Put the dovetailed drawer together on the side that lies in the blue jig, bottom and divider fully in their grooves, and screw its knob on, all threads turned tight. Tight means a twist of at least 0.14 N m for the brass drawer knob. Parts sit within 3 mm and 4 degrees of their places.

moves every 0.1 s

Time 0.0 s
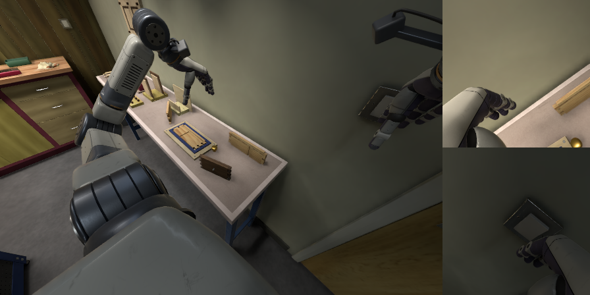C545 R583549311500600500573500569096t515488623i521606624m504606625r487607622l472604602e611521227 L478561376500600500427500431096t515512623i521394624m504394625r487393622l472396602e407570335 E547545

hold
B500504500
B500514500
B500529500
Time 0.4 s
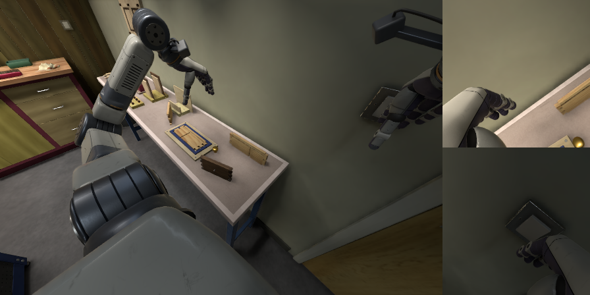C545 R583549311500600500573500569096t515488623i521606624m504606625r487607622l472604602e611521227 L478561377500600500427500431096t515512623i521394624m504394625r487393622l472396602e407571335 E547545

B500542500
B500552500
B500559500
B500562499
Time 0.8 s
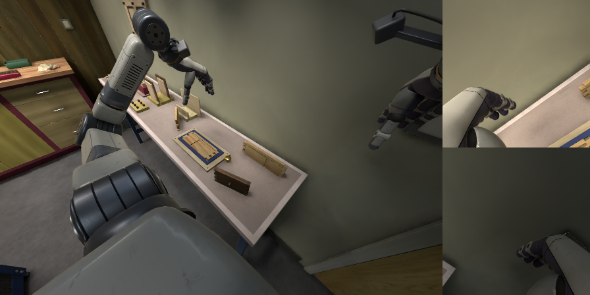C545 R583549311500600500573500569096t515488623i521606624m504606625r487607622l472604602e613521224 L478561376500600500427500431096t515512623i521394624m504394625r487393622l472396602e410570333 E547545

B500561499
B500556500
B500548500
B500537500
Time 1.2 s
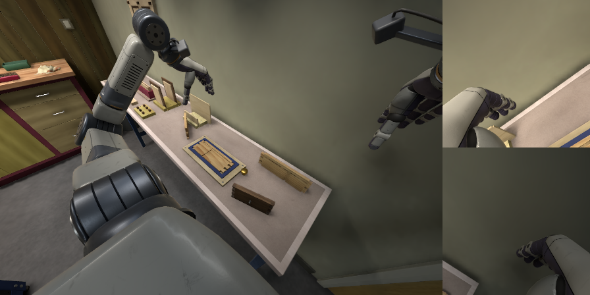C545 R583549311500600500573500569096t515488623i521606624m504606625r487607622l472604602e613521225 L478562376501600500427500431096t515512623i521394624m504394625r487393622l472396602e409570333 E547545

B500524500
B500509500
hold
hold
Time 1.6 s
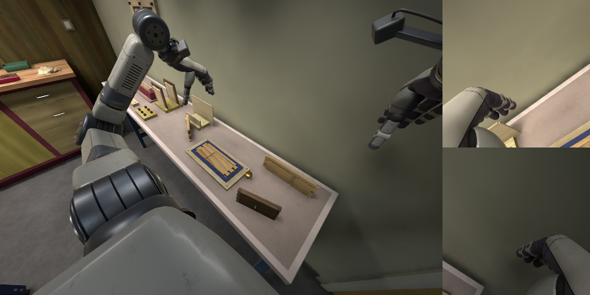C545 R583549311500600500573500569096t515488623i521606624m504606625r487607622l472604602e611521227 L478562376501600500427500431096t515512623i521394624m504394625r487393622l472396602e408570335 E547545

hold
hold
hold
hold
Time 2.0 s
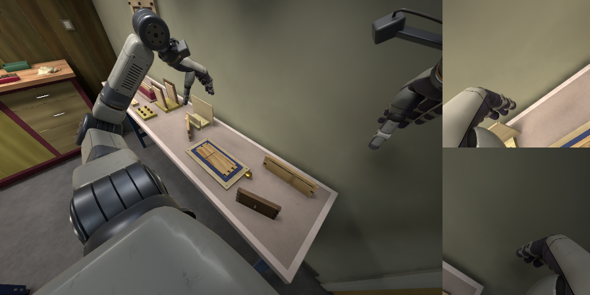C545 R583549311500600500573500569096t515488623i521606624m504606625r487607622l472604602e611521226 L478562376500600500427500431096t515512623i521394624m504394625r487393622l472396602e408570335 E547545

hold
hold
hold
hold
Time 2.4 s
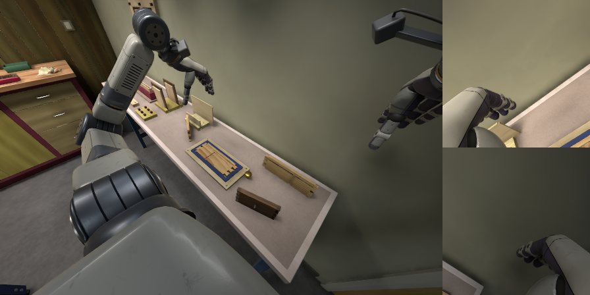C545 R583549311500600500573500569096t515488623i521606624m504606625r487607622l472604602e611521227 L478561376500600500427500431096t515512623i521394624m504394625r487393622l472396602e407570335 E547545

L501502497501504499500t500495501i500505501m500506500r500506500l500504502
L503505493503507498500t500489501i500512501m500512500r500512500l500509505
L505507490505510496500t500487501i500514501m500512500r500512500
L505508489505511496500t500487500i500511500m500512500r500512500l501506503
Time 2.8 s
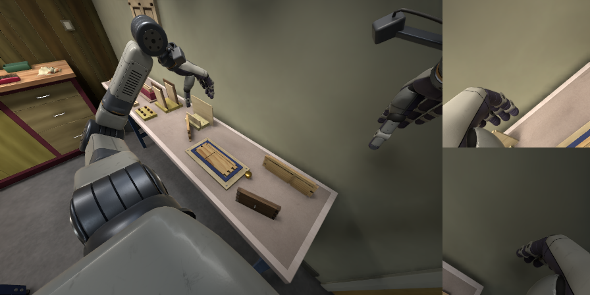C545 R583549311500600500573500569096t515488623i521606624m504606625r487607622l472604602e611521227 L479563374504600504421506439078t515500624i521408626m504406625r488405622l472404607e408575334 E547545

L505508489505512496500t500488500i500511500m500512500r500512500l501509503
L505508489505513496500t500488500i500511500m500512500r500512500l501510502
L505508489505513496500t500487500i500511500m500512500r500512500l500511501
L505508489505512496500t500489500i500511500m500512500r500512500l500513500
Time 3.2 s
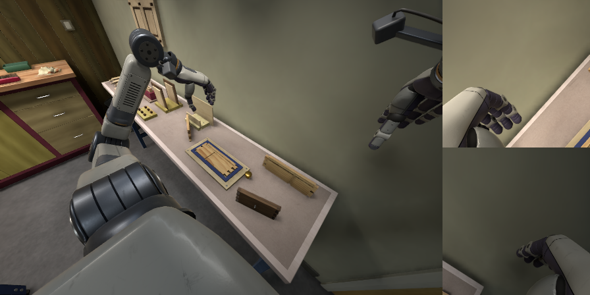C545 R583549311500600500573500569096t515488623i521606624m504606625r487607622l472604602e611521227 L482566370510599510412514454049t515485624i521421626m504421625r488421622l473417609e409584332 E547545

L505508489505512496500t500497500i500502500m500501500r500506500l500507500
L505508490505512496500t501483497i500510498m500505499r500504500l500506500
L505508489505513496500t500497500i500503500m500503500
L505508489505512496500t501489498i500508499m500506499
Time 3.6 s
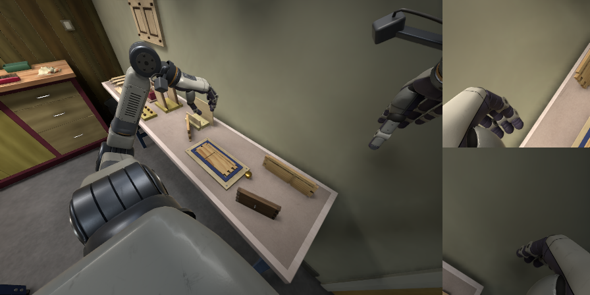C545 R583549311500600500573500569096t515488623i521606624m504606625r487607622l472604602e611521227 L484569366517598514408521468031t516474623i521429625m504426625r488426622l473424609e411592329 E547545

L504508489504512496500t499506501i500498501m500501500
L504508490505512496500
L505508490505513496500t499506501
L505509490505512496500
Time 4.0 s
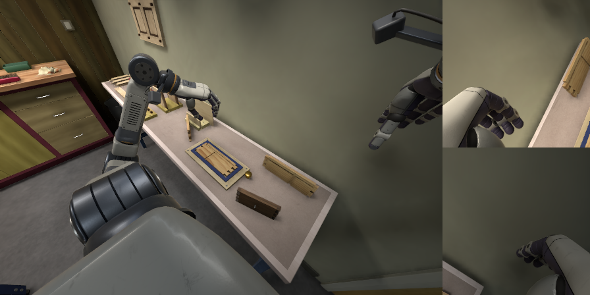C545 R583549311500600500573500569096t515488623i521606624m504606625r487607622l472604602e611521227 L486572362526595518405528487036t515479624i521428626m504427625r488426622l473425609e414599326 E547545

L505509489505512496500
L505509489505512496500
L505508489505513496500
L505508490505513497500
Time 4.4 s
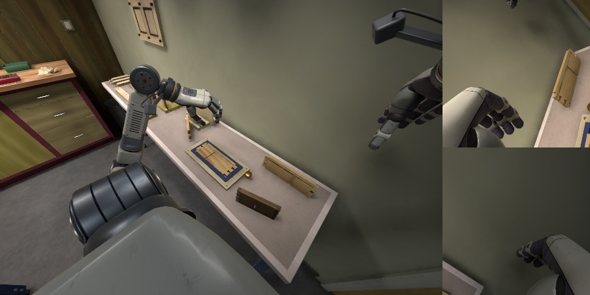C545 R583549311500600500573500569096t515488623i521606624m504606625r487607622l472604602e611521227 L488576358534592519406534505036t515479624i521428626m504427625r488426622l473425609e417606322 E547545

L505508490505512497500
L505509490504512496500
L504509489504512496500
L504509490505512496500
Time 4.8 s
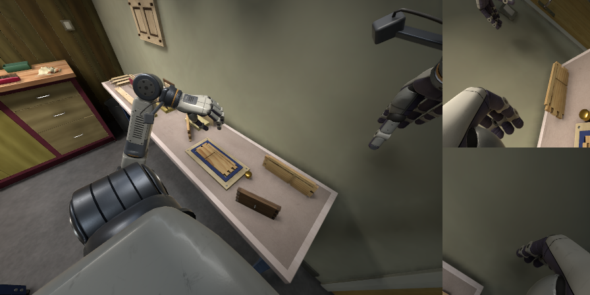C545 R583549311500600500573500569096t515488623i521606624m504606625r487607622l472604602e611521227 L490579354541589519410537523036t515479624i521428626m504427625r488426622l473425609e420611319 E547545

L505508490505512496500
L505508490505513496500
L505508490505513496500
L505509490505512496500
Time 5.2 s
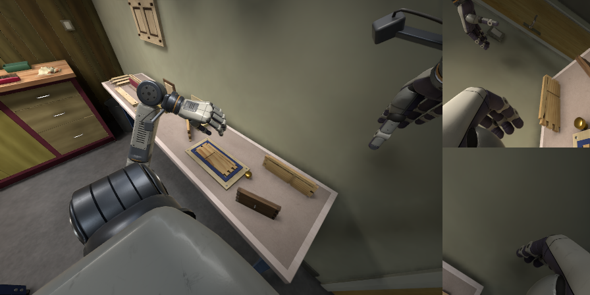C545 R583549311500600500573500569096t515488623i521606624m504606625r487607622l472604602e611521227 L493582350549585518417540540036t515479624i521428626m504427625r488426622l473425609e422615317 E547545

L505509490505512496500
L505508490505512496500
L505508490505512496500
L505508491505512497500
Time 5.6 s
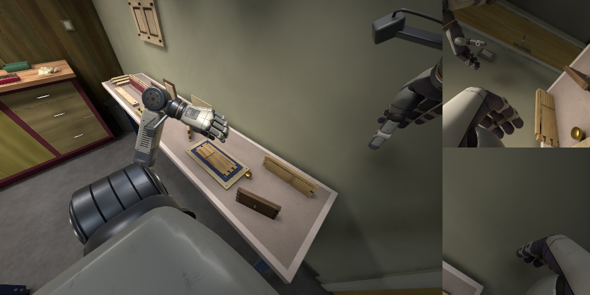C545 R583549311500600500573500569096t515488623i521606624m504606625r487607622l472604602e611521227 L495585346557581515427540556036t515479624i521428626m504427625r488426622l473425609e425618314 E547545

L503505494503508498500
hold
hold
hold
L502503496502505499500e492497497
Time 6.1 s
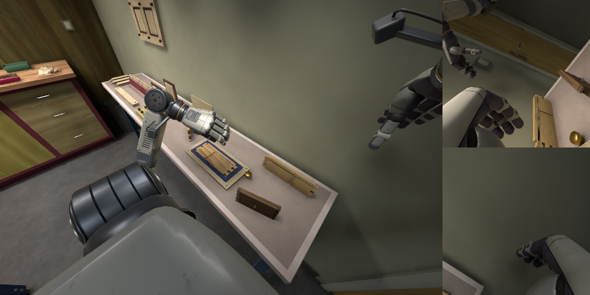C545 R583549311500600500573500569096t515488623i521606624m504606625r487607622l472604602e611521227 L496586344559580514431540560036t515479624i521428626m504427625r488426622l473425609e426619314 E547545

L504507492504509497500e487496494
L505509490505512496500e491499494
L504509490505512496500
L505508491505512496500
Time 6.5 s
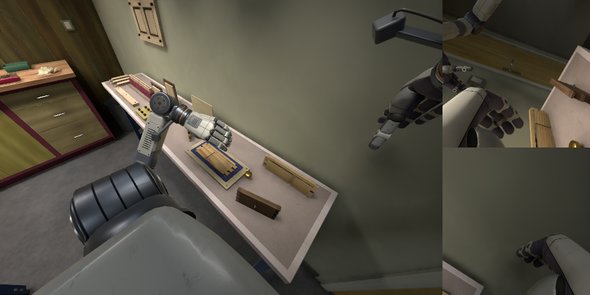C545 R583549311500600500573500569096t515488623i521606624m504606625r487607622l472604602e611521227 L498589341564576509443539573036t515479624i521428626m504427625r488426622l473425609e423618312 E547545

L505508491505512496500e498500498
L505509491505513496500e491495499
L505509490505513496500e493496499
L505508490505512496500e499499500
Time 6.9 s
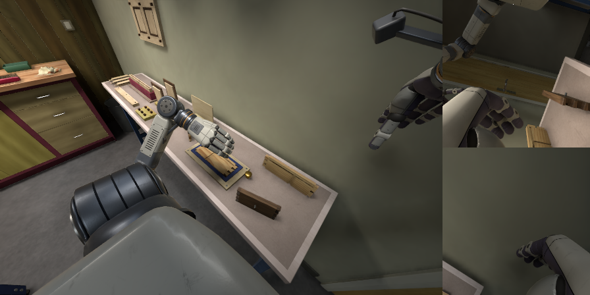C545 R583548311500600500573500569096t515488623i521606624m504606625r487607622l472604602e611521227 L500592337569572503459536584036t515479624i521428626m504427625r488426622l473425609e422618311 E547545

L505508490505512496500e497497501
L506508491505512496500e492493502
L505509491505512496500e495494503
L505508491505512496500e500498503
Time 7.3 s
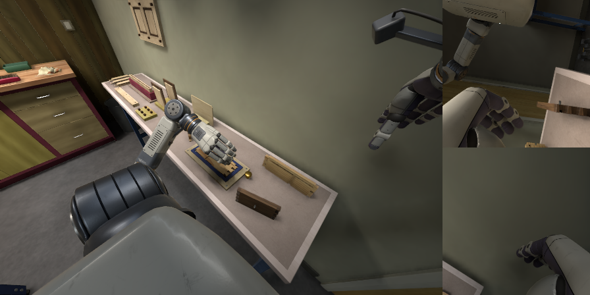C545 R583549311500600500573500569096t515488623i521606624m504606625r487607622l472604602e611521227 L502595333573568496475532591036t515479624i521428626m504427625r488426622l473425609e420616311 E547545

L505508490505513496500e498496505
L506508490505513496500e494491507
L506509491505512497500e496493506
L505509491505512496500e501497505
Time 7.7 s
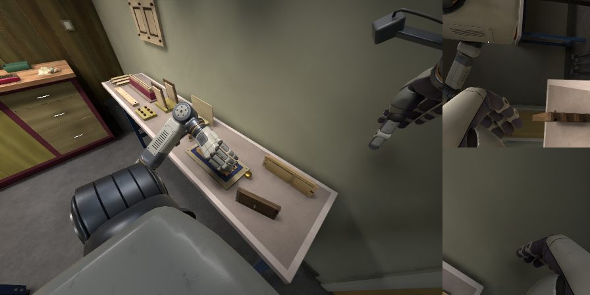C545 R583549311500600500573500569096t515488623i521606624m504606625r487607622l472604602e611521227 L504599329575565488492526596036t515479624i521428626m504427625r488426622l473425609e419614313 E547545

L505508491505512496500e499495507
L506508491505512496500e495490509
L506508491505512496500e496490510
L506508491505512496500e497490510
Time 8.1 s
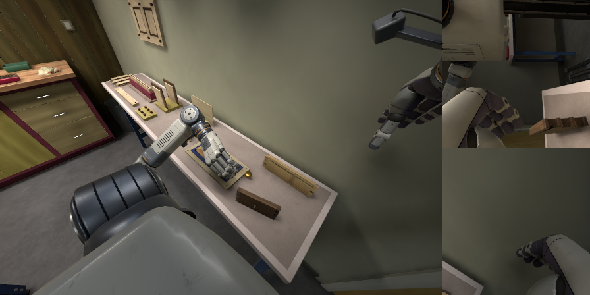C545 R583549311500600500573500569096t515488623i521606624m504606625r487607622l472604602e611521227 L506601325576562481508520598036t515479624i521428626m504427625r488426622l473425609e418612317 E547545

L506508490505512496500e497488512
L506508490505512496500e500491511
L505508490505513496500e505496510
L505508491505513496500e505494511
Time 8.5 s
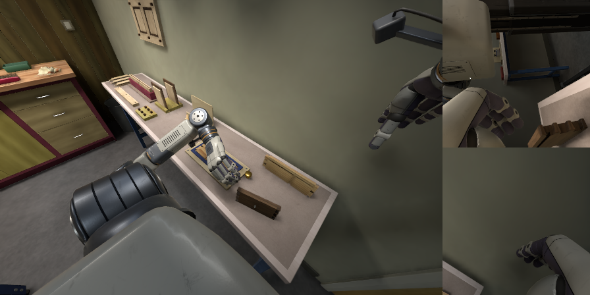C545 R583548311500600500573500569096t515488623i521606624m504606625r487607622l472604602e611521227 L509604320575559472527511596036t515479624i521428626m504427625r488426622l473425609e418608321 E547545

L506508491505512496500e502489513
L506508491505512496500e504492512
L506508491505512496500e508498509
L505507492505510497500e509499508
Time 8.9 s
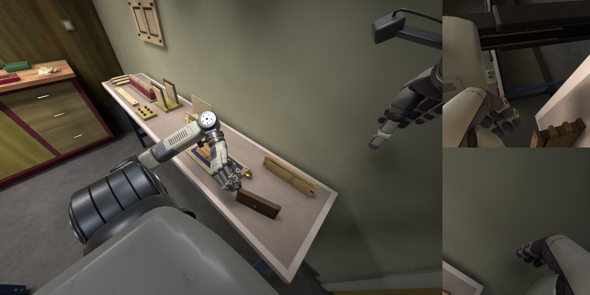C545 R583549311500600500573500569096t515488623i521606624m504606625r487607622l472604602e611521227 L511608317573557463543503590036t515479624i521428626m504427625r488426622l473425609e420606325 E547545

L504506494504508498500e506496508
L502503496502505499500e503496506
Le501498503
hold
hold
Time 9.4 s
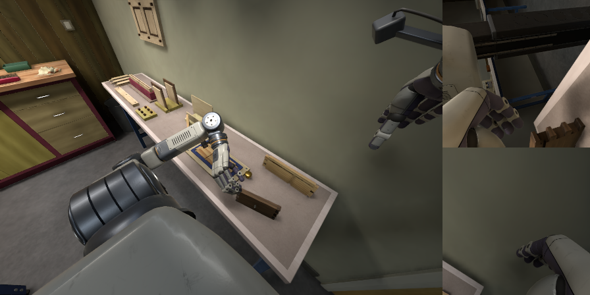C545 R583548311500600500573500569096t515488623i521606624m504606625r487607622l472604602e611521227 L512609315572557461548500588036t515479624i521428626m504427625r488426622l473425609e422605327 E547545

hold
L507510496
L513520492
L518526489
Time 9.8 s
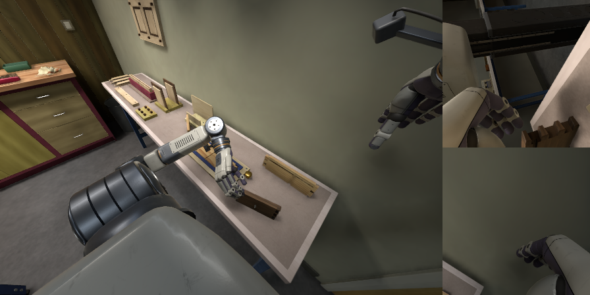C545 R583548311500600500573500569096t515488623i521606624m504606625r487607622l472604602e611521227 L515614313572557461548500588036t515479624i521428626m504427625r488426622l473425609e423607326 E547545

L520524488501500499500
L520520489
L517515490
L510508494
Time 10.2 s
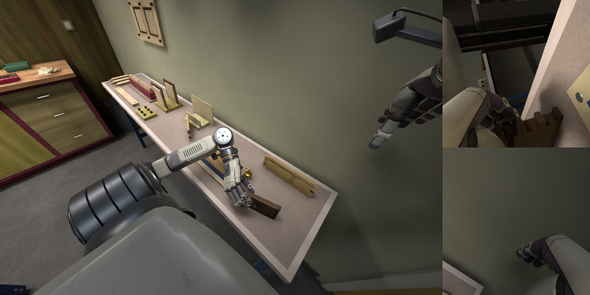C545 R583548311500600500573500569096t515488623i521606624m504606625r487607622l472604602e611521227 L522621309572557461548499588036t515479624i521428626m504427625r488426622l473425609e429612324 E547545

hold
hold
hold
Lt502486501i500508501m500509502r500511500
Li501508501
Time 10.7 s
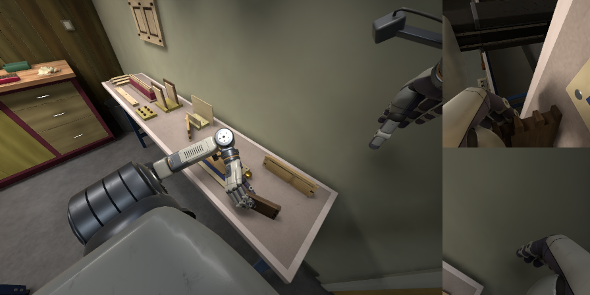C545 R583548311500600500573500569096t515488623i521606624m504606625r487607622l472604602e611521227 L523621309572557461548499588026t516473625i521431627m504431626r487432622l473425609e429613324 E547545

Lt501488500i500509501m500510501r500511500
Li500510498m500508498
Li499508498
Lt500497498i500507498m500506498r500502499
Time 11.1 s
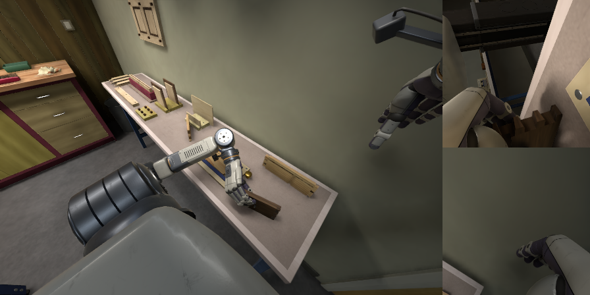C545 R583548311500600500573500569096t515488623i521606624m504606625r487607622l472604602e611521227 L523621309572557461548499588013t516467625i521440626m504440626r488439622l473425609e429613324 E547545

Lt500495497i499509498m500507498r500501500
Lt500492497i499511498m500508498
L500500500t500488496i499511497m500508498
Lt500483495i500511496m500506497
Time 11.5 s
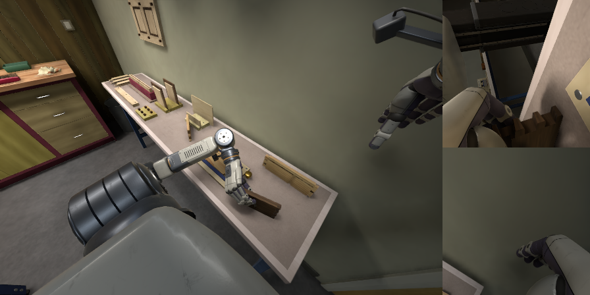C545 R583548311500600500573500569096t515488623i521606624m504606625r487607622l472604602e611521227 L523621309572557461548499588011t516469625i521444626m504444626r488440622l473425609e429613324 E547545

Lt500478494m501504498
hold
hold
L500490500
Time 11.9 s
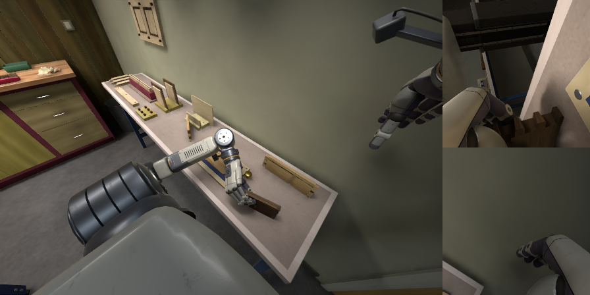C545 R583548311500600500573500569096t515488623i521606624m504606625r487607622l472604602e611521227 L523621309572557461548499588010t516467625i522442626m504442626r488440622l473425609e429613324 E547545

L500480500
L500474500
L500476500
L500484500
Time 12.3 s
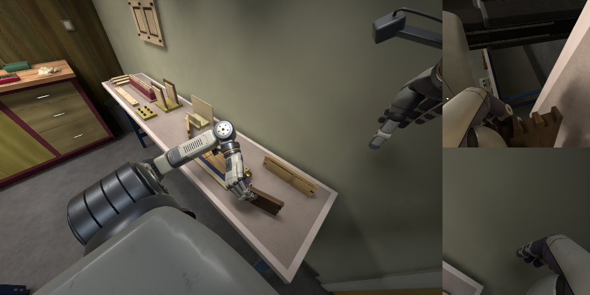C545 R583548311500600500573500569096t515488623i521606624m504606625r487607622l472604602e611521227 L523612309572557461548499588010t516467625i522442626m504441626r488440622l473425609e431611327 E547545

hold
hold
hold
L499497503499498504500
L499493505499495507500
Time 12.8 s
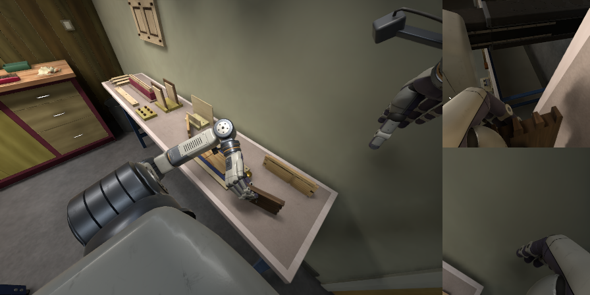C545 R583548311500600500573500569096t515488623i521606624m504606625r487607622l472604602e611521227 L522611309572558461547500588010t516467625i522442626m504441626r488440622l473425609e431610328 E547545

L498488509498492512500
L497486511498491514500
L497485513498490516500
L497485512498490517500
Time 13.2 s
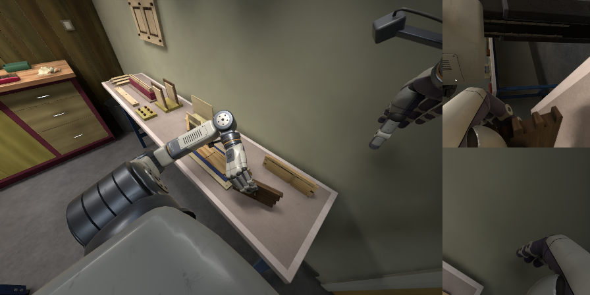C545 R583548311500600500573500569096t515488623i521606624m504606625r487607622l472604602e611521227 L521606313564570468536510593010t516467625i522442626m504441626r488440622l473425609e431605333 E547545

L497486512497489517500
L497487513498489517500
L497488513498489517500
L497490513498489517500
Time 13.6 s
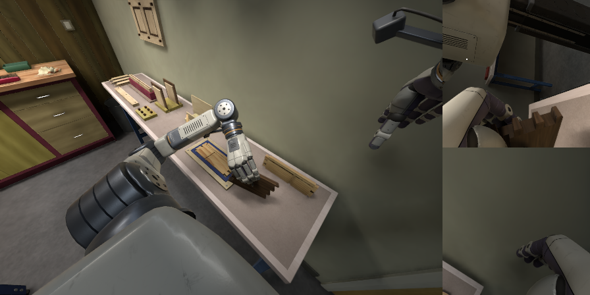C545 R583548311500600500573500569096t515488623i521606624m504606625r487607622l472604602e611521227 L520602319550582474518519596010t516467625i522442626m504441626r488440622l473425609e433599339 E547545

L498491513497489517500
L498492514497489518500
L498493514498489517500
L498495513498489517500
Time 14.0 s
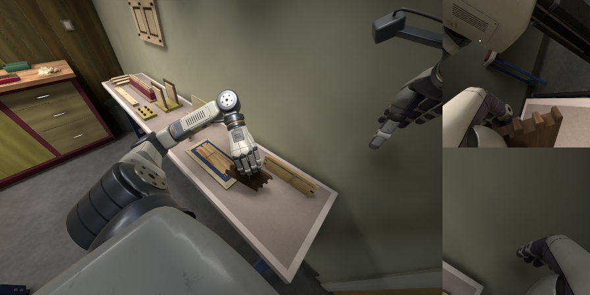C545 R583548311500600500573500569096t515488623i521606624m504606625r487607622l472604602e611521227 L518599324533591477499525597010t516467625i522442626m504441626r488440622l473425609e434594343 E547545

L497496513498489517500
L497497513498489517500
L498497514498489517500
L498498514498489517500
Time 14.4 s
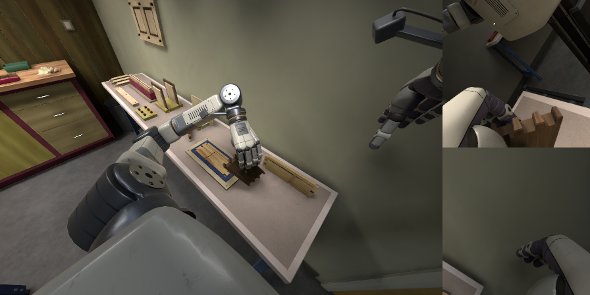C545 R583548311500600500573500569096t515488623i521606624m504606625r487607622l472604602e611521227 L516598329515596478478525594010t516467625i522442626m504441626r488440622l473425609e437590346 E547545

L499498514498489517500
L498498514498490517500
L498498514498490517500e505485508
L498499514498489518500e502482508
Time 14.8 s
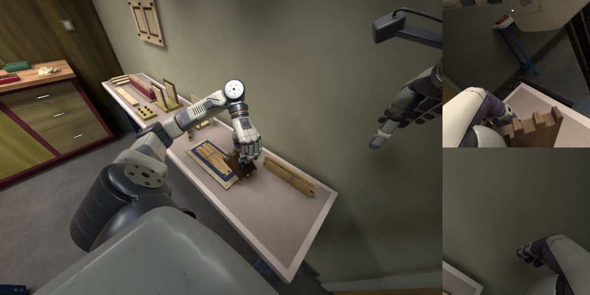C545 R583548311500600500573500569096t515488623i521606624m504606625r487607622l472604602e611521227 L515597335495597475460521589010t516467625i522442626m504441626r488440622l473425609e439586348 E547545

L498500514498489517500e503485507
L498500514498489517500e506491505
L498500515498489517500e506491505
L498500515498489517500e505487506
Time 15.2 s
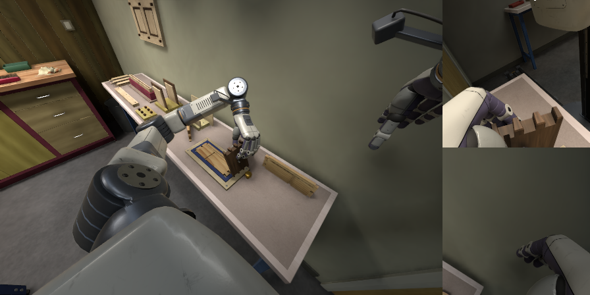C545 R583549311500600500573500569096t515488623i521606624m504606625r487607622l472604602e611521227 L513597340477593470443512581010t516467625i522442626m504441626r488440622l473425609e441582351 E547545

L497501514498489517500e505487506
L497502513498491516500e505489505
L498508509499493512500e502492503
L499513506500496507500e500496501
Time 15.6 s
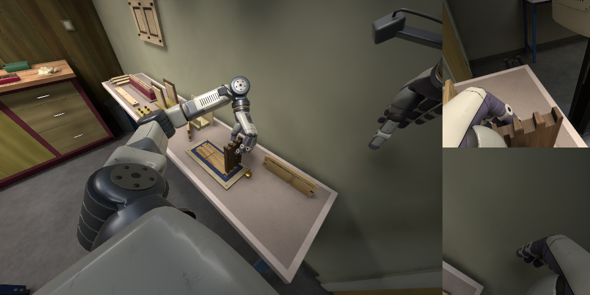C545 R583549311500600500573500569096t515488623i521606624m504606625r487607622l472604602e611521227 L512598345462585464432501573010t516467625i522442626m504441626r488440622l473425609e443577353 E547545

L500511503500498503500e499499500
hold
hold
hold
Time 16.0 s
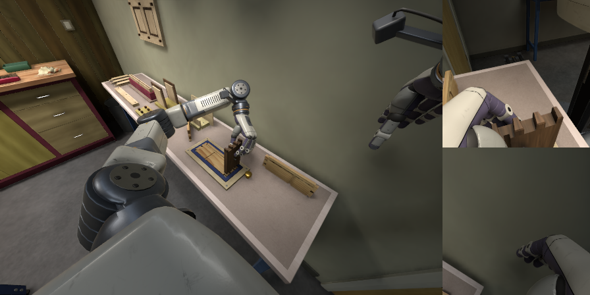C545 R583549311500600500573500569096t515488623i521606624m504606625r487607622l472604602e611521227 L511601346460584463431499572010t516467625i522442626m504441626r488440622l473425609e443577353 E547545

L499503499499500501500
L498506498498499501500
L498508499
L499508499500500501500
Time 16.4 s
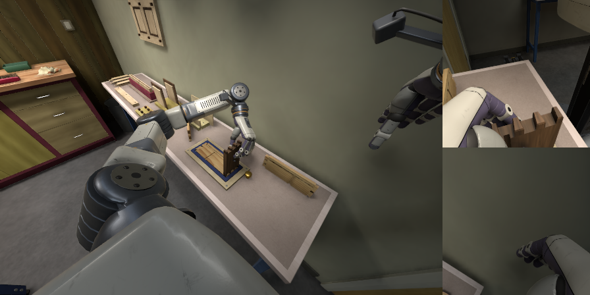C545 R583548311500600500573500569096t515488623i521606624m504606625r487607622l472604602e611521227 L511603345460583461430499571010t516467625i522442626m504441626r488440622l473425609e442577352 E547545

L500508499
L501509499
L500511499
L499511499
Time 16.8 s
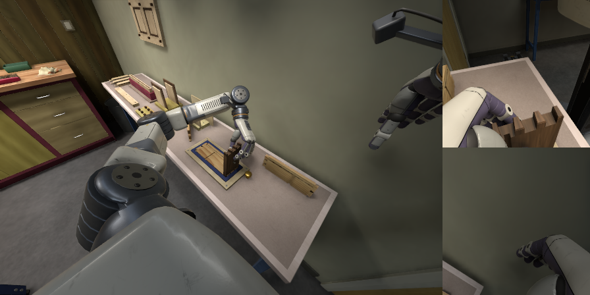C545 R583548311500600500573500569096t515488623i521606624m504606625r487607622l472604602e611521227 L511606345459583462430499572010t516467625i522442626m504442626r488440622l473425609e442578352 E547545

L499510499t497495499i498502499m499500499
Lt497493498i498502498m499500498
Lt496491497i498502498
Lt497488496i499504497m499502498
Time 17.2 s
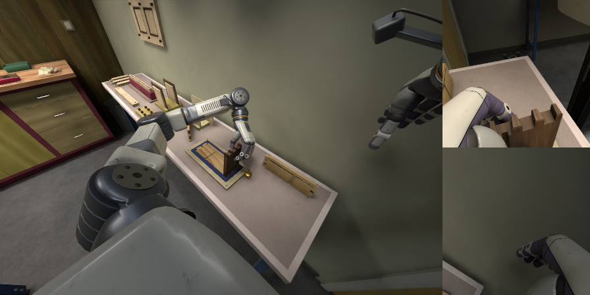C545 R583549311500600500573500569096t515488623i521606624m504606625r487607622l472604602e611521227 L511607345459583462430498572011t515467625i520441625m503440624r488440622l473425609e442579352 E547545

Lt498486495i500507498m500504499
L500502500t499493498i500504499m500502500
L500501500t500501500i500500501m501500500
Lt500503500i500498500m500498500r500498500l500498500
L500500500t500504500i500496500m500495500r500495500l500495500
L502495502t500510500i500489500m500489500r500489500l500489500
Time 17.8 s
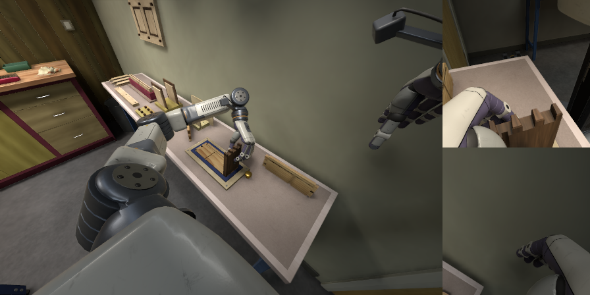C545 R583549311500600500573500569096t515488623i521606624m504606625r487607622l472604602e611521227 L511607344459583462430498572016t515470625i520439625m503438625r488438622l473423609e442579352 E547545

L506486505t500511500i500488500m500490500r500490500l500494500
L510477509t500507500i501492500r500492500l500499500
L512469510m501497501l500505500e515486507
L510462509l500506500e513479508
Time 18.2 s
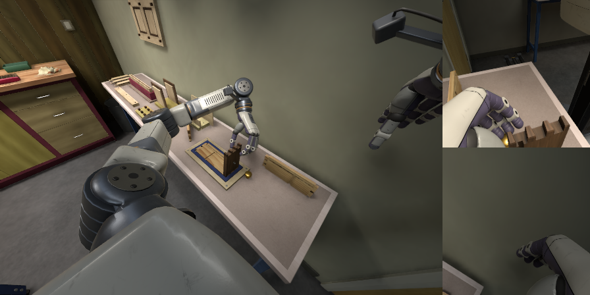C545 R583549311500600500573500569096t515488623i521606624m504606625r487607622l472604602e611521227 L514598348459583462430498572036t514479625i521428625m504428625r487427622l472419609e446577354 E547545

L505456505l500507500e509474508
L502458502l500504500e505476506
L500466500
L500479500
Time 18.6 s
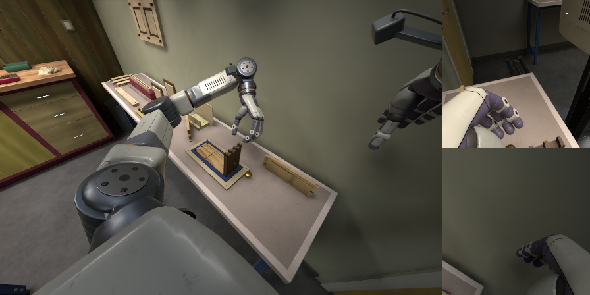C545 R583549311500600500573500569096t515488623i521606624m504606625r487607622l472604602e611521227 L515583349459583462430498572037t514479625i521428625m504427626r487426622l472424609e449568356 E547545

L500490500
hold
hold
hold
Rt500511501i500489501m500488500r500488500l500491504 L497500497502497499500
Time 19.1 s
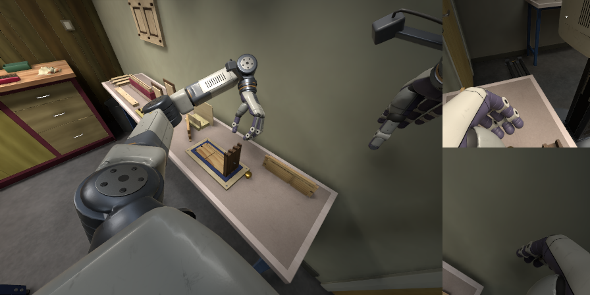C545 R583549311500600500573500569096t515488623i521606624m504606625r487607622l472604602e611521227 L515581349459583462430498572037t514479625i521428625m504427626r487426622l472424609e450567356 E547545

L493499494503494499500
Rt500512501i500487500m500488500r500489500l500493503 L488497489505490498500
Rt500512500i500489500m500488500r500489500l501493503 L484496486507488498500
Rt500512500i500488500m500488500r500488500l501482503 L482495484508486498500
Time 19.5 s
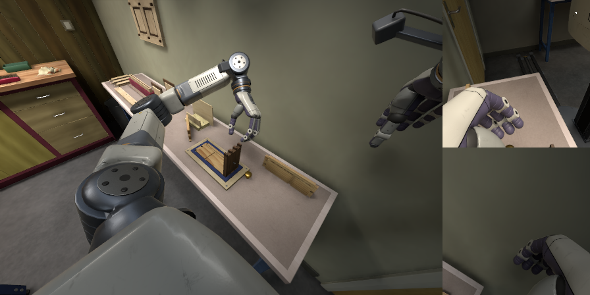C545 R583549311500600500573500569073t515502625i521590625m504591625r488592622l472595607e611521227 L512580345465586463423495563037t514479625i521428625m504427626r487426622l472424609e440565354 E547545

Rt500512500i500488500m500488500r500488500l500481502 L482495484508485498500
Rt500511500i500488500m500488500r500488500 L483495485508485498500
Rt500510500i500489500m500488500r500488500 L484496486507487498500
Rt500509500i500495500m500495500r500495500l500497500 L487497488505490498500
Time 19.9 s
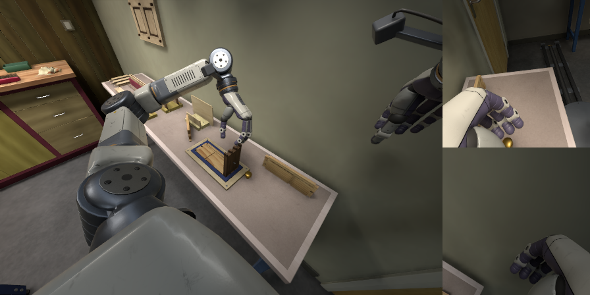C545 R583549311500600500573500569043t515517625i521574625m504575625r488576622l472576609e611521227 L505579339474591467412492546037t514479625i521428625m504427626r487426622l472424609e424560349 E547545

Rt500502500i500496500m500496500r500495500 L491498491504492498500
Rt500503500m500498500
Rt500503499i500497499 L499500499
Rt501511498i500494499m500496499
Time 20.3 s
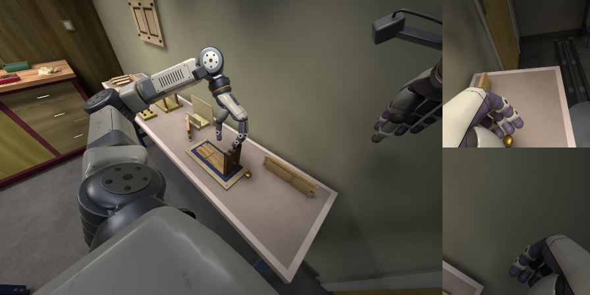C545 R583549311500600500573500569034t515522624i521570625m504571625r488571622l472574609e611521227 L503578337478592469409492540037t514479625i521428625m504427626r487426622l472424609e418557345 E547545

Rt500504500i500498500m500499500
Rt500498501i500502501
B500501499
Rm500501500 B500506497
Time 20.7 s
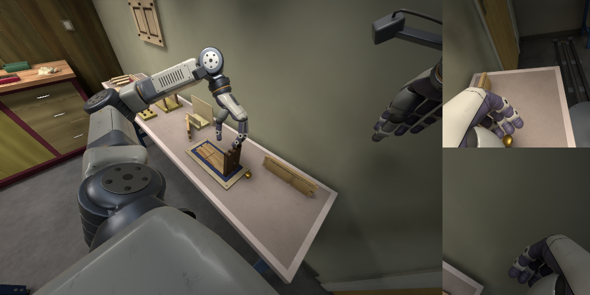C545 R583549311500600500573500569031t515524625i521570626m504570625r488571622l472574609e611521227 L503578337478592469409492540037t514479625i521428625m504427626r487426622l472424609e418557345 E547545

Rt500499500 B500513494
B500520490
B499527487
B499534484
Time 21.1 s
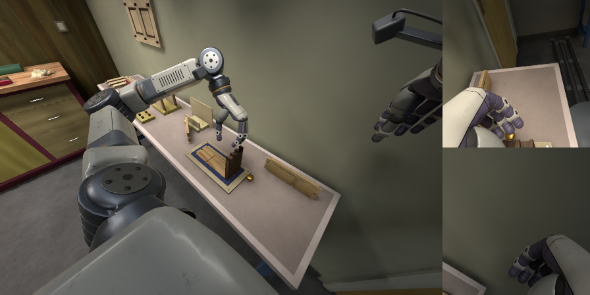C545 R583549311500600500573500569032t515523625i521570626m504571625r488571622l472574609e610521227 L503578337478592469409491540037t514479625i521428625m504427626r487426622l472424609e417558345 E547545

L498500500 B499540481
B498545478
B497550476
B496556473
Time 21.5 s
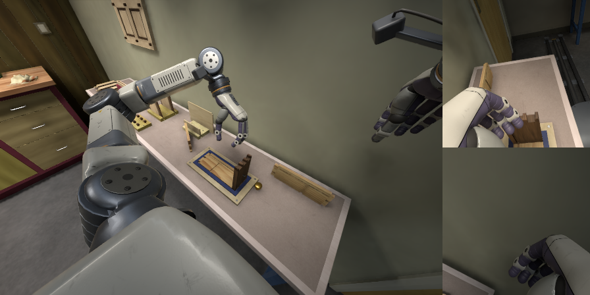C545 R583549311500600500573500569033t515523625i521570626m504571625r488571622l472574609e611521227 L503578337478592469409491540037t514479625i521428625m504427626r487426622l472424609e417557345 E547545

B495560471
B493563470
B490566469
B489569467
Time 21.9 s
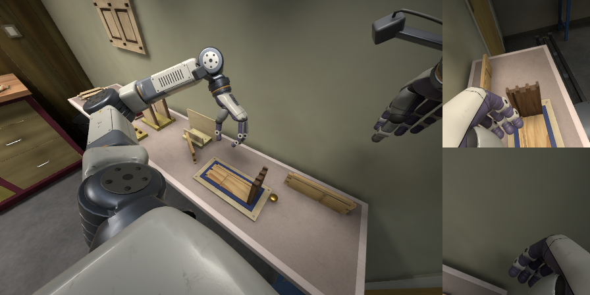C545 R583549311500600500573500569033t515523625i521570626m504571625r488571622l472574609e608521227 L503578337478592469409492540037t514479625i521428625m504427626r487426622l472424609e416557348 E547545

B487572465
B485572465
B483571466
B481571466
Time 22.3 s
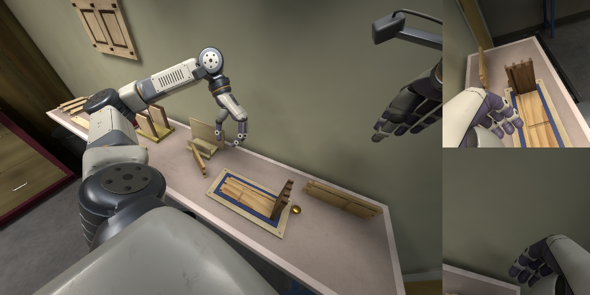C545 R583549311500600500573500569033t515523625i521570626m504571625r488571622l472574609e611521227 L503578337478592469409492540037t514479625i521428625m504427626r487426622l472424609e418557345 E547545

B480568466
B478567466
B478563468
B478560470
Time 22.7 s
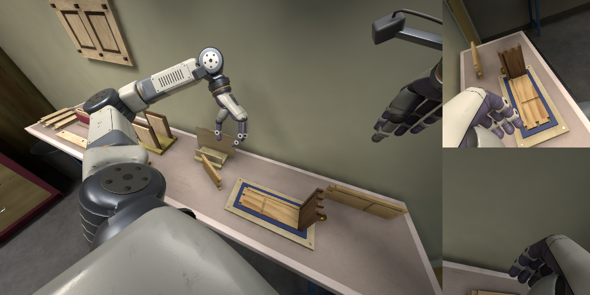C545 R583549311500600500573500569033t515523625i521570626m504571625r488571622l472574609e611521227 L503578337478592469409492540037t514479625i521428625m504427626r487426622l472424609e418557345 E547545

B477555472
B477551473
B479546475
B481540479
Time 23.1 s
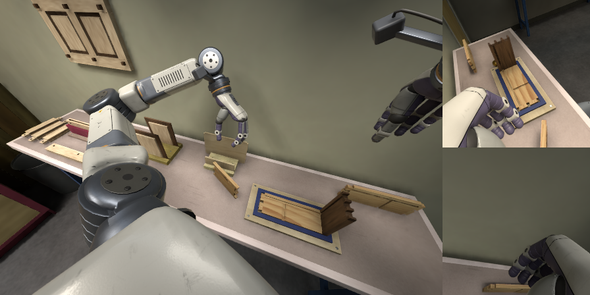C545 R583549311500600500573500569033t515523625i521570626m504571625r488571622l472574609e611521227 L503578337478592469409492540037t514479625i521428625m504427626r487426622l472424609e418557345 E547545

B482536481
B485529484
B487523487
B490517490
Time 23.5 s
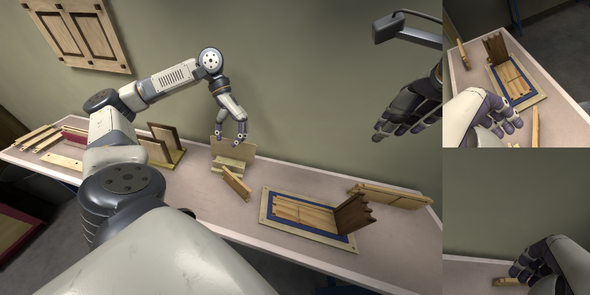C545 R583549311500600500573500569033t515523625i521570626m504571625r488571622l472574609e611521226 L503579337478592469409492540037t514479625i521428625m504427626r487426622l472424609e418557345 E547545

B494512493
B497506497
hold
hold
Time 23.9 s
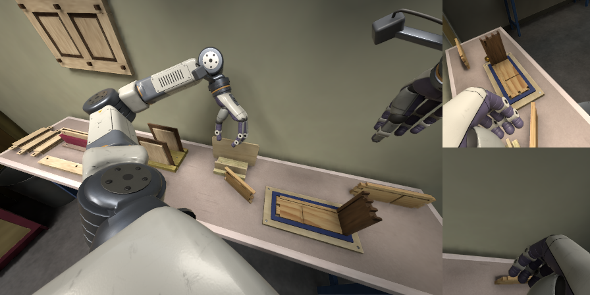C545 R583549311500600500573500569033t515523625i521570626m504571625r488571622l472574609e611521227 L503579337478592469409492540037t514479625i521428625m504427626r487426622l472424609e418557345 E547545

hold
hold
hold
R491509500502500502500
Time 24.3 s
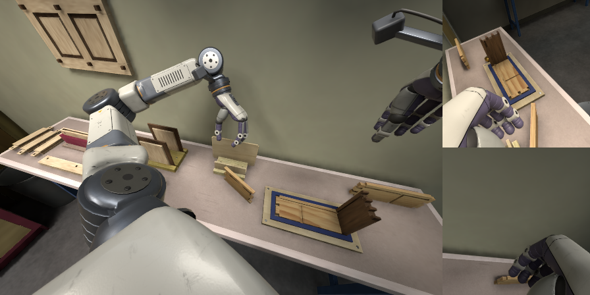C545 R583549311500600500573500569033t515523625i521570626m504571625r488571622l472574609e611521227 L503578337478592469409492540037t514479625i521428625m504427626r487426622l472424609e418557345 E547545

R484518499505500504500
R477526499507500506500
R475528499507501507500
R473529500507501507500
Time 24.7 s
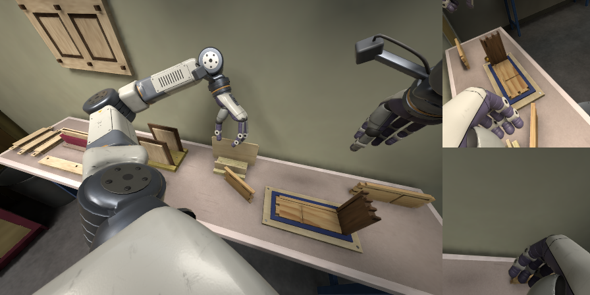C545 R575557311493599508573500568033t515523625i521570626m504571625r488571622l472574609e613526227 L503578337478592469409492540037t514479625i521428625m504427626r487426622l472424609e418557345 E547545

R473530500507500507500
R473530499507500507500
R473530499508500507500
R472530499508500507500
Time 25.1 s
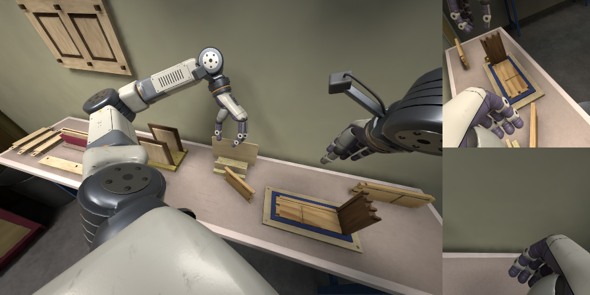C545 R564569311484597518573500568033t515523625i521570626m504571625r488571622l472574609e614533229 L503578337478592469409492540037t514479625i521428625m504427626r487426622l472424609e418557345 E547545

R472530499508500507500
R473530499507501508500
R473531499507501508500
R473531499508500507500
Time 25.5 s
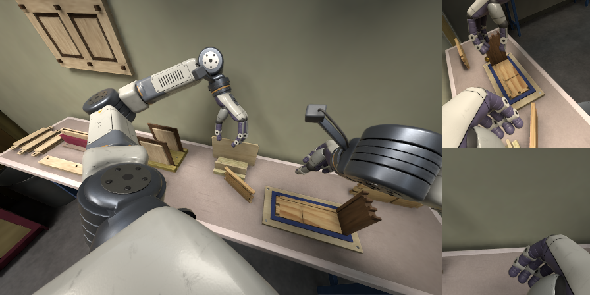C545 R553580311475593527574500567033t515523625i521570626m504571625r488571622l472574609e614542233 L503578337478592469409492540037t514479625i521428625m504427626r487426622l472424609e418557345 E547545

R472531499508500507500
R473530500508500507500
R473530500507500507500
R473530499507500507500
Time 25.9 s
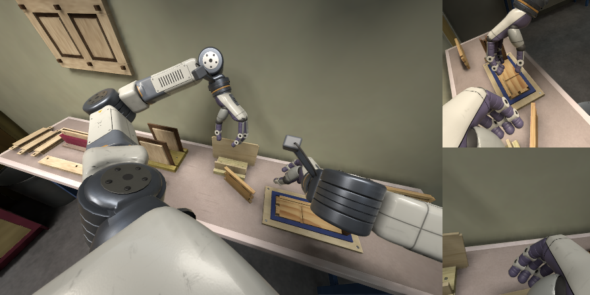C545 R542592311466587537574500567033t515523625i521570626m504571625r488571622l472574609e613553237 L503578337478592469409492540037t514479625i521428625m504427626r487426622l472424609e418557345 E547545

R473530499508501507500
R473530499508501507500
R473530499507500507500
R476527499507500506500
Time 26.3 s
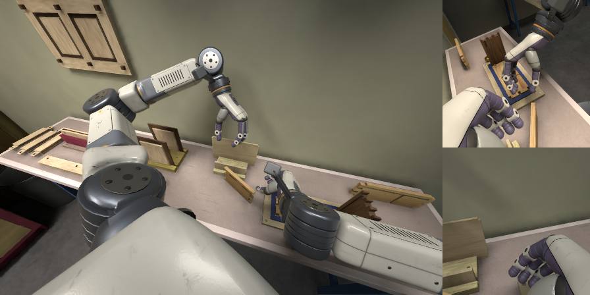C545 R531604311459579546574500567033t515523625i521570626m504571625r488571622l472574609e609566241 L503578337478592469409492540037t514479625i521428625m504427626r487426622l472424609e418557345 E547545

R480522500506500505500
R488513500
hold
hold
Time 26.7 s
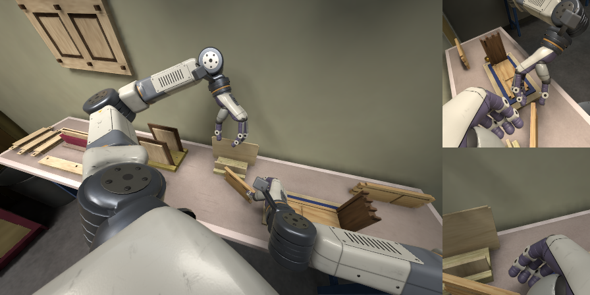C545 R525609311456574550574500567033t515523625i521570626m504571625r488571622l472574609e606574243 L503578337478592469409492540037t514479625i521428625m504427626r487426622l472424609e418557345 E547545

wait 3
R501500500
hold
R501501500
hold
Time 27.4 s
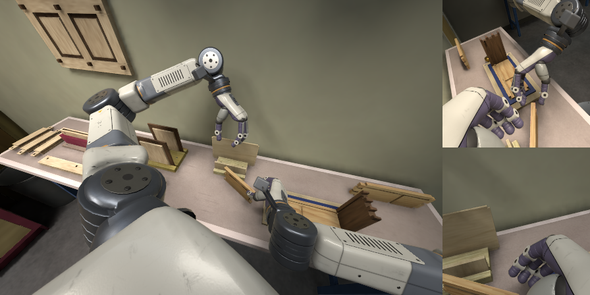C545 R526609311456575550574500567033t515523625i521570626m504571625r488571622l472574609e606573243 L503578337478592469409492540037t514479625i521428625m504427626r487426622l472424609e418557345 E547545

hold
hold
R496507505
R491515510500501501500
R488521514e486511512
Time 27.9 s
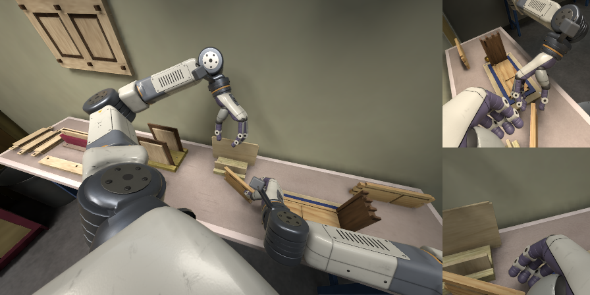C545 R524612313455574550575500567033t515523625i521570626m504571625r488571622l472574609e604575244 L503578337478592469409492540037t514479625i521428625m504427626r487426622l472424609e418557345 E547545

R488521514e487498516
R489519513e488488518
R491515511e489484517
R494510506e493489511
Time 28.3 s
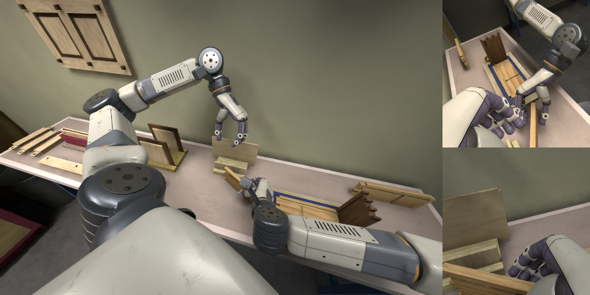C545 R520620318455574550575500566033t515523625i521570626m504571625r488571622l472574609e599573250 L503578337478592469409492540037t514479625i521428625m504427626r487426622l472424609e418557345 E547545

hold
hold
hold
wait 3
R499500500
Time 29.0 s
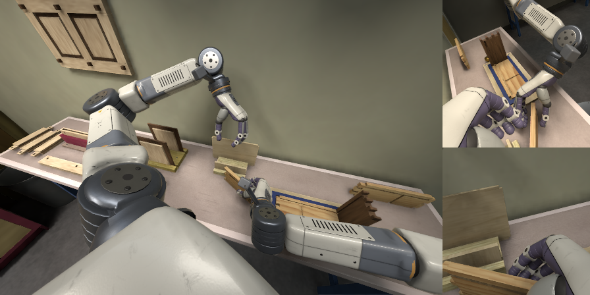C545 R519621319455574550575500566033t515523625i521570626m504571625r488571622l472574609e598572251 L503578337478592469409492540037t514479625i521428625m504427626r487426622l472424609e418557345 E547545

hold
hold
hold
Rt501514500i501492501m500490501r500489500
hold
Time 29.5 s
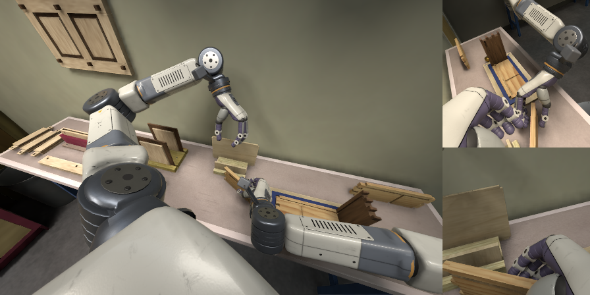C545 R519621319455574550575500566022t516529625i522567627m504566626r487565622l472574609e598572252 L503578337478592469409492540037t514479625i521428625m504427626r487426622l472424609e418557345 E547545

Rt501511500i500492500m500490500r500490500
Ri499491499m500493499
Rm500496499
Rt500502499m500495498
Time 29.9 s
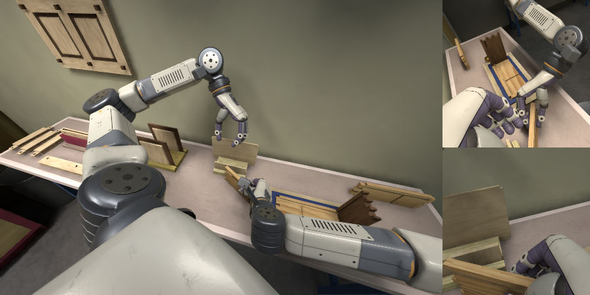C545 R519621319455574550575500566009t516534625i521558626m504558626r488559622l472574609e598572252 L503578337478592469409492540037t514479625i521428625m504427626r487426622l472424609e418557345 E547545

Rt500504498i500493498m500494498
Rt500507497i500493498m500494498
Rt499509497m500494498
Rt500513496m500496498
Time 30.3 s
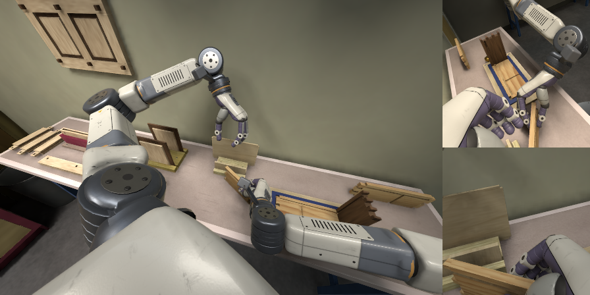C545 R519621319455574550575500566007t516533625i521556626m504556625r488559622l472574609e598572252 L503578337478592469409492540037t514479625i521428625m504427626r487426622l472424609e418557345 E547545

Rt500516495m501497498
hold
hold
R500490500
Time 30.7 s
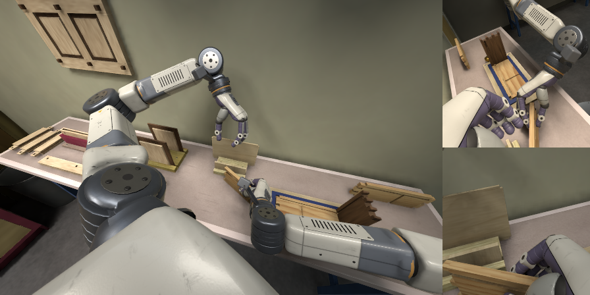C545 R519621319455574550575500566007t516536624i522558626m504558626r488559622l472574609e598572252 L503578337478592469409492540037t514479625i521428625m504427626r487426622l472424609e418557345 E547545

R500479500
R500473500
R500476499
R500485500
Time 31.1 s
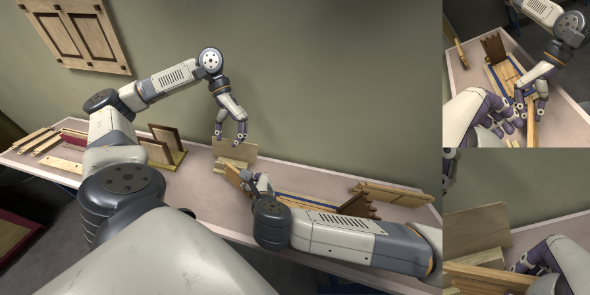C545 R519611319455574550575500566007t516536624i522558626m505558625r488559622l472574609e599567252 L503578337478592469409492540037t514479625i521428625m504427626r487426622l472424609e418557345 E547545

hold
hold
hold
R505496500499497502500 L503498499500501496500t501496499i500502499m500501499r500502500l500502500
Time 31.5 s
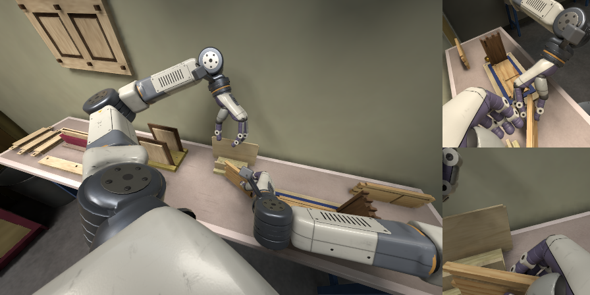C545 R519611319455574550575501566007t516536624i522558626m505558625r488559622l472574609e599566252 L503578337478592469409492540036t514479625i521428625m504427626r487426622l472424609e418557345 E547545

R511491501497494505500 L506496498500503493500t501491498i500504499m500503499
R517487501495492507500 L508494497500504490500t501497500i500501500m500501500l500502500
R519485501494492509500 L509493497500504488500t500494499i500502500m500502500
R520485501494491509500 L509493497500504487500t500504501i500499501m500500501
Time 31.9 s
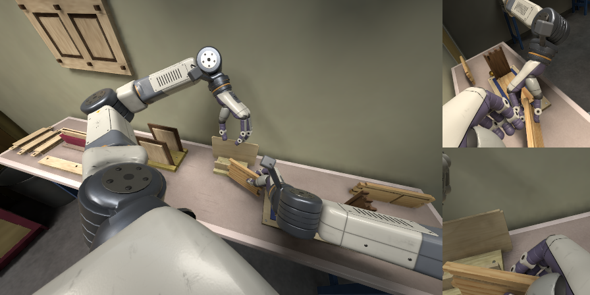C545 R525606319443572540567512573007t516536624i522558626m505558625r488559622l472574609e607562245 L507576336490595470411505544027t515473624i521431625m504430625r488428622l472427609e417557345 E547545

R519485502494491509500 L509493497500505487500
R519485502494491508500 L509493497500505487500
R519485502494491509500 L509493497500505487500
R519485502494491509500 L509493497500504487500
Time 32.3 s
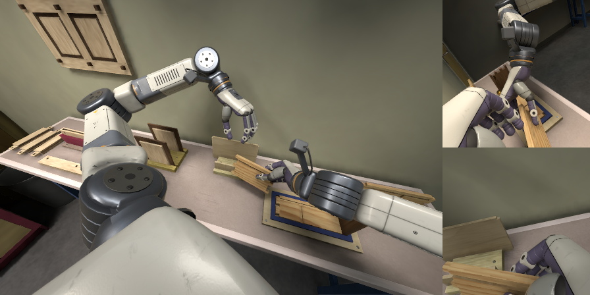C545 R532600319431568526555526579007t516536624i522558626m505558625r488559622l472574609e614555235 L511573335505595470416520550032t515477624i521429626m504429626r488428622l472427609e415557344 E547545

R519485502494491509500 L510493497500504488500
R519485502494491509500 L509494497500505488500
R519485502494491509500 L509494497500505487500
R519485502494491508500 L509494497500505487500
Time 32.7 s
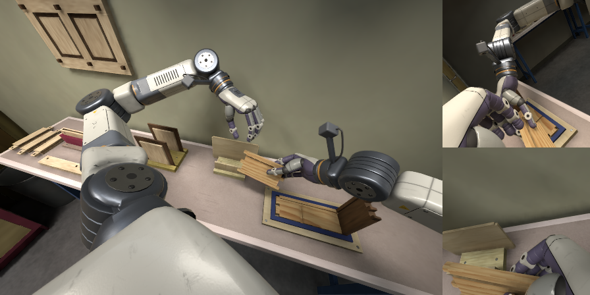C545 R539594319421560512542538582007t516536624i522558626m504558625r488559622l472574609e617549228 L515571334519593470424533555032t515477624i521429626m504429626r488428622l472427609e415557343 E547545

R519485502494492508500 L510494497500504487500
R518486502493491509500 L510494497499505488500
R518487501493491509500 L509494498499505488500
R518487502494491509500 L509494498500505487500
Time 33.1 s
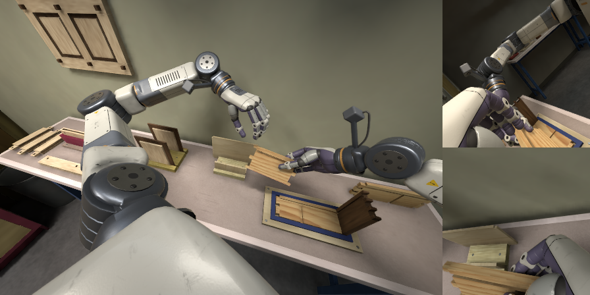C545 R546588319414551498527549583007t516536624i522558626m504558625r488559622l472574609e619552226 L519568333532589467434546560032t515477624i521429626m504429626r488428622l472427609e415558344 E547545

R518486502494491509500 L509494497500504487500
R517486501494491509500 L510494496500504487500
R517486501494491509500 L510494497500505488500
R518487502494491509500 L510494498500505488500
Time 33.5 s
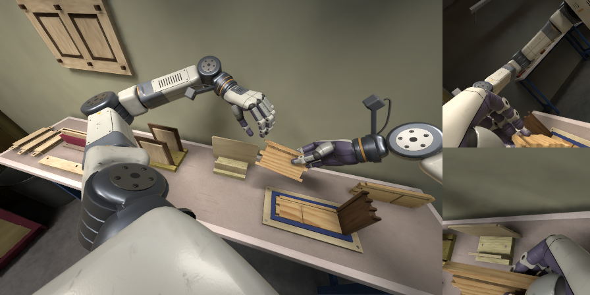C545 R553582320410540484511558580007t516536624i522558626m504558625r488559622l472574609e618557227 L524566331545583465447556564032t515477624i521429626m504429626r488428622l472427609e416559344 E547545

R518486502494491509500 L510494498500505487500
R517486502494491508500 L509494497500504487500
R517486502494491508500 L509495497500504487500
R515488502495492508500 L510495497500505487500
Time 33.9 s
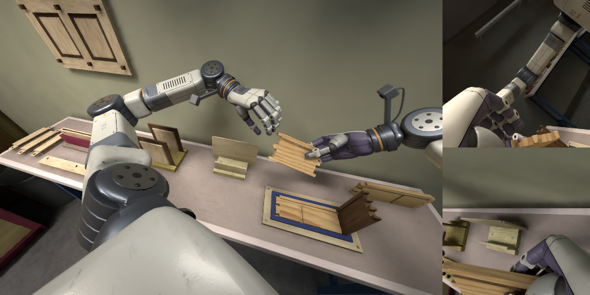C545 R559576320409528470495565576007t516536624i522558626m504558625r488559622l472574609e615559233 L528563330556574463461564567032t515477624i521429626m504429626r488428622l472427609e418561345 E547545

R512491501496493507500 L510495498500505487500
R507494501497496504500 L510494498500505488500
R503497500 L510494497500504488500
L508495497499504489500
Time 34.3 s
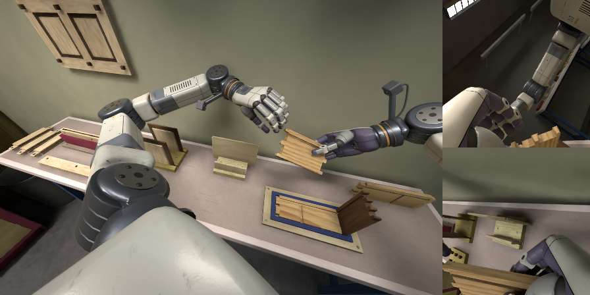C545 R562574320409522465488567573007t516536624i522558626m505558625r488559622l472574609e613559236 L532560329565564459476569569032t515477624i521429626m504429626r488428622l472427609e422565347 E547545

L507496498500503491500
L504498499500502495500
L502500500500501498500
hold
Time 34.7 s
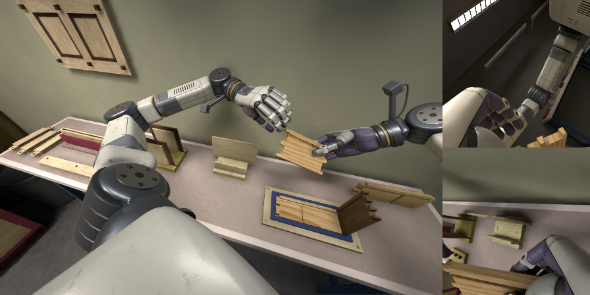C545 R562574320409522465488567573007t516536624i522558626m504558625r488559622l472574609e613559236 L533559329568559457483570569032t515477624i521429626m504429626r488428622l472427609e424568348 E547545

hold
L506504495e507511501
L513509491e513520502
L519514488e519528502
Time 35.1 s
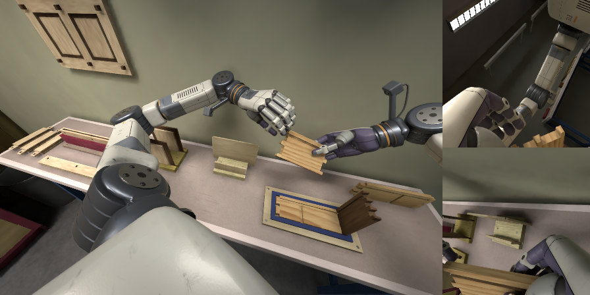C545 R562574320409522465488567573007t516536624i522558626m504558625r488559622l472574609e613559236 L537562326568559457483570569032t515477624i521429626m504429626r488428622l472427609e427572348 E547545

L521516487e522530501
L520516487e522531499
L517515488500501500500e520525499
L499501501500500500500
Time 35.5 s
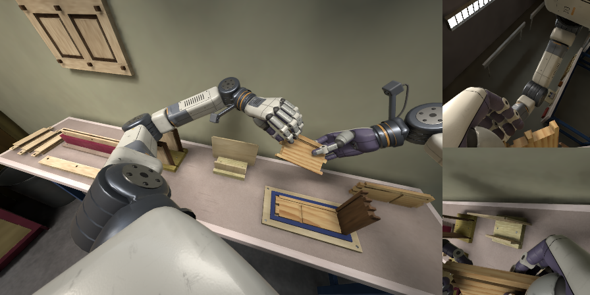C545 R562574320409522465488567573007t516536624i522558626m504558625r488559622l472574609e613559236 L541565324568559457483570569032t515477624i521430626m504429626r488428622l472427609e432579349 E547545

hold
hold
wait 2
L500500501
R500496501e500496500 L499496501e500497500
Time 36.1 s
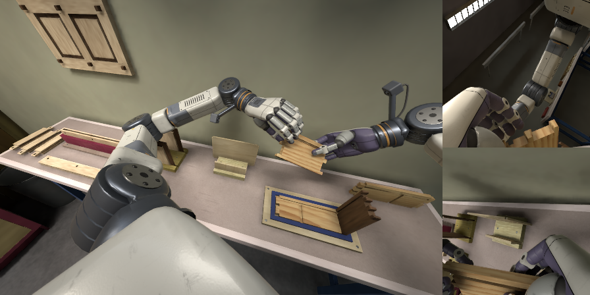C545 R562574320409522465488567573007t516536624i522558626m504558625r488559622l472574609e613559237 L541565324568560457482570569032t515477624i521430626m504429626r488428622l472427609e432579349 E547545

R500490501e500490500 L500490501e500490500
R500482501e500482500 L500483501e500482500
R500476500e500477500 L500476500e500477500
R499470499e500473501 L499470499e501475501
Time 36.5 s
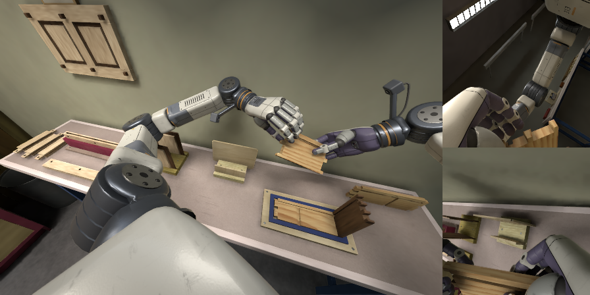C545 R562573320409522465488567573007t516536624i522558626m504558625r488559622l472574609e613560236 L541564324568559457483570569032t515477624i521430626m504429626r488428622l472427609e432580348 E547545

R499472500e500475500 L499472500e501476501
R500478500e500478500 L500478500e500478500
R500479500e500478500 L500478500e500478500
R501479500e500479500 L500479500e500478500
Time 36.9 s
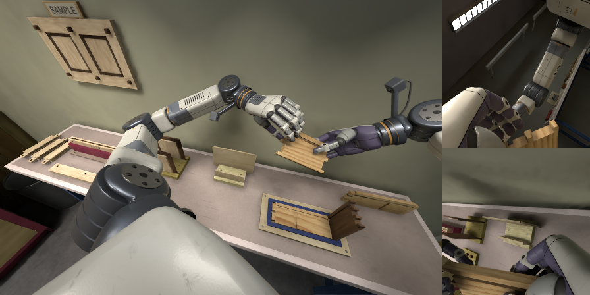C545 R562572320409522465488567573007t516536624i522558626m504558625r488559622l472574609e613559236 L541563324568559457483570569032t515477624i521430626m504429626r488428622l472427609e432580348 E547545

R500478500e500479500 L500478500e500479500
R500479500e500479500 L500479500e500479500
R500479500e500479500 L500479500e500479500
R500480500e500480500 L500480500e500479500
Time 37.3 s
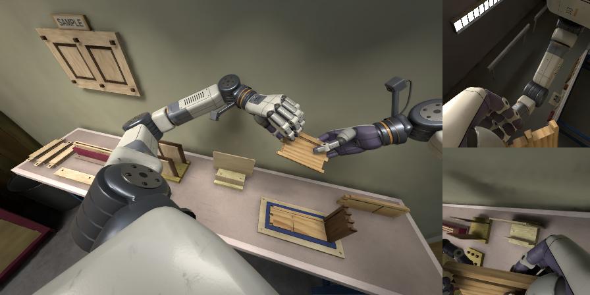C545 R562572320409522465488567573007t516536624i522558626m504558625r488559622l472574609e613559236 L541563324568559457483570569032t515477624i521430626m504429626r488428622l472427609e432580349 E547545

R500481500e500480500 L500481500e500479499
R500480500e500478500 L500480500e499478499
R500481500e500478500 L500481500e499477499
R500485500e500482500 L500485500e499481499
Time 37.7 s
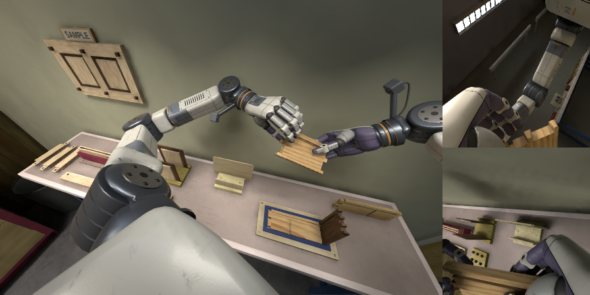C545 R562573320409522465488567573007t516536624i522558626m504558625r488559622l472574609e613560236 L541565324568559457483570569032t515477624i521430626m504429626r488428622l472427609e432580349 E547545

hold
hold
hold
hold
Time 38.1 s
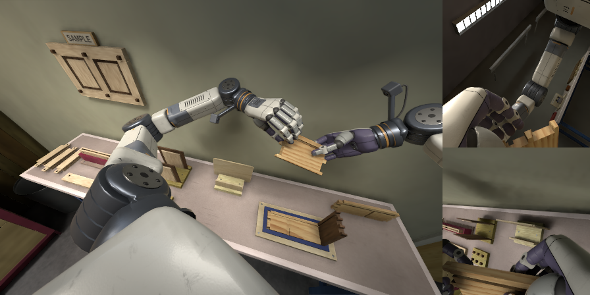C545 R562574320409522465488567573007t516536624i522558626m504558625r488559622l472574609e613559236 L541566324568559457483570569032t515477624i521430626m504429626r488428622l472427609e432579348 E547545

hold
hold
L506504496e507509500
L512510492e513517499
L515513490
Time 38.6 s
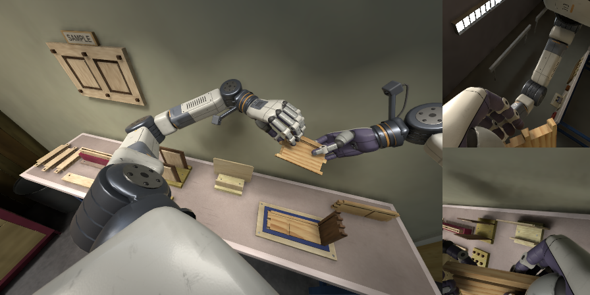C545 R562574320409523465488567573007t516536624i522558626m504558625r488559622l472574609e613559236 L543567323568559457483570569032t515477624i521430626m504429626r488428622l472427609e435582348 E547545

L514512491
L509508494
hold
hold
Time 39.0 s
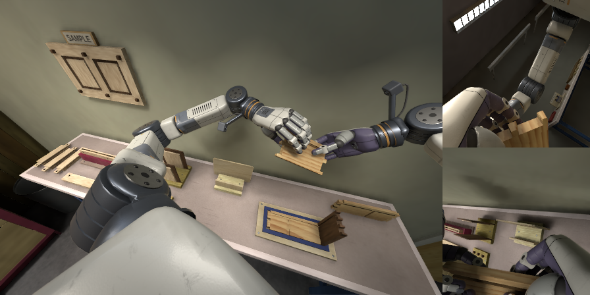C545 R562574320409522465488567573007t516536624i522558626m504558625r488559622l472574609e613559236 L547570320568559457483570569032t515477624i521430626m504429626r488428622l472427609e438586348 E547545

hold
hold
Lt501487500i501508500m499510500r500511500
hold
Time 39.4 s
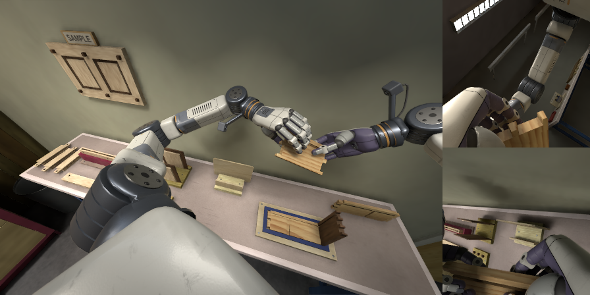C545 R562574320409522465488567573007t516536624i522558626m504558625r488559622l472574609e613559236 L547570320568559457483570569028t516475625i521431626m504431626r487431622l472427609e438586348 E547545

Lt501489500i500508501m500511500r500511499
Li499508500m501506499
Li499507499
Lt500497500m500504499
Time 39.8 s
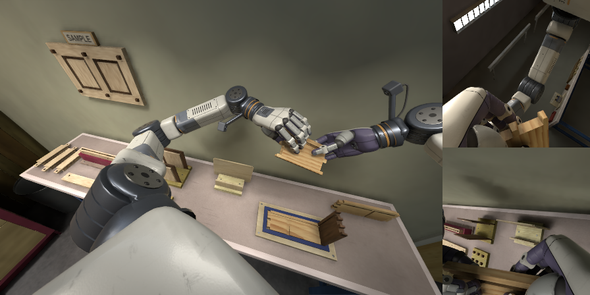C545 R562574320409522465488567573007t516536624i522558626m504558625r488559622l472574609e613559236 L547570320568559457483570569010t516465625i521440626m504441626r487441621l472427609e438585348 E547545

Lt499495499i500506499m500506498
Lt499493498i500507499m500507498
Lt499491496i500509497m500507497
Lt499489495i499510496
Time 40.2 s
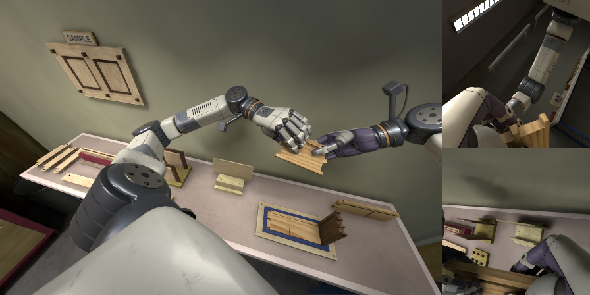C545 R562574320409522465488567573007t516536624i522558626m504558625r488559622l472574609e613559236 L547570320568559457483570569008t516466625i521444626m504444626r487441621l472427609e438585348 E547545

Lt499487495m500506496
hold
hold
Rt499501500i500497499m500499500
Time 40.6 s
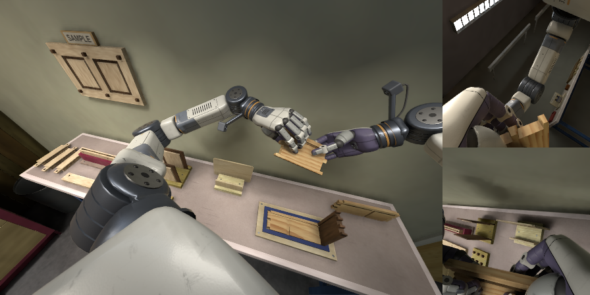C545 R562574320409522465488567573007t516536624i522558626m505558625r488559622l472574609e613559236 L547570320568559457483570569007t515467624i521445625m503444625r487441621l472427609e438586348 E547545

Rt499500500i500499500m500499500
Rt500498500i500502500m500502500r500502500l500502500
Rt500497500i500505500m500504500r500505500l500505500
R500500500498500500500t500490500i500513499m500511500r500510500l500510500
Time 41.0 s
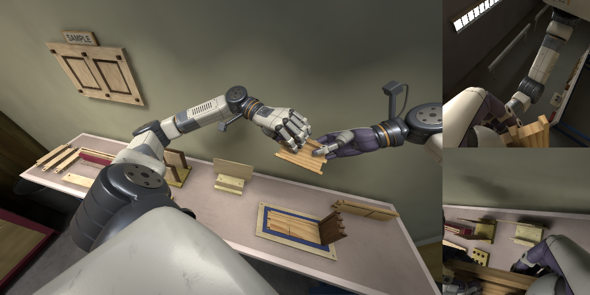C545 R562574320409522465488567573014t516532625i522562626m504561626r488562622l472577609e613559236 L547570320568559457483570569007t515467624i521445625m503444624r487441621l472427609e438586348 E547545

R500500500496499500500t500489500i499513499m500512500r500510500
R500500501496499500500t500492500i499508499m500508500l500502500
R501500501496499500500i500502500l500495500
R507499504i500499500l500492500
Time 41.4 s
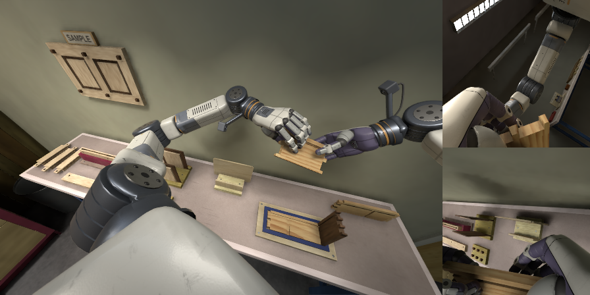C545 R562574320409520463487571569033t515523625i521572626m504571626r487571622l472579609e612558238 L547570320568559457483570569007t515467624i521445625m503444624r487441621l472427609e438585348 E547545

R516497506l500492500
R524495510
R527494511
R525494511
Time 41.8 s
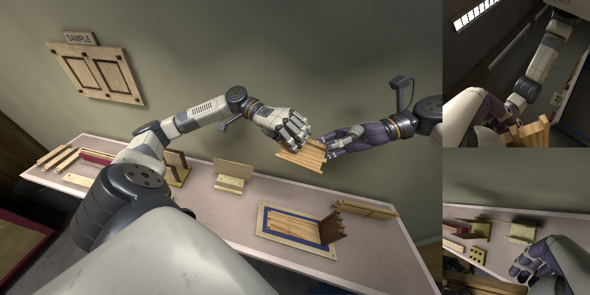C545 R571572324409520463487571569033t515523625i521571626m504571626r487571622l472573609e609556242 L547570320568559457483570569007t515467624i521445625m503444624r487441621l472427609e437585348 E547545

R519495508
R511497505
hold
R501500500
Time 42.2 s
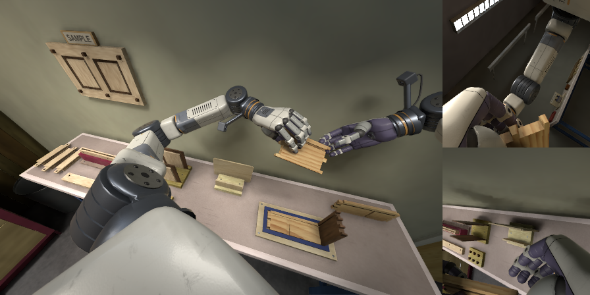C545 R575571325410520463487571569033t515523625i521571626m504571626r487571622l472573609e606555246 L547570320568559457483570569007t515467624i521445625m503444624r487441621l472427609e438585348 E547545

hold
hold
R500490500 L500506499499499504500
R500480500 L501512497498497508500
R499468500 L501520494498494513500
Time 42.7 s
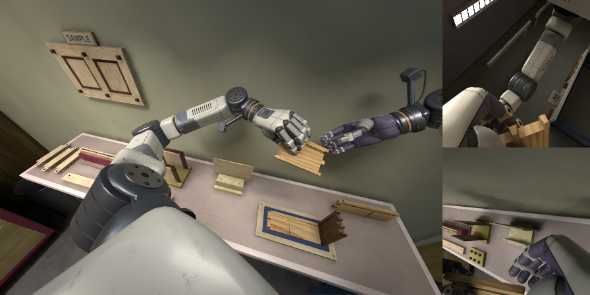C545 R576568325410520463487571569033t515523625i521571626m504571626r487571622l472573609e606553246 L547573320565562457478570568007t515467624i521445625m503444624r487441621l472427609e437585348 E547545

R499463500 L501525493498493516500
R500465499 L501528492498492518500
R500474500 L502529492498492518500
R501486500 L503530492498492518500
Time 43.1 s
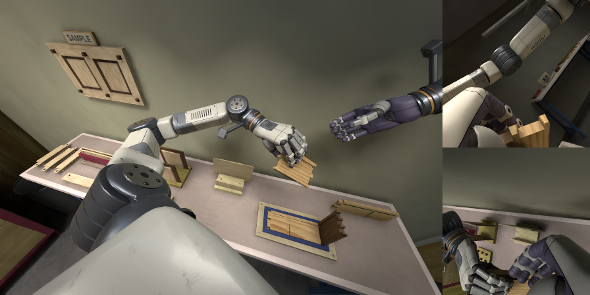C545 R576555325410521463488571569033t515523625i521571626m504571626r487571622l472573609e605546248 L547584317554575461456564563007t515467624i521445625m503444624r487441621l472427609e434582348 E547545

L504530493498492519500
L503530493498491519500e502491504
R500500500 L503530493498491519500e504492504
L502530492498491519500e507495504
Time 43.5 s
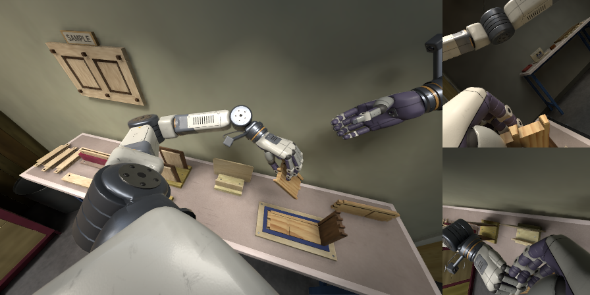C545 R576554325410520463487571569033t515523625i521571626m504571626r487571622l472573609e604545248 L548596314537585464434552554007t515467624i521445625m503444624r487441621l472427609e435579350 E547545

L503530492498492518500e510498504
L503530492498492518500
L503531493497492519500
L503531493497491519500
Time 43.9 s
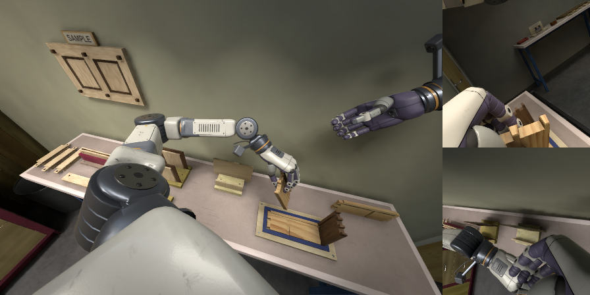C545 R575554325410520463487571569033t515523625i521571626m504571626r487571622l472573609e604545248 L548607311521591464419537546007t515467624i521445625m503444624r487441621l472427609e440579351 E547545

L503531493498491519500
L503530493498492519500
L503531493498492519500
L504531494498492518500
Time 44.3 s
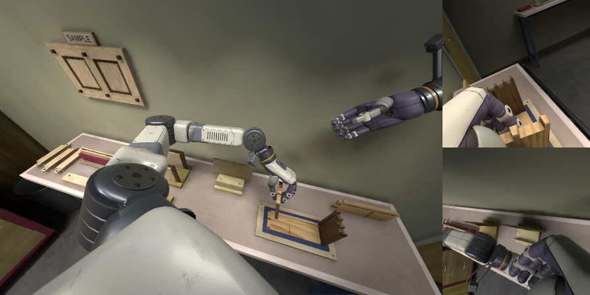C545 R575554325410520463487571569033t515523625i521571626m504571626r487571622l472573609e604546248 L548621308499592462407513534007t515467624i521445625m503444624r487441621l472427609e447582352 E547545

L503529494498493516500
L502528495499495512500
L501525497500497507500
L500516499500498503500
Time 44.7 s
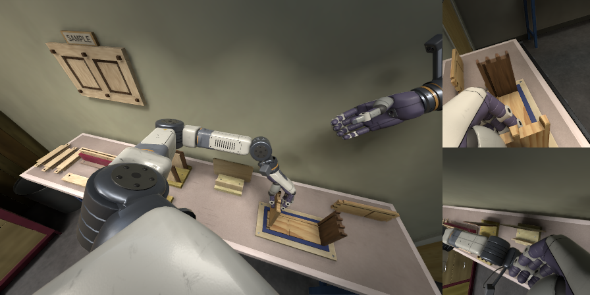C545 R575554325410520463487571569033t515523625i521571626m504571626r487571622l472573609e604545248 L549632306486590459404497527007t515467624i521445625m503444624r487441621l472427609e453585352 E547545

hold
hold
hold
hold
L501504500499500501500
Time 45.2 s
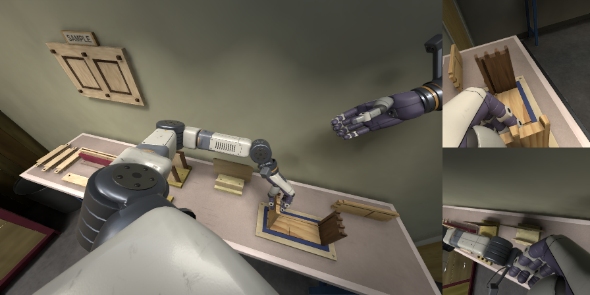C545 R575554325410520463487571569033t515523625i521571626m504571626r487571622l472573609e604546248 L549634306486590459403497526007t515467624i521445625m503444624r487441621l472427609e453586351 E547545

L501508500
L500510500499500501500
L500508500
L499508500
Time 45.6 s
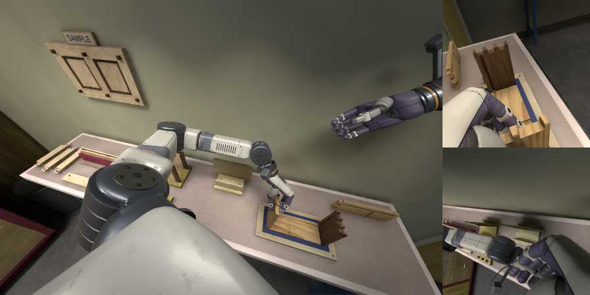C545 R575554325410520463487571569033t515523625i521571626m504571626r487571622l472573609e604545248 L549637306485589458404496526007t515467624i521445625m503444624r487441621l472427609e453587351 E547545

L499509499e499500500
L499510499
L499510499499500499500
L499507499
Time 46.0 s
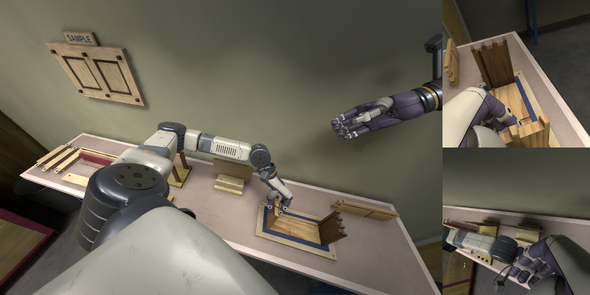C545 R575554325410520463487571569033t515523625i521571626m504571626r487571622l472573609e604546248 L549639306486589458403497526007t515467624i521445625m503444624r487441621l472427609e453588351 E547545

Lt498495500i500499500m501498502
Lt498492500i500498501m502496503
L499506499t499489499i501498500m502495503
Lt500487498m502498502
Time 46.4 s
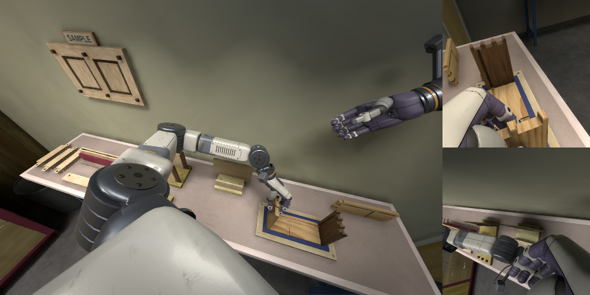C545 R575554325410520463487571569033t515523625i521571626m504571626r487571622l472573609e604546248 L549640306486589457403497526008t514465625i521442626m505440627r487441621l472427609e453588350 E547545

Lt500486496i500504498m500501500
L499501500t500488495i499507498m498505498r500502500
hold
L499501500
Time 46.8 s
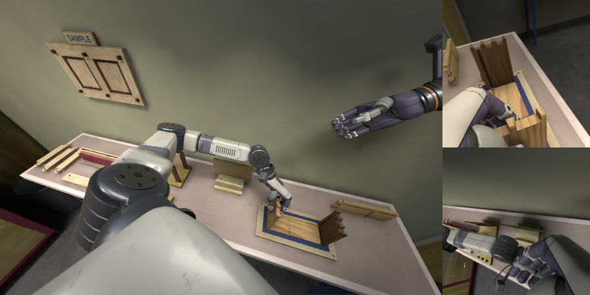C545 R576554325410520463487571569033t515523625i521571626m504571626r487571622l472573609e604546248 L549640306486589457403497526007t514462625i522440626m504440627r487440622l472427609e453588351 E547545

hold
hold
L499500500t499500500i500503499m500502499r500501500
Lt500499500i500499500m501500500r500499500
L500499500t500502500i500497500m500497500r500498500l500498500
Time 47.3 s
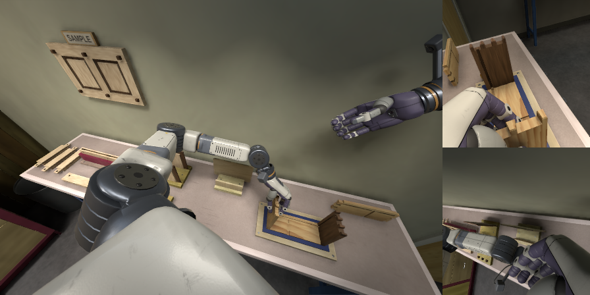C545 R575554325410520463487571569033t515523625i521571626m504571626r487571622l472573609e604546248 L548640306486589457403497526010t513465625i521441626m504440627r487440622l472427609e453588350 E547545

L500498501t500503499i500495500m500495500r500495500l500495500
L502491504t501510499i500490499m500490499r500492500l500489500
L503482508t501512500i500490500m500490499r500490500l500490500
L504473511t501509500i500493500m500493499l500497500
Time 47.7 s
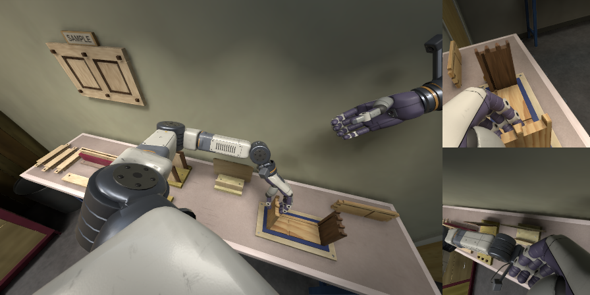C545 R575554325410520463487571569033t515523625i521571626m504571626r487571622l472573609e604546248 L549637307486589457403497526026t514473624i521432625m504431626r487432622l472417609e453587351 E547545

L504468511m500498499l500504500
L503463508l501508500
L502460504l501509500
L501466502
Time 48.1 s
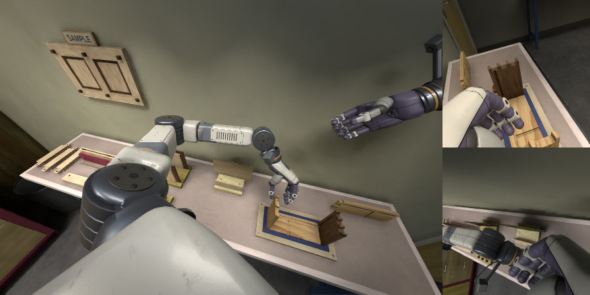C545 R575554325410520463487571569033t515523625i521571626m504571626r487571622l472573609e604546248 L550621311486589457403497526033t514477624i521429626m504429625r487428622l473425609e453582353 E547545

L500474500l500503500
L499486500
hold
L500500500
hold
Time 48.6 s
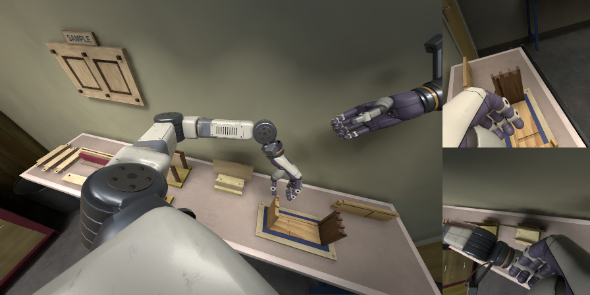C545 R575554325410520463487571569033t515523625i521571626m504571626r487571622l472573609e604546248 L550616311486589457403497526033t514477624i521429626m504429625r487428622l473427609e454580354 E547545

hold
hold
R504502492501500496500
R508504483503500492500
R514506471505500487500
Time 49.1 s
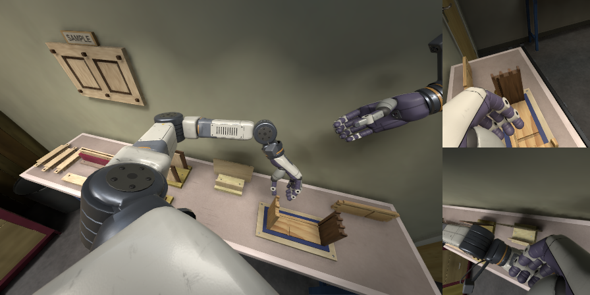C545 R577555323411525463491571570033t515523625i521571626m504571626r487571622l472573609e607545244 L550616310486589457403497526033t514477624i521429626m504429625r487428622l473427609e454580353 E547545

R518507464507500484500e529492454
R520508460507501482500e528490449
R520508459507501481500e524491448
R520508458507501481500e521492447 Le500495502
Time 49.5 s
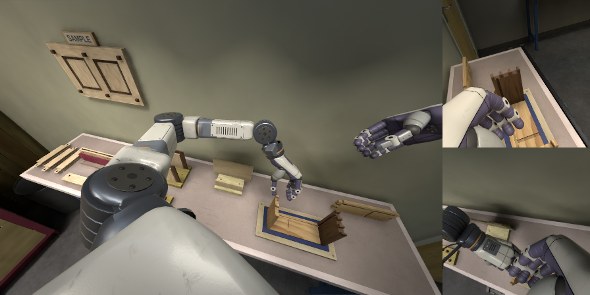C545 R584559308419548467507564576033t515523625i521571626m504571626r487571622l472573609e618542226 L550616311486589457403497526033t514477624i521429626m504429625r487428622l473427609e453580354 E547545

R519509458508500481500
R519509458508500481500
R519510458507500481500
R519509458507500481500
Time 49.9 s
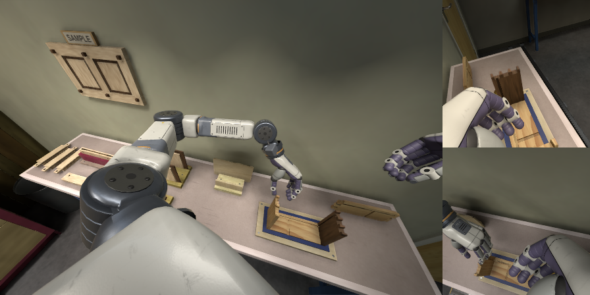C545 R593563292434570474523552582033t515523625i521571626m504571626r487571622l472573609e624540205 L550616311486589457403497526033t514477624i521429626m504429625r487428622l473427609e454578354 E547545

R519510458507500481500
R519509458507500481500
R519510459507501481500e498501447
R519510458507501481500e494500446
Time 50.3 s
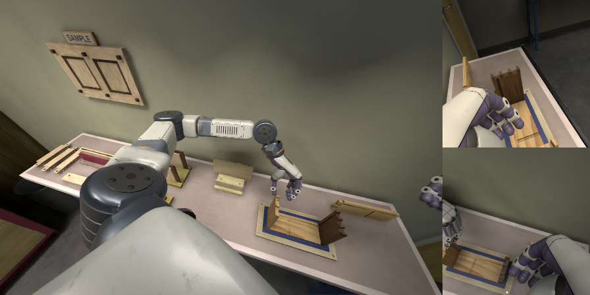C545 R601567276455587482535536587033t515523625i521571626m504571626r487571622l472573609e624541184 L550616311486589457403497526033t514477624i521429626m504429625r487428622l473427609e454578354 E547545

R518511458507500481500
R518511458507500481500
R518511459507500481500
R518510460507500481500
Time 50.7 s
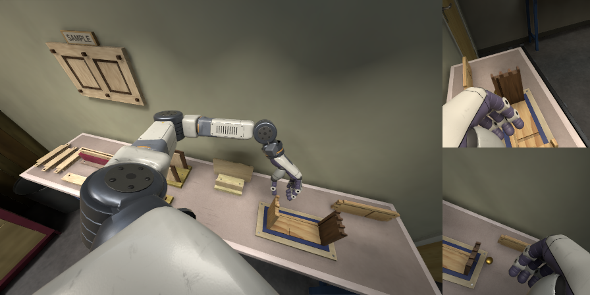C545 R609572260479597492542517589033t515523625i521571626m504571626r487571622l472573609e620544163 L550616311486589457403497526033t514477624i521429626m504429625r487428622l473427609e454578354 E547545

R516510462507501483500
R513508469505501486500
R509506477504500490500
R505504488502500494500
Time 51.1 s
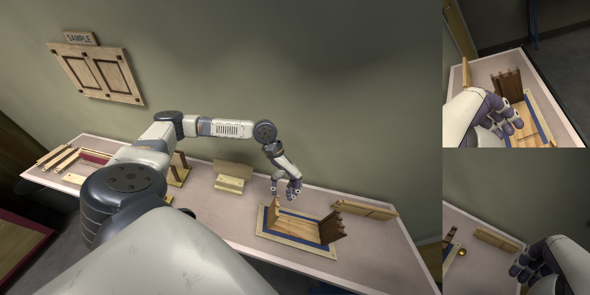C545 R615575248498600500545501589033t515523625i521571626m504571626r487571622l472573609e612548147 L550616311486589457403497526033t514477624i521429626m504429625r487428622l473427609e454578355 E547545

hold
hold
R501500501
hold
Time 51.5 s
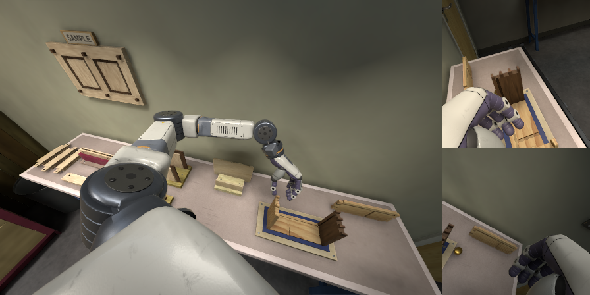C545 R616576247500600500545499589033t515523625i521571626m504571626r487571622l472573609e611549144 L550616311486589457403497526033t514477624i521429626m504429625r487428622l473427609e454578354 E547545

B501499502
B502496508
B505491518
B508487528
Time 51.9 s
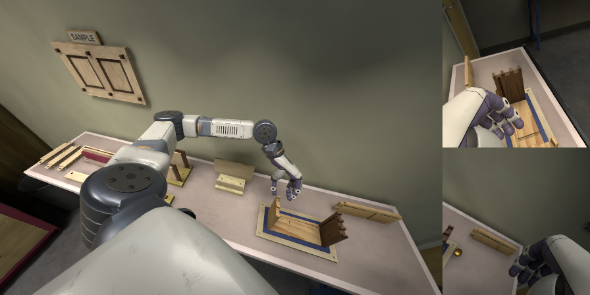C545 R616576247500600500545500589033t515523625i521571626m504571626r487571622l472573609e613549146 L550616311486589457403497526033t514477624i521429626m504429625r487428622l473427609e454578354 E547545

B510482537
B512477545
B514472553
B514467560
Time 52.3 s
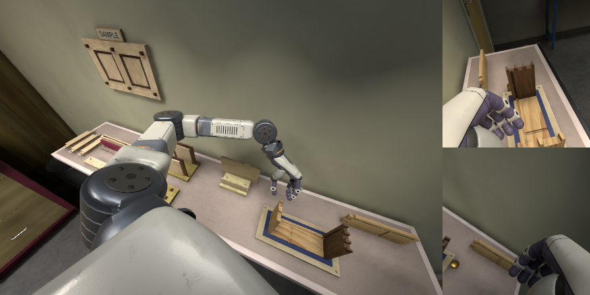C545 R616576247500600500545500589033t515523625i521571626m504571626r487571622l472573609e612549145 L550616311486589457403497526033t514477624i521429626m504429625r487428622l473427609e454578354 E547545

B514463566
B514459571
B513455575
B511452579
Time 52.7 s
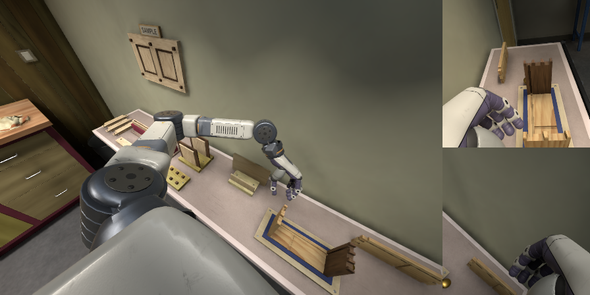C545 R616576247500600500545500589033t515523625i521571626m504571626r487571622l472573609e612549145 L550616311486589457403497526033t514477624i521429626m504429625r487428622l473427609e454578354 E547545

B508450581
B505448583
B502448582
B500449581
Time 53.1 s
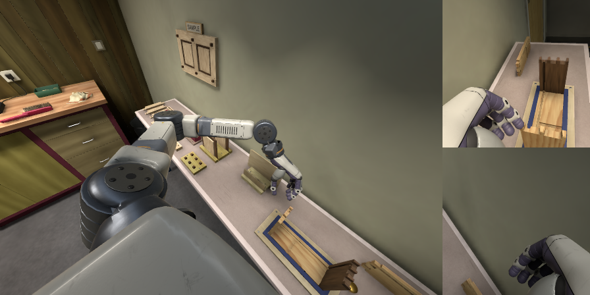C545 R616576247500600500545500589033t515523625i521571626m504571626r487571622l472573609e611549145 L550616311486589457403497526033t514477624i521429626m504429625r487428622l473427609e454578354 E547545

B496452578
B493455575
B492458570
B490462565
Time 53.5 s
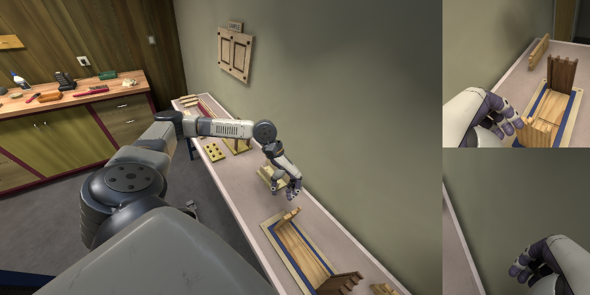C545 R616576247500600500545500589033t515523625i521571626m504571626r487571622l472573609e611549145 L550616311486589457403497526033t514477624i521429626m504429625r487428622l473427609e453578354 E547545

B489467559
B490472552
B491478543
B492483534
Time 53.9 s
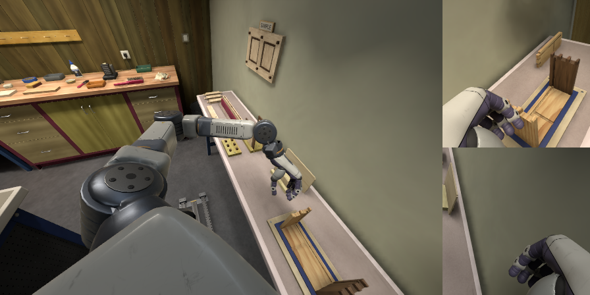C545 R616576247500600500545500589033t515523625i521571626m504571626r487571622l472573609e613549146 L550616311486589457403497526033t514477624i521429626m504429625r487428622l473427609e452578353 E547545

B493487526
B495492517
B498496507
R500500500
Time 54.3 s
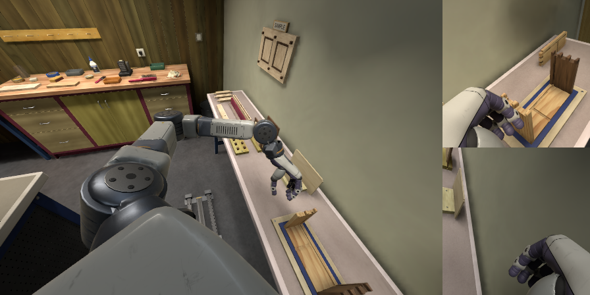C545 R616576247500600500545500589033t515523625i521571626m504571626r487571622l472573609e612549145 L550616311486589457403497526033t514477624i521429626m504429625r487428622l473427609e454578355 E547545

hold
hold
hold
hold
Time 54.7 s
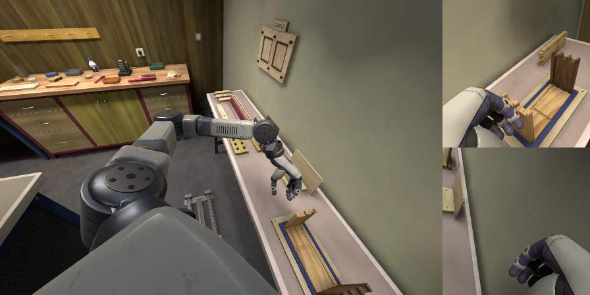C545 R616576247500600500545500589033t515523625i521571626m504571626r487571622l472573609e611549144 L550616311486589457403497526033t514477624i521429626m504429625r487428622l473427609e454578354 E547545

hold
hold
hold
hold
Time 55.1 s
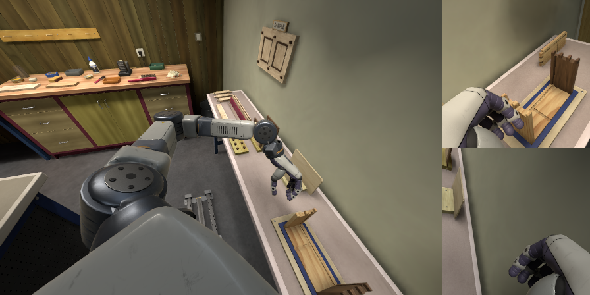C545 R616576247500600500545500589033t515523625i521571626m504571626r487571622l472573609e611549144 L550616311486589457403497526033t514477624i521429626m504429625r487428622l473427609e454578354 E547545

hold
E499500
E485503
E459507
E425513
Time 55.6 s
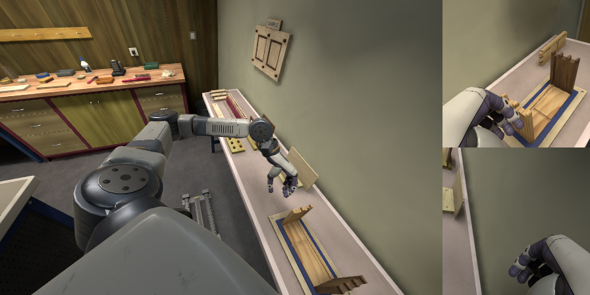C546 R615575253500600500540500592033t515523625i521571626m504571626r487571622l472573609e616549151 L545616314488589456402497520033t514477624i521429626m504429625r487428622l473427609e447578352 E543546

E393519
E370523
E361524
E365523
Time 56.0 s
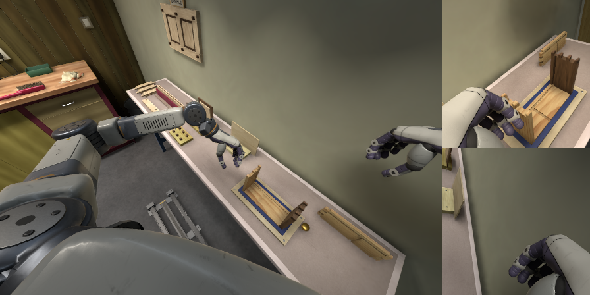C551 R589574307500600500491500600033t515523625i521571626m504571626r487571622l472573609e639547218 L499614327510589456404497471033t514477624i521429626m504429625r487428622l473427609e394576313 E515551

E384520
E414515
hold
hold
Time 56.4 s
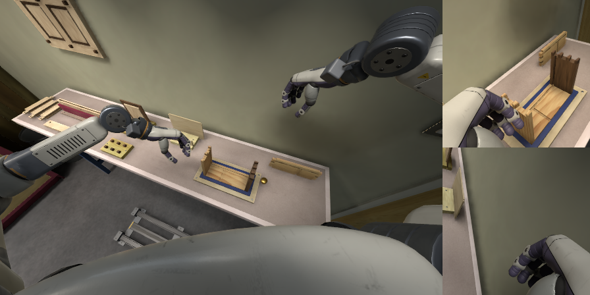C555 R552572338500600500453500588033t515523625i521571626m504571626r487571622l472573609e633546275 L461613321527589464423497436033t514477624i521429626m504429625r487428622l473427609e370575267 E492554

hold
hold
hold
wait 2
L498501510501498502500t501499500i500502500r500503500l500503500
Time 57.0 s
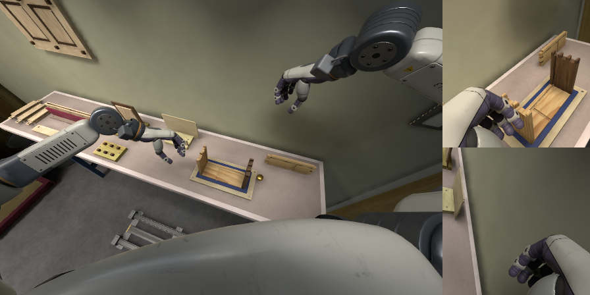C555 R546572340500600500449500586033t515523625i521571626m504571626r487571622l472573609e630545281 L457613319528589465426497432033t514477624i521429626m504429625r487428622l473427609e369575261 E489555

L496502521503496503500t501491499i499506499m500502500
L495503531504494505500t500497500i500503500m500503500
L494504534504493506500t501490498i500506499
L494504535504492506500t500502500i500499500m501500500
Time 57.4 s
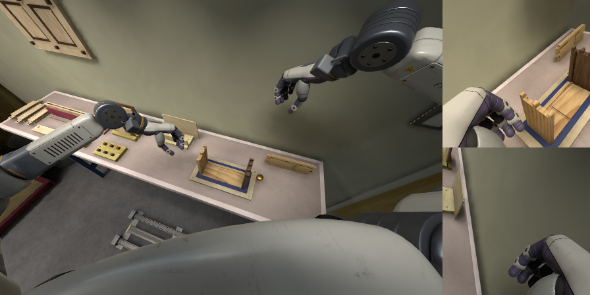C555 R546572340500600500449500586033t515523625i521571626m504571626r487571622l472573609e630545281 L455614329525592471431496427024t515471624i521434625m504432625r487431622l473429609e371575266 E489555

L493504535505492506500t500503501m500501500
L493504536505492506500
L493504536505492506500m500501500
L494504536505493506500e510495517
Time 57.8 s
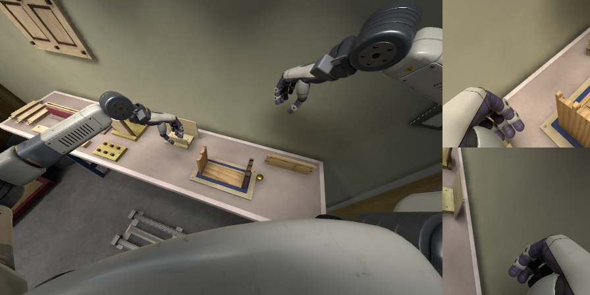C555 R546572340500600500449500586033t515523625i521571626m504571626r487571622l472573609e630545282 L452616344521595479440495420027t515474625i521432625m504432625r487431622l473429609e375575272 E489555

L494504536505493506500
L494503536505492506500
L494504535505492506500
L493504536505492506500
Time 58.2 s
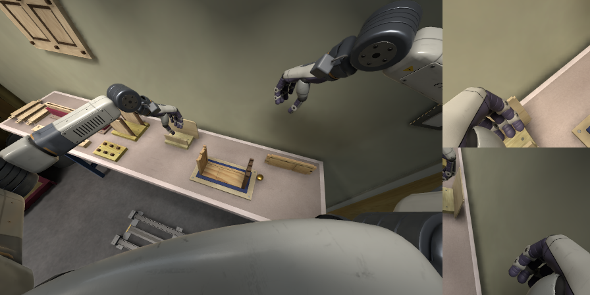C555 R546572340500600500449500586033t515523625i521571626m504571626r487571622l472573609e630545281 L450617358515598486449496414027t515474625i521432625m504432625r487431622l473429609e380573279 E489555

L493505536505492506500
L494504536505493506500
L494504536505493506500
L494504536505492506500
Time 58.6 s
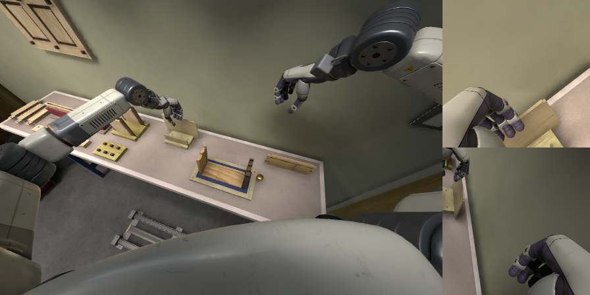C555 R546572340500600500449500586033t515523625i521571626m504571626r487571622l472573609e630545281 L447619372508599493458497409027t515474625i521432625m504432625r487431622l473429609e386573285 E489555

L494505535505492506500
L495504531504493506500e517495515
L496503525503495505500
L497501515502497503500
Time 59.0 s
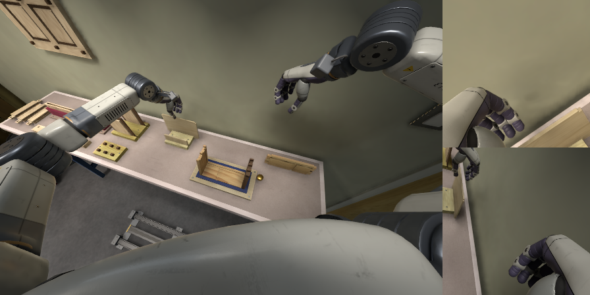C555 R546572340500600500449500586033t515523625i521571626m504571626r487571622l472573609e630545281 L444620385501600499467499406027t515474625i521432625m504432625r487431622l473429609e393572292 E489555

L499501506
hold
hold
hold
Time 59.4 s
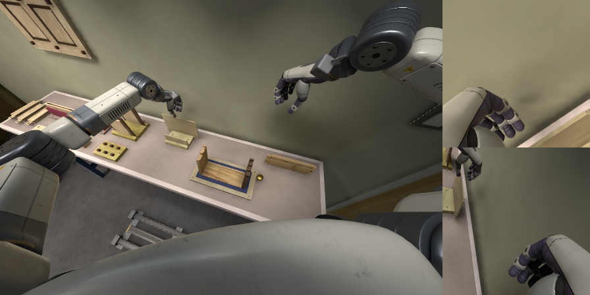C555 R546572340500600500449500586033t515523625i521571626m504571626r487571622l472573609e630545281 L444621386500600500468500405027t515474625i521432625m504432625r487431622l473429609e394572293 E489555

L500510500
L500521500
L500529500501500500500
L500528500
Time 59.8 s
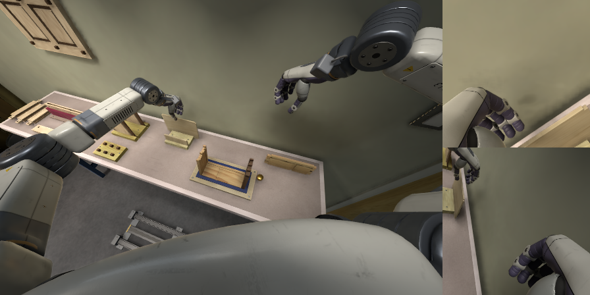C555 R546572340500600500449500586033t515523625i521571626m504571626r487571622l472573609e630545281 L444627386500600500468500405027t515474625i521432625m504432625r487431622l473429609e395575292 E489555

L500525500
L500521500
L500514500
hold
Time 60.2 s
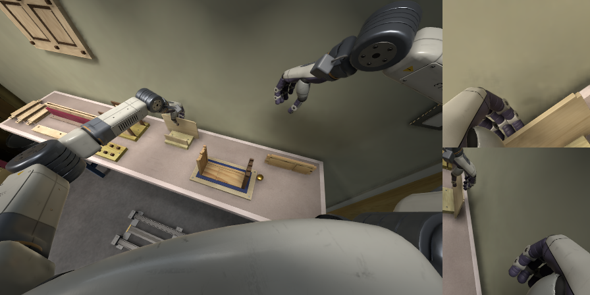C555 R546572340500600500449500586033t515523625i521571626m504571626r487571622l472573609e630545281 L444636386500600500468500405027t515474625i521432625m504432625r487431622l473429609e396579291 E489555

hold
hold
Lt501485499i501508500m499509501r500510500
hold
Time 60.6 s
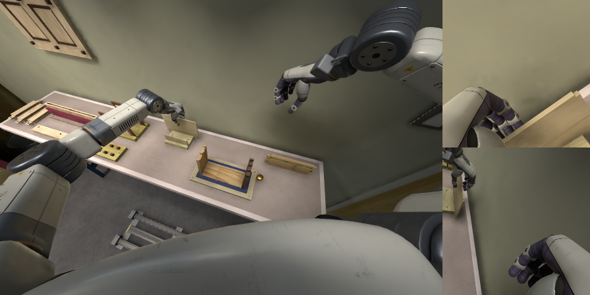C555 R546572340500600500449500586033t515523625i521571626m504571626r487571622l472573609e630545281 L444636386500600501468501405016t515468625i522436625m504437626r487436622l473429609e396579291 E489555

Lt501487499i500508500m500510500r500511499
Li499509499m501507499
Li499508499
Lt500496499i500507499m500507498r501503500
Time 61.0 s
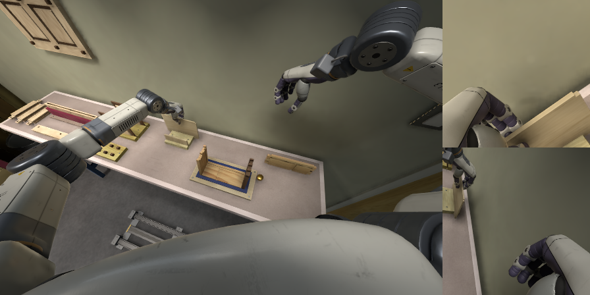C555 R546572340500600500449500586033t515523625i521571626m504571626r487571622l472573609e630545281 L444636386500600501467501405003t516462625i521444625m504444626r487443622l472430609e396579291 E489555

Lt500493498i499509497m500508497
Lt500490497i499512496m500509497r500501500
Lt500487495i499514494m501508496r500499500
Lt500483494i499514494
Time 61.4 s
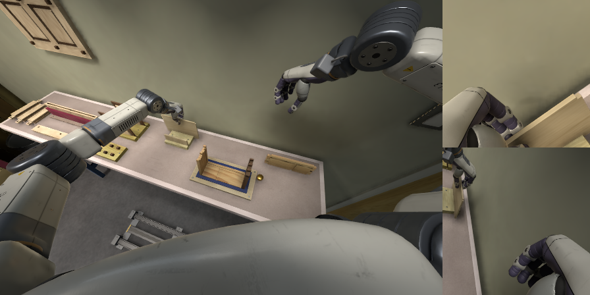C555 R546572340500600500449500586033t515523625i521571626m504571626r487571622l472573609e630545281 L444636386500600501468501405001t516463625i521448625m504447625r488444622l472430609e396579291 E489555

Lt500479493m501505496
hold
hold
L500491500t498495498i501501499m499499500
L500482500t498492497i501502498
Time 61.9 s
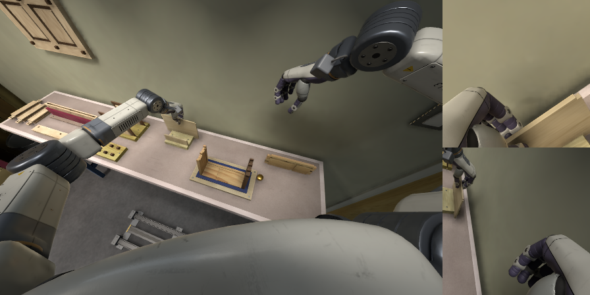C555 R546572340500600500449500586033t515523625i521571626m504571626r487571622l472573609e630545281 L444635386500600500468500405001t515462625i521446625m504445625r488444622l472430609e396579291 E489555

L500476500t499489495i501503498
L500478500t499486494i500507497e496487502
L499486500t500485493i499510496m500504500
Lt500483493i498514495m501506499r500502499
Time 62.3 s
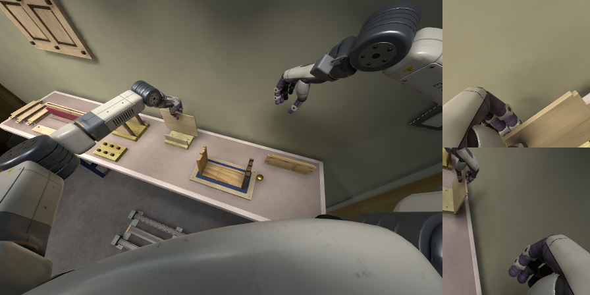C555 R546572340500600500449500586033t515523625i521571626m504571626r487571622l472573609e630545281 L444627387500600501468501405001t515460624i522445625m503443626r488443622l472430609e394575292 E489555

hold
hold
hold
L507490494
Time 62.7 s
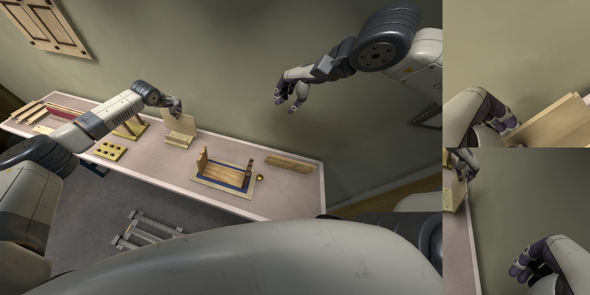C555 R546572340500600500449500586033t515523625i521571626m504571626r487571622l472573609e630545281 L444627386500600501468501405001t514461624i521446625m504445627r487443622l472430609e394575292 E489555

L513479487
L521467479501500500500
L526461474
L531459469502499500500
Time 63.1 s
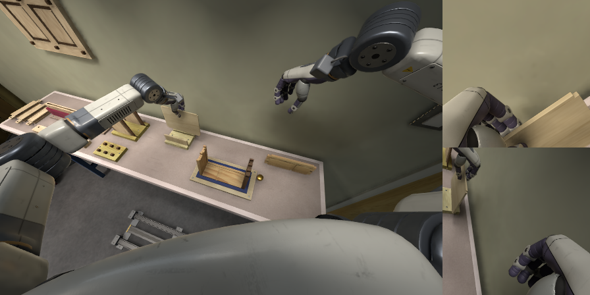C555 R546572340500600500449500586033t515523625i521571626m504571626r487571622l472573609e630545281 L451617379500600502468501405001t514461624i521446625m504445627r487443622l472430609e391571291 E489555

L534461466
L537465464502499500500e499487503
L539470462e502488505
L541475460502500500500e507490508
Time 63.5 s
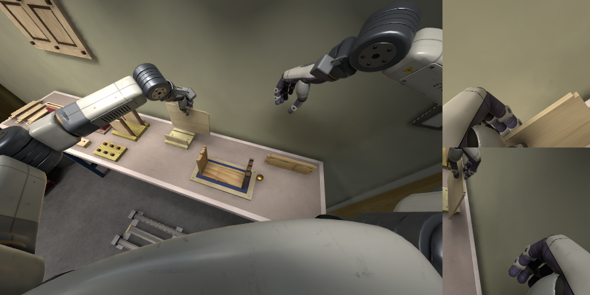C555 R546572340500600500449500586033t515523625i521571626m504571626r487571622l472573609e630545281 L465602366500600505469504405001t514461624i521446625m504445627r487443622l472430609e391566291 E489555

L542479459502500500500e511493510
L543482458502500500500e515495512
L544485458501500500500e521495515
L545487457502500500500e525495517
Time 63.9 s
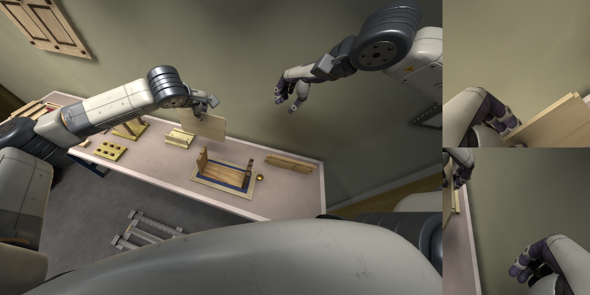C555 R546572340500600500449500586033t515523625i521571626m504571626r487571622l472573609e630545281 L482595349500600508469507405001t514461624i521446625m504445627r487443622l472430609e396564296 E489555

L544491458502499500500e529496518
L544495457502499500500
L541499460
L531506470501500500500
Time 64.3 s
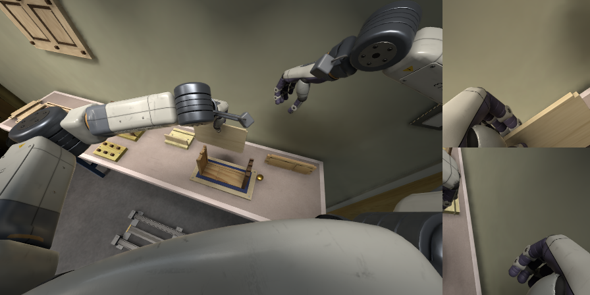C555 R546572340500600500449500586033t515523625i521571626m504571626r487571622l472573609e630545281 L499593333500599511470510405001t514461624i521446625m504445627r487443622l472430609e409563303 E489555

L519512482
L507511493t498496500i500503499m500501498r500501500
L501506498t499494500i500505498m500502497
L499501500t499491499i500507497m500502497r500502499
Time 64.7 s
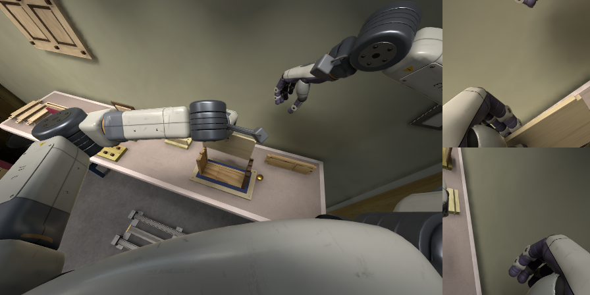C555 R546572340500600500449500586033t515523625i521571626m504571626r487571622l472573609e630545281 L504596329500599511470511405002t514463625i521446625m504444626r487443622l472430609e414566304 E489555

Lt500487497i499508496m500504496
Lt501483494i499509496m500505497r500503499
L501500500t502481491i499510495m500506498
L501501501498499500500
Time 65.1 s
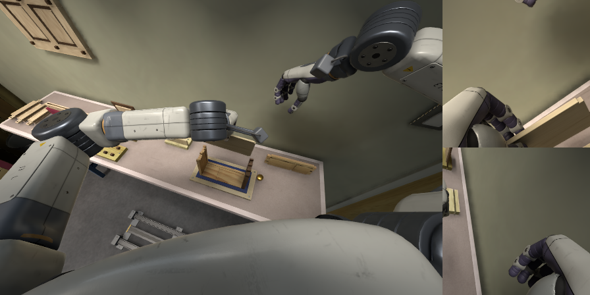C555 R546572340500600500449500586033t515523625i521571626m504571626r487571622l472573609e630545281 L504596329500599511470510405001t514462625i521446625m503445624r487444621l472430609e413566304 E489555

L500502501496499501500
L500502502495499501500t499496499i499503500m501500501r500499500
L501502501495499501500t500493498i499504499r501498500
L501502501496499501500t500490498i499507499m502501502r501497500
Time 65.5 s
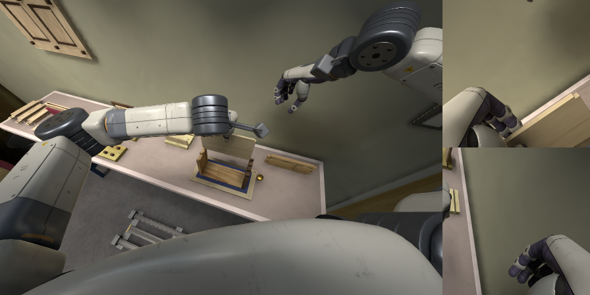C555 R546572340500600500449500586033t515523625i521571626m504571626r487571622l472573609e630545281 L504597329499600505472504404002t514463625i521446625m504444626r487444622l472430609e415566305 E489555

L501502501496499501500t501486496i499509497m502503501
L501502501495499502500t502483495i499511496m501504500r500501500
L501502501495499502500t503481493i500512495m499506497r499503500
L501503501496499501500
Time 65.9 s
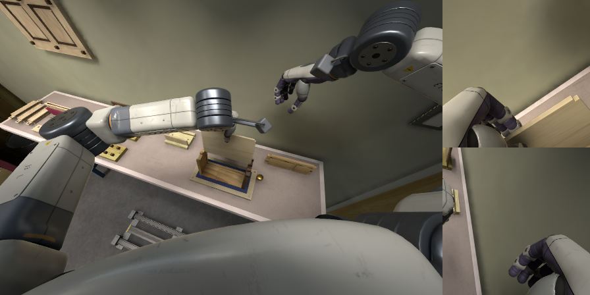C555 R546572340500600500449500586033t515523625i521571626m504571626r487571622l472573609e630545281 L504598329497600499473499404001t513461625i520446625m506444628r488442622l472430609e417566305 E489555

L501503502496499501500
L501503501495499501500t500496498i499502498m499501498
L501502501495499501500t501493497i498500499m499501497r501502499
L501502501496499501500t501490495i498500499m499500497r501503498
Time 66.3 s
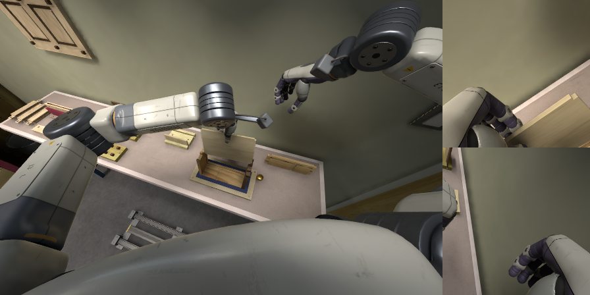C555 R546572340500600500449500586033t515523625i521571626m504571626r487571622l472573609e630545281 L504599329496600492474491404002t513462625i521445625m503444626r487443622l472430609e418566306 E489555

L501501501497499501500t502487494i498504497m500502496r501503498
Lt503485494i499508496m501504497r501503498
Lt503485494i500513495m502507498
hold
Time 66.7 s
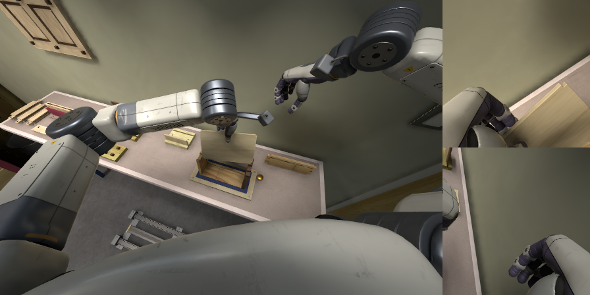C555 R546572340500600500449500586033t515523625i521571626m504571626r487571622l472573609e630545281 L505600329495599490475489404001t514460623i519444624m504444624r488445620l472430609e419566306 E489555

hold
L500500500501500500500t500498501i502505499m499501501r499499502
L500501500502501500500t500496501i502508499r497497503
Lt500493500i501510498m498502501
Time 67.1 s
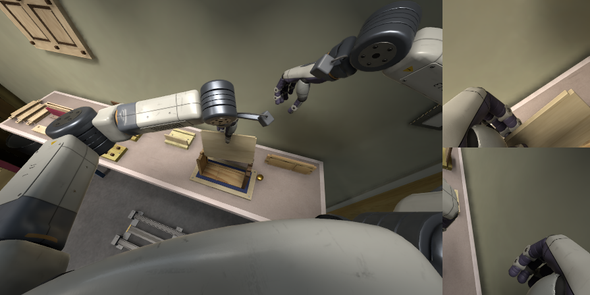C555 R546572340500600500449500586033t515523625i521571626m504571626r487571622l472573609e630545281 L504600330495599491475490404003t514463625i522446625m504444626r487443622l472430609e419566306 E489555

L500500499502502500500t501488498i500511496m499503500r497498501
L500500499502501500500t502484495i498511495m500505499r499500499
L500500499503501500500t503480492i498508496m501505497r501501499
L500500500502501500500
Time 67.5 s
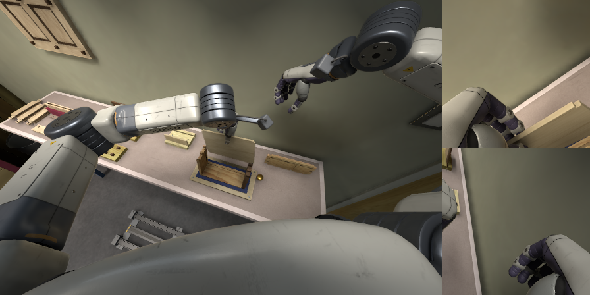C555 R546572340500600500449500586033t515523625i521571626m504571626r487571622l472573609e630545281 L504600329495600494473493404001t514463626i522448625m503445627r486442623l471430609e418566306 E489555

L500500499502502500500
L500500499502502500500
L500500499502501500500
L500500500502501500500
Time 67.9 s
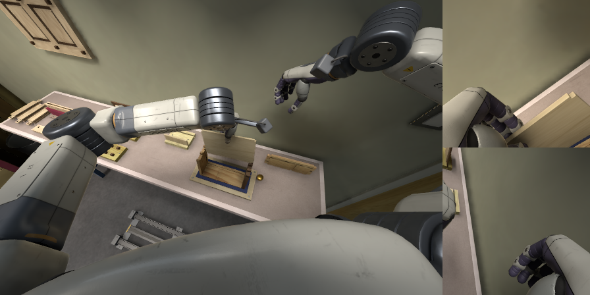C555 R546572340500600500449500586033t515523625i521571626m504571626r487571622l472573609e630545281 L504600329495600497471495404001t514461625i522446625m503445626r487443622l472429609e418566305 E489555

L500501500502501499500
L500501499503501499500
L499500499503501500500e497496500
L499500499502502500500
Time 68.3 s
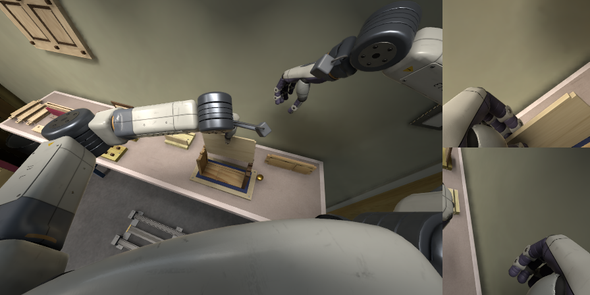C555 R546572340500600500449500586033t515523625i521571626m504571626r487571622l472573609e630545281 L504600329495600500470499405001t514461625i522446625m503445626r487443622l472429609e417566305 E489555

L500500500502502500500
L500500500502501500500
L500500500502501500500
L500500499502501500500
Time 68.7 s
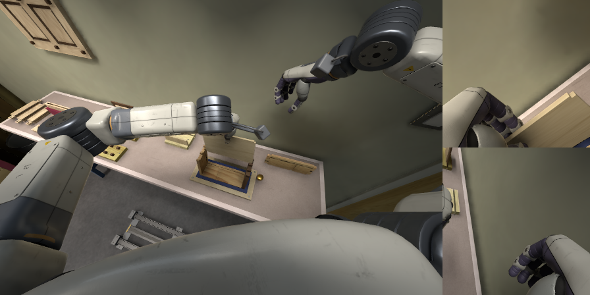C555 R546572340500600500449500586033t515523625i521571626m504571626r487571622l472573609e630545281 L504600329495600503468501405001t514461625i522446625m503445626r487443622l472429609e416566305 E489555

L500500499502501500500
L500500499502501500500
L500500499503502499500
hold
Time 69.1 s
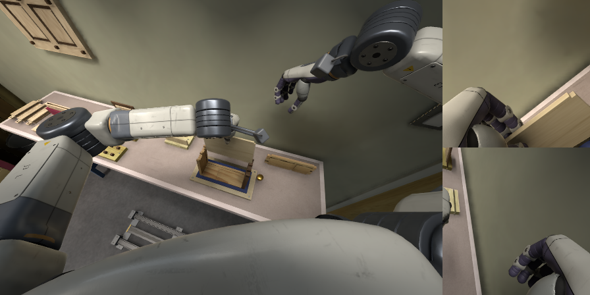C555 R546572340500600500449500586033t515523625i521571626m504571626r487571622l472573609e630545281 L504600329496600506466504406001t514461625i522446625m503445626r487443622l472429609e415566305 E489555

L500500500502501500500
L500500500502501500500
L500500499503502500500
hold
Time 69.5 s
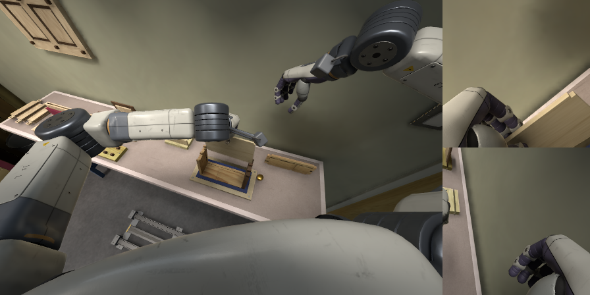C555 R546572340500600500449500586033t515523625i521571626m504571626r487571622l472573609e630545281 L504600329496599509464507407001t514461625i522446625m503445626r487443622l472429609e414566304 E489555

L499500499502501500500
L499500500502501500500
L500500500502501500500
L500500500502501500500
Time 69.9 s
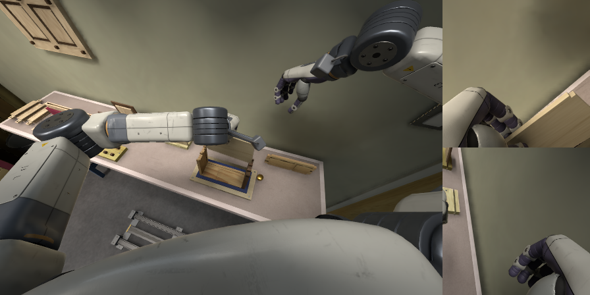C555 R546572340500600500449500586033t515523625i521571626m504571626r487571622l472573609e630545281 L504600329496599512463510408001t514461625i522446625m503445626r487443622l472429609e414566304 E489555

L500500499503501500500
L500500499503502499500
L500500499
L500501499502501500500
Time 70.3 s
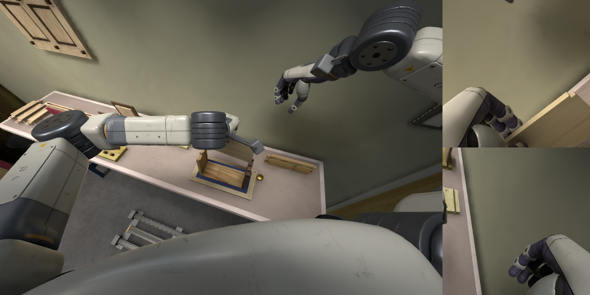C555 R546572340500600500449500586033t515523625i521571626m504571626r487571622l472573609e630545281 L504600329497599516461513409001t514461625i522446625m503445626r487443622l472429609e413567304 E489555

L500501499502501500500
L500500499502501500500
L500500500502501500500
L500502500502501500500
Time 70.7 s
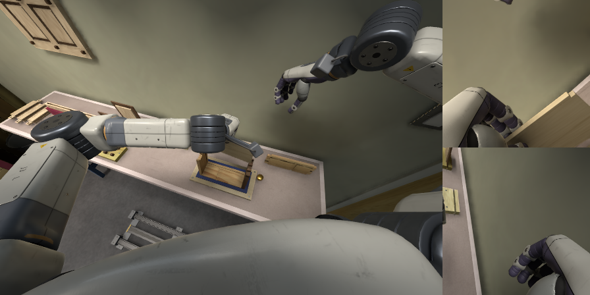C555 R546572340500600500449500586033t515523625i521571626m504571626r487571622l472573609e630545281 L504601329497598518460516410001t514461625i522446625m503445626r487443622l472429609e412567304 E489555

L500504500
L500505500
L500506499
hold
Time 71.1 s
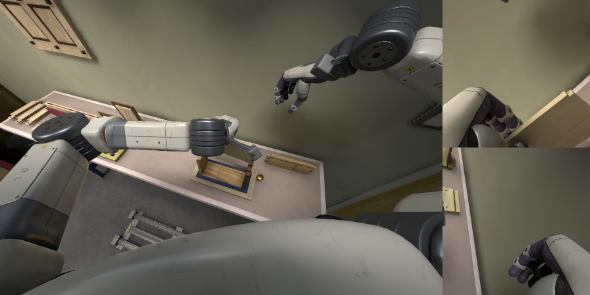C555 R546572340500600500449500586033t515523625i521571626m504571626r487571622l472573609e630545281 L504602329498598519460517410001t514461625i522446625m503445626r487443622l472429609e412568303 E489555

L500502500
hold
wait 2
L500499500499499501500
L501497500499498503500
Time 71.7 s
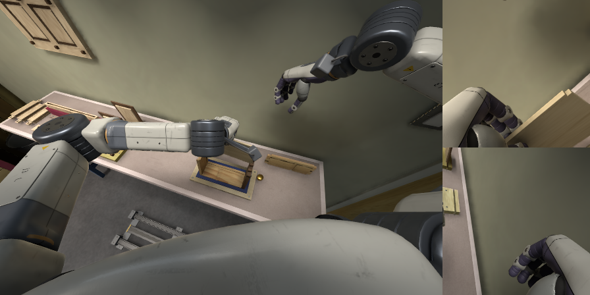C555 R546572340500600500449500586033t515523625i521571626m504571626r487571622l472573609e630545281 L504603329497598519460516410001t515461625i522446625m503445626r487443622l472429609e412568303 E489555

L502496500498497504500
L502496500498497504500
L501496501498497503500
L501496501499497503500
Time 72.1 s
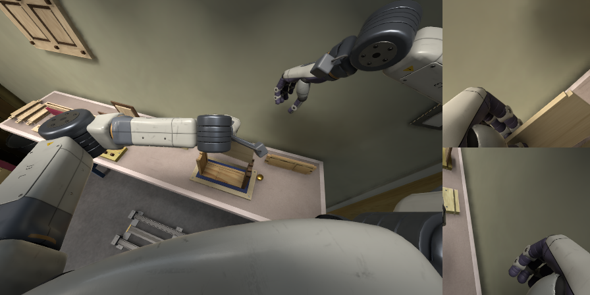C555 R546572340500600500449500586033t515523625i521571626m504571626r487571622l472573609e630545281 L504602329492598516463512408001t515461625i522446625m503445626r487443622l472430609e416566305 E489555

L501495500499497503500
L501495500498496504500
L501496500498496504500
L501496501498497504500
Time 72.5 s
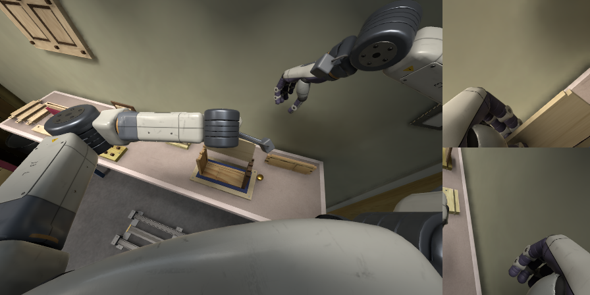C555 R546572340500600500449500586033t515523625i521571626m504571626r487571622l472573609e630545281 L505600329487598513467508406001t515461625i522446625m503444626r487443622l472429609e420565306 E489555

L501497500498497503500
L501497500498497503500
L500498500
hold
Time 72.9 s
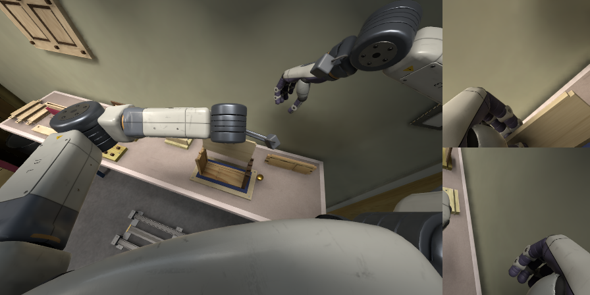C555 R546572340500600500449500586033t515523625i521571626m504571626r487571622l472573609e630545281 L505599329483598510470505405001t515461625i522446625m503445626r487443622l472429609e423563307 E489555

hold
hold
L499500500500500499500
L499501501
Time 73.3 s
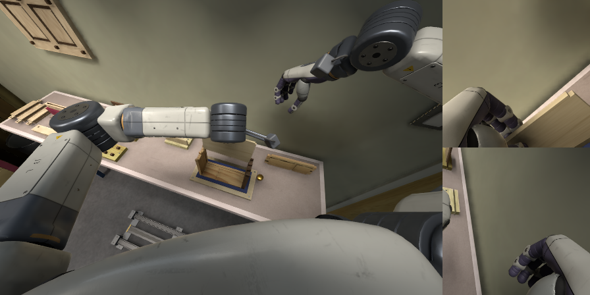C555 R546572340500600500449500586033t515523625i521571626m504571626r487571622l472573609e630545281 L505599329483598510470505405001t515461625i522446625m503445626r487443622l472429609e423563307 E489555

L498501501500499498500
L498501501500499498500
L498501500500499498500
L498502500500500498500
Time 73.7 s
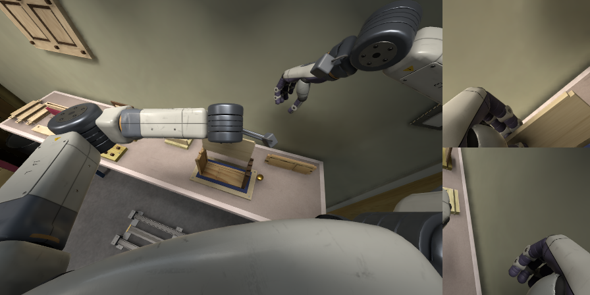C555 R546572340500600500449500586033t515523625i521571626m504571626r487571622l472573609e630545281 L504600329485598510471506404001t515461625i522446625m503445626r487443622l472429609e421564307 E489555

L499503500499500498500
L499503500
L499503500
L499502499
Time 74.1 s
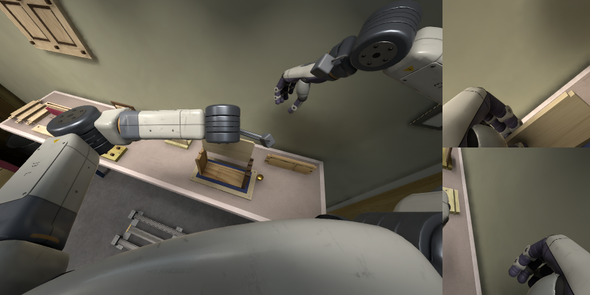C555 R546572340500600500449500586033t515523625i521571626m504571626r487571622l472573609e630545281 L504601329487599509471505404001t515461625i522446625m503445626r487443622l472429609e420565306 E489555

hold
L500501499
L501501501
L501501503e501495501
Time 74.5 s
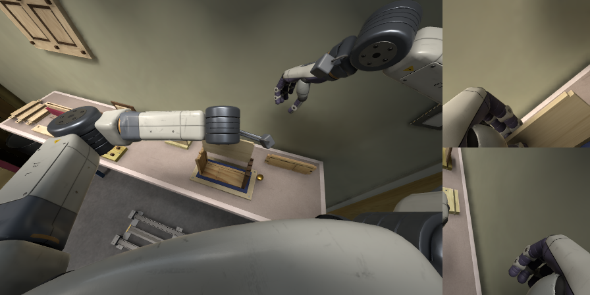C555 R546572340500600500449500586033t515523625i521571626m504571626r487571622l472573609e630545281 L504602329487599509471505404001t515461625i522446625m503445626r487443622l472429609e420566306 E489555

Le500495501
hold
L500501499
L500501498
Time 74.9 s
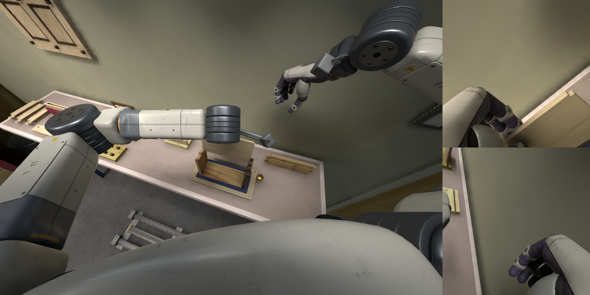C555 R546572340500600500449500586033t515523625i521571626m504571626r487571622l472573609e630545281 L504602330487599509471505404001t515461625i522446625m503445626r487443622l472429609e420565306 E489555

L500503498
L500503499
hold
hold
L500500500
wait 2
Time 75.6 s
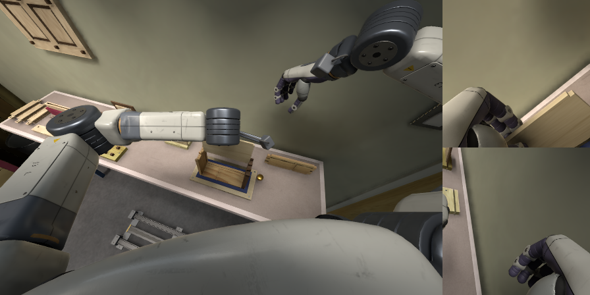C555 R546572340500600500449500586033t515523625i521571626m504571626r487571622l472573609e630545281 L504603329487599509471505404001t515461625i522446625m503445626r487443622l472429609e420565306 E489555

L500507500501500500500
L500516500
L500524500
L500528500
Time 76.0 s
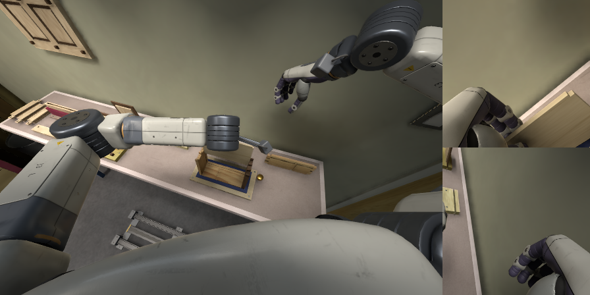C555 R546572340500600500449500586033t515523625i521571626m504571626r487571622l472573609e630545281 L504608329487599510471506404001t515461625i522446625m503445626r487443622l472429609e419568306 E489555

L500531499
L500532499
L500532500
L500531500e499514495
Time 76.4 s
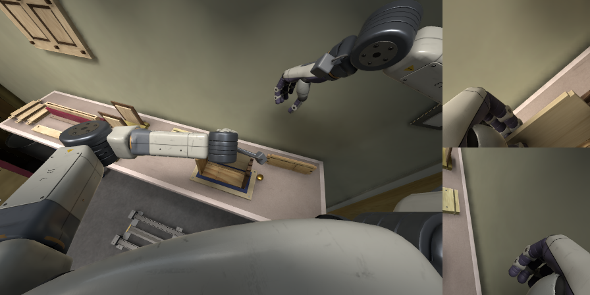C555 R546572340500600500449500586033t515523625i521571626m504571626r487571622l472573609e630545281 L504620329487599510471506404001t515461625i522446625m503445626r487443622l472429609e419575304 E489555

L500528500e499510496
L500524500
L500518500
L500513500
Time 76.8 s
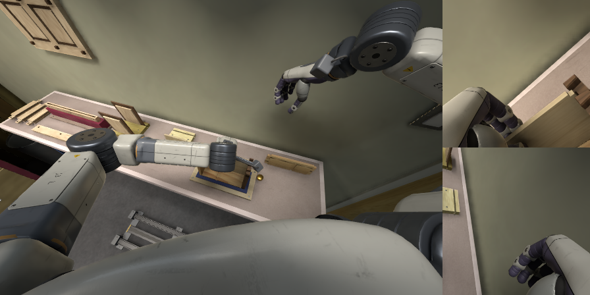C555 R546572340500600500449500586033t515523625i521571626m504571626r487571622l472573609e630545281 L504630329487599510471506404001t515461625i522446625m503445626r487443622l472429609e419580302 E489555

L500510500
L500509500
L499507499t500497499i499503499m501501499r501502499
Lt500494497i498505497m502502498r502503498
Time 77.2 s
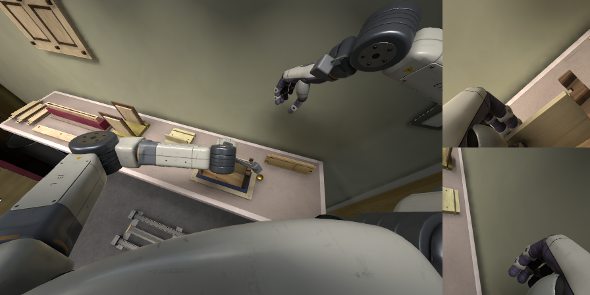C555 R546572340500600500449500586033t515523625i521571626m504571626r487571622l472573609e630545282 L504632330487599511471507404001t514461625i522446625m503445626r487443622l472429609e419581302 E489555

L499506500499500500500t501492496m503503498r502504497
Lt502489495i498506496m502504497
Lt503485495i499508496m500505498
Lt501493498i500504498m499502499r500501500
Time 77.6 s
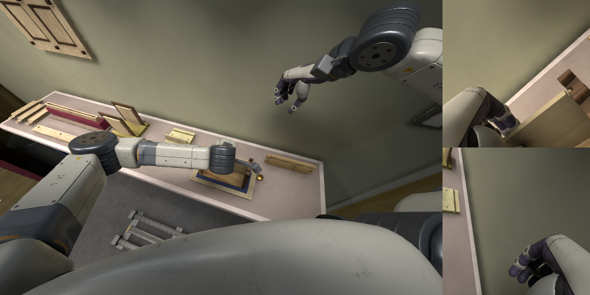C555 R546572340500600500449500586033t515523625i521571626m504571626r487571622l472573609e630545281 L504633330487599511471507404001t514462623i519446624m506445624r488444620l472430609e419581302 E489555

L500502500500500500500t500500501i501500501m499500501r500500501
L500501500t500503500i501498500m500497500r500498500l500498500
L500500501t500504500i500496500m500495500r500496500l500495500
L501494500t501510500i500488501m500488500r500490500l500490500
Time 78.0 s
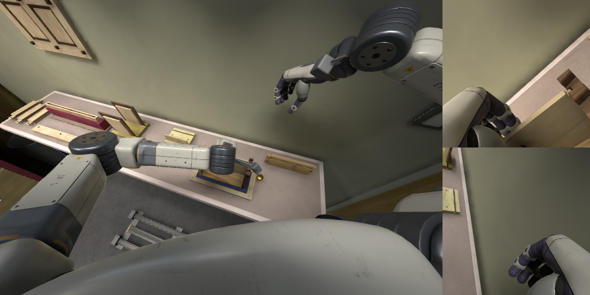C555 R546572340500600500449500586033t515523625i521571626m504571626r487571622l472573609e630545281 L504633330487599511471507404006t513465624i520444624m505442625r488442621l472427609e419581301 E489555

L502484498t501510500r499490501l500494500
L503473496t501507500i501492501m499493500l500501500
L504465497l500506500e504481508
L503464498l500508500
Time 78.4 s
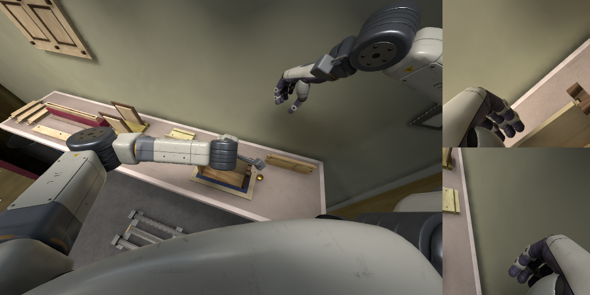C555 R546572340500600500449500586033t515523625i521571626m504571626r487571622l472573609e630545281 L505624329487599511471507404026t514474624i521433625m504432625r487433622l472425610e420577303 E489555

L502469499r500499500
L501479499
L500489500
hold
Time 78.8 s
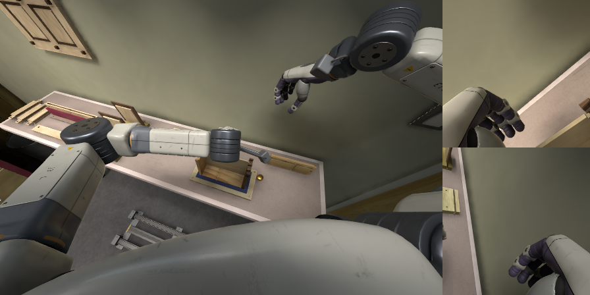C555 R546572340500600500449500586033t515523625i521571626m504571626r487571622l472573609e630545281 L505615328487599511471507404027t514474624i521433625m504432625r487432622l472430610e421573305 E489555

hold
hold
B502503499
B506511496
B512522492
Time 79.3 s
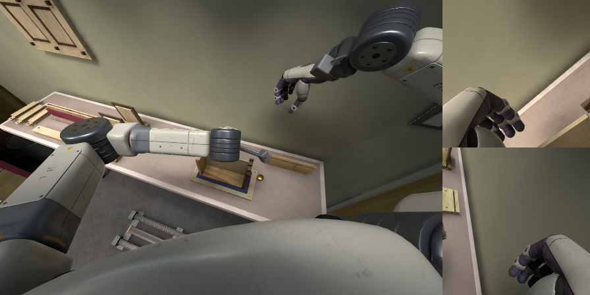C555 R546572340499600500449499586033t515523625i521571626m504571626r487571622l472573609e629545282 L505615328487599511471506404027t514474624i521433625m504432625r487432622l472430610e419573305 E489555

B519534487
B525544484
B528551482
B529554480
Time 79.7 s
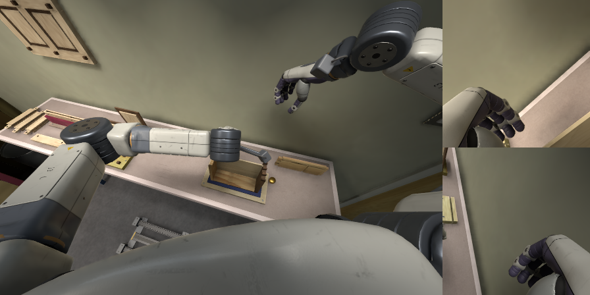C555 R546572340500600500449500586033t515523625i521571626m504571626r487571622l472573609e630545281 L505615328487599510471506404027t514474624i521433625m504432625r487432622l472430610e421573305 E489555

B528555479
B526555480
B524549482
B520542485
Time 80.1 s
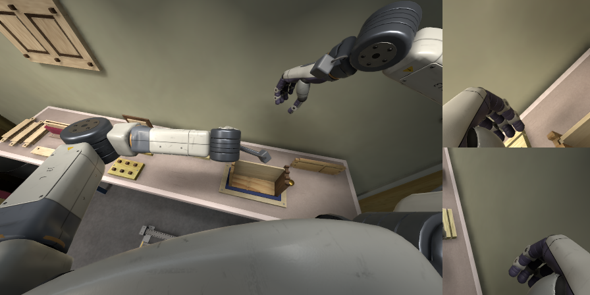C555 R547572340500600500449500586033t515523625i521571626m504571626r487571622l472573609e631545282 L506615328488599511471507404027t514474624i521433625m504432625r487432622l472430610e421573305 E489555

B514534488
B509522492
B504509497
hold
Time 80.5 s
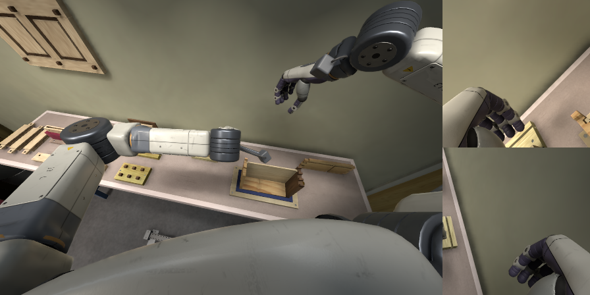C555 R547572340500600500449500586033t515523625i521571626m504571626r487571622l472573609e632545281 L506615328488599510471507404027t514474624i521433625m504432625r487432622l472430610e422573305 E489555

hold
hold
hold
hold
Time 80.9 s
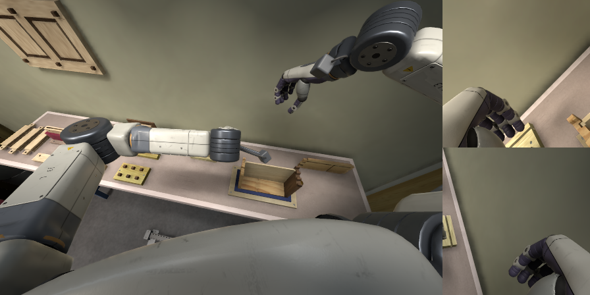C555 R546572340500600500449500586033t515523625i521571626m504571626r487571622l472573609e630545281 L505615328487599510471506404027t514474624i521433625m504432625r487432622l472430610e420573305 E489555

hold
hold
hold
L492505505499500497500t501501500i500499500m500499500r500499500l500499500
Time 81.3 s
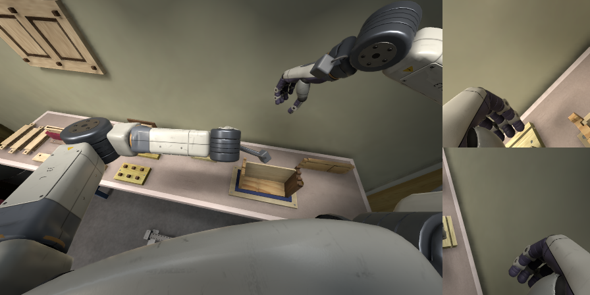C555 R546572340500600500449500586033t515523625i521571626m504571626r487571622l472573609e630545281 L505615328487599511471506404027t514474624i521433625m504432625r487432622l472430610e420573305 E489555

L481510510498499494500
L472514514496498491500i500499500
L469515516496499489500
L469517517496499489500
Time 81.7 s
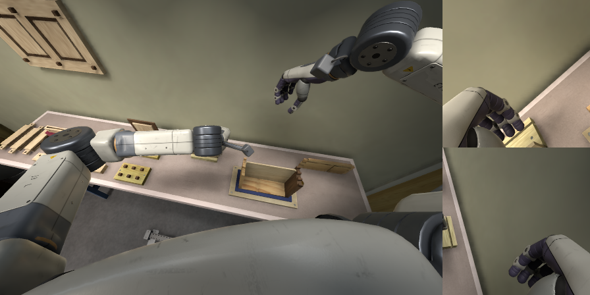C555 R546572340500600500449500586033t515523625i521571626m504571626r487571622l472573609e631545281 L497620333498600506473505404028t515475624i521432625m504431625r487431622l472429610e408577299 E489555

L469517517496499489500
L469517517496498489500e463506474
L468517518496498488500e466504474
L469517517496498489500
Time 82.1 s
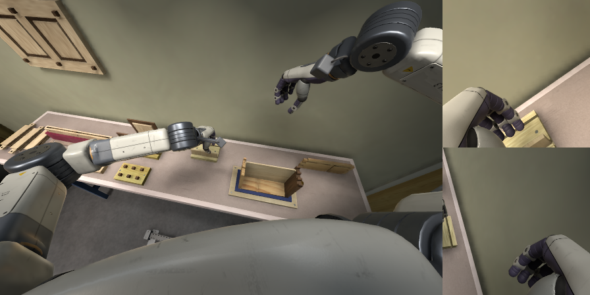C555 R546572340500600500449500586033t515523625i521571626m504571626r487571622l472573609e630545281 L485626339513599501476504403028t515475624i521432625m504431625r487431622l472429610e393579289 E489555

L469517517496498489500
L469517517496499489500
L468517517496499489500
L469517517496498489500
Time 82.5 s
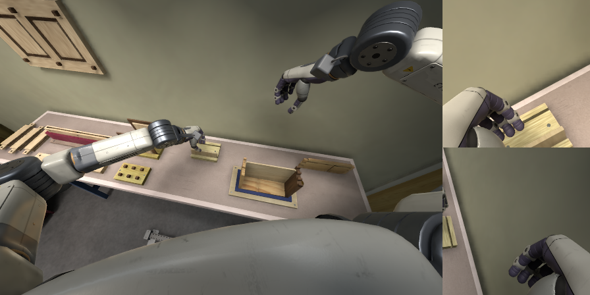C555 R546572340500600500449500586033t515523625i521571626m504571626r487571622l472573609e630545281 L474633346527596495478502403028t515475624i521432625m504431625r487431622l472429610e384581280 E489555

L470517516496498489500
L474516515497499490500
L478513512498499492500
L487507507
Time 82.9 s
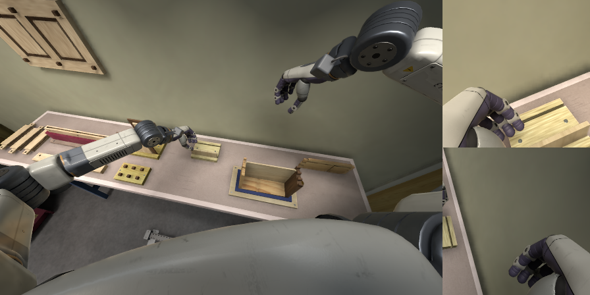C555 R546572340500600500449500586033t515523625i521571626m504571626r487571622l472573609e630545281 L464639351540591492480500402029t515475624i521432625m504431625r487431622l472429610e380581275 E489555

L495503503499499498500e498496500
L500500500e500496502
hold
hold
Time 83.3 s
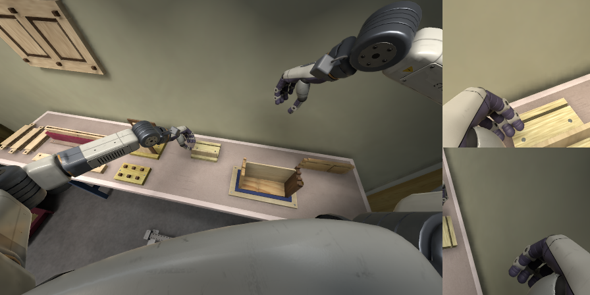C555 R546572340500600500449500586033t515523625i521571626m504571626r487571622l472573609e630545281 L463639352542590491481500402029t515475624i521432625m504431625r487431622l472429610e379580275 E489555

hold
L504510499
L508519498
L511526498
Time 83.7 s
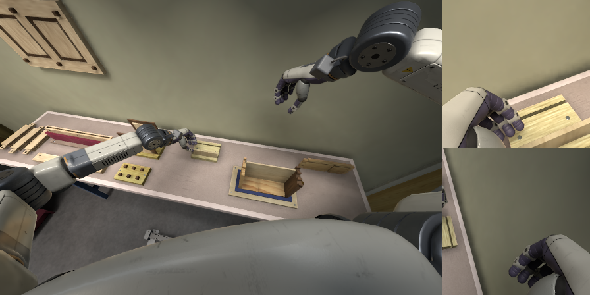C555 R546572340500600500449500586033t515523625i521571626m504571626r487571622l472573609e630545281 L464644352542591492480500402029t515475624i521432625m504431625r487431622l472429610e381583275 E489555

L511526498
L510524498500500501500
L509520498
L505512499
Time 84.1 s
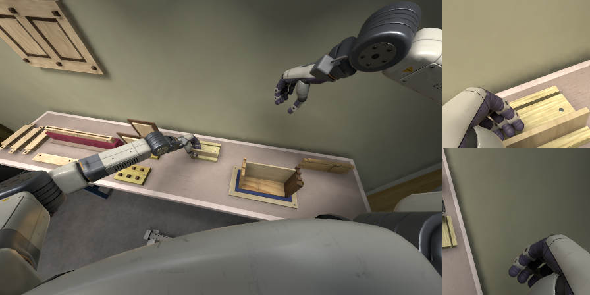C555 R546572340500600500449500586033t515523625i521571626m504571626r487571622l472573609e630545281 L468653351541591491480500402029t515475624i521432625m504431625r487431622l472429610e385588276 E489555

L502505499
L500500500
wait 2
Lt501487500i501508500m500509501r500510500
Lt501486500
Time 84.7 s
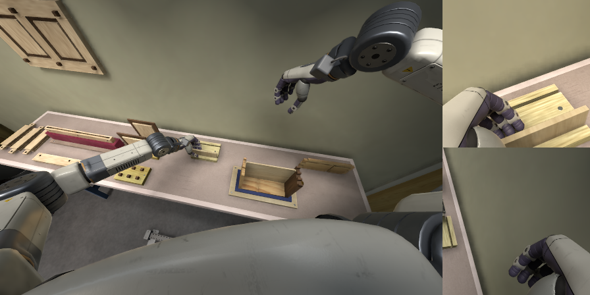C555 R546572340500600500449500586033t515523625i521571626m504571626r487571622l472573609e630545281 L468653351541591491480500402025t515473624i521433625m504433625r487433622l472429610e385589276 E489555

Lt501488500i500508500m500510500r500510500
Li499509499m500507499
Li499509498
Lt499498500i499508498m500505499
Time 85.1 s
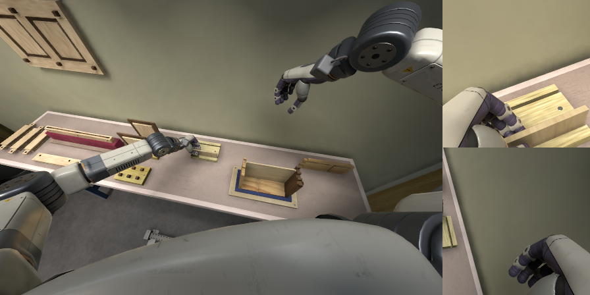C555 R546572340500600500449500586033t515523625i521571626m504571626r487571622l472573609e630545281 L468653351541591491480500402005t516463625i521443625m504443626r487442622l472429610e385589276 E489555

Lt499495499i499511497m500505498
Lt499492498m500506498
Lt500488496i500510497
Lt500484495i500512496
Lt500481493i499513494m501503498
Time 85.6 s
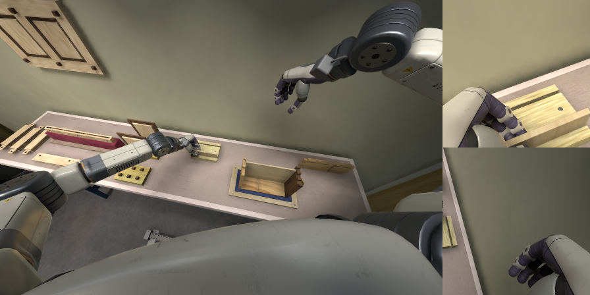C555 R546572340500600500449500586033t515523625i521571626m504571626r487571622l472573609e630545281 L468653351541591492480500402003t515464625i522447625m504445626r487443622l472429610e385589276 E489555

hold
hold
L500491500
L500482500
L500476500
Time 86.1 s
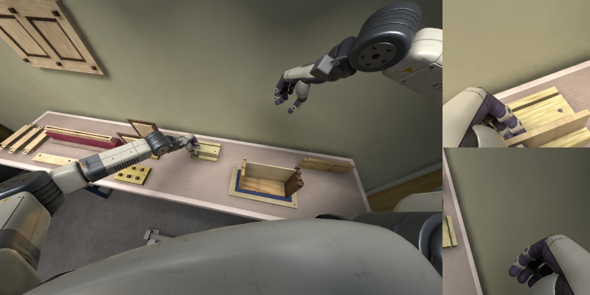C555 R546572340500600500449500586033t515523625i521571626m504571626r487571622l472573609e630545281 L468650351541591491481500402003t515463625i521446625m504444625r487443622l472429610e384588276 E489555

L500479500
L500487500
L500494500
hold
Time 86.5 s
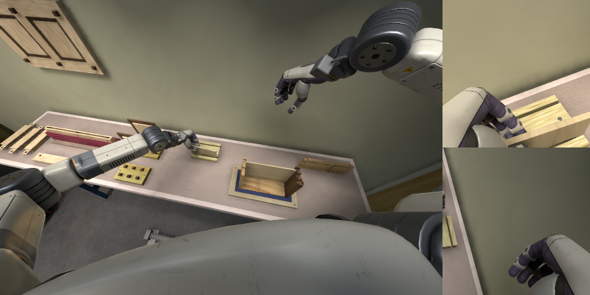C555 R546572340500600500449500586033t515523625i521571626m504571626r487571622l472573609e630545281 L468645351541591492481500402003t514463625i521446625m504444625r487442622l472429610e383586276 E489555

hold
hold
B501502496
B504509485
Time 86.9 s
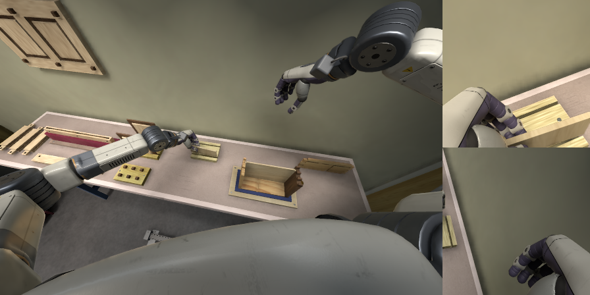C555 R546572340500600500449500586033t515523625i521571626m504571626r487571622l472573609e630545282 L468644351541591492480500402003t514463625i521446625m504444625r487442622l472429610e383585275 E489555

B507518468
B511528452
B513536441
B513541434
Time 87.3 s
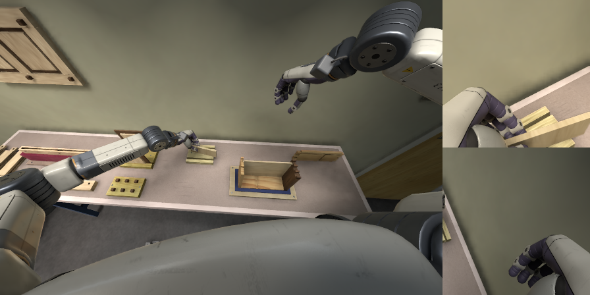C555 R546573340500600500449500586033t515523625i521571626m504571626r487571622l472573609e631545284 L468644351541591491480500402003t514463625i521446625m504444625r487442622l472429610e384585273 E489555

B511542432
B508541433
B505535442
B503528454
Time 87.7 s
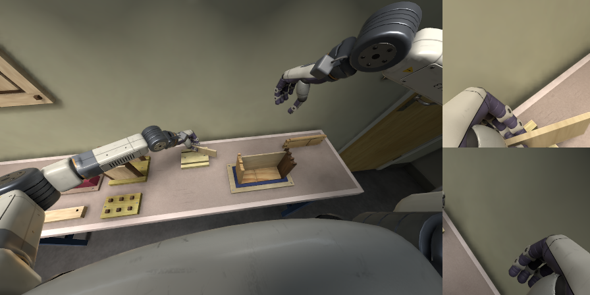C555 R547572340500600500449500586033t515523625i521571626m504571626r487571622l472573609e631545284 L469644351541591491480500402003t514463625i521446625m504444625r487442622l472429610e384585274 E489555

B502519468
B501509485
hold
hold
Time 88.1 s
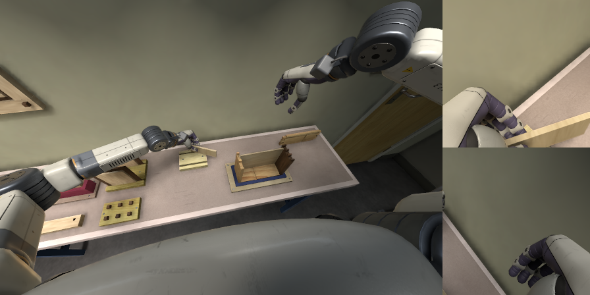C555 R546572340500600500449500586033t515523625i521571626m504571626r487571622l472573609e631545281 L469644351541591491480500402003t514463625i521446625m504444625r487442622l472429610e383585276 E489555

hold
L500500500
hold
hold
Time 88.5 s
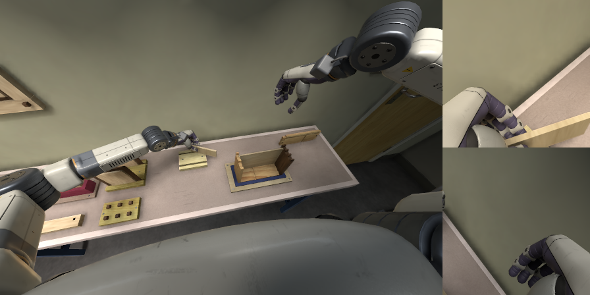C555 R546572340500600500449500586033t515523625i521571626m504571626r487571622l472573609e631545281 L468644351541591491480500402003t514463625i521446625m504444625r487442622l472429610e383585276 E489555

hold
hold
L503488497501501501500
L504475493502501502500
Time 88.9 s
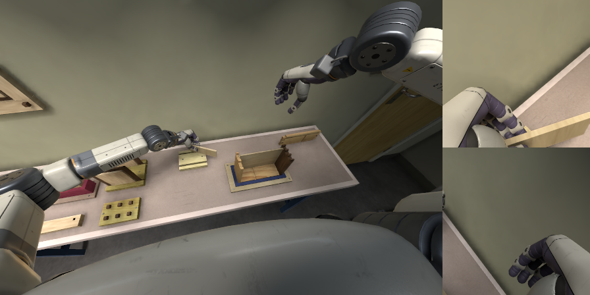C555 R546572340500600500449500586033t515523625i521571626m504571626r487571622l472573609e630545281 L469643350540591491480500402003t514463625i521446625m504444625r487442622l472429610e383585276 E489555

L507459490503502502500
L509450486503502503500
L511443485503503504500e493476506
L512442484504503505500e495474508
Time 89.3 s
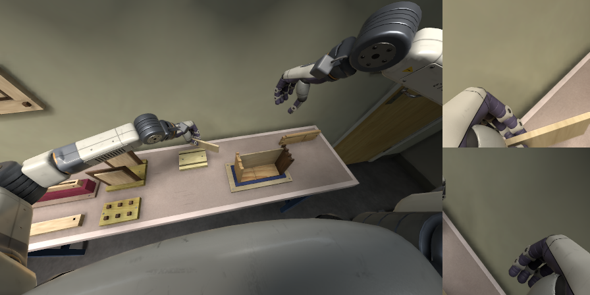C555 R546572340500600500449500586033t515523625i521571626m504571626r487571622l472573609e630545281 L472622345536593495477504403003t514463625i521446625m504444625r487442622l472429610e380579277 E489555

L515443483505504506500e499473512
L519445481507506507500e502474514
L524450480509508509500
L528457479511509511500
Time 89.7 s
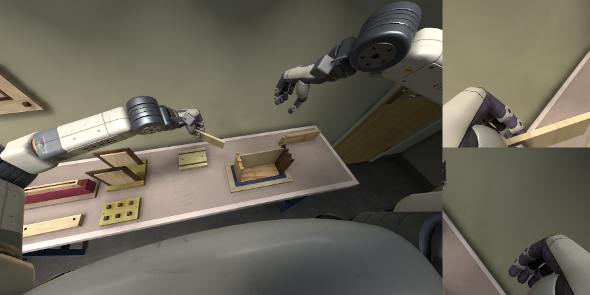C555 R546572340500600500449500586033t515523625i521571626m504571626r487571622l472573609e630545281 L480602338526597503468511406003t514463625i521446625m504444625r487442622l472429610e381569282 E489555

L531468480513509513500
L531479481513510513500
L531490483513510513500
L530496484513510513500
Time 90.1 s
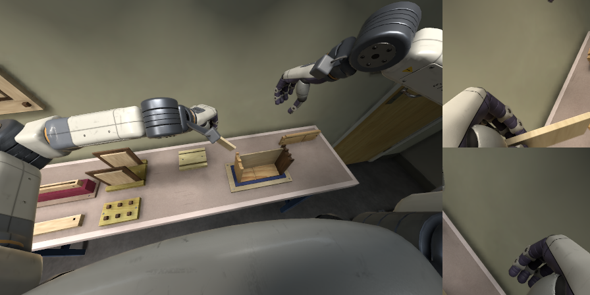C555 R546573340500600500449500586033t515523625i521571626m504571626r487571622l472573609e630545281 L491595331509598518454520414003t514463625i521446625m504444625r487442622l472429610e390563292 E489555

L530500485513510514500e534489525
L530500485513510513500e536488523
L530501485513510513500e537487522
L530501485513510513500
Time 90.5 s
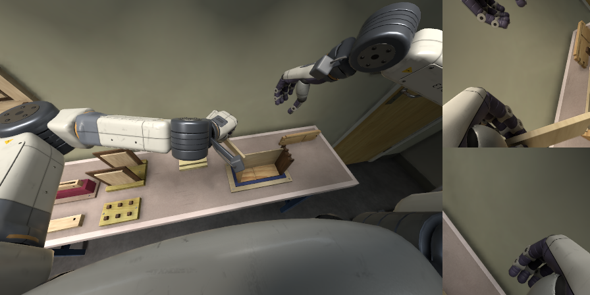C555 R546573340500600500449500586033t515523625i521571626m504571626r487571622l472573609e630545281 L502595326495594535439525425003t514463625i521446625m504444625r487442622l472429610e404559301 E489555

L529501485513510514500
L529500485513509513500
L529501485513509513500
L530502485514510513500
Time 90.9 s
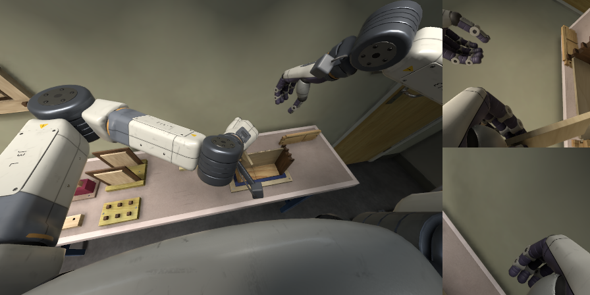C555 R546572340500600500449500586033t515523625i521571626m504571626r487571622l472573609e630545281 L513594321485584552425525438003t514463625i521446625m504444625r487442622l472429610e421554308 E489555

L529502485514510513500
L528502485513510513500e543505505
L528505486513510513500e539515503
L527509489512509513500e538520500
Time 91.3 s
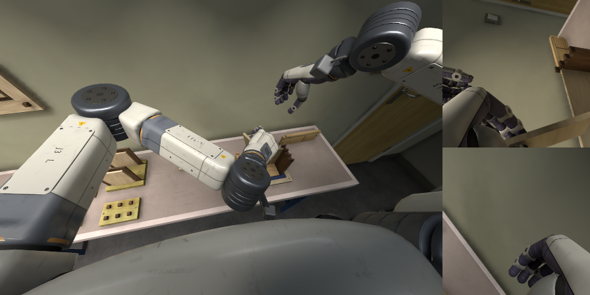C555 R546573340500600500449500586033t515523625i521571626m504571626r487571622l472573609e630545281 L524596316479570568414520453003t514463625i521446625m504444625r487442622l472429610e438555311 E489555

L525516492512509512500e531525498
L523522495512509511500e526530495
L520531498511508511500e519537493
L514526501508506508500e510529494
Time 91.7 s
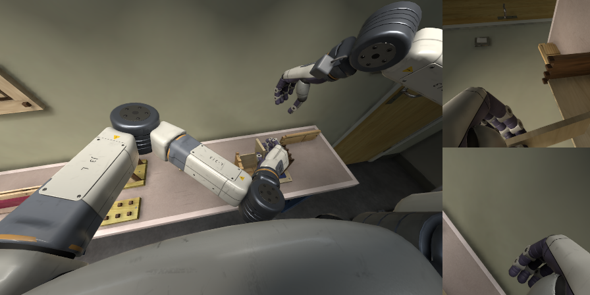C555 R546572340500600500449500586033t515523625i521571626m504571626r487571622l472573609e630545281 L533604315477555580407512465003t514463625i521446625m504444625r487442622l472429610e449566309 E489555

L506515501
hold
hold
hold
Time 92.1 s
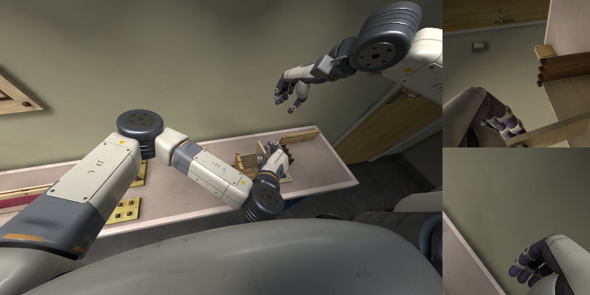C555 R546572340500600500449500586033t515523625i521571626m504571626r487571622l472573609e630545281 L534606315478553582406511467003t514463625i521446625m504444625r487442622l472429610e450570308 E489555

hold
L504510503502501502500e500510498
L507522506504502504500e501522494
L509535508506503505500e500536489
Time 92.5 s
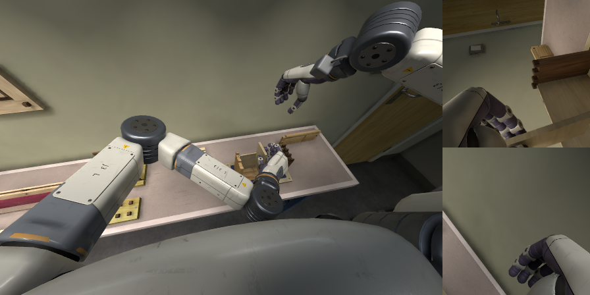C555 R546572340500600500449500586033t515523625i521571626m504571626r487571622l472573609e630545281 L535610317477551583406510469003t514463625i521446625m504444625r487442622l472429610e450574307 E489555

L508540508506504505500e497542485
L506542506505503504500e494545482
L504538503503502502500e493543480
L502532501502501501500e493538480
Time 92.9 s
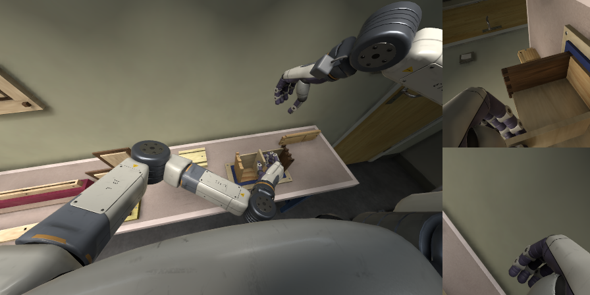C555 R546572340500600500449500586033t515523625i521571626m504571626r487571622l472573609e630545281 L538627319478544587404506473003t514463625i521446625m504444625r487442622l472429610e449590300 E489555

L501525500e493530482
L501514499e495518489
L500506500
hold
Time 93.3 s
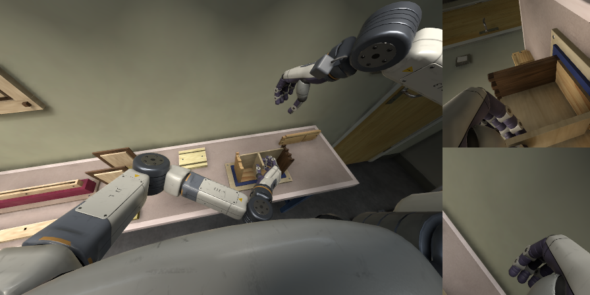C555 R546572340500600500449500586033t515523625i521571626m504571626r487571622l472573609e630545281 L538632319478543588404506473003t514463625i521446625m504444625r487442622l472429610e447598296 E489555

hold
hold
L499503502e497503498
L499507504e495507495
L498509505e494510493
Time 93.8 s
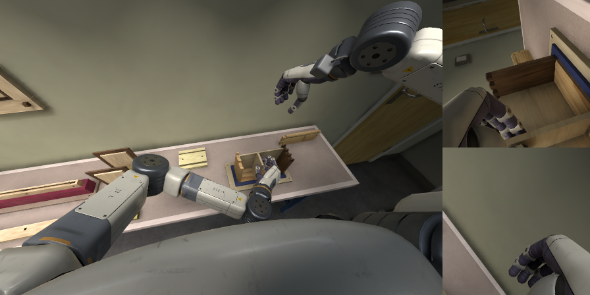C555 R546572340500600500449500586033t515523625i521571626m504571626r487571622l472573609e630545281 L537633320478543588404506473003t514463625i521446625m504444625r487442622l472429610e446600295 E489555

L499508504e495511492
L499507503e495511492
L500507502e496510492
L500505501t498496499i500502499m499500500r500501499e497507495
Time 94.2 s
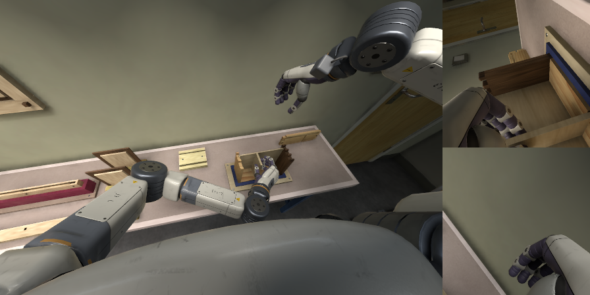C555 R546572340500600500449500586033t515523625i521571626m504571626r487571622l472573609e630545281 L537636321478543588404506473003t514463625i521447625m504444625r487442622l472429610e445604292 E489555

Lt499494499i500504498m499501500
L499503501500501501500t500491498i499505497r501502498
Lt501487497i499507497r501503498
Lt502485495i499509496m501503499
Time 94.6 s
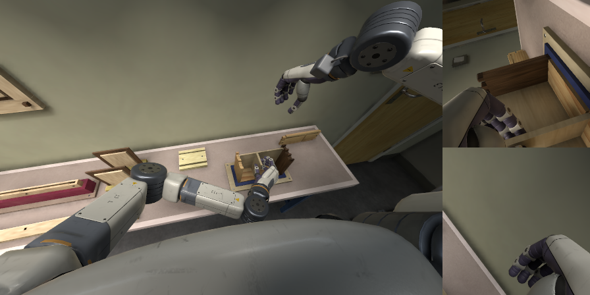C555 R546572340500600500449500586033t515523625i521571626m504571626r487571622l472573609e630545281 L537636321479542588404506474004t512463625i521446624m503443626r488442621l472429610e444604291 E489555

Lt503483494i500511496m501504498r500503500
hold
hold
L500502500e498505495
L499502500e497507494
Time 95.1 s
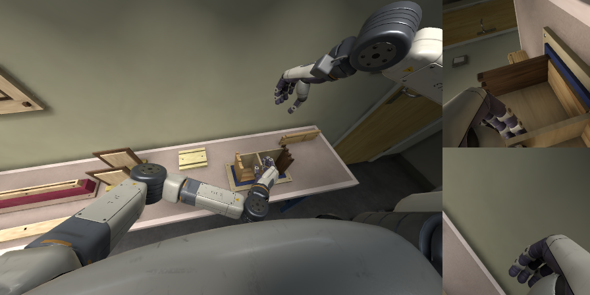C555 R546572340500600500449500586033t515523625i521571626m504571626r487571622l472573609e630546281 L537636321479542588404506474003t513463625i522446625m504444625r488443622l472429610e444605291 E489555

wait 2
Lt500496499i499502499m500501500r500499500
Lt501494498i498504499
Lt501495499i499504499
L500500500t501498500i500502500m500501500r500501500e499503497
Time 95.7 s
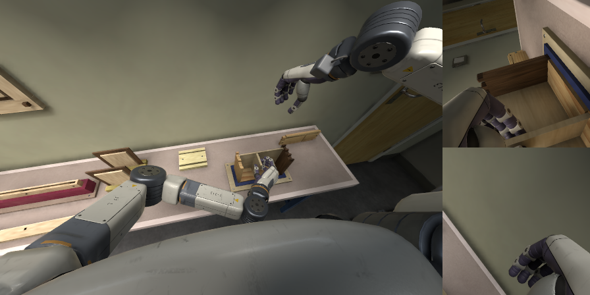C555 R546572340500600500449500586033t515523625i521571626m504571626r487571622l472573609e630545282 L537636321479542588404506474004t513464625i520446625m504443626r488442622l472429610e443606290 E489555

Lt500501500i501499500m500499500r500499500l500499500e498506494
Lt500502500i501497500m500497500r500497500l500496500e497508492
L499497501t500505499i501495499m500494499r500495500l500494500e497508493
L500487501t501513499i501485500m500489500r500490500l500489500e497508492
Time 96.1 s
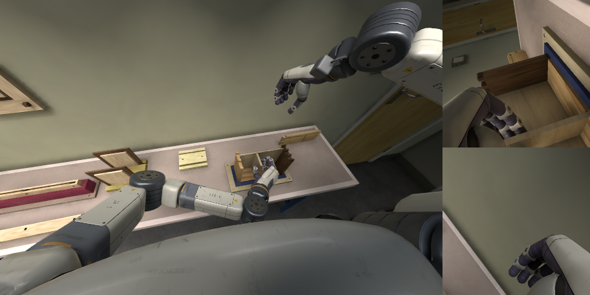C555 R546573340500600500449500586033t515523625i521571626m504571626r487571622l472573609e630545281 L537635321479543588404506474012t513468625i522442625m504439625r488438622l472424610e443609287 E489555

L501475500t502510499i500488500l500494500e498509492
L500466501t502506500m500494500l500501500e500510490
L499460504t501500500l500507500e502512487
L497455512i499500500l500509500e503505494
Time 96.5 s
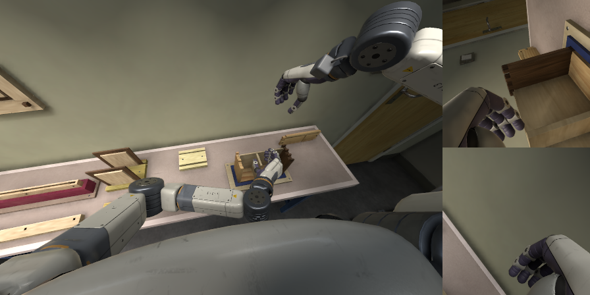C555 R546572340500600500449500586033t515523625i521571626m504571626r487571622l472573609e630546281 L537622322479543588404506474029t515476625i522431625m504431625r488431622l472424610e443613283 E489555

L497454517
L497461518
L498471514e501483517
L499484507e499487513
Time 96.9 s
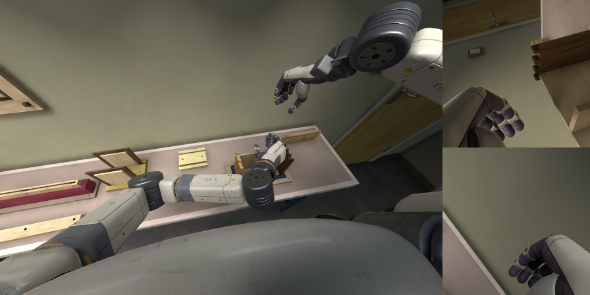C555 R546573340500600500449500586033t515523625i521571626m504571626r487571622l472573609e630545281 L536608328479543588404506474029t515475624i521431625m504431625r488431622l472429610e444609287 E489555

hold
L500500500
hold
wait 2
B500499500
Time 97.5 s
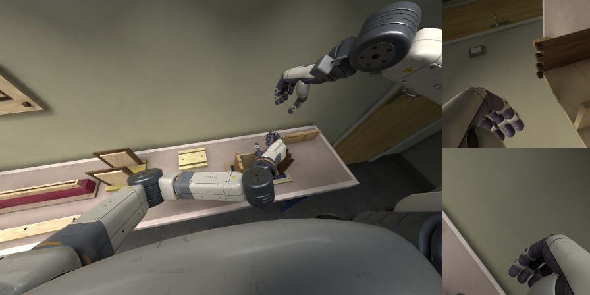C555 R546572340500600500449500586033t515523625i521571626m504571626r487571622l472573609e630545281 L536607329479543588404506474029t515475624i521431625m504431625r488431622l472429610e444608288 E489555

B500495500
B499487500
B499478500
B500470500
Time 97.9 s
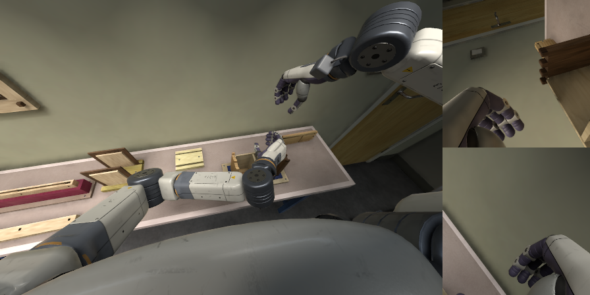C555 R547572340500600500449500586033t515523625i521571626m504571626r487571622l472573609e630545281 L536607329479543588404506474029t515475624i521431625m504431625r488431622l472429610e443608289 E489555

B501462500
B500454500
B499448500
B500443499
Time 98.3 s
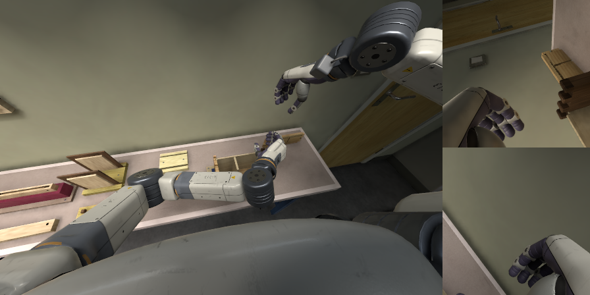C555 R547572340500600500449500586033t515523625i521571626m504571626r487571622l472573609e628545281 L536607329479543588404506474029t515475624i521431625m504431625r488431622l472429610e441608288 E489555

B500438499
B500435500
B500431500
B500429499
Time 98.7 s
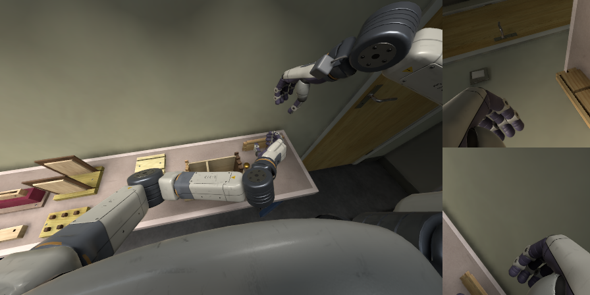C555 R547572340500600500449500586033t515523625i521571626m504571626r487571622l472573609e627545280 L536607329479543588404506474029t515475624i521431625m504431625r488431622l472429610e440608287 E489555

B500429499
B500430500
B500431500
B500433500
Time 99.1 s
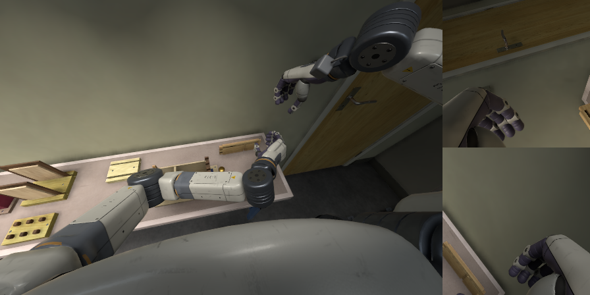C555 R546572340500600500449500586033t515523625i521571626m504571626r487571622l472573609e630545281 L536607329479543588404506474029t515475624i521431625m504431625r488431622l472429610e444608288 E489555

B500438499
B500443499
B500447500
B500454500
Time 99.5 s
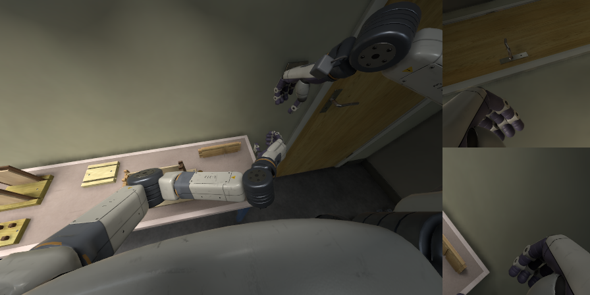C555 R546573340500600500449500586033t515523625i521571626m504571626r487571622l472573609e627545281 L536608329479543588404506474029t515475624i521431625m504431625r488431622l472429610e441608288 E489555

B500462500
B500470500
B500477500
B500486500
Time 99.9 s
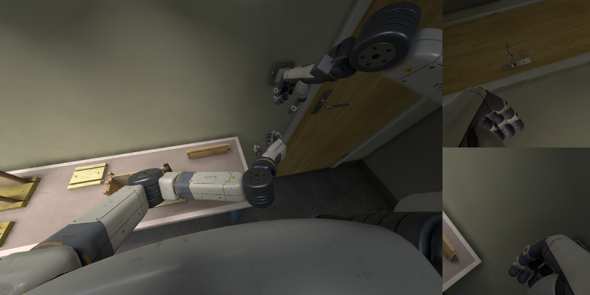C555 R546573340500600500449500586033t515523625i521571626m504571626r487571622l472573609e629545281 L536608329479543588404506474029t515475624i521431625m504431625r488431622l472429610e442608288 E489555

hold
hold
hold
hold
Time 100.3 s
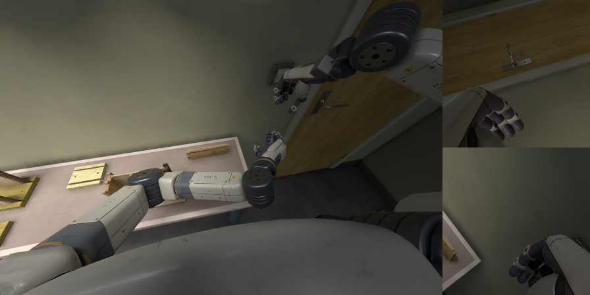C555 R547572340500600500449500586033t515523625i521571626m504571626r487571622l472573609e631545281 L536607329479543588404506474029t515475624i521431625m504431625r488431622l472429610e444608289 E489555

hold
hold
hold
hold
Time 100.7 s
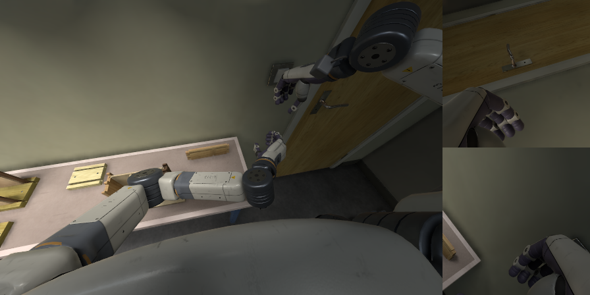C555 R546573340500600500449500586033t515523625i521571626m504571626r487571622l472573609e630545281 L536608329479543588404506474029t515475624i521431625m504431625r488431622l472429610e443608288 E489555

hold
R493509502499501502500 L494499499502503502500t500512500i500488500m500488500r500488500l501488500
R488518504498502505500 L488498499504507503500t500524500i500476500m500477500r500478500l500481499
R482526506497503508500 L480496499507511505500t500532500i500471501m500469500r500476501l500476496
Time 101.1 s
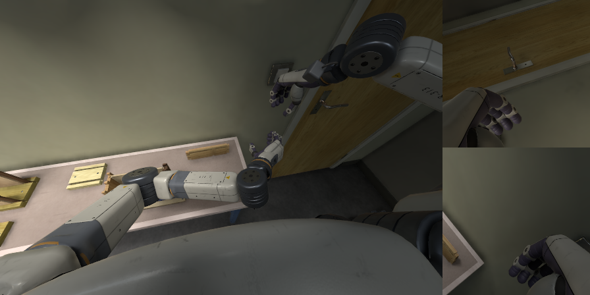C555 R543577341496600499450499587033t515523625i521571626m504571626r487571622l472573609e630546283 L533607328483539590402504480062t515491625i521414626m504415626r488415622l472414610e440607289 E489555

R479529507497504509500 L475495498509513507500r500481499l500483495
R478530507497504509500 L472495497510514508500m500488499r500487499l500489495
R478530507497504509500 L471495497511515508500i500496499r500491499l500494497
R479531507496504509500 L471494498511516508500r500495500
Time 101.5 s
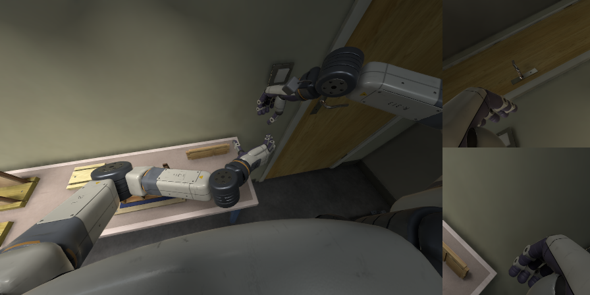C555 R534588344483598495455497589033t515523625i521571626m504571626r487571622l472573609e628549286 L523604328498525597400495499096t515509624i521399626m504397625r487397622l472400605e422601291 E489555

R479531507496504509500 L471494498511516508500e447470500
R479531507497504509500 L471494498510515508500
R479530507497504509500 L470494499510515509500
R479531507497504509500 L470494499510516509500
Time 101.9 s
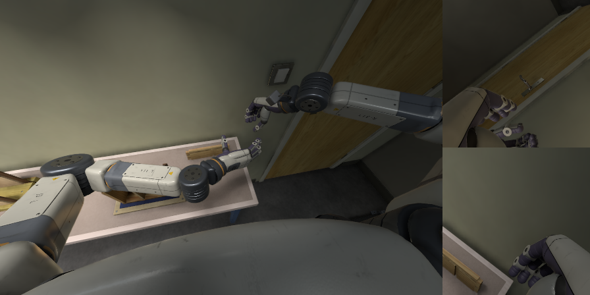C555 R526600346471595491460497592033t515523625i521571626m504571626r487571622l472573609e625553291 L512601327517512598403482518096t515509624i521397625m504397625r487396622l472398604e402590289 E489555

R479530507497504509500 L471494499511516508500
R478531507497504509500 L471494499511516508500
R479531507497505508500e488513515 L471494499511515508500
R479531507496505509500 L471494499511515508500
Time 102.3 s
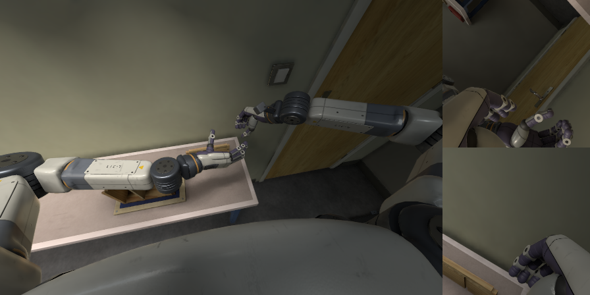C555 R517613349460591489466497594033t515523625i521571626m504571626r487571622l472573609e621558297 L502598326536500593412468535096t515509624i521397625m504397625r487396622l472398604e385577282 E489555

R479531507497504509500 L471494499510515508500
R479531507497504509500 L471493500510516509500
R479531507497504509500 L471493500510516509500
R479530507496504509500 L471493500511516508500
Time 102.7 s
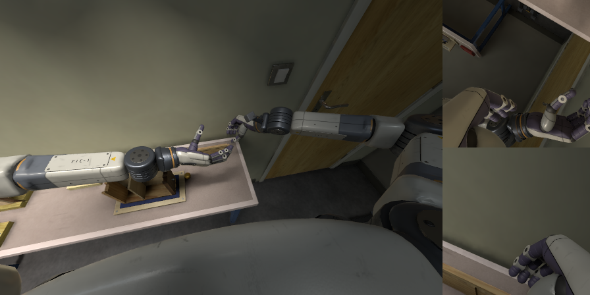C555 R508624351448585487471498596033t515523625i521571626m504571626r487571622l472573609e616566302 L491596325556493583425453547096t515509624i521397625m504397625r487396622l472398604e373565273 E489555

R479531506497504509500 L471494500511515508500
R479531506497504509500 L472494500511515508500
R479531506497504508500 L472493500510516508500
R482527506497504507500 L472493500510516508500
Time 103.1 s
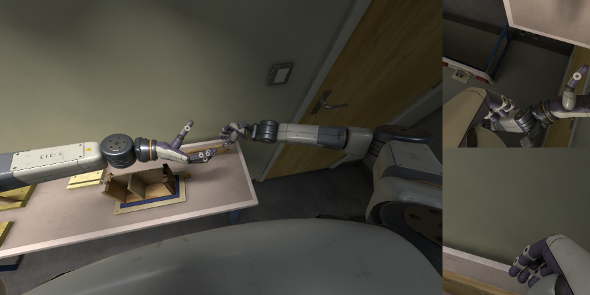C555 R499636354439578486476499597033t515523625i521571626m504571626r487571622l472573609e609577304 L480593325573489568442438553096t515509624i521397625m504397625r487396622l472398604e366558264 E489555

R485521505498504506500 L472492501511515509500
R491513503499502504500 L473493501511515508500
L475493500510514508500
L479495500508512506500
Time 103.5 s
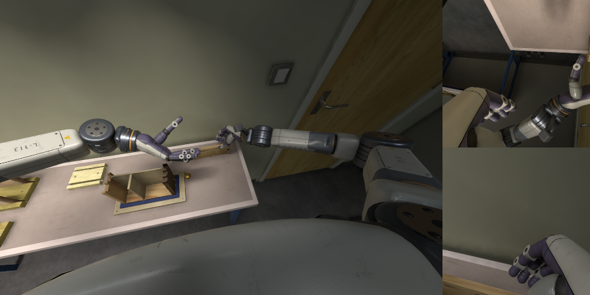C555 R496640355435574486479500598033t515523625i521571626m504571626r487571622l472573609e606583305 L470590324586490551460425553096t515509624i521397625m504397625r487396622l472398604e363554257 E489555

L485495500505508504500
L492498501503504502500
L498499500501502501500
hold
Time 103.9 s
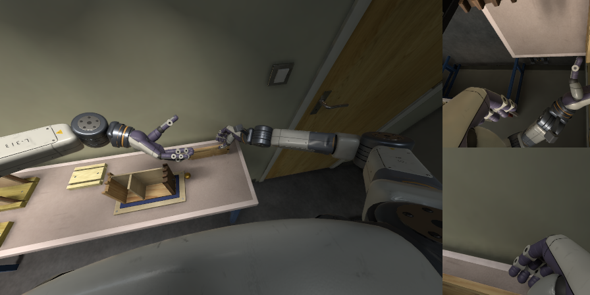C555 R496640355435574486479500598033t515523625i521571626m504571626r487571622l472573609e606583304 L467589324589490545465422552096t515509624i521397625m504397625r487396622l472398604e363552256 E489555

hold
hold
R494508499
R487517497
R482522496499501500500
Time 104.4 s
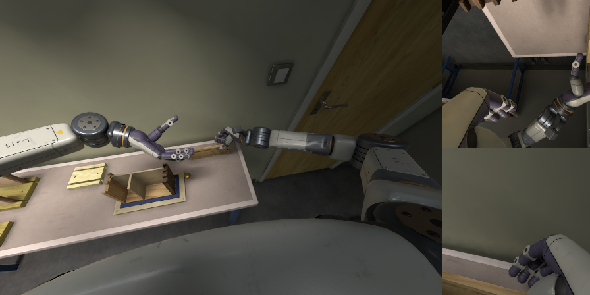C555 R495642355435574486479500598033t515523625i521571626m504571626r487571622l472573609e604586305 L467589324589490545465422552096t515509624i521397625m504397625r487396622l472398604e363552256 E489555

R482522496
R484520497e485523497
R486516497e487520496
R491510498 L500500500
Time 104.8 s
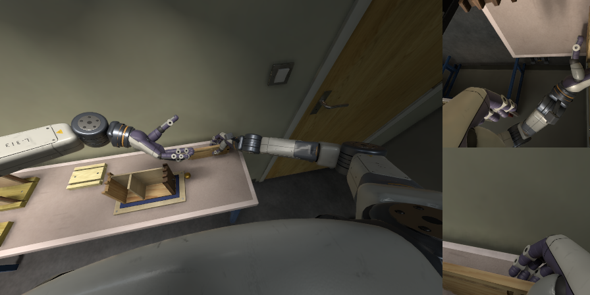C555 R488651353435574486479501598033t515523625i521571626m504571626r487571622l472573609e598594304 L468589324589490545465422553096t515509624i521397625m504397625r487396622l472398604e363552256 E489555

hold
hold
hold
Rt501509500i500493500m500493500r500493500
Rt501514500i501492501m499490501r500489500
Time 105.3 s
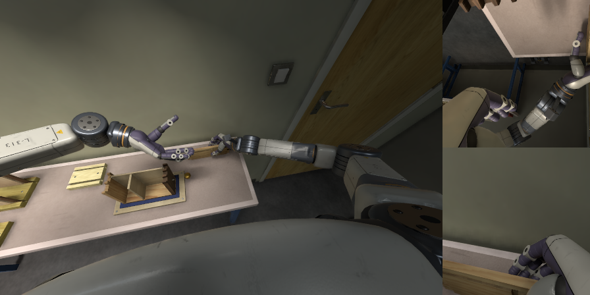C555 R487652353435574486480500598030t516524625i521570626m504569626r487569622l472573609e597596304 L467589324589490545465422552096t515509624i521397625m504397625r487396622l472398604e363552256 E489555

Ri501492501m499489500r500489500
Ri500491500m500492499
Ri499492499
Rm501496499
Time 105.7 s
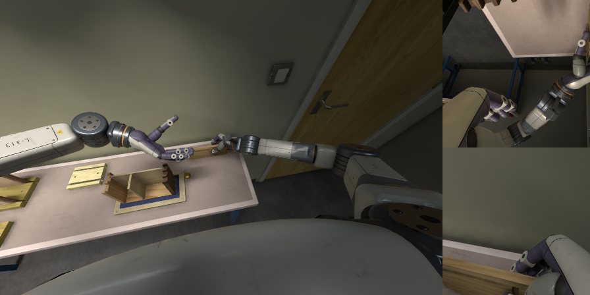C555 R487652353435574486480500598009t516535625i521559626m504559626r487559622l472573609e597596304 L467589324589490545465422552096t515509624i521397625m504397625r487396622l472398604e363552256 E489555

Rt499504499i499494498m500494498
Rt499506497i499492497m500494497
Rt499509496m500494497
Rt500512496i500493498
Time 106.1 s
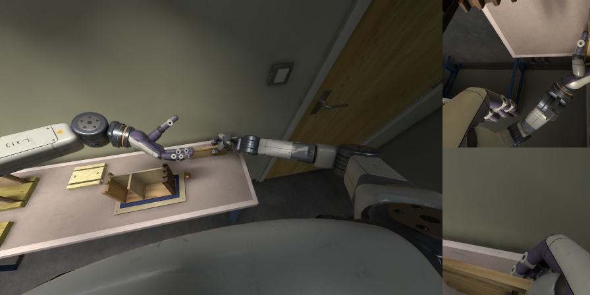C555 R487652353435574486480500598008t515533625i520556625m504556625r487559622l472573609e597596304 L467589324589490545465422552096t515509624i521397625m504397625r487396622l472398604e363552256 E489555

Rt500515495
hold
hold
R500491500
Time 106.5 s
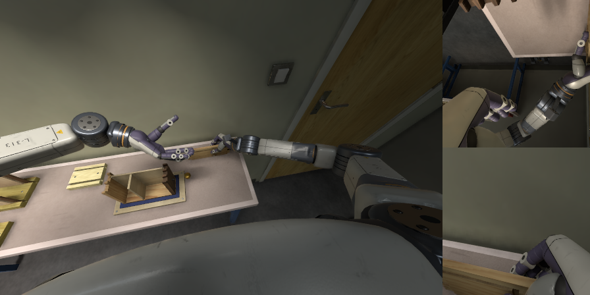C555 R487652353435574486480500598007t515534624i521556626m504556625r487559622l472573609e597596304 L467589324589490545465422552096t515509624i521397625m504397625r487396622l472398604e363552256 E489555

R500481500
R500472500
R500470500
R501473500
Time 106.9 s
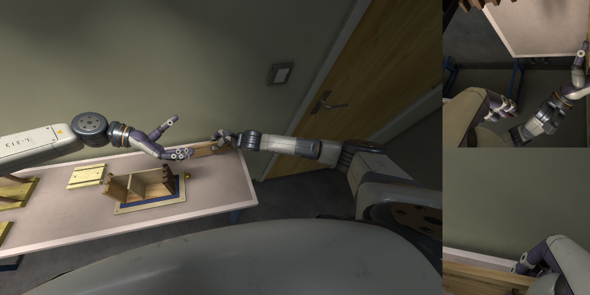C555 R487643353435574486480500598007t515535624i521557626m504556625r487559622l472573609e599592305 L467589324589490545465422552096t515509624i521397625m504397625r487396622l472398604e363552256 E489555

R500477500
R500486500
hold
hold
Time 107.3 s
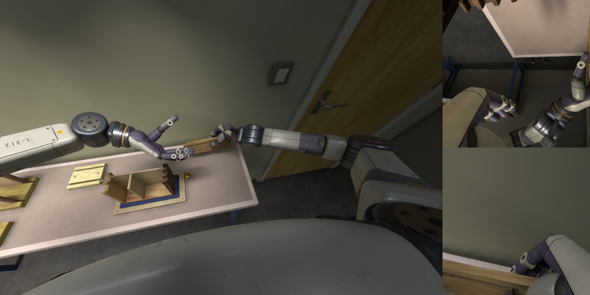C555 R487637353435574486480500598007t515535624i521557626m504556625r487559622l472573609e600589306 L467589324589490545465422552096t515509624i521397625m504397625r487396622l472398604e363552256 E489555

hold
L496500500502503502500
L491501499504506503500
L485501499507509505500
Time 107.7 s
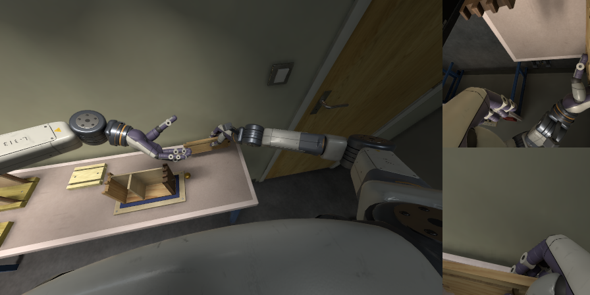C555 R487637353435574486480500598007t515535624i521557626m504556625r487559622l472573609e600589306 L466590324591491542469420552096t515509624i521397625m504397625r487396622l472398604e363552256 E489555

L483502498508512506500
L481502498509513507500
L481502498509514507500
L481501498509513507500
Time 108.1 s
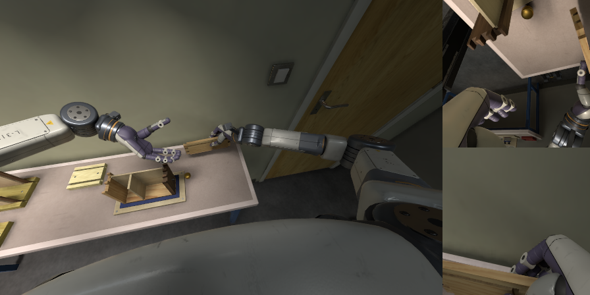C555 R487637353435574486480500598007t515535624i521557626m504556625r487559622l472573609e600589306 L458591322597496523486412545096t515509624i521397625m504397625r487396622l472398604e362551255 E489555

L482501498509513507500
Re500494504 L488501498506508505500
Re500489507
R500499500e500487508 L499500500501501501500
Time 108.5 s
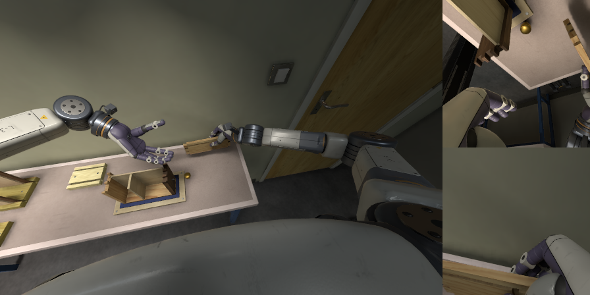C555 R487637353435574486480500598007t515535624i521557626m504556625r487559622l472573609e600587307 L454591321599501513495408540096t515509624i521397625m504397625r487396622l472398604e362550255 E489555

R497491497501497501500e501490505 L494500500503504502500
R493480493502494502500 L487501499506509505500
R486466489503490504500 L482501498508512506500
R481456484504487505500 L481502497509514507500
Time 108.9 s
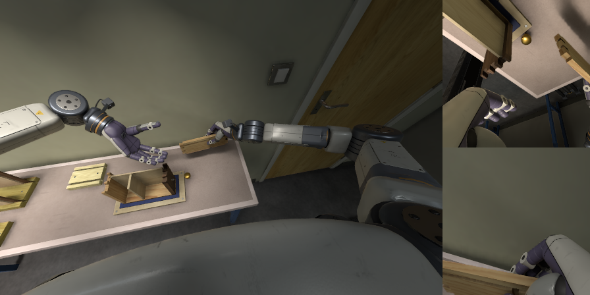C555 R483628350433573482471497596007t515535624i521557626m504556625r487559622l472573609e601582310 L449591320600506502505406532096t515509624i521397625m504397625r487396622l472398604e362549256 E489555

R477452481505484506500 L481502497509514507500e502492503
R475453479505482507500 L482501498509514507500
R474458478505480507500 L482501498510514507500
R473464478505480507500e487463519 L482501498510513507500
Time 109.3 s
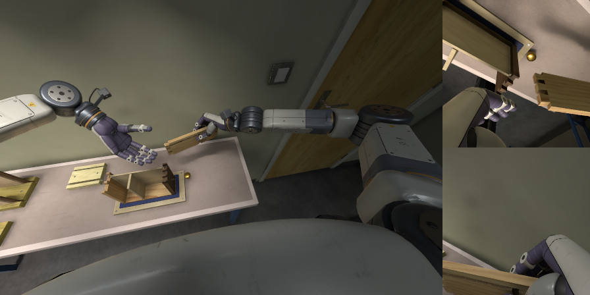C555 R473610341433568471449487585007t515535624i521557626m504556625r487559622l472573609e599571315 L442592318597517484519403518096t515509624i521397625m504397625r487396622l472398604e363547256 E489555

R473470477505480507500e482459520 L482501497510513508500
R472475477505481508500e475449522 L482501497509513508500
R473480478505482508500 L482501497509513507500
R474484480506482507500 L483502497508513507500
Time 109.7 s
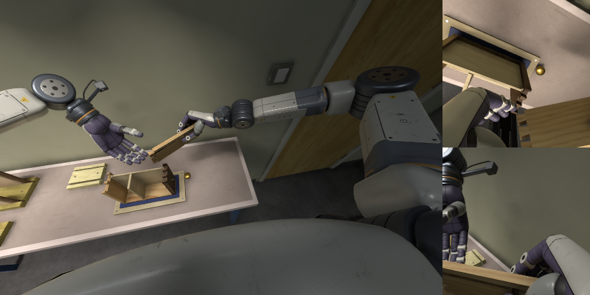C555 R463601332435564459431475568007t515535624i521557626m504556625r487559622l472573609e589552324 L434593317591529470531405501096t515509624i521397625m504397625r487396622l472398604e363545256 E489555

R476488481505483506500 L485501498507511506500
R477490481505483506500 L489501498506509505500
R478493481504484506500 L494500499
R478495481504485506500 L498500499502502501500
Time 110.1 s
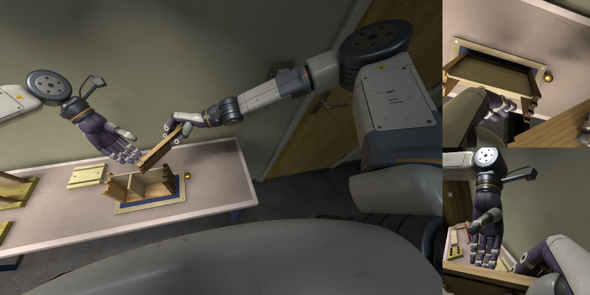C555 R454597324440562449421465550007t515535624i521557626m504556625r487559622l472573609e572535329 L431594316586536463535407492096t515509624i521397625m504397625r487396622l472398604e363544256 E489555

R481498484504487505500 L500500500
R485499488503489504500
R491499493502493502500
hold
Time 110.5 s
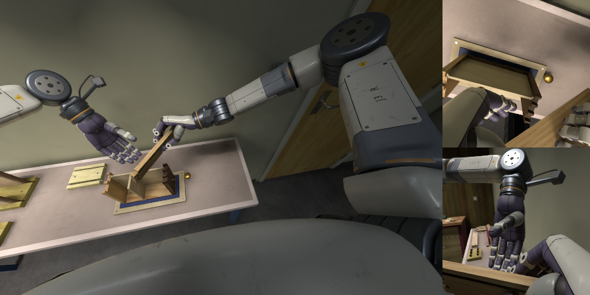C555 R449597320445562444417460538007t515535624i521557626m504556625r487559622l472573609e563533330 L430594316586536463536407491096t515509624i521397625m504397625r487396622l472398604e363544255 E489555

hold
hold
hold
L508503497
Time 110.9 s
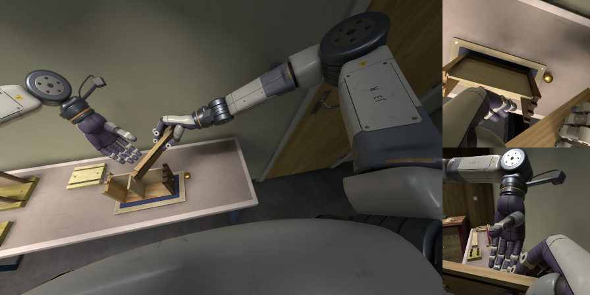C555 R449597320445562444417460538007t515535624i521557626m504556625r487559622l472573609e562533330 L431594316586536464536407491096t515509624i521397625m504397625r487396622l472398604e362544255 E489555

L517506494
R500500499 L523509491
L524509491499500499500
L521508491
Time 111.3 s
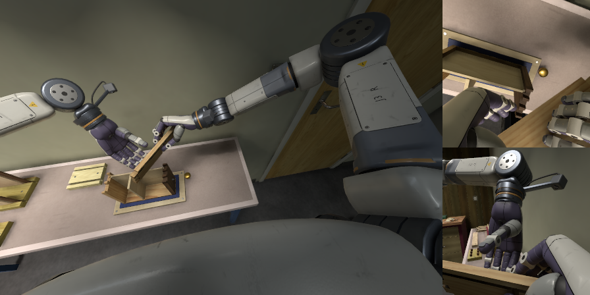C555 R449597319445562444417460538007t515535624i521557626m504556625r487559622l472573609e562533330 L438597313586536463535407491096t515509624i521397625m504397625r487396622l472398604e363545257 E489555

L517507493
L510504495
L504502498
hold
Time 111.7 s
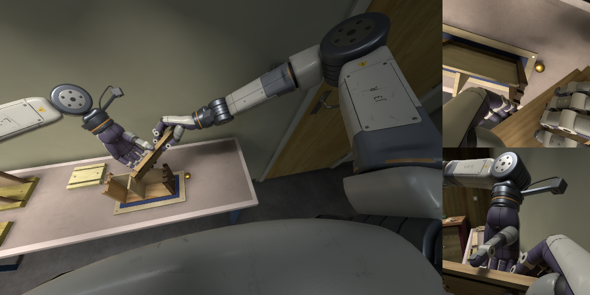C555 R449597319445562444417460538007t515535624i521557626m504556625r487559622l472573609e562533330 L443599311586535463535407492096t515509624i521397625m504397625r487396622l472398604e363546258 E489555

hold
Lt500487500i500510500m500512500r500512500l501509504
Li500511500
Lt500489500i500510500m500512500r500511500l500508504
Lt500489500i500510500m500512500r500511500l500509502
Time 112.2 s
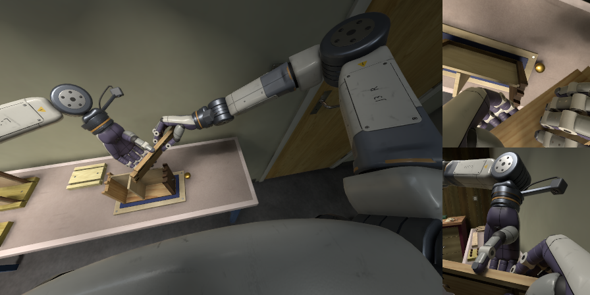C555 R449597319445562444417460538007t515535624i521557626m504556625r487559622l472573609e562533330 L443599311586535463535407492075t515498624i521408625m504408625r487408622l473406607e363546258 E489555

Lt500494500i500501500m500501500r500504500l500504502
Lt500482500i500505500m500502500r500501500
Lt500471499i500509501m501503500r500501500
Lt501470498i500512500m501506499
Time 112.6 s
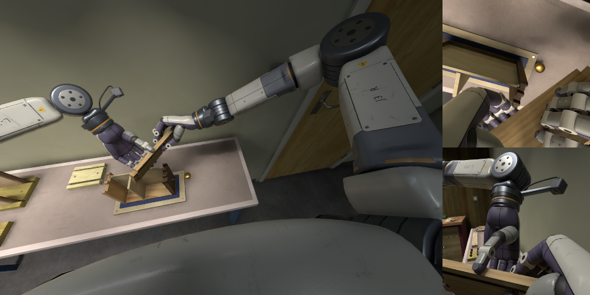C555 R449597320445562444417460538007t515535624i521557626m504557625r487559622l472573609e562533330 L443599311586535463535407492073t515496624i521408625m504408625r487408622l473411609e363546258 E489555

Li500514500m500509499l500501500
Li500515500m500510499
Lr501504500
hold
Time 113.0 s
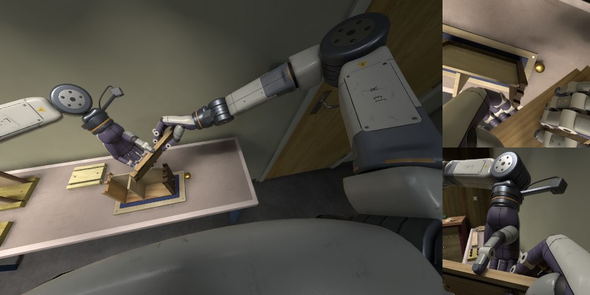C555 R449597320445562444417460538007t515535624i521557626m504557625r487559622l472573609e562534330 L443599311586535463535407492072t515496625i521409625m504408625r488408622l473416611e363546258 E489555

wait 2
Rt499501500i500496499m500501500
Rt501500500i500499500m500499500
Rt500498500i500502500m500502500r500502500l500502500
Rt500497500i500504500m500504500r500505500l500505500
R500500500t500490500i500515500m500511500r500510500l500511500
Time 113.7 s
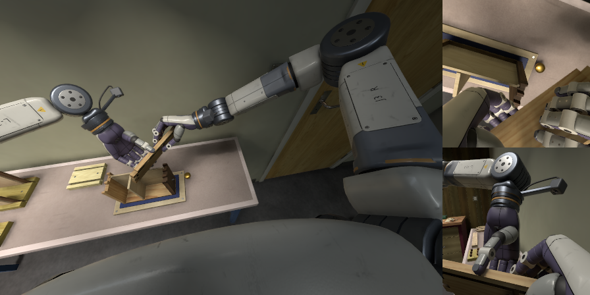C555 R449597319445562444417460538012t515532624i521559626m504559625r487560622l472575609e562533330 L443599311586535463535407492072t515496625i521408625m504408625r488408622l473416611e363546258 E489555

Rt500479500i500524499m500517500r500521500l501516499
Ri500521499m500521500l501513499
Ri500512499r500514499l501505500
Rr500505499l500499501
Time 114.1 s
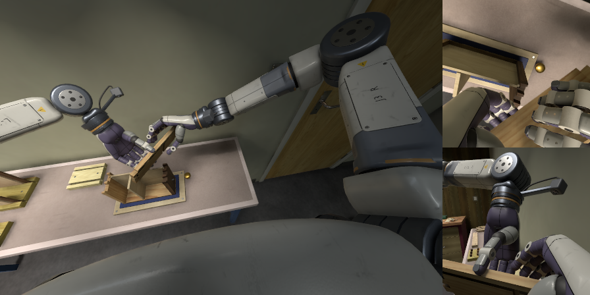C555 R449597320445562444417460538054t515512625i521582625m504581625r487581622l473591608e562533330 L443599311586535463535407492072t516496625i521408625m504408625r488408622l473416611e363546258 E489555

Rl500495501 Lt499472497r500504500
Rl499497500
hold
Rl500499500
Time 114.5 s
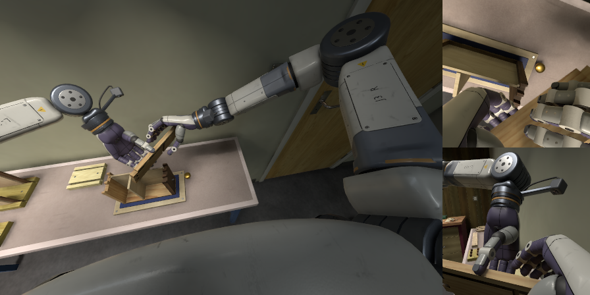C555 R449597320445562444417460538057t515511624i521583625m504583625r487583621l472587609e562533330 L443599311586535463535407492072t515496624i521408625m504408625r488408621l473416610e363546258 E489555

hold
hold
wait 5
R500500500500500499500
R500500500499500498500
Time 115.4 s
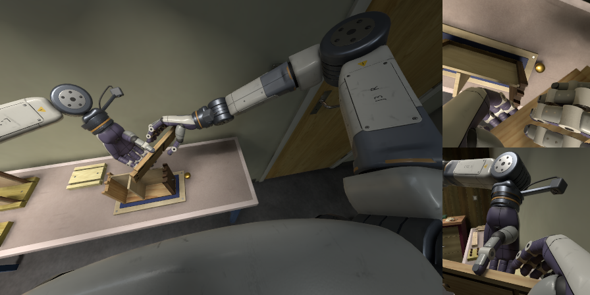C555 R449597320445562444416460538057t515511624i521583625m504583625r487583621l472585610e562533330 L443599311586535463535407492072t515496624i521408625m504408625r488408621l473415610e363546258 E489555

hold
R500500500499499498500
hold
R500500500500500498500
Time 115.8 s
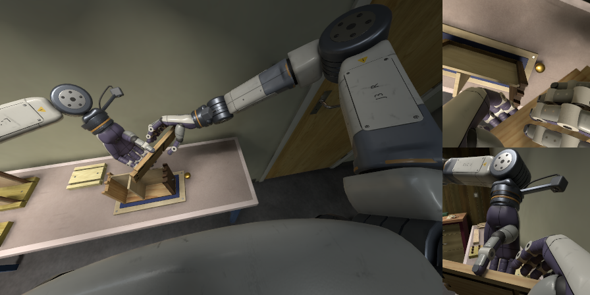C555 R449597320447562443415463538057t515511624i521583625m504583625r487583621l472585610e561531330 L443599311586535463535407492072t515496624i521408625m504408625r488408621l473415610e363546258 E489555

hold
R500500500500500499500
R503497503
R507491508
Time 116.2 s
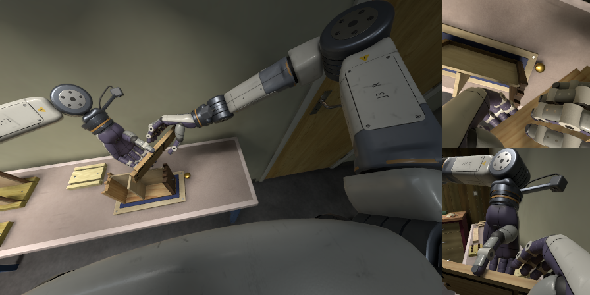C555 R449597320448563443415464538057t515511624i521583625m504583625r487583621l472585610e560530329 L443599311586535463535407492072t515496624i521408625m504408625r488408621l473415610e363546258 E489555

R512486513
R515481516
R516481517e512485494
R514484515e512490495
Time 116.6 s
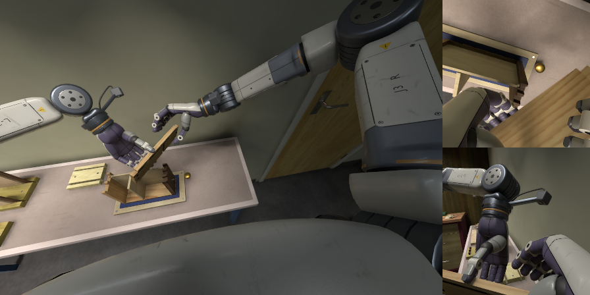C555 R455590326448563443415464538057t515511624i521583625m504583625r487583621l472585610e564523327 L443599311586535463535407492072t515496624i521408625m504408625r488408621l473415610e363546258 E489555

R509489510e508494497
R504495505e503496498
Re500498499
hold
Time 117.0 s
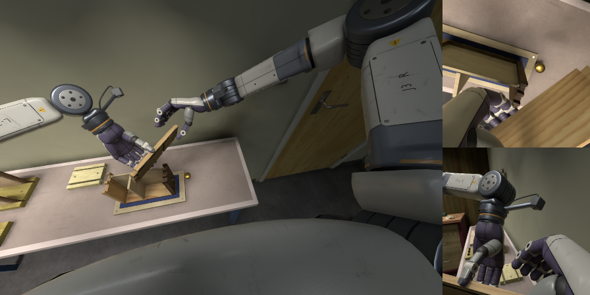C555 R457587328448563443415464538057t515511624i521583625m504583625r487583621l472585610e566522326 L443599311586535463535407492072t515496624i521408625m504408625r488408621l473414610e363546258 E489555

hold
R511497502 L499499499499497502500
R523494504 L498499499497493505500
R536493504500501499500 L496499497495489508500
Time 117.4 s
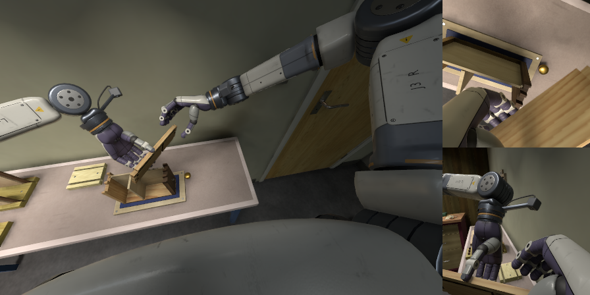C555 R461586329448563443415464538057t515511624i521583625m504583625r487583621l472585610e569520325 L442599311586537466538407495072t515496624i521408625m504408625r488408621l473414610e364545257 E489555

R542496500500502497500 L496499496493486510500
R542506493501505495500 L495499496492484510500e499490496
R536515485501507493500 L495498497492483511500
R528523479502509492500 L495499497492483511500
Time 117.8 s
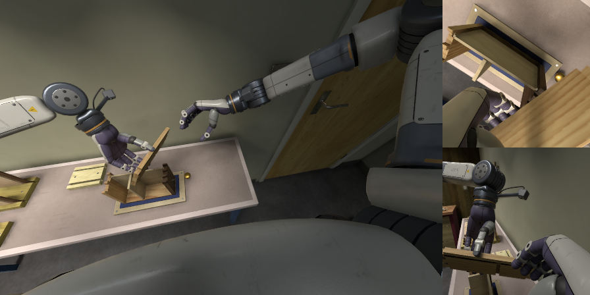C555 R477589326448567448416469544057t515511624i521583625m504583625r487583621l472585610e582517320 L440599310586548482550415515072t515496624i521408625m504408625r488408621l473414610e363542256 E489555

R522527477502510492500 L495499497492483511500t498472497i499515500m501509499
R519530476503510491500 L495500497492483511500
R517530475502509491500 L495500497493483511500
R515525478502508492500 L496500497493483511500
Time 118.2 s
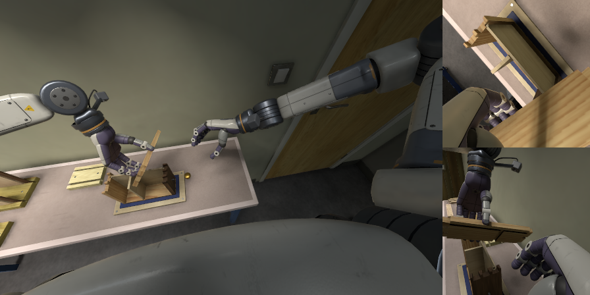C555 R485601317450575456419477554057t515511624i521583625m504583625r487583621l472585610e595525317 L438599309581559496556425536072t514496624i521409625m504408625r488408621l473414610e363540256 E489555

R512520483502507494500 L495501496492483511500
R507512491 L495501497492483511500t501473497
R503505497 L496502498492484510500
L496502498492484510500e505491508
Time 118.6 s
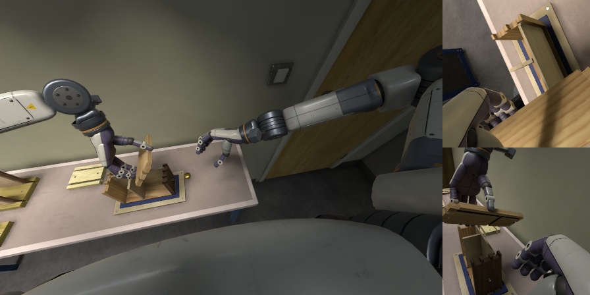C555 R487605314451577460421479558057t515511624i521583625m504583625r487583621l472585610e603536314 L436600309571570506555439556072t514496624i521409625m504408625r488408621l473414610e364538257 E489555

L495503498492483511500e505490508
L495502497492483511500e505490507
L496503497492483511500
L497503498492483511500
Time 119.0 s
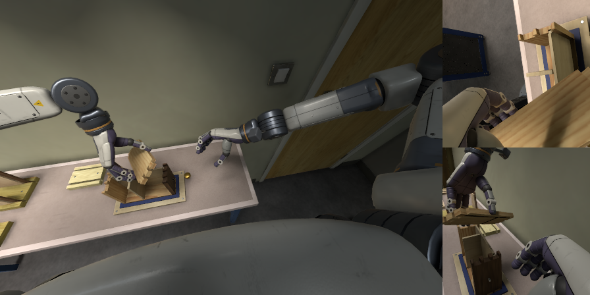C555 R487605314451577460421479558057t515511624i521583625m504583625r487583621l472585610e603535314 L433601308558581513548453574072t514496624i521409625m504408625r488408621l473414610e366534260 E489555

L497504498492483511500
L496504498492483511500
L496505498492483511500
L496506498492483510500
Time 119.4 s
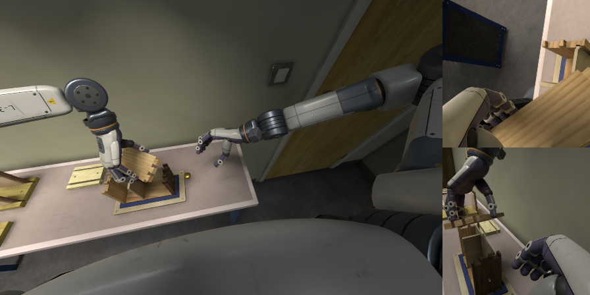C555 R487605314451577460421480558057t515511624i521583625m504583625r487583621l472585610e603535314 L432604307542590516535469588072t514496624i521409625m504408625r488408621l473414610e369532265 E489555

L497508499493484510500t502472498m500509500
L496509499492483511500
L496510499492483511500
R500500500 L496511499492483511500
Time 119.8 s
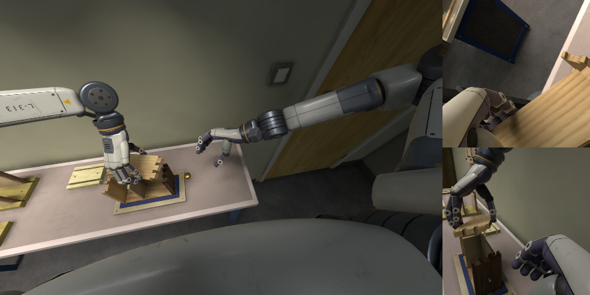C555 R487605314451577460421479558057t515511624i521583625m504583625r487583621l472585610e603535314 L429608307525596513517482597072t515496624i521409625m504408625r488408621l473414610e371532269 E489555

L497513498492484511500e509497513
L497513498492484511500
L496513499492483511500
L496513500493483510500
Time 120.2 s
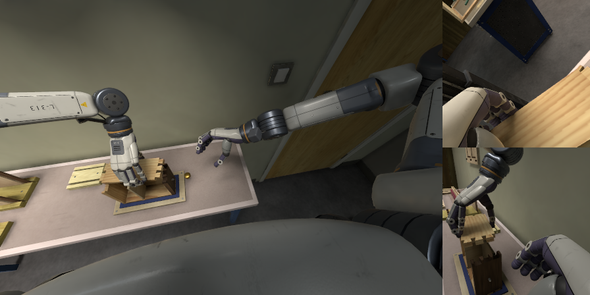C555 R487605314451577460421479558057t515511624i521583625m504583625r487583621l472585610e603535314 L427613306508599506496494600072t515496624i521409625m504408625r488408621l473414610e375531274 E489555

L497514500493484510500
L498517500495489507500
L499518499497493504500
L499513500499497502500
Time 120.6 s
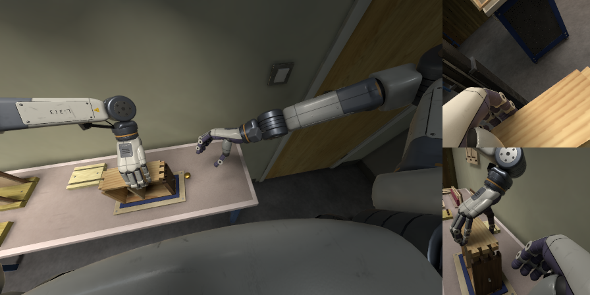C555 R487605314451577460421480558057t515511624i521583625m504583625r487583621l472585610e603535314 L426619306499600501483499599072t515496624i521409625m504408625r488408621l473414610e377534278 E489555

hold
hold
hold
L500503500500500501500
L500506500e500507502
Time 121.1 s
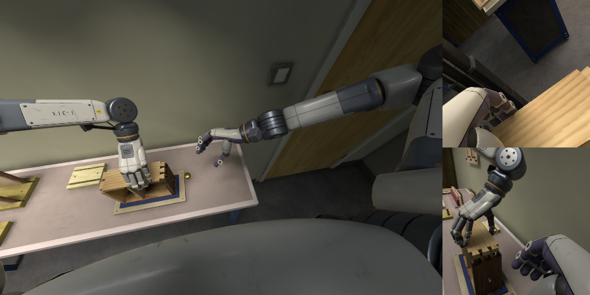C555 R487605314451577460421479558057t515511624i521583625m504583625r487583621l472585610e603535314 L426620306498600500482499598072t515496624i521409625m504408625r488408621l473414610e378535279 E489555

L500508500t500472497i500514500e499512502
L500506500e498511500
L500505500e499507500
L500504500
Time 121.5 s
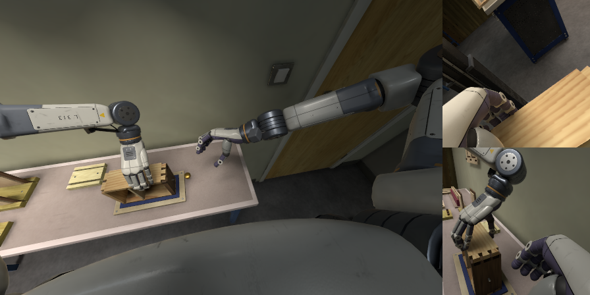C555 R488605314451577460421479558057t515511624i521583625m504583625r487583621l472585610e603535314 L426623306498600500482499598072t515496624i521409625m504408625r488408621l473414610e377539279 E489555

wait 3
L499501500
L499500499
L499502499
L499504499
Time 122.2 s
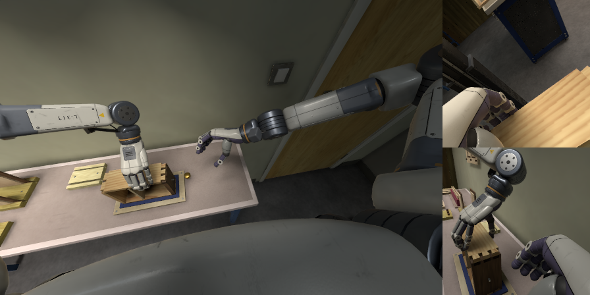C555 R487605314451577460421479558057t515511624i521583625m504583625r487583621l472585610e603535314 L426623306498600500482499598072t515496624i521409625m504408625r488408621l473414610e377539279 E489555

L499506500
L499507500
L500508500
L499507500
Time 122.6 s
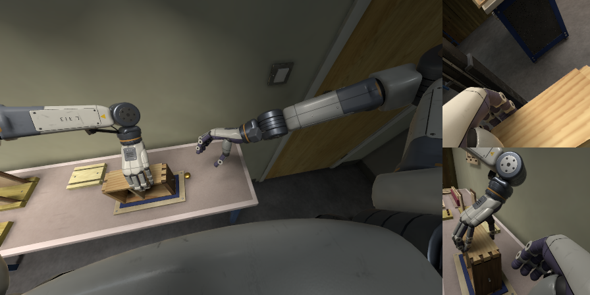C555 R487605314451577460421479558057t515511624i521583625m504583625r487583621l472585610e603535314 L426624306498600500482499598072t515496624i521409625m504408625r487408621l473414610e377540280 E489555

L498507500
hold
hold
L498502500
L499499500
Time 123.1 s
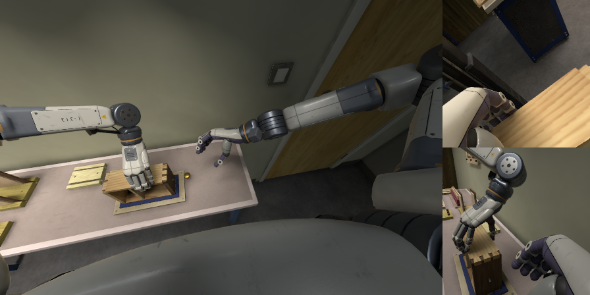C555 R487605314451577460421479558057t515511624i521583625m504583625r487583621l472585610e602535314 L426624306498600500482499598072t514496624i520409625m504408625r487408621l473414610e377540280 E489555

hold
L498500499
L498500499
L498501499
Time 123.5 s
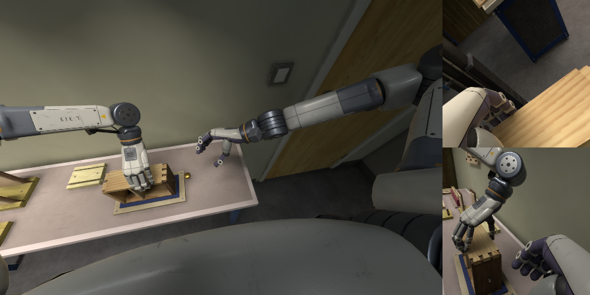C555 R487605314451577460421479558057t515511624i521583625m504583625r487583621l472585610e603535314 L426624306498600500482499598072t514496624i521409625m504408625r487408621l473414610e377539280 E489555

L498503500
L497505500
L497507500500500500500
L496508499
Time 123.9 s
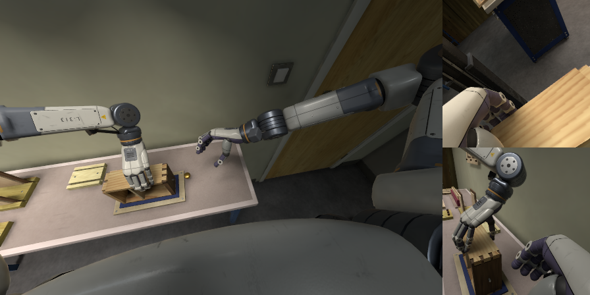C555 R487605314451577460421479558057t515511624i521583625m504583625r487583621l472585610e602535314 L426625306498600500482499598072t514496624i520409625m504408625r487408621l473414610e377540280 E489555

hold
hold
hold
L499503500t501479499i500511500m500507499l499498499
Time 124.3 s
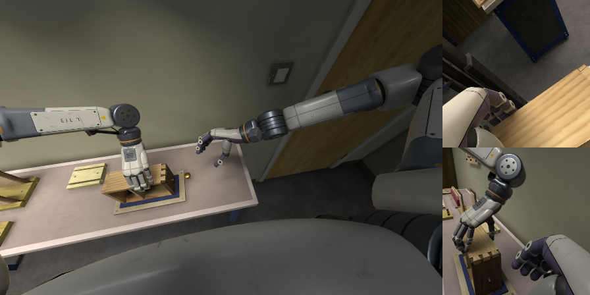C555 R487605314451577460421479558057t515511624i521583625m504583625r487583621l472585610e603535314 L425625306498600500482499598072t515496624i521409625m504408625r488408621l473414610e376540279 E489555

L499502500t500493500i500504500m500502500r500501500l500499500
L500501500t500501500i500499500m500499500r500499500
L500499500t500503500i500497500m500497500r500497500l500496499
L499493500t500504500i500495500m500495500r500495500l500495498
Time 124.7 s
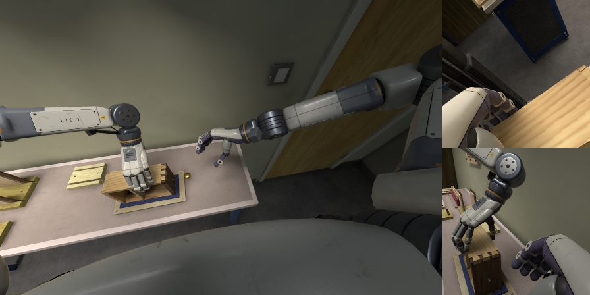C555 R487605314451577460421479558057t515511624i521583625m504583625r487583621l472585610e603535314 L425625305498600500482499598078t514499624i521406625m504406625r488406621l473412609e377540279 E489555

L498486499500500499500t500511500i500493501m500490500r500491500l500490496
L494485498t500508500i500494500m500494500r500494500
L491488497500499498500t501504500i500498500m500498500
L492494498l499494497
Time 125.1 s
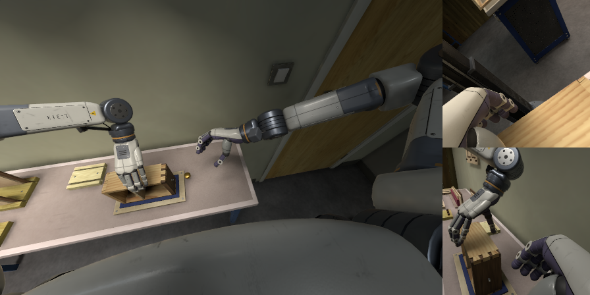C555 R487605314451577460421479558057t515511624i521583625m504583625r487583621l472585610e603535314 L423620305500600500481500598092t515507624i521400625m504400625r487399621l473405607e375538276 E489555

Lt500499500
Lt500499500
hold
hold
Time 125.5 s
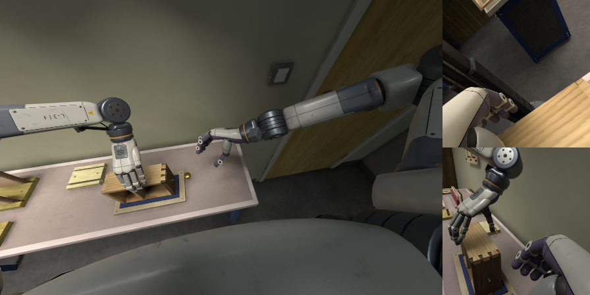C555 R487605314451577460421479558057t515511624i521583625m504583625r487583621l472585610e603535314 L423619305500600500481500598091t515506624i521400625m504400625r487399621l473404606e374538275 E489555

Lt500488500i500512500m500512500r500512500l499512503
Lt500487500l499512503
Lt500489500i500510500m500512500r500512500l500513501
Lt500489500i500511500m500512500r500512500
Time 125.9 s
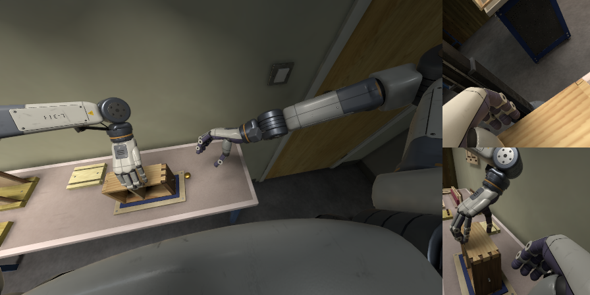C555 R487605314451577460421479558057t515511624i521583625m504583625r487583621l472585610e603535314 L423619305500600500481500598066t515493624i521413626m504413625r488413621l473420611e374538275 E489555

Lt500498500i500502500m500504500r500506500l500497498
Lt500489500i500504500m500501500r500504500l499496499
Lt500497500i500504500m500504500r500504500l500501500
Lt500496500i500504500
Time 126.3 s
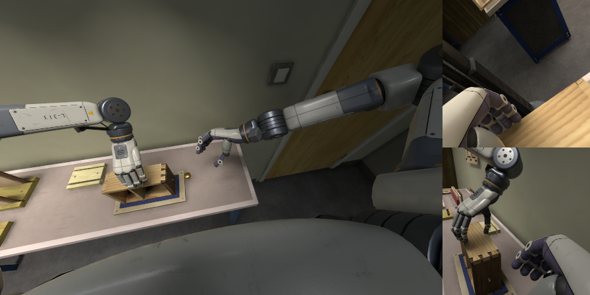C555 R487605314451577460421479558057t515511624i521583625m504583625r487583621l472585610e603535314 L423619305500600500481500598051t515485625i521419626m504419625r488420622l473419609e374538275 E489555

Lt500499500i500504500
Lt501487498i500506499l500501500
Lt502474494i500513498m500505499
Lt500501500i500501500m500501500
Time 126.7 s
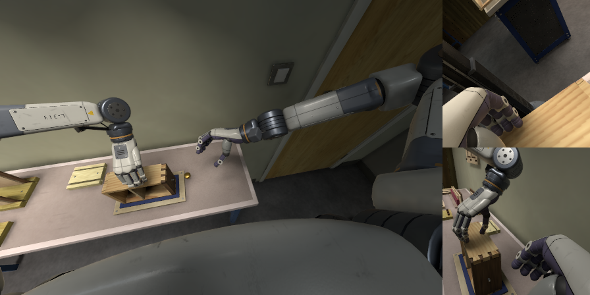C555 R487605314451577460421479558057t515511624i521583625m504583625r487583621l472585610e603535314 L423619305500600500481500598027t516468622i521429624m504424625r488422622l473420609e374538275 E489555

hold
Li500494501
hold
L500501500i500499500
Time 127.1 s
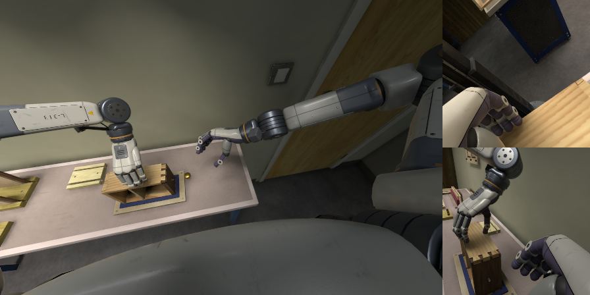C555 R487605314451577460421479558057t515511624i521583625m504583625r487583621l472585610e603535314 L423620305500600500481500598044t515483624i521423626m504423625r488422622l473420609e374538275 E489555

Lt500501500
hold
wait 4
L501501500
hold
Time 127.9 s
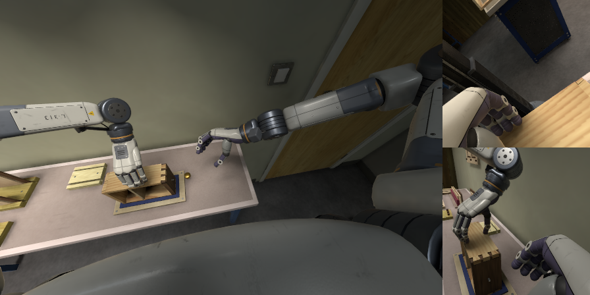C555 R487605314451577460421479558057t515511624i521583625m504583625r487583621l472585610e603535314 L423620305500600500481500598045t515483624i521423626m504423625r488422622l473420609e374538275 E489555

L500503500
L500506500
L500510500
L500512500
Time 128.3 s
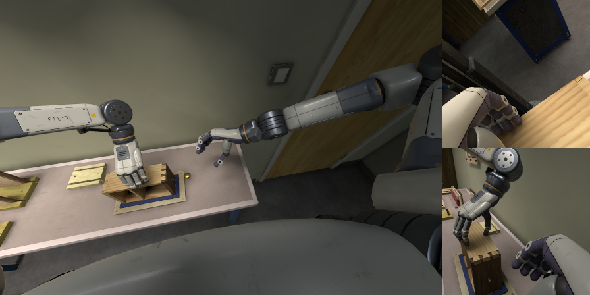C555 R487605314451577460421479558057t515511624i521583625m504583625r487583621l472585610e603535314 L423622305500600500481500598045t515484624i521423625m504423625r488422622l473420609e374539276 E489555

L500514500
L500517501
L500519501
L499520501500500499500i500498501m500498501
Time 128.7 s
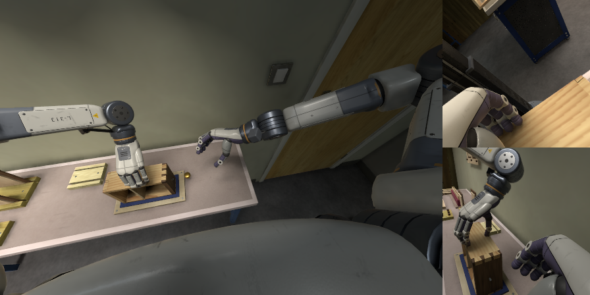C555 R487605314451577460421479558057t515511624i521583625m504583625r487583621l472585610e602536315 L423622306499600500481499598046t516485624i522424625m504424624r488422622l473420609e374540278 E489555

L499516501t498499500i499498501
L498510502
L498507502t498498500m500497501
L499506501t498498501i499498501m500497501
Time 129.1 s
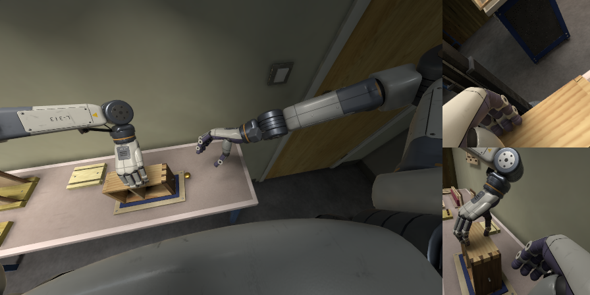C555 R487605314451577460421479558057t515511624i521583625m504583625r487583621l472585610e603536314 L423622305499600500481500598046t516484624i521423625m504423625r488422622l473420609e374539277 E489555

Lt498499501m500498501
hold
Lt498500500m500499501
hold
Rt500498500i500503501m500501500r500499500
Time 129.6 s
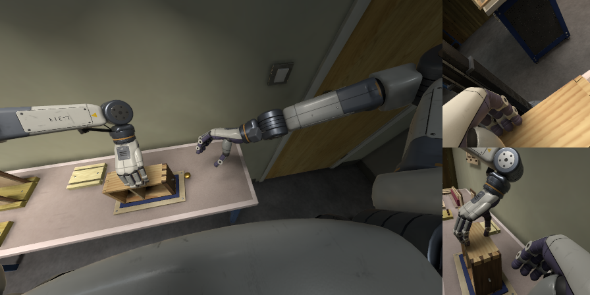C555 R487605314451577460421479558057t515511624i521583625m504583625r487583621l472585610e603535314 L423622305500600500481500598045t516483625i521423626m504422625r488422622l473420609e374539276 E489555

Rt500491501i501510501m501507501r500485495l501494500 Lt497500500
Rt500483500i502516500m502515501r501464477l504472494
Rt500480499i502515499m502520500r502462459l506457475 Lt497501500
Rt500486498i501510499m502516499r503476452l505463456
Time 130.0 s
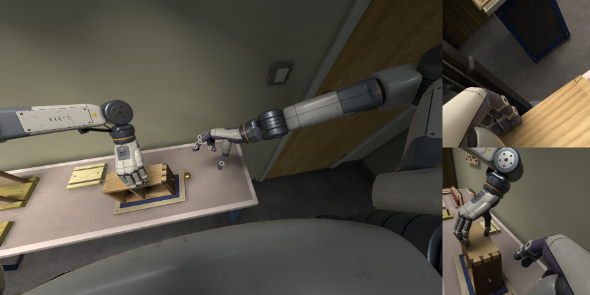C555 R487605314451577460421479558094t515492624i523601626m506601626r489543589l477547594e603535315 L423622305500600500481500598045t515483625i521423626m504423625r488422622l473420609e374539276 E489555

Ri501507499r502492468l503482461
Rl500499478
Rr500500498l501500494 Li499498500
R499502501500501499500t500505502i500494501m500494500r500500499l501501495
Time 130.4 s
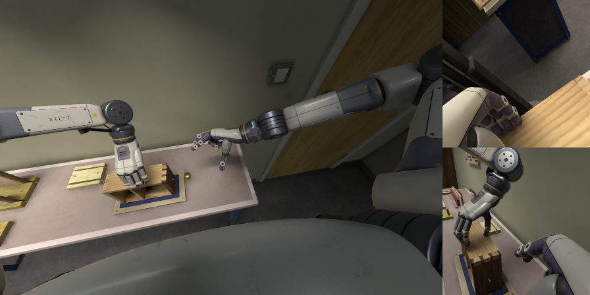C555 R487605314451578460421479558096t515488623i524604625m507606625r490540567l478539563e603535314 L423622305500600500481500598045t515483625i521423625m504423625r488422622l473420609e374539276 E489555

R495507502501503497500t500511501i500488500m500488500
R490513503502505494500t500512501i500490500m500488500 Li500498500
R486518504503506491500t500511500m500488500
R484520504504507490500i500492499m500488500 Lt497501499
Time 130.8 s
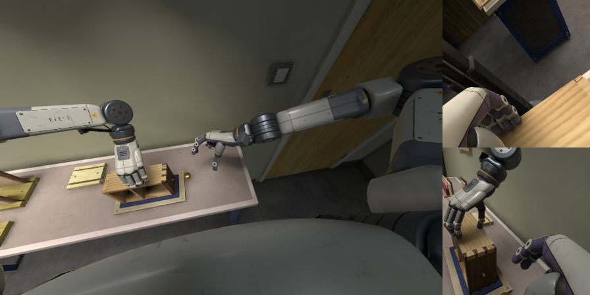C555 R484610315456583466423485562073t515503627i524592626m506590625r490540566l479539559e602544317 L423622305500600500481500598046t516483625i521422625m504423625r488422622l473420609e374539276 E489555

R483521504505508490500i500489500m500488500
R483522504505509491500t500503498i500489500m500488500 Li500499500
R483522504504509491500t500510500i500489500m500493500 Lt498501500
R483522505504509490500t500512500i500495500m500495500
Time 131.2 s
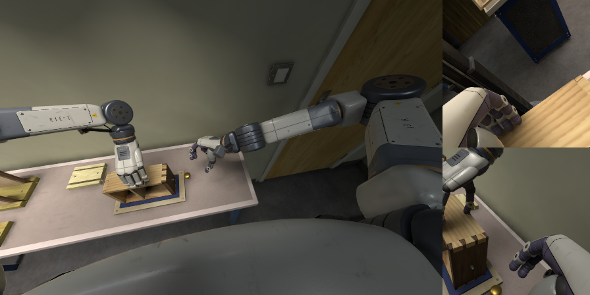C555 R478619316463590475429490570053t515510625i524577626m506578625r490540566l479539559e594555322 L423622305500600500481500598046t514484624i521422625m504423625r488422622l473420609e374540276 E489555

R483521505504509490500t500512500i500495500m500496500
R483522504505509490500t500503499i500497499m500496499 Li501499501
R483522504505508490500t501516497i499489498m500489497r500500498l500500498 Lt499500501
R483522504505508490500t500503500i500498500m500498500r499500500l500500501
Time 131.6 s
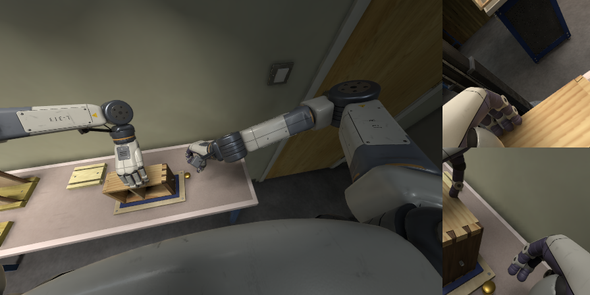C555 R472626318472595484436494577038t515519624i523572625m506572624r490540566l479539559e580562327 L423622305500600500481500598046t514484624i521423626m504423625r488422622l473420609e374540277 E489555

R483522504504508490500t501516497i500494499m500494498r500500498l500500499
R483523504504508490500t499495501i501505501m500505501r500500501l500500501 Lt499500500
R482523504504508490500m500505501 Lt500501500
R482522504504508490500e456508504 Lm499498500
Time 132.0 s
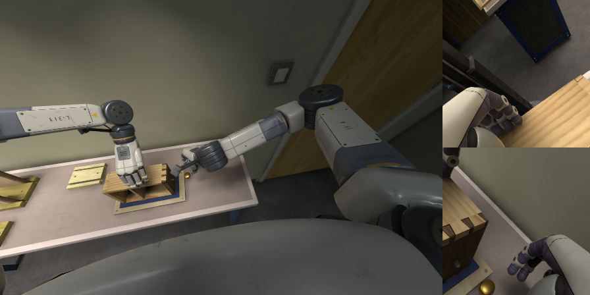C555 R466636320485599492445498584036t515522624i524573625m506573625r490540566l478539559e564567330 L423622305500600500481500598046t514484625i521422626m504422626r488422622l473420609e374539276 E489555

R482522504504509490500m500502501
R483522505505509490500
R485520504504507491500
R487516503503506492500 Lt501500500i499500500m500500501
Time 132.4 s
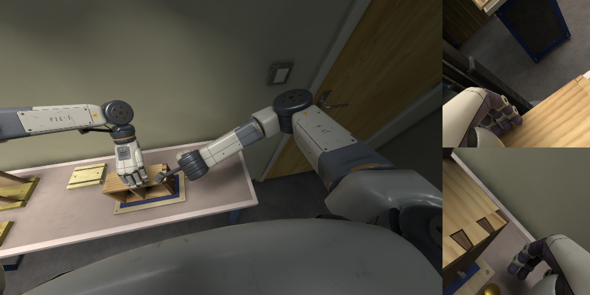C555 R460644321497600499454500589039t515520624i524574625m506574625r490540566l478539559e548570330 L423622305500600500481500598047t514484625i521422626m503421625r488422622l473420609e374540277 E489555

R492510502
Li499500499
R500501502501500500500
R500500501 Lm501500500
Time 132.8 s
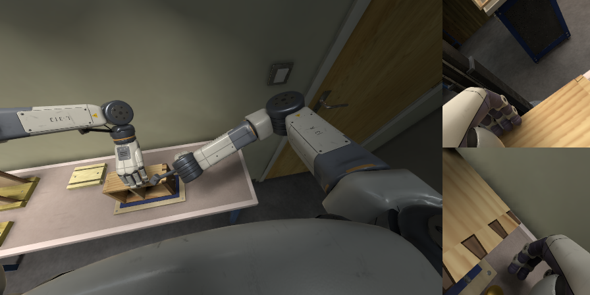C555 R459646322500600500456500590039t515520624i524574625m506574625r490540566l478539559e543572329 L423622305500600500481500598047t514484624i520423625m504422625r488422622l473420609e374540277 E489555

hold
R499505501 Lt501499500i501500501m500501501
R499513502 Lm500501501
R499521501
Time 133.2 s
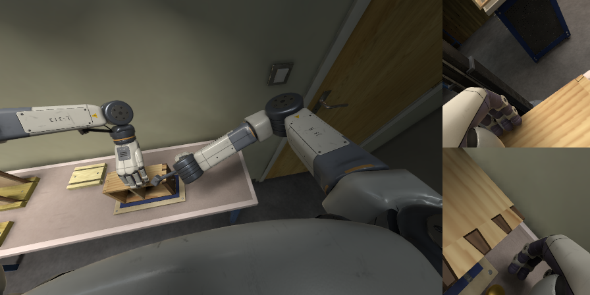C555 R459648322500600500456500590039t515520624i524574625m506574625r490540566l478539559e543573329 L423622305500600500481500598047t515484624i521423625m504422625r488422622l473420609e374540277 E489555

R499524501 L498507501
R499523501
R499521501 Lm500501500
R499516501 Lt501498500
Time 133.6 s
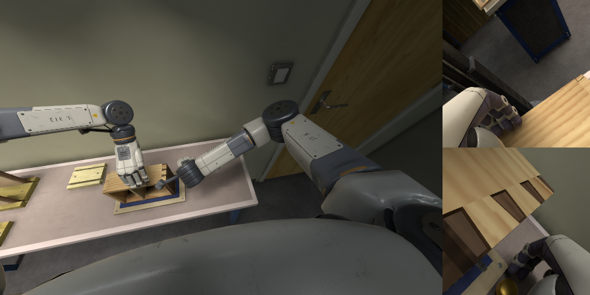C555 R459656322500600500456500590039t515520624i524574625m506574625r490540566l478539559e542578327 L423622305500600500481500598047t515484624i521423625m504422625r488422622l473420609e374540277 E489555

hold
Lm500502500
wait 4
R498501502 Lt501498500
hold
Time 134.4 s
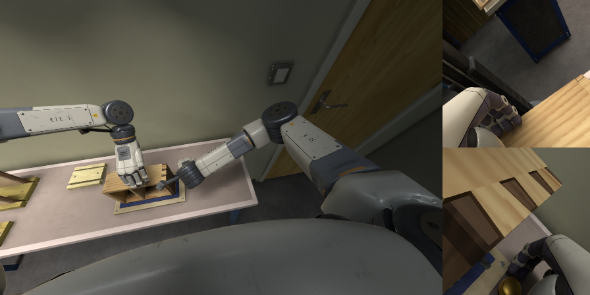C555 R459658322500600500456500590039t515520624i524574625m506574625r490540566l478539559e542579327 L423622305500600500481500598046t515484624i521423625m504423625r488422622l473420609e374540277 E489555

hold
Lt501497500
hold
Li501500500
Rt500505500i500495500m500495500 Lm499501500
hold
Ri500495500m500495500 Lt500497500
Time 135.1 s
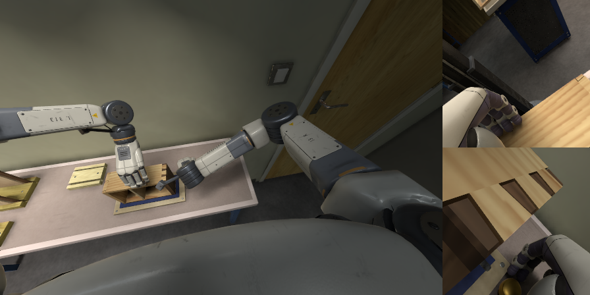C555 R458658322500600500456500590032t515523624i524570625m506571625r490540566l478539559e542579327 L423622305500600500481500598046t515484624i521422625m504423625r488422622l473420609e374540277 E489555

Rt500503500i500495500m500495500 Lm500500501
Rt500503500i500495500m500495500
Rt500503500i500495500m500495500
Rt500503500i500495500m500494500 Li500501500m500499500
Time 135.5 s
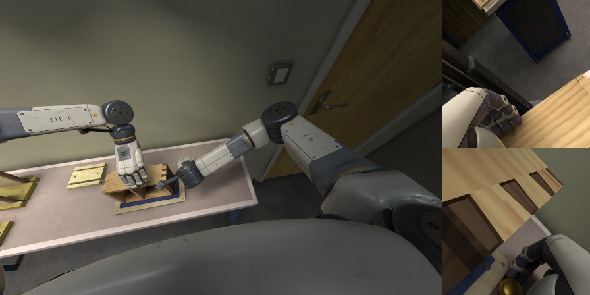C555 R458658322500600500456500590024t515526624i524565626m506565626r490540566l478539559e542579327 L423622305500600500481500598046t515484624i521422625m504424625r488422622l473420609e374540277 E489555

Rt500499500i499500500m500494500
Rt500503499i499498499m500499499
Rt501510498i499495499m500497498r500500498l501500499 Li500502500m501499501
Rt501515497i499493499m500497498r500500497l501500497
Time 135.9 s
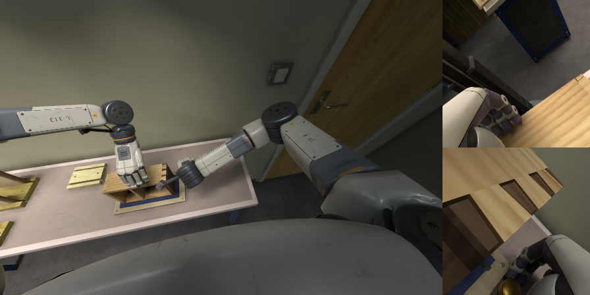C555 R458658322500600500456500590023t515525624i524564625m507563625r490540566l479539559e542579327 L423622305500600500481500598046t515484624i521422625m504423625r488422622l473420609e374540277 E489555

Rt501513497i499494498m499495498
Rt501513497i499493498m499494498r500500497l501500497
Ri499492498r500500497 Lm500498501
Ri499492498l500500498
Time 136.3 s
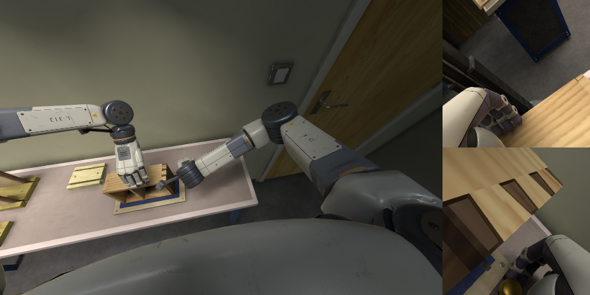C555 R458658322500600500456500590021t515527624i524564626m506562625r490540562l479539556e542579327 L423622305500600500481500598046t515484624i521422625m504423625r488422622l473420609e374540277 E489555

Rt502514497r500500497l500500498
Rl500500498
Rr500501497l500501498 Li500503501
R499496501t502515496i499492497m500494497l500501498
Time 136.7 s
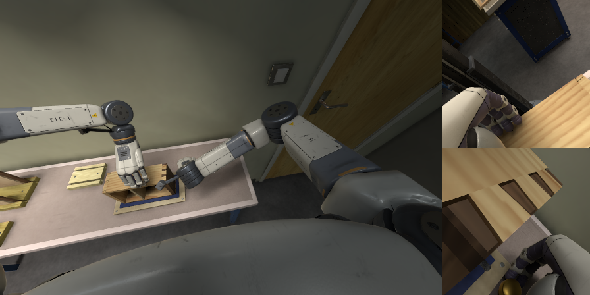C555 R458658322500600500456500590021t515527624i524563626m506562625r490540558l479540553e542579327 L423622305500600500481500598045t515483624i521422626m504423625r488422622l473420609e374540277 E489555

R499486501i499491497
R499477501r500501499l500501499
R499475501t502516496l500501499
R499480500t502517495i498490497m500493497r499501499 Lt500499500i500502500
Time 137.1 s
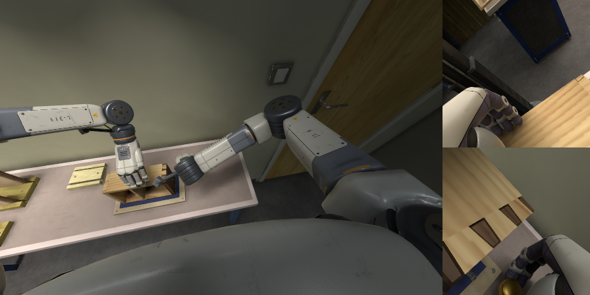C555 R459650322500600500456500590021t515527624i524563625m506562625r490541557l478541551e543574328 L423622305500600500481500598045t515483624i521423626m504423626r488422622l473420609e374540277 E489555

R499490500r499501499l500501499 Lm500498500
Li500502499
Rt502517495r500502499
hold
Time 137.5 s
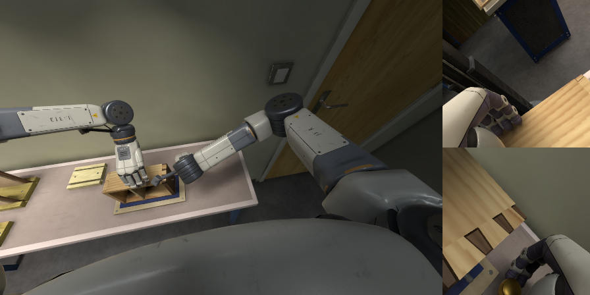C555 R459648322500600500456500590020t515527624i524563626m506562625r490543556l478542551e543573329 L423622305500600500481500598046t515483624i521423625m504422625r488422622l473420609e374540277 E489555

R499501501499500500500
R499500501497502502500
R500500501495504504500
R502500500491507507500 Lt501499500
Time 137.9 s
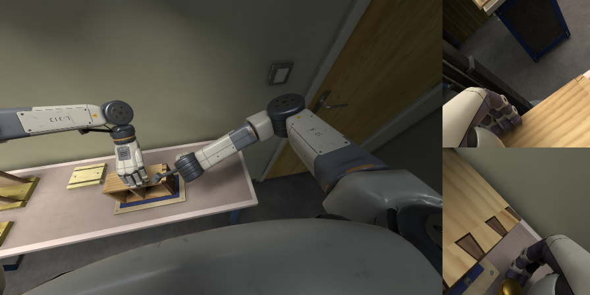C555 R459648322496600496459502591020t515527624i524563626m506562625r490543556l478542551e545573329 L423622305500600500481500598046t515483624i521423625m504422625r488422622l473420609e374540277 E489555

R503499500489509509500
R503498500487511511500 Lm500499501
R503499499487511511500 Lt501500500
R503500500487512511500
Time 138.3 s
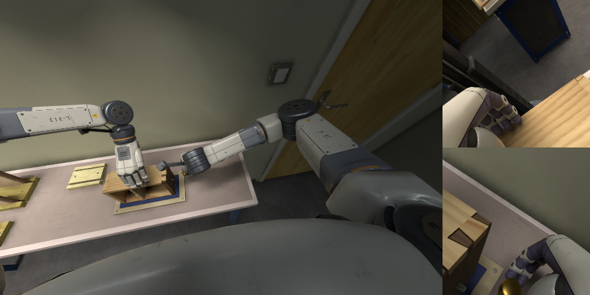C555 R459648321481596481472513595020t515527624i524563626m506562625r490543556l478542551e553577328 L423622305500600500481500598046t515483624i521423625m504422625r488422622l473420609e374540277 E489555

R502500500487512511500 Li500503501
R503500499486511511500 Lm500499501
R503500499486511511500
R503500499487511511500
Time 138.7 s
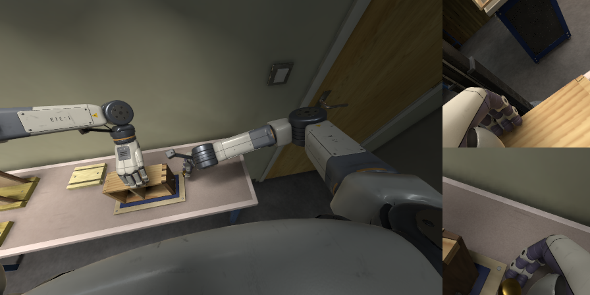C555 R460647320463587468483527595020t515527624i524563626m506562625r490543556l478542551e562581326 L423622305500600500481500598046t515484624i521423626m504423626r488422622l473420609e374540277 E489555

R503501499487511511500 Li500502500
R503500499487511511500
R503500499487511511500
R503500498487511511500
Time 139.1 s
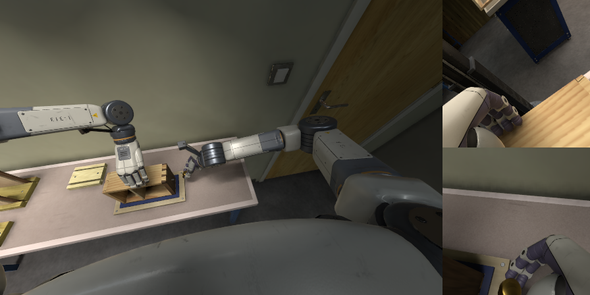C555 R461646319445574461492542591020t515527624i524563626m506562625r490543556l478542551e570586323 L423622305500600500481500598046t515484624i521423626m504423626r488422622l473420609e374540277 E489555

R503501498487511511500
R503501498487511511500
R502501498486512511500 Li500501499
R502501498486512511500 Lm500499500
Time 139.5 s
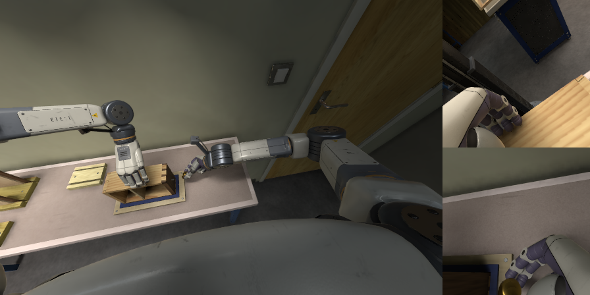C555 R462646317429557459498557582020t515527624i524563626m506562625r490543556l478542551e577591318 L423622305500600500481500598046t515484624i521423625m504423625r488422622l473420609e374540277 E489555

R503501498487511511500
R503501498487511511500 Li500501500
R503501497487511511500
R502501497487511511500
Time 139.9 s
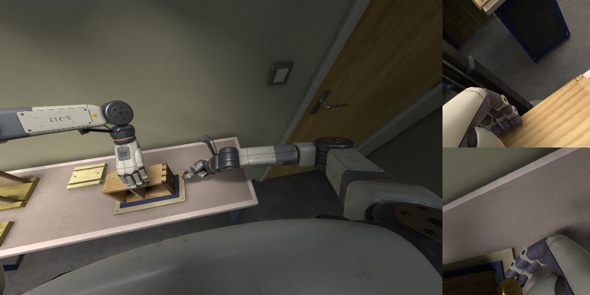C555 R462645316416539462500570571020t515527624i524563626m506562625r490543556l478542551e583597312 L423622305500600500481500598046t515483624i521423625m504422625r488422622l473420609e374540276 E489555

R502501497487511511500
R502501497487511511500 Li500500501
R502501496487512511500 Lm500500501
R502501496487511511500m500494498
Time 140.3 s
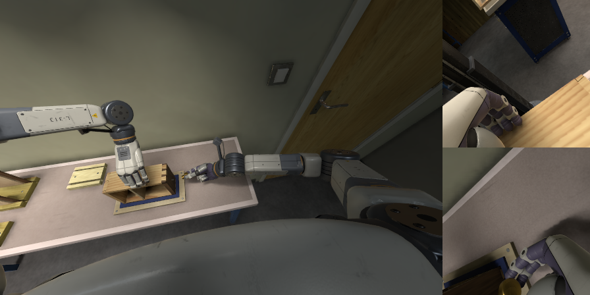C555 R463645315406519471499582557020t515527624i524563626m506562625r490543556l478542551e588602304 L423622305500600500481500598045t515483624i521424625m504422625r488422622l473420609e374540277 E489555

R501501496487511511500
R497501496487511511500
R492501495488510510500
R485501495492507507500 Lt500500501i500499500
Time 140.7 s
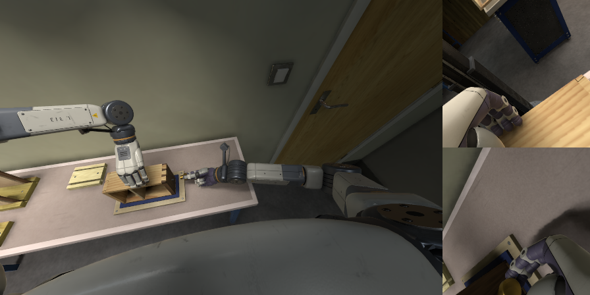C555 R462644313402502483494590544020t515527624i524563626m507562625r490543556l478542551e590609296 L423622305500600500481500598045t515483624i521424625m504422625r488422622l473420609e374540277 E489555

R480501496496504503500
R484501497
Lt500501500
hold
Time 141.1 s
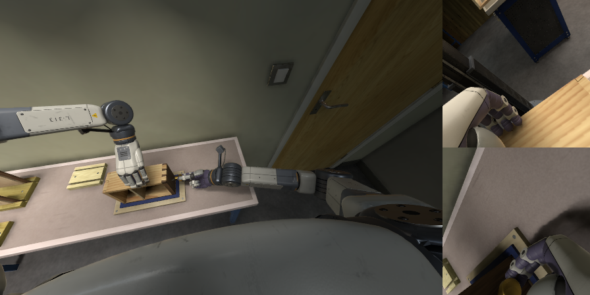C555 R457644312401500485493591542020t515527624i524563626m507562625r490543556l478542551e586614293 L423622305500600501481499598045t515483625i521424625m504422625r488422622l473420609e374540277 E489555

hold
R499500501 Li500498500
R498500501500499500500
R497501500499498501500
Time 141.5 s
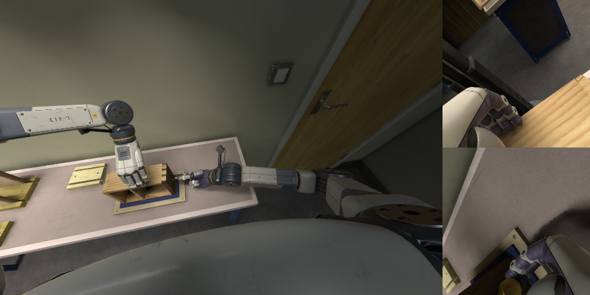C555 R457644312401500484493590542020t515527624i524563626m507562625r490543556l478542551e586613294 L423622305500600500481500598045t515483625i521423625m504422625r488422622l473420609e374540277 E489555

R496502499499497502500
R495501498
R494500499
R493500500500500499500 Li501497501
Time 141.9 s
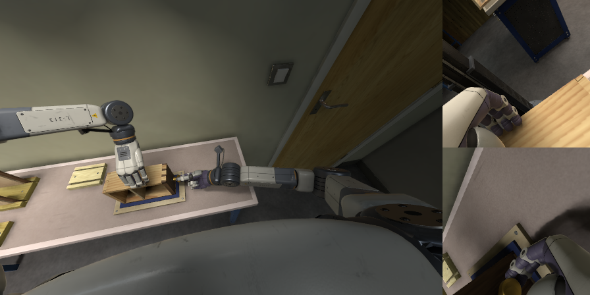C555 R455644311402498482490591541020t515527624i524563626m507562625r490543556l478542551e585613295 L423622305500600500481500598045t515483624i521423625m504422625r488422622l473420609e374540276 E489555

R494501501500499499500
R495500501500499498500
R497500500496499498500t503517495i498489496e497493511 Lt500502500m500501501
R498500501489499497500
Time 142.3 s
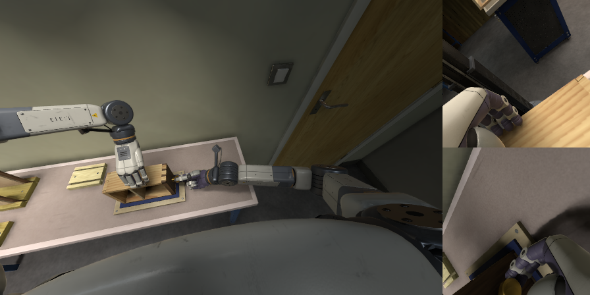C555 R454644311402500481492591540020t514527624i524563626m507562625r490543556l478542551e583612297 L423622305500600500481500598045t515483624i521423626m504422625r488422622l473420609e374540277 E489555

R497500501478499496500
R498500501468500493500e492473532
R498501502460500491500e489483523 Li500496500
R498502502454500490500e486497510
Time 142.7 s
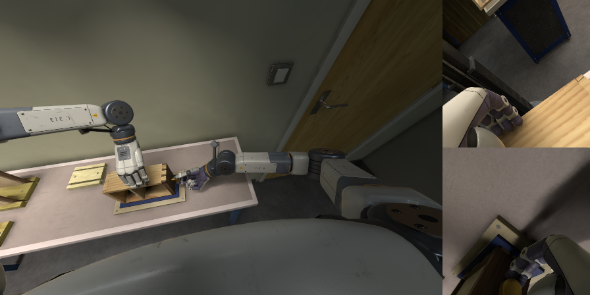C555 R454644311402501481501600496021t514527624i523563625m506562625r490543556l478542551e580604307 L423622305500600500481500598046t515484624i521423625m504423625r488422622l473420609e374540277 E489555

R498501501448500490500 Lm499500500
R498501501445500490500
R498501501444500490500t505518495i499491497
R498501501444500490500
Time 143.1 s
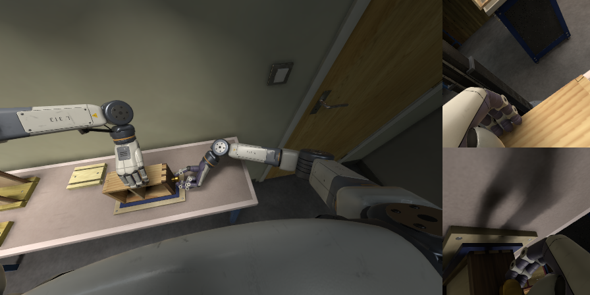C555 R454644311402500481513571431020t513527624i524562625m506562625r490543556l478542551e573607308 L423622305500600500481500598046t515484624i521422625m504423625r488422622l473420609e374540277 E489555

R498501502447500490500
R498501502463499493500
hold
R498502502495500499500 Lt500501500
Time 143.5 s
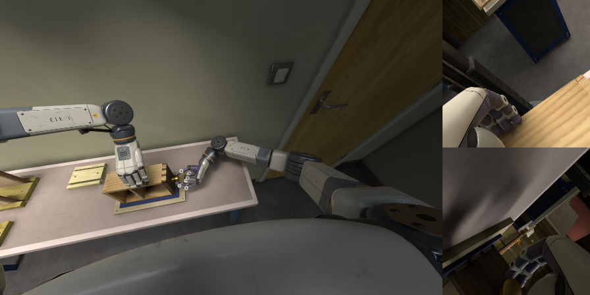C555 R454644311402500480518536409020t514527624i524563625m506562625r490543556l478542551e565610307 L423622305500600500481500598046t515484624i521422625m504423625r488422622l473420609e374540277 E489555

Li500498501m500499501
hold
R499502502
R502502502t506518495i498489497 Li500498500
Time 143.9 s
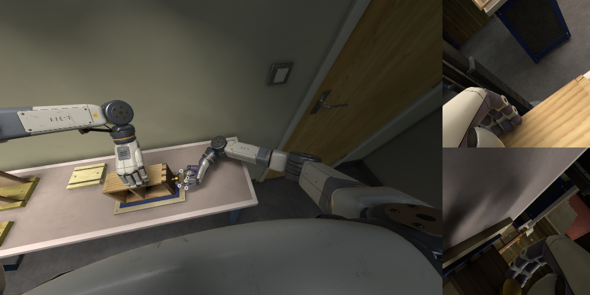C555 R454643311402500480518535408020t514527624i524563625m506562625r490543556l478542551e565610307 L423622305500600500481500598046t515484624i521422626m504423625r488422622l473420609e374540277 E489555

R503502502
Li500499500
Lm501499500
Lm501499501
hold
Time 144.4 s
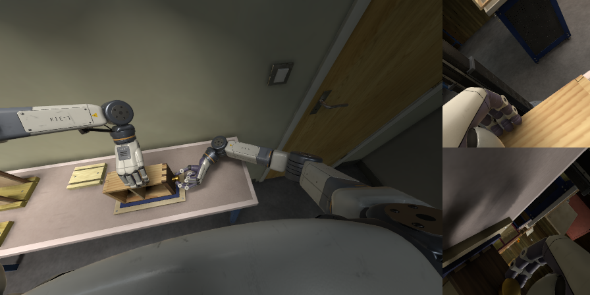C555 R454643311402499480518535408021t516527624i524564626m507562625r490543556l478542551e565610307 L423622305500600500481500598046t515484624i521422625m504423625r488422622l473420609e374540277 E489555

Rt503514496i498491497m500495498
Rt501505499i499496499m500498499
Rt500499500i500501500m500501500 Lt500500501
Rt500497500i500503500m500503500
Rt500496500i500505500m500505500 Li500500501
Rt500494500i500507500m500509500r500499502l500499501
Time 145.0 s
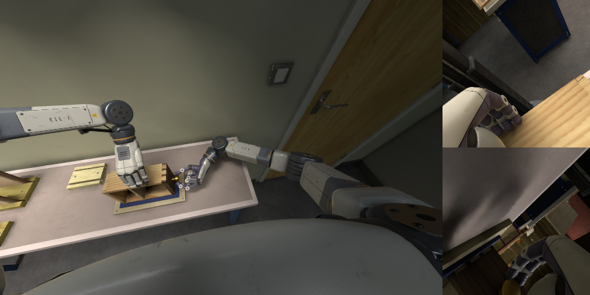C555 R455644311402500480518535408029t515523624i524568626m507567626r490543556l478542551e566610307 L423622305500600500481500598046t515483625i521422626m504423626r488422622l473420609e374540277 E489555

Rt500498500i500505500m500507500r500498506l501498505 Lt500501500m500499500
Rm500503500r500498504l500498504
Rr500499507l501498506
Rr500499505 Li500500499
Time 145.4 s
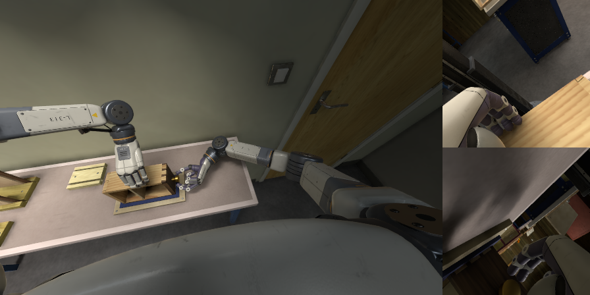C555 R455644311402500480518535408035t515522624i524571626m507571626r490541563l478539557e566610307 L423622305500600500481500598046t515484625i521422626m504422626r488422622l473420609e374540277 E489555

R499500501r500499505l501500504 Lm500501500
R498496499r500500502l500500502
R497491496r500500501 Li500501500
R499494489502500500500
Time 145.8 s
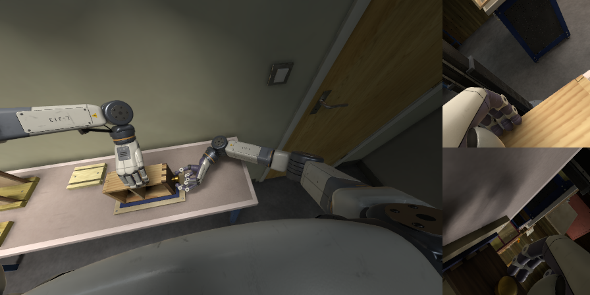C555 R454642310402500480518535408034t515522624i524571626m507571626r490540566l478539559e566610307 L423622305500600501481499598047t515484625i521422625m504422625r488422622l473420609e374540277 E489555

R501500483504500500500
R501506491505500501500
R498508504506499501500t500502500
R497512511506499501500t501505500 Lm499501500
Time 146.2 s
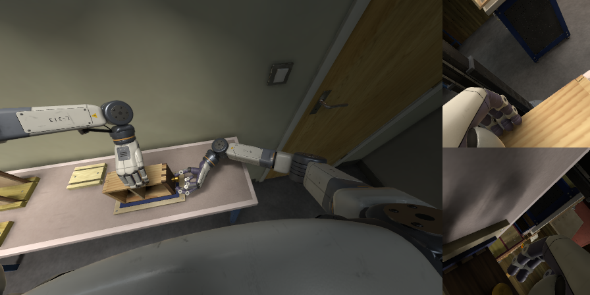C555 R454643308402500480518543411037t512519624i524572626m507571626r490540566l478539559e568610306 L423622305500600501481499598047t515484625i521422625m504422625r488422622l473420609e374540277 E489555

R497515511506500501500t503505500 Lt501500499
R498518505505500501500t504506500
R499518501505500501500t504507500
R497508511506500501500t504508500 Lt501500500i501502501m500501501
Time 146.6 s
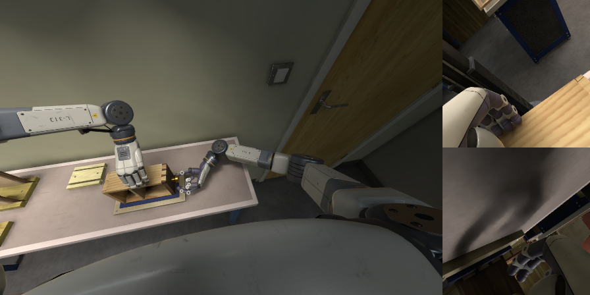C555 R454649310402499480517549415036t516520625i524572626m507571626r490540566l478539559e567611305 L423622305500600500481500598047t515484624i521422625m504423625r488422622l473420609e374540276 E489555

R494496524506500500500t501508499
R494488521506500501500 Lt501500501
R498487503506500501500t499499500
R501486490506500501500t498496500
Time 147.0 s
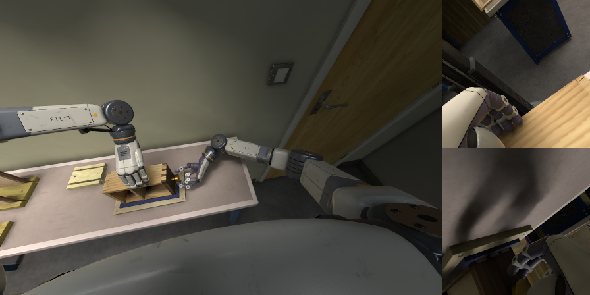C555 R453646315402500480516556419031t517526624i524572626m507573626r490540566l478539559e566608308 L423622305500600499481501598046t515484624i521423626m504423626r488422622l473420609e374540277 E489555

R501483488506500501500m499498499 Lm500499500
R501482490506500501500m499497499
R501485491506500501500 Lt499500500i500501500m500499500
R502500487505500501500i499497499
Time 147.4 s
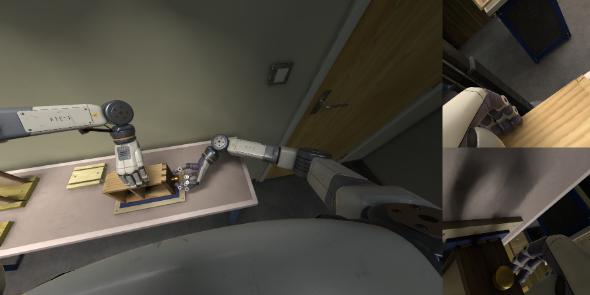C555 R454639310402500480515564425035t515522624i524574626m506571625r490540566l478539559e571606308 L423622305500600500481500598046t516484624i521423626m504423625r488422622l473420609e374540277 E489555

R502518483505500501500i499496499
R501522491506500501500
R498513505506500502500 Li500502500
R497509514506500501500i501500500
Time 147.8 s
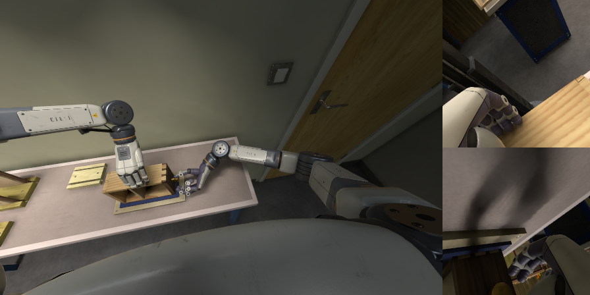C555 R454644308402499480514570430036t511520624i523571625m506571625r490540566l478539559e573608306 L423622305500600500481500598046t515484624i521423626m504423625r488422622l473420609e374540277 E489555

R496511515505500500500t504503500i500501500
R497515511506500500500
R498517507506500501500t506506500
R496505513506500501500t504507499
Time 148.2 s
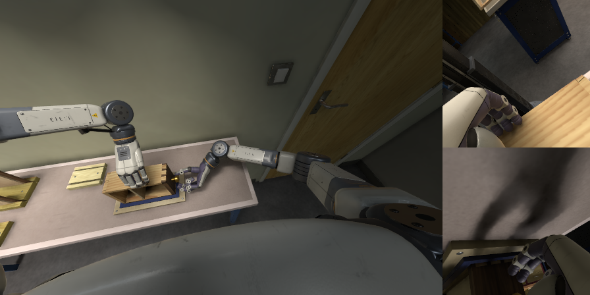C555 R454648311402500480513575435038t515518625i523572625m506571625r490540566l478539559e571609306 L423622305500600500481500598046t515484624i521423626m504423625r488422622l473420609e374540277 E489555

R494489522505500501500t502508499 Lt499499501i499502500
R496482515506500501500
R500487499506500501500t498499500 Lm501499500
R502491486506500501500m500499500 Lt499500500
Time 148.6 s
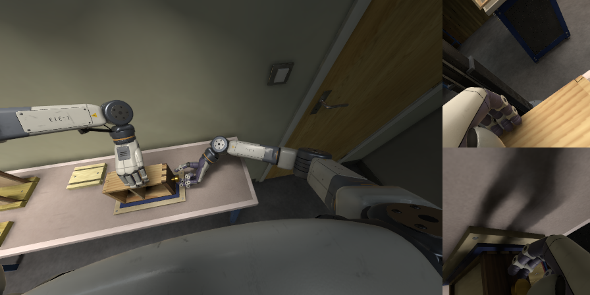C555 R453644315402500480512580442032t517525624i523572625m506573626r490540566l478539559e572607308 L423622305500600500481500598045t515483625i520422626m504423625r488422622l473420609e374539276 E489555

R502489483505500501500
R502487485505500501500
R502488487506500501500i500499500 Lm499500500
R502504488506500501500i500497500 Li501502499
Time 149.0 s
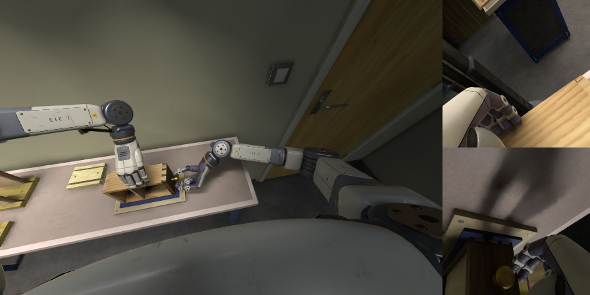C555 R454639308402500480510585449034t515523624i524574625m506571625r490540566l478539559e576605308 L423622305500600500481500598046t515483625i520422625m504422625r488422622l473420609e374539276 E489555

R502523489506500501500i500496500 Lt500501499
R501525497506500501500t500499500
R498511509506500501500i500499500
R496504516505500501500t501502500i500501500 Li500501501m500500501
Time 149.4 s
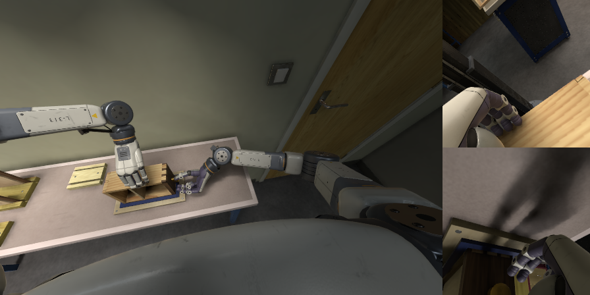C555 R454645308402500480509590456036t512520624i524570625m506571625r490540566l478539559e577607306 L423622305500600500481500598046t515484624i521424624m504423624r488422622l473420609e374540277 E489555

R496506518505500501500t503503501i500501500 Li500500501
R496512515506500501500t505504500 Lt500499501
R497514512506500500500t506507500 Li500499501m500500501
R496500514506500500500t505508499
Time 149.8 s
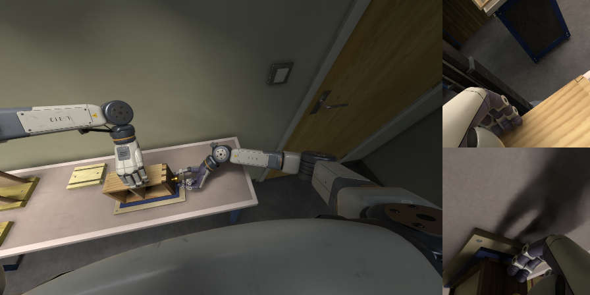C555 R453649313402500480507593464038t517519625i524571625m506571625r490540566l478539559e575607306 L423622305500600500481500598045t515483624i521424625m504422625r488422622l473420609e374540277 E489555

R495482517505500500500t502509499
R497478509506500501500t500505499
R501489494506500501500t498499500 Li500498500
R503496483506500502500
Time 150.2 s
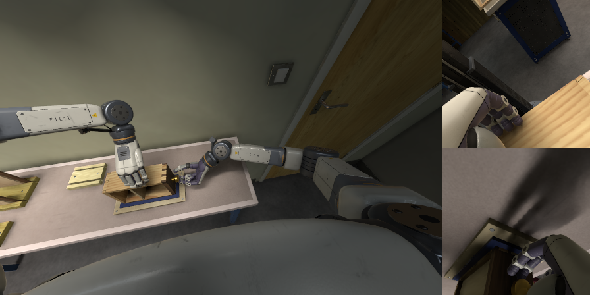C555 R453643314402500480506596471033t516524624i524571625m507573626r490540566l478539559e576605308 L423622305500600500481500598045t515483624i521424625m504422625r488422622l473420609e374539276 E489555

R503495480505500502500
R503492481506500501500t499498500 Lt500501500
R502493483506500501500
R501501492506500501500 Li500498501
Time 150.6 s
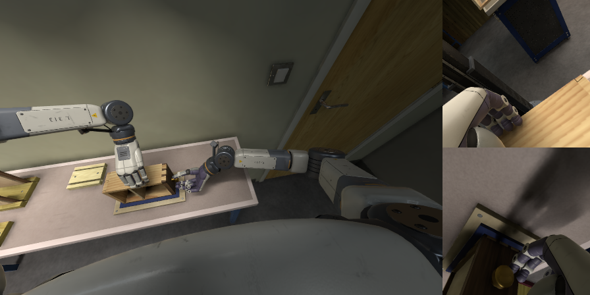C555 R454640307402500480504598479035t515522624i524574626m506571625r490540566l478539559e580604307 L423622305500600500481500598045t515483624i521424625m504422625r488422622l473420609e374540276 E489555

R499511502505500501500i499496499
R497514511505500501500
R496509515505500501500i500499500 Lt501501500i499497500
R497503512504500501500
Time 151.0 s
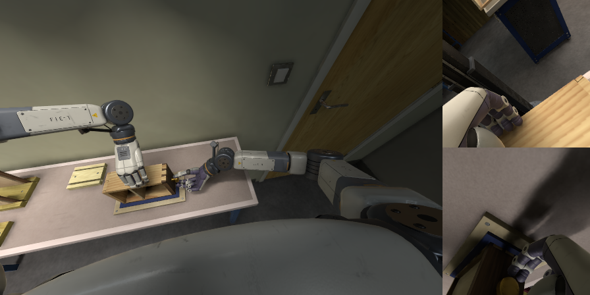C555 R454644310402500480503599486034t515522624i523571625m506571625r490540566l478539559e579605306 L423622305500600500481500598045t515483624i521424625m504422625r488422622l473420609e374540277 E489555

Li499496500
hold
Li500497500
Lm500501501
R500501498
R501500492 Lt501502501
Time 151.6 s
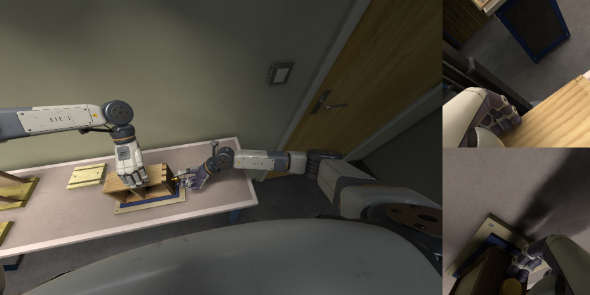C555 R454644311402500480502599487034t515522624i524571625m506571625r490540566l478539559e579605307 L423622305500600500482500598046t515484624i521422625m504422625r488422622l473420609e374540277 E489555

R502504488500500499500
R502513490
R500515496
R498506506
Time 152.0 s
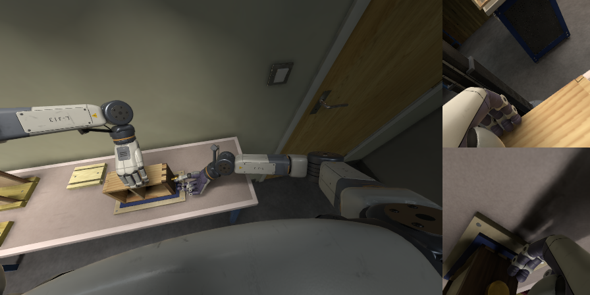C555 R454647307402500480503599488036t514520624i524571625m506571625r490540566l478539559e580607305 L423622305500600500481500598047t515484625i521421625m504423625r488422622l473420609e374540277 E489555

R497498512t501503500
R496498517 Lt500501500i501500501
R496503518t504504500
R496510517
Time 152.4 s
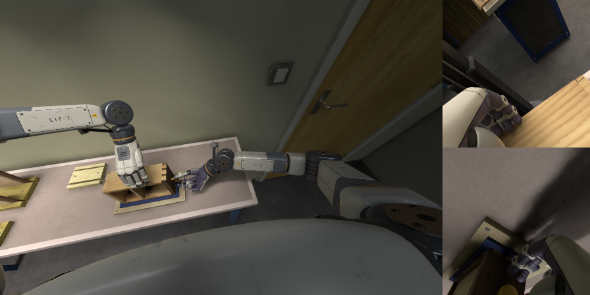C555 R453646311402500480503599488039t512517625i524571625m506571625r490540566l478539559e578606306 L423622305500600500481500598047t515484625i521422626m504424626r488422622l473420609e374540277 E489555

R496505515t505508500 Lm499499500
R496488513t503511499
R497477508t501510499e501488511 Li500501500
R499484498t500502500e504491506 Lt500501500
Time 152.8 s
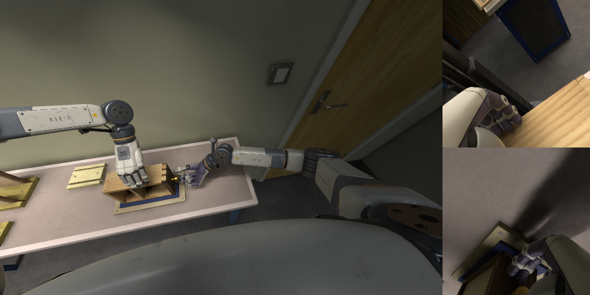C555 R453643316402500480503599487030t517525624i524571625m506571625r490540566l478539559e577604308 L423622305500600500481500598047t515484625i521421626m503423625r488422622l473420609e374540277 E489555

R502496487t498498500 Lm500499500
R502500481t498496500 Li500502500
R503497480
R503495482m500498499
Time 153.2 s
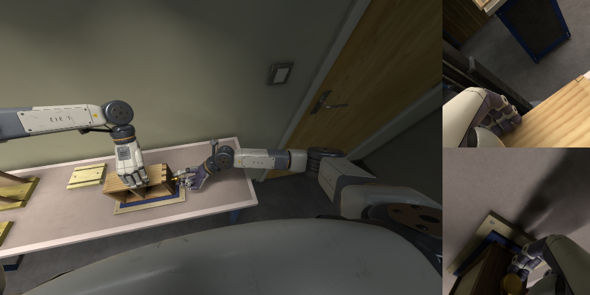C555 R454642310402501480503599488034t515523624i524573626m506572625r490540566l478539559e580604307 L423622305500600500481500598047t515484624i521421626m503423625r488422622l473420609e374540277 E489555

R502501486 Lt499501499i500503499
R500518494
R499526502 Li500503500
R497515509 Li500504500
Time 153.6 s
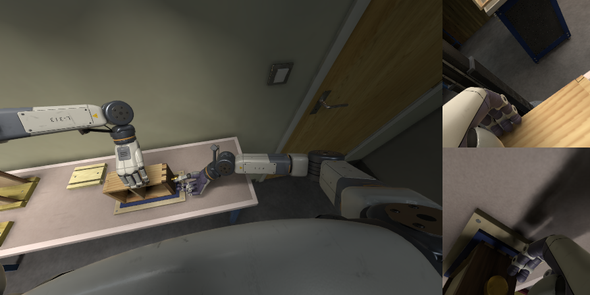C555 R454646306402500480503599487034t515522624i524571625m506571625r490540566l478539559e580606305 L423622305500600500481500598047t515485624i521421625m503423625r488422622l473420609e374540277 E489555

R496501514 Lt500497500i500502500m501500500
R496498517t502502500 Lt500492500i500504500m501501500
R496503518 Lt501488500i500505500m501502500
R497510517t505504500 Lm500502500
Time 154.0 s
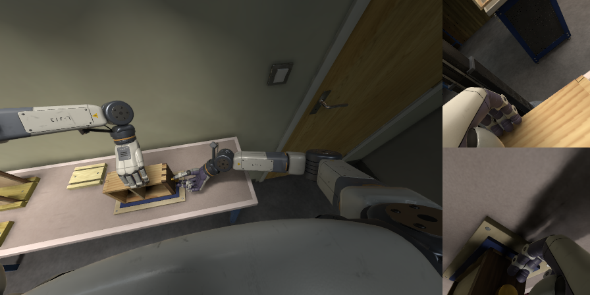C555 R453646310402500480503599488038t511518624i524571625m506571625r490540566l478539559e578606307 L423622305500600500481500598045t515483624i521422625m504424625r488422622l473420609e374540277 E489555

R497506515t506507500 Lt500493500
R496488514t505510500 Lt500498500m500499500
R497477509t502510499 Lt500501500i500505500
R500484498t500503500 Lt500503500i500504500
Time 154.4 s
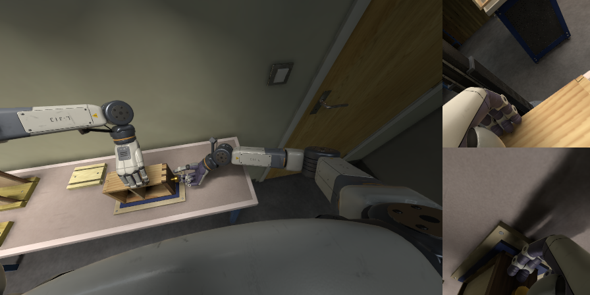C555 R452643316402500480503599487032t517524625i524571625m506571625r490540566l478539559e577604309 L423622305500600500481500598039t515477624i521421625m504424625r488422622l473420609e374540277 E489555

R502497487t498499500 Li500503500
R502500481t498497500m500499500 Lt500503500m500499500
R503497480m499498500 Lt500504500
R503494481m499498500
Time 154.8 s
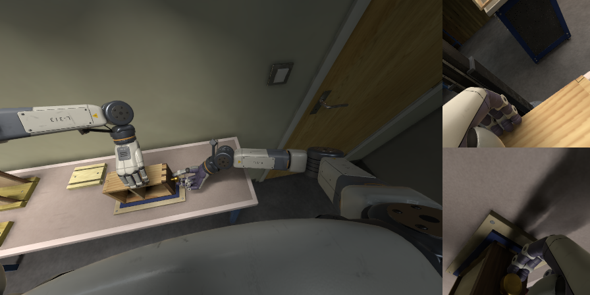C555 R454642310402501480503599488034t516523624i524573626m506572625r490540566l478539559e580604307 L423622305500600500481500598040t515478623i521422625m504424625r488422622l473420609e374540277 E489555

R502497487m500499500 Lt500504501i500502500
R499506497
R498512508e497500501
R496510514e495499504
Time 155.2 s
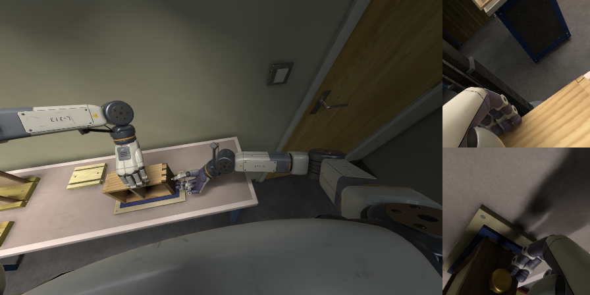C555 R454643307402500480503599487034t516522624i524571625m506571625r490540566l478539559e580605307 L423622305500600500481500598041t515479624i521422625m504423625r488422622l473420609e374540277 E489555

R497505515e496498504
R498502510e497499502
Re499499501
hold
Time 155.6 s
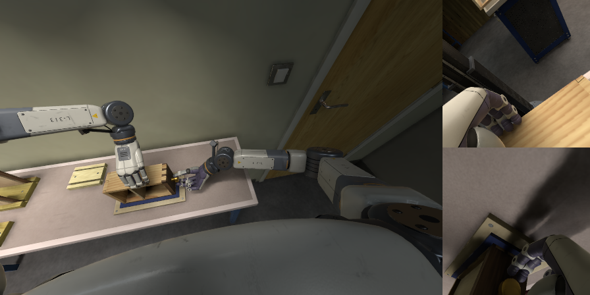C555 R453644311402500480503599487033t516522624i524571625m506571625r490540566l478539559e579604308 L423622305500600500481500598041t515479624i521422625m504423625r488422622l473420609e374540277 E489555

R499501501
Rt499504500i500495500m500495500
Rt499505500
Ri500495500m500495500
Rt500501500i500495500m500495500
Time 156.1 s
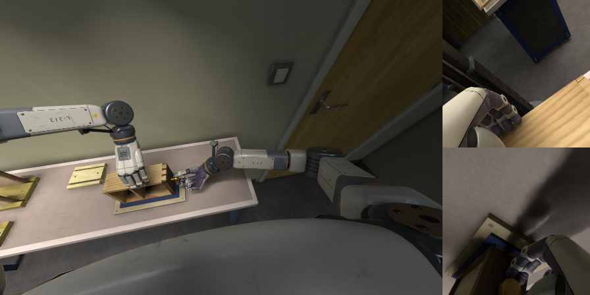C555 R453644311402500480503599487025t515526624i524566625m506566625r490540566l478539559e579604308 L423622305500600500481500598041t515479624i521422625m504423625r488422622l473420609e374540277 E489555

R499502501499500500500t500499500i500495500m500495500
R499502501498500500500i500499500m500495500
R499501501497500500500t501506499i499497499m500498499
R499500501494500499500t502521495i499492498m499494497r500500498l501500498
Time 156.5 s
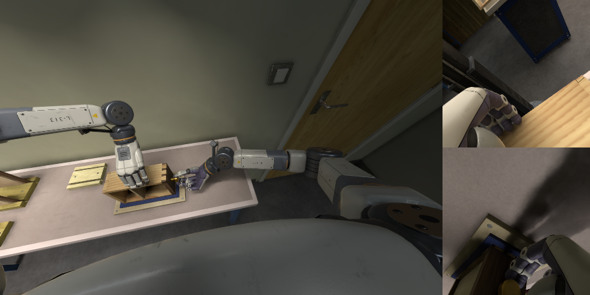C555 R453644311402500480503599485023t515524625i524564626m506562626r490540566l478539559e579604308 L423622305500600500481500598041t515479624i521422625m504423625r488422622l473420609e374540277 E489555

R498500501488500498500t503528491i498488496m499490495r500500497
R499501501476500495500i498488496l501501497
R499502501463500492500t504528490i498485495m500487495r500500497
R499502501455500491500t505531488i498484494m500486493r500500497l501501498
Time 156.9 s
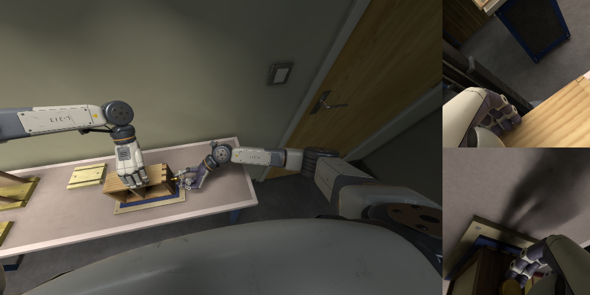C555 R453644311402500481507593465020t513527624i524563625m506562625r490540563l479539557e576605309 L423622305500600500481500598041t515479624i521422625m504423625r488422622l473420609e374540277 E489555

R499502500452500491500t507534486i497483494m499484493r500500497l500500498
R499501500452500491500t510535485m498483492r500500497l500500498
R499501500455499491500t512535485l500500498
R499500500468499494500r500501497l500501498
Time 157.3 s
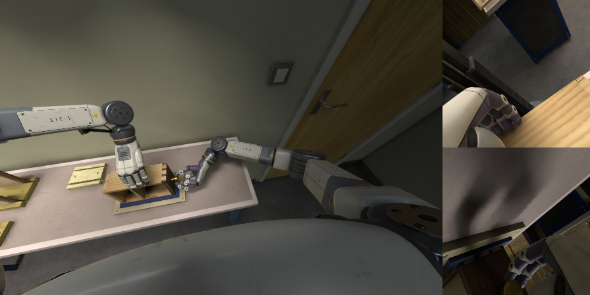C555 R453644311402500481517548414017t505529623i524560625m505562625r490540559l479540554e567608308 L423622305500600500481500598041t515479624i521422625m504423625r488422622l473420609e374540277 E489555

Rt518534486l500501498
Rt521534486m500482491l500501498
Rt522534485r500501499
Rt523535485l500501499
Rt514520495i498492497m500490496
Rt501502500i500499500m500499500r500499500l500500501
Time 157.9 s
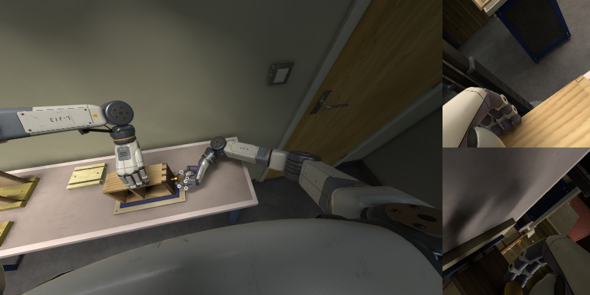C555 R453644311402500480519537409017t504529623i525559625m506563625r490542557l478542551e565609307 L423622305500600500481500598041t515479624i521422625m504423625r488422622l473420609e374540277 E489555

Rt499498500i500502500m499502500l500499501
Rt500496500i500504500m499503500
R499500501t503492500i500510500m500509500r500500502l500500501
Rt508484501i499520500m501515500r500500504l501498503
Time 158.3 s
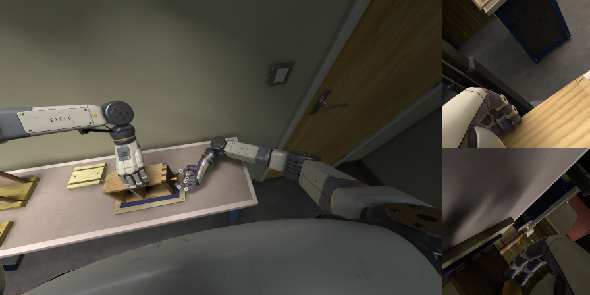C555 R453644311402500480518536409030t505523623i525567625m505569626r490541558l478541552e564609308 L423622305500600500481500598041t515479624i521422625m504423625r488422622l473420609e374540277 E489555

Rt509488501i498518500r500499503
Rt507494501i498509500r500499506l501498503
Rt504499500i499501500l501499503
Rt503501500r499501503l500500502
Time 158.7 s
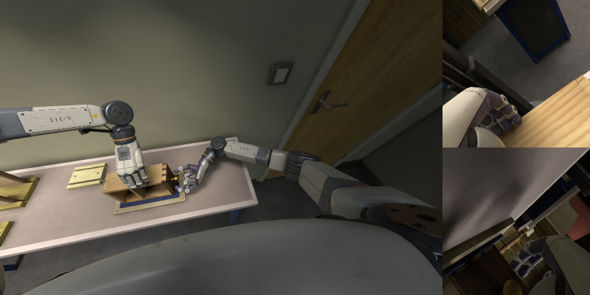C555 R453644311402500480518536408051t513514624i523580625m506579625r491540564l479538557e564609308 L423622305500600500481500598041t515479624i521422625m504423625r488422622l473420609e374540277 E489555

Rr500500502l500500502
Rr500500502
Rl500500502
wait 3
R503501502
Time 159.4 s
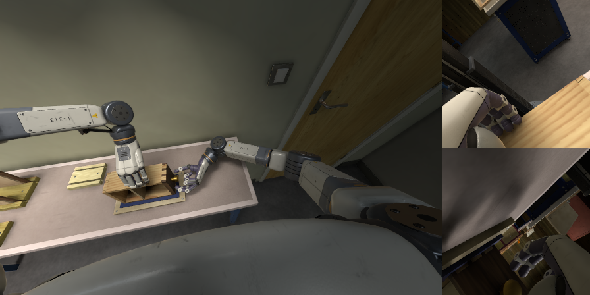C555 R453644311402500480518536408050t515514624i523579625m506579625r490540566l478539559e564609308 L423622305500600500481500598041t515479624i521422625m504423625r488422622l473420609e374540277 E489555

R513502504
R523499505
R531492504
R534482501 L498503501
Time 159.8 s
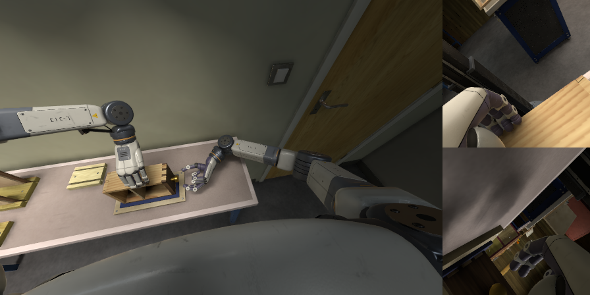C555 R463642312402500480518536408050t515514624i523579625m506579625r490540566l479539559e571608307 L423622305500600500481500598041t515479624i521422625m504423625r488422622l473420609e374540277 E489555

R532473498 L499495501
R527469496 L500484500e499489496
R520473495500500500500 L501472497t500503500i500500501
R513481496 L502466494i500499500
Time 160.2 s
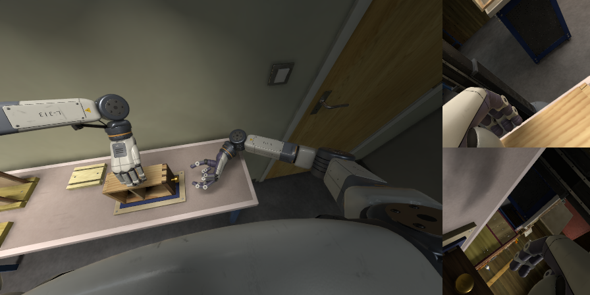C555 R473632310402500481518536408050t515514624i523579625m506579625r490540566l479539559e585603305 L424615304500600500481500598044t515483624i521423626m504423625r488422622l473420609e374536274 E489555

R506491497 L502464492
L502467492
L501475494
L501484496
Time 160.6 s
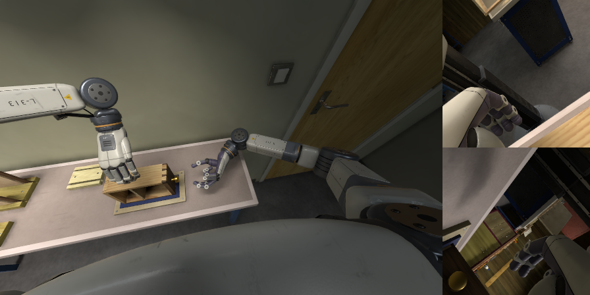C555 R474630310402500481518536408050t515514624i523579625m506579625r490540566l479539559e587602305 L424603301500600500481500598046t515484624i521422625m504423625r488422622l473420609e372531270 E489555

L500493498
L500498499
R500500500
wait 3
R501500500
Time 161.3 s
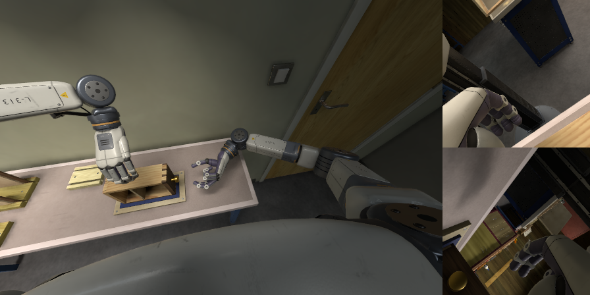C555 R474630310402500480518536408050t515514624i523579625m506579625r490540566l479539559e587602305 L424602301500600500481500598046t515484624i521422625m504423625r488422622l473420609e372531269 E489555

R501500499
hold
hold
hold
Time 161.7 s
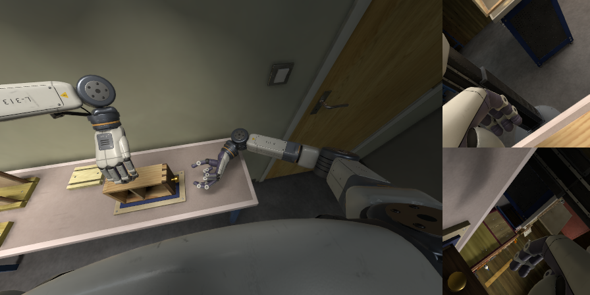C555 R474630309402500480518536408050t515514624i523579625m506579625r490540566l479539559e587602305 L424602301500600500481500598046t515484624i521422625m504423625r488422622l473420609e372531269 E489555

hold
hold
hold
hold
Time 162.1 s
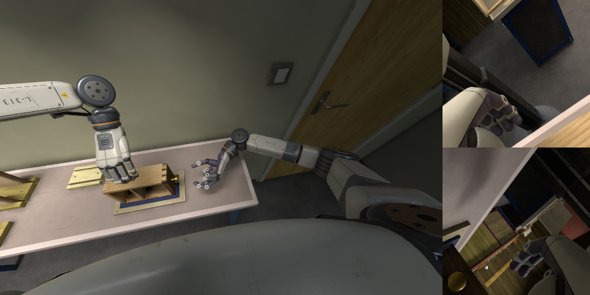C555 R474630309402500480518536408050t515514624i523579625m506579625r490540566l479539559e587602305 L424602301500600500481500598046t515484624i521422625m504423625r488422622l473420609e372531269 E489555

hold
hold
hold
hold
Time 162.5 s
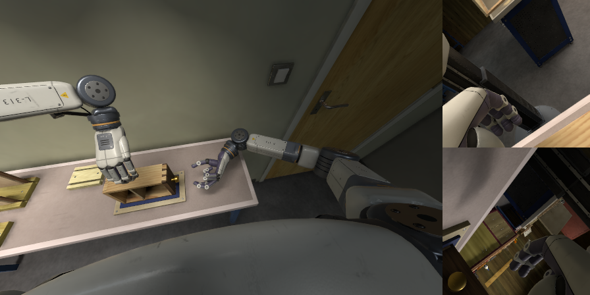C555 R474630309402500480518536408050t515514624i523579625m506579625r490540566l479539559e587602305 L424602301500600500481500598046t515484624i521422625m504423625r488422622l473420609e372531269 E489555

done
